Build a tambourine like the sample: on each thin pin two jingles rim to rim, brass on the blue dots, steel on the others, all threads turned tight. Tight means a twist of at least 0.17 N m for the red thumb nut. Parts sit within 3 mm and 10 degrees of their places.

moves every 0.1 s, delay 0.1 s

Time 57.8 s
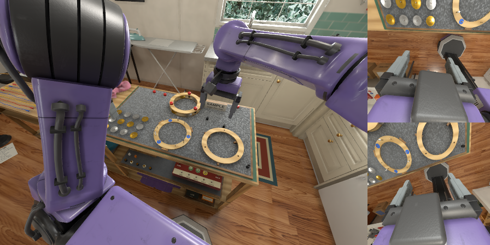C548 R528581337500600500589500455094e555520257 L418594349500600500589500455094e471510290 E527549

hold
Re504501502
Re511504504
Re518507506
Re518508506
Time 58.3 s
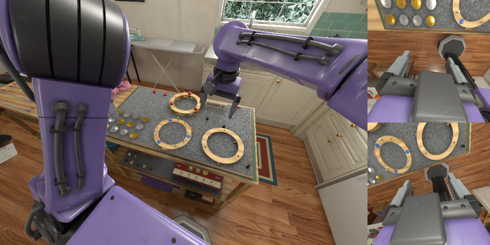C548 R528581337500600500589500455094e556520258 L418594349500600500589500455094e471510290 E527549

hold
hold
hold
hold
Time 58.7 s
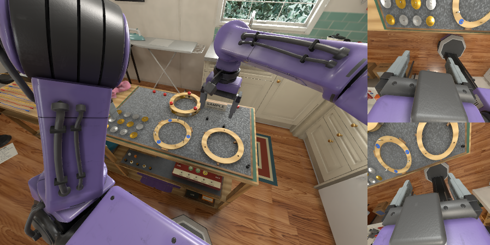C548 R528581337500600500589500455094e560522259 L418594349500600500589500455094e470510290 E527549

B500500501
B500500505
B500500512
B500500521
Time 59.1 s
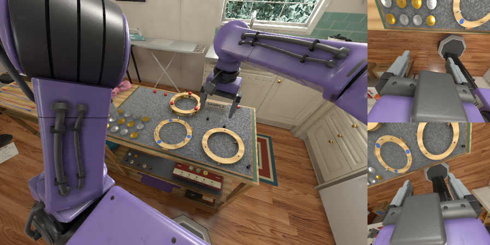C548 R528581337500600500589500455094e560522259 L418594349500600500589500455094e471510290 E527549

L499500499 B500500529
L498500499 B500500537
R498500500 B500500544
B500500551
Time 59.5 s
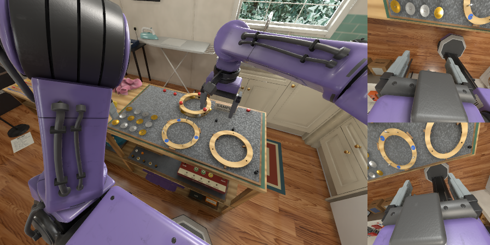C548 R528581337500600500589500455094e561522258 L418594349500600500589500455094e472510290 E527549

B500500557
L499500499 B500500563
B500500568
B500500573
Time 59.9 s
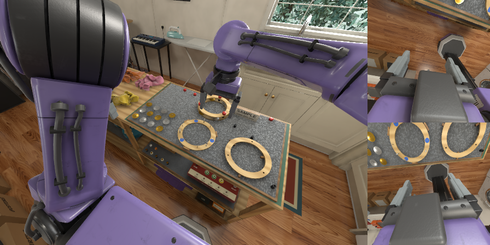C548 R528581337500600500589500455094e561522258 L418594348500600500589500455094e472510290 E527549

R499499500 B500500578
B500500581
B500500584
R499500499 B500500586
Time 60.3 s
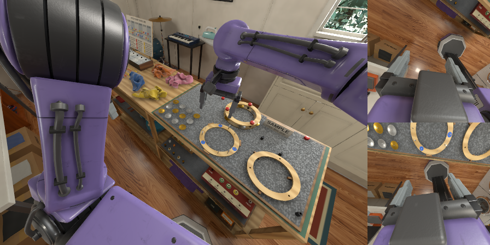C548 R528581337500600500589500455094e561522258 L418594348500600500589500455094e472510290 E527549

L499500499 B500500587
B500500587
B500500587
B500500587
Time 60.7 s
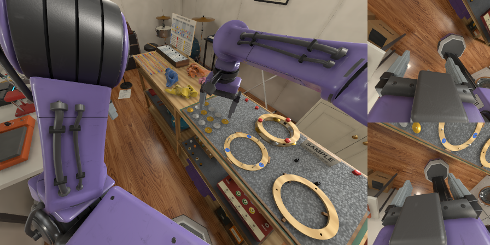C548 R528581337500600500589500455094e561522257 L418594348500600500589500455094e472510290 E527549

B500500585
B500500582
B500500578
L501499500 B500500575
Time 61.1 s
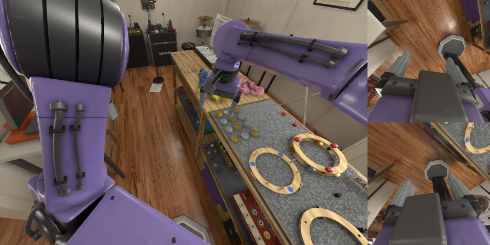C548 R528581337500600500589500455094e561522258 L418594348500600500589500455094e472509290 E527549

B500500570
B500500565
B500500559
B500500553
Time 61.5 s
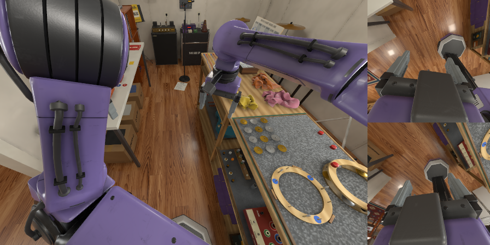C548 R528581337500600500589500455094e561522258 L418594348500600500589500455094e472509290 E527549

R502500499 B500500545
B500500538
L502499500 B500500531
B500500524
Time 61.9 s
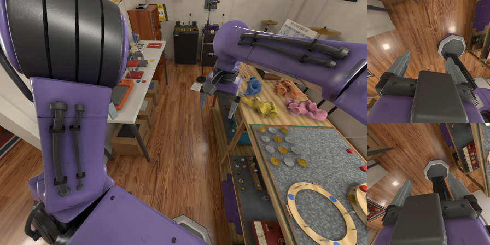C548 R528581337500600500589500455094e561522259 L418594348500600500589500455094e471510290 E527549

B500500515
R501500500 L502500501 B500500507
B505500501
B516500499
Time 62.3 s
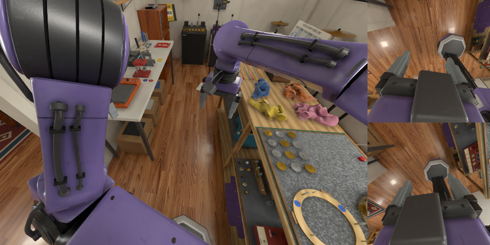C548 R528581337500600500589500455094e561522259 L418594349500600500589500454094e471510289 E527549

R502500501 B530500499
B542500499
B552500499
B560500499
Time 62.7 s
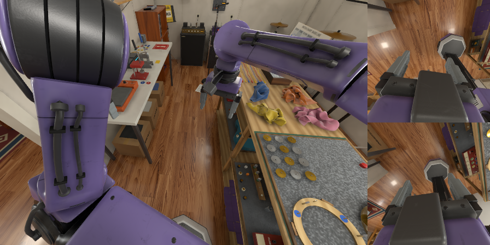C548 R528580337500600500589500455094e560522258 L419593349500600501589500455094e470510288 E527549

B565500500
B565500500
B563500499
B558500499
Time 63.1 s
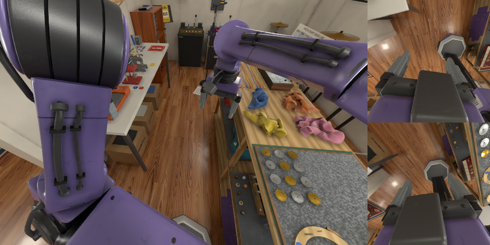C548 R528581337500600500589500455094e559522256 L418594349500600500589500455094e469510286 E527549

B550500499
B539500500
B527500500
B513500500
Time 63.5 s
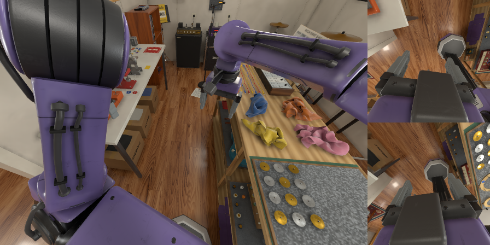C548 R528581336500600500589500455094e559522257 L418594348500600500589500455094e469510287 E527549

B503500497
B499500490
B499500481
L501500500 B500500472
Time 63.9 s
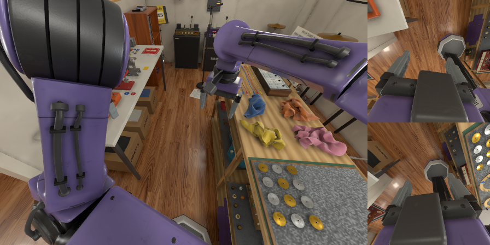C548 R528580337500600500589500455094e561522261 L419594349500600500589500455094e471510290 E527549

R504502503 L503500502 B500500463
L503500502 B500500455
R502500499 B500500448
B500500441
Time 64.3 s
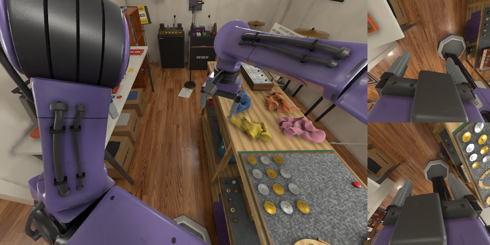C548 R528581337500600500589500455094e560522260 L419594349500600500589500455094e469510288 E527549

B500500435
L501500500 B500500429
B500500425
B500500420
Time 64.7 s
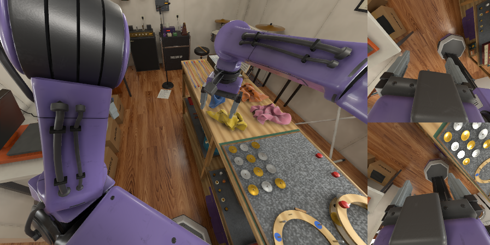C548 R528581337500600500589500455094e560522261 L419594349500600500589500455094e469510289 E527549

R501500499 B500500418
L501499499 B500500415
B500500414
B500500413
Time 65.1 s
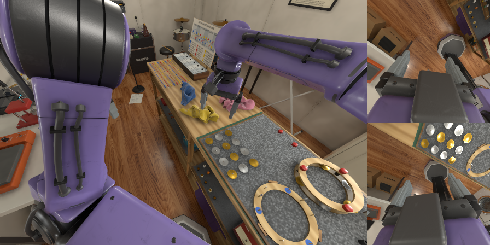C548 R528581337500600500589500455094e560522261 L419594349500600500589500455094e468510289 E527549

B500500414
B500500416
B500500418
B500500422
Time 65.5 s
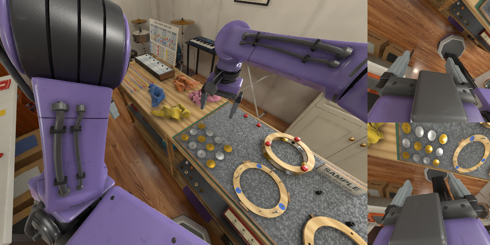C548 R528581337500600500589500455094e560522261 L419594349500600500589500455094e469510289 E527549

B500500426
B500500431
B500500436
L499500499 B500500443
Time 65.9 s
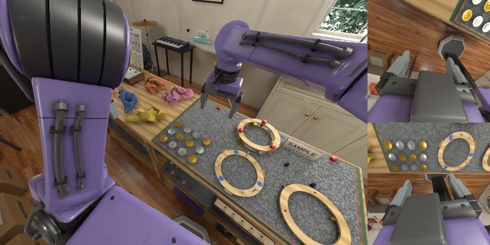C548 R528581337500600500589500455094e560522261 L419594349500600500589500455094e469510289 E527549

R499499500 B500500451
B500500458
B500500466
L498500500 B500500474
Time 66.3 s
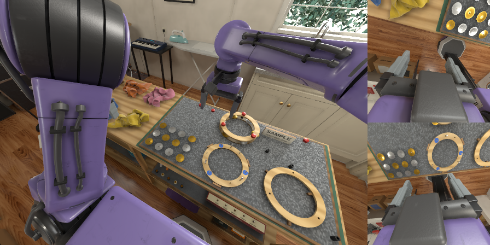C548 R528581337500600500589500455094e560522259 L419594349500600500589500455094e470510289 E527549

R499500500 B500500484
R498500500 L498500499 B500500492
hold
hold
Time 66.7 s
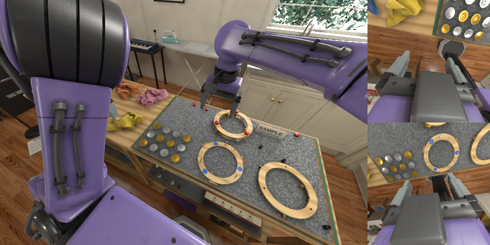C548 R528581337500600500589500455094e560522259 L418594349500600500589500455094e470510290 E527549

hold
hold
R501500500
hold
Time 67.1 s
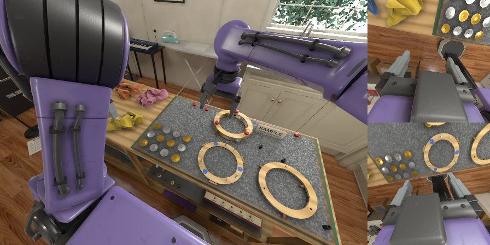C548 R528581337500600500589500455094e561522259 L418594349500600500589500455094e471510289 E527549

hold
R500501500 L500501500
R500507500e500507500 L500507500e500507500
R500516500e500516500 L500516500e500516500
R500525500e500524500 L500525500e500524500
R500529500e500527500 L500529500e500527500
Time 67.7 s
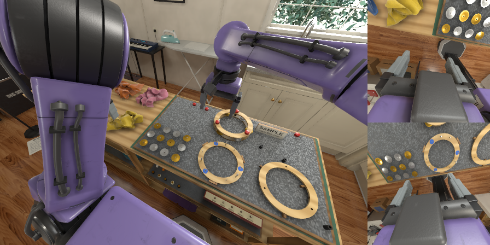C548 R528581337500600500589500455094e561522260 L418594349500600500589500455094e470510290 E527549

R500527500e500527500 L500527500e500527500
R500520500e500522499 L500520500e500522499
hold
hold
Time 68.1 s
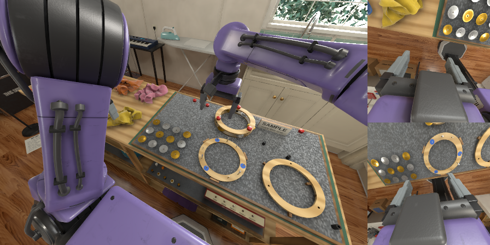C548 R528581337500600500589500455094e561522259 L418594349500600500589500455094e470510289 E527549

R500500499 L500500499
hold
hold
hold
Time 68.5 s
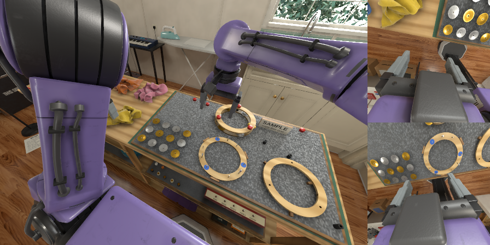C548 R528581337500600500589500455094e560522259 L418594349500600500589500455094e470509289 E527549

E494500
E473500
E443500
E416500
E406501
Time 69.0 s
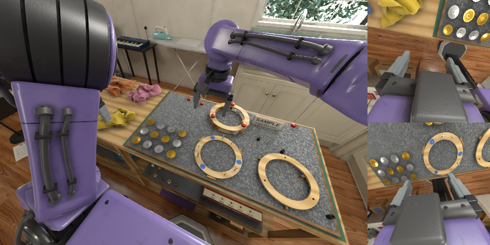C548 R522581338500600500591500459094e559522263 L412594344500600500591500459094e467509288 E524549

E419501
E448500
hold
hold
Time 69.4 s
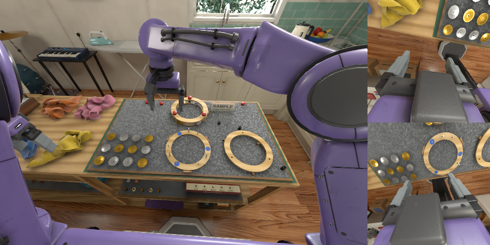C548 R481581340500600500600500496094e543522283 L376594304500600500600500496094e448509272 E502549

hold
hold
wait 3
R504498502
R513495505501501499500
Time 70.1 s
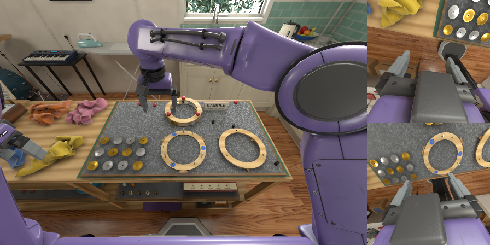C548 R477581339500600500600500500094e541522284 L374594300500600500600500499094e447509271 E500549

R525490510
R540486514502502498500e525492500
R554482517502503498500e535491499
R567479519502504497500e544490497
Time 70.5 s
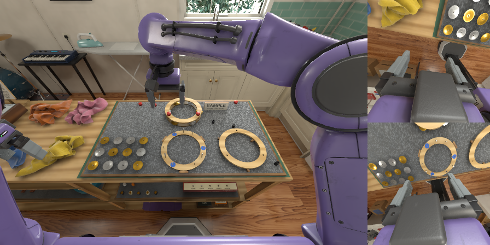C548 R484578342501600501600499498094e546520284 L374594300500600500600500499094e447509271 E500549

R579477518502505497500e550490494
R589478515502505496500e557492491
R598480511501505496500e564495487
R604484504500504496500e568499483
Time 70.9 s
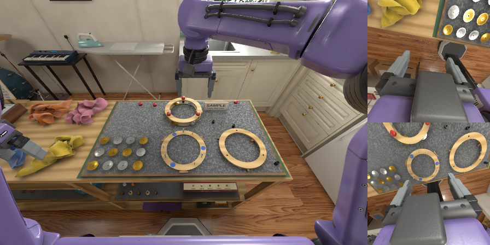C548 R513570348505600504600496492094e562517282 L374594300500600500600500499094e447509271 E500549

R608489498500504497500e571504478
R608496490499503498500e573510474
R604502483498502498500e572517471
R598510477497501499500e569524469
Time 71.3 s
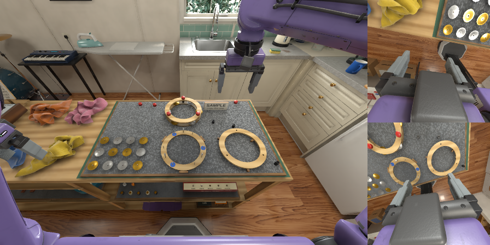C548 R548566347507600504599493488094e586517275 L374594300500600500600500499094e447509271 E500549

R590517473497499500500e565531468
R580523471497498501500e560536467 L500500500
R569527470497497501500e553540468
R558530470497496502500e546543470
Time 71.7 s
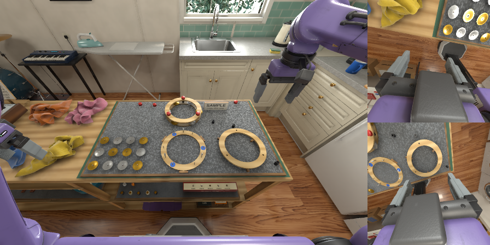C548 R578572338506600502599494489094e609527264 L374594300500600500600500499094e447510271 E500549

R546531472498496502500e538544472
R536531474498495502500e531542475
R527529478499495502500e525541479
R520525481499495502500
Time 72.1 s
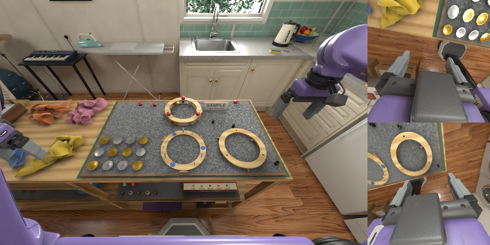C548 R593582329503600500600497495094e623542254 L374594300500600500600500499094e447509271 E500549

R514521485499496502500
R509516489500497502500
R505511493
R502507496
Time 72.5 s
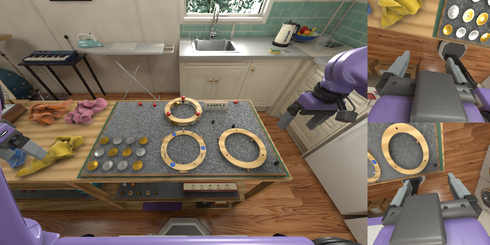C548 R598589324500600500600500499094e628553249 L374594300500600500600500499094e447509271 E500549

R501503498
hold
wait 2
L501502500499500499500
L504508500497501498500e495500501
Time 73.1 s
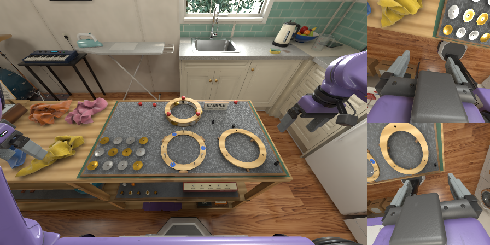C548 R598591323500600500600500500094e629555248 L374594300500600500600500499094e447509271 E500549

L508516500494502496500e490500502
L513525501490503495500e484499503
L519532502487504493500e478500504
L525538503485506492500e471500504
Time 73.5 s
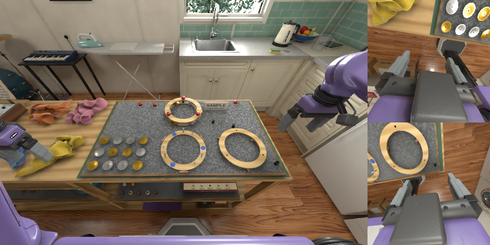C548 R598590323500600500600500499094e629555248 L377599300504600492600496497094e444510271 E500549

L530541505484508492500e466502504
L535542509485511493500e462503503
L540540514487513494500e458505503
L546537521490515494500e455507501
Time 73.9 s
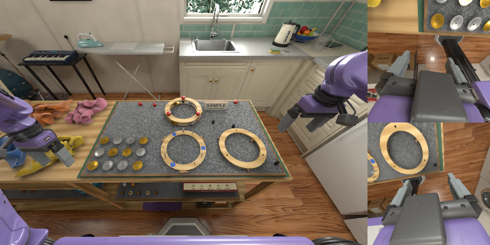C548 R598590323500600500600500499094e629555248 L387613302511596473598486489094e434510273 E500549

L550531529495516495500e452509500
L554524534499516496500e449513497
L554515532502513497500e443517494
L551507528504509499500e439522490
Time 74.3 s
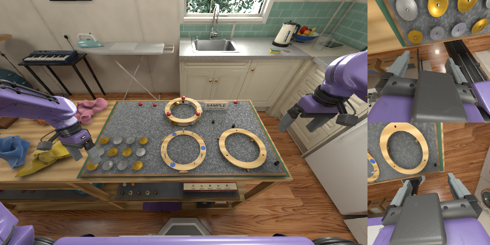C548 R598590323500600500600500499094e629555248 L404624311510593464594479473094e418513274 E500549

L544497528508504500500e437527487
L535488532513500502500e439531484
L523481534516495503500e442535482
L510480527515489504500e448537480
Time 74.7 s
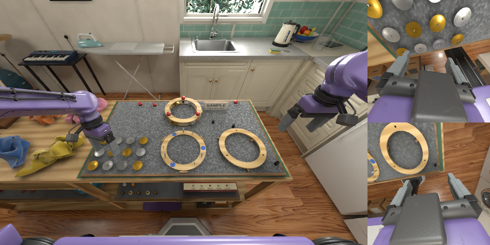C548 R598590323500600500600500499094e629555248 L419623321508596472592483466094e398521270 E500549

L497483518512485505500e453539480
L488486511510483506500e460538480
L483488510510482506500e467536482
L482489509510483506500e474532483
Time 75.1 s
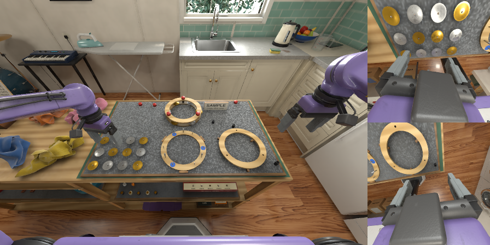C548 R598591323500600500600500499094e629555248 L418617328505599488598493480094e382534264 E500549

L484490509509484505500e480527486
L487492507507487504500e485521489
L490494505505491502500e491514493
L494497503503495501500e495508496
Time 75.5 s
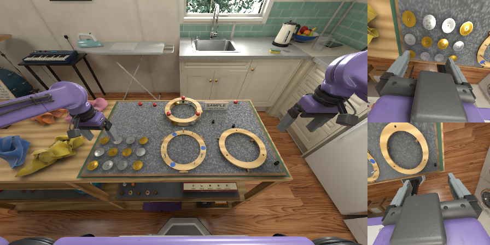C548 R598590323500600500600500499094e629555248 L413613331501600498600499497094e374544259 E500549

L497499501
hold
hold
hold
L500508500500500500461
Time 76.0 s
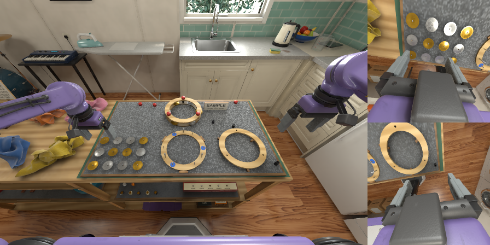C548 R598590323500600500600500499094e629555248 L412613331500600500600500500094e372546258 E500549

L500517500
L500530499499500501500
L500539500
L500542499e499512510
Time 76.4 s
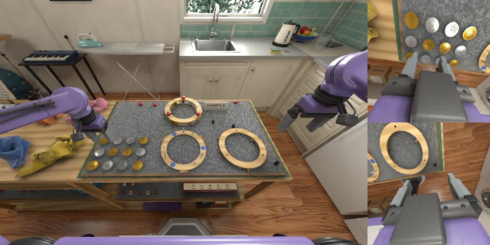C548 R598590323500600500600500499094e629555248 L412619331500600500600500500055e372547259 E500549

L500540500
L500532499
L500523499
L500513500
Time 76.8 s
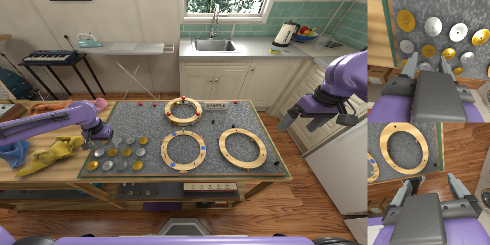C548 R598590323500600500600500499094e629555248 L412631331499600499600501500055e373550262 E500549

L500506500
hold
hold
hold
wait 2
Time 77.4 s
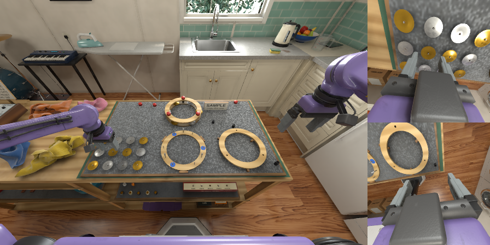C548 R598590323500600500600500499094e629555248 L412635331499600500600501500055e373551263 E500549

L500506499
L499513499
L499520498500501500500
L499521499
L500519499
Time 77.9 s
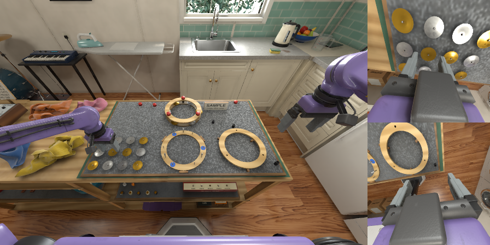C548 R598590323500600500600500499094e629555248 L412638331499600499600501500055e373551264 E500549

L500515500
L500509500
hold
hold
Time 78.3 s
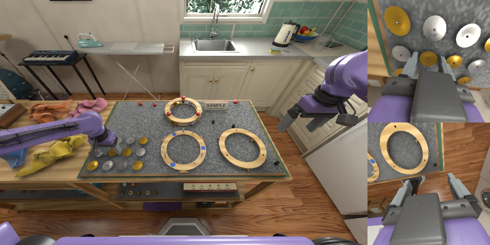C548 R598590323500600500600500499094e629555248 L412644331499600499600501499055e373552266 E500549

hold
L500500500500500500486
hold
hold
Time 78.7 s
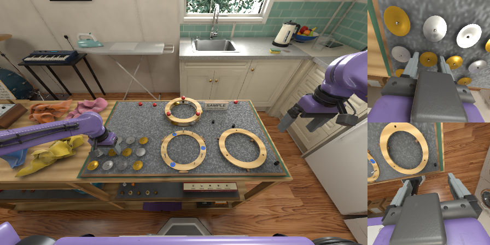C548 R598590323500600500600500499094e629555248 L412644331499600500600501499044e373552266 E500549

hold
L500498499
L500490499500500500496e497503495
L503479500e497498492
L515468501
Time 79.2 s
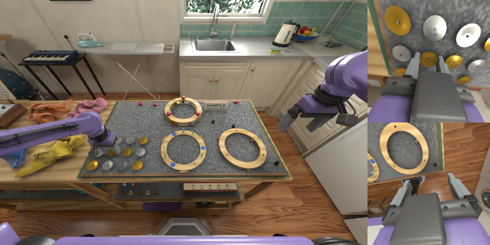C548 R598590323500600500600500499094e629555248 L412643330499600499600501499044e373553265 E500549

L530462503500500500500
L548467504
L560477505500500500500e528471529
L567487505e534475536
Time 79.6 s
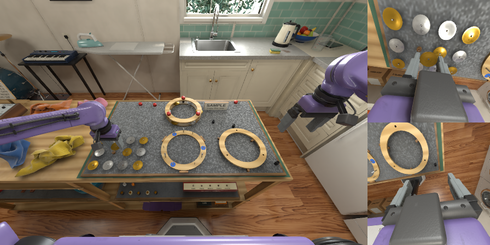C548 R598590323500600500600500499094e630555248 L422631332499600500600501499044e376547267 E500549

L569494506e538479538
L570496506e543482538
L571498505e546485536
L571497505e548488534
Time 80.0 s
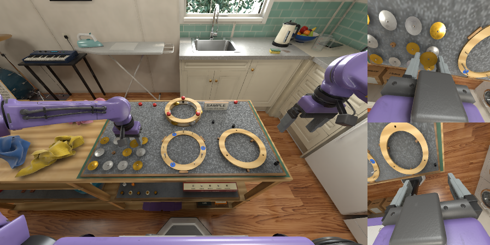C548 R598591323500600500600500499094e629555248 L445628333499600500600501499044e389538279 E500549

L571497505e550491532
L571497506e552494529
L571498506e553497526
L571498506e554500523
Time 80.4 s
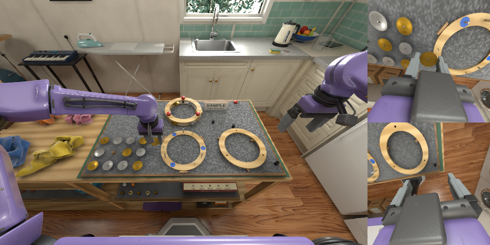C548 R598591323500600500600500499094e629555248 L469627335499600500600501499044e406535290 E500549

L571497506e555503520
L571497506e556506517
L571497506e557509514
L570498506e557512511
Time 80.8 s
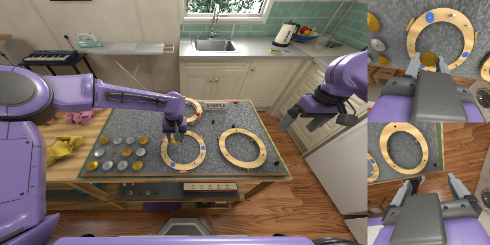C548 R598590323500600500600500499094e629555248 L489626336499600499600501499044e425535298 E500549

L569500506e557516509
L563503506
L555507505
L538513504
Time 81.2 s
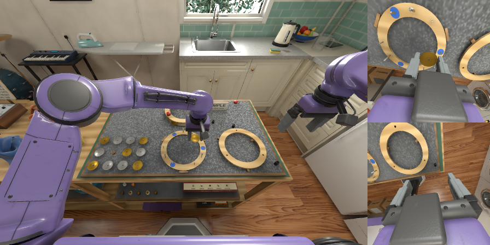C548 R598591323500600500600500499094e629555248 L515627338499600499600501499044e444540301 E500549

L522515503
L509512502
hold
hold
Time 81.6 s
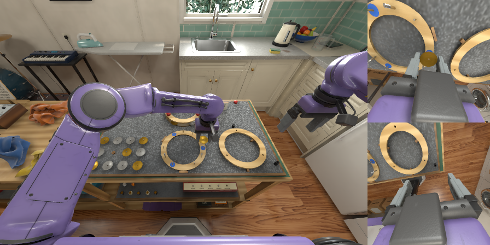C548 R598591323500600500600500499094e629555248 L523631339499600500600501499044e454545301 E500549

hold
hold
hold
hold
L501507495
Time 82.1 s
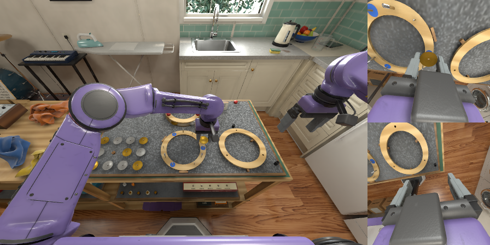C548 R598591323500600500600500499094e629555248 L523631339500600500600500499044e454545301 E500549

L502514490
L503520489500499500500e502507502
L502520493
L501519497
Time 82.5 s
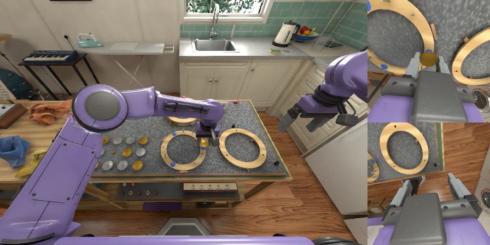C548 R598591323500600500600500499094e629555248 L523636336500600500600500500044e455546302 E500549

L500518499
L499517500
L499515499
L500510499
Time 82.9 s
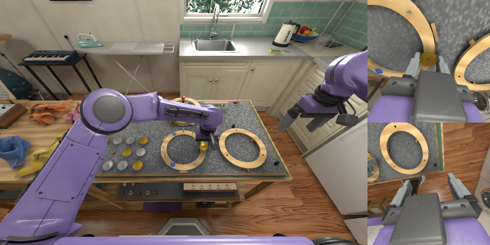C548 R598591323500600500600500499094e629555248 L523642336500600500600500500044e456549302 E500549

hold
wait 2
L500500500500500500511
hold
hold
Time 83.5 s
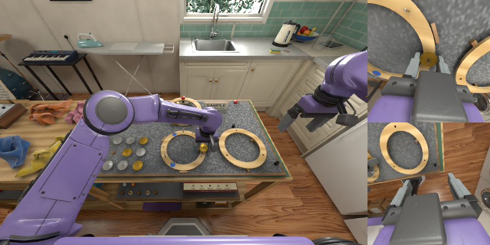C548 R598591323500600500600500499094e629555248 L524644336500600500600500500044e457550303 E500549

hold
hold
hold
L500498500
L500490500
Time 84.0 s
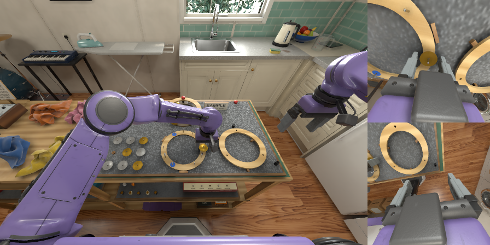C548 R598591323500600500600500499094e629555248 L524644336500600500600500500055e457550303 E500549

L497481501
L483475503e480484499
L466475504e466480500
L449482506e454480500
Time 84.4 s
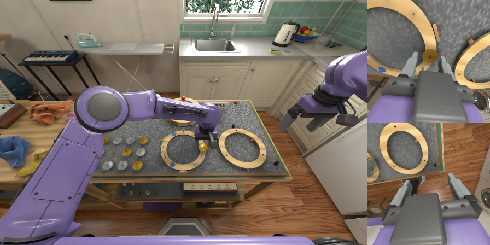C548 R598591323500600500600500499094e629555248 L521638336500600500600500500055e454547302 E500549

L439489508e449482498
L434496509e447487497
L433499509e446491495
L432501509e447494493
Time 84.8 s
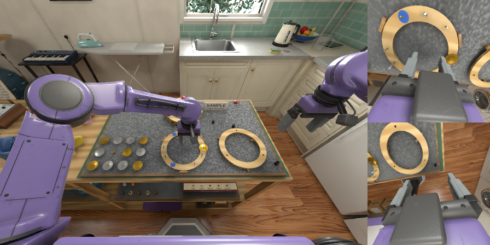C548 R598591323500600500600500499094e629555248 L504634339500600500600500500055e439541302 E500549

L432502509e448497490
L432502509e450499488
L432502509e451501486
L432502509e453502484
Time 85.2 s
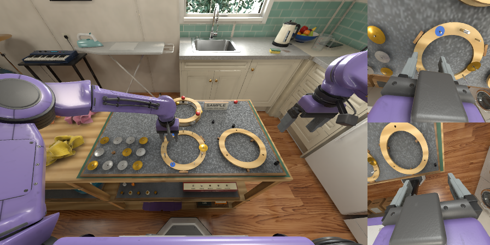C548 R598590323500600500600500500094e629555248 L479634342500600500600500500055e421540299 E500549

L433503509e455505483
L436507509500500500500
L441511508
L453517506
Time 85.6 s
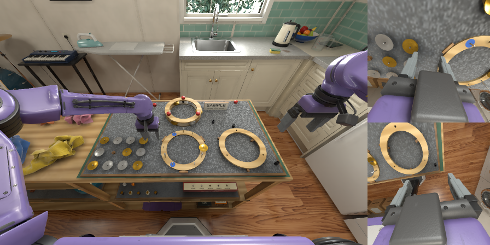C548 R598590323500600500600500500094e629555248 L459635345500600500600500500055e405541294 E500549

L467521504
L482521502
L492518501
L498512501
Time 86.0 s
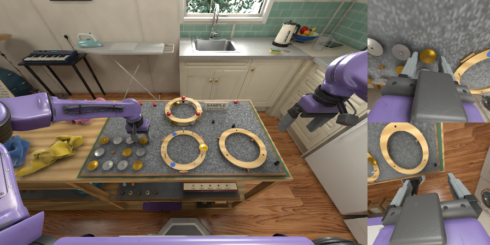C548 R598590323500600500600500499094e629555248 L446642347501600500600499500055e399545292 E500549

hold
hold
L500500499
Le497503500
hold
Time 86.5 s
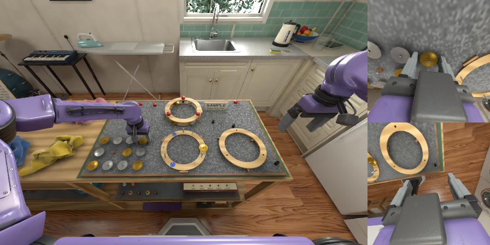C548 R598590323500600500600500499094e629555248 L446644347500600500600500500055e399546293 E500549

hold
hold
hold
L500500500500500500486
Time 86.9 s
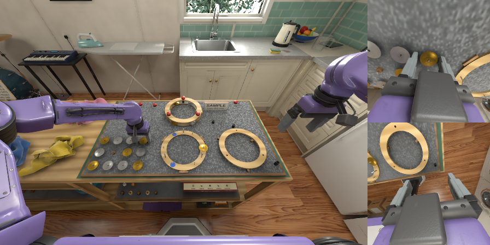C548 R598591323500600500600500499094e629555248 L446645347500600500600500500055e398547292 E500549

hold
hold
hold
L500494500
L501484500500500500496
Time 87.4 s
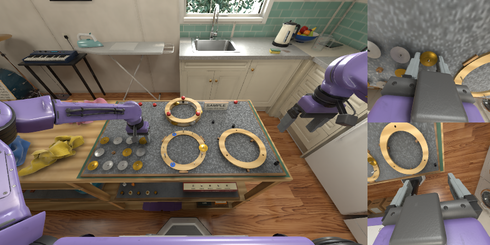C548 R598591323500600500600500499094e629555248 L446645347500600500600500500044e398547293 E500549

L509472499
L523463497
L540463496e521481503
L555471494e531484510
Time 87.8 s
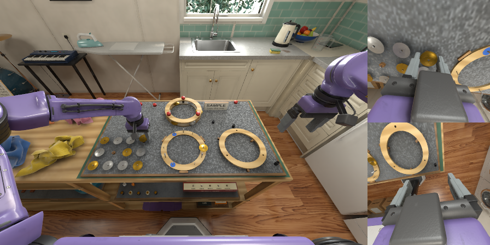C548 R598591323500600500600500499094e630555248 L448637347501600501600499500044e399543291 E500549

L565482493e540489515
L570490493e546492517
L571494493e549495517
L571495492e551498515
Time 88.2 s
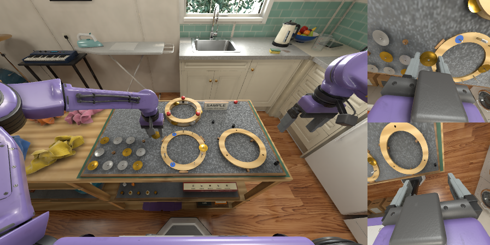C548 R598590323500600500600500499094e629555248 L468629345500600500600500500044e411538295 E500549

L571496492e552500513
L571496492e553503510
L571496493e554505508
L571497493e555509506
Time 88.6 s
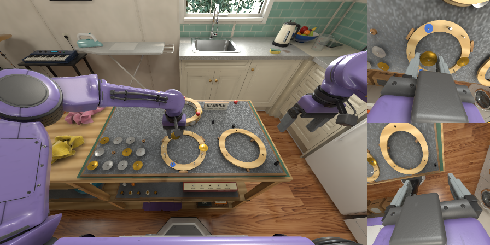C548 R598590323500600500600500499094e629555248 L492628342500600500600500500044e429537300 E500549

L567500493e554512504
L561504493e549515502
L547509495
L531514497
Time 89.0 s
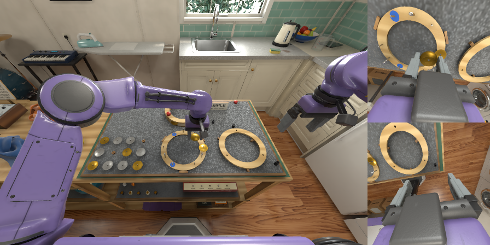C548 R598591323500600500600500499094e629555248 L515628340500600500600500500044e447541301 E500549

L516514499
hold
hold
hold
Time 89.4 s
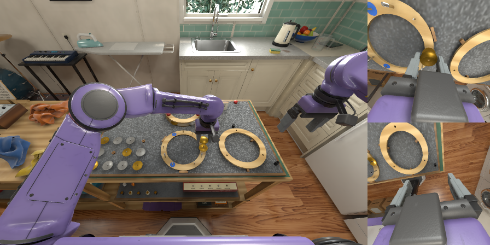C548 R598591323500600500600500499094e629555248 L523632339500600500600500500044e455545301 E500549

hold
hold
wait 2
L500506496
L501511491
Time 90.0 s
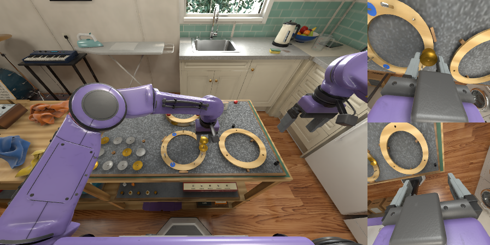C548 R598591323500600500600500499094e629555248 L523632339500600500600500500044e455545301 E500549

L501517490
L501518492500501501500
L500517496
L500516498
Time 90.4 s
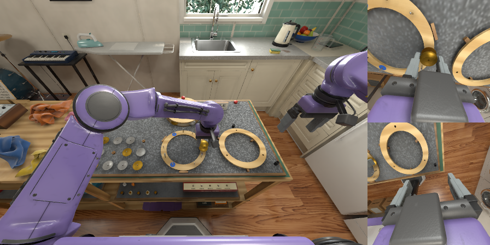C548 R598591323500600500600500499094e629555248 L523637336500600500600500500044e455546301 E500549

L500514499
L500513500
hold
L499504500
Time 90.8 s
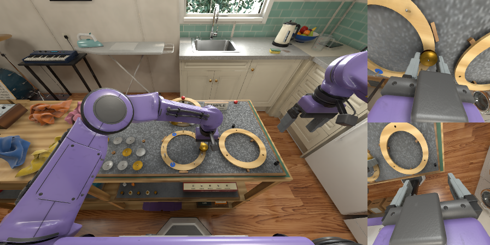C548 R598591323500600500600500499094e629555248 L523642336499600500600501499044e457548302 E500549

hold
hold
L500500500
hold
L500500500500500500511
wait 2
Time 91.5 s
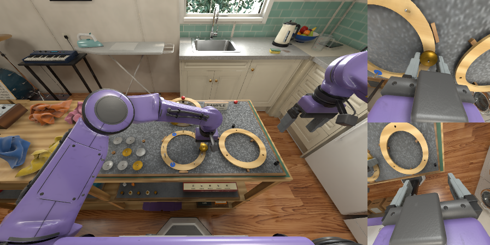C548 R598591323500600500600500499094e629555248 L523643336500600500600500499044e457549302 E500549

hold
hold
hold
L500495500e496500501
L500485500
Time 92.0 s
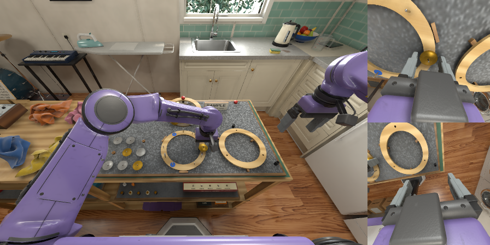C548 R598591323500600500600500499094e629555248 L523643336500600500600500499055e457549302 E500549

L490477501
L473474503
L454479505
L440488507e449481499
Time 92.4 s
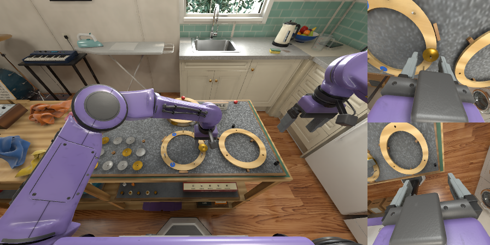C548 R598591323500600500600500499094e629555248 L520637336500600500600500499055e453545302 E500549

L433496508e444487498
L430501508e443492497
L430503508e445494494
L430503507e446496491
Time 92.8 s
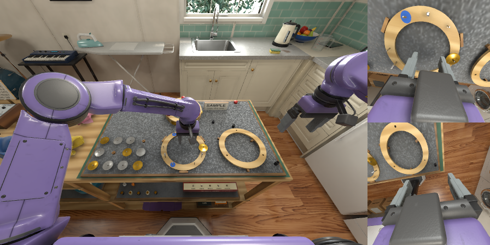C548 R598591323500600500600500499094e629556248 L500634339500600501600500500055e436540301 E500549

L430504507e448498488
L430503508e449500486
L430504508e451503484
L430504508e452505482
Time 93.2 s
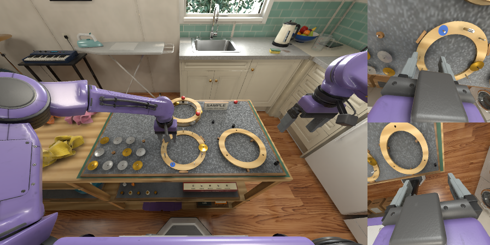C548 R598591323500600500600500500094e629555248 L477635342500600501600500499055e418539298 E500549

L430504508e454507480
L430504507
L432504507
L434506507e464512480
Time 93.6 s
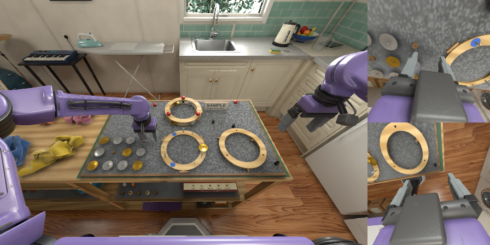C548 R598590323500600500600500500094e629555248 L453636345500600500600500499055e402541292 E500549

L442510506
L453515505
L468518504
L483518502
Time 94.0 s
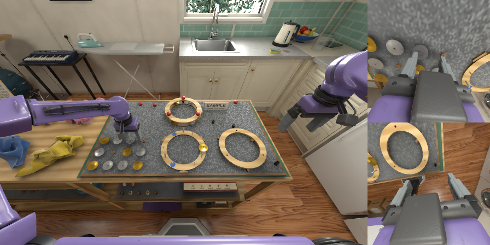C548 R598590323500600500600500499094e629555248 L435638347500600500600500499055e391545286 E500549

L494514501500500500500
hold
L500503500
hold
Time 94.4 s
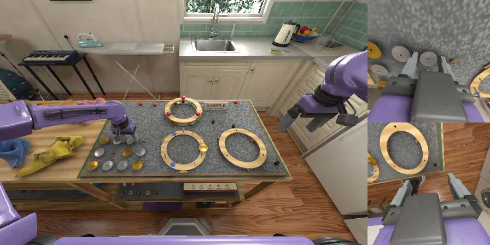C548 R598590323500600500600500499094e629555248 L429644347500600500600500499055e389547286 E500549

hold
L500500500500500500486
hold
hold
hold
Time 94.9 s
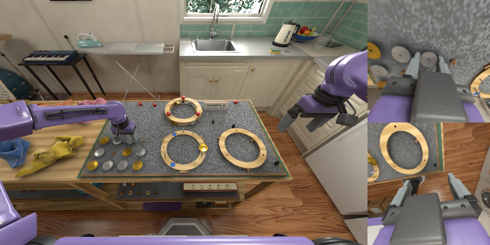C548 R598590323500600500600500499094e629555248 L429644347500600500600500499044e390547286 E500549

L500495500
L500486500500500500496
L507474501
L519464503e507485498
L535463506e517484506
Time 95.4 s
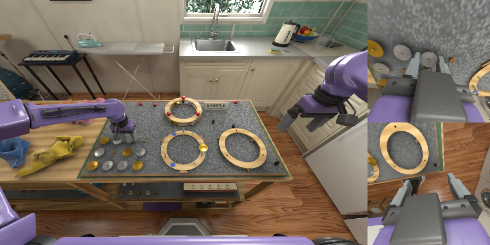C548 R598590323500600500600500499094e629555248 L429640347500600500600500499044e390546285 E500549

L550470508e528485515
L559481510e537488522
L564490511e542492525
L566494512e545496525
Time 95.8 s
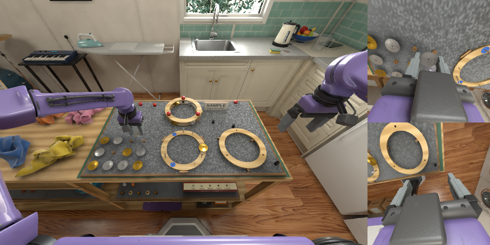C548 R598590323500600500600500499094e629555248 L443630350500600500600500499044e398540289 E500549

L567496511e547499524
L567496511e549502522
L567496511e550504520
L567496511e551507517
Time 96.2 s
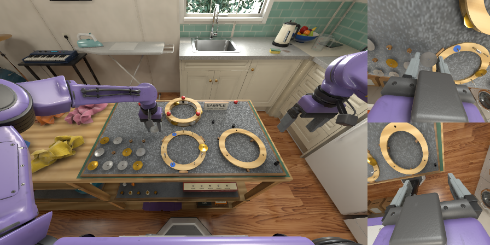C548 R598590323500600500600500499094e629555248 L465628354499600499600501499044e414540297 E500549

L567496511e552510515
L566497511e553514513
L565498512e555517510
L562501511e554521507
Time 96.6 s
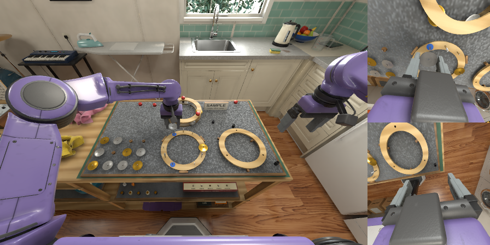C548 R598591323500600500600500499094e629555248 L488627357499600499600501499044e432543303 E500549

L555506510e550523504
L542510507e539523503
L527514505
L513513503
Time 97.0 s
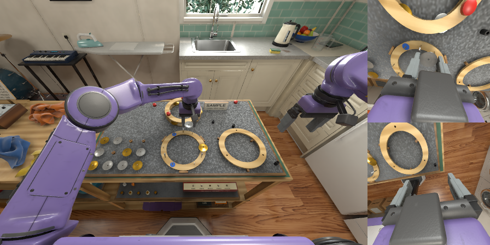C548 R598591323500600500600500499094e629555248 L507628360500600499600500499044e449550304 E500549

L504509502
L500504501
hold
hold
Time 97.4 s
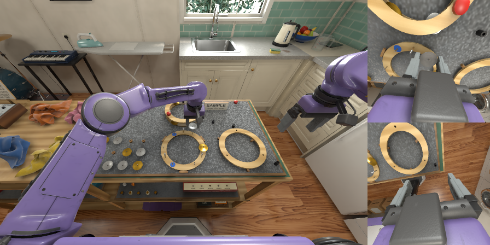C548 R598590323500600500600500499094e629555248 L511631361500600500600500499044e453554305 E500549

L499500500500499500500
hold
hold
hold
hold
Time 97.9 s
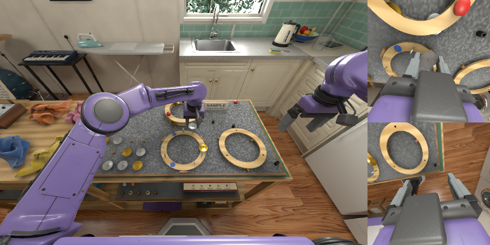C548 R598590323500600500600500499094e629555248 L511631361500600500600500500044e452553305 E500549

L501506495
L501513490
L501519489
L500520492
L500519496
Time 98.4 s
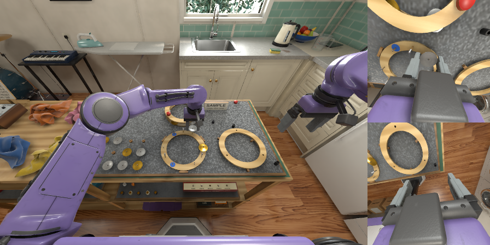C548 R598590323500600500600500499094e629555248 L511635359500600500600500500044e452553305 E500549

L500518498
L500516500
L500515500
L500510500
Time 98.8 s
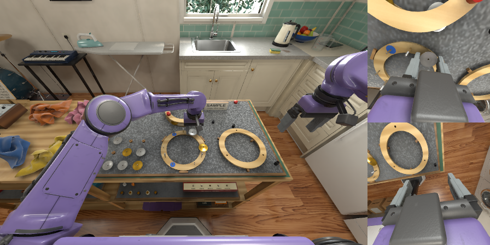C548 R598590323500600500600500499094e629555248 L511641358500600500600500500044e452556305 E500549

hold
hold
hold
L499500500500500500511
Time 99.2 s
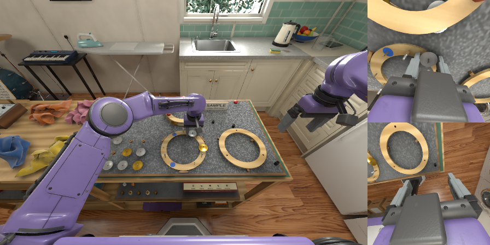C548 R598590323500600500600500499094e629555248 L511644358500600500600500500044e453557306 E500549

hold
hold
L500500500
L500498500
L500490500
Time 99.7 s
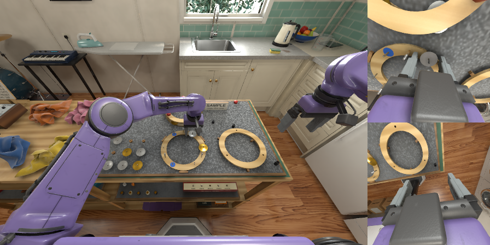C548 R598590323500600500600500499094e629555248 L511644358500600500600500500055e453557306 E500549

L499479499
L496463498e490479497
L491451496e483472495
L477451490
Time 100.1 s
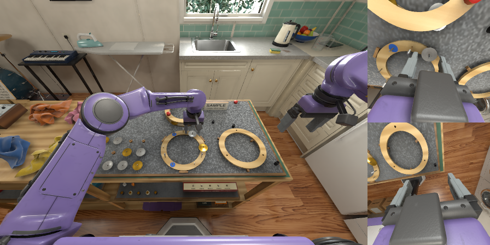C548 R598591323500600500600500499094e629555248 L510636357500600500600500500055e452554305 E500549

L462460484
L448478478
L441495475e444473487
L438508473e443482486
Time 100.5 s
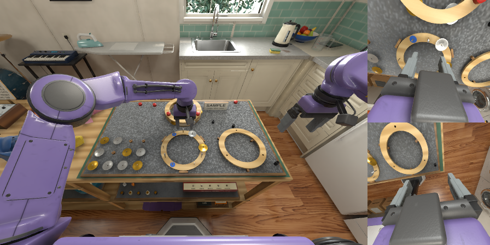C548 R598591323500600500600500499094e629555248 L498624352500600501600500500055e439541302 E500549

L437515473e444489485
L438517473e446493483
L438518473e448495481
L438518473e450498479
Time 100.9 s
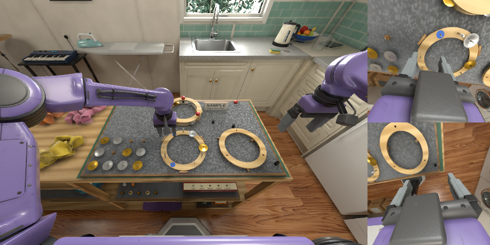C548 R598590323500600500600500500094e629555248 L477628344501600501600499500055e420536297 E500549

L438519473e451501477
L441520474e454504476
L445522476e458507477
L455524480e467509482
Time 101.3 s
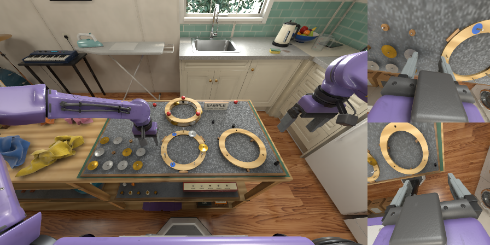C548 R598590323500600500600500499094e629555248 L457634335501600500600499500055e403536290 E500549

L467524485e477510489
L481522491
L491519495
L497512498
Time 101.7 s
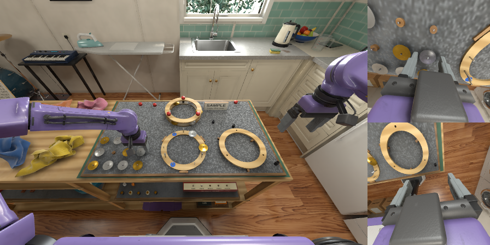C548 R598590323500600500600500499094e630555248 L446642331501600500600499500055e394539285 E500549

hold
hold
hold
L500500500500501500486
hold
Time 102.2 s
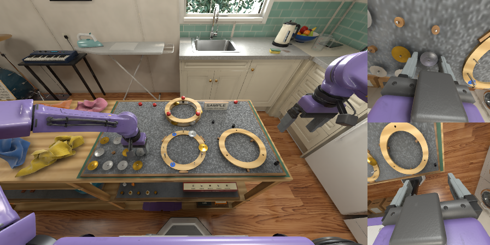C548 R598590323500600500600500499094e629555248 L445644330500600500600500500055e394540286 E500549

hold
hold
L500498500
L500490500500500500496
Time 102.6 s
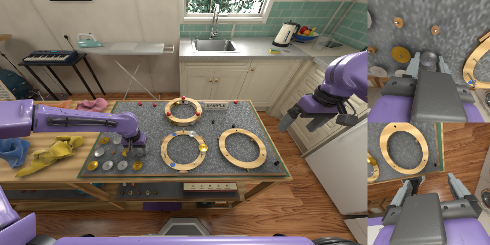C548 R598591323500600500600500499094e629555248 L445644330500600500600500499044e394540286 E500549

L502480501
L512469506
L524463511e514486501
L539467519e527488512
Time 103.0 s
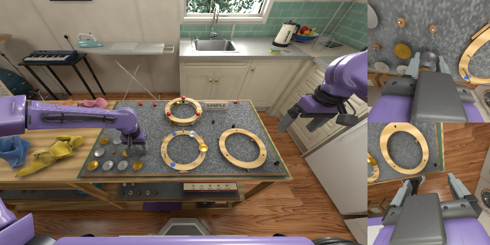C548 R598590323500600500600500499094e630555248 L448637332500600500600500499044e395538284 E500549

L550475524500500500500e537492521
L557485527e546497527
L560491529e549502528
R500500500 L561494528e551507527
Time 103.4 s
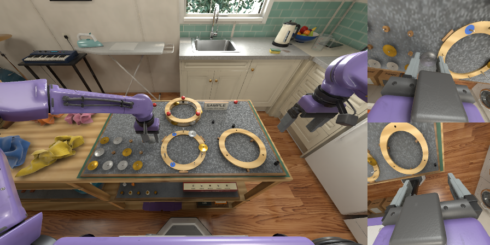C548 R598590323500600500600500499094e629555248 L464629339499600500600501500044e406534290 E500549

L561495529e552511525
L561496529e553514522
L561496529e554518519
L561498529e554522516
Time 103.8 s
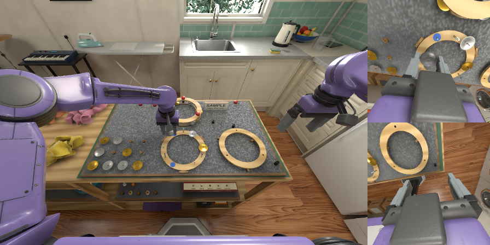C548 R598590323500600500600500499094e629555248 L484627349499600499600501500044e424537299 E500549

L560499528e556527514
L554503525
L546507522
L531512516
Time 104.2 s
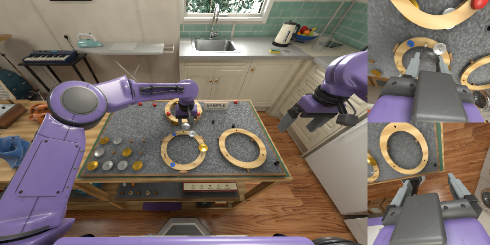C548 R598590323500600500600500499094e629555248 L504627358500600499600500499044e443546304 E500549

L518514510
L507512505
hold
hold
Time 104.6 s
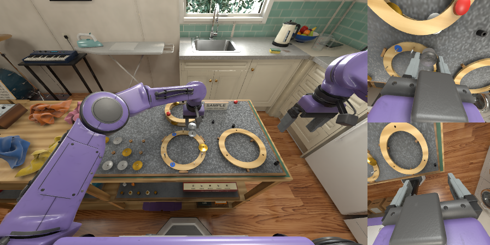C548 R598590323500600500600500499094e629555248 L510631361500600500600500499044e452553305 E500549

hold
hold
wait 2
L500505495
L501511490
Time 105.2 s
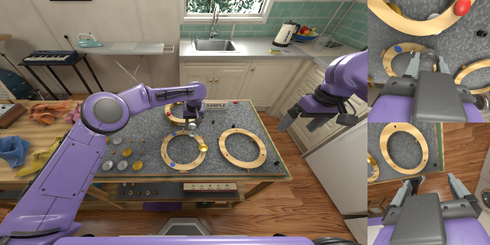C548 R598590323500600500600500499094e629555248 L510632361500600500600500499044e452553305 E500549

L502516489
L502518491
L501518495
L500517498
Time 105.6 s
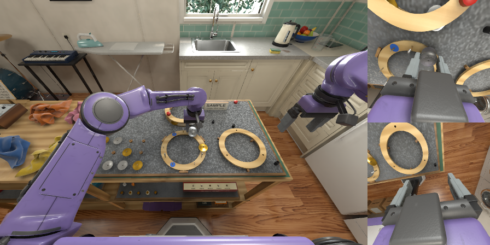C548 R598590323500600500600500499094e629555248 L511637358500600500600500500044e452553305 E500549

L500514500
L500512500
L500509499
hold
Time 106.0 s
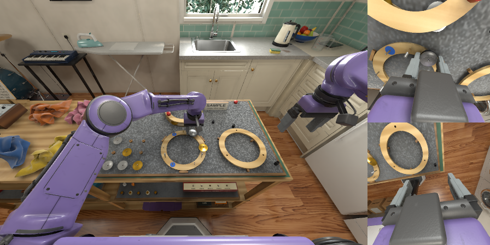C548 R598590323500600500600500499094e629555248 L511642357500600500600500499044e453555305 E500549

hold
hold
hold
L500499500500500500511
hold
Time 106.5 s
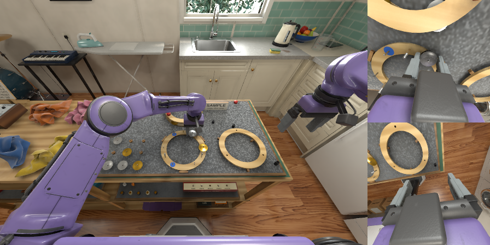C548 R598590323500600500600500499094e629555248 L511643357500600500600500499044e453556305 E500549

hold
L500500500
L500495500e497499500
L500485500e496494499
L495470498e489482497
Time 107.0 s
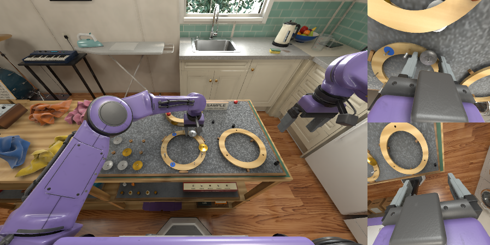C548 R598590323500600500600500499094e629555248 L511642357500600500600500499055e453556305 E500549

L487456494e481469494
L474455486e467460491
L458465477e454458488
L446481470e444463486
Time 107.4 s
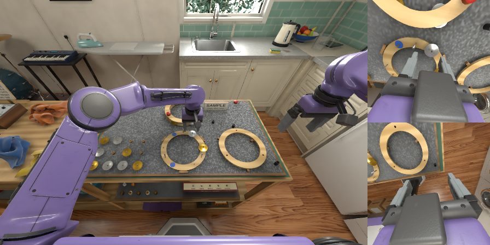C548 R598591323500600500600500499094e629555248 L507630356500600501600500499055e447548304 E500549

L438496466e441470484
L436506465e441478482
L436510465e443483479
L436511465e445488477
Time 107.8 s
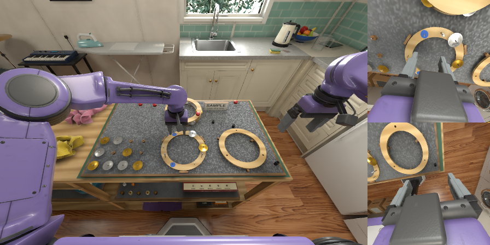C548 R598591323500600500600500499094e629556248 L489627346500600501600500499055e428536299 E500549

L436511465e446491474
L436511464e446495471
L436511464e447498468
L436512464e447502465
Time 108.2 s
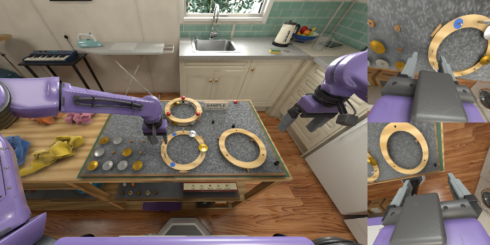C548 R598590323500600500600500500094e629555248 L470629336500600501600500499055e409532290 E500549

L437512465e447506461
L438513465e449511458
L440515466e451516455
L447517469e458519459
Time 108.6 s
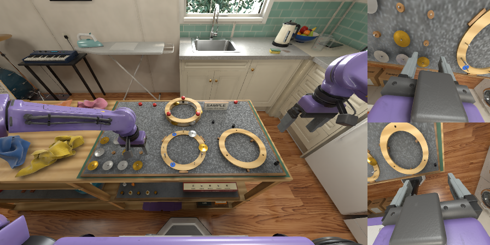C548 R598591323500600500600500499094e629555248 L446634323501600501600499499055e391534278 E500549

L457520475e468519467
L471521482e480516481
L484521490e491512494
L493516496
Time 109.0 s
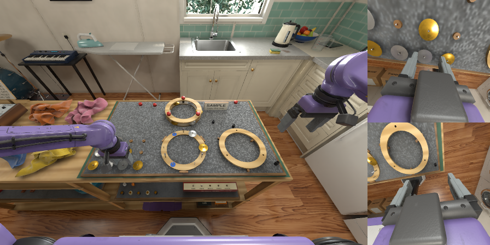C548 R599590323500600500600500499094e630556248 L432639315501600501600499499055e378540266 E500549

L497510499
L499504500
hold
hold
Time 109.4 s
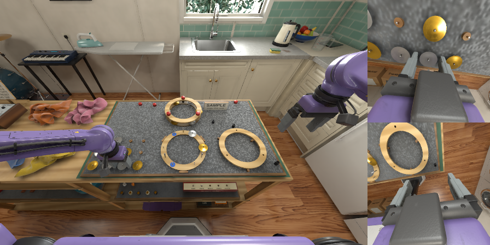C548 R598590323500600500600500500094e629555248 L429644313500600500600500499055e377542266 E500549

hold
L500500500500500500486
hold
hold
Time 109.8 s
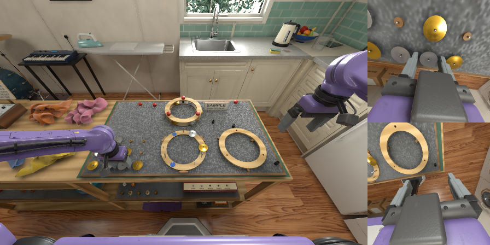C548 R598590323500600500600500499094e629555248 L429644314500600500600500499044e378542266 E500549

hold
L500498500500500500496
L501491500
L504482500
L516474501
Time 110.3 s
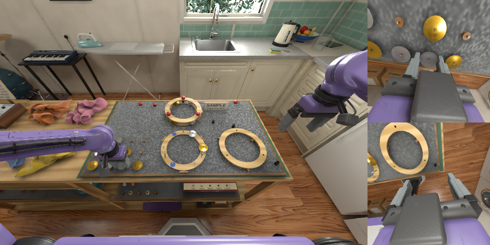C548 R598590323500600500600500499094e629555248 L429642313500600500600500499044e378542265 E500549

L531471502e517479510
L547474503e528476523
L557481504e537476532
L563487504e544479536
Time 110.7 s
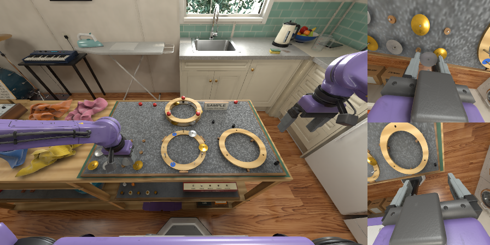C548 R599590323500600500600500499094e629555248 L439633314499600500600501500044e383535268 E500549

L566492503500499499500e548482536
L566493503e550486534
L566494503e551489531
L566493503e551492528
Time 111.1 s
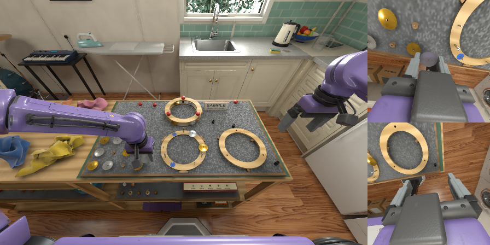C548 R598590323500600500600500499094e629555248 L458630315499600500600501500044e399528280 E500549

L566494503e552496525
L566493504e552498522
L566494504e552501519
L566494504e552504516
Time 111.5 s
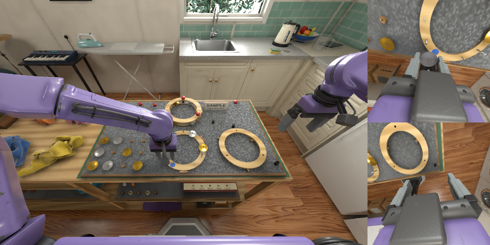C548 R598591323500600500600500499094e629555248 L483628316499600500600501500044e417526289 E500549

L564497503e551507514
L558500503e547509511
L549505503e541511509
L534511503e530511508
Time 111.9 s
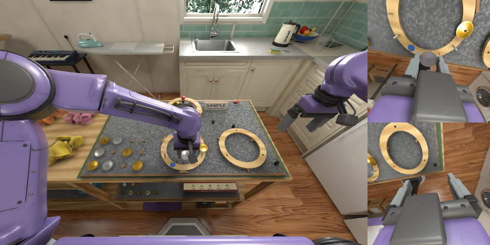C548 R598590323500600500600500499094e629555248 L503627317499600500600501500044e434528294 E500549

L519514502e519510506
L508511501
hold
hold
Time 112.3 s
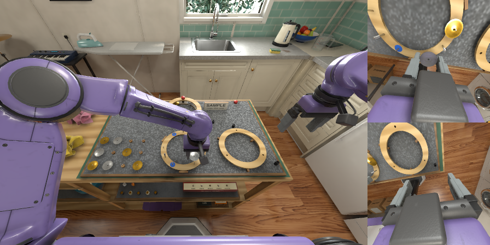C548 R598590323500600500600500500094e629555248 L510631318500600500600500500044e443531296 E500549

hold
hold
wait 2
L501507495
L502514489
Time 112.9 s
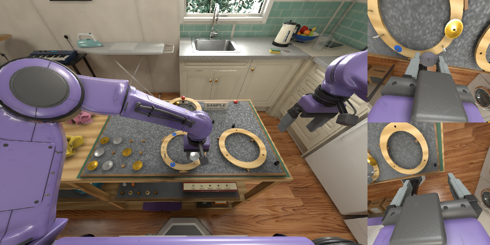C548 R598590323500600500600500499094e629555248 L510631318500600500600500500044e443531296 E500549

L502519488
L501520492
L500519496
L500518499
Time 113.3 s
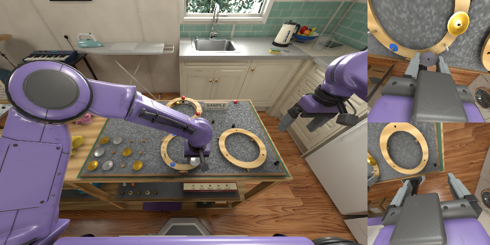C548 R598590323500600500600500499094e629555248 L511637314500600500600500500044e445532296 E500549

L499516500e504509506
L500515500
hold
L500505500
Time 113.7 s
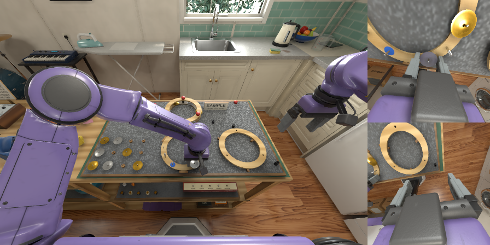C548 R598591323500600500600500499094e629556248 L511643314500600500600500500044e447535298 E500549

hold
hold
hold
L500500500500501500511
hold
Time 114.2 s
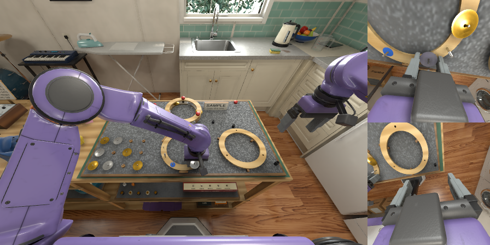C548 R598591323500600500600500499094e629556248 L511644314500600500600500500044e448536298 E500549

hold
hold
L499494499
L499485499
L493472502
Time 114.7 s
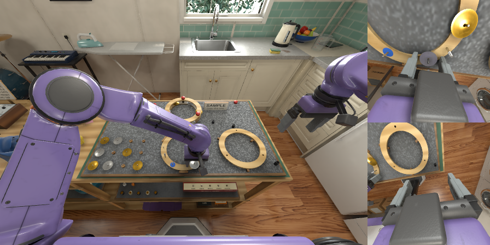C548 R598591323500600500600500499094e629556248 L511644314500600500600500499055e448536298 E500549

L483461506e473481490
L467462511e459482490
L451472516e450487491
L439486520e446494492
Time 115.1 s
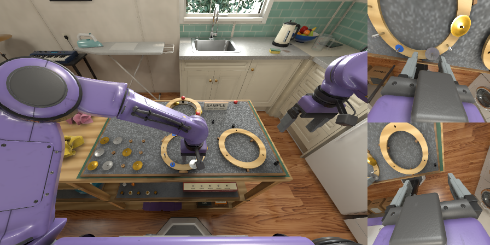C548 R598591323500600500600500499094e629556248 L506633316500600501600500500055e440530295 E500549

L433496522e445500492
L432502522e446505491
L432505521e448508489
L431506521e450510487
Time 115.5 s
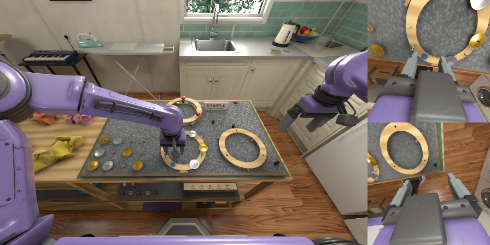C548 R598591323500600500600500499094e629556248 L486629323501600500600499499055e421529292 E500549

L431506521e452511486
L431506522e454513484
L431506522e457515483
L431506522e460516482
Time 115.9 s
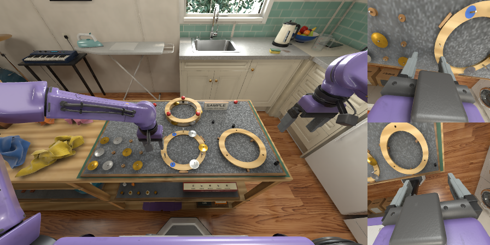C548 R598590323500600500600500499094e629555248 L466631329501600500600499499055e404533288 E500549

L432505522e464517482
L432506522e467518483
L431506522e471519484
L432509522e475519486
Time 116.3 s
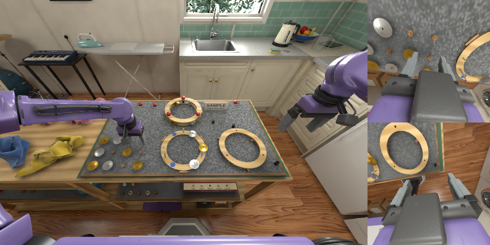C548 R598590323500600500600500499094e629555248 L441632338501600500600499499055e391538282 E500549

L435512521e479520489
L444517518
L457522514
L472524508
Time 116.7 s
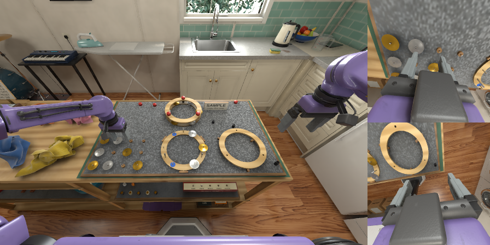C548 R598590323500600500600500499094e629555248 L419636345501600500600499499055e384545278 E500549

L485522504
L494516502
hold
hold
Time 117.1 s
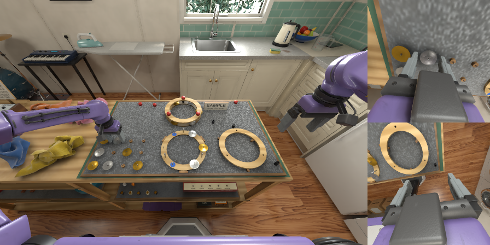C548 R598590323500600500600500499094e629555248 L412643347500600500600500499055e383549279 E500549

hold
hold
L500500500500500500486
hold
hold
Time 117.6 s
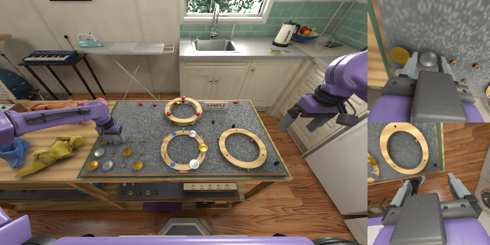C548 R598590323500600500600500499094e629555248 L412644348500600500600500500055e383549280 E500549

hold
L500494499
L501484499500500500496
L509472497e499489492
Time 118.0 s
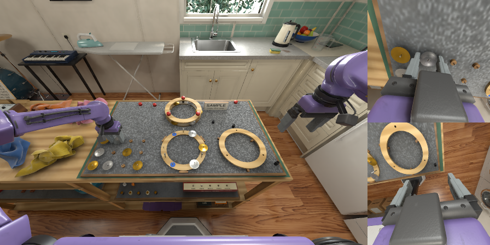C548 R598590323500600500600500499094e629555248 L412643347500600500600500499044e383549279 E500549

L523463493e502484492
L540464488e508479496
L554472484e515478503
L563483481e522478510
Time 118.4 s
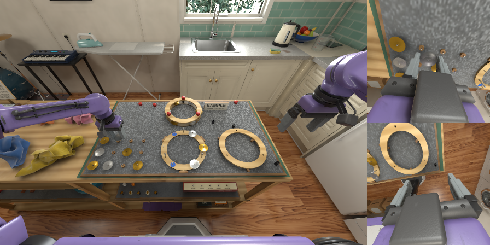C548 R599590323500600500600500499094e630555248 L418633346500600501600500500044e383544277 E500549

L568491480e526480515
L569495480e530481517
L569497479e533483519
L569497479e537484519
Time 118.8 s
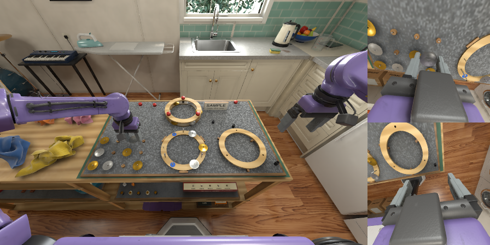C548 R598590323500600500600500499094e629555248 L442629338499600500600501500044e392537281 E500549

L570497478e540485519
L570497479e543486518
L569497479e546488517
L569497479e548490515
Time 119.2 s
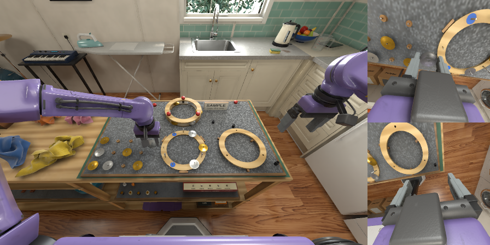C548 R598591323500600500600500499094e629555248 L465628331499600500600501500044e405531287 E500549

L569497479e550492513
L570497479e552495512
L570498480e554498510
L567500481e552501508
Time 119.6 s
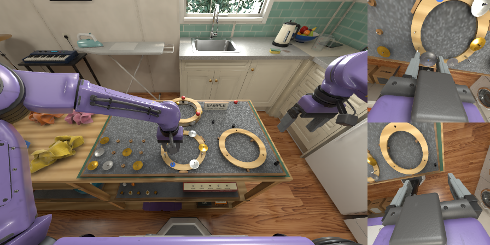C548 R598590323500600500600500499094e629555248 L489627324499600500600501500044e422528292 E500549

L560505483e549504506
L547510486e540507506
L531514491e528509506
L517513495
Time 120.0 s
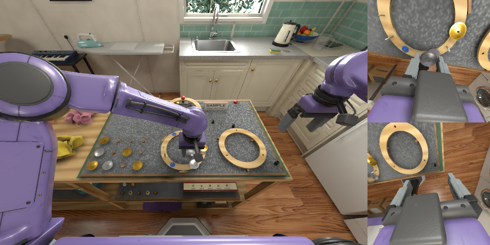C548 R598590323500600500600500499094e629555248 L507629318499600500600501500044e439529294 E500549

L507509499
L502504500
hold
L500500500
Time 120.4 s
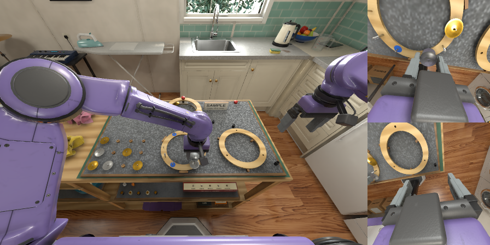C548 R598591323500600500600500499094e629555248 L510632317500600500600500499044e443531296 E500549

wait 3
L500506496
L501512491
L502517490
L502518492
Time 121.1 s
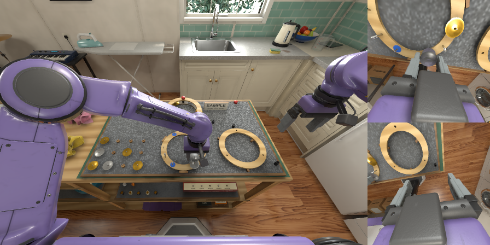C548 R598591323500600500600500499094e629555248 L511633317500600500600500500044e444531296 E500549

L501517496
L500516498500499500500
L499515500
L500513500
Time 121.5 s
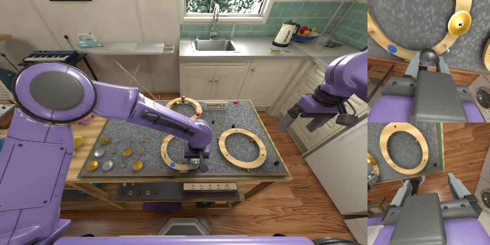C548 R598591323500600500600500499094e629555248 L511639315500600500600500500044e447533296 E500549

L500509500e501506504
hold
hold
hold
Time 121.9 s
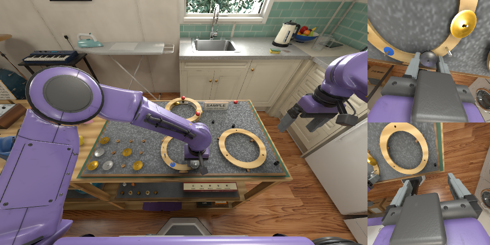C548 R598591323500600500600500499094e629556248 L511643315500600500600500500044e448535298 E500549

hold
L499500500500500500511
hold
hold
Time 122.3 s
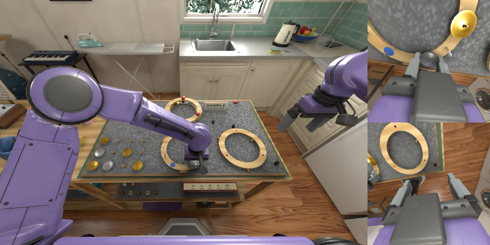C548 R598591323500600500600500499094e629556248 L511643315500600500600500500049e448535298 E500549

hold
L500494499
L500484499
L494471502
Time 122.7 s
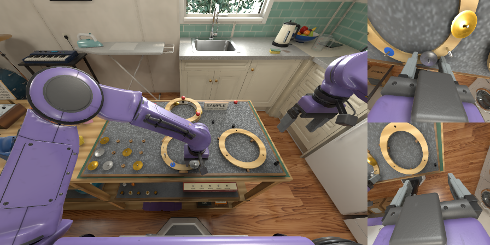C548 R598591323500600500600500499094e629556248 L511643315500600500600500500055e448535298 E500549

L481461505
L465462510e457482489
L448473514e447487490
L436488517e443495492
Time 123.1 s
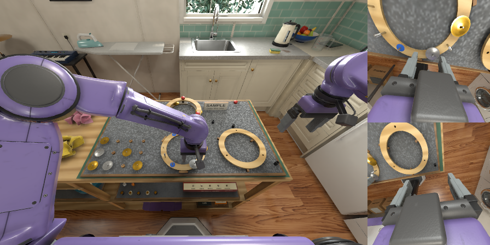C548 R598591323500600500600500499094e629556248 L506632316500600500600500500055e440529294 E500549

L431499519e443500491
L430504519e445504490
L430506519e446507488
L429507518e448509486
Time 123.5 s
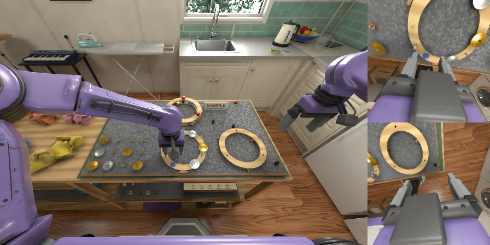C548 R598590323500600500600500500094e629555248 L485629322501600500600499500055e421528291 E500549

L429507518e450512484
L429508518e452514482
L429507519e455516480
L429507519e458517479
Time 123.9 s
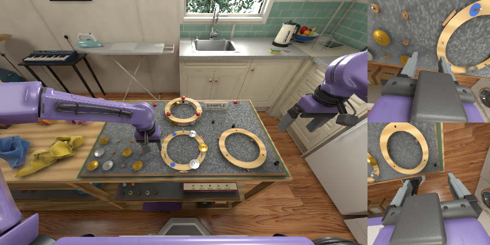C548 R598590323500600500600500499094e629556248 L461631329501600500600499500055e403532286 E500549

L429507519e461518479
L429507519e465519480
L428507520e469520481
L428508520e473520482
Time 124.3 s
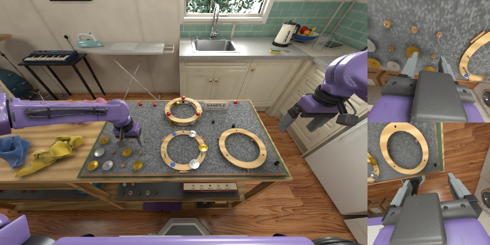C548 R598590323500600500600500499094e629555248 L438633335501600500600499500055e389538279 E500549

L428508519e477520484
L430509519e481519487
L432510518e484519490
L439513516e489518495
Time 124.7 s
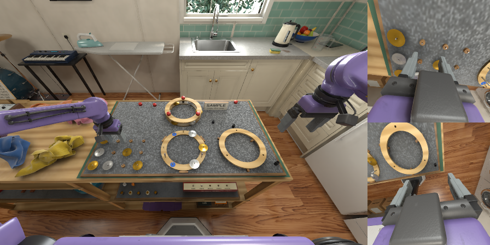C548 R598590323500600500600500499094e629555248 L417635341501600500600499500055e381544273 E500549

L449517513e493517500
L464519509
L480519505
L492515502
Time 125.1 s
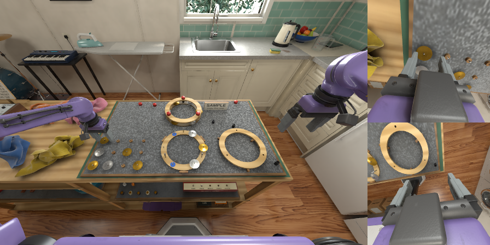C548 R598590323500600500600500500094e629555248 L397640347501600500600499500055e378550273 E500549

hold
hold
L499501500
hold
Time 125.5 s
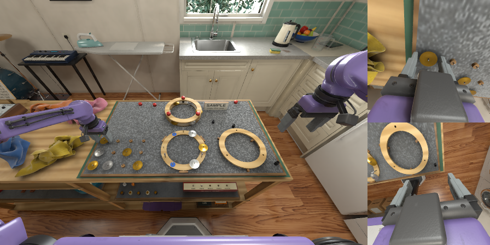C548 R598590323500600500600500499094e629555248 L395643348500600500600500500055e378552274 E500549

hold
L500500500500500500486
hold
hold
hold
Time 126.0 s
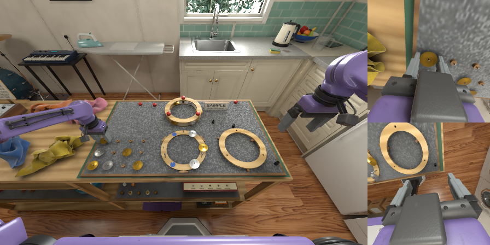C548 R598590323500600500600500499094e629555248 L395644348500600500600500500044e378552274 E500549

L500495500500500500496
L500486500
L507475501
L518465502
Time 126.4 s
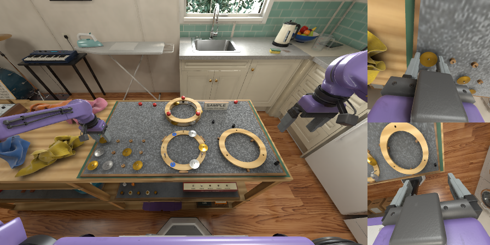C548 R598590323500600500600500499094e629555248 L395641347500600500600500500044e378551273 E500549

L534464505e510482504
L548470507e516482512
L558480509
L563489510
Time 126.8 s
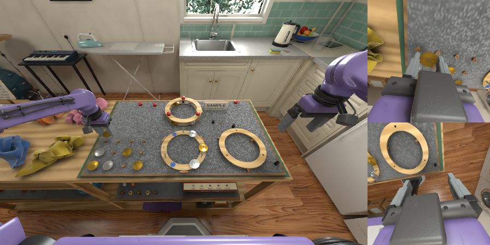C548 R598590323500600500600500499094e629555248 L406630349500600500600500500044e381546274 E500549

L565494510
L566496510e533489527
L565496509e534492526
L565497509e536494526
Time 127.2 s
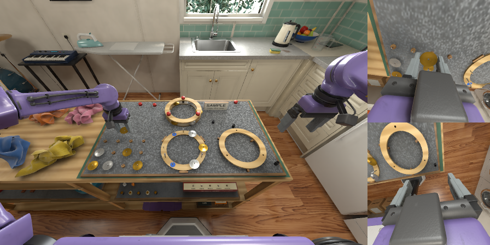C548 R598590323500600500600500499094e629555248 L428628352499600500600501500044e391540283 E500549

L565497510e539495525
L566497510e541497524
L566496510e543499523
L565496510e544500521
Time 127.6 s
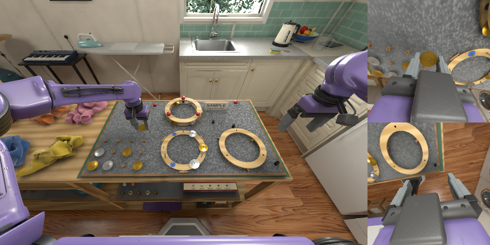C548 R598590323500600500600500499094e629555248 L447627355499600500600501500044e404538292 E500549

L564497510e545503520
L564498510e546506518
L560502509
L553505508
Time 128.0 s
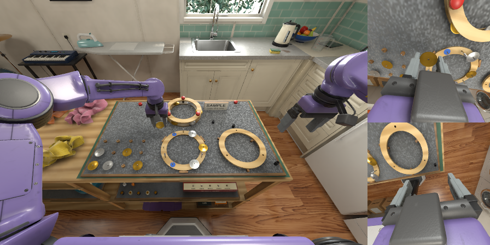C548 R598591323500600500600500499094e629555248 L472626359499600500600501500044e420539299 E500549

L541510506
L526514504
L512513503
hold
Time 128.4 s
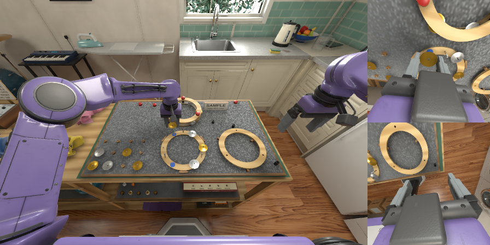C548 R598591323500600500600500499094e629555248 L485630361500600500600500500044e432543303 E500549

hold
L500501500
hold
hold
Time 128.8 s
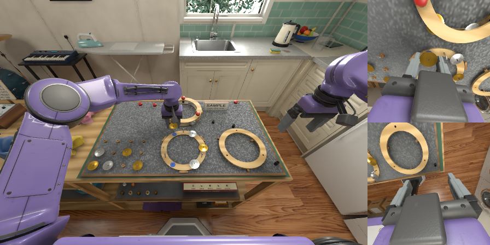C548 R598591323500600500600500499094e629555248 L486631361500600500600500500044e434544303 E500549

hold
hold
L500507494
L501514489500501500500
L502520488
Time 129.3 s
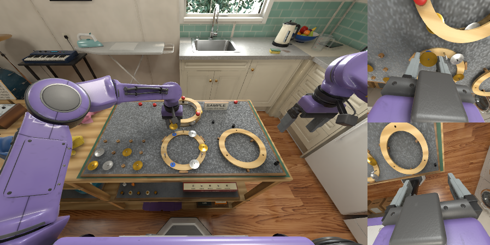C548 R598591323500600500600500499094e629555248 L486632360500600500600500500044e434544303 E500549

L501520492e498508503
L501519496
L500518499
L500517500
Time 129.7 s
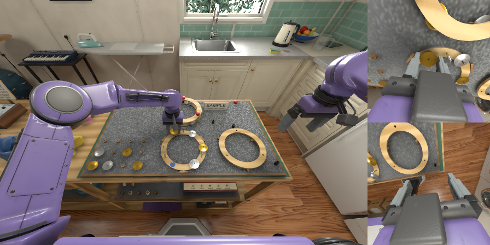C548 R598590323500600500600500500094e629555248 L486639357500600500600500499044e433546304 E500549

L500515500
L500510500
hold
hold
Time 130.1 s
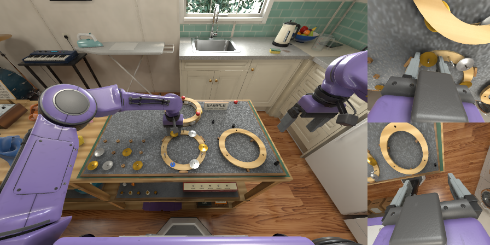C548 R598590323500600500600500499094e629555248 L486643357500600500600500499044e434548305 E500549

hold
hold
L500500500500500500511
hold
hold
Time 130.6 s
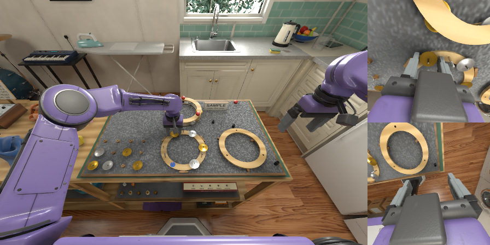C548 R598590323500600500600500499094e629555248 L486644357500600500600500499055e434549305 E500549

hold
L500494499
L500485499
L493476492
L481473480
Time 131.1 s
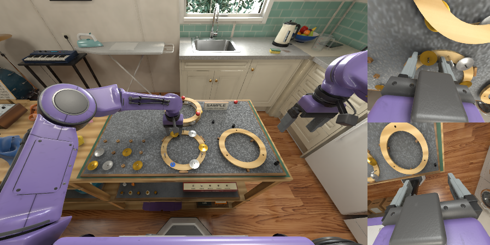C548 R598590323500600500600500499094e629555248 L486642357500600500600500499055e434547305 E500549

L468478466e462468480
L459486455e454470476
L454494449
L453499447
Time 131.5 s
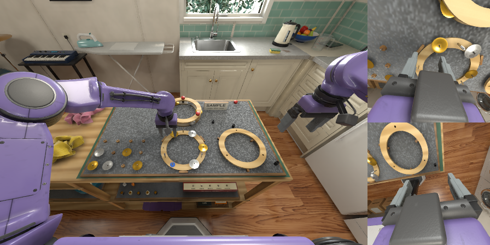C548 R598591323500600500600500499094e629555248 L479635350500600501600500500055e424538299 E500549

L452501447
L452502447e455484465
L453504447e456489464
L455508449e458494465
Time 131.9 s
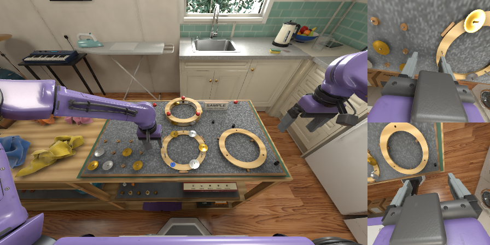C548 R598590323500600500600500499094e629555248 L462634331500600501600500500055e408530288 E500549

L461514456
L470520466
L481523478
L491522488
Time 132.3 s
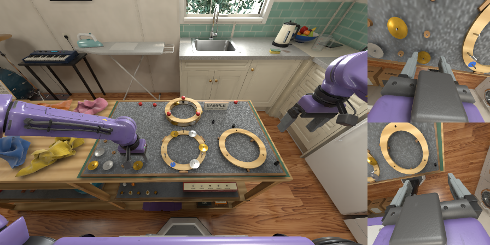C548 R599590323500600500600500499094e630555248 L448638317500600501600500500055e397529278 E500549

L497516495
L499509498
hold
hold
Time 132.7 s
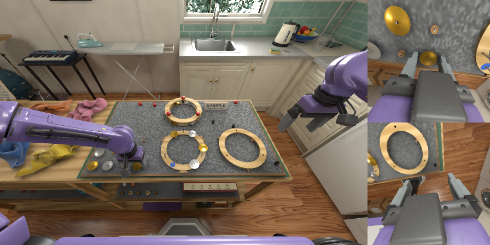C548 R598590323500600500600500499094e629555248 L446644313500600500600500499055e396530280 E500549

hold
hold
L500500500500500500486
hold
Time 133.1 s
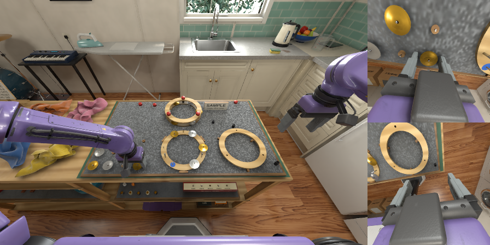C548 R598590323500600500600500499094e629555248 L446644313500600500600500499055e396530280 E500549

L500500500
hold
L500498500
L500490501500500500496e494499494
L502480503
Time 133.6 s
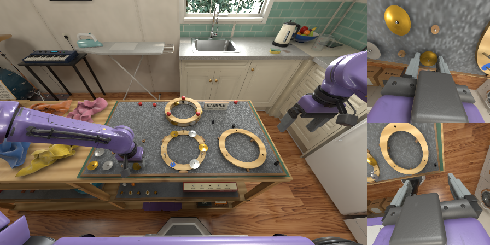C548 R598590323500600500600500499094e629555248 L446644313500600500600500499044e396530280 E500549

L509468511
L517462521
L528466534
L536475543e529499523
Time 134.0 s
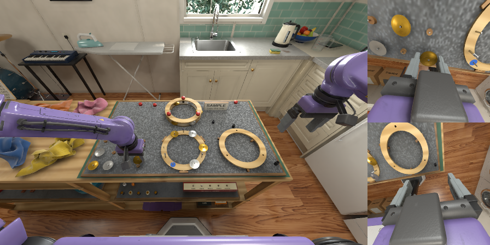C548 R599590323500600500600500499094e630556248 L449634318500600500600500500044e396528277 E500549

L542485550e535506533
L544491552500500499500e538511535
L545494553e541514535
L544495552e543517532
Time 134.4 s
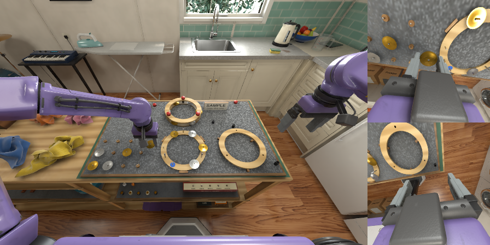C548 R598591323500600500600500499094e629555248 L462628334499600499600501500044e407528286 E500549

L544496552e544520530
L543498551e544524528
L540502547e542526525
L534507541e538527521
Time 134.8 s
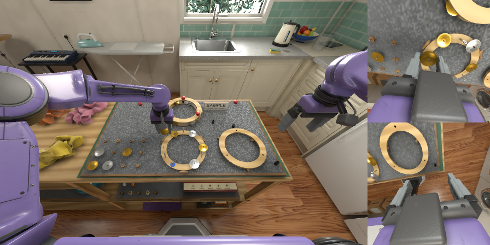C548 R598590323500600500600500499094e629555248 L476627349500600499600500500044e422534297 E500549

L523512529e528523515
L513515517e517518510
L505512508
hold
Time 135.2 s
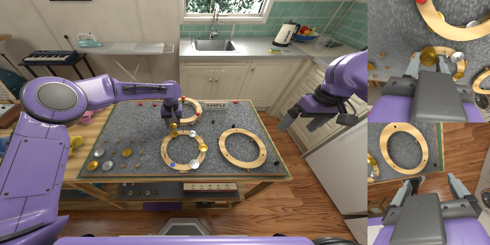C548 R598590323500600500600500499094e629555248 L485631360500600499600500500044e433543303 E500549

hold
hold
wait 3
L500505495
L500511491
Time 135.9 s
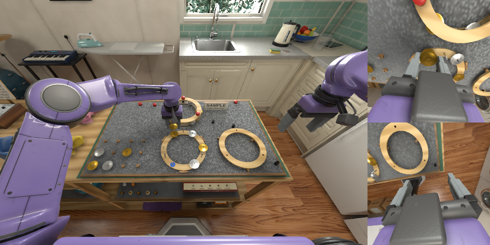C548 R598590323500600500600500499094e629555248 L486632361500600500600500500044e434544303 E500549

L501516489
L501518492
L500518495
L500516498
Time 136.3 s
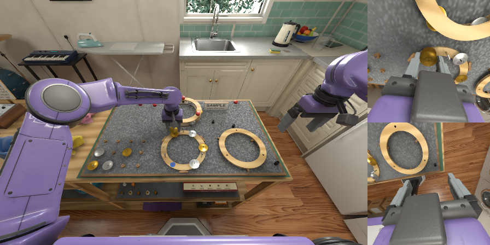C548 R598590323500600500600500499094e629555248 L486636358500600500600500500044e434544303 E500549

L500514499
L500512500
L500509500
hold
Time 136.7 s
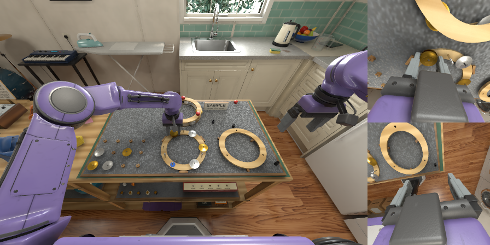C548 R598590323500600500600500499094e629555248 L486641357500600500600500500044e435546304 E500549

hold
hold
L500500500500499500511
hold
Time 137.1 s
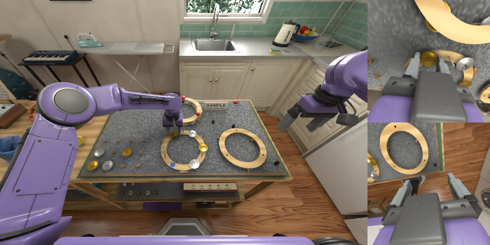C548 R598590323500600500600500499094e629555248 L486643357500600500600500500044e435547304 E500549

hold
hold
L499498500
L499490500
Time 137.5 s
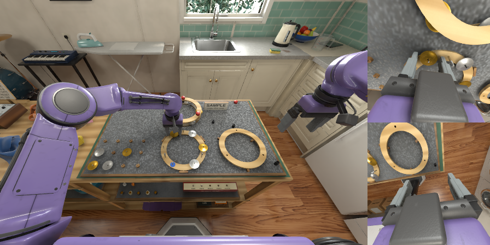C548 R598590323500600500600500499094e629555248 L486643357500600500600500501055e435547304 E500549

L497481498e493490496
L486475492e481483492
L471475485
L455483478
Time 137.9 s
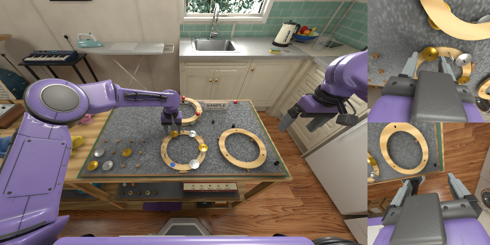C548 R598591323500600500600500499094e629555248 L483637356500600500600500500055e432544303 E500549

L445491473
L441498471e450483476
L440501470e449488474
L440503470e450492472
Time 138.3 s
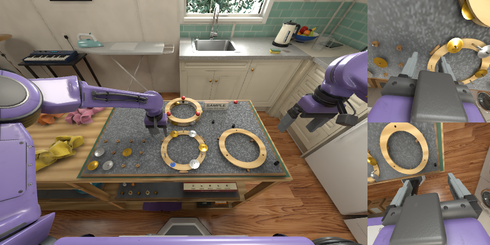C548 R598591323500600500600500499094e629555248 L466634348500600501600500500055e418536297 E500549

L440503469e452494469
L439503469e453497466
L439503469e453500463
L439504470e454504461
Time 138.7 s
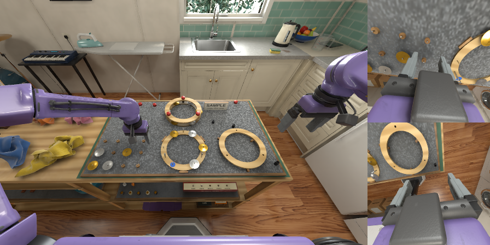C548 R598590323500600500600500500094e629555248 L448634339501600501600499500055e401534286 E500549

L440504470e456507458
L440504470e457511454
L440503470e459515450
L440503469e462518447
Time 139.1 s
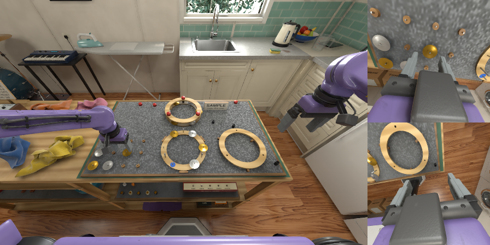C548 R598591323500600500600500499094e629555248 L425635328501600501600499500055e385536272 E500549

L441504470e467520447
L448506473e475519454
L458508477e496492472
L464509481e518464491
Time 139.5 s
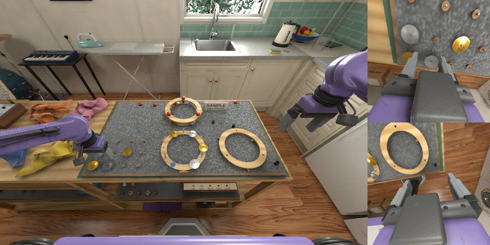C548 R599590323500600500600500499094e629556248 L408636320501600501600499500055e373542254 E500549

L468511484e525458502
L472513487e520471505
L481515492e511487507
L489515495e506495509
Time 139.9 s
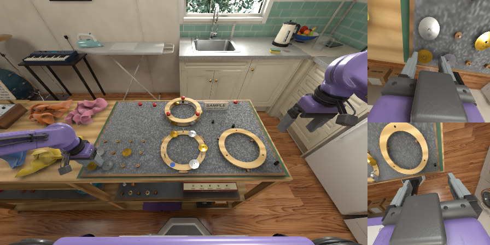C548 R598591323500600500600500499094e629555248 L396641314500600500600500500055e377532252 E500549

L495511498e504499508
hold
hold
hold
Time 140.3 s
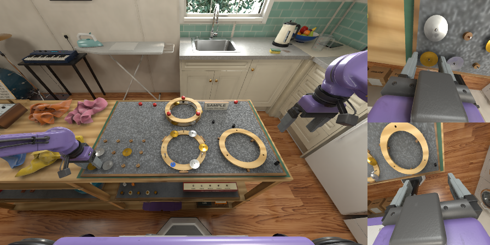C548 R599590323500600500600500500094e629555248 L395644313500600500600500500055e380531254 E500549

hold
L500500500
L500500500500500500486
hold
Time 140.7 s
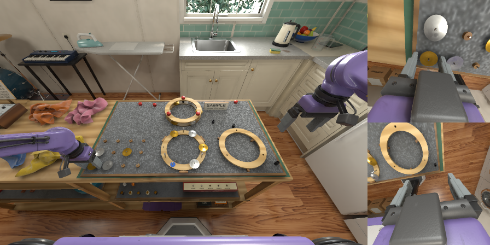C548 R598590323500600500600500499094e629555248 L395644313500600500600500500055e380531254 E500549

hold
hold
L500494500500500500496
L501484500e509486497
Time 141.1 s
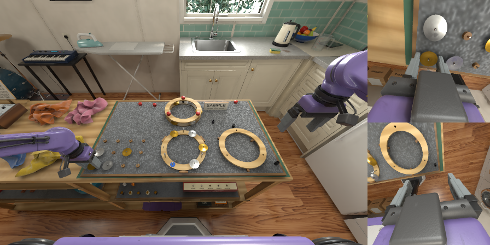C548 R598590323500600500600500499094e629555248 L395644313500600500600500500044e380531254 E500549

L509473501e520474497
L524463501e534463501
L542464502e543461506
L557471503
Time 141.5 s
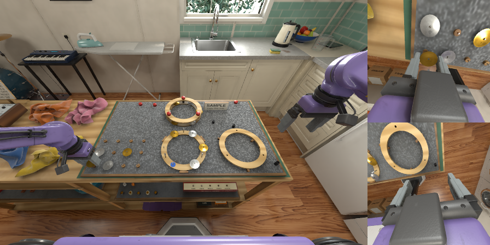C548 R599590323500600500600500499094e630555248 L399635314500600500600500501044e386524253 E500549

L566483503
L570491503
L572495503
L572496504e534491524
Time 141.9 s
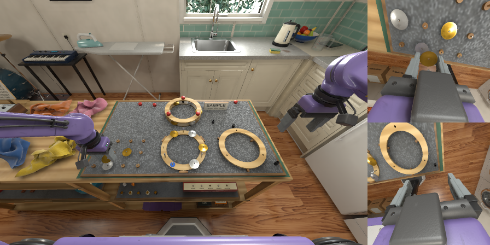C548 R598590323500600500600500499094e629555248 L420628315499600500600501501044e400514258 E500549

L573496504e535494524
L573497504e536496523
L574497503e540497522
L574497503e542498521
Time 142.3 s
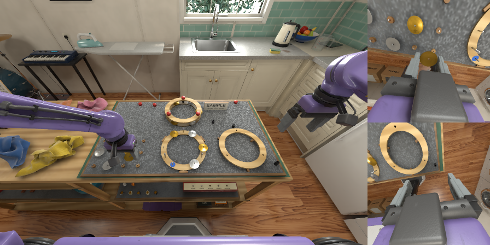C548 R598590323500600500600500499094e629555248 L444627316499600500600501501044e413511266 E500549

L574497503e543500520
L573497504
L570500503
L563504503
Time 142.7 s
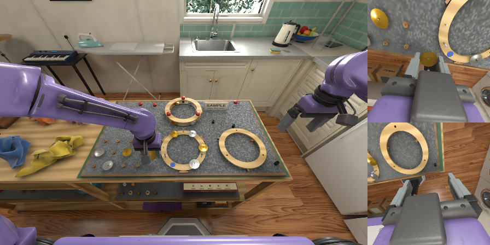C548 R598590323500600500600500499094e629555248 L469626317499600500600501501044e428511273 E500549

L550509502
L533514502
L518514501
hold
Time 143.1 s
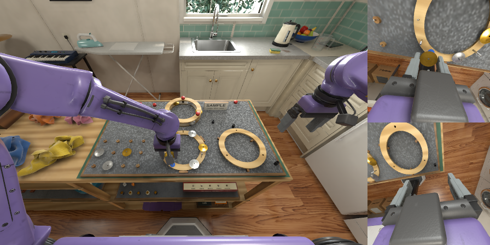C548 R598591323500600500600500499094e629555248 L483629317499600500600501500044e441513278 E500549

hold
hold
L500500500
hold
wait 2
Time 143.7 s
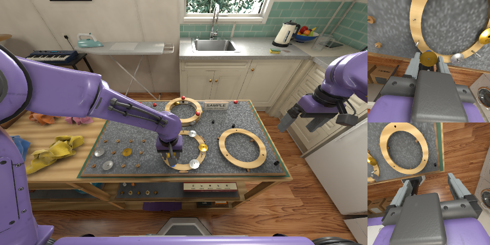C548 R598590323500600500600500499094e629555248 L486631317500600500600500500044e443514279 E500549

L501507494
L502514489
L502519488
L501520492
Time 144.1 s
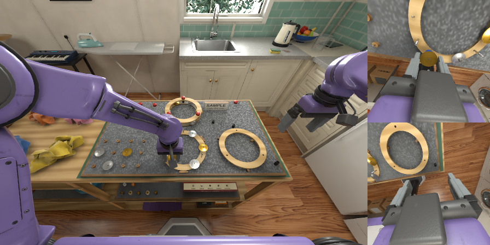C548 R598590323500600500600500499094e629555248 L486634315500600500600500500044e445515280 E500549

L500519497
L500518499
L500516500
L500515500
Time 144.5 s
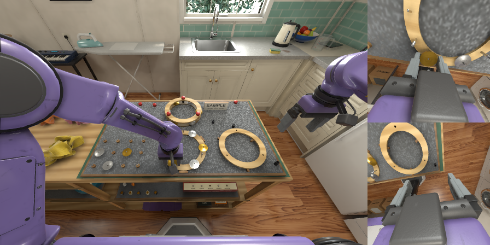C548 R598590323500600500600500499094e629555248 L486640314500600500600500500044e448517282 E500549

L500510500
L500505500500501500500
L500501500
hold
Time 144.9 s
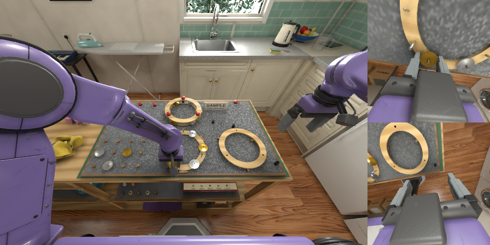C548 R598591323500600500600500499094e629555248 L486644314500600500600500500044e450519284 E500549

hold
L500500500500500500511
hold
hold
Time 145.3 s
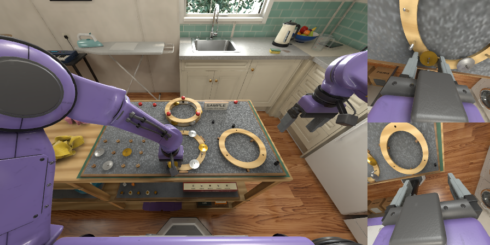C548 R598590323500600500600500499094e629555248 L486644314500600500600500500055e450519284 E500549

hold
L499494500e494497498
L499484500e489492494
L493472502e479486488
L480463505e468482483
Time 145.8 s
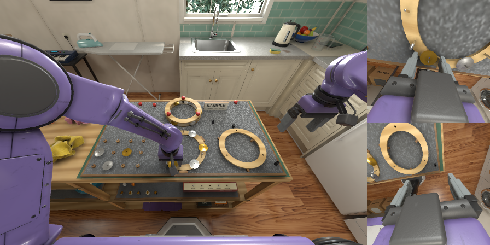C548 R598590323500600500600500499094e629555248 L486643314500600500600500500055e449518283 E500549

L463465510e458484483
L447478514e454490488
L436493517e454498495
L431505518e456504499
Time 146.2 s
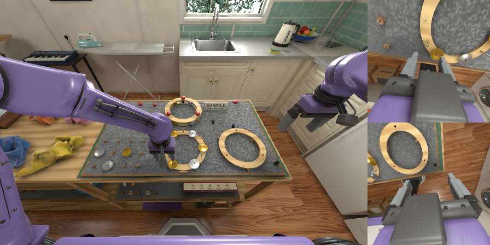C548 R598590323500600500600500500094e629555248 L476631317500600500600500500055e436513278 E500549

L430510519e458507501
L431512519e459510501
L432513518e461512502
L433515518e463515502
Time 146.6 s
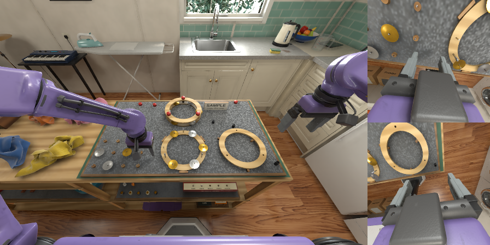C548 R598590323500600500600500499094e629555248 L454633323501600500600499500055e421515278 E500549

L440518516e469516504
L451521513e476517506
L466522509
L481521505
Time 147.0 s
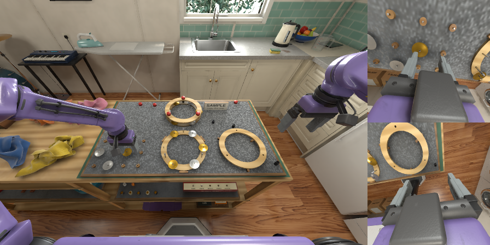C548 R599590323500600500600500499094e630555248 L434638329501600499600499500055e410520279 E500549

L493515502
L498508501
hold
L500501500
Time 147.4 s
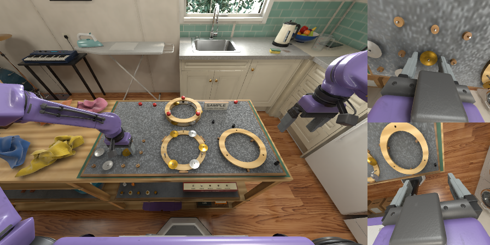C548 R598590323500600500600500499094e629555248 L429644330500600500600500500055e408524282 E500549

hold
hold
L500500500500500500486
hold
hold
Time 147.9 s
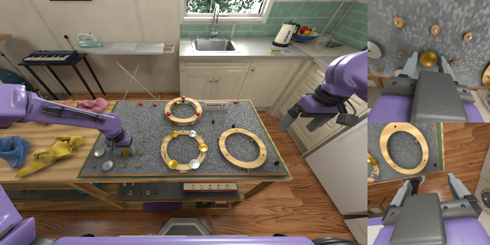C548 R598590323500600500600500499094e629555248 L429644330500600500600500500050e408524282 E500549

hold
L500495500
L500486500500500500496
L507475498
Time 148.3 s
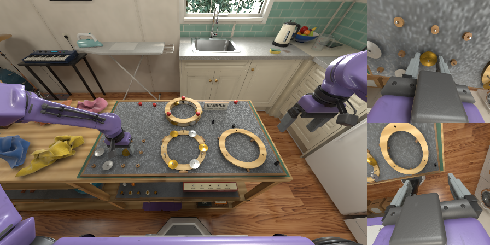C548 R598590323500600500600500499094e629555248 L429644330500600500600500500044e408524282 E500549

L518465496
L532463493
L546469490e521481488
L556479487e527485495
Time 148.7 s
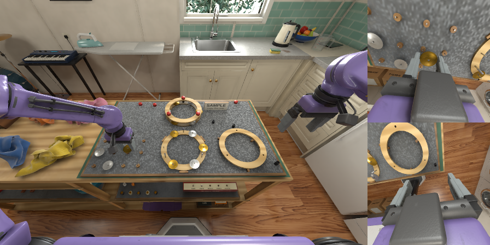C548 R599590323500600500600500499094e630555248 L435633329500600500600500500044e410518277 E500549

L562487486e532489501
L563492486e536491503
L564494486e537493504
L564496485e538496504
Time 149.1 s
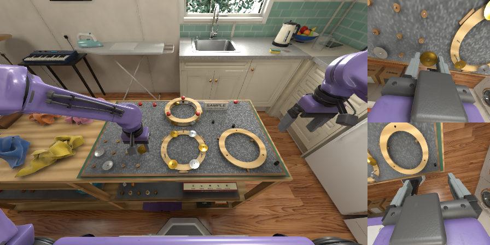C548 R598590323500600500600500499094e629555248 L455628324499600500600501500044e421514276 E500549

L564497485e539498504
L560500487e538500505
L554504489e535503506
L542509491e529505507
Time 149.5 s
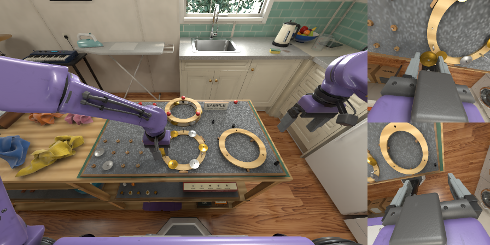C548 R598590323500600500600500499094e629555248 L476627320499600500600501500044e434512277 E500549

L527514494e521507508
L513513497e512506507
L505509499e505504505
hold
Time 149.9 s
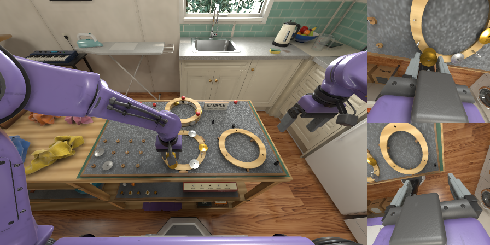C548 R598590323500600500600500499094e629555248 L485631317500600500600500500044e443514279 E500549

L500501500
hold
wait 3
L500505495
L501511491
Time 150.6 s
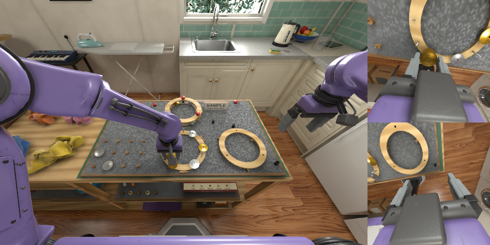C548 R598590323500600500600500499094e629555248 L485632317500600500600500500044e443515280 E500549

L501517490
L501518492
L501518496
L500516498
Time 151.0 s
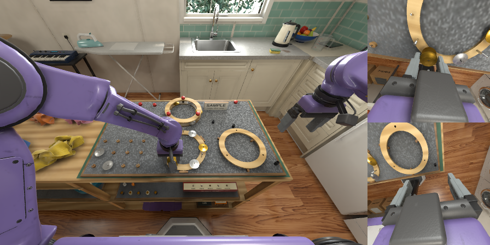C548 R598590323500600500600500499094e629555248 L486636315500600500600500500044e446516281 E500549

L500514499
L500512500
L500508500
hold
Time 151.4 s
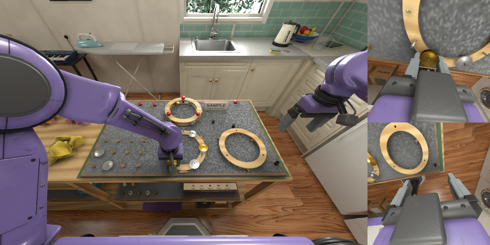C548 R598590323500600500600500499094e629555248 L486641314500600500600500500044e449518283 E500549

L500502500501500500500
hold
hold
hold
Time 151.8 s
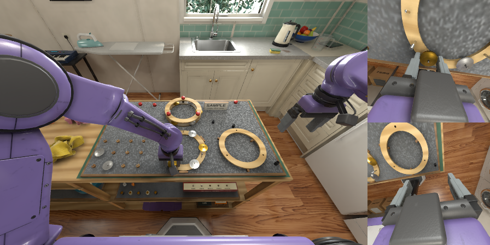C548 R598590323500600500600500499094e629555248 L486643314500600500600500500044e450519283 E500549

hold
L500499500500500500511
hold
hold
hold
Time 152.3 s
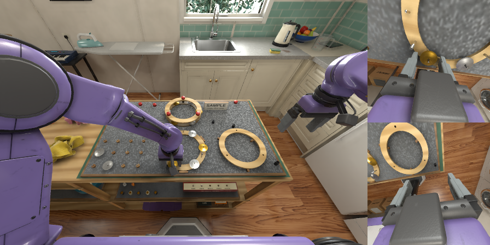C548 R598590323500600500600500499094e629555248 L486643314500600500600500500055e450518283 E500549

L499495500
L499485500
L489477499
L471475499
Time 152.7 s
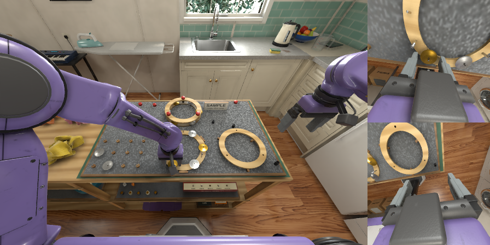C548 R598590323500600500600500499094e629555248 L486640314500600501600500500055e449518282 E500549

L451481498e457486486
L438489499
L431497499
L429502499
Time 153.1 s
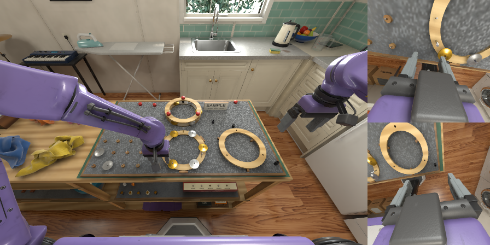C548 R598590323500600500600500499094e629555248 L470634314500600501600500500055e437513277 E500549

L429504498
L429504497
L428504497e455504484
L428505498e454506483
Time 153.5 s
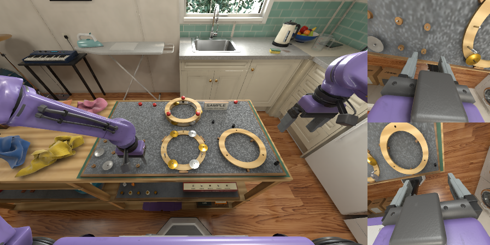C548 R598590323500600500600500499094e629555248 L446635314501600501600499500055e421512273 E500549

L429506498
L431508498
L438511499
L450515499
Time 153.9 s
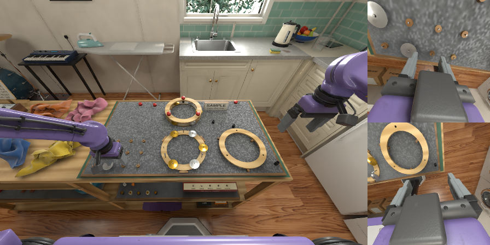C548 R599590323500600500600500499094e630556248 L426636314501600501600499500055e406514267 E500549

L465517500
L480518500
L491515500
hold
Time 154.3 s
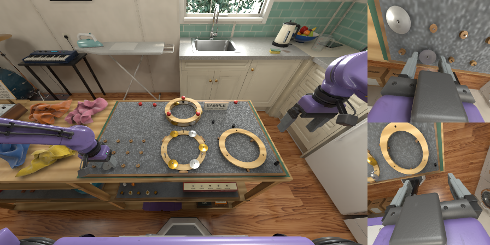C548 R599590323500600500600500499094e630556248 L412642313500600500600500500055e400518267 E500549

hold
hold
hold
L500500500500500500486
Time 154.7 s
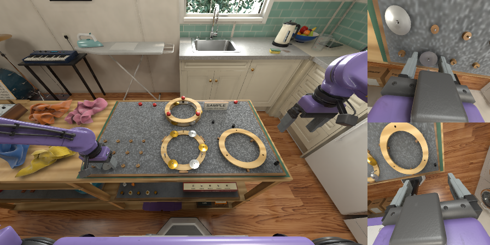C548 R598591323500600500600500499094e629555248 L412644313500600500600500500055e400519269 E500549

hold
hold
hold
L500494500
L501484500500500500496e496495486
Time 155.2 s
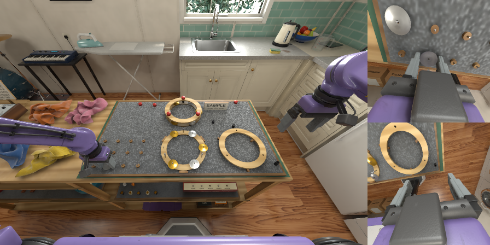C548 R598591323500600500600500499094e629555248 L412644313500600500600500500044e400519269 E500549

L508472504
L522463509
L537463516
L551471522
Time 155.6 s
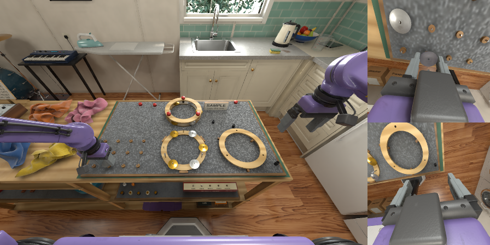C548 R599590323500600500600500499094e630555248 L414636315500600501600500500044e400516264 E500549

L560482526
L565490528e532500529
L566494529
L566495528
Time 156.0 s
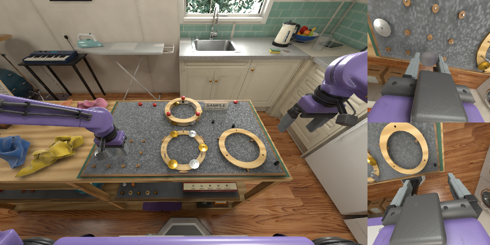C548 R598591323500600500600500499094e629555248 L432628322499600500600501500044e410513269 E500549

L567496528
L568497528500500499500
L565499527
L558504524
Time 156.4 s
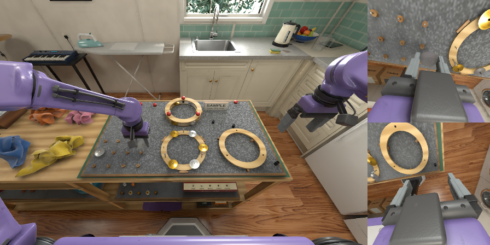C548 R598590323500600500600500499094e629555248 L455627332499600500600501500044e424515279 E500549

L545509519e526516522
L529514513
L515514507
L505510503
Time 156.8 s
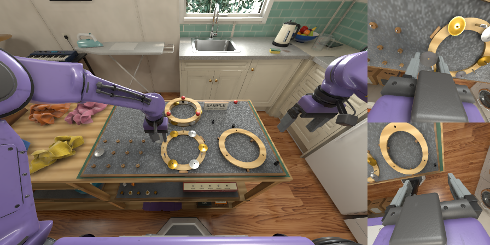C548 R598591323500600500600500499094e629555248 L471629338499600499600501500044e434520286 E500549

hold
hold
L500500500
hold
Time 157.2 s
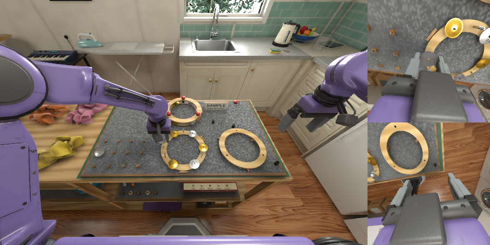C548 R598591323500600500600500499094e629555248 L473631339500600500600500500044e436521288 E500549

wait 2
L501507494
L502514489
L502519489
L501520493
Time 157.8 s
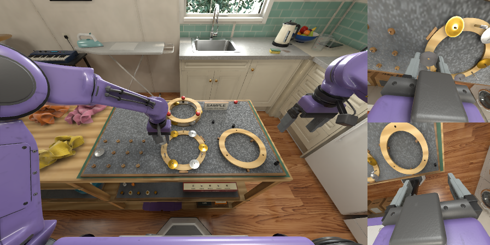C548 R598591323500600500600500499094e629555248 L473633338500600500600500500044e437522288 E500549

L500519497
L499518498
L500517499
L500515500
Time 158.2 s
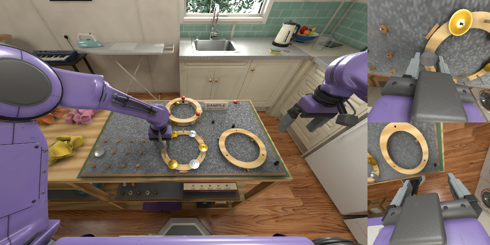C548 R598591323500600500600500499094e629555248 L473640336500600500600500500044e439524290 E500549

L500510500
L500505500
hold
hold
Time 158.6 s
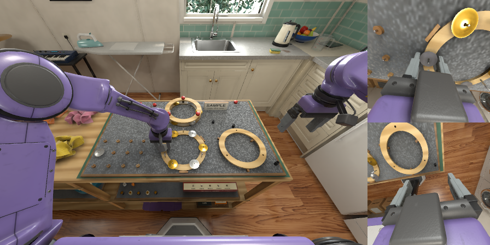C548 R598591323500600500600500499094e629555248 L473644336500600500600500500044e440526292 E500549

hold
L500500500500500500511
hold
L500498500
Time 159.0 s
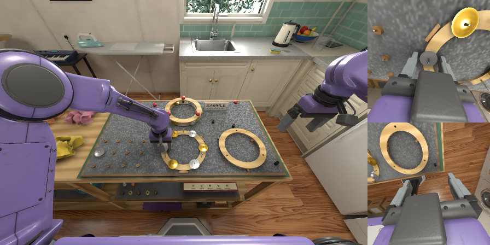C548 R598591323500600500600500499094e629555248 L474644336500600500600500500055e440526292 E500549

L500490500
L497481500
L483476499
L467476497
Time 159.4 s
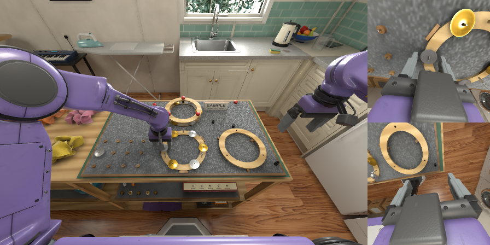C548 R598591323500600500600500499094e629555248 L473640336500600500600500500055e439524291 E500549

L450483496
L440491495e457491485
L435498494
L433502494
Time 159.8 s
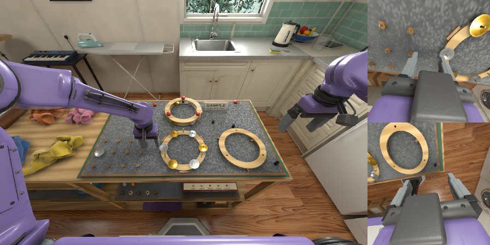C548 R598591323500600500600500499094e629556248 L457635335500600500600500500055e429520285 E500549

L433503494
L433503495
L434503495e460505483
L433504495
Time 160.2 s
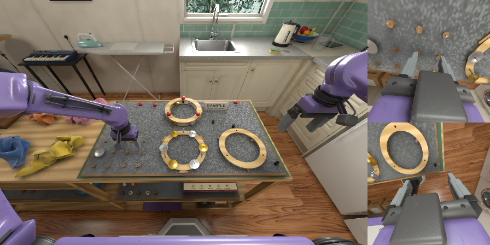C548 R598591323500600500600500499094e629556248 L434636333500600500600500500055e414519280 E500549

L433504495
L433504495
L436505495
L441508495e470514485
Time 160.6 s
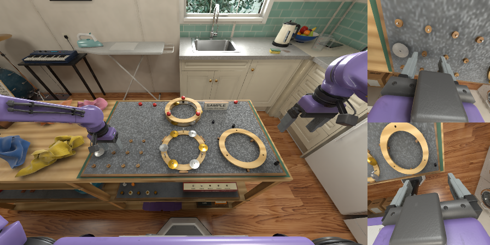C548 R598590323500600500600500499094e629555248 L412637332501600500600499500055e401522274 E500549

L451512496
L463516497
L478518498
L490516499
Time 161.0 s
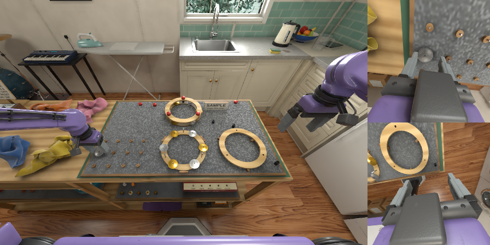C548 R598590323500600500600500500094e629555248 L397640331501600500600499500055e392527271 E500549

L497510500
L500505500
hold
hold
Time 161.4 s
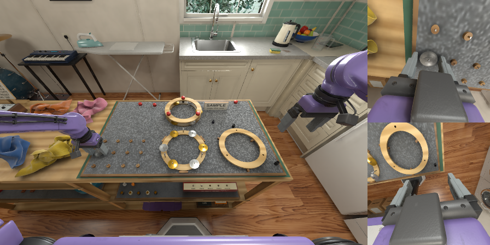C548 R598590323500600500600500499094e629555248 L395644330500600500600500500055e391529272 E500549

hold
L500500500500500500486
hold
hold
hold
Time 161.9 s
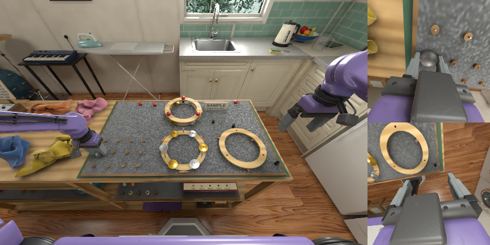C548 R598590323500600500600500499094e629555248 L395644330500600500600500500044e391529272 E500549

L500494500
L501484500500500500496
L509472501
L523463502
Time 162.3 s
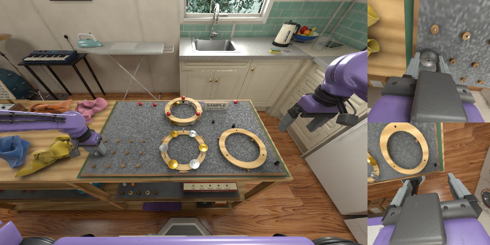C548 R598590323500600500600500499094e629555248 L395642330500600500600500500044e391528271 E500549

L541463505e519479494
L556471506
L566482508
L570490508
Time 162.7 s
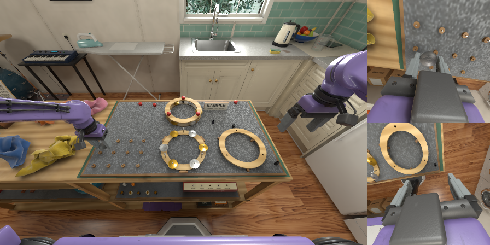C548 R598590323500600500600500499094e629555248 L409630332499600500600501500044e397521269 E500549

L571494509
L572496508e536494520
L572496508e536497520
L572496508
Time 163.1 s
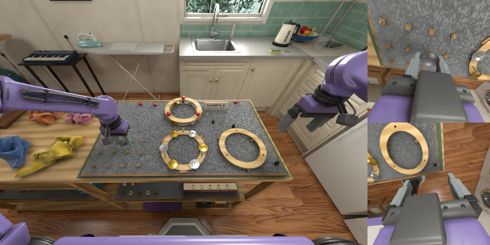C548 R598590323500600500600500499094e629555248 L432628335499600500600501500044e410517275 E500549

L572496508
L572497508
L569500508
L562504507
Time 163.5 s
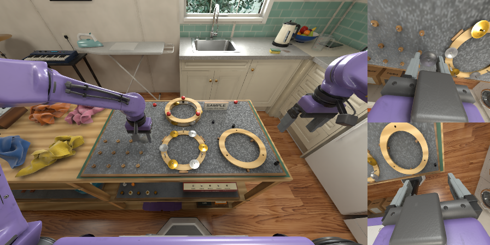C548 R598591323500600500600500499094e629555248 L456627337499600500600501500044e424517281 E500549

L549510506
L532514504
L517514503
hold
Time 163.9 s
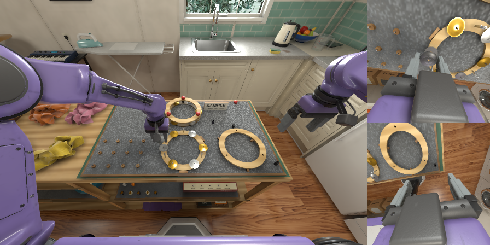C548 R598591323500600500600500499094e629555248 L472630339499600499600501500044e436520286 E500549

L502504501
L500501500
hold
hold
hold
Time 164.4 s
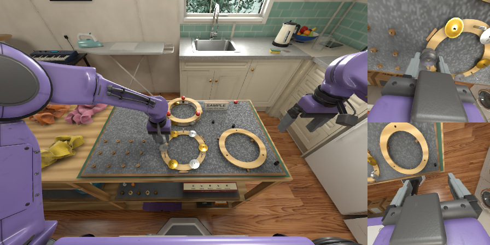C548 R598591323500600500600500499094e629555248 L473632339500600500600500500044e438521288 E500549

hold
L500505495e497502501
L501511491e499502502
L502516490
L501518493
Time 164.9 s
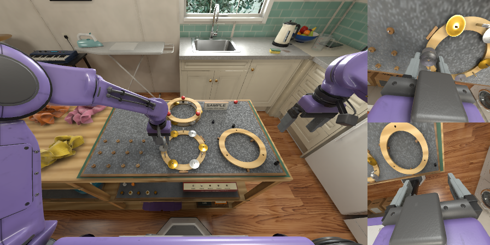C548 R598590323500600500600500499094e629555248 L473634337500600500600500500044e437521288 E500549

L501517496
L500516498
L500514499
L500512500
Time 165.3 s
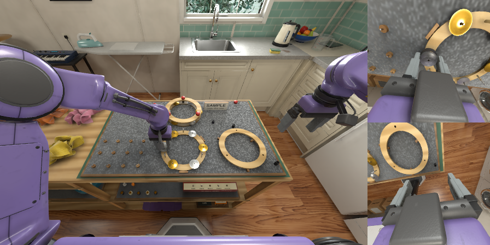C548 R598591323500600500600500499094e629555248 L473639336500600500600500500044e439523290 E500549

L500508500
hold
hold
hold
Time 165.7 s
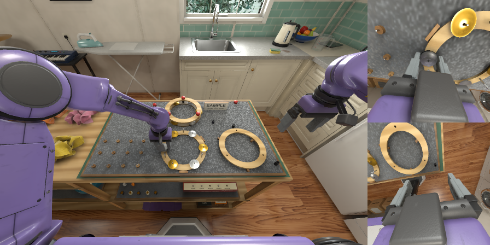C548 R598591323500600500600500499094e629555248 L474643336500600500600500500044e440525291 E500549

R501508498500499500460 L500500500500500499511
R503518496500499500460e504518498 L500499500
R506534493500499500460e507533494 L500491500
R509546491500500500482e507539490 L498480499500499500500
R511555489 L485471497500495501500
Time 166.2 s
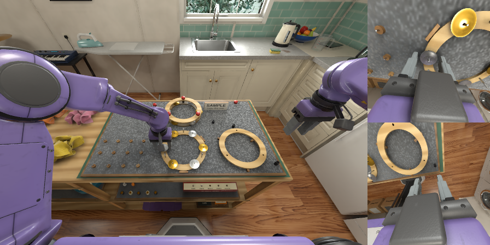C548 R599595322500600500600500501043e631560247 L474642336501600500600499500055e440525291 E500549

R511559488 L468467494500491501500
R510560487 L451470492500486500500
R509559488 L441476490500484500500
R508553489 L436482490499482500500
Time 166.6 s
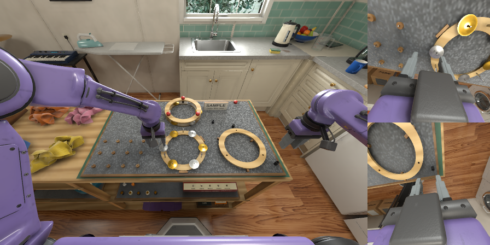C548 R603615319500600500600500500036e632574241 L465632335500600500600500508055e433518284 E500549

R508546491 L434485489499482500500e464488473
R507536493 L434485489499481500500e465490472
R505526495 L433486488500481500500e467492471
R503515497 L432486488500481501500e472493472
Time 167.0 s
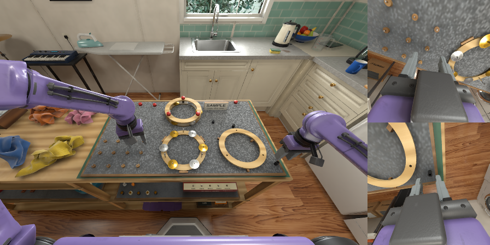C548 R606630316500600500600500500036e631584236 L446627332501600500597499526055e421513275 E500549

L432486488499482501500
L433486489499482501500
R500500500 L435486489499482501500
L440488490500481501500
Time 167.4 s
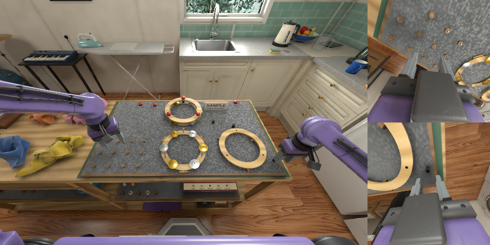C548 R607635315500600500600500500036e631586235 L421621328501600500588499548055e412511265 E500549

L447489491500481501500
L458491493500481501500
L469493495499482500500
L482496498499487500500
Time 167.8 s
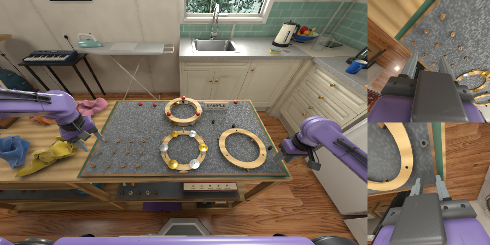C548 R607635315500600500600500500036e631586235 L403617325501600500575499566055e408510259 E500549

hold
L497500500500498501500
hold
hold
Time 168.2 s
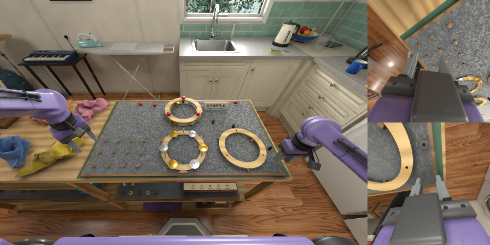C548 R607635315500600500600500500036e631586234 L399616324501600500567500574055e407510258 E500549

hold
R500501507500484500500
R500502515499469500500
R501502522499457500500
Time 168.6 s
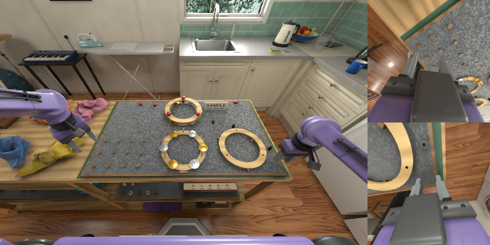C548 R607635315500600500600500503036e631586235 L398616324500600500567500574055e408510259 E500549

R501502526500454500500
R502503527501453500500
R501503527501452500500
R501504527501452501500e492465531
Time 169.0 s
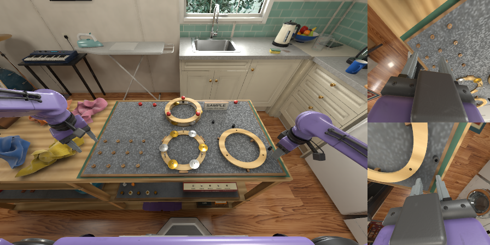C548 R607636322500600499589500546036e632572244 L398616324500600500567500574055e408510258 E500549

R501506527500454501500e491474530
R501510524500461501500 Le496501498
R500513519501471500500
R500515511501483500500
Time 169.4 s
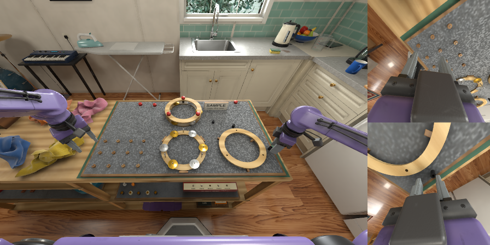C548 R608638332500600499547501588036e629561254 L398616324500600500567500574055e408510258 E500549

R499514505
R500510501
hold
R500502500
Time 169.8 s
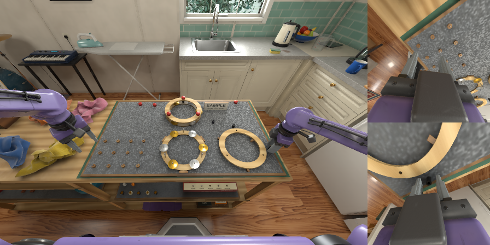C548 R607643335500600499534501594036e628561258 L398616324500600500567500574055e407510258 E500549

hold
hold
hold
R500500500500500500475
hold
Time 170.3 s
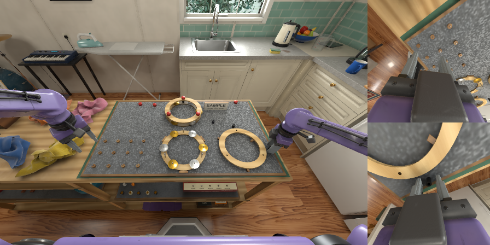C548 R607643335500600500534500594036e628561258 L398616324500600500567500574055e407510258 E500549

hold
hold
R499495500
R497486499
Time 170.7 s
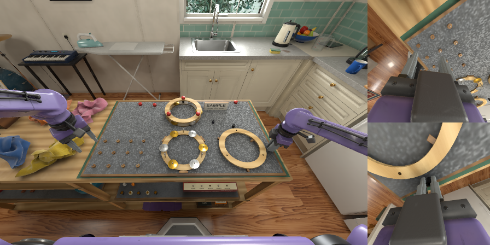C548 R607643335500600500534500594014e628561258 L398616324500600500567500574055e407510258 E500549

R487476498500502500500
R472471496500505500500
R455471495500508500500
R442477493500510500500
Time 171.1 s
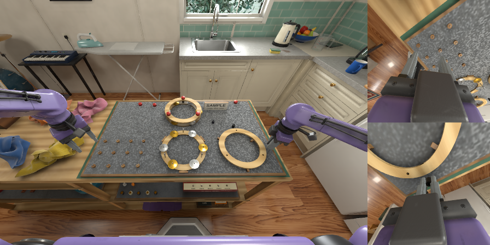C548 R602636334500600500537500593014e628559257 L398616324500600500567500574055e407510258 E500549

R436483492500511500500
R433488491500512500500e482474523
R432489491500512501500e478473526
R432490491499511501500e474472528
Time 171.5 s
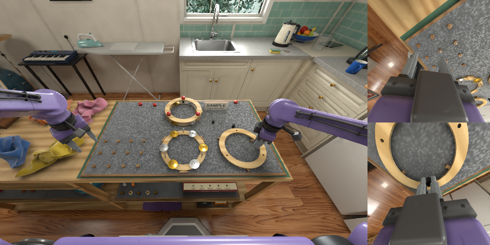C548 R581630332501600500548499587014e624551262 L398616324500600500567500574055e407510258 E500549

R432490491500511501500e469471530
R431491491500511501500e465472530
R431490491500511501500e462473529
R431490491500511501500e458475529
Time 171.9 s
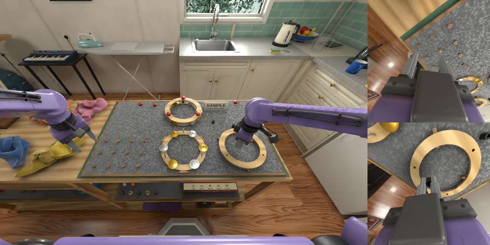C548 R558627329501600500559500580014e614541272 L398616324500600500567500574055e407510258 E500549

R431490491500511501500e454476527
R431492491500511501500e451479526
R435495492500512501500e451483523
R441500493500512501500e454488521
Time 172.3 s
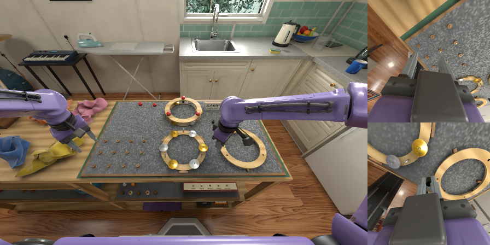C548 R538624326501600500568499573014e599532282 L398616324500600500567500574055e407510258 E500549

R454506494500510501500
R469512496
R484512498
R493508500
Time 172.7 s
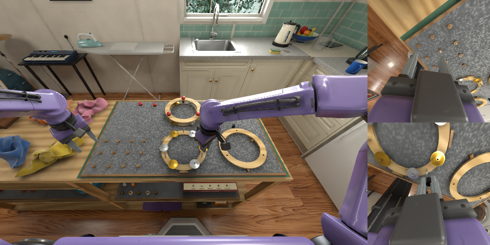C548 R521626324501600500577500564014e585529288 L399616324500600500567500574055e407510258 E500549

hold
R499501500500500501500
hold
hold
hold
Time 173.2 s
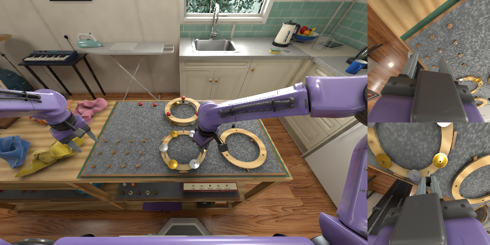C548 R520627324500600500577500564014e583530290 L398616324500600500567500574055e407510258 E500549

hold
R501506498
R501512496
R501517496
R500517498
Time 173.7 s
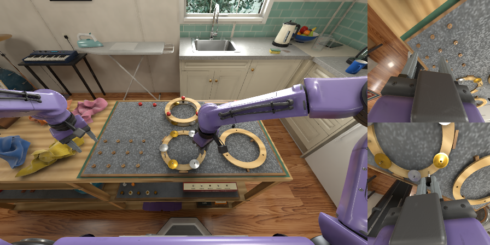C548 R520629324500600500577500564014e583530290 L398616324500600500567500574055e407510258 E500549

R500517499
R500517500
R500517500
R500516500e498509507
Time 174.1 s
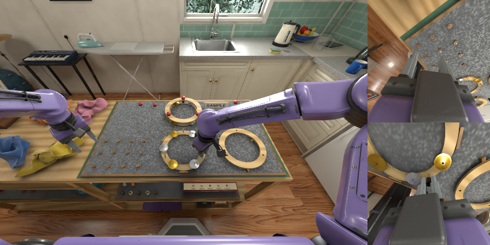C548 R520635323500600500577500564014e581532292 L398616324500600500567500574055e407510258 E500549

R500516500
R500515500
R500510500
hold
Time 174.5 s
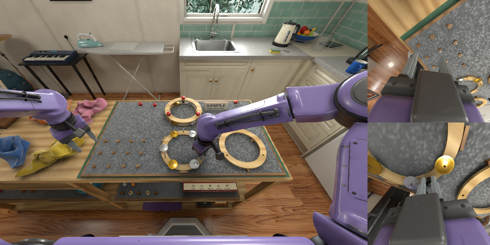C548 R520641323500600500577500564014e580535294 L398616324500600500567500574055e407510258 E500549

hold
hold
R500500500500500500522
hold
hold
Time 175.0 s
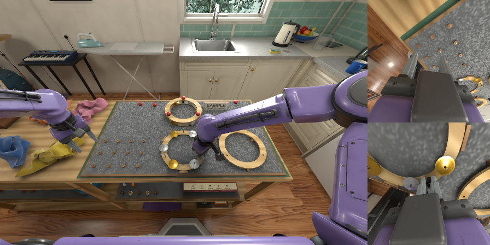C548 R520641323500600500577500564014e580535295 L398616324500600500567500574055e407510258 E500549

hold
R500498499
R501491499
R502481501
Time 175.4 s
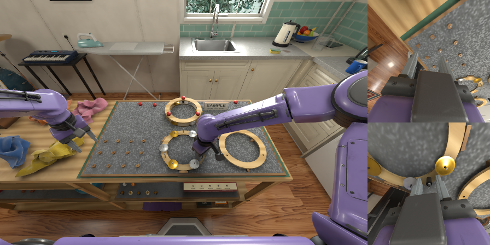C548 R520641323500600500577500564036e580535295 L398616324500600500567500574055e407510258 E500549

R507470506500502500500
R514464513500504500500e518489485
R526470525500508500500e522495487
R537482535500512500500e523503491
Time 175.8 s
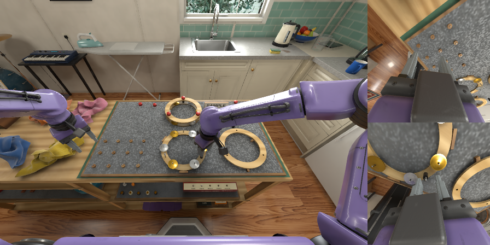C548 R523631326500600500578500562036e583532291 L399616324500600500567500574055e407510258 E500549

R545496542500515500500e520510496
R548504545500516499500e517513500
R548507545500516499500
R548508545500516499500
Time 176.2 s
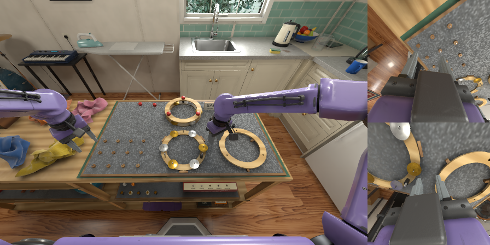C548 R537629339500600500588501548036e590534289 L398616324500600500567500574055e407510258 E500549

R547508545500516500500
R547509545501517500500
R547509544501517500500e504520509
R546509543501516499500e502522511
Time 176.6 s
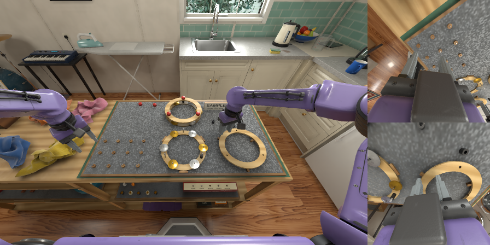C548 R553632354499600499595501531036e593539291 L398616324500600500567500574055e407510258 E500549

R543508539500516499500
R537506534501516499500
R528505527501516499500
R519503520501515500500
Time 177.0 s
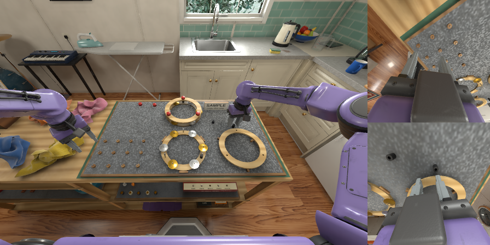C548 R567635367500600499599500512036e593546294 L398616324500600500567500574055e407510258 E500549

R511502511501511500500
hold
hold
hold
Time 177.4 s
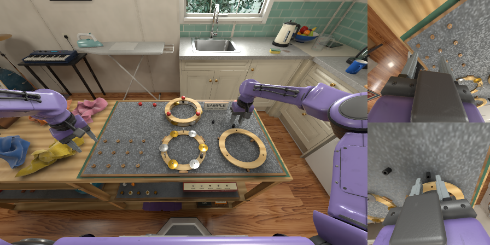C548 R571635371500600500600500500036e592548296 L398616324500600500567500574055e407510258 E500549

hold
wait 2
R499505501
R498511501
R498516501
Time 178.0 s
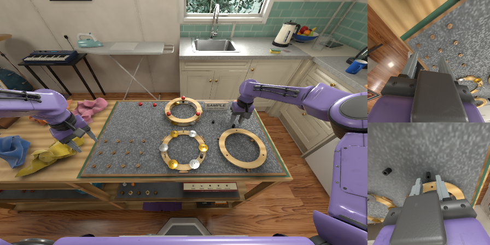C548 R571635371500600500600500500036e592548296 L398616324500600500567500574055e407510258 E500549

R499518500
R500516500
R500514500
R500508500
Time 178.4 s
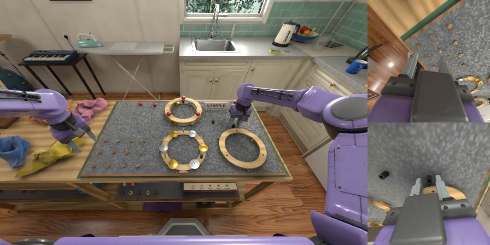C548 R571641371500600500600500500036e591551298 L398616324500600500567500574055e407510258 E500549

hold
hold
hold
R500500500500500500475
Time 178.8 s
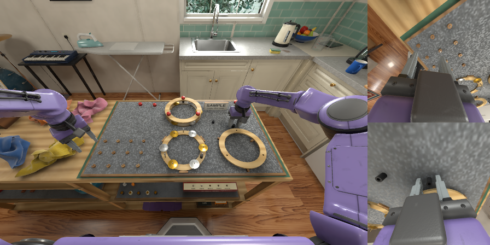C548 R571643371500600500600500500036e591552298 L398616324500600500567500574055e407510258 E500549

hold
hold
hold
R499495499
R498485498
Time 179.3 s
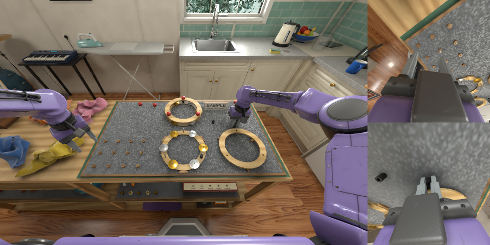C548 R571643371500600500600500500014e591552298 L398616324500600500567500574055e407510258 E500549

R488476493
R472470486e498478492
R456473478e493475493
R445478472e488475494
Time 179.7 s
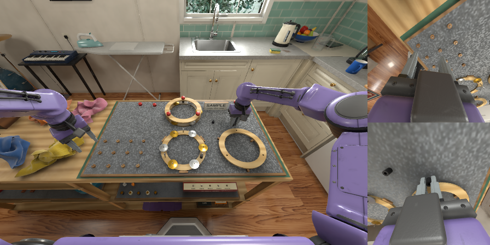C548 R567637369500600501600500500014e591547296 L398616324500600500567500574055e407510258 E500549

R440484469499500500500e482476496
R437489468e478478498 L500500500
R437491468e475480499
R437491467e472482500
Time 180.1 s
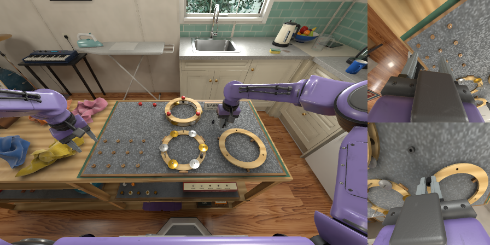C548 R548631360500600500600500500014e586539295 L399616324500600500567500574055e407510258 E500549

R437491467e470483499
R436491467e467485499
R437492468e465486499
R437491468e463488498
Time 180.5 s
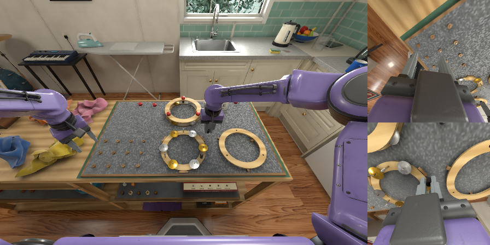C548 R527628349500600500600500500014e576533294 L399616324500600500567500574055e407510258 E500549

R437491468e462490498
R437491468
R437492468
R437493468
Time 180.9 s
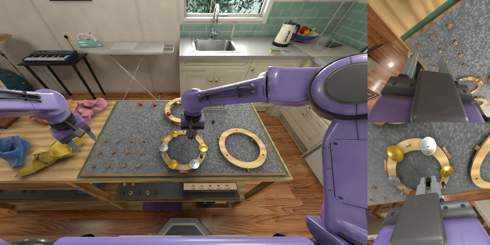C548 R505625339501600500600499500014e563529294 L399616324500600500567500574055e407510258 E500549

R440496469e459499495
R446500472e462503496
R457506478e470506498
R472512486
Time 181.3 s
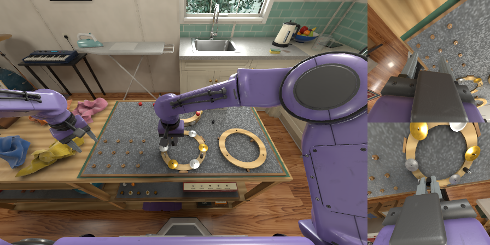C548 R485623329501600500600499500014e548528292 L399616324500600500567500574055e407510258 E500549

R485512493
R494509497
R499504499
hold
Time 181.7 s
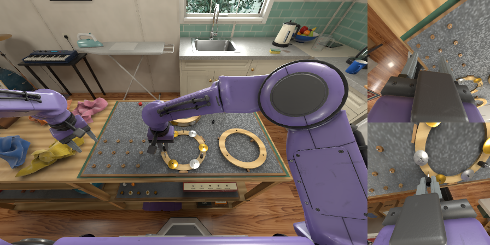C548 R477627325500600500600500500014e542530292 L399616324500600500567500574055e407510258 E500549

hold
hold
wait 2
R499506498
R498512495
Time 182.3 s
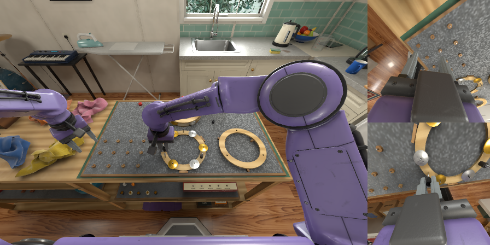C548 R477627325500600500600500500014e542530292 L399616324500600500567500574055e407510258 E500549

R499517495
R499517497
R500517499
R500517499
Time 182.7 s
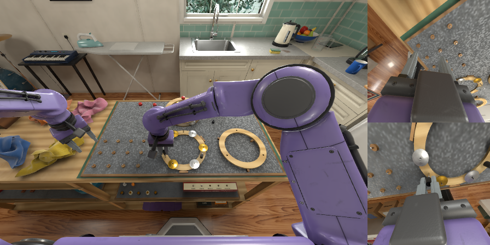C548 R477632324500600500600500500014e540532293 L399616324500600500567500574055e407510258 E500549

R500516500
R500516500
R501516500
R500515500
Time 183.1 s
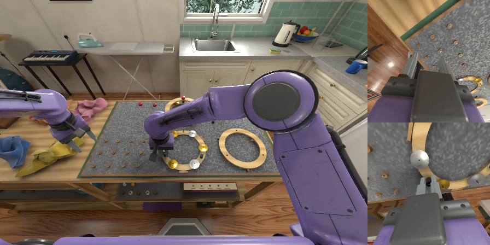C548 R477637324500600500600500500014e539534294 L399616324500600500567500574055e407510258 E500549

R500510500
R500505500
hold
hold
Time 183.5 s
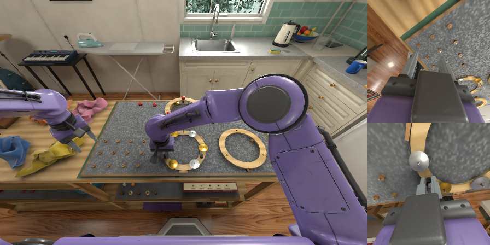C548 R477641323500600500600500500014e537536294 L399616324500600500567500574055e407510258 E500549

hold
R500500500500500500522
hold
hold
hold
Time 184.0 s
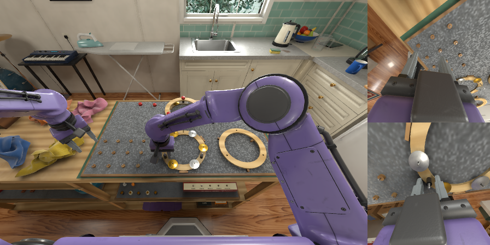C548 R477641323500600500600500500036e537536294 L399616324500600500567500574055e407510258 E500549

R501498500
R501490500e506497500
R502479501
R508468507
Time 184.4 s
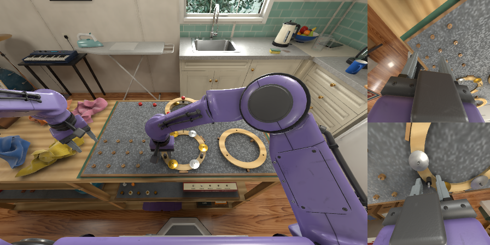C548 R477640323500600500600500500036e538536294 L399616324500600500567500574055e407510258 E500549

R517463515
R531471526
R543483536e535498507
R550496542e536506511
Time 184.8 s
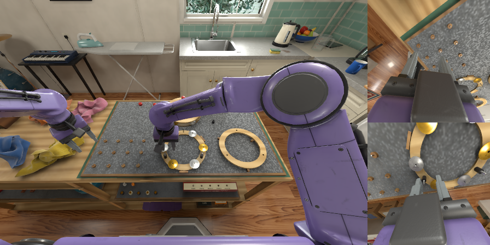C548 R483629329500600500600500500036e545531294 L399616324500600500567500574055e407510258 E500549

R553503545e535511513
R553507545e532513512
R553507545e530515511
R553507544e528517510
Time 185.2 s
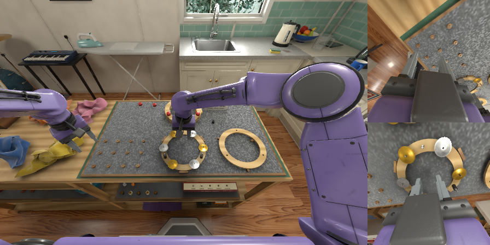C548 R501630344500600500600500500036e556534297 L398616324500600500567500574055e407510258 E500549

R553507544e526518509
R553507544e523520509
R553507545e520522509
R552508544e517524509
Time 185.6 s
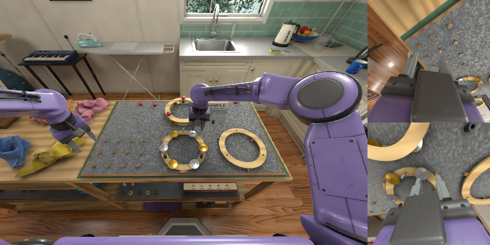C548 R519632359500600499600500500036e566539300 L399616324500600500567500574055e407510258 E500549

R551507543e514526510
R547507540
R542505535
R532504527
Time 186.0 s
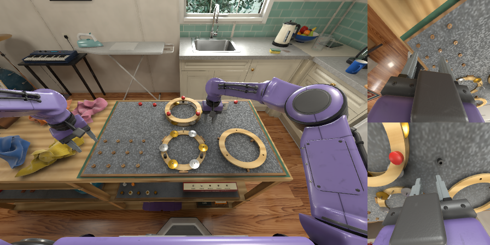C548 R534634372500600499600500500036e571548303 L399616324500600500567500574055e407510258 E500549

R523503519
R512502511
hold
R501500502
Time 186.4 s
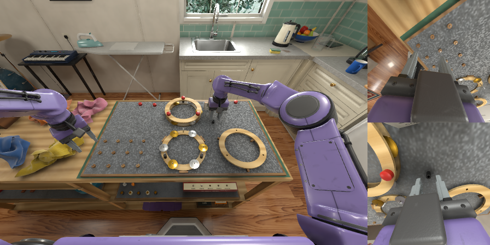C548 R543635379500600500600500500036e572554305 L399616324500600500567500574055e407510258 E500549

hold
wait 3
R499505500
R499511500
R499516500
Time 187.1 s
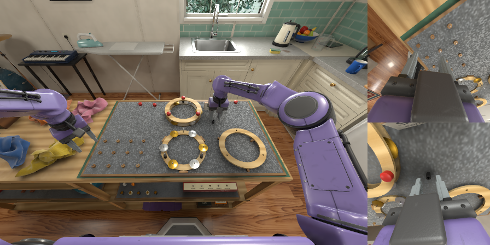C548 R543636380500600500600500500036e571554305 L399616324500600500567500574055e407510258 E500549

R500517500
R500516500
R500513500
R500508500
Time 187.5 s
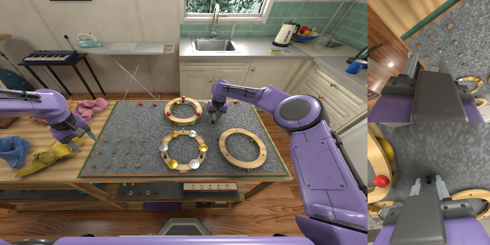C548 R543642380500600500600500500036e571557306 L399616324500600500567500574055e407510258 E500549

hold
hold
hold
hold
R500500500500500500475
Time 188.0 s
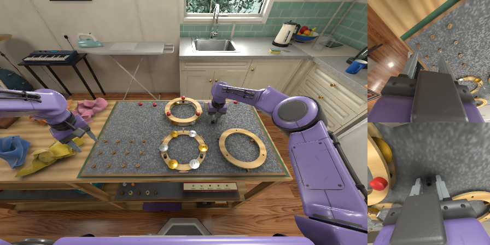C548 R543643380500600500600500500036e570558306 L399616324500600500567500574055e407510258 E500549

hold
hold
hold
R499495500
R498487499500500500497
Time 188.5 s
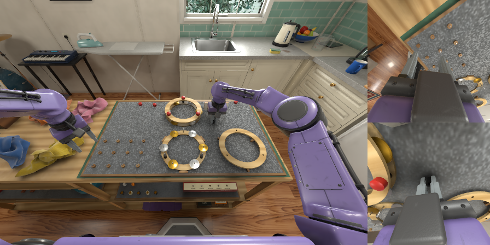C548 R543643380500600500600500500014e570558306 L399616324500600500567500574055e407510258 E500549

R491477496
R479469491e498480495
R465467486e492477495
R454471481e486478495
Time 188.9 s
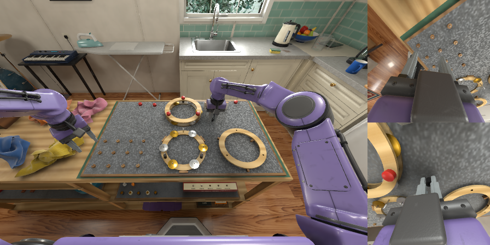C548 R540637379500600500600500500014e570554305 L398616324500600500567500574055e407510258 E500549

R447476478e480479495
R444480476e476482495
R443483476e474485495
R443485476e472488496
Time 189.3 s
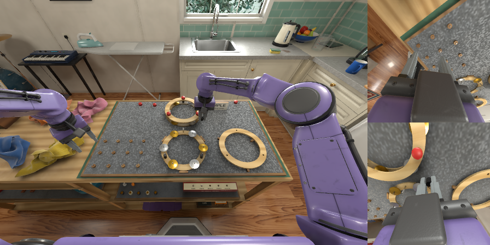C548 R521628371500600500600500500014e565547304 L399616324500600500567500574055e407510258 E500549

R446489478e472492496
R452494480e473496497
R463502484e478500498
R476508490e486503500
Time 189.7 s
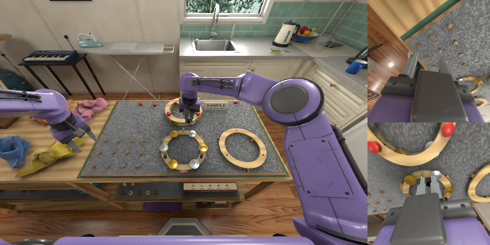C548 R504624364500600500600500500014e555543302 L399616324500600500567500574055e407510258 E500549

R488510495
R496508498
hold
hold
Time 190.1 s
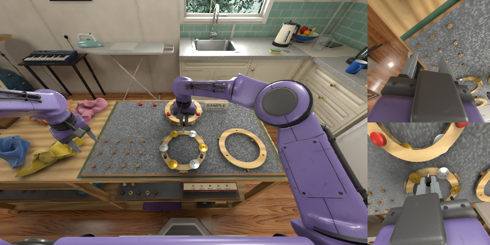C548 R499627362500600500600500500014e551545302 L399616324500600500567500574055e407510258 E500549

hold
hold
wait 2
R499505498
R497511496
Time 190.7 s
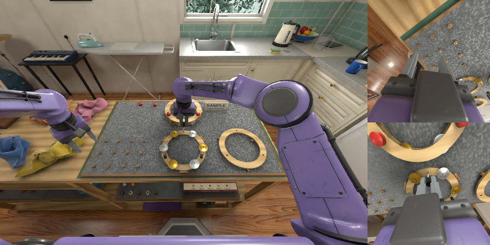C548 R499628362500600500600500500014e551545302 L399616324500600500567500574055e407510258 E500549

R497516496
R498517498
R500517499
R500517500
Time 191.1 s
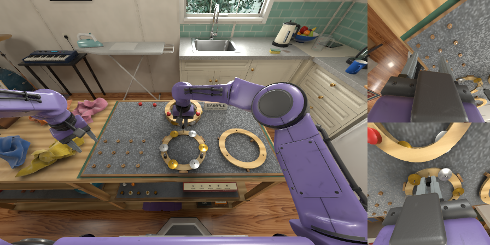C548 R498632361500600500600500500014e551546303 L399616324500600500567500574055e407510258 E500549

R501517500
R500516500
R500516500
R500515500
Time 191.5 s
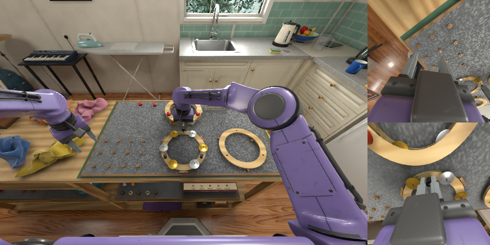C548 R498638361500600500600500500014e550549304 L399616324500600500567500574055e407510258 E500549

hold
R500505500
hold
hold
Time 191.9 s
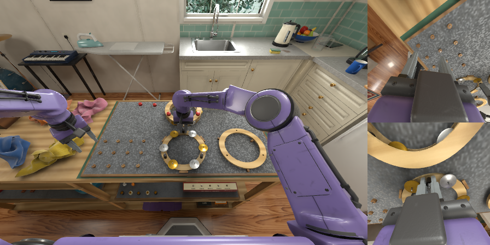C548 R498642361500600500600500500014e549551304 L399616324500600500567500574055e407510258 E500549

hold
R501500500500500500532
hold
hold
hold
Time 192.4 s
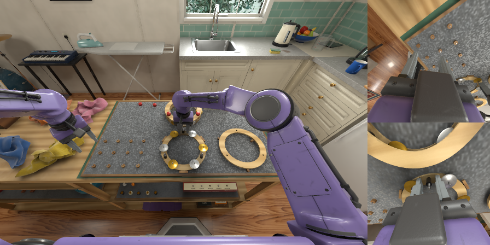C548 R498642361500600500600500500046e549551304 L399616324500600500567500574055e407510258 E500549

R500498500
R500489500
R501478499e506489497
R511467495500502500500e516478494
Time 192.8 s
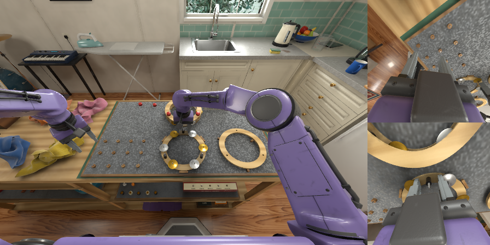C548 R498640361500600500600500500046e549550304 L399616324500600500567500574055e407510258 E500549

R524462490500503500500
R541470484500506500500
R555483479500508500500
R564496476499509500500e550472482
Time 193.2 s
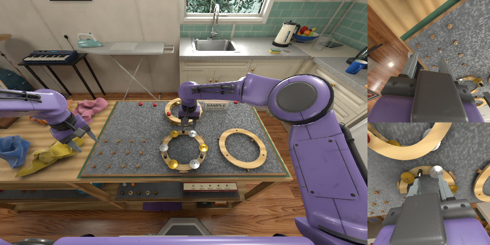C548 R507629358500600501600500496046e557541301 L399616324500600500567500574055e407510258 E500549

R567502474499509500500e551477480
R567505474499509500500e550482479
R567506473499510499500e548485477
R567507473499510499500
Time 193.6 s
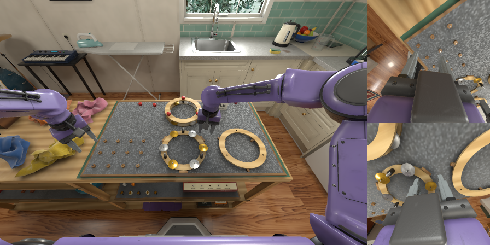C548 R529629349500600501599500485046e573532294 L399616324500600500567500574055e407510258 E500549

R567507473499510499500
R567507474500509500500
R567507474500509500500e544496469
R568507474499509500500e543499467
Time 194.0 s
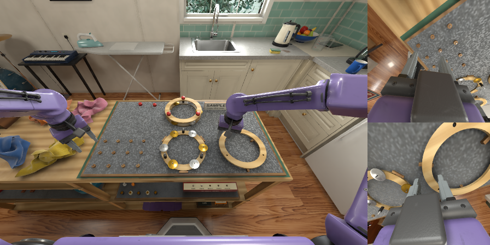C548 R551631341500600501597500474046e589528285 L399616324500600500567500574055e407510258 E500549

R568507474499510499500e541502465
R568507474499510499500e538503464
R566507474499510499500e535504463
R560507475499509499500e530505465
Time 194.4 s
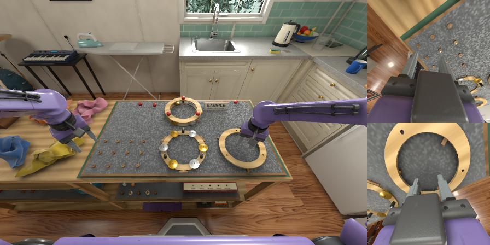C548 R574633332500600500593501464046e603528273 L399616324500600500567500574055e407510258 E500549

R553506478499509499500e524505469
R542505483499509499500
R531503488500509499500
R518502493500507499500
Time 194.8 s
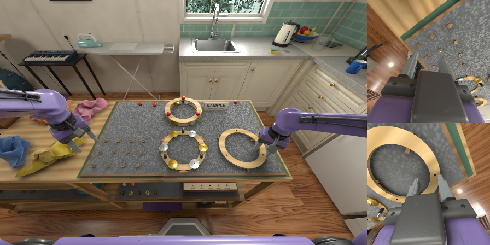C548 R590635325500600500589500454046e612530263 L398616324500600500567500574055e407510258 E500549

hold
R503501498
hold
R501500500
hold
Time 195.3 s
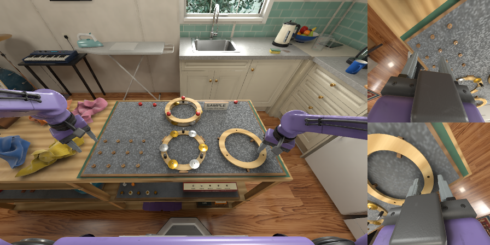C548 R594636324500600500587500450046e613530260 L399616324500600500567500574055e407510258 E500549

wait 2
R499506500
R499512501
R499517501
R499518501
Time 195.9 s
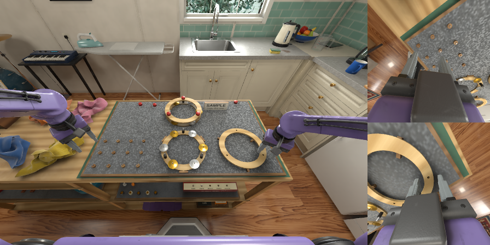C548 R594637324501600500587500450046e613530261 L399616324500600500567500574055e407510258 E500549

R500517500e503509508
R500514500
hold
R500504500
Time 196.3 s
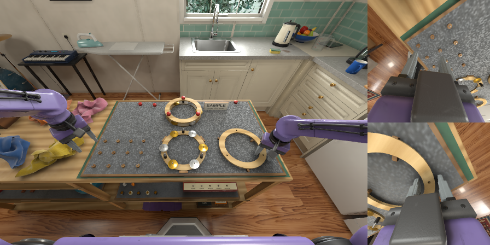C548 R594643324501600500587499450046e613533264 L399616324500600500567500574055e407510258 E500549

hold
hold
hold
R500500499500500500460
R500500499500500500460
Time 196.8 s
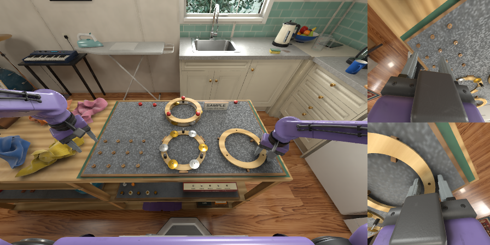C548 R594644324500600500587500450046e613533265 L399616324500600500567500574055e407510258 E500549

R500500500500500500460
R500500500500500500490
R500496500500500501490
R500488500500500501490
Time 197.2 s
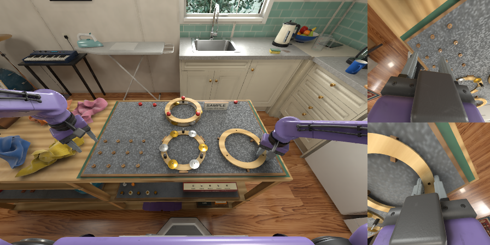C548 R593644324501600500587500450029e613533265 L399616324500600500567500574055e407510258 E500549

R498476500
R494465499500500500500e496485484
R485459499e492482484
R473458498e488480488
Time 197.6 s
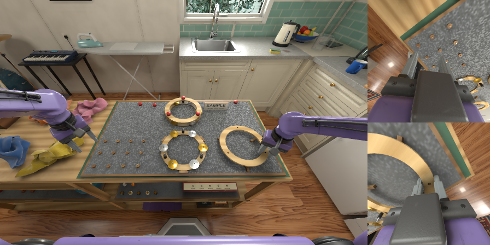C548 R592636324500600500587500450029e613530261 L398616324500600500567500574055e407510258 E500549

R461466497e483480496
R452477496e479481505
R446490495e476484514
R443499495e474487520
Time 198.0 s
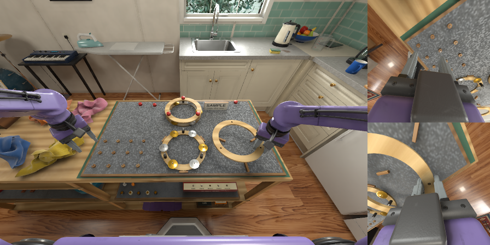C548 R580625323501600500587499450029e608523259 L399616324500600500567500574055e407510258 E500549

R443504495e472490523
R442507495e470492524
R442507495e467493525
R442507495e465494524
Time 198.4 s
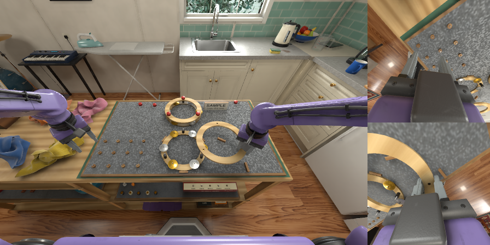C548 R561626322501600500586499450029e598519267 L399616324500600500567500574055e407510258 E500549

R443507495e464495523
R443507495e463497522
R447506496e464499520
R452505496e467500517
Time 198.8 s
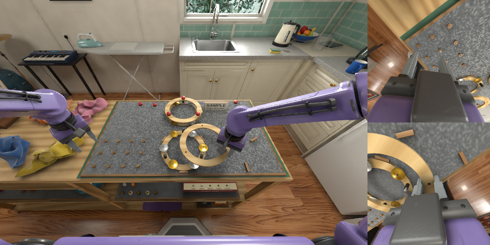C548 R542629320501600500586499450029e585517275 L399616324500600500567500574055e407510258 E500549

R461504497e473501513
R470503498e479501509
R481502498e487502506
R490501499e494501503
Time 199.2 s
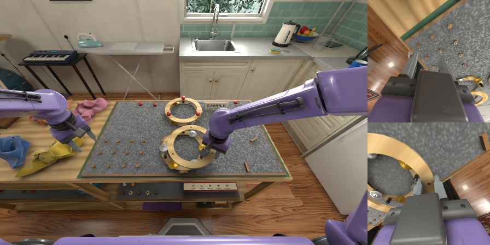C548 R529630319501600500587499450029e575517280 L399616324500600500567500574055e407510258 E500549

Re498501501
hold
hold
hold
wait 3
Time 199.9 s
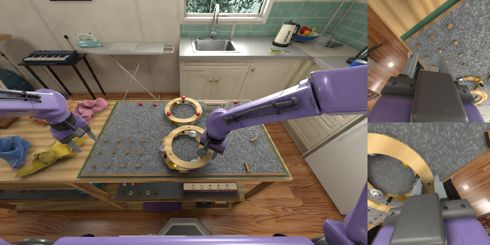C548 R527631319500600500587500450029e573517280 L399616324500600500567500574055e407510258 E500549

hold
R493498504500501500500
R486497508
R479501511
R479507511
R484511508
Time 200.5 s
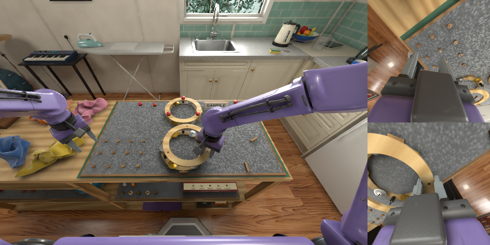C548 R524630321501600499586499449029e570518282 L398616324500600500567500574055e407510258 E500549

R491512504
R497511501
R500510500e498505506
R500509500e499505505
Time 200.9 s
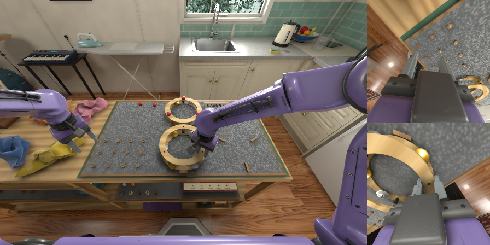C548 R520634323501600499586499449029e566520286 L399616324500600500567500574055e407510258 E500549

R500510500e499505505
R500510500e497505505
R500509500e497504504
R500506500e498502503
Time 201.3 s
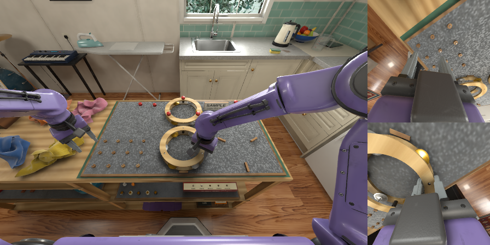C548 R520637323501600499586499449029e565522287 L399616324500600500567500574055e407510258 E500549

Re499501501
hold
hold
hold
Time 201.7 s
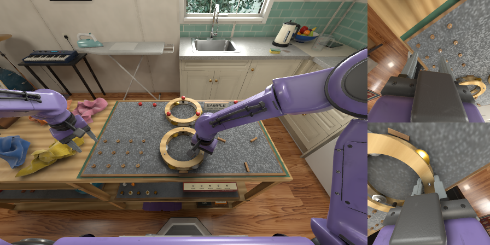C548 R520639323501600500586499449029e564523288 L399616324500600500567500574055e407510258 E500549

R501500500500501500513
hold
hold
hold
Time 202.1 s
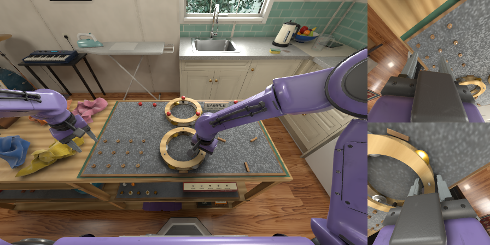C548 R520639323501600500586499448042e564522288 L399616324500600500567500574055e407510258 E500549

R500498500
R500489499
R502479499500498500500
R515469500500489500500
R531466500500479500500e547492481
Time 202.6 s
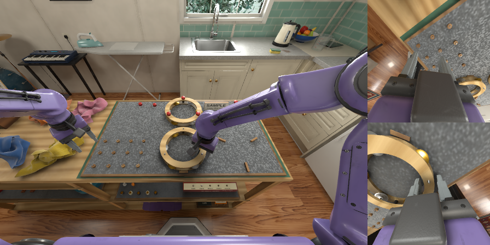C548 R520635323501600500586499449042e565521287 L399616324500600500567500574055e407510258 E500549

R549470500500466500500e565500479
R561478500500458500500e574509477
R568485500500452500500e576518474
R570488500499450500500e574525470
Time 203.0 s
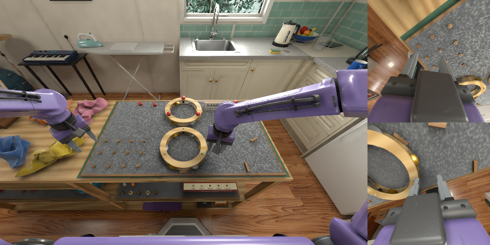C548 R536625323500600501599500486042e584520280 L399616324500600500567500574055e407510258 E500549

R570490499499450499500e570531466
R570490499499450499500e565536462
R571490499500450499500e559541459
R571490500500449499500e552545458
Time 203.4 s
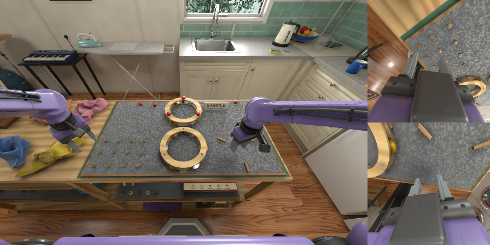C548 R559621323499600500591501542042e608529268 L399616324500600500567500574055e407510258 E500549

R571491500500449499500e546553459
R569491500500449499500e542567461
R564492500500450498500e533572468
R558493500500450498500e522564475
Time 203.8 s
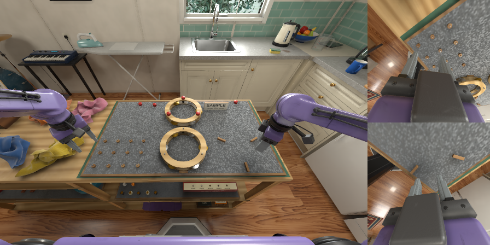C548 R582618323498600501552500586042e625547254 L399616324500600500567500574055e407510258 E500549

R546495500500450498500e512545482
R534496499499453498500e506527489
R520497499499466499500
hold
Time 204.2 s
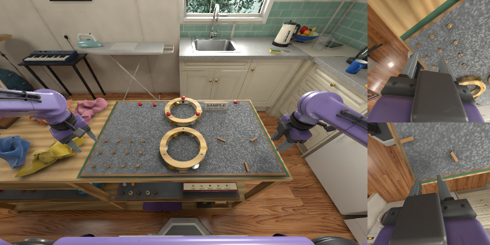C548 R597616323499600500498500600042e631566246 L398616324500600500567500574055e407510258 E500549

R503500500500494499500
hold
hold
hold
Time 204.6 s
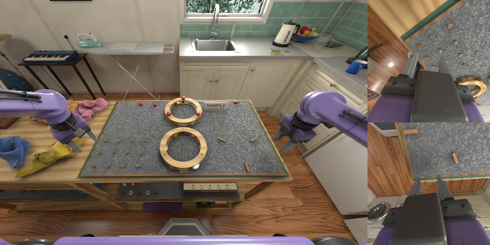C548 R598616323500600500488500599042e632567246 L399616324500600500567500574055e407510258 E500549

B503500500
B509500500
B513500500
B510500500
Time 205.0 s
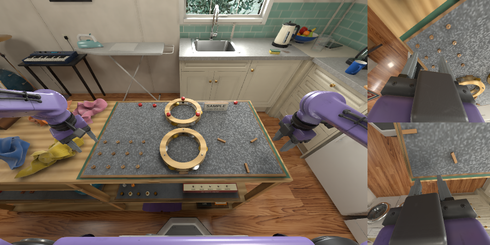C548 R598616323500600500488500599042e632567246 L399616325500600500567500574055e407510258 E500549

B504500495
B500500484
B500500470
R502499497 L502498498 B500500456
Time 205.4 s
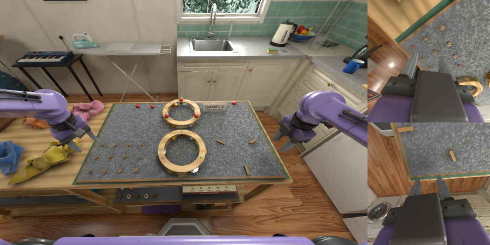C548 R599616323500600500488500599042e632567247 L399617324500600500567500574055e407510257 E500549

B500500444
L502501504 B500500435
R501500500 B500500428
B500500424
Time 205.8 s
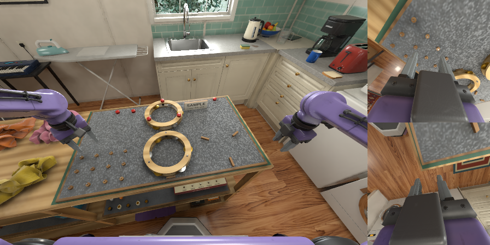C548 R599616322500600500488500599042e631567248 L399617324500600500567500574055e406510255 E500549

B500500421
B500500422
R500500500 B500500425
B500500430
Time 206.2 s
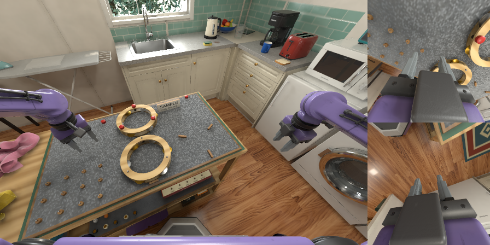C548 R599616323500600500488500599042e631568249 L399616325500600500567500574055e406510256 E500549

B500500438
B499500448
R499500500 B499500461
L499500499 B500500474
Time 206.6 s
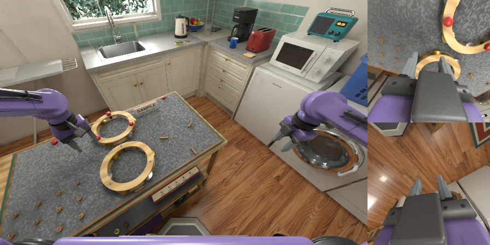C548 R599616322500600500488500599042e631568247 L399616324500600500567500574055e406510257 E500549

R498500501 B501500488
R498500502 L498501499
hold
L499500499
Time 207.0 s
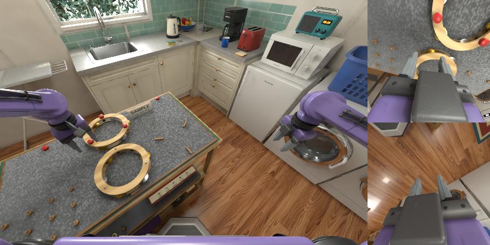C548 R599616323500600500488500599042e632567245 L399616324500600500567500574055e407510258 E500549

hold
hold
hold
hold
L491502501500495500487
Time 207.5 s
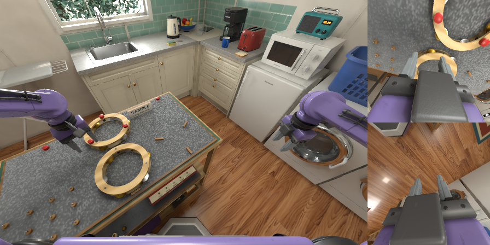C548 R598616323500600500488500599042e631567246 L399616324500600500567500574055e407510258 E500549

L481505503500491500500
L466509506500487500500
L455513508500486500500
L445516509500486500500
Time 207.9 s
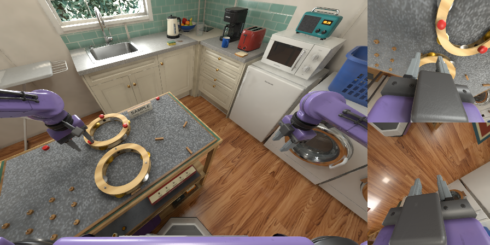C548 R598616323500600500488500599042e631567246 L393618325500600500561500579042e405511260 E500549

L441517510500486500500e475522515
L438517510500486501500e474525515
L438517510500486501500
L437517510500486501500
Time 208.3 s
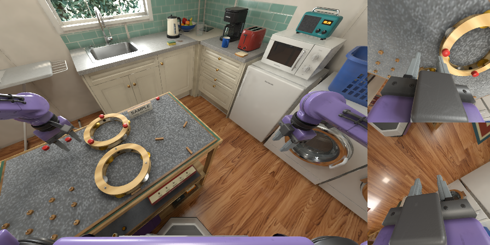C548 R599616323500600500488500599042e632567246 L375623328501600500547500588042e398518265 E500549

L438517510500486501500
L437517511501486501500
L438517511501486501500
L438517511501486501500
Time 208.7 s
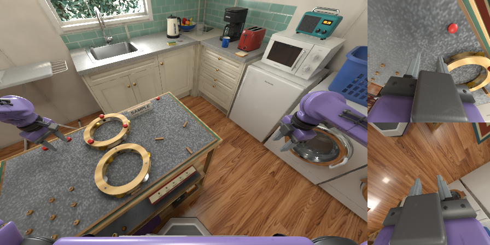C548 R599616323500600500488500599042e632567246 L354629332501600499532500595042e390529271 E500549

L440517510500486501500
L445515510500486501500
L452513508501486501500
L463510506501486501500
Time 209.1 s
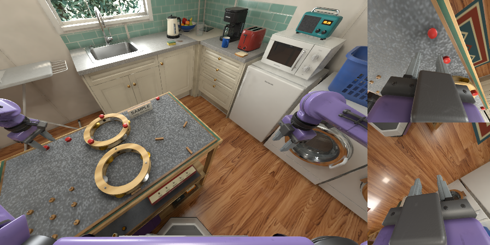C548 R599616323500600500488500599042e632567246 L334634336501600499516501599042e384545278 E500549

L474507504501487501500
L485504503501491501500
hold
hold
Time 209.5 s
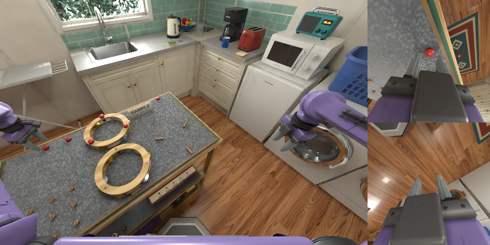C548 R599616323500600500488500599042e632567246 L324637337500600500501500600042e381558281 E500549

L500499501500499500500
L500500500
hold
hold
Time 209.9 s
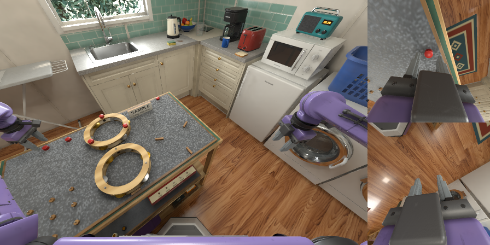C548 R599616323500600500488500599042e632567246 L323637338500600500499500600042e381559282 E500549

hold
hold
L500508500
L500515500
L500520500
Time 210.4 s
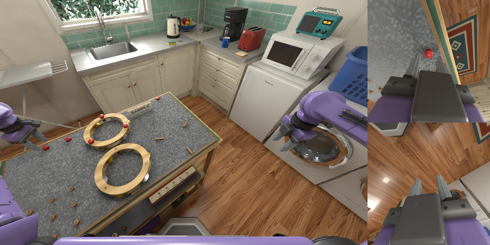C548 R599616323500600500488500599042e631567246 L323638338500600500499500600042e381560282 E500549

L499519501
L500513500
L500506500
hold
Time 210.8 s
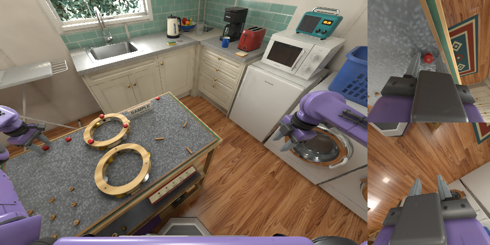C548 R599616323500600500488500599042e632567246 L323644338500600500499500600042e381564283 E500549

hold
hold
hold
L500500500500500500476
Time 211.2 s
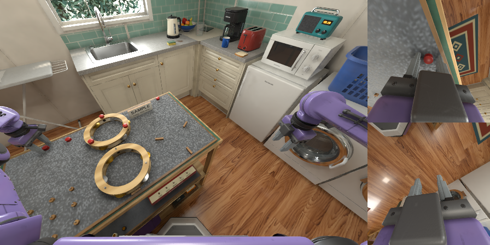C548 R599616323500600500488500599042e632567246 L323644338500600500499500600042e381564283 E500549

hold
hold
hold
L501495500
L502487500500500500493
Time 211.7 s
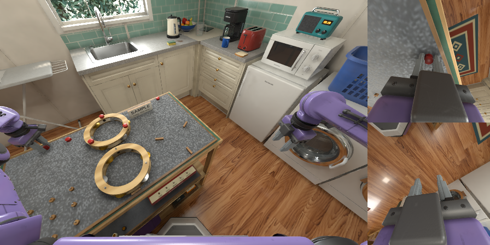C548 R599616323500600500488500599042e632567246 L323645338500600500499500600024e381564283 E500549

L511478500500496500504
L527472498500490500500
L543472496500483500500
L555476494500478500500e521435488
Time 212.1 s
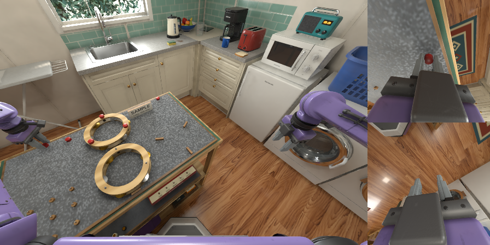C548 R599616323500600500488500599042e632567246 L328638338500600500493500600024e382556282 E500549

L562482492500475500500e527442491
L565487492499474500500e532449494
L565490492499474499500e537456498
L565491492499474499500e540461500
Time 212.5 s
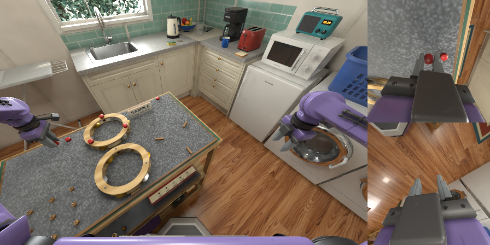C548 R599616323500600500488500599042e631567246 L348632336499600501466499594024e390535278 E500549

L566491492500474499500
L566491493500475499500
L567491493499475499500
L567492494499475499500
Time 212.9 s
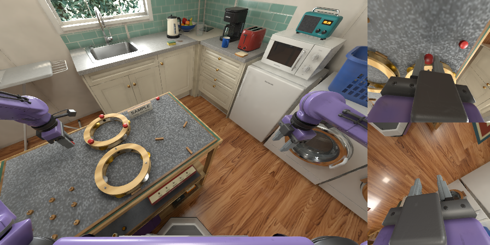C548 R599616323500600500488500599042e631567246 L370629333499600501440499580024e405522278 E500549

L567492494499474499500
L566492494500474500500
L566492493500474500500
L566494493500475499500e549488492
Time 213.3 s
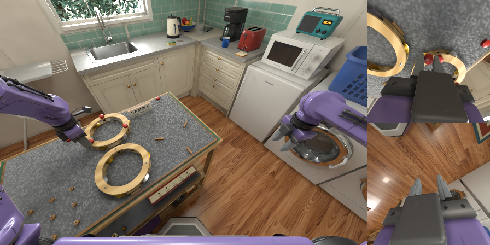C548 R599616323500600500488500599042e632567246 L392626331499600501419499558024e422515277 E500549

L562497494499475499500e544492493
L556502495499475499500
L543508496499479499500
L528513497500487499500
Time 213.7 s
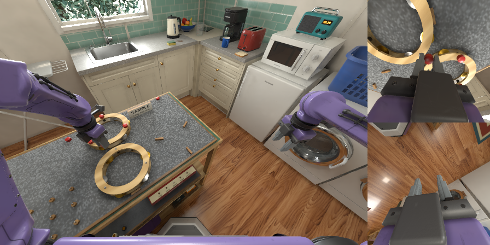C548 R598616323500600500488500599042e631567246 L412624329499600500405499533024e438511275 E500549

L515513499
L506509499
hold
hold
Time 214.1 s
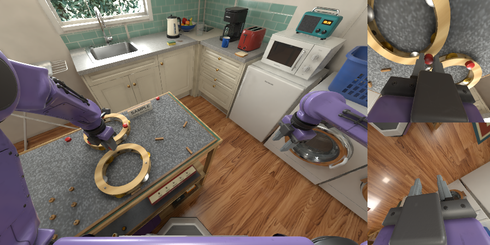C548 R598616323500600500488500599042e631567246 L417628328500600500403500525024e442512276 E500549

hold
hold
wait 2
L500501501
L500503502
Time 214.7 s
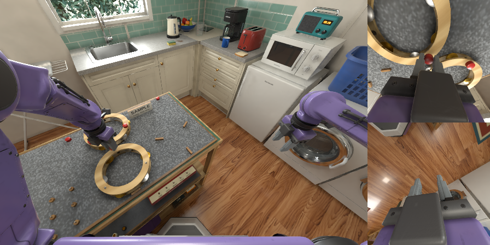C548 R599616323500600500488500599042e632567246 L417628328500600500403500525024e442512276 E500549

L501505503
L501506504
L501506504
L500506504
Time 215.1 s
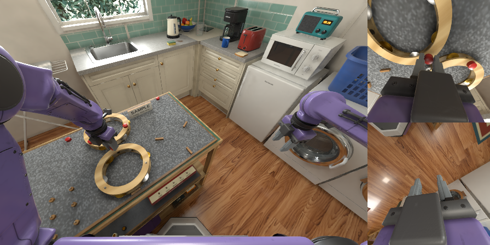C548 R599616323500600500488500599042e631567246 L418630329500600500403500525024e442513278 E500549

L500506504
L500506503
L500507502
L500507501
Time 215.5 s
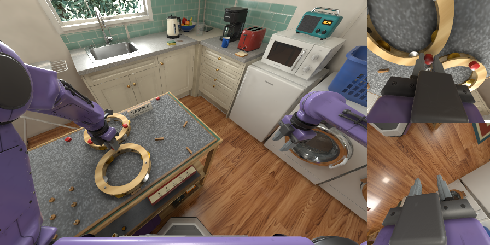C548 R599616323500600500488500599042e632567246 L418632330500600500403500525024e442514280 E500549

L500507500
L500507500
L500507500
hold
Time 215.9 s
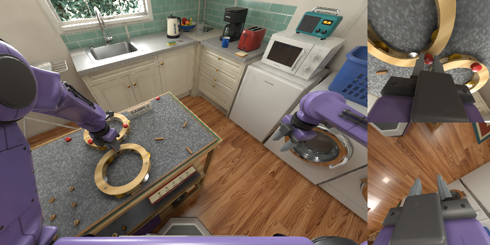C548 R599616323500600500488500599042e632567246 L418634331500600500403500525024e441516281 E500549

L500500500
hold
hold
hold
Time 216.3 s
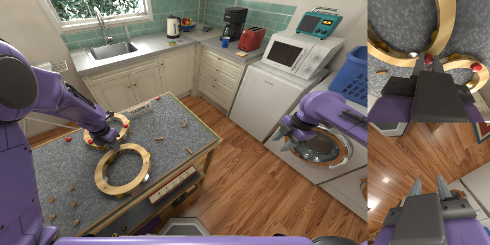C548 R599616323500600500488500599042e632567246 L418634331500600500403500525024e441516281 E500549

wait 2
L501500500500510500500
L501500499500531500500
L501500499499551500500
L500500499499563500500
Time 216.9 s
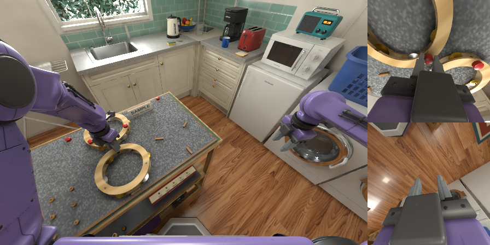C548 R599616323500600500488500599042e631567246 L418634331500600500405500530024e440515281 E500549

L500500499499568500500
L501500499500569499500
L501500499500569499500e463499493
L501500499500569499500
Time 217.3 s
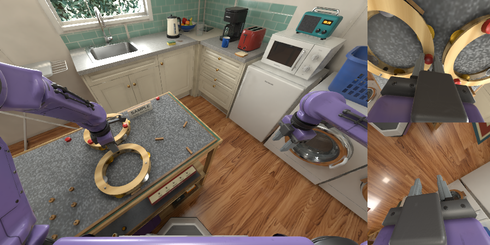C548 R599616323500600500488500599042e631567246 L417634331499600500456500590024e431514279 E500549

L501500499499569499500
L501500499499569499500
L501500499499569499500e462508492
L501500499499569500500
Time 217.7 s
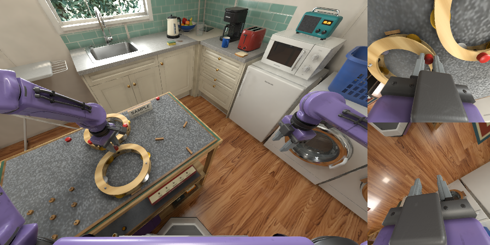C548 R599616323500600500488500599042e632567246 L418634331500600500524500597024e420515277 E500549

L500500499500569500500e460512491
L500500499500569500500
L500500499500569500500
L500500499499569500500e462519491
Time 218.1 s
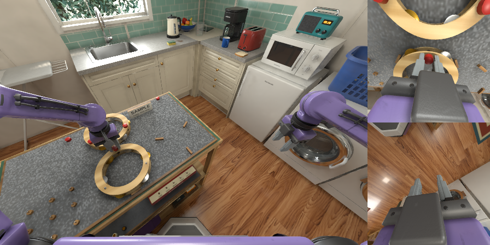C548 R599616323500600500488500599042e632567246 L418634331500600500586500550024e407518274 E500549

L500500499499569500500
L500500499499569500500
L500500499500569499500
L500501500500568499500e468526492
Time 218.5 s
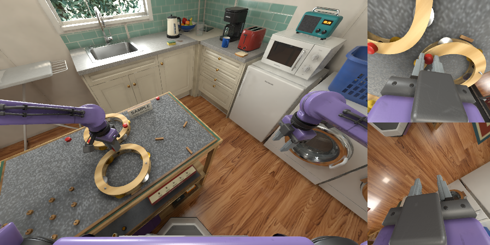C548 R599616323500600500488500599042e632567246 L418634331499600500593500463024e395524271 E500549

L500501500500568499500
L500501500500568500500e472528493
L500501500500568500500
L500501500500568500500
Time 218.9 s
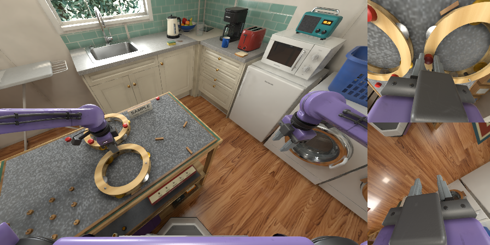C548 R599616323500600500488500599042e632567246 L418634331500600500538500407024e385533269 E500549

L500501500500568499500e481526494
L500501500500569499500
L500501501500569499500e485525495
L500501501500569500500
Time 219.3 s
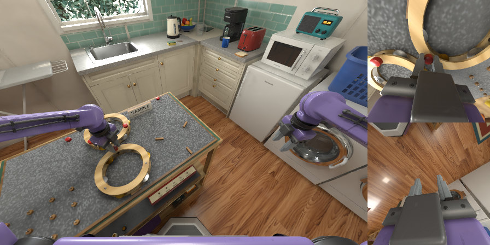C548 R599616323500600500488500599042e632567246 L418634331500600500460500408024e378541267 E500549

L500501501500568500500e489521497
L501501501500568500500
L501501501500568500500
L501501501500568500500
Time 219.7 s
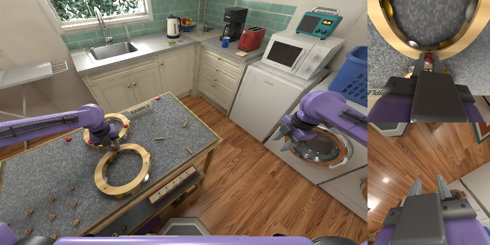C548 R599616323500600500488500599042e632567246 L418634331500600500406500465024e375548266 E500549

L501501501500569499500e493516497
L501501501500569499500
L501501500500558499500
L501501500500537500500
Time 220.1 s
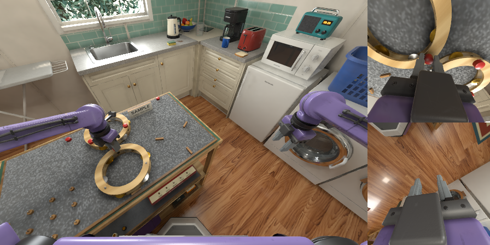C548 R599616323500600500488500599042e632567246 L418635331500600500410500543024e373553265 E500549

L501501500500517500500
hold
hold
hold
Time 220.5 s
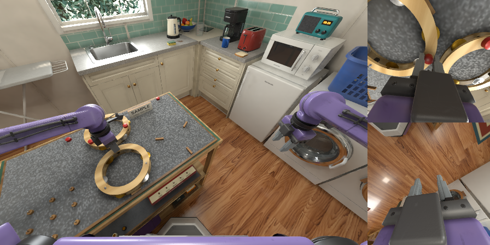C548 R599616323500600500488500599042e632567246 L418635331500600500428499570024e372555265 E500549

L501501500500500500510
L501501500500500500509
hold
hold
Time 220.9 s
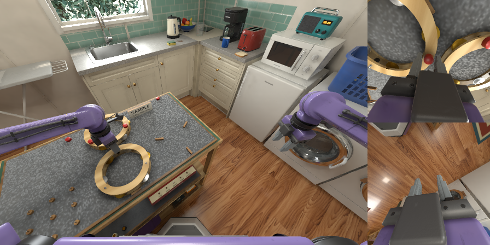C548 R599616323500600500488500599042e632567246 L418635331500600500428499570033e372555265 E500549

L500499500500497500500
L500499500500479500500
L500500500500457500500e502495501
L500500500500440500500
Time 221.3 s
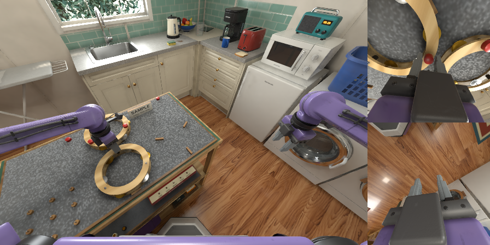C548 R599616323500600500488500599042e632567246 L418635331499600500421499561033e372554265 E500549

L500500500500433500500
L500499500500431500500
L500499500500430500500e506485502
L500500500500430500500
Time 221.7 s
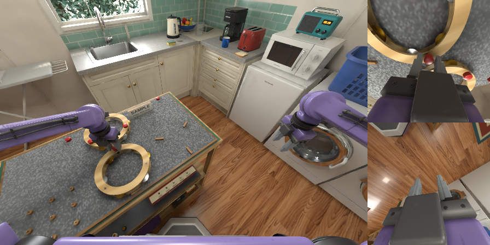C548 R599616323500600500488500599042e632567246 L418635331500600500401500489033e374551266 E500549

L500500500500431500500
L500500500500431500500
L500500500500431500500e512480504
L500500499500430500500
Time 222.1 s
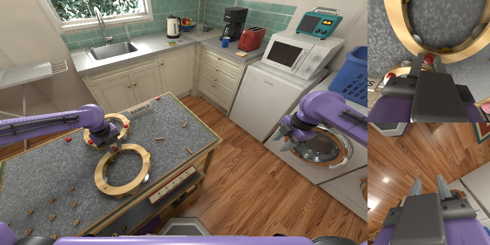C548 R599616323500600500488500599042e632567246 L418635331500600500440500420033e377545267 E500549

L500500500500430501500e515478504
L500499500500430501500
L500500500500431500500
L500499500500431500500e523474506
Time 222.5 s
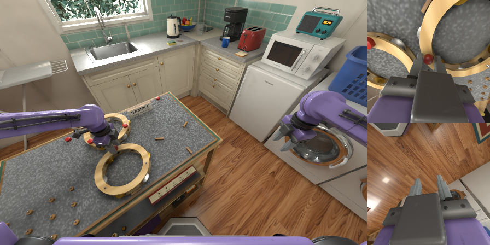C548 R599616323500600500488500599042e632567246 L418635331500600500517500401033e382537268 E500549

L500500499500431500500
L500499500500430500500e527475508
L500500500500430500500
L500500500500430500500
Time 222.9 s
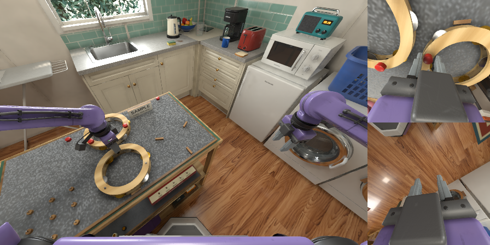C548 R599616323500600500488500599042e632567246 L418635331500600500583500445033e390528270 E500549

L500500500500431500500e534479508
L499499500500431500500
L500499500500431500500
L499500500500431500500e535486508
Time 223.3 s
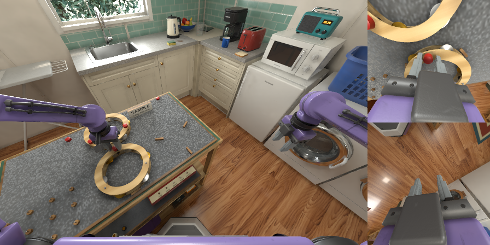C548 R598616323500600500488500599042e631567246 L418635331500600500597500522033e402521273 E500549

L500500500500431500500
L500500500500431500500
L500500500500431500500e535492508
L500500500500431500500
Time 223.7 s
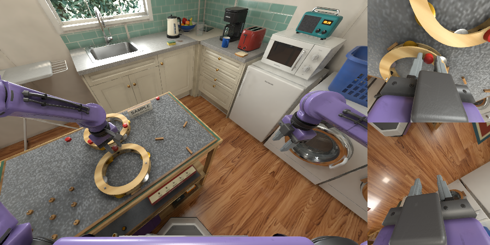C548 R599616323500600500488500599042e632567246 L418635331500600500551500586033e414516276 E500549

L500500500500431500500
L500499500500431501500e533497507
L499500500500431501500
L500500500500431500500
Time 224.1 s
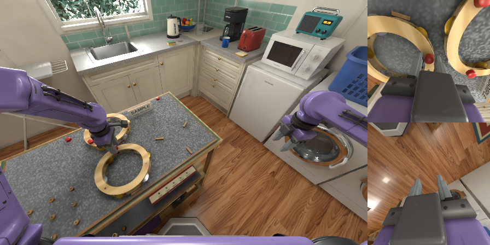C548 R599616323500600500488500599042e631567246 L418635331500600500473500596033e426514278 E500549

L500500500501433500500
L500500500501451500500
L500500500500473500500
hold
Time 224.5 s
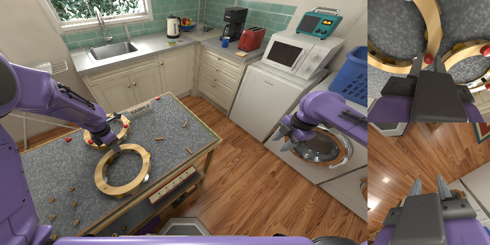C548 R598616323500600500488500599042e631567246 L418635331500600500417500556033e436515280 E500549

hold
hold
hold
L500499500500500500481
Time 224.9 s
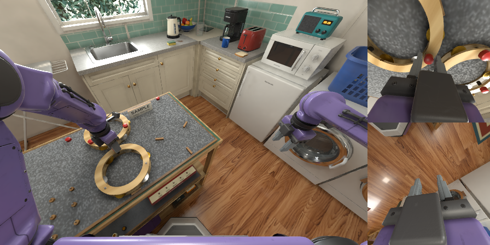C548 R599616323500600500488500599042e632567246 L418635331500600500415500552033e437515281 E500549

hold
hold
hold
L500500500500511500500
L500500500500532500500
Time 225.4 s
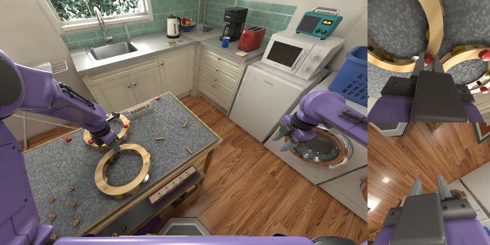C548 R599616323500600500488500599042e632567246 L418635331500600500415500552023e437515281 E500549

L500500500500552500500
L500500500500564500500e469498493
L500500500500568500500
L500500500500569499500
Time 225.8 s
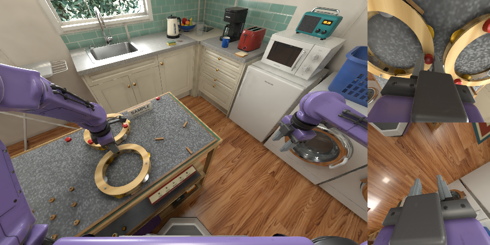C548 R599616323500600500488500599042e631567246 L418635331499600500457500591023e431515280 E500549

L500500500500569499500
L500500500500569499500
L500500500500570499500e462507491
L500500500500570499500
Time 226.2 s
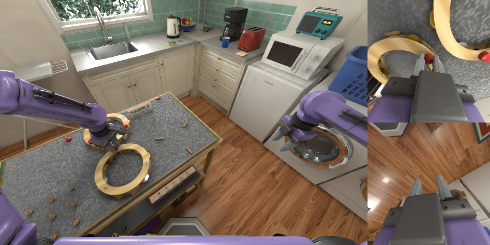C548 R599616323500600500488500599042e632567246 L418635331499600500527500596023e420515277 E500549

L500500500500569499500e459512491
L500500500500569500500
L501500500500569500500e461516491
L501500499499569500500
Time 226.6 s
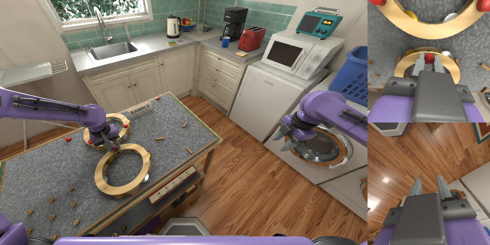C548 R599616323500600500488500599042e632567246 L418635331500600500593500537023e407518274 E500549

L501500499499569500500
L500500499499569500500e464523491
L500500499500569500500
L500500499500569500500
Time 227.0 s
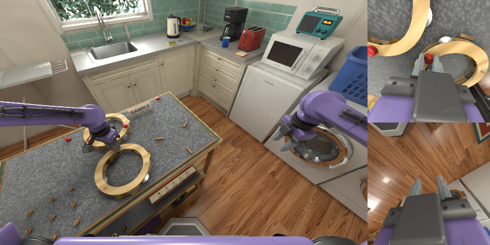C548 R599616323500600500488500599042e632567246 L418635331500600500591500458023e395524272 E500549

L500500500500570499500e471527492
L500500500500570500500
L501500500500569500500e475528493
L501500500500569500500
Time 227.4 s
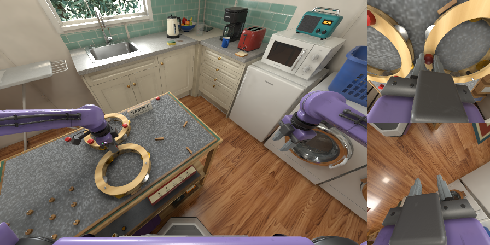C548 R599616323500600500488500599042e632567246 L418635331500600500532500405023e385533269 E500549

L501500500499569500500
L500500499499570500500e483525495
L500500499499570500500
L500500499499569499500
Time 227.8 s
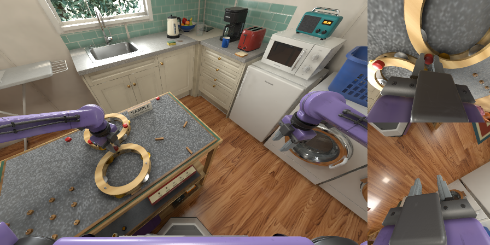C548 R599616323500600500488500599042e632567246 L418635331499600500453500411023e379542267 E500549

L500500499499569499500
L500500500500569499500
L500500500500570500500e492518497
L500500500500570500500
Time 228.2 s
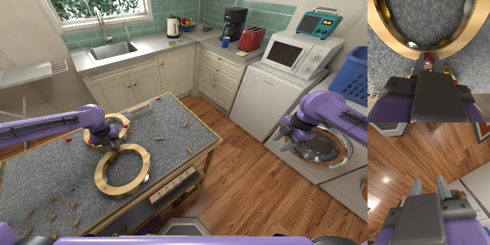C548 R599616323500600500488500599042e632567246 L418635331500600500404500473023e375548266 E500549

L500500500500570500500
L500500500500569500500
L500500500500559499500
L500500500500538499500
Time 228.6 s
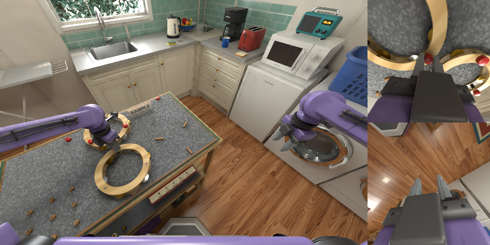C548 R599616323500600500488500599042e632567246 L418635331499600500414500551023e373553265 E500549

hold
hold
L500500500500501500500
hold
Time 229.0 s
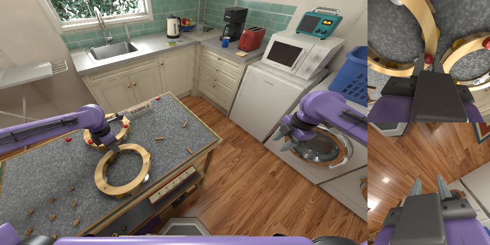C548 R599616323500600500488500599042e632567246 L418635331500600500428500570023e372555265 E500549

hold
L500500500500500500510
hold
hold
hold
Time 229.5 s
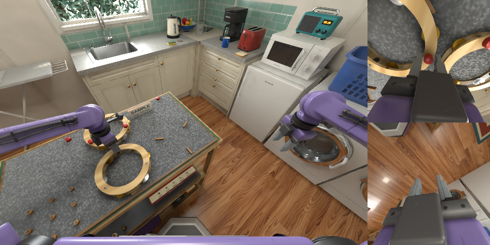C548 R599616323500600500488500599042e632567246 L418635331500600500428500570033e372555265 E500549

L500500499500497500500
L500500499500480500500e500500500
L500500500500458500500
L500500500500440500500
L500499500500433500500
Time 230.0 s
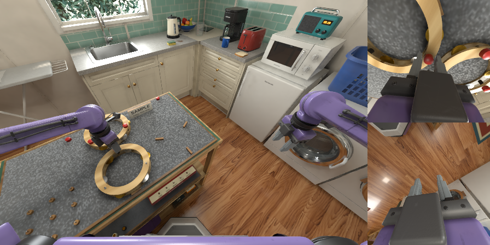C548 R599616323500600500488500599042e632567246 L418635331500600500412500547033e372554265 E500549

L500499500500431500500e505487502
L500499500500430500500
L500500500500430500500
L500499500500430500500e509483503
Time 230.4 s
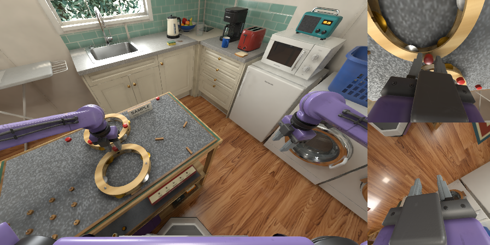C548 R599616323500600500488500599042e632567246 L418635331500600500405500469033e374550266 E500549

L500500500500431500500
L500500500500431500500
L500500500500431500500e513478504
L500499500500430500500
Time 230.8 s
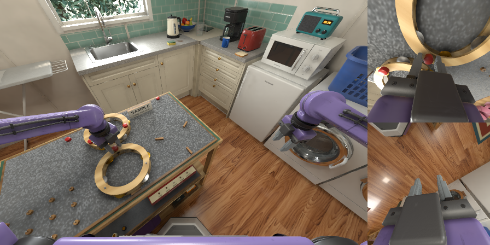C548 R599616323500600500488500599042e632567246 L418635331500600500457500410033e377543267 E500549

L500499500500430500500e517477506
L500500500500430500500
L500500500500431500500e522476507
L500500499500431500500
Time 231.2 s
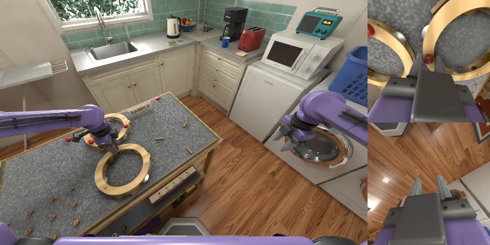C548 R599616323500600500488500599042e632567246 L418635331500600500537500407033e383536268 E500549

L500499499500431500500e527475507
L500499500499430500500
L500500500499430500500e531478509
L499500500500430500500
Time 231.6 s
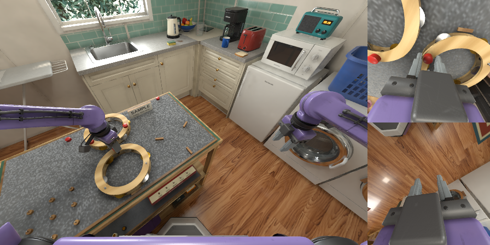C548 R599616323500600500488500599042e632567246 L418635331500600500593500462033e392527271 E500549

L499500500500431500500
L500499500500431500500e535482508
L500499500500431500500
L500500500500431500500
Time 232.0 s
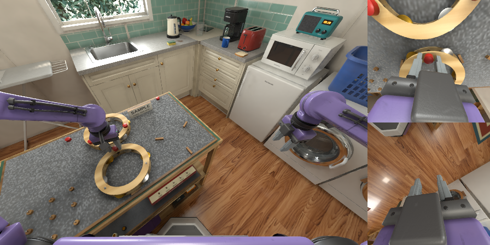C548 R599616323500600500488500599042e632567246 L418635331500600500595500532033e404520274 E500549

L500500500500431500500e536489508
L500500500500431501500
L500500500500431501500
L500500500500431500500e533495507
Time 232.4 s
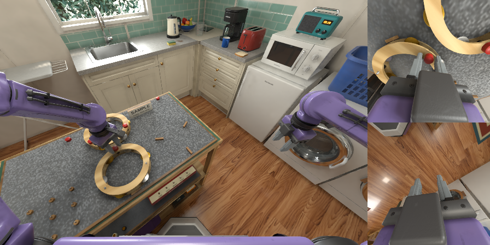C548 R599616323500600500488500599042e632567246 L418635331500600500542500591033e416516276 E500549

L500500500501431500500
L499500500501431500500
L499500500500431500500
L500500500500433500500e529502506
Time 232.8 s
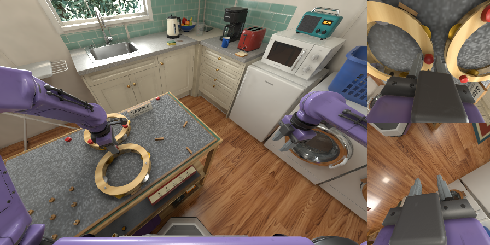C548 R599616323500600500488500599042e632567246 L418635331500600500454500589033e428514279 E500549

L500499500500451500500
L500499500500473500500
hold
hold
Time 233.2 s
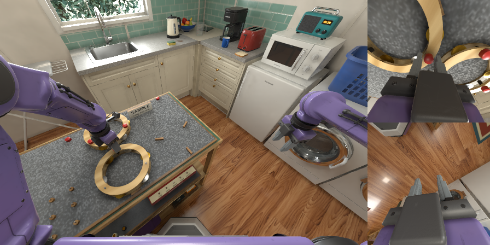C548 R598616323500600500488500599042e631567246 L418635331500600500415500553033e435515280 E500549

hold
hold
L501500500500501500480
hold
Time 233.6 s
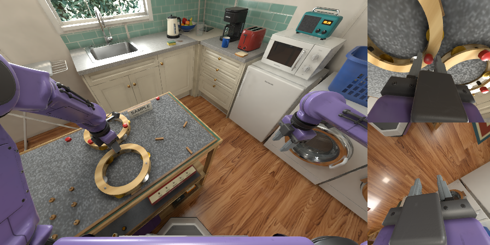C548 R599616323500600500488500599042e631567246 L418635331500600500415500552029e436515280 E500549

L500500500500500500500
hold
L500500500500510500500
L500500500500531500500
L500501500500552500500
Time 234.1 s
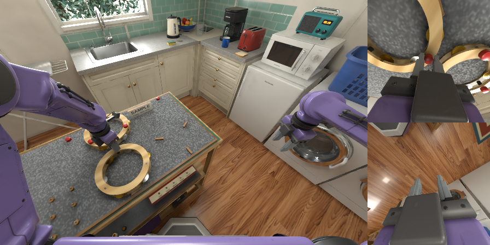C548 R599616323500600500488500599042e631567246 L418635331500600500416500554024e436515280 E500549

L500501500500565500500
L500501500500569500500e466500493
L500501500500569499500
L500501499500569499500
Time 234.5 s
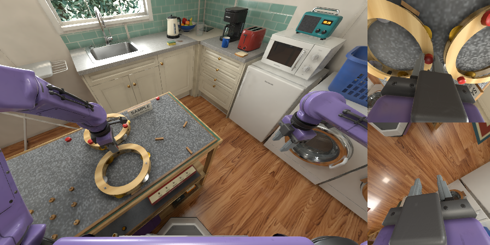C548 R599616323500600500488500599042e631567246 L418635331499600500467500594024e428514279 E500549

L501501499500569499500
L501501499499569499500e462507492
L501501499499570499500
L501501499499570499500
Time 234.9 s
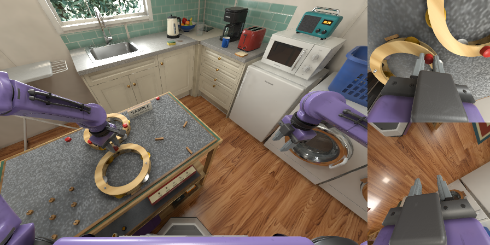C548 R599616323500600500488500599042e632567246 L418635331499600500546500589024e416515276 E500549

L500501499499570499500e461515492
L500501499499569500500
L500501499499569500500e461520491
L500501499500569500500
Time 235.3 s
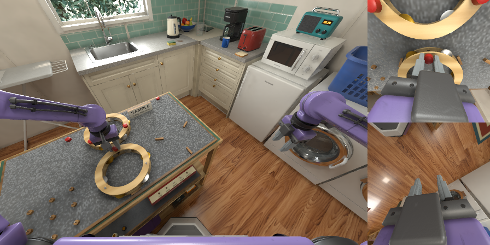C548 R599616323500600500488500599042e632567246 L418635331500600500596500528024e403520274 E500549

L500501499500569499500
L500501499500569499500e466526491
L500501499499569500500
L500501499499570500500e470529493
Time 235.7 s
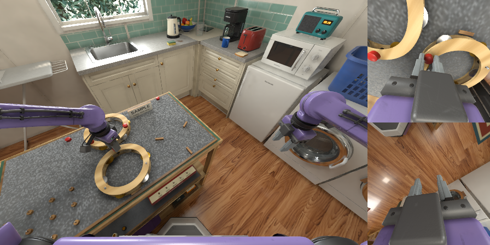C548 R599616323500600500488500599042e632567246 L418635331500600500586501450024e392527271 E500549

L500501500499570500500
L500501500500570499500
L501501500500569499500e479527494
L501501500500569499500
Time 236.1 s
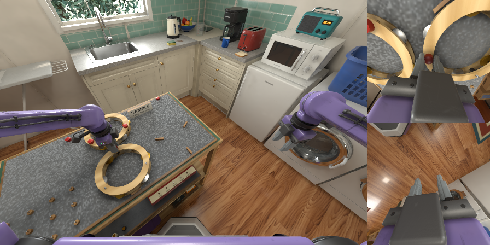C548 R599616323500600500488500599042e632567246 L418635331499600500522500403024e383536269 E500549

L500501500499569500500
L500501500499569500500e486524496
L500501500499569500500
L500501500500570499500
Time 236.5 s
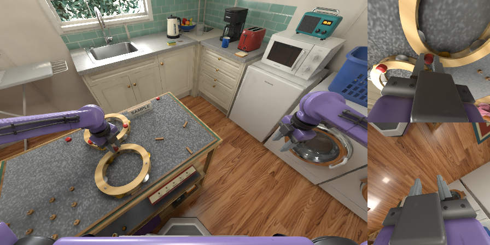C548 R599616323500600500488500599042e632567246 L418635331499600500445500416024e377544267 E500549

L500501500500570499500
L501501500500570500500
L501501500500569500500e494516498
L501501500500569500500
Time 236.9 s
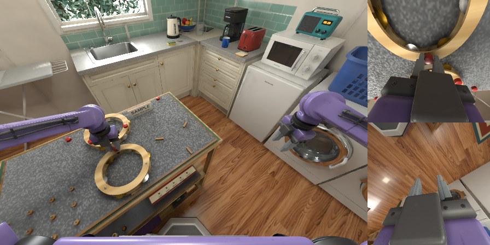C548 R599616323500600500488500599042e632567246 L418635331500600500404500473024e374550266 E500549

L501501500499569500500
L501501500499560500500
L501501500499539500500
L501501500500518499500
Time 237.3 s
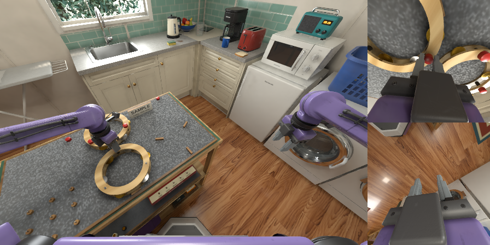C548 R599616323500600500488500599042e632567246 L418635331499600500418499558024e372554265 E500549

hold
hold
hold
L501501500500499500510
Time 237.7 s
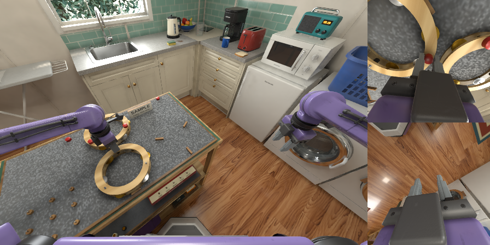C548 R599616323500600500488500599042e632567246 L417635331500600500429499570024e372555265 E500549

L501501500500499500509
hold
hold
L500500500500498499500
L500500500500480500500
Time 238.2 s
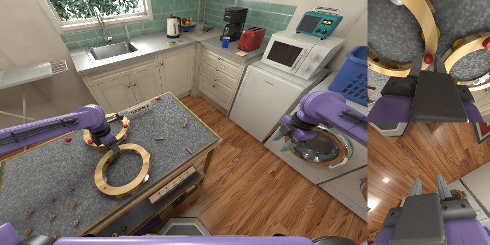C548 R599616323500600500488500599042e631567246 L418635331499600500428499570033e372555265 E500549

L500500500500458500500e502495501
L500500500500440500500
L500500500500433500500
L500499500500431500500e505489503
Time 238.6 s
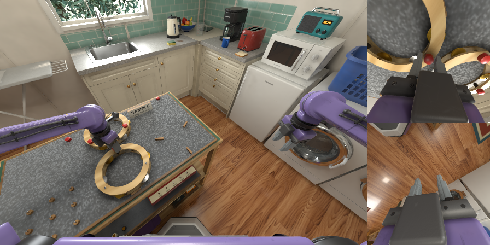C548 R599616323500600500488500599042e632567246 L418635331500600500408500538033e373554265 E500549

L500500500500430500500
L500500500500430500500
L500500500500430500500
L500499500500430500500e509481503
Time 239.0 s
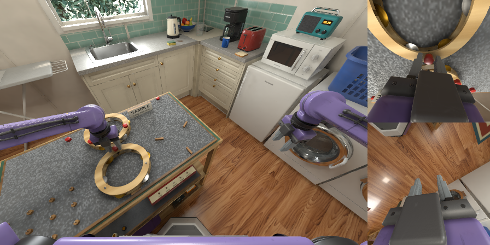C548 R599616323500600500488500599042e632567246 L418635331500600500409500459033e374549266 E500549

L500499499500430500500
L500500499500431500500
L500500499500431500500e515478505
L500500500500431500500
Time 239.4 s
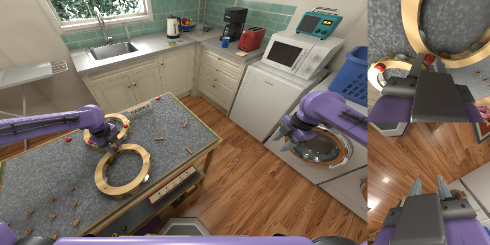C548 R599616323500600500488500599042e632567246 L418635331500600500467500406033e378543267 E500549

L500500501500430501500e519477507
L500500500500430500500
L500499500500430500500
L500499500500431500500e527474507
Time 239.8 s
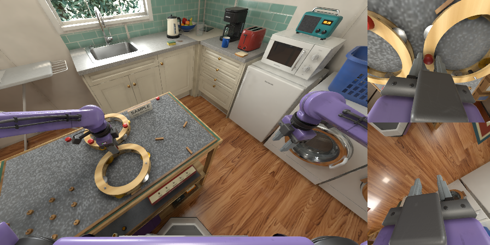C548 R599616323500600500488500599042e632567246 L418635331500600500546500411033e384534269 E500549

L500499500500431500500
L500500500500431500500
L500500500500431500500e532478509
L500500500500431500500
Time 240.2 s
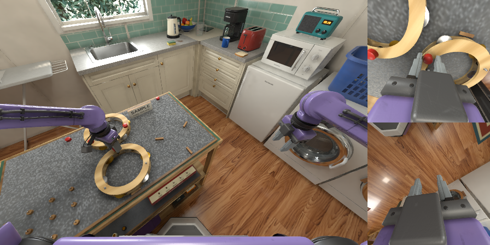C548 R599616323500600500488500599042e632567246 L418635331500600500596500472033e394525272 E500549

L500500500500431500500
L499500500500431500500e535484508
L499499500500430500500
L500499500500430500500
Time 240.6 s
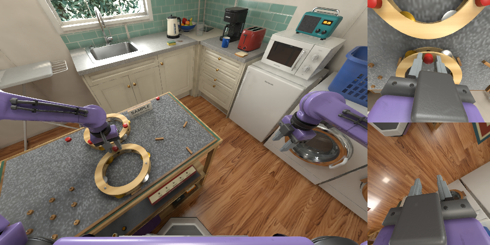C548 R599616323500600500488500599042e632567246 L418635331500600500586500550033e406519275 E500549

L500499500500431500500e535491508
L500500500500431500500
L500500500500431500500
L499500500500431500500e533497507
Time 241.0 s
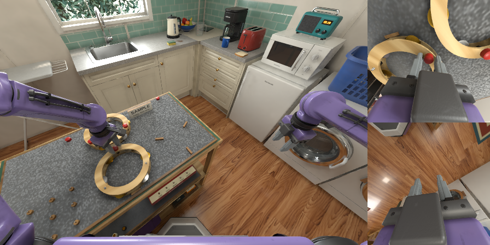C548 R599616323500600500488500599042e631567246 L418635331500600500532500595033e418515277 E500549

L500500500500431501500
L500500500500431501500
L500500500500433501500e530501506
L500500500501451500500
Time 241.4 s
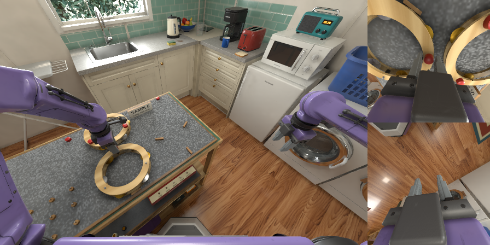C548 R599616323500600500488500599042e632567246 L418635331500600500453500588033e430515280 E500549

hold
hold
hold
L500500500500500500500
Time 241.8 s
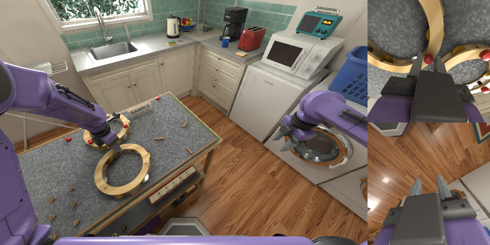C548 R599616323500600500488500599042e631567246 L418635331500600500415500553033e434515280 E500549

hold
L500499500500500500481
hold
hold
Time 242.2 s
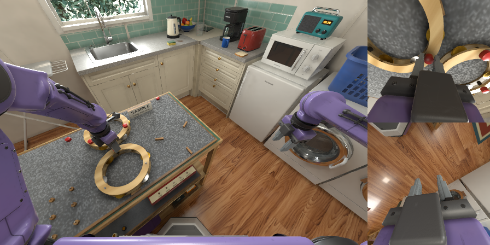C548 R598616323500600500488500599042e631567246 L418635331500600500415500552024e434515280 E500549

hold
L500500500500510500500
L500500500500532500500
L500500500500553500500
L500500500500565500500
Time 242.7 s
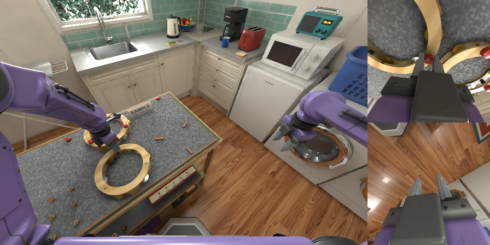C548 R598616323500600500488500599042e631567246 L418635331500600500421500562024e433515280 E500549

L500500500500569500500
L500500500500569500500
L500500500499570499500e462504492
L500500500499570499500
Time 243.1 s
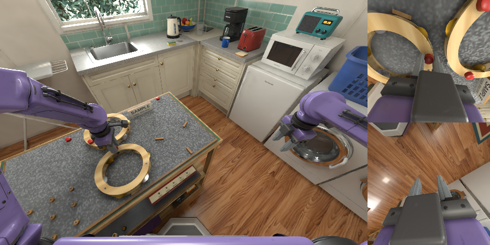C548 R599616323500600500488500599042e632567246 L418635331499600500477500597024e424515278 E500549

L500500500499570499500
L500500500500569499500e461511492
L501500500500569500500
L501500500500570500500e460516491
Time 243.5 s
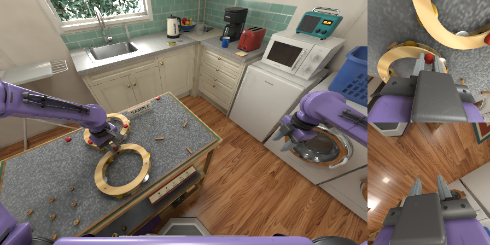C548 R599616323500600500488500599042e632567246 L418635331500600500564500577024e411517276 E500549

L501500500500570500500
L500500500499570500500
L500500500499569500500e464523491
L500500500499570500500
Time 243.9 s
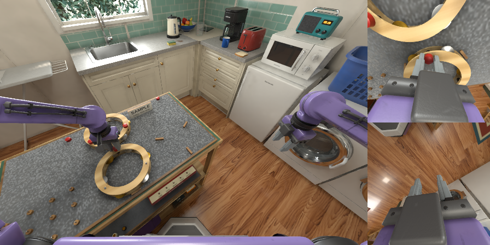C548 R599616323500600500488500599042e632567246 L418635331500600500600500506024e399522273 E500549

L500500500500570499500
L500500500500570499500e470527491
L501500500500569499500
L501500500500569500500e475528493
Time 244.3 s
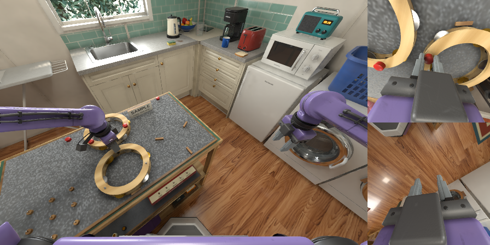C548 R599616323500600500488500599042e632567246 L418635331500600500573500431024e388531270 E500549

L501500499500570500500
L500500499499570500500
L500500499499560500500
L500500499499538500500
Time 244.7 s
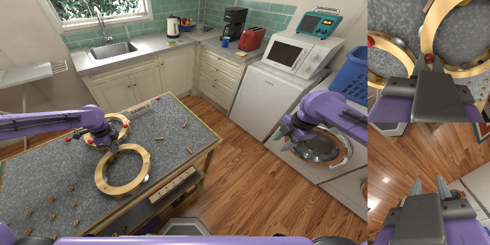C548 R599616323500600500488500599042e632567246 L418635331499600500500500400024e380539268 E500549

hold
hold
hold
hold
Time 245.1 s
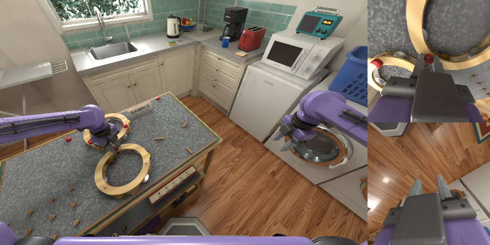C548 R599616323500600500488500599042e632567246 L418635331500600500467500406024e378542267 E500549

hold
hold
Le497504499
hold
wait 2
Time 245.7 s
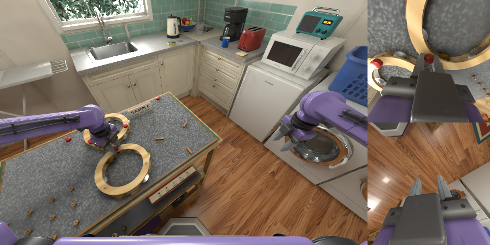C548 R599616323500600500488500599042e632567246 L418635331500600500467500406024e378543267 E500549

L500500498500503500500
L500500498500520500500
L500500498499542500500
L501500499499559500500
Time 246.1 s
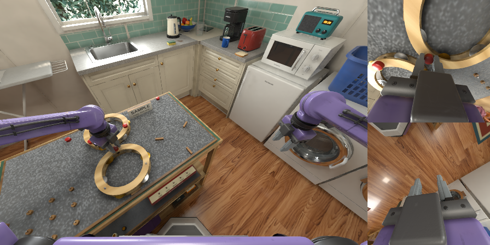C548 R599616323500600500488500599042e631567246 L418635330500600500462500408024e377544266 E500549

L501500499499567500500
L501500499499569500500e491519497
L500500499500569500500
L500500499500569500500
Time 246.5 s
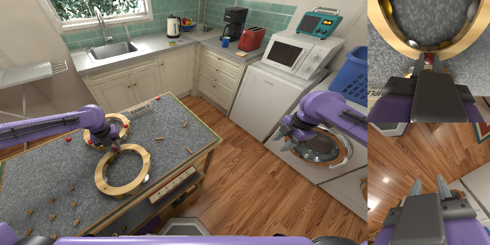C548 R599616323500600500488500599042e632567246 L418635330500600500407500464024e375549266 E500549

L500500500500500500500
hold
hold
hold
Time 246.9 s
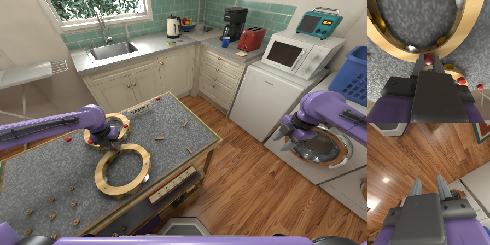C548 R599616323500600500488500599042e632567246 L418635331500600500403500477024e374550266 E500549

hold
hold
L500500500500508500500
L500500500500522500500
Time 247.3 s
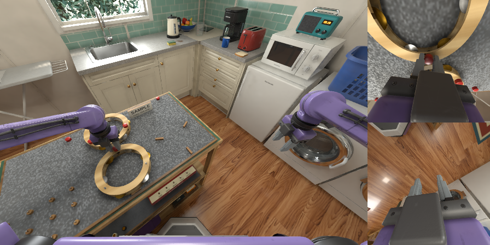C548 R599616323500600500488500599042e632567246 L418635330500600500404500474024e374550266 E500549

L500500500500526500500
L500500500500519500500
hold
L500500500500503500500
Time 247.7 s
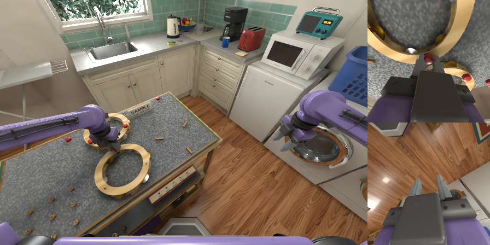C548 R599616323500600500488500599042e632567246 L418635330500600500400500495024e374551265 E500549

hold
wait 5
L500500501500503500500
L500500501500510500500e498505500
L500500501500517500500
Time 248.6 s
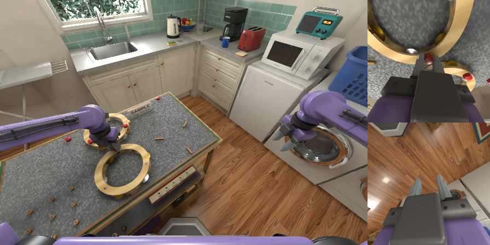C548 R599616323500600500488500599042e632567246 L418635331500600500400500498024e373551266 E500549

L500500500500515500500
hold
hold
hold
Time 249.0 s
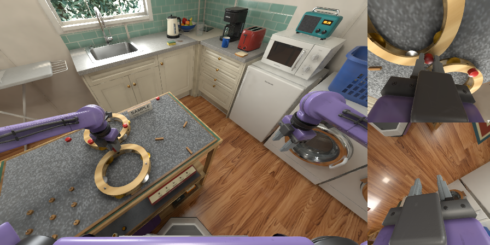C548 R599616323500600500488500599042e631567246 L418635331500600500401500513024e373553265 E500549

L500500500500501500518
hold
hold
hold
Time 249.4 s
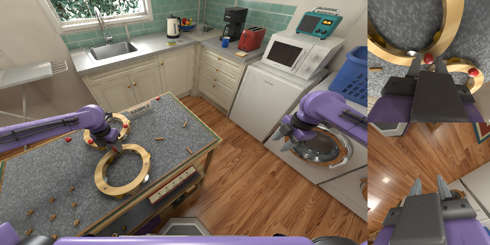C548 R599616323500600500488500599042e632567246 L418636331500600500401500514042e373553265 E500549

L500499500
L500493500
L500484500
L492478502500492500500
L480477505500479500500
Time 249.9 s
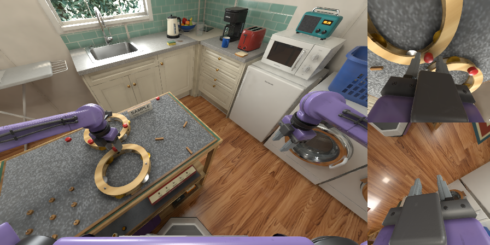C548 R599616323500600500488500599042e632567246 L418634331500600500401500514042e373552265 E500549

L468483508500465500500
L460490510500455500500
L456496511500450500500e496502490
L455499512500448500500e498501494
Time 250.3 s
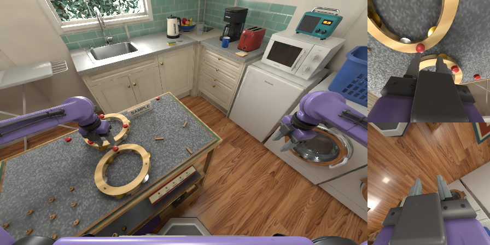C548 R599616323500600500488500599042e631567246 L409627333500600500402500481042e371551261 E500549

L456501512500448501500e499500497
L456501512500448501500e501497500
L456502511500448501500e502496502
L455502512500448500500e503495504
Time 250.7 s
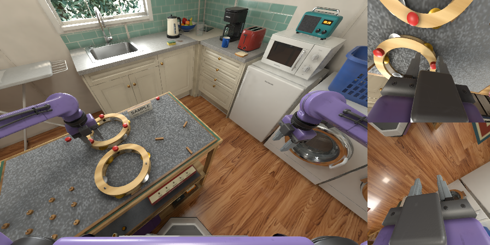C548 R599616323500600500488500599042e632567246 L394627337500600500430500428042e371552259 E500549

L455502512500448501500e505493507
L456502512500447501500e506493510
L456503511500447501500e506495511
L456502512500448501500
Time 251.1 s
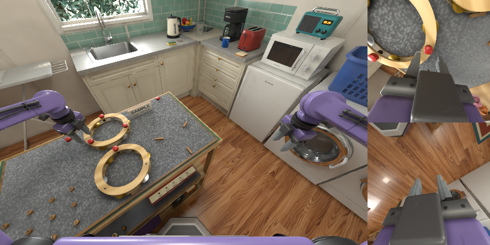C548 R599616323500600500488500599042e632567246 L379628341500600500485500401042e372550261 E500549

L455502512500448500500
L456502512501448501500
L456504512501448501500
L456505512501448501500
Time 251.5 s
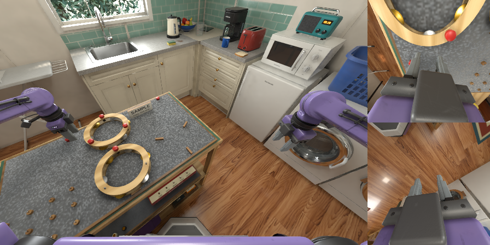C548 R599616323500600500488500599042e632567246 L364629345500600499545499411042e375548266 E500549

L457509511500448500500
L460514511500449500500
L469518509500459501500
L479520506501476501500
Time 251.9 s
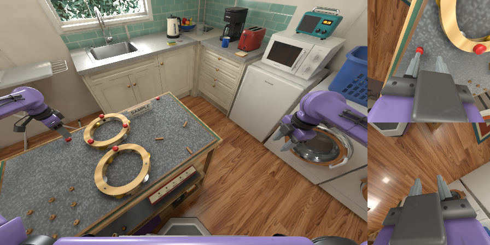C548 R599616323500600500488500599042e631567246 L350631349501600499588499453042e379551275 E500549

L489516503501490501500
hold
hold
hold
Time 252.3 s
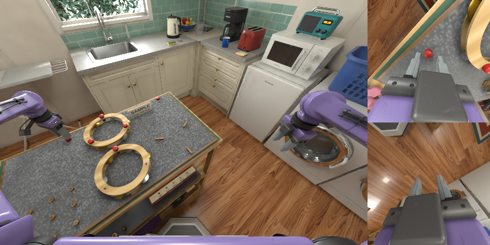C548 R599616323500600500488500599042e632567246 L344637351500600500596500473042e381555280 E500549

hold
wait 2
L500508499
L500516499
L500521499
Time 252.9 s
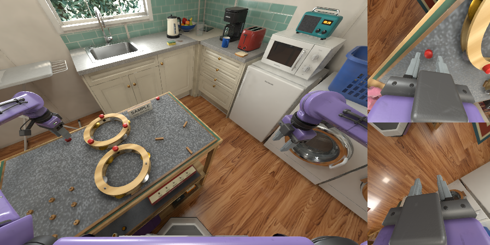C548 R599616323500600500488500599042e632567246 L344637351500600500596500472042e381555280 E500549

L500519500e498512503
L500513500
hold
hold
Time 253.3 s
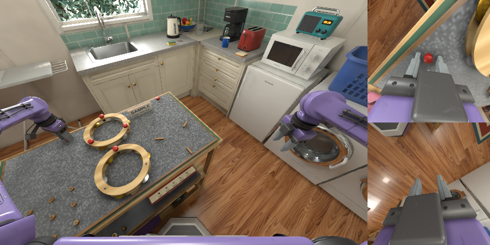C548 R599616323500600500488500599042e632567246 L344644350500600500596500472042e381559281 E500549

hold
L500500499500500500476
hold
hold
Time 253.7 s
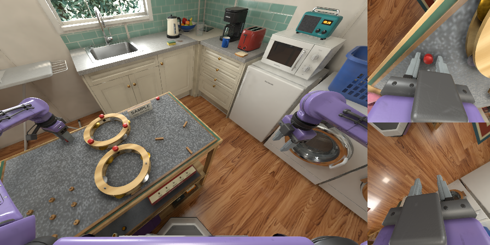C548 R599616323500600500488500599042e631567246 L344644351500600500596500472042e380559281 E500549

hold
L501498500
L501490500500500500493
L503479501
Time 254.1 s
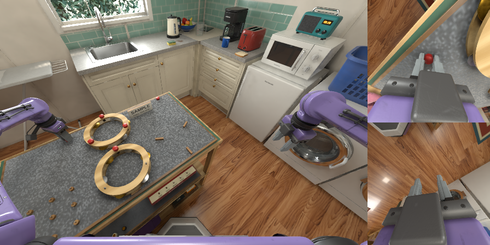C548 R599616323500600500488500599042e632567246 L344644350500600500596500472024e380559281 E500549

L511465501
L523456500
L541458500
L554467499
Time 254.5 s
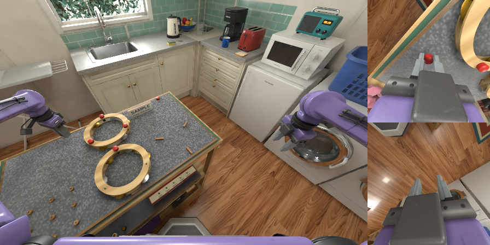C548 R599616323500600500488500599042e632567246 L349633351500600501596501472024e380553278 E500549

L564479500e507470489
L568488500
L570494500
L571495500
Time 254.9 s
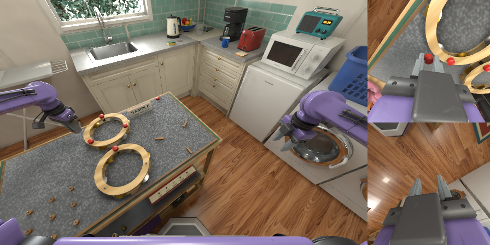C548 R599616323500600500488500599042e631567246 L370626351499600500596501473024e382541273 E500549

L571496500
L571495500e520481507
L571496500
L571496500
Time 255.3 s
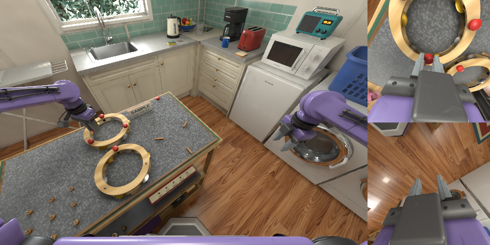C548 R598616323500600500488500599042e631567246 L393624351499600500596501473024e389533275 E500549

L570496500
L570496500e528486513
L570495500
L570496500
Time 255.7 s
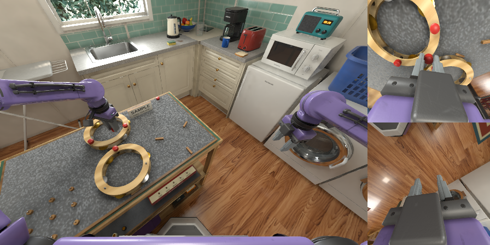C548 R599616323500600500488500599042e631567246 L417623351499600500596501473024e398528279 E500549

L570496500
L570496500
L570496500e536495514
L569495500
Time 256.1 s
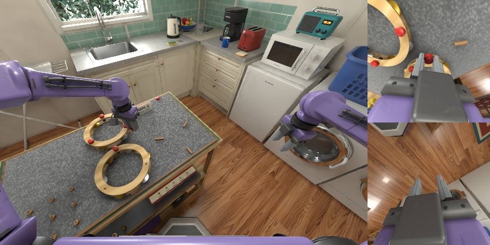C548 R599616323500600500488500599042e632567246 L440621351499600500596501472024e410524284 E500549

L569495500
L569495500
L569496500
L569496500
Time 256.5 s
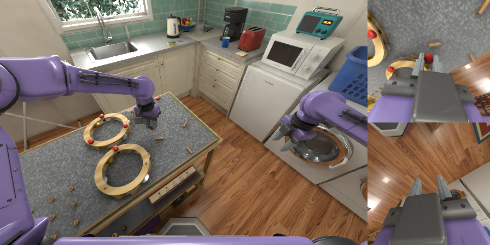C548 R599616323500600500488500599042e632567246 L464620351499600500596501473024e424523288 E500549

L563496500e537507510
L555496500
L542497500
L531498500
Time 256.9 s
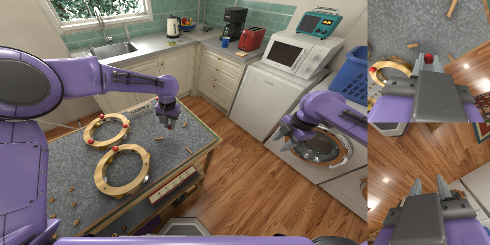C548 R598616323500600500488500599042e631567246 L484619350499600500596501473024e437525291 E500549

L517499500
hold
hold
L500500500
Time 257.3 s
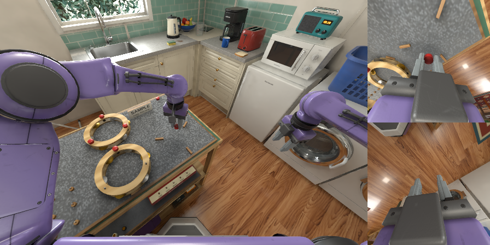C548 R598616323500600500488500599042e631567246 L491618350500600500596500472024e443526292 E500549

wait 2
B500500496
B500500485
B500500469
R501500499 L502499499 B500500452
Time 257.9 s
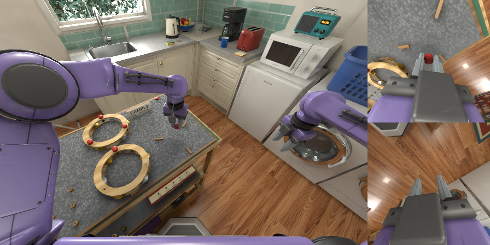C548 R599616323500600500488500599042e632567246 L491619350500600500596500472024e443526292 E500549

R503500498 L503499499 B500500440
B500500431
B500500427
L500500500 B500500428
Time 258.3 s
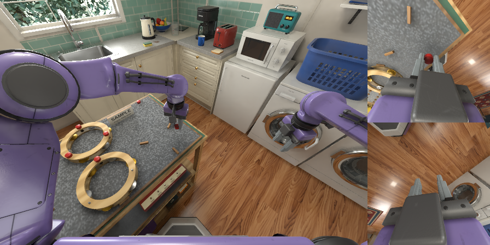C548 R599616323500600500488500599042e631568245 L491618350500600500596500472024e443527292 E500549

B500500433
B500500442
R499500500 B500500453
L499500500 B500500469
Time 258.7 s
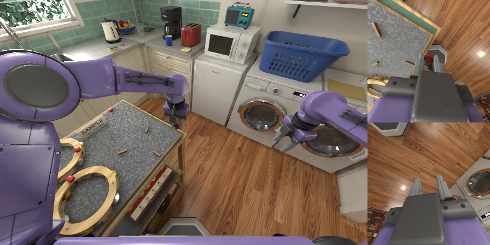C548 R599616323500600500488500599042e631568246 L491618350500600500596500472024e443527292 E500549

R498500501 L498500500 B500500486
L497500500 B500500497
B500500499
L498500500 B500500497
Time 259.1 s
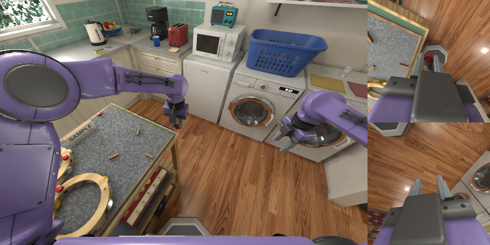C548 R599616323500600500488500599042e631567246 L491618350500600500596500472024e443527292 E500549

R500500500 B500500494
B500500492
B500500490
B500500489
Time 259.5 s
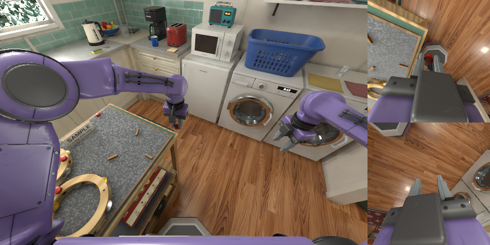C548 R599616323500600500488500599042e631567246 L491618350500600500596500472024e443526292 E500549

B500500488
B500500487
B500500486
B500500484
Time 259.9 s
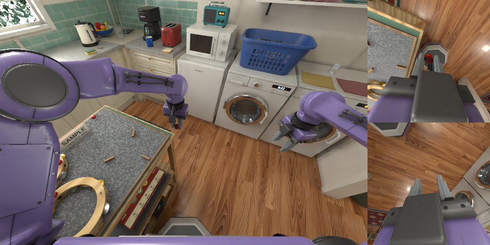C548 R599616323500600500488500599042e632567246 L491618350500600500596500472024e443526292 E500549

B500500483
B500500483
B500500483
B500500482
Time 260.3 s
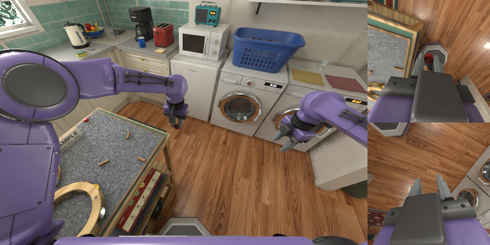C548 R599616323500600500488500599042e631567246 L491618350500600500596500472024e443526292 E500549

B500500481
B500500481
B500500482
B500500482
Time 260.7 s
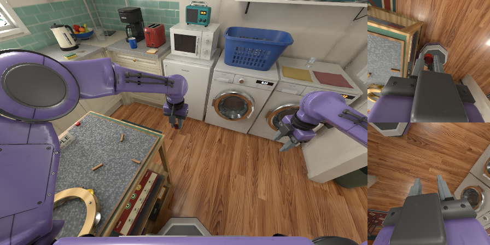C548 R599616323500600500488500599042e631567246 L491618350500600500596500472024e443526292 E500549

B500500483
B500500483
B500500484
B500500485
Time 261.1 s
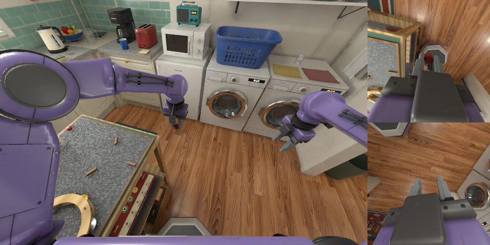C548 R599616323500600500488500599042e632567245 L491618350500600500596500472024e443526293 E500549

B500500486
B500500488
B500500489
B500500491
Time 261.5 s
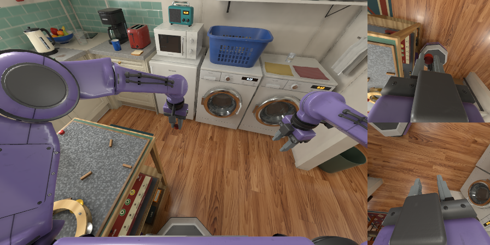C548 R599616323500600500488500599042e631567246 L491618350500600500596500472024e443526292 E500549

B500500492
B500500494
B500500495
hold
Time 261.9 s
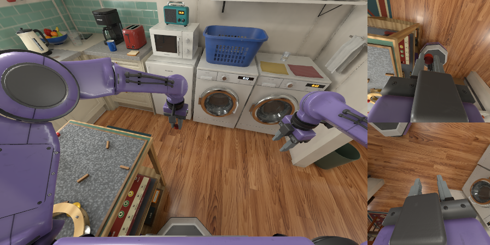C548 R599616323500600500488500599042e631567246 L491618350500600500596500472024e443526292 E500549

B500500498
hold
hold
B500500499
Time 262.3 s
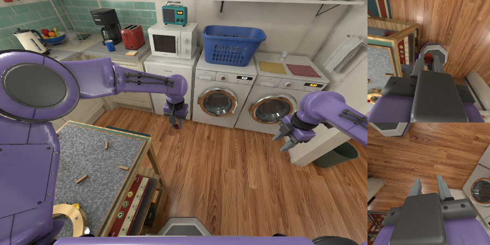C548 R599616323500600500488500599042e631567246 L491618350500600500596500472024e443526292 E500549

B500500498
B500500497
B500500496
B500500496
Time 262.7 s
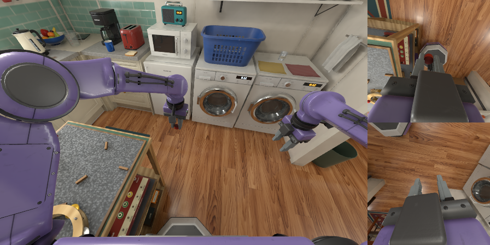C548 R599616323500600500488500599042e632567246 L491618350500600500596500472024e443526292 E500549

B500500495
B500500495
B500500494
B500500494
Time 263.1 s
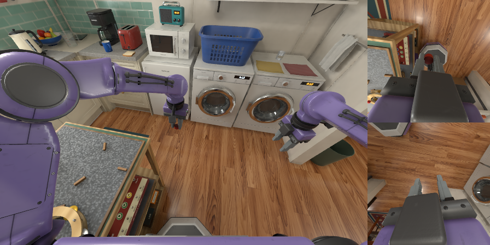C548 R599616323500600500488500599042e631567246 L491618350500600500596500472024e443526292 E500549

B500500493
B500500493
B500500493
B500500492
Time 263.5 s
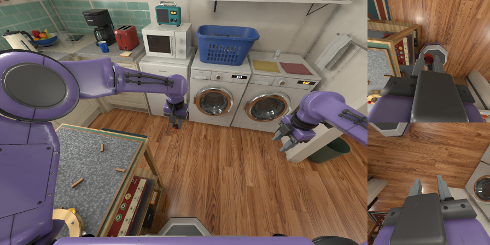C548 R599616323500600500488500599042e631567246 L491618350500600500596500472024e443526292 E500549

B500500492
B500500491
B500500491
B500500491
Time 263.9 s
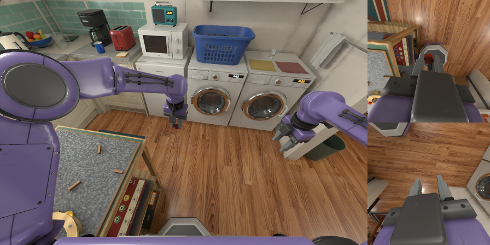C548 R599616323500600500488500599042e631567246 L491618350500600500596500472024e443526292 E500549

B500500491
B500500491
B500500491
B500500491
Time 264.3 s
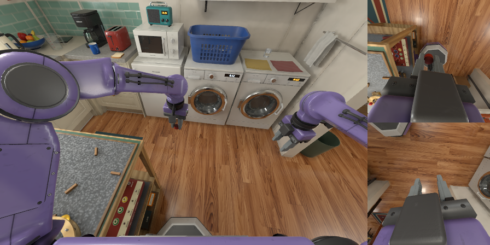C548 R599616323500600500488500599042e631567246 L491618350500600500596500472024e443526292 E500549

B500500490
B500500490
B500500491
B500500491
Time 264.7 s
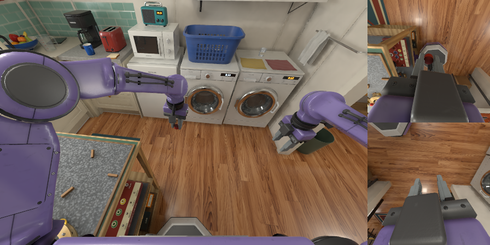C548 R599616323500600500488500599042e631567246 L491618350500600500596500472024e443526292 E500549

B500500491
B500500491
B500500492
B500500492
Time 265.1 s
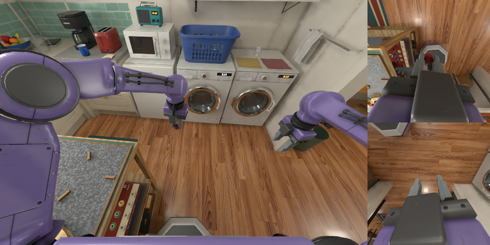C548 R599616323500600500488500599042e631567246 L491618350500600500596500472024e443526292 E500549

B500500492
B500500492
B500500493
B500500494
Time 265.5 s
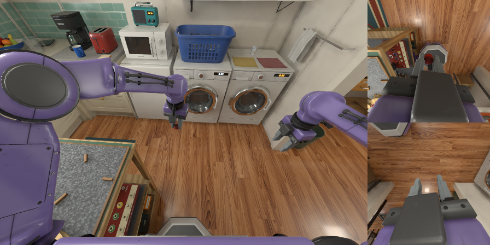C548 R599616323500600500488500599042e632567246 L491618350500600500596500472024e443526292 E500549

B500500494
B500500494
B500500495
B500500495
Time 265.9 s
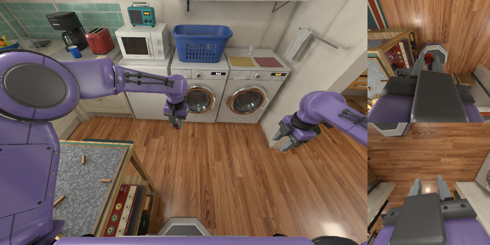C548 R599616323500600500488500599042e632567246 L491618350500600500596500472024e443526292 E500549

B500500496
B500500496
hold
B500500498
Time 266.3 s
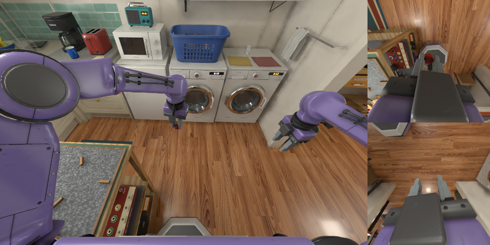C548 R599616323500600500488500599042e631567246 L491618350500600500596500472024e443526292 E500549

B500500498
hold
B500500498
B500500488
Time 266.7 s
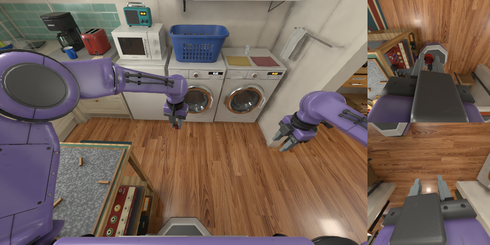C548 R599616323500600500488500599042e631567246 L491618350500600500596500472024e443526292 E500549

B500500472
R501500499 B500500459
L503499499 B500500460
B500500473
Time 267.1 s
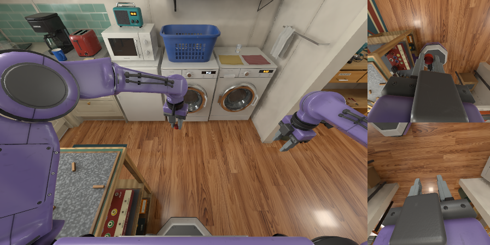C548 R599616323500600500488500599042e632567246 L491618350500600500596500472024e443526292 E500549

L500500500 B503500490
R497499501 L496501501 B512500500
B525500502
B539500501
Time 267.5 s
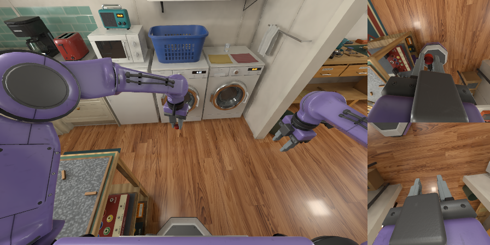C548 R599616323500600501488499599042e631568247 L491618351500600501596501472024e443527294 E500549

B550500500
B558500500
B563500500
B565500501
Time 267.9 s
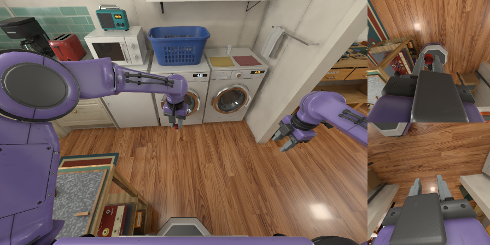C548 R598616323500600500488500599042e631567246 L491618350500600500596500472024e442526292 E500549

B564500501
B560500500
B552500500
B542500500
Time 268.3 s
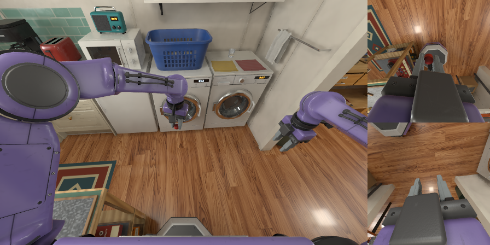C548 R599616323500600500488500599042e632567245 L491619350500600500596500472024e443526292 E500549

B529500500
B515500500
B504500501
B500500505
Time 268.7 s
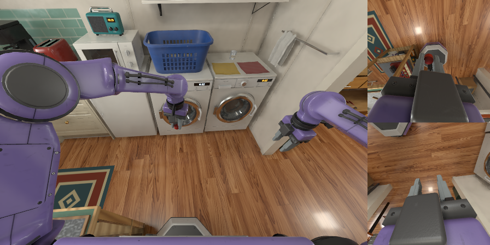C548 R599616322500600500488500599042e631567244 L491619350500600499596500472024e443526291 E500549

B499500510
B500500515
B500500520
R498500502 B500500525
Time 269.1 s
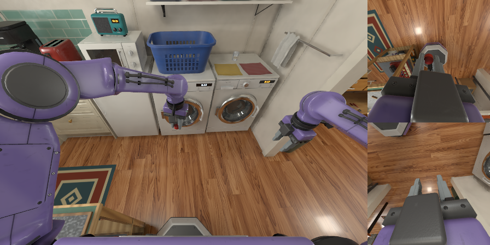C548 R599616323500600500488500599042e631567247 L491618351500600500596500472024e442527293 E500549

L499499499 B500500530
B500500534
B500500539
B500500544
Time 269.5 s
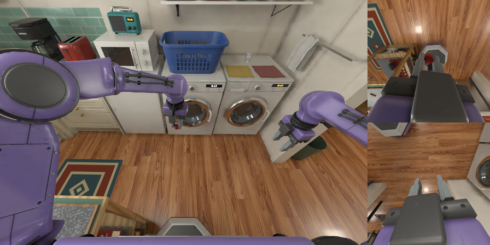C548 R598616323500600500488500599042e631567246 L491618350500600500596500472024e443526292 E500549

L499500501 B500500548
B500500552
B500500556
L499500499 B500500560
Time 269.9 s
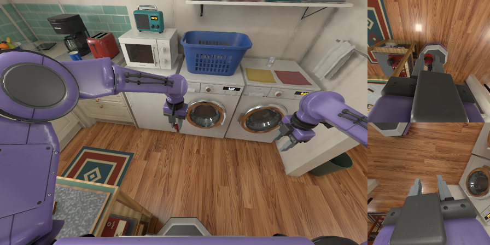C548 R598616323500600500488500599042e631567249 L491618350500600500596500472024e441526291 E500549

B500500563
B500500567
R499500500 L499500500 B500500571
B500500574
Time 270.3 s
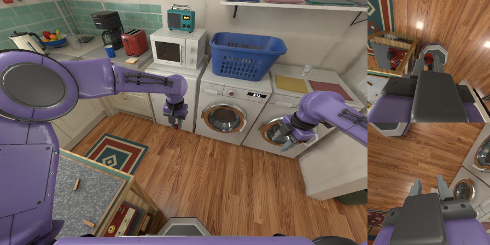C548 R598616323500600500488500599042e631567246 L490618350500600500596500472024e442526292 E500549

B500500576
R499499500 B500500579
B500500581
B500500583
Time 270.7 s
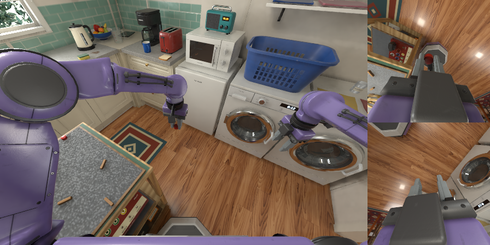C548 R598616323500600500488500599042e631567246 L490618350500600500596500472024e442526292 E500549

B500500585
B500500588
R499500500 B500500589
B500500590
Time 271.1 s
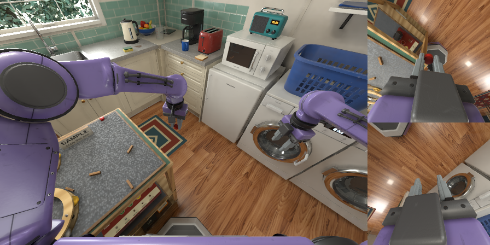C548 R598616323500600500488500599042e631566246 L490618350500600500596500472024e442526292 E500549

B500500590
B500500591
B500500591
B500500591
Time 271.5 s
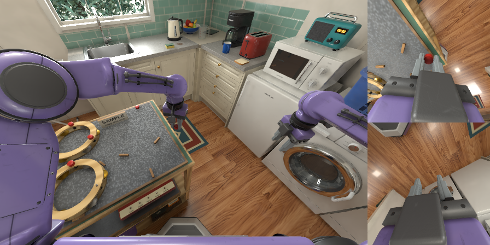C548 R598616323500600500488500599042e630566251 L490619350500600500596500472024e440526290 E500549

B500500591
B500500591
B500500590
B500500588
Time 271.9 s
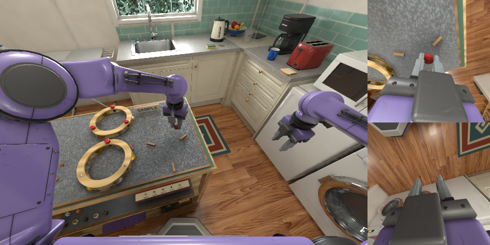C548 R598616323500600500488500599042e631566246 L490618350500600500596500472024e442526292 E500549

B500500587
B500500585
B500500583
B500500581
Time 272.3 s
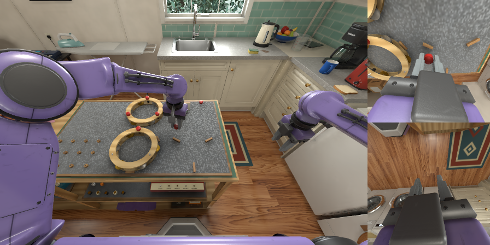C548 R598616323500600500488500599042e631566246 L490618350500600500596500472024e442526292 E500549

B500500579
B500500576
B500500572
B500500569
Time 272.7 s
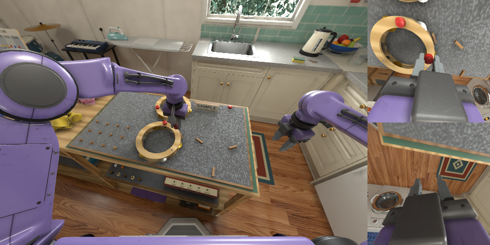C548 R598616323500600500488500599042e631566246 L490618350500600500596500472024e443526292 E500549

B500500566
R501499499 B500500563
B500500559
B500500555
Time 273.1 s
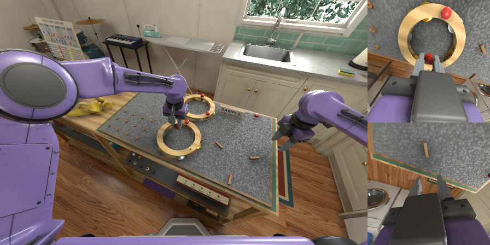C548 R598616323500600500488500599042e631566246 L490618350500600500596500472024e442526292 E500549

B500500550
B500500546
B500500542
L501500500 B500500538
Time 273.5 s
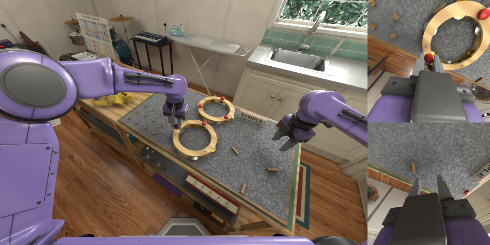C548 R598616323500600500488500599042e631566246 L490618350500600500596500472024e443526292 E500549

B500500533
B500500528
R501500499 B500500523
B500500518
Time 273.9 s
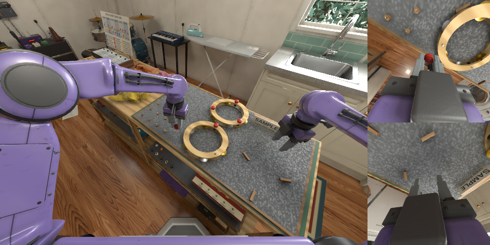C548 R598616323500600500488500599042e632567246 L491619350500600500596500472024e443526292 E500549

R501500499 L501499499 B500500513
B500500508
hold
hold
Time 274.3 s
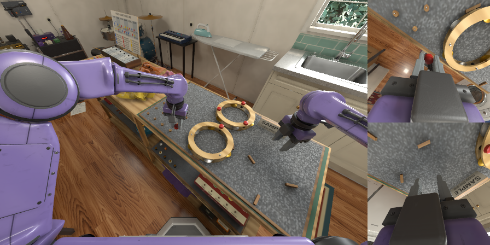C548 R598616323500600500488500599042e632567246 L491618350500600500596500472024e443526292 E500549

L500500500
hold
hold
L504502500500484500500
L509503500500468500500
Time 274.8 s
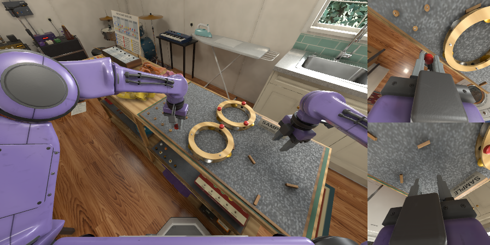C548 R598616323500600500488500599042e631567246 L491618350500600500596500472024e443526292 E500549

L513504500500455500500
L514505500500452500500
L513505500500451500500
L513506500501451500500e523502495
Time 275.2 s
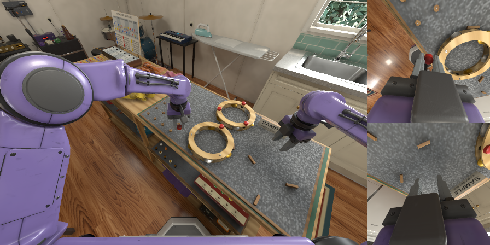C548 R598616323500600500488500599042e631567246 L494620350500600500599500515024e450526290 E500549

L512505500501451500500e516504498
L513506500501451500500e507507503
L513506500500451500500e503508506
L513506500500450499500e501508507
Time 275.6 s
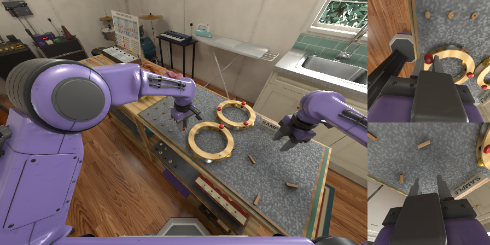C548 R598616323500600500488500599042e631567246 L499622350500600500575500566024e457527289 E500549

L512506501500450499500e501509507
R499500500 L512507500500450500500e507508504
L513507500500451500500e514507500
R500500500 L512508500501453500500e513506500
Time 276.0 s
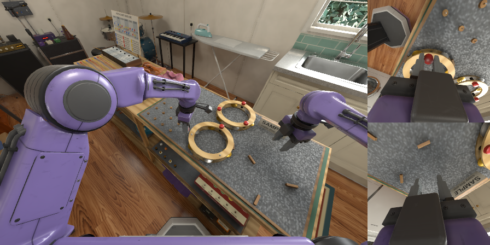C548 R598616323500600500488500599042e631567246 L503624350500600500526500597024e457530291 E500549

L510510500501464500500e510507501
L507511500501476500500
L504509500500488500500
hold
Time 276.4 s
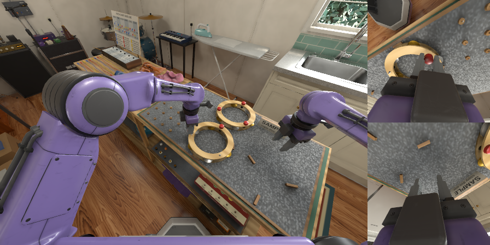C548 R598616323500600500488500599042e631567246 L506627350500600500481500598024e461532292 E500549

hold
hold
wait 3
L500501500
L502503501
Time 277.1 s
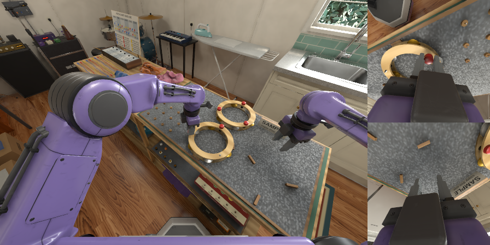C548 R598616323500600500488500599042e631567246 L507628350500600500477500597024e462533292 E500549

L503505501e499505504
L503506501e498506505
L503507501e498507506
L503507501e499507505
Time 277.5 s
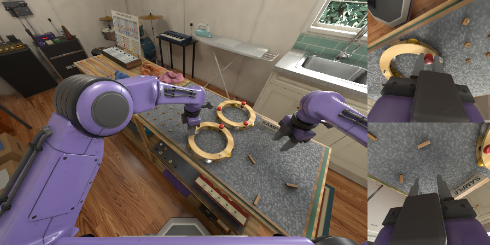C548 R598616323500600500488500599042e631567246 L508630351500600500477500597024e462535293 E500549

L503506501e500506504
L503506501e500506504
L502506501
L500507500
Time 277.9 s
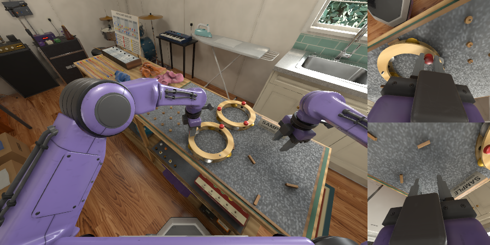C548 R598616323500600500488500599042e631567246 L509632351500600500477500597024e462537294 E500549

L499507500
L499508499
L500506500
L500500500
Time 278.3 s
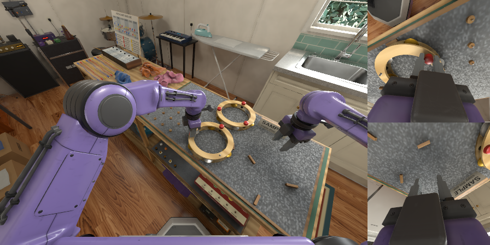C548 R598616323500600500488500599042e631567246 L509634351500600500477500597024e462538295 E500549

hold
hold
hold
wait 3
L499500500500513500500
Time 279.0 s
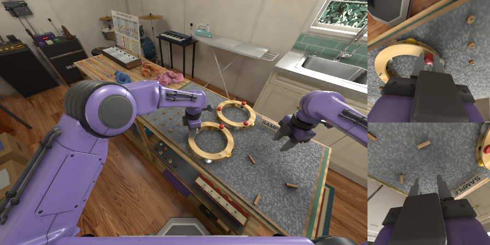C548 R598616323500600500488500599042e631567246 L509634351500600500477500597024e462538295 E500549

L499500499500535500500
L499500499499554500500
L499500499499565500500e480509512
L499500499499568500500
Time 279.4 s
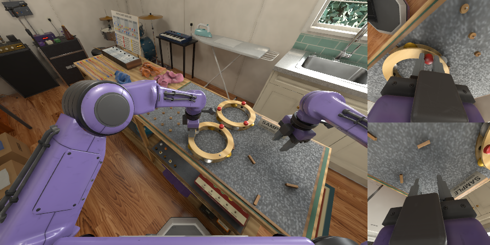C548 R598616323500600500488500599042e631567246 L509634351500600500508500600024e460538296 E500549

L500500499499568500500
L500500500499568500500e480513511
L500500500499568500500
L500500499499568500500
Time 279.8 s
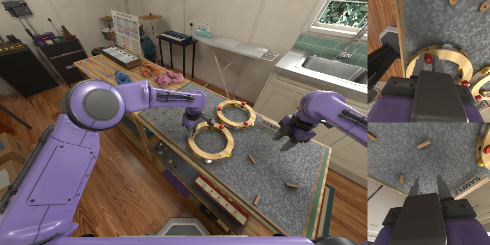C548 R598616323500600500488500599042e631567246 L509634351500600500576500564024e454542300 E500549

L499500499499568500500e482516510
L499500499499569500500
L499500499499569500500
L499500499499569500500e485518508
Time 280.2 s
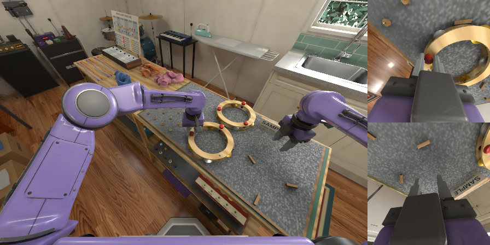C548 R598616323500600500488500599042e631567246 L509634351500600500600500490024e448547303 E500549

L499500499500568499500
L499500499500568499500
L499500499500568500500e488518506
L499500500499568500500
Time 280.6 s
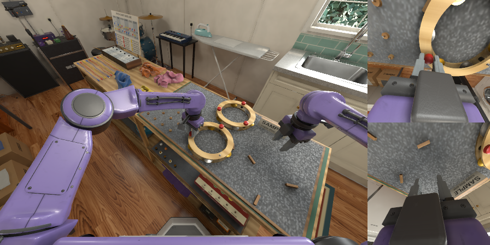C548 R598616323500600500488500599042e631567246 L509634351500600500562500422024e443552306 E500549

L499500500499568500500e491520505
L499500500500569500500
L499500500500569500500e492520504
L500500500500569500500
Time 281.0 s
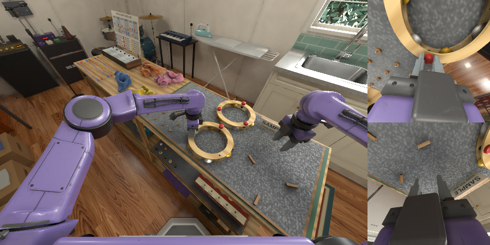C548 R598616323500600500488500599042e631567246 L509634351500600500487500401024e440559308 E500549

L500500500500568500500
L500500500500568500500e494519502
L500500500500568500500
L500500500500568500500
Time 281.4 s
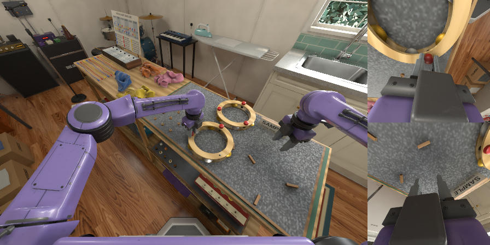C548 R598616323500600500488500599042e632567246 L509634351500600500420500440024e438565309 E500549

L500500499499568500500e497518501
L500500499499569500500
L500501499499569499500
L500500500500569499500e497517500
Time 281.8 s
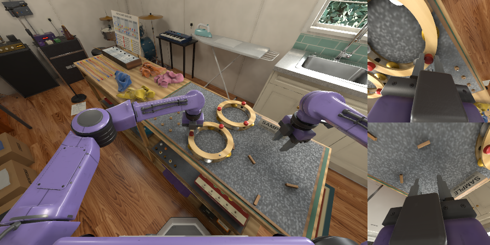C548 R598616323500600500488500599042e631567246 L509634351499600500401499515024e437571309 E500549

L500500499500568499500
L501500499500568499500e500519500
L501501499500568500500
L501501499500555500500
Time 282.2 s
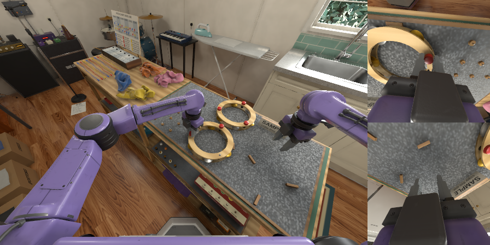C548 R598616323500600500488500599042e631567246 L509634351500600500442500582024e436576309 E500549

L501500499499533500500
L501500499499514500500
hold
hold
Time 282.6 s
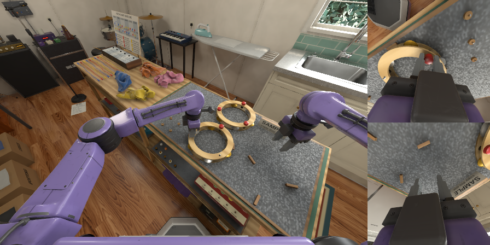C548 R599616323500600500488500599042e632567246 L509635351500600500486500599024e436579309 E500549

hold
L501500499500500499510
L501500499500500499509
hold
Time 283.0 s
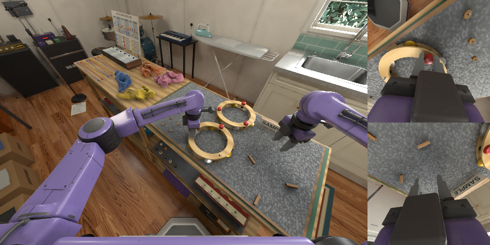C548 R598616323500600500488500599042e632567246 L509635351500600500488500599034e436579309 E500549

hold
L499500500500494500500e500502500
L499500500500474500500
L500500500500453500500e501492501
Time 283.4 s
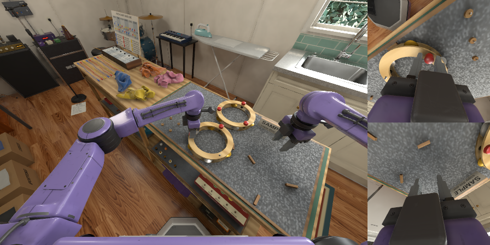C548 R598616323500600500488500599042e631567246 L509635351500600500488500599033e436579309 E500549

L500500500500437500500
L500500500500431500500e501485501
L499500500500429500500
L499500500500429500500e503485501
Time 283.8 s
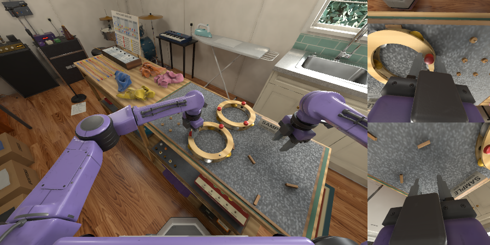C548 R598616323500600500488500599042e631567246 L509635351500600500439500580033e436575309 E500549

L500499500500429500500
L500499500500429500500e504485500
L500500500500429500500
L500500500500429500500
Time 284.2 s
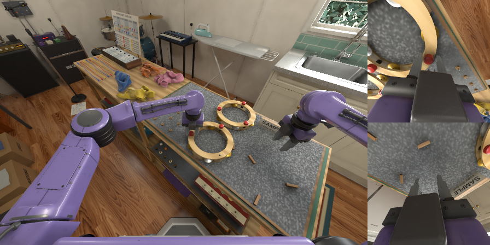C548 R598616323500600500488500599042e631567246 L509634351500600500400500499033e437569309 E500549

L500500500500429500500e505481498
L499499500500429500500
L499499500500429500500e505484498
L499499500500429500500
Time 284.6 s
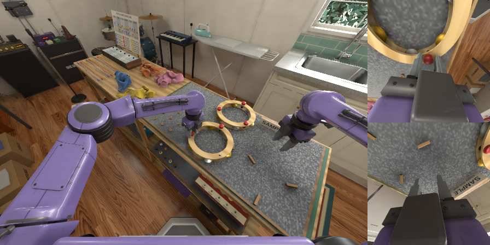C548 R598616323500600500488500599042e631567246 L509635351500600500434500425033e438563309 E500549

L500500500500429500500
L500500500500429500500e509483496
L500500500500429500500
L500500500500429500500
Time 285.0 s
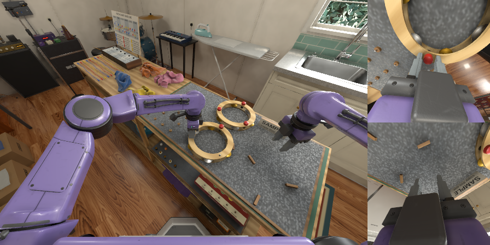C548 R598616323500600500488500599042e631567246 L509635351500600500510500401033e441557307 E500549

L500499500500429500500e510483494
L499499500500429500500
L500499499500430500500
L499500500500430500500e513484493
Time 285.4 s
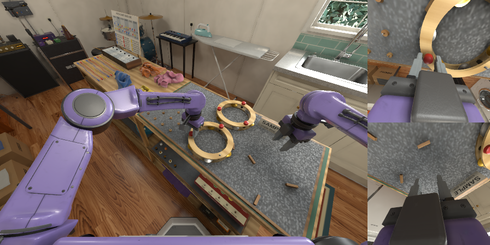C548 R598616323500600500488500599042e631567246 L509634351500600500580500441033e444551305 E500549

L500500500500429500500
L500500500500434500500
L500499500500454500500
hold
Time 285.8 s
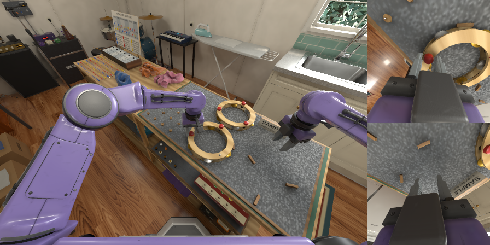C548 R598616323500600500488500599042e631567246 L509635351500600500598500518033e450546303 E500549

hold
hold
hold
L500500500500500500482
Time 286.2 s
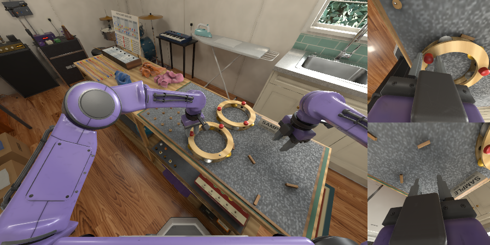C548 R598616323500600500488500599042e631567246 L509634351500600500593500538033e451544302 E500549

hold
hold
hold
L500500500500505500500
L500500500500525500500e491508505
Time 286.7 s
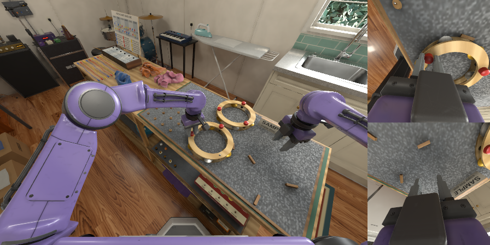C548 R598616323500600500488500599042e631567246 L509634351500600500593500537024e451544302 E500549

L500500500500547500500
L500501500500563499500
L500501500500569499500
L500501500500571499500e484519509
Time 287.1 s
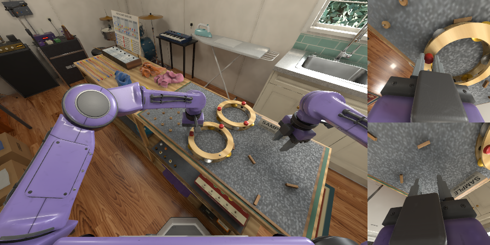C548 R598616323500600500488500599042e632567246 L509634351500600500599500486024e448547304 E500549

L500501500500571500500
L500501500500571500500
L500501499499571500500e488520506
L501501499499571500500
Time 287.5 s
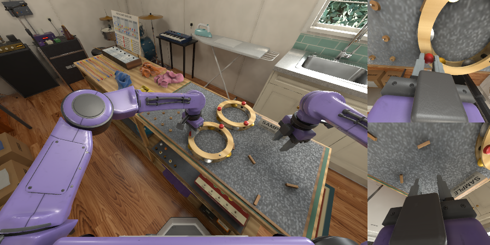C548 R598616323500600500488500599042e632567246 L509634351500600500557500418024e443553306 E500549

L501501499499571500500e491523506
L501501499499571499500
L501501499499571499500
L501501499499571499500e492520503
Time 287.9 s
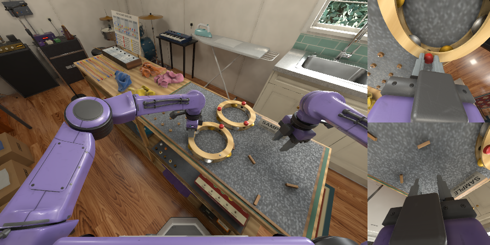C548 R599616323500600500488500599042e632567246 L509635351500600500477500403024e440559308 E500549

L501501499500571500500
L501501499500571500500e494521502
L500501499500571500500
L500501499499571500500e496519501
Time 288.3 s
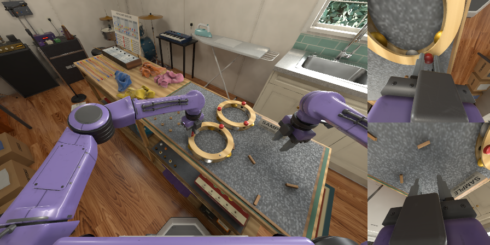C548 R598616323500600500488500599042e632567246 L509634351500600500413500451024e438565309 E500549

L500501499499571500500
L500501499499571500500e497519501
L500501499500571500500
L500501499500571500500e499520500
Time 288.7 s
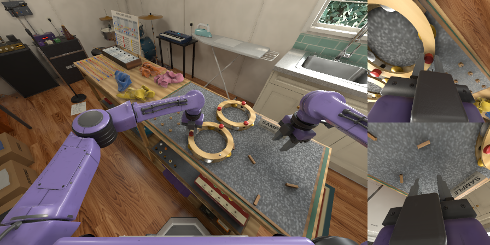C548 R598616323500600500488500599042e631567246 L509634351500600500405500531024e437571309 E500549

L500501499500571500500
L500501499500571500500e499518499
L499501499500566500500
L499501500499546500500
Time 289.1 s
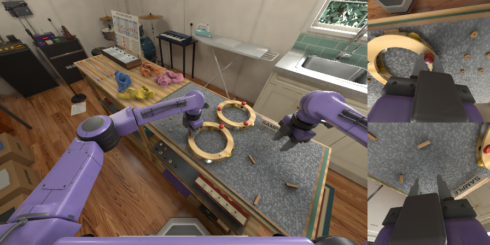C548 R598616323500600500488500599042e631567246 L509635351500600500458500591024e436577309 E500549

L499501500499524500500
hold
L499501500500502500500
hold
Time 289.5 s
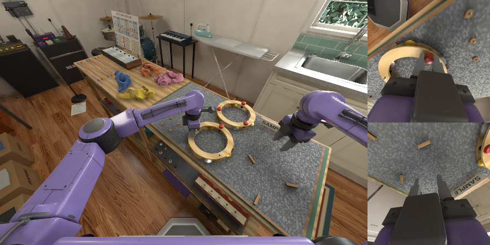C548 R598616323500600500488500599042e631567246 L509635351500600500488500599024e436579309 E500549

hold
L499501500500500500510
L499501500500500500509
hold
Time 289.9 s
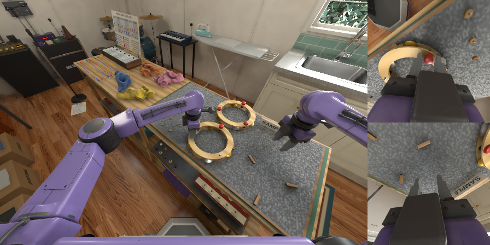C548 R598616323500600500488500599042e631567246 L509635351500600500488500599034e436579309 E500549

L500499500500485500500e500499500
L500499500500463500500
L500499500500443500500e501490501
L500500500500433500500
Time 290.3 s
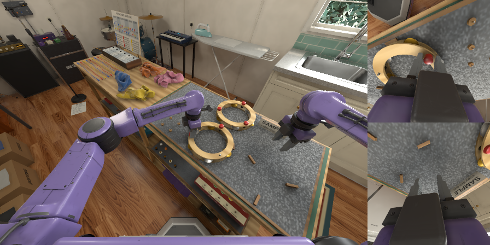C548 R598616323500600500488500599042e631567246 L509635351500600500465500594033e436579309 E500549

L500500499500430500500
L500500499500429500500e501485501
L500499500500429500500
L500499500500429500500
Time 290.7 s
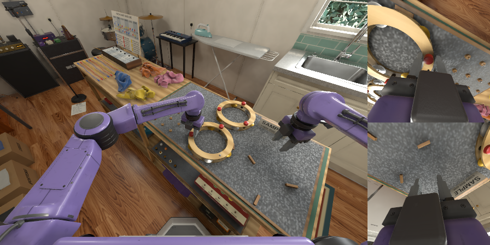C548 R598616323500600500488500599042e631567246 L509635351500600500408500539033e436574309 E500549

L500500500500429500500e502482499
L500500500500429500500
L500500500500429500500e504485499
L500499500500429500500
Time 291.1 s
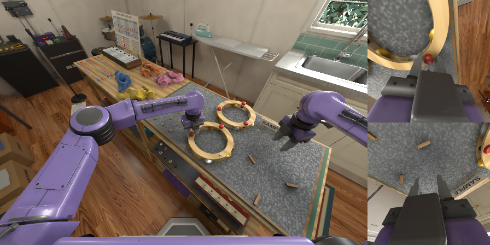C548 R598616323500600500488500599042e631567246 L509635351500600500409500459033e437568309 E500549

L500499500500429500500e505484498
L499499500500429500500
L499500500500429500500
L499500500500429500500e508482497
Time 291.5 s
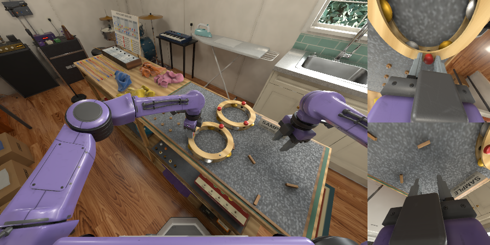C548 R598616323500600500488500599042e631567246 L509635351500600500469500405033e439562308 E500549

L500500500500429500500
L500499500500429500500e509484496
L500500500500429500500
L500499500500429500500
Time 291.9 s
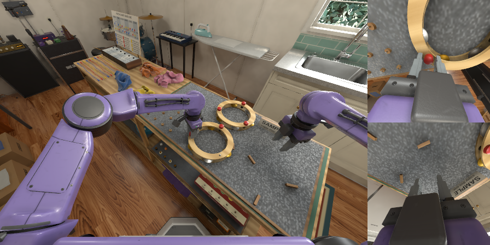C548 R598616323500600500488500599042e631567246 L509635351500600500549500413033e442555307 E500549

L500499500500429500500e513482493
L500499500500429500500
L499500500500429500500
L499500500500429500500e514485492
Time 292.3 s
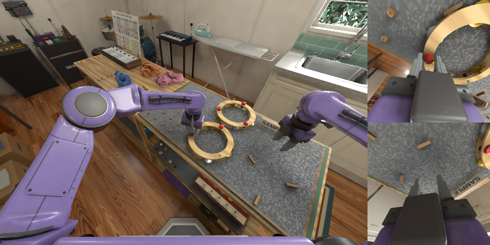C548 R598616323500600500488500599042e631567246 L509635351500600500597500478033e446549305 E500549

L500500500500444500500
L500500500500466500500
hold
hold
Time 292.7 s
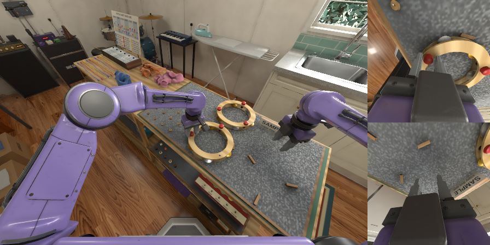C548 R598616323500600500488500599042e631567246 L509635351500600500593500536033e450545302 E500549

hold
L500500499500500500481
hold
hold
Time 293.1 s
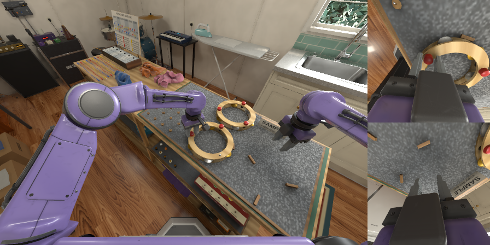C548 R598616323500600500488500599042e631567246 L509635351500600500593500538024e451545302 E500549

hold
hold
L500500500500515500500
L500500500500537500500
L500500500500557499500e486513508
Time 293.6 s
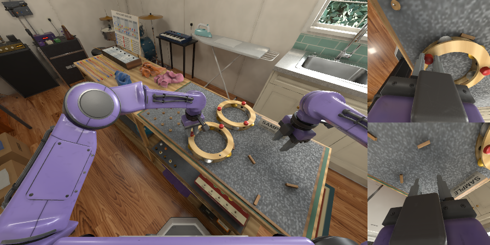C548 R598616323500600500488500599042e631567246 L509635351500600500594500535023e450545302 E500549

L500500500499567500500
L500500500499570500500e482519508
L500500500499571500500
L500500500500571499500
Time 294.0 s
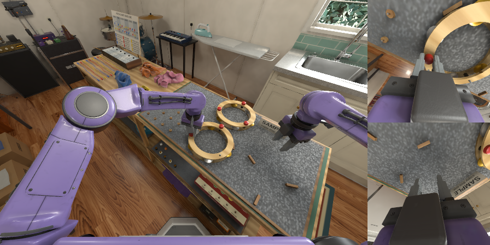C548 R598616323500600500488500599042e631567246 L509635351500600500594500466023e446550305 E500549

L500500500500571499500e488519507
L500500500500571499500
L500500499499571500500e489521505
L500500500499571500500
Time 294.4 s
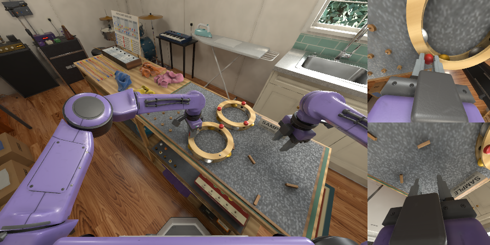C548 R598616323500600500488500599042e631567246 L509635351500600500528500404023e442556307 E500549

L500500500499571500500e492522504
L500500500500571500500
L500500499500571500500
L500500499500571500500e494517502
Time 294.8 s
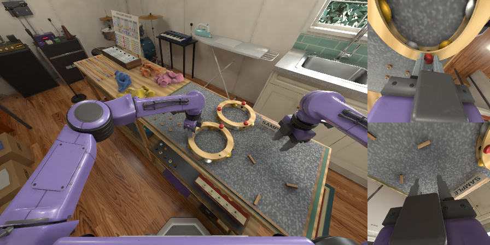C548 R598616323500600500488500599042e631567246 L509635351500600500448500414023e439562308 E500549

L500500499499571500500
L500500500499571500500e495522501
L500500500499571500500
L500500500500571500500
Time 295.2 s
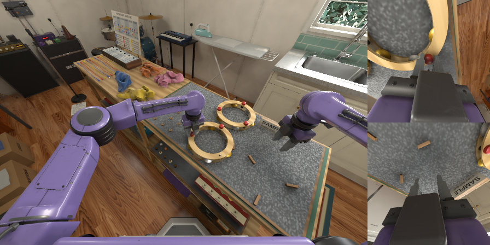C548 R598616323500600500488500599042e631567246 L509635351500600500402500480023e437568309 E500549

Re500499500 L500500500500571500500e497517500
L500500499500571500500
L500500499500571500500e497518499
L500500499500571500500
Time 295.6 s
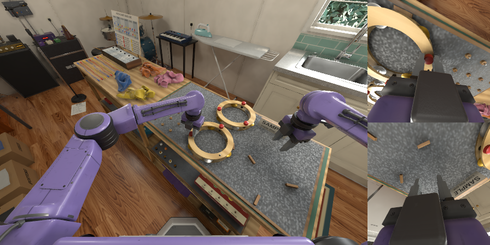C548 R598616323500600500488500599042e631567246 L509635351500600500419500559023e437574309 E500549

L500500500500570500500e500518499
L500500500499556500500
L500500500499534500500
hold
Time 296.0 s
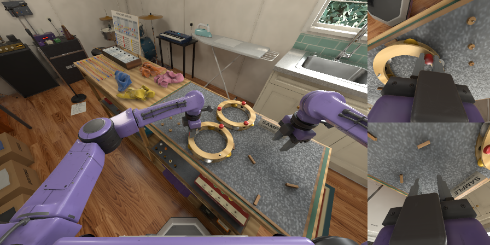C548 R598616323500600500488500599042e631567246 L509635351499600500481500598023e436579309 E500549

hold
hold
hold
L500500500500500499510
hold
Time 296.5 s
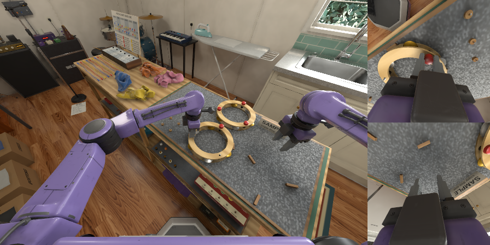C548 R598616323500600500488500599042e631567246 L509635351499600500487500599023e437580309 E500549

hold
hold
L500500499499495500500
L500500499500475500500
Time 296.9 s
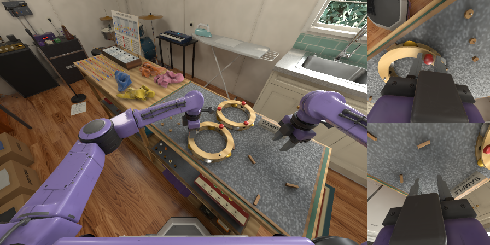C548 R598616323500600500488500599042e631567246 L509635351500600500488500599033e436580309 E500549

L500499500500453500500e500489501
L500499500500437500500
L500499500500431500500e501485501
L500499500500429500500
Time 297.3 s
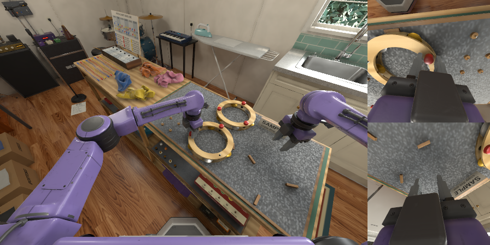C548 R598616323500600500488500599042e631567246 L509635351500600500439500580033e436577309 E500549

L500499500500429500500e503485501
L500499500500429500500
L499500500500429500500e503484500
L499500500500429500500
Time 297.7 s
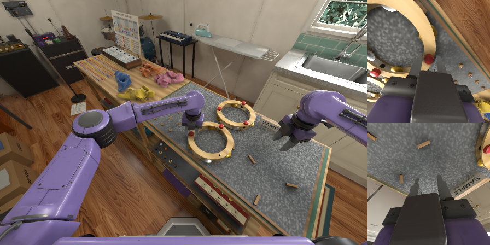C548 R598616323500600500488500599042e631567246 L509635351500600500400500509033e437572309 E500549

L500500499500429500500e503485499
L500499500500429500500
L500499500500429500500
L500499500500429500500e506483498
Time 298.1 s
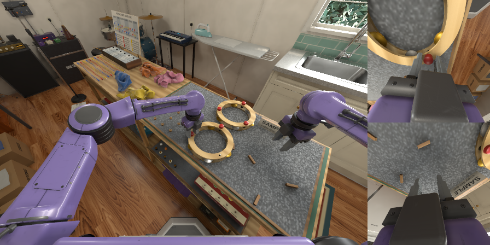C548 R598616323500600500488500599042e631567246 L509635351500600500426500433033e437566309 E500549

L499500500500429500500
L499500500500429500500
L500500500500429500500e508482496
L500499500500429500500
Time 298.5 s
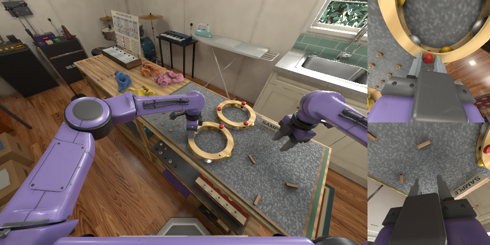C548 R598616323500600500488500599042e631567246 L509635351500600500500500400033e440560308 E500549

L500499500500429500500
L500499500500429500500e511483495
L500500500500429500500
L500500499500429500500
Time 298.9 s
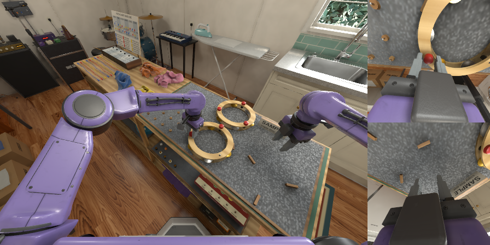C548 R598616323500600500488500599042e631567246 L509635351500600500574500432033e443553306 E500549

L499500500500429500500e513483492
L499499500500430500500
L499499500500435500500
L500499500500454500500
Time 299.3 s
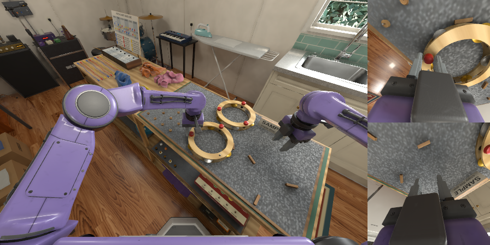C548 R598616323500600500488500599042e631567246 L509635351500600500600501508033e448547304 E500549

L500500500
hold
hold
hold
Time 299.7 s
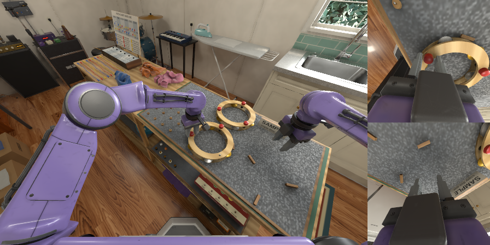C548 R598616323500600500488500599042e631567246 L509635351500600500593500538033e451545302 E500549

L500500500500500500480
hold
hold
hold
L500500500500506500500e495503502
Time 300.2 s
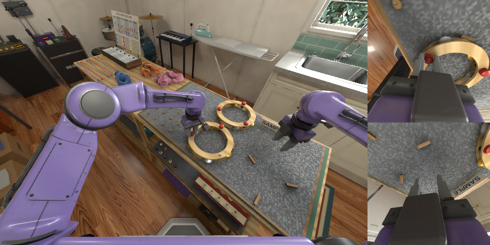C548 R598616323500600500488500599042e631567246 L509635351500600500593500538024e451545302 E500549

L500500500500526499500
L500500499500547499500
L500500499500563499500e484515508
L500500499500569499500
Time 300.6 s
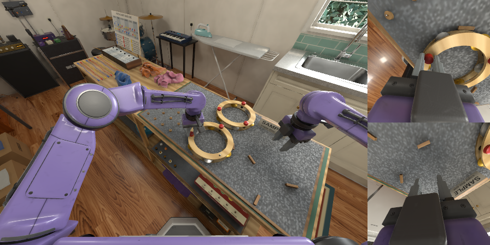C548 R598616323500600500488500599042e631567246 L509635351500600500600500506024e449546303 E500549

L500500500500571500500
L500500500499571500500e485520507
L500500500499571500500
L500500500499571500500
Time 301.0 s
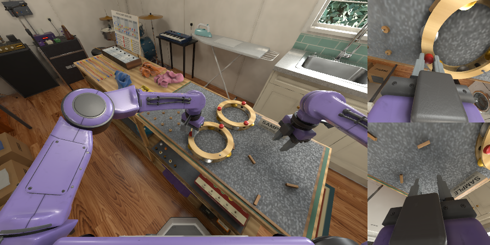C548 R598616323500600500488500599042e631567246 L509635351500600500579500438024e444552306 E500549

L500500500500571499500e489520506
L500500499500571499500
L500500499500571499500e490521505
L500500499499571500500
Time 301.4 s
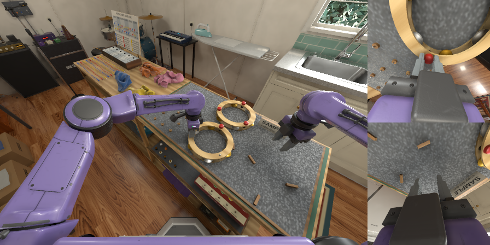C548 R598616323500600500488500599042e631567246 L509635351500600500497500400024e440558308 E500549

L500500499499571500500e494520503
L500500499500571500500
L500500499500571500500e494520502
L500500499500571500500
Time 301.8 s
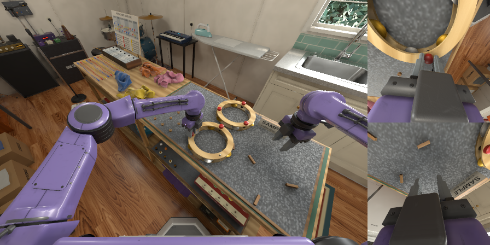C548 R598616323500600500488500599042e631567246 L509635351500600500425500434024e438565309 E500549

L500500499500571500500
L500500499500571500500e497518501
L500500499499571500500
L500500499499571500500e499520500
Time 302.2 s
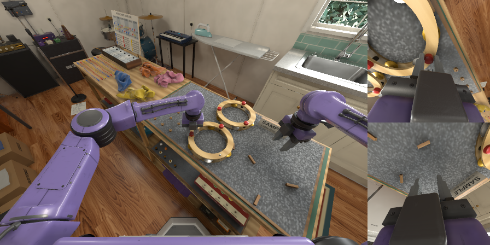C548 R598616323500600500488500599042e631567246 L509635351500600500401500511024e437570309 E500549

L500500499499571500500
L500500500500571500500e499518499
L500500500500571500500
L500500499500565499500e500517499
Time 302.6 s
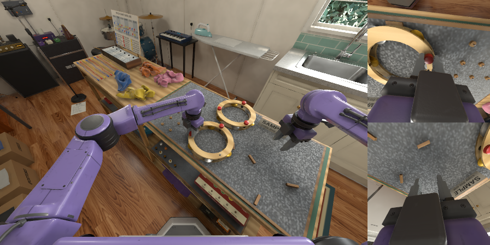C548 R598615323500600500488500599042e631567246 L509634351500600500441500581024e436576309 E500549

L500500499500545500500
L500500499500524500500
hold
hold
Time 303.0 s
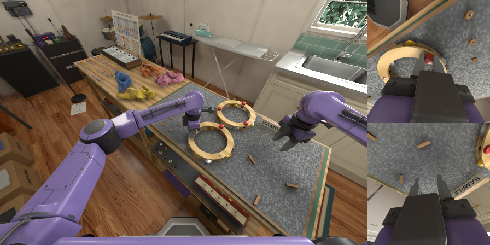C548 R598616323500600500488500599042e631567246 L509635351500600500487500599024e436581309 E500549

hold
L500500500500500500510
L500500500500500500509
hold
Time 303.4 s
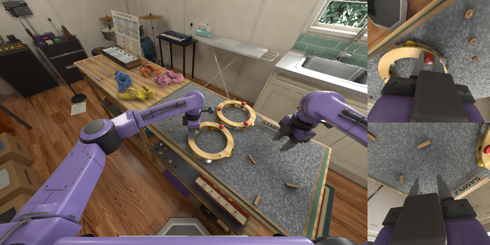C548 R598616323500600500488500599042e631567246 L509635351500600500488500599034e436581309 E500549

hold
hold
L500500500500485500500
L500500499500463500500
L500500499500443500500e499486501
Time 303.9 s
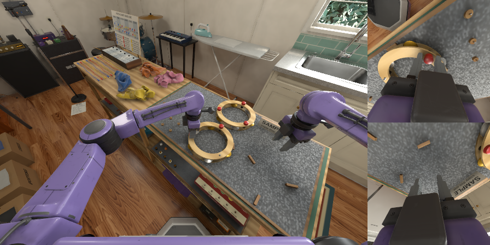C548 R598616323500600500488500599042e631567246 L509635351500600500485500599033e436580309 E500549

L500499500500433500500
L500499500500430500500e500488500
L499499501500429500500
L500500500500429500500
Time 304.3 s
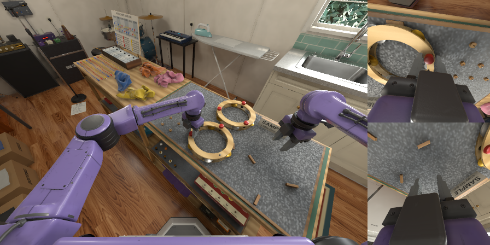C548 R598616323500600500488500599042e631567246 L509635351500600500424500565033e436575309 E500549

L500500500500429500500e500483499
L500499500500429500500
L500499500500429500500e502484499
L500500500500429500500
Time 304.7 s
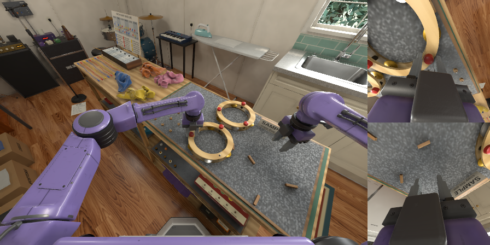C548 R598617323500600500488500599042e631567246 L509636351500600500401500488033e437570309 E500549

L500500499500429500500e504485499
L499500500500429501500
L499499500500429500500
L499500500500429500500e506481497
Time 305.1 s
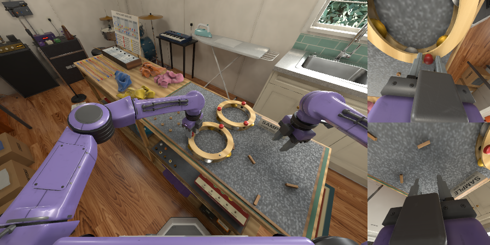C548 R598616323500600500488500599042e631567246 L509635351500600500433500425033e438564309 E500549

L500499500500429500500
L500500500500429500500e508483496
L500499500500429500500
L500500500500429500500e510483495
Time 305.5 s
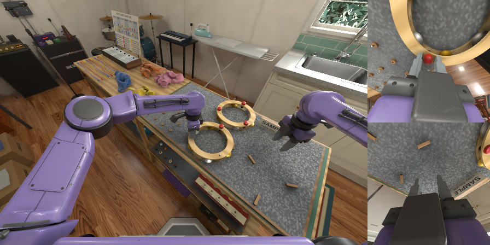C548 R598616323500600500488500599042e631567246 L509635351500600500520500402033e441558308 E500549

L500499500500429500500
L499499500500429500500e511483494
L500499500500429500500
L499500500500429500500
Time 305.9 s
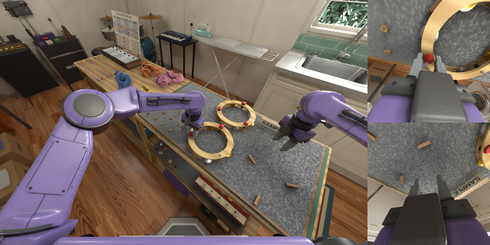C548 R598616323500600500488500599042e631567246 L509635351500600500586500449033e444551306 E500549

L500500500500430500500e515485492
L499500500500444500500
L500499500500466500500
hold
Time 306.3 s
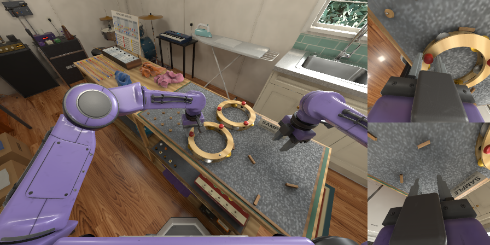C548 R598616323500600500488500599042e631567246 L509635351500600500597500526033e449546303 E500549

hold
hold
L500500500500500500481
hold
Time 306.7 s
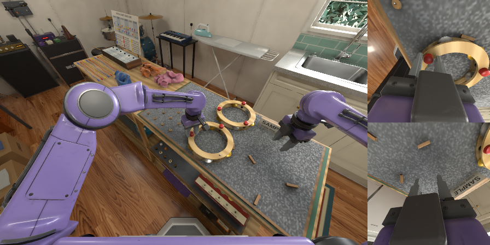C548 R598616323500600500488500599042e631567246 L509635351500600500593500538033e450545302 E500549

hold
hold
hold
L500500500500513500500
L500500500500533500500
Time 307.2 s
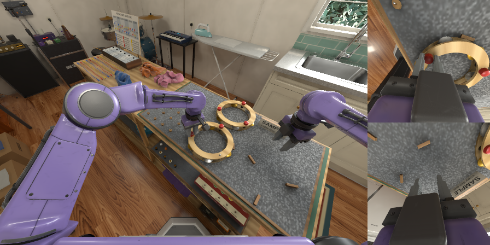C548 R598616323500600500488500599042e631567246 L509635351500600500593500538024e450545302 E500549

L500501499500551500500e487512507
L500501499500560500500
L500501499499563500500
L500501500499564500500e487518507
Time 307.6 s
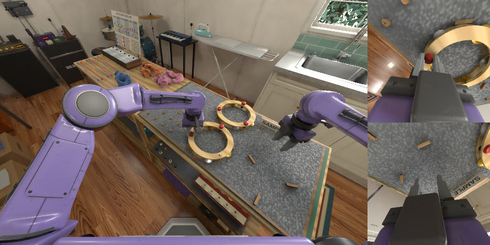C548 R598616323500600500488500599042e631567246 L509635351500600501600500491024e447548304 E500549

L500501500499564500500
L500501500499564500500
L500501500500564499500e489518506
L500501500500564499500
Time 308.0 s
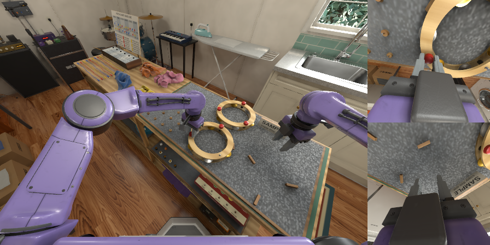C548 R598616323500600500488500599042e631567246 L509635351499600500567500426024e443554306 E500549

L500501499500564499500e490520506
L500501499499563500500
L500501499499563500500
L500501499499564500500e494519503
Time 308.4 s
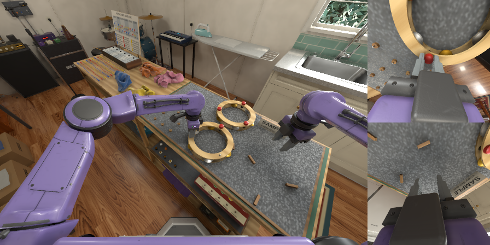C548 R598616323500600500488500599042e631567246 L509635351500600500499500400024e440559308 E500549

L500501499500564500500
L500501500500564500500e496520503
L500501500500551500500
L500501500500531500500
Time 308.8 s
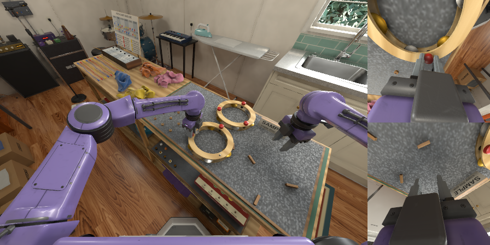C548 R598616323500600500488500599042e631567246 L509635351500600500432500427024e438565309 E500549

hold
hold
hold
hold
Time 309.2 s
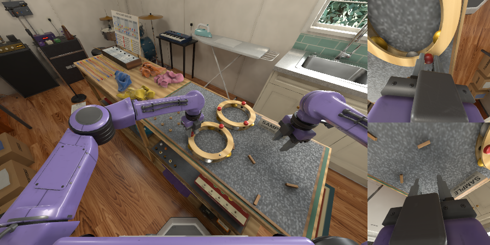C548 R598616323500600500488500599042e631567246 L509635351500600500415500448024e437567309 E500549

L500501500500514500500
L500501500500535500500e499509501
L500501500500554500500
L500501500499564500500e498519501
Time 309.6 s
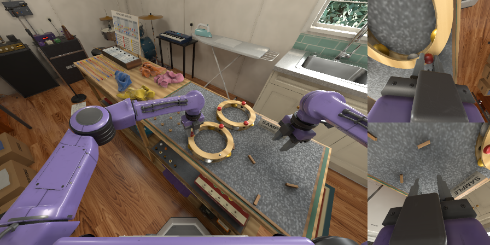C548 R598616323500600500488500599042e631567246 L509635351500600500405500468024e437568309 E500549

L500501499499568500500
L500501499500569500500
L500501500500569500500e498518499
L500501500500569500500
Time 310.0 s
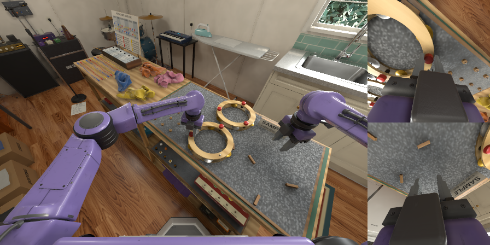C548 R598616323500600500488500599042e631567246 L509635351500600500410500543024e436573309 E500549

L500500500500484500500
hold
hold
hold
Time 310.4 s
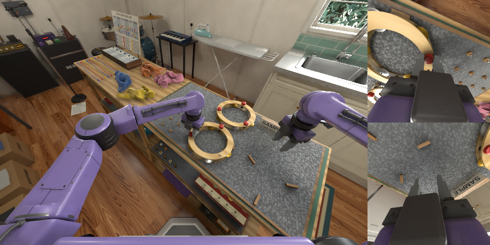C548 R598616323500600500488500599042e632567246 L509635351500600500412500548024e437575309 E500549

hold
L500499500500504500500
L500499500500517500500
L500499500500526500500e500509500
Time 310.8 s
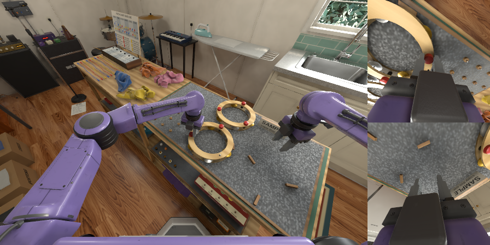C548 R598616323500600500488500599042e631567246 L509635351500600500409500542024e437573309 E500549

L500499499500522500500
hold
L500499499500505500500
hold
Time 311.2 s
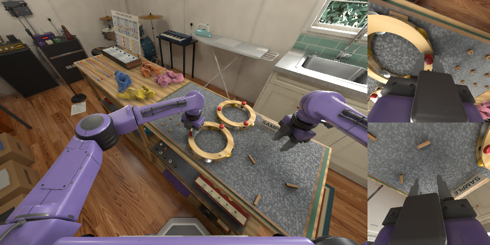C548 R598616323500600500488500599042e631567246 L509635351500600500420500560024e436575309 E500549

hold
L500499499500501500518
hold
hold
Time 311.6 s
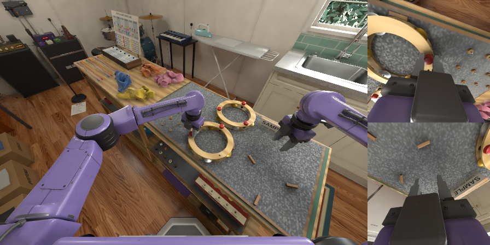C548 R598616323500600500488500599042e631567246 L509635351500600500421500561038e436575309 E500549

hold
hold
L499493500
L498483500
L486474497500498500500
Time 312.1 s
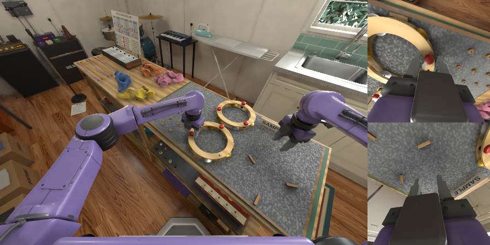C548 R598616323500600500488500599042e631567246 L509635351500600500421500561042e436575309 E500549

L469472493500495500500
L451477488500492500500e447485493
L439483485499490500500e440490489
L434489484499489500500
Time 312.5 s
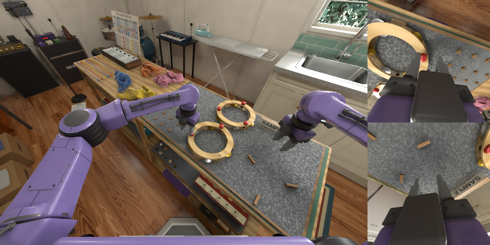C548 R598616323500600500488500599042e631567246 L501626349500600501418499558042e427569309 E500549

L433492483499489500500
L433494483499489500500
L433494483499489500500e443495470
L432495483499489501500e445500466
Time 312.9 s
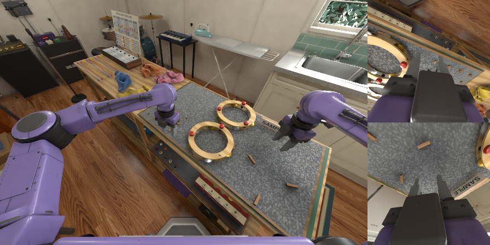C548 R598616323500600500488500599042e631567246 L479623344501600501412500547042e406567302 E500549

L432495483499489501500
L432495483499489501500
L432495483499489501500
L432495483499489501500
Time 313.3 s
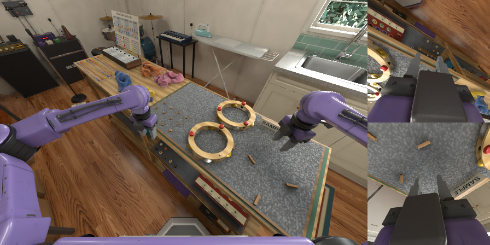C548 R599616323500600500488500599042e632567246 L456621339500600501406500535042e388567290 E500549

L432495483499489500500e463504451
L432494483499489500500e467507450
L432495483499489500500
L433494483499489501500
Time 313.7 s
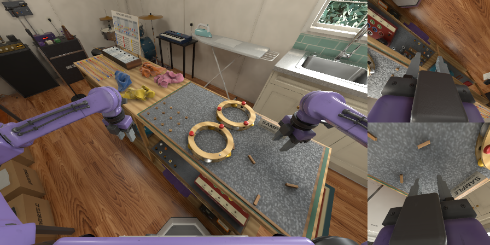C548 R598616323500600500488500599042e631567246 L437619334501600500403500525042e374567274 E500549

L433495484499489501500
L438495485499489501500
L445496486499489501500
L456497489500489500500
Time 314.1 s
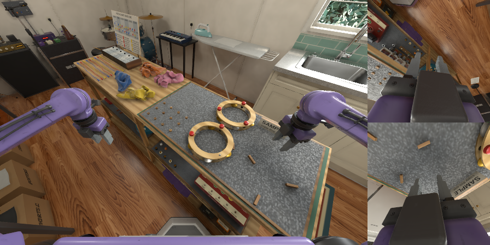C548 R598616323500600500488500599042e631567246 L412617329500600500401500511042e367569258 E500549

L467498492500490500500
L480499495500492501500
L490499498
hold
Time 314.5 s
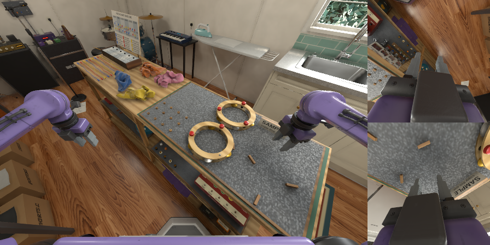C548 R599616323500600500488500599042e632567246 L399616325501600500400501499042e365571249 E500549

hold
hold
hold
B500500503
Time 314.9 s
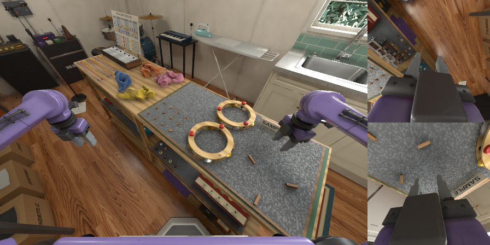C548 R598616323500600500488500599042e631567246 L398616325500600500400500497042e365571249 E500549

B500500514
B500500528
L499500499 B500500534
R498499500 B500500524
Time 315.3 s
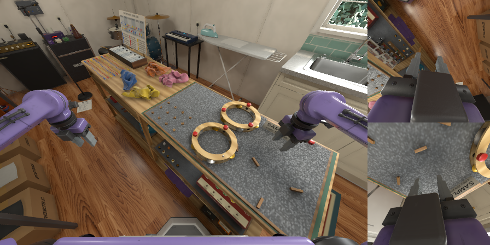C548 R598616323500600500488500599042e631567244 L398616325499600500400499497042e365571251 E500549

hold
hold
R503501500
hold
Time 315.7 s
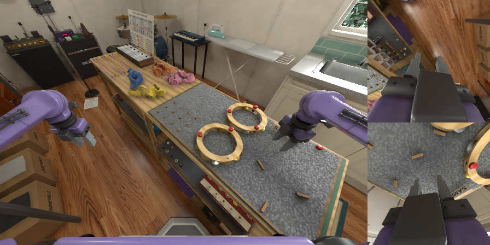C548 R598616323500600500488500599042e631567246 L398616325500600500400500497042e365571249 E500549

hold
hold
hold
hold
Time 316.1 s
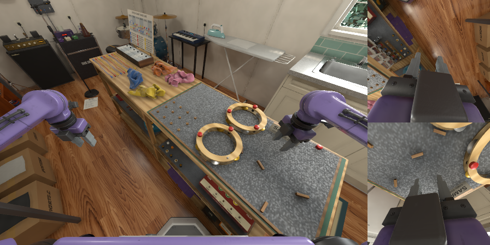C548 R599616323500600500488500599042e632567246 L398616325500600500400500497042e365571249 E500549

R509502501500508500500
R519504503500516500500
R533507506500523500500
R545510508500525500500
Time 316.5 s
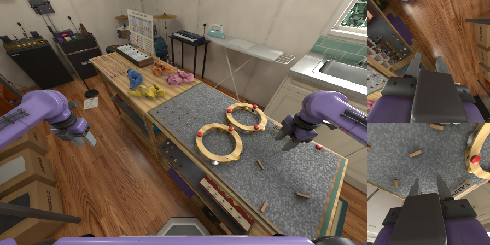C548 R602617324500600500499500600042e632568246 L398616325500600500400500497042e365571249 E500549

R555512510500525500500
R560514511500525500500
R562514511500525500500
R562514511500525499500
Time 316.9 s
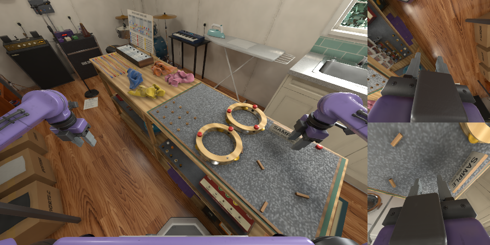C548 R617620326499600500524500597042e632571244 L398616325500600500400500497042e365571249 E500549

R562513511500525499500
R563513512500525499500
R563513512500525499500
R563514512501525499500
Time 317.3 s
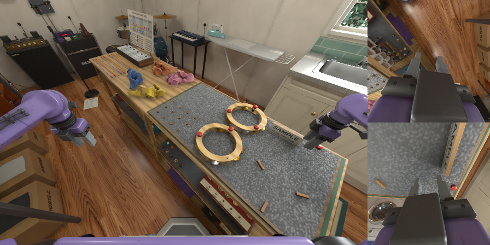C548 R641626331499600499555501584042e631567247 L398616325500600500400500497042e365571249 E500549

R562514512501525499500
R560515511501525499500
R553516511501525498500
R544517510501524498500
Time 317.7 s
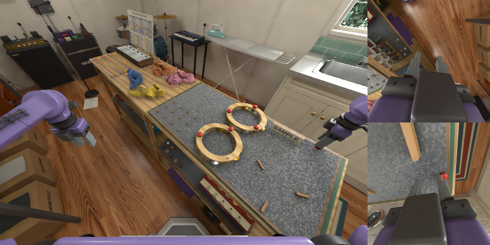C548 R661631334499600499577502564042e628561257 L398616325500600500400500497042e365571249 E500549

R531518508501518499500
R520516505501511499500
R509511503
R504505502
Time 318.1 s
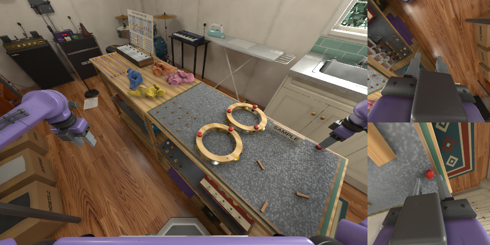C548 R672636336499600500588501548042e624563269 L398616325500600500400500497042e365571249 E500549

hold
hold
hold
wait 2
R499508500
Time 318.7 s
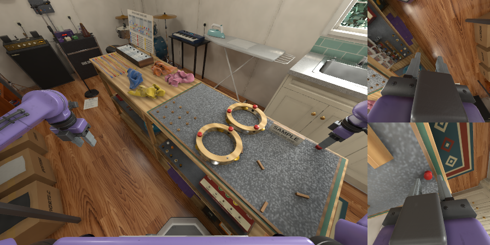C548 R672637336500600500588500547042e623564270 L398616325500600500400500497042e365571249 E500549

R497516501
R497521501
R499519501
R500513500
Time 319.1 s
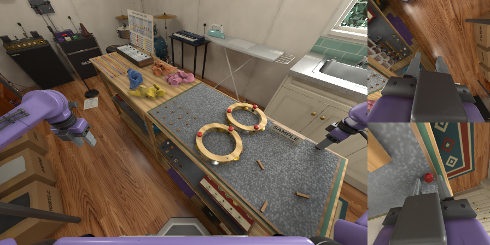C548 R672641337500600500588500547042e623566271 L398616325500600500400500497042e365571249 E500549

hold
R500502500500501500500
R500500500
hold
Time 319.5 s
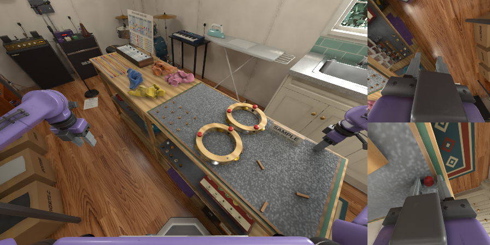C548 R672645336500600500588500547042e623567272 L398616325500600500400500497042e365571249 E500549

hold
R500500500500500500476
hold
hold
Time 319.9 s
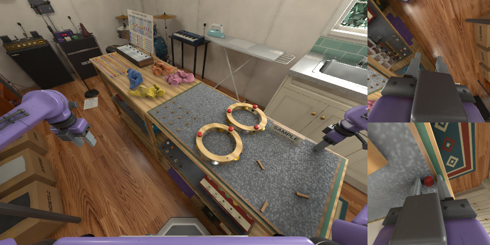C548 R672645337500600500588500547041e622567272 L398616325500600500400500497042e365571249 E500549

hold
R500494500
R499484500500500500493
R493471499500495500504
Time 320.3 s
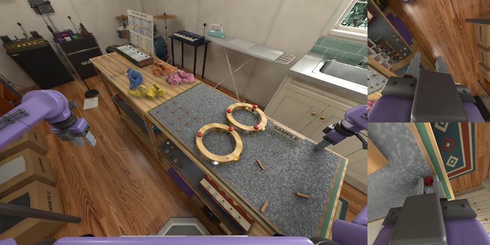C548 R672644337500600500588500547024e622567272 L398616325500600500400500497042e365571249 E500549

R482459497500486500500e512482472
R466457493500474500500e517483459
R451463490500464501500e518492453
R439475489499456501500e516505456
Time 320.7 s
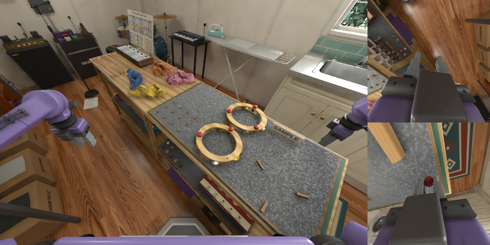C548 R665631335500600500579499562024e626562264 L398616325500600500400500497042e365571249 E500549

R432487488499453501500e513515461
R430493488499452500500
R429496488500451500500
R428497487499451501500
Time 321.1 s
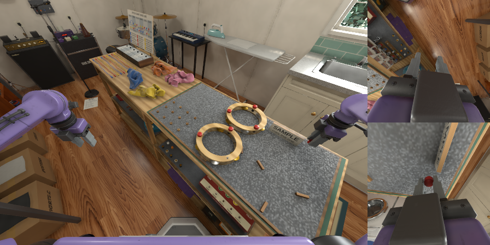C548 R643626332501600500536500593024e631565250 L398616325500600500400500497042e365571249 E500549

R428497487499451501500
R429497487499451501500
R429497487499451501500
R429497487499451501500
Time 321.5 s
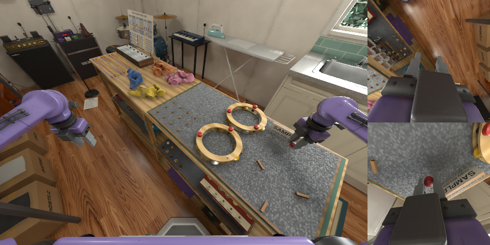C548 R619625328501600500480500598024e632570245 L398616325500600500400500497042e365571249 E500549

R429497487500452501500
R429498487500452501500
R428498486500452501500
R428497486499451501500
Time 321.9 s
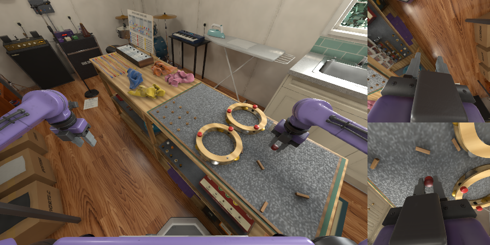C548 R598624325501600500436500577024e631566247 L398616325500600500400500497042e365571249 E500549

R428497486499451501500e488472529
R429498487499451501500
R429500487499451501500
R432502488499451501500
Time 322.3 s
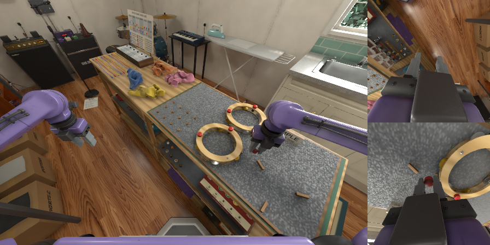C548 R575623320501600500405501531024e628556257 L398616325500600500400500497042e365571249 E500549

R438506488499451502500
R452511491500459502500
R468515493500473502500
R483515496
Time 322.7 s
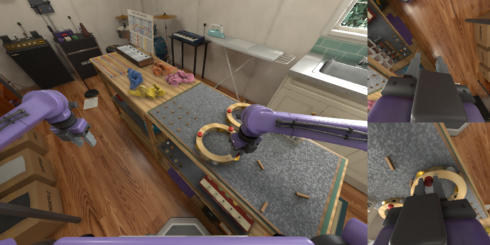C548 R553625317501600500404501473024e620548269 L398616325500600500400500497042e365571249 E500549

R493510498
hold
R499501500500499500500
hold
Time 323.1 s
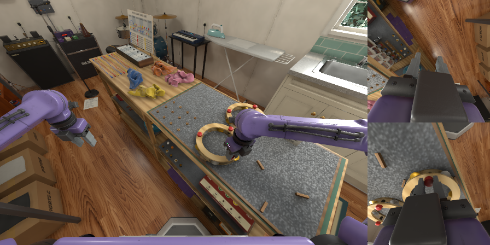C548 R550628316500600500406500466024e617549273 L398616325500600500400500497042e365571249 E500549

R500500500
hold
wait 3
R499502501
R498504502
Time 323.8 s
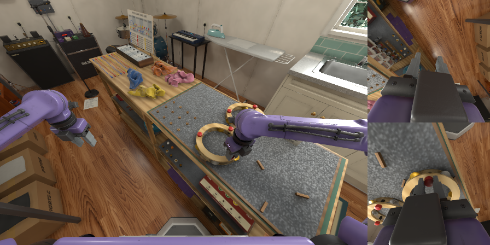C548 R550628316500600500406500466024e617549273 L398616325500600500400500497042e365571249 E500549

R498506503
R498506504
R498506504
R498506503
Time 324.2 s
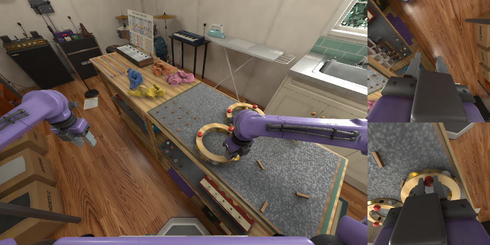C548 R549630317500600500406500466024e617549274 L398616325500600500400500497042e365571249 E500549

R498506503
R499506502
R500507501e500506503
R500507500
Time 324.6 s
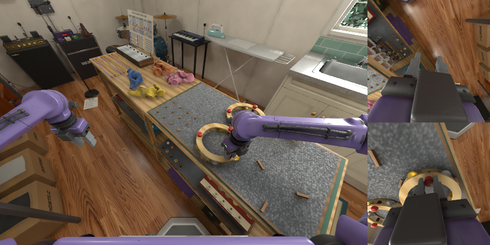C548 R549632318500600500406500466024e616549276 L398616325500600500400500497042e365571249 E500549

R500507500
R500507500
hold
R500500500
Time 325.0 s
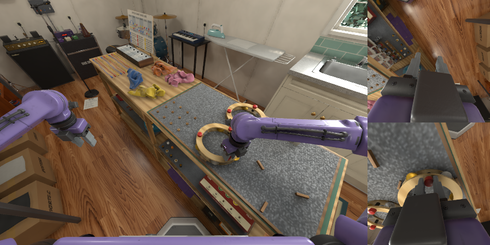C548 R548634318500600500406500466024e616551277 L398616325500600500400500497042e365571249 E500549

hold
hold
hold
hold
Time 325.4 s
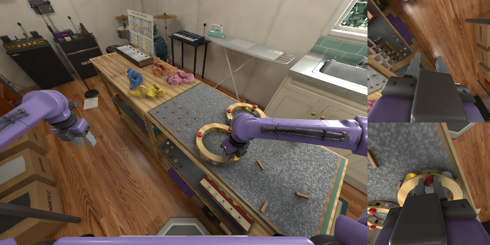C548 R548634318500600500406500466024e616551277 L398616325500600500400500497042e365571249 E500549

hold
R500500500500501500500
R501500500500517500500
R501500500500539500500
R501500500499558500500
R500500500499567500500e492484501
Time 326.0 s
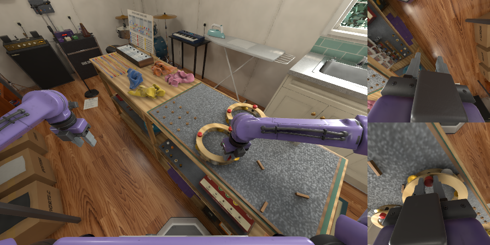C548 R549634318500600500400500490024e615550277 L398616325500600500400500497042e365571249 E500549

R500500500500570500500
R500500500500571499500e492483500
R501500500500571499500
R501500500500571499500
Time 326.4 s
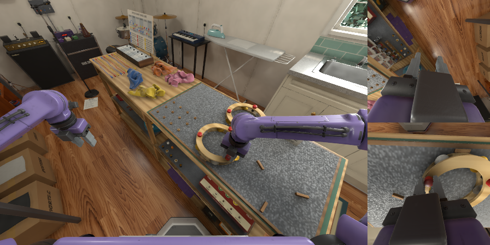C548 R548634318500600500424500566024e612544277 L398616325500600500400500497042e365571249 E500549

R501500500500571499500e485478500
R501500500500571499500
R500500500500571500500
R500500500500571500500e479475499
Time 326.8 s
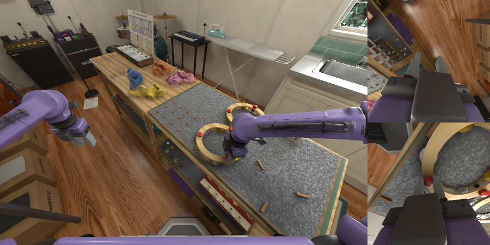C548 R549634318500600500497500600024e608537277 L398616325500600500400500497042e365571249 E500549

R500500500500570500500
R500500500500570500500
R501500500500570500500e472474499
R501500500500571500500
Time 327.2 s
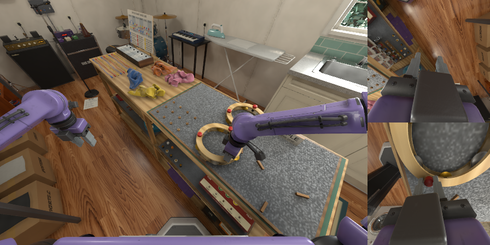C548 R548634318500600500571500570024e600528276 L398616325500600500400500497042e365571249 E500549

R501500500499571500500e467476498
R500500500499571500500e464477497
R500500500500571499500
R500500500500571499500e461480496
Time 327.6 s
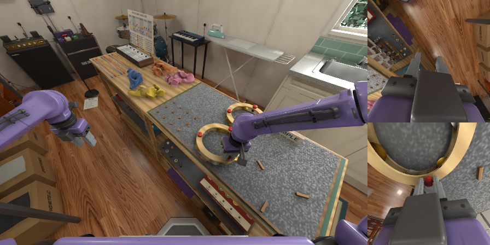C548 R549635318500600499600500495024e589520276 L398616325500600500400500497042e365571249 E500549

R501500500500570499500
R501500500500570499500
R501500500500570499500e460487495
R501500500500571499500
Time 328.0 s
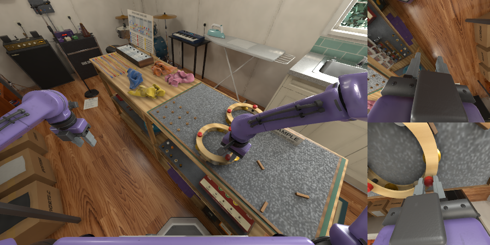C548 R548635318499600499571500430024e576513275 L398616325500600500400500497042e365571249 E500549

R501500500500571499500
R501500500500570499500e463494496
R501500500500570499500
R500500500500570499500
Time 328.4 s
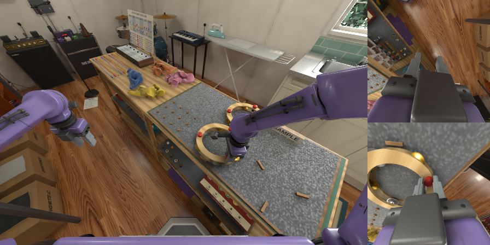C548 R549635318500600499486499401024e563510273 L398616325500600500400500497042e365571249 E500549

R500500500500571499500e466500495
R500500500500570499500
R500500500501554499500
R500500500501531499500
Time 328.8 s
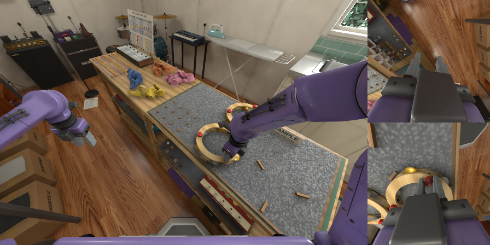C548 R548635318500600499418499443024e552510272 L398616325500600500400500497042e365571249 E500549

hold
hold
hold
R501500500500500500510
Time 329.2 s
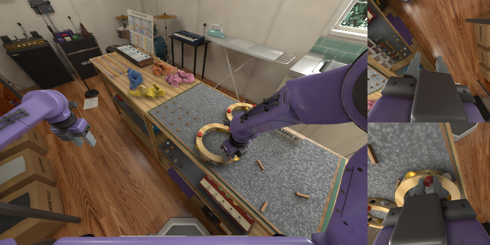C548 R548635318500600500409500458024e548510271 L398616325500600500400500497042e365571249 E500549

R501500500500500500509
hold
R500500500500484500500
R500500500500461500500
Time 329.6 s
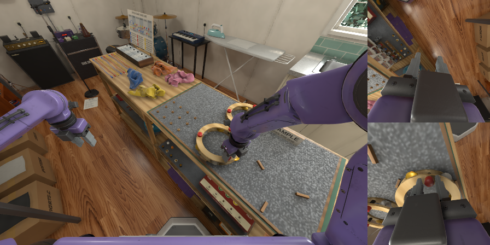C548 R549635318500600500409500458033e548510271 L398616325500600500400500497042e365571249 E500549

R500500500500441500500
R500499500500431500500e534499505
R500499500500429500500
R500499500500429500500
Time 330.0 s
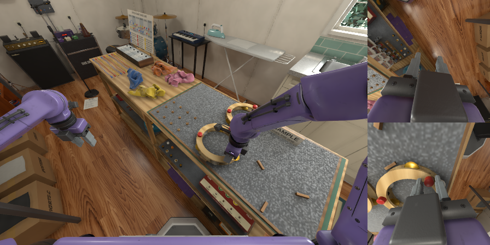C548 R549635318500600500454500411033e555510272 L398616325500600500400500497042e365571249 E500549

R500500500500429500500
R500500500499429500500e539507505
R500500500499429500500
R500500501500429500500
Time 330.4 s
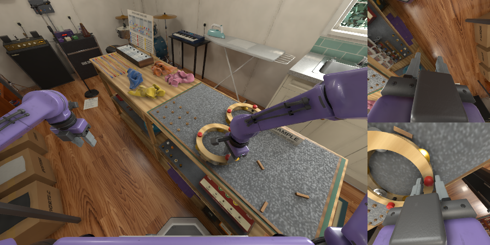C548 R549634318500600500525500403033e567511273 L398616325500600500400500497042e365571249 E500549

R501500501500429501500e542514505
R500500500500429501500
R500500500500429500500e543520505
R500500500500429500500
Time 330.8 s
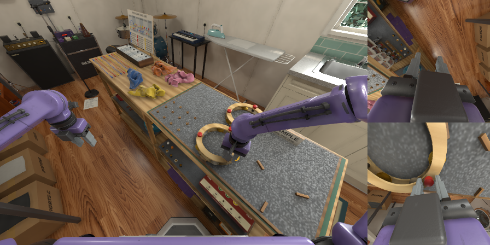C548 R549634318500600500589500454033e581515275 L398616325500600500400500497042e365571249 E500549

R500500500500429500500
R500500500500429500500e536526503
R500500500500428500500
R500500500500428500500
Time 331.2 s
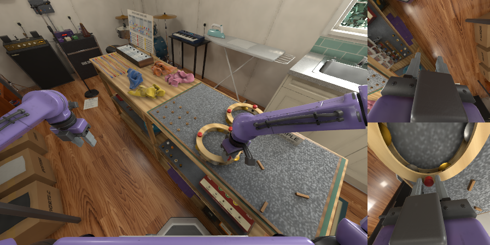C548 R548634318500600500594500535033e594523276 L398616325500600500400500497042e365571249 E500549

R500500500500429500500e528527502
R500500500500429500500
R500500500500429500500
R501500500500428500500e521526501
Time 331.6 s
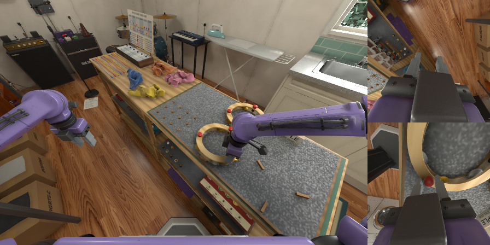C548 R548634318500600500527500596033e604532277 L398616325500600500400500497042e365571249 E500549

R500500500500428500500
R500500500500429501500
R500500500500429501500e514523500
R500500500500429500500
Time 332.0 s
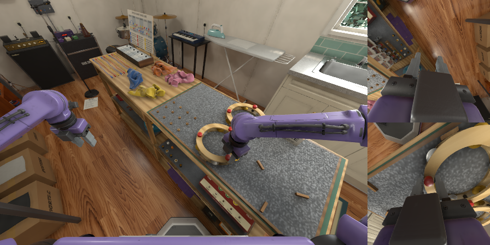C548 R548634318500600500455500590033e610540277 L398616325500600500400500497042e365571249 E500549

R500500500500428500500
R500500500500428500500e510520500
R500500500500428501500
R500500500500429501500
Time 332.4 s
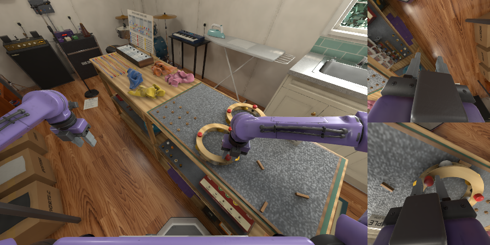C548 R548634318500600499401500517033e614547277 L398616325500600500400500497042e365571249 E500549

R500500500500429501500
R500500500500429500500e506515500
R500501499500445500500
R500500500500468500500
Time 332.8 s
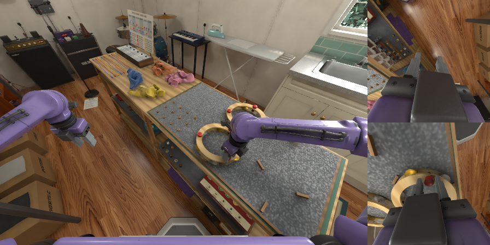C548 R549634318500600500421500439033e616552277 L398616325500600500400500497042e365571249 E500549

R500500500
hold
hold
R500500500500500500481
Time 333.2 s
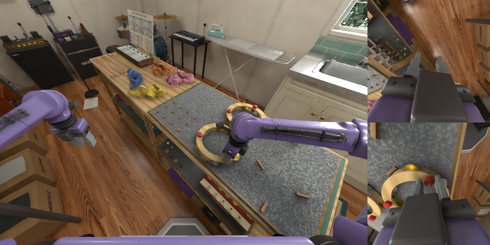C548 R549634318500600500434500425033e617554277 L398616325500600500400500497042e365571249 E500549

hold
hold
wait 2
R500500500500516500500
R500500500500539500500
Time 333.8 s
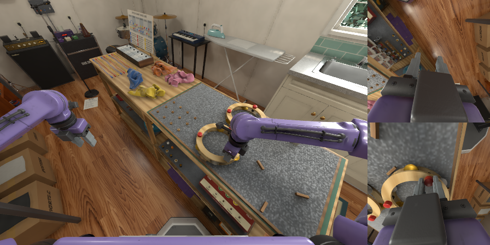C548 R549634318500600500434500425024e617554277 L398616325500600500400500497042e365571249 E500549

R500500500500559500500
R500500500500569500500e496487499
R500500500500571500500
R500500500500572500500
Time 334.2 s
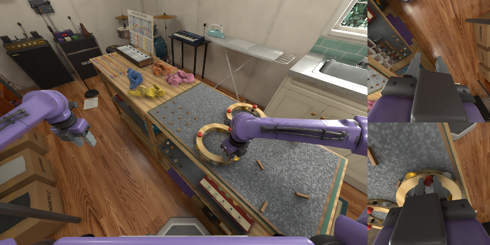C548 R549634318500600499404500471024e615550277 L398616325500600500400500497042e365571249 E500549

R500500500500572499500e493483500
R500500500500572499500
R500500500500571499500
R500500500500571499500e489480500
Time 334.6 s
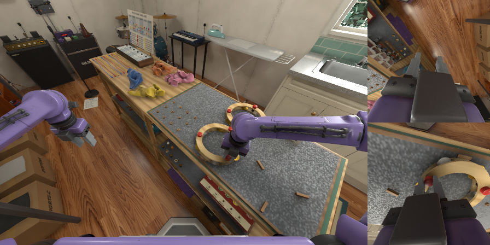C548 R549634318500600500415500552024e613545277 L398616325500600500400500497042e365571249 E500549

R500500500500572499500
R500500500500572500500
R500500500500572500500e482476500
R500500500500572500500
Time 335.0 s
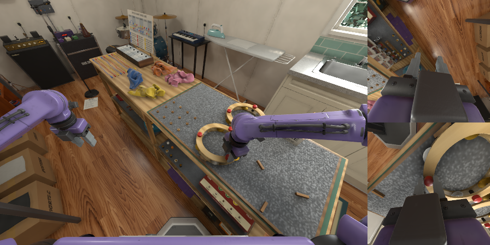C548 R549634318500600500481500598024e609538277 L398616325500600500400500497042e365571249 E500549

R500500500499572500500e478475500
R500500500499572500500
R500500500500571500500e473475499
R500500500500571499500
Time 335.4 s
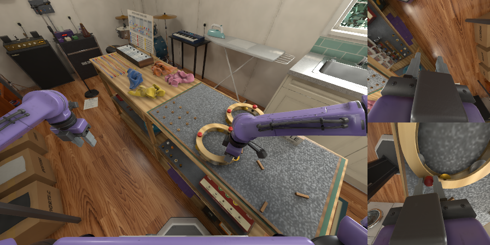C548 R549635318500600500561500580024e602529277 L398616325500600500400500497042e365571249 E500549

R500500500500572499500e467476498
R500500501499572500500
R500500501500572500500
R500500501500571500500e460479497
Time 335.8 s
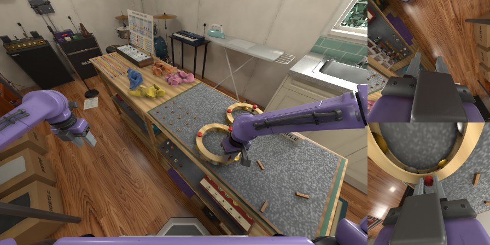C548 R548635318500600500598500519024e591521276 L398616325500600500400500497042e365571249 E500549

R500500501500571499500
R501500501500571499500e460484496
R501500501500572499500
R501500501500572499500
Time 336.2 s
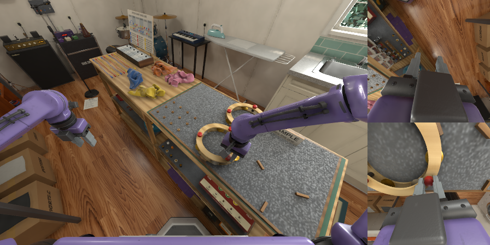C548 R548635318499600499573500432024e578514275 L398616325500600500400500497042e365571249 E500549

R501500500500572499500e460491496
R501500500500571499500
R500500500500571499500
R500500500500571499500e464498496
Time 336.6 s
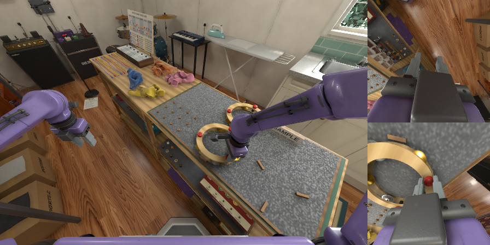C548 R549635318499600500497500400024e565511273 L398616325500600500400500497042e365571249 E500549

R500500500500571499500
R500500500500570499500
R500500500500555499500
R501500500500532500500
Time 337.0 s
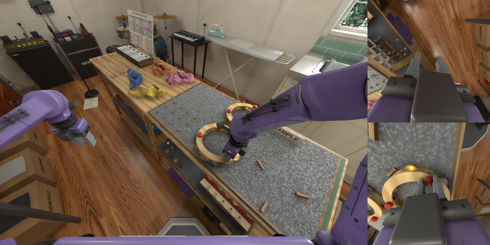C548 R548635318500600500424500435024e553510272 L398616325500600500400500497042e365571249 E500549

hold
hold
hold
R501500500500500500510
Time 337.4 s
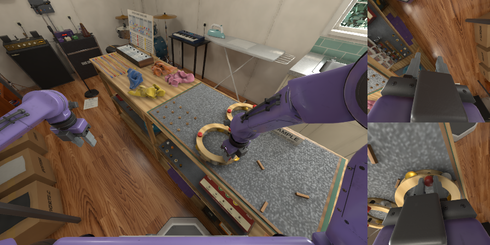C548 R549635318500600500409500458024e549510271 L398616325500600500400500497042e365571249 E500549

R501500500500500500509
R500500500
hold
R499500500500493500500
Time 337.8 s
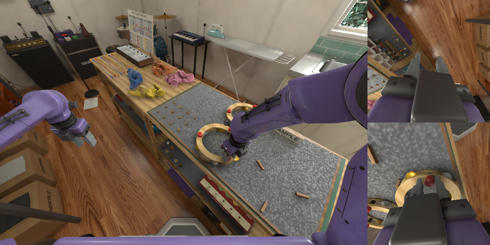C548 R549635318500600500409500458033e549510271 L398616325500600500400500497042e365571249 E500549

R500500500500472500500
R500500500500450500500e525499503
R501500500500435500500
R500500500500430500500
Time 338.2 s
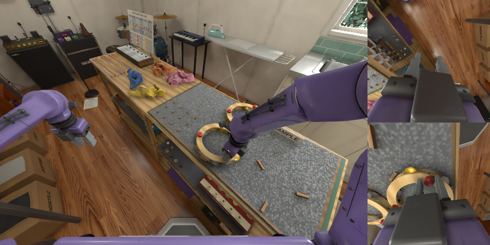C548 R549635318500600500429500429033e552510272 L398616325500600500400500497042e365571249 E500549

R501500500500429500500
R500500500500429500500e537504505
R500500500500429500500
R500500500500429501500
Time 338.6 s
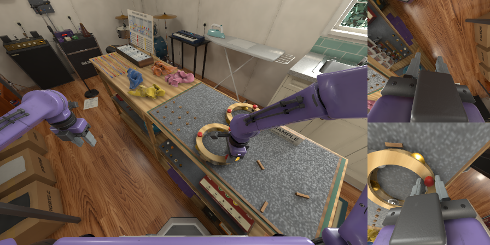C548 R549635318500600500505500400033e563510273 L398616325500600500400500497042e365571249 E500549

R500500500500429500500e540511505
R500500500500429500500
R500500500500429500500
R500500500500429500500
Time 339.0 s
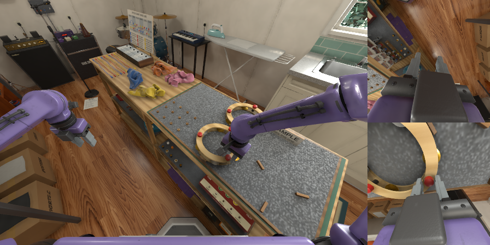C548 R548635318500600500570500429033e577514275 L398616325500600500400500497042e365571249 E500549

R500500500500429500500e541522504
R500500500500429500500
R501500500500429500500
R501500500500429500500e535527503
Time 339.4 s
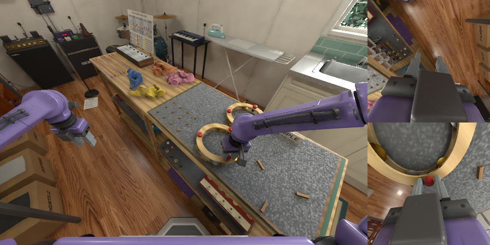C548 R549635318500600500599500515033e590520276 L398616325500600500400500497042e365571249 E500549

R500500500500428500500
R500500500500428500500
R500500500500429500500e525527502
R500500500500429500500
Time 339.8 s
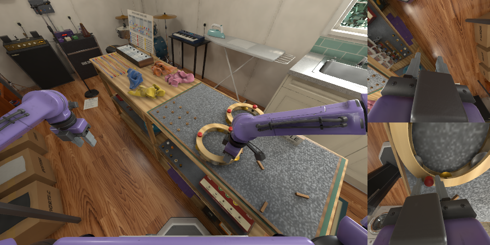C548 R549635318500600500555500584033e601529277 L398616325500600500400500497042e365571249 E500549

R500500500500429500500
R500500500500428500500e518525501
R500501500500428500500
R500501500500429500500
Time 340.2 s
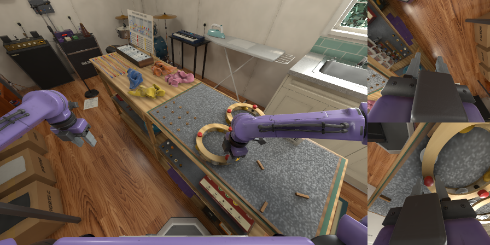C548 R548635318500600500475500597033e608538277 L398616325500600500400500497042e365571249 E500549

R500500500500429500500e513522500
R500500500500429500500
R500500500500428501500
R500500500500428501500
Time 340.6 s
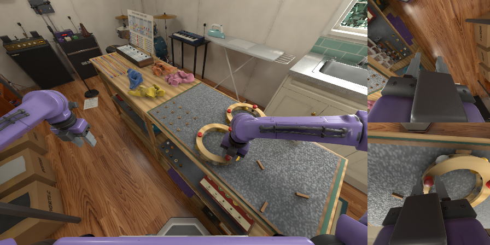C548 R548635318500600500417500556033e613545277 L398616325500600500400500497042e365571249 E500549

R500500500500428501500e508518499
R500500500500429500500
R500500500500429500500
R500500500500435500500e505514500
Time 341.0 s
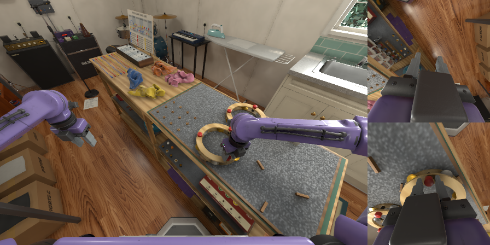C548 R548635318500600500406500465033e616551277 L398616325500600500400500497042e365571249 E500549

R500500500500456500500
R501500500500478500500
hold
hold
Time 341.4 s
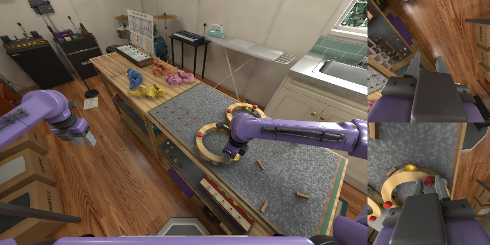C548 R549635318500600500434500425033e617554277 L398616325500600500400500497042e365571249 E500549

hold
R500500500500500500481
hold
R500500500
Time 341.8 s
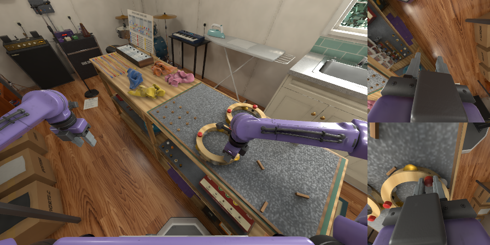C548 R549635318500600500434500425024e617554277 L398616325500600500400500497042e365571249 E500549

hold
R500500500500501500500
R500500500500517500500
R500500500500539500500
R500500500500559500500e496489500
R500500500500568500500
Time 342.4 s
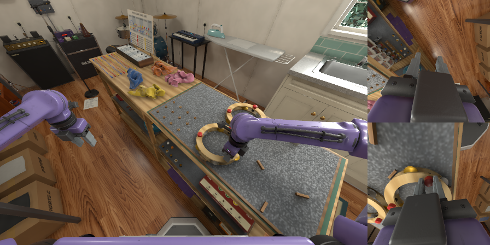C548 R549635318500600500422500437024e617553277 L398616325500600500400500497042e365571249 E500549

R500500500500571500500
R500500500500572500500e493485500
R500500500500572500500
R500500500500572499500
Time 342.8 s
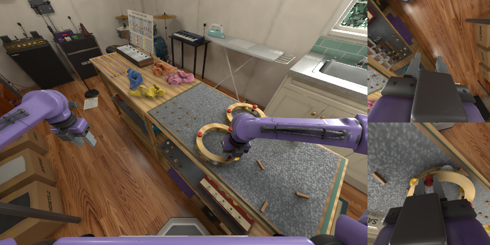C548 R549635318500600500401500512024e615548277 L398616325500600500400500497042e365571249 E500549

R500500500500571499500e490481501
R500500500500572499500
R500500500500572499500
R500500500500572500500e485478500
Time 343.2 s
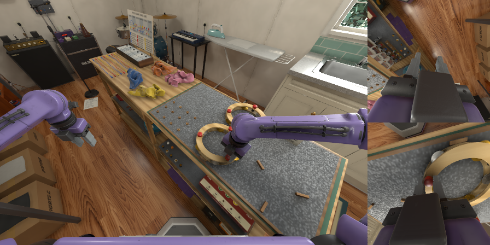C548 R549635318500600500443500582024e611542277 L398616325500600500400500497042e365571249 E500549

R499500500500572500500
R499500500500572500500e482478500
R499500500500572500500
R500500500499571500500
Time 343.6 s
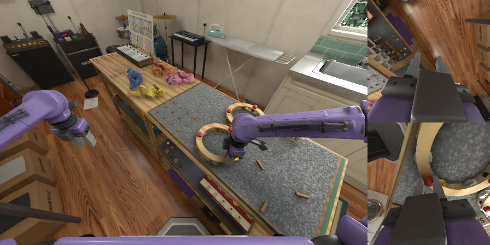C548 R548635318500600500523500597024e606534277 L398616325500600500400500497042e365571249 E500549

R500500500499571500500e474475499
R500500500499571500500
R500500500500572500500e469476498
R500500500500572499500
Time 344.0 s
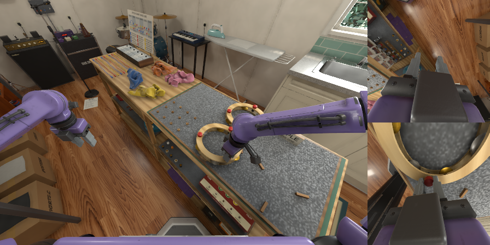C548 R549635318500600500587500549024e598526277 L398616325500600500400500497042e365571249 E500549

R500500500500572499500e464477498
R500500500500572499500
R500500500500572499500
R500500500500571499500e458483496
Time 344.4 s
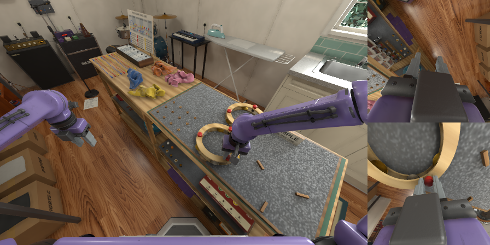C548 R549635318499600500594500467024e586518276 L398616325500600500400500497042e365571249 E500549

R500500500500571499500
R500500500500571499500
R500500500500572499500e461491496
R501500500500571499500
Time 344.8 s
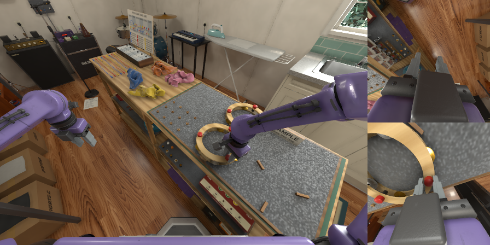C548 R548635318499600500539500408024e572512274 L398616325500600500400500497042e365571249 E500549

R501500500500571499500
R501500500500571500500
R501500500500571500500
R501500500500571500500
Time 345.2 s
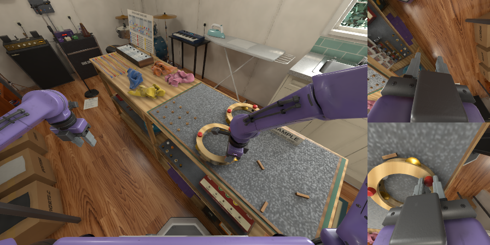C548 R549635318500600500457500410024e560510273 L398616325500600500400500497042e365571249 E500549

R500500501500555499500
R500500501500532499500
hold
hold
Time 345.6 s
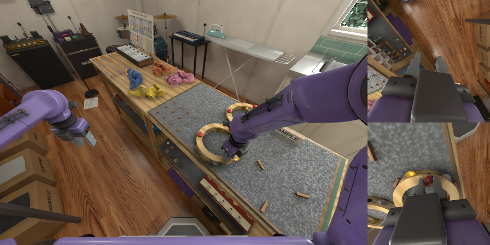C548 R549635318500600500410500456024e550510272 L398616325500600500400500497042e365571249 E500549

hold
R501500501500500500510
R501500501500500500509
R500500500500499500500
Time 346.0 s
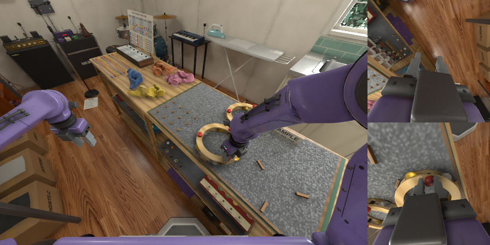C548 R548635318500600500409500458034e549510272 L398616325500600500400500497042e365571249 E500549

R500500499500483500500
R500500499500461500500
R500500499500441500500
R500500500500432500500
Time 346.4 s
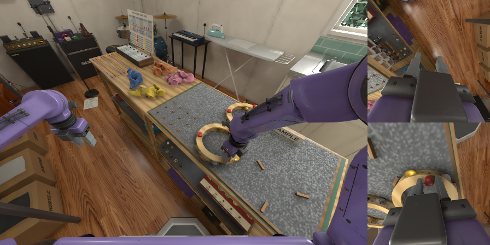C548 R549635318500600500417500444033e551510272 L398616325500600500400500497042e365571249 E500549

R500499500500429500500
R500499500500428500500
R500500500500428500500
R500500500500429501500e539506505
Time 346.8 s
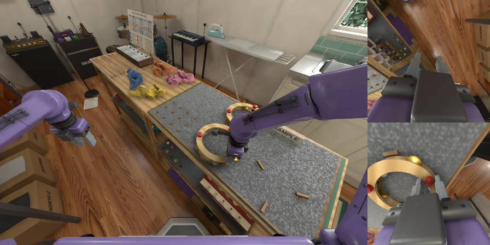C548 R548635318500600500484500401033e561510273 L398616325500600500400500497042e365571249 E500549

R500500500500429501500
R501500500500429501500e542511505
R501500500500429500500
R500500500500429500500e541517505
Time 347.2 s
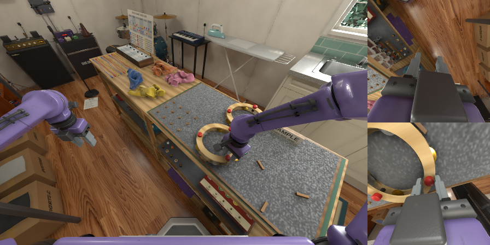C548 R548635318500600500562500422033e573513274 L398616325500600500400500497042e365571249 E500549

R500500500500429500500
R500500500500429500500e542522504
R500500500500429500500
R500500500500429500500
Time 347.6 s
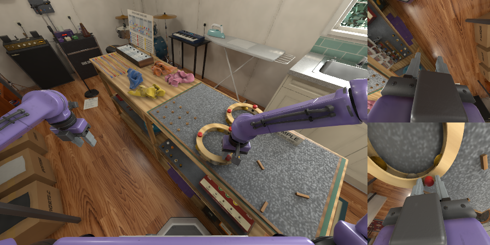C548 R549635318500600499600500494033e587519276 L398616325500600500400500497042e365571249 E500549

R500500500500429500500e534527503
R500500500500429500500
R500500500500429500500
R501500500500428501500e526527501
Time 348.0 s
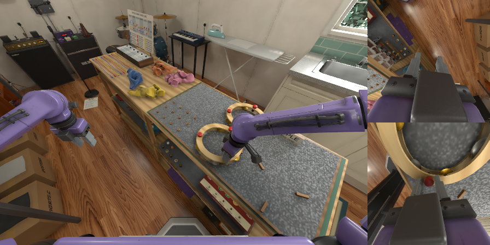C548 R548635318500600499571500570033e599527277 L398616325500600500400500497042e365571249 E500549

R501500500500428501500
R500500500500429501500e522527501
R500501500500429500500
R500501500501429500500e516524500
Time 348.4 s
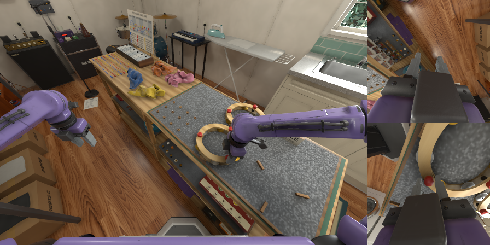C548 R549635318500600499506501600033e607536277 L398616325500600500400500497042e365571249 E500549

R500500500500428500500
R500500500500428500500e514522499
R500500500500428500500
R500500500500429501500
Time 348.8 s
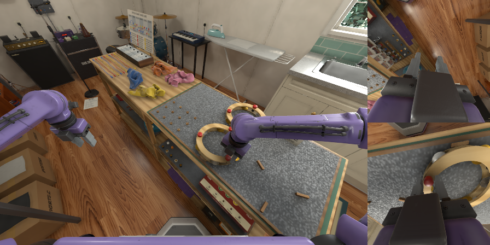C548 R549635318500600499423501564033e612543277 L398616325500600500400500497042e365571249 E500549

R500500500500429501500
R500500500500429501500e509518499
R500500500500428500500
R500500500500429500500
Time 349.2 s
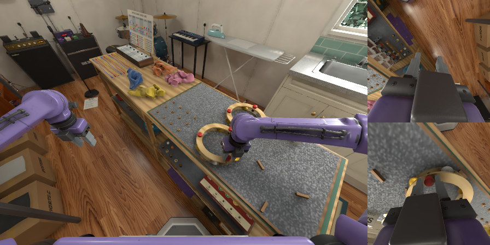C548 R549635318500600499401500486033e615549277 L398616325500600500400500497042e365571249 E500549

R500500500500445500500
R500500500500468501500
R500500500
R500500500500497500500
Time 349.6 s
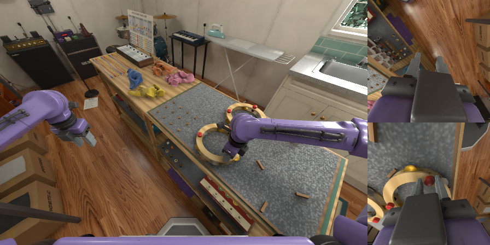C548 R548635318500600500432500427033e616553277 L398616325500600500400500497042e365571249 E500549

hold
hold
R500500500500500500481
hold
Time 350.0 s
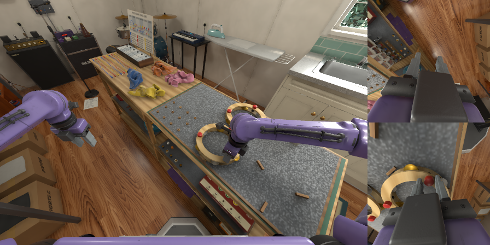C548 R548635318500600500434500425033e616553277 L398616325500600500400500497042e365571249 E500549

hold
hold
R501500500500506500500
R501500500500526500500e500498499
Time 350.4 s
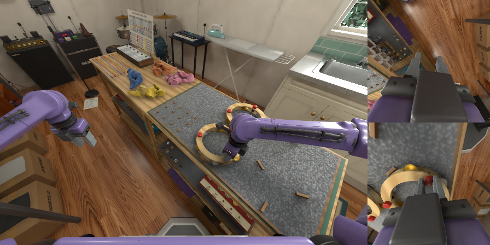C548 R548635318500600500434500425024e617553277 L398616325500600500400500497042e365571249 E500549

R501500500500546500500
R501500500500561500500
R500500500500566500500e495487500
R500500499500567500500
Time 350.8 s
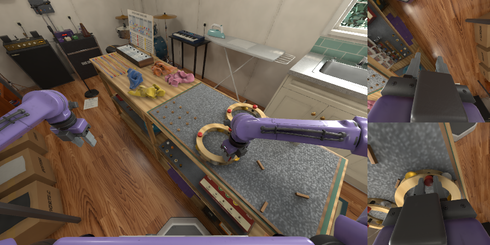C548 R549635318500600500409500459024e616551277 L398616325500600500400500497042e365571249 E500549

R500500499500567499500
R500500499500567499500e492484501
R500500499500567499500
R500500499500567499500
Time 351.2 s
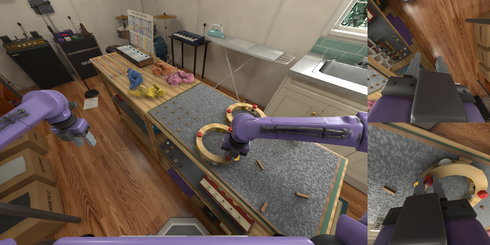C548 R549635318500600500410500544024e614546277 L398616325500600500400500497042e365571249 E500549

R499500500499567500500e488481501
R499500500499567500500
R499500500499567500500e485480501
R499500500500567500500
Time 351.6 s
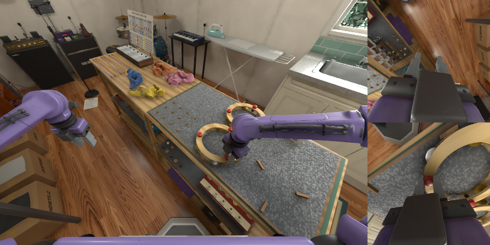C548 R549635318500600500467500594024e610540277 L398616325500600500400500497042e365571249 E500549

R499500500500567499500e482478500
R499500500500567499500
R500500501500567500500
R500500501500567500500e475476500
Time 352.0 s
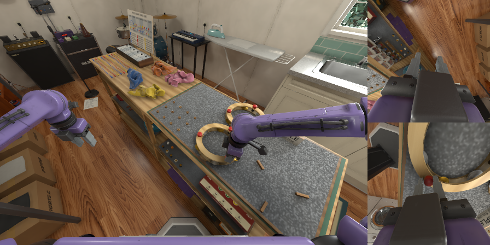C548 R548635318500600500543500590024e604532277 L398616325500600500400500497042e365571249 E500549

R500500501500567500500
R500500501500567500500
R500500502500567500500e468477498
R500500502500567500500
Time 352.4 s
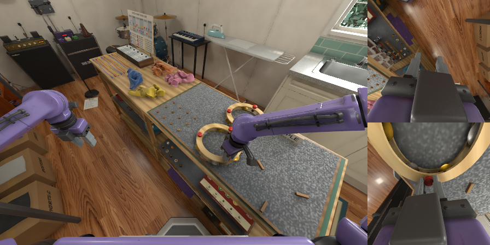C548 R548635318500600500594500533024e595524277 L398616325500600500400500497042e365571249 E500549

R500500502500567500500
R501500502500567499500e463481497
R501500502500561499500
R501500502500541499500
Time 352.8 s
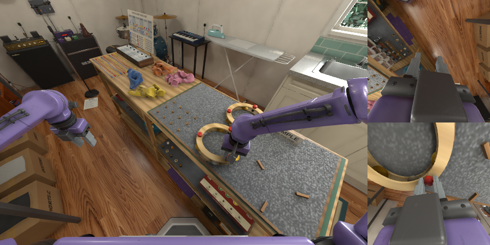C548 R549635318500600499590500457024e584517276 L398616325500600500400500497042e365571249 E500549

R501500501500521500500
hold
hold
hold
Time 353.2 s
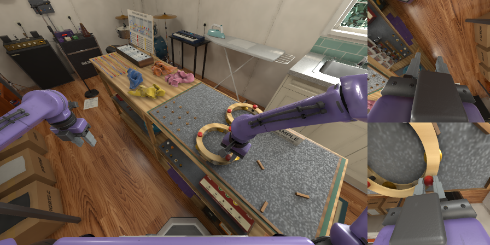C548 R549635318500600500575500434024e578514275 L398616325500600500400500497042e365571249 E500549

R500500500500506499500
R500500500500526499500
R500500500500547499500e473492498
R500500500500561499500
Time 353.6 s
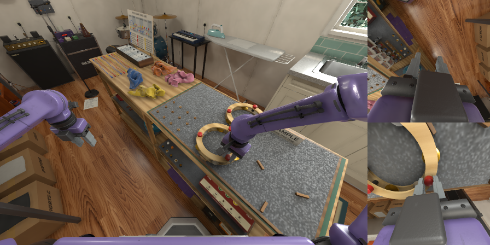C548 R548635318500600500564500423024e576514275 L398616325500600500400500497042e365571249 E500549

R500500500500567499500
R500500500500568499500
R501500500500568499500e465496496
R501500500500568499500
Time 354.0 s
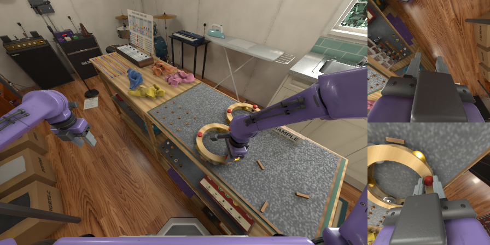C548 R548635318500600500493500400024e565511274 L398616325500600500400500497042e365571249 E500549

R501500500500564500500
R500500500500482500500
hold
hold
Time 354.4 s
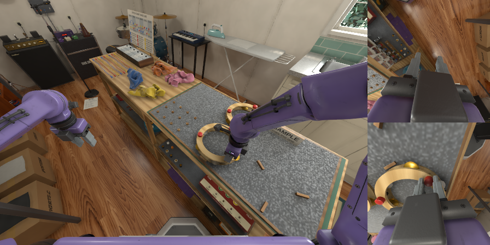C548 R549635318500600499459500409024e556510273 L398616325500600500400500497042e365571249 E500549

R500500500
hold
R500500500500505500500
R500500500500519500500
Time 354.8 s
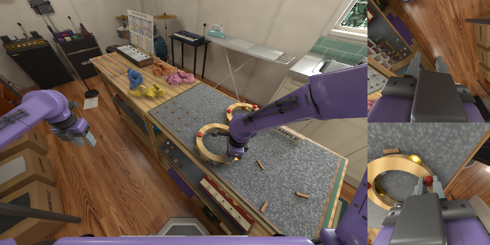C548 R549635318500600500479500402024e560510273 L398616325500600500400500497042e365571249 E500549

R500500500500526500500
R500500500500521500500
hold
hold
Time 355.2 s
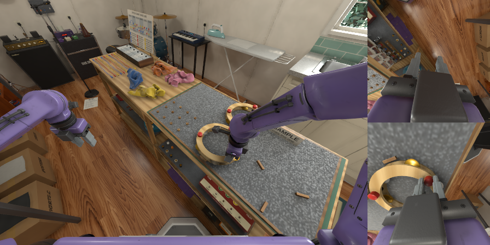C548 R549635318500600499457500410024e557510273 L398616325500600500400500497042e365571249 E500549

hold
R500500500500500500521
hold
hold
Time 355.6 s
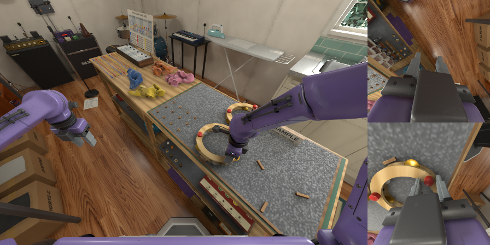C548 R548635318500600499456500410045e557510273 L398616325500600500400500497042e365571249 E500549

hold
R500499500
R500492500
R502483499e507492486
R512472498500499500500e516488477
R526466496500497500500
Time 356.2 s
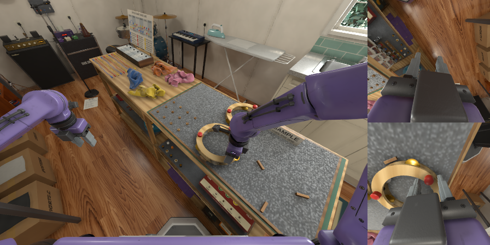C548 R549633318500600499456500410045e557509271 L398616325500600500400500497042e365571249 E500549

R541466494500494500500
R551471491500493500500
R549478491499493500500
R541485492499495500500e486493484
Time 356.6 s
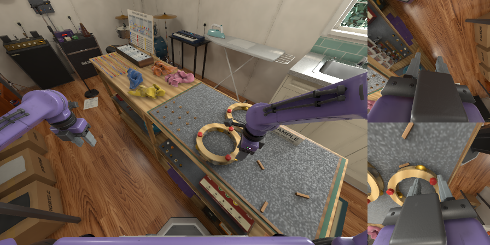C548 R560622317500600500461500408045e566505261 L398616325500600500400500497042e365571249 E500549

R534488494499495500500e460495493
R531488496500496499500e451497498
R536485496501495499500e466500498
R546483494501494500500e482500498
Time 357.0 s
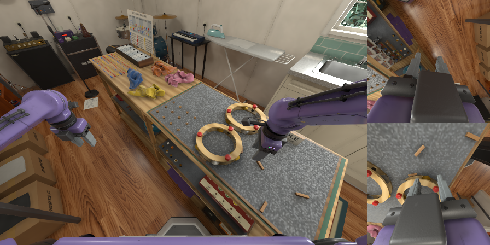C548 R572617314500600499467499406045e559503256 L398616325500600500400500497042e365571249 E500549

R551482492500492500500e494500499
R549483493500492500500e503499499
R539487494500491499500e504500501
R527490496500492499500e505500501
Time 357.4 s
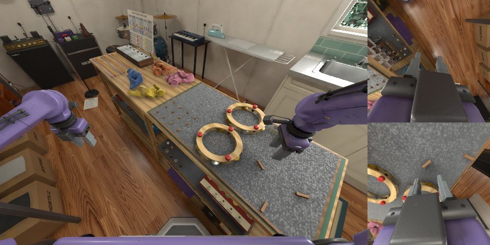C548 R588611312499600500474500403045e556503256 L398616325500600500400500497042e365571249 E500549

R516494497500494499500e503500501
hold
hold
R501500500
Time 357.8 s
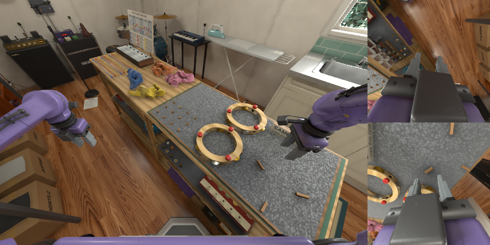C548 R595609311500600501481500402045e558503255 L398616325500600500400500497042e365571249 E500549

hold
hold
hold
hold
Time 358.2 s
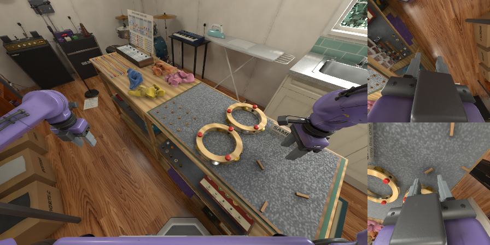C548 R595609311500600500482500402045e557503256 L398616325500600500400500497042e365571249 E500549

hold
hold
hold
hold
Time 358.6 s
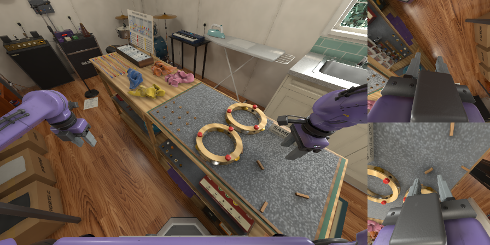C548 R595609311500600500482500402045e557503256 L398616325500600500400500497042e365571249 E500549

hold
hold
hold
hold
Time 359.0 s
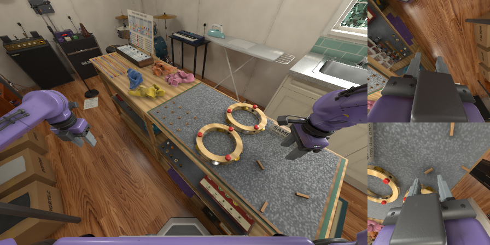C548 R595609311500600500482500402045e557503256 L398616325500600500400500497042e365571249 E500549

done
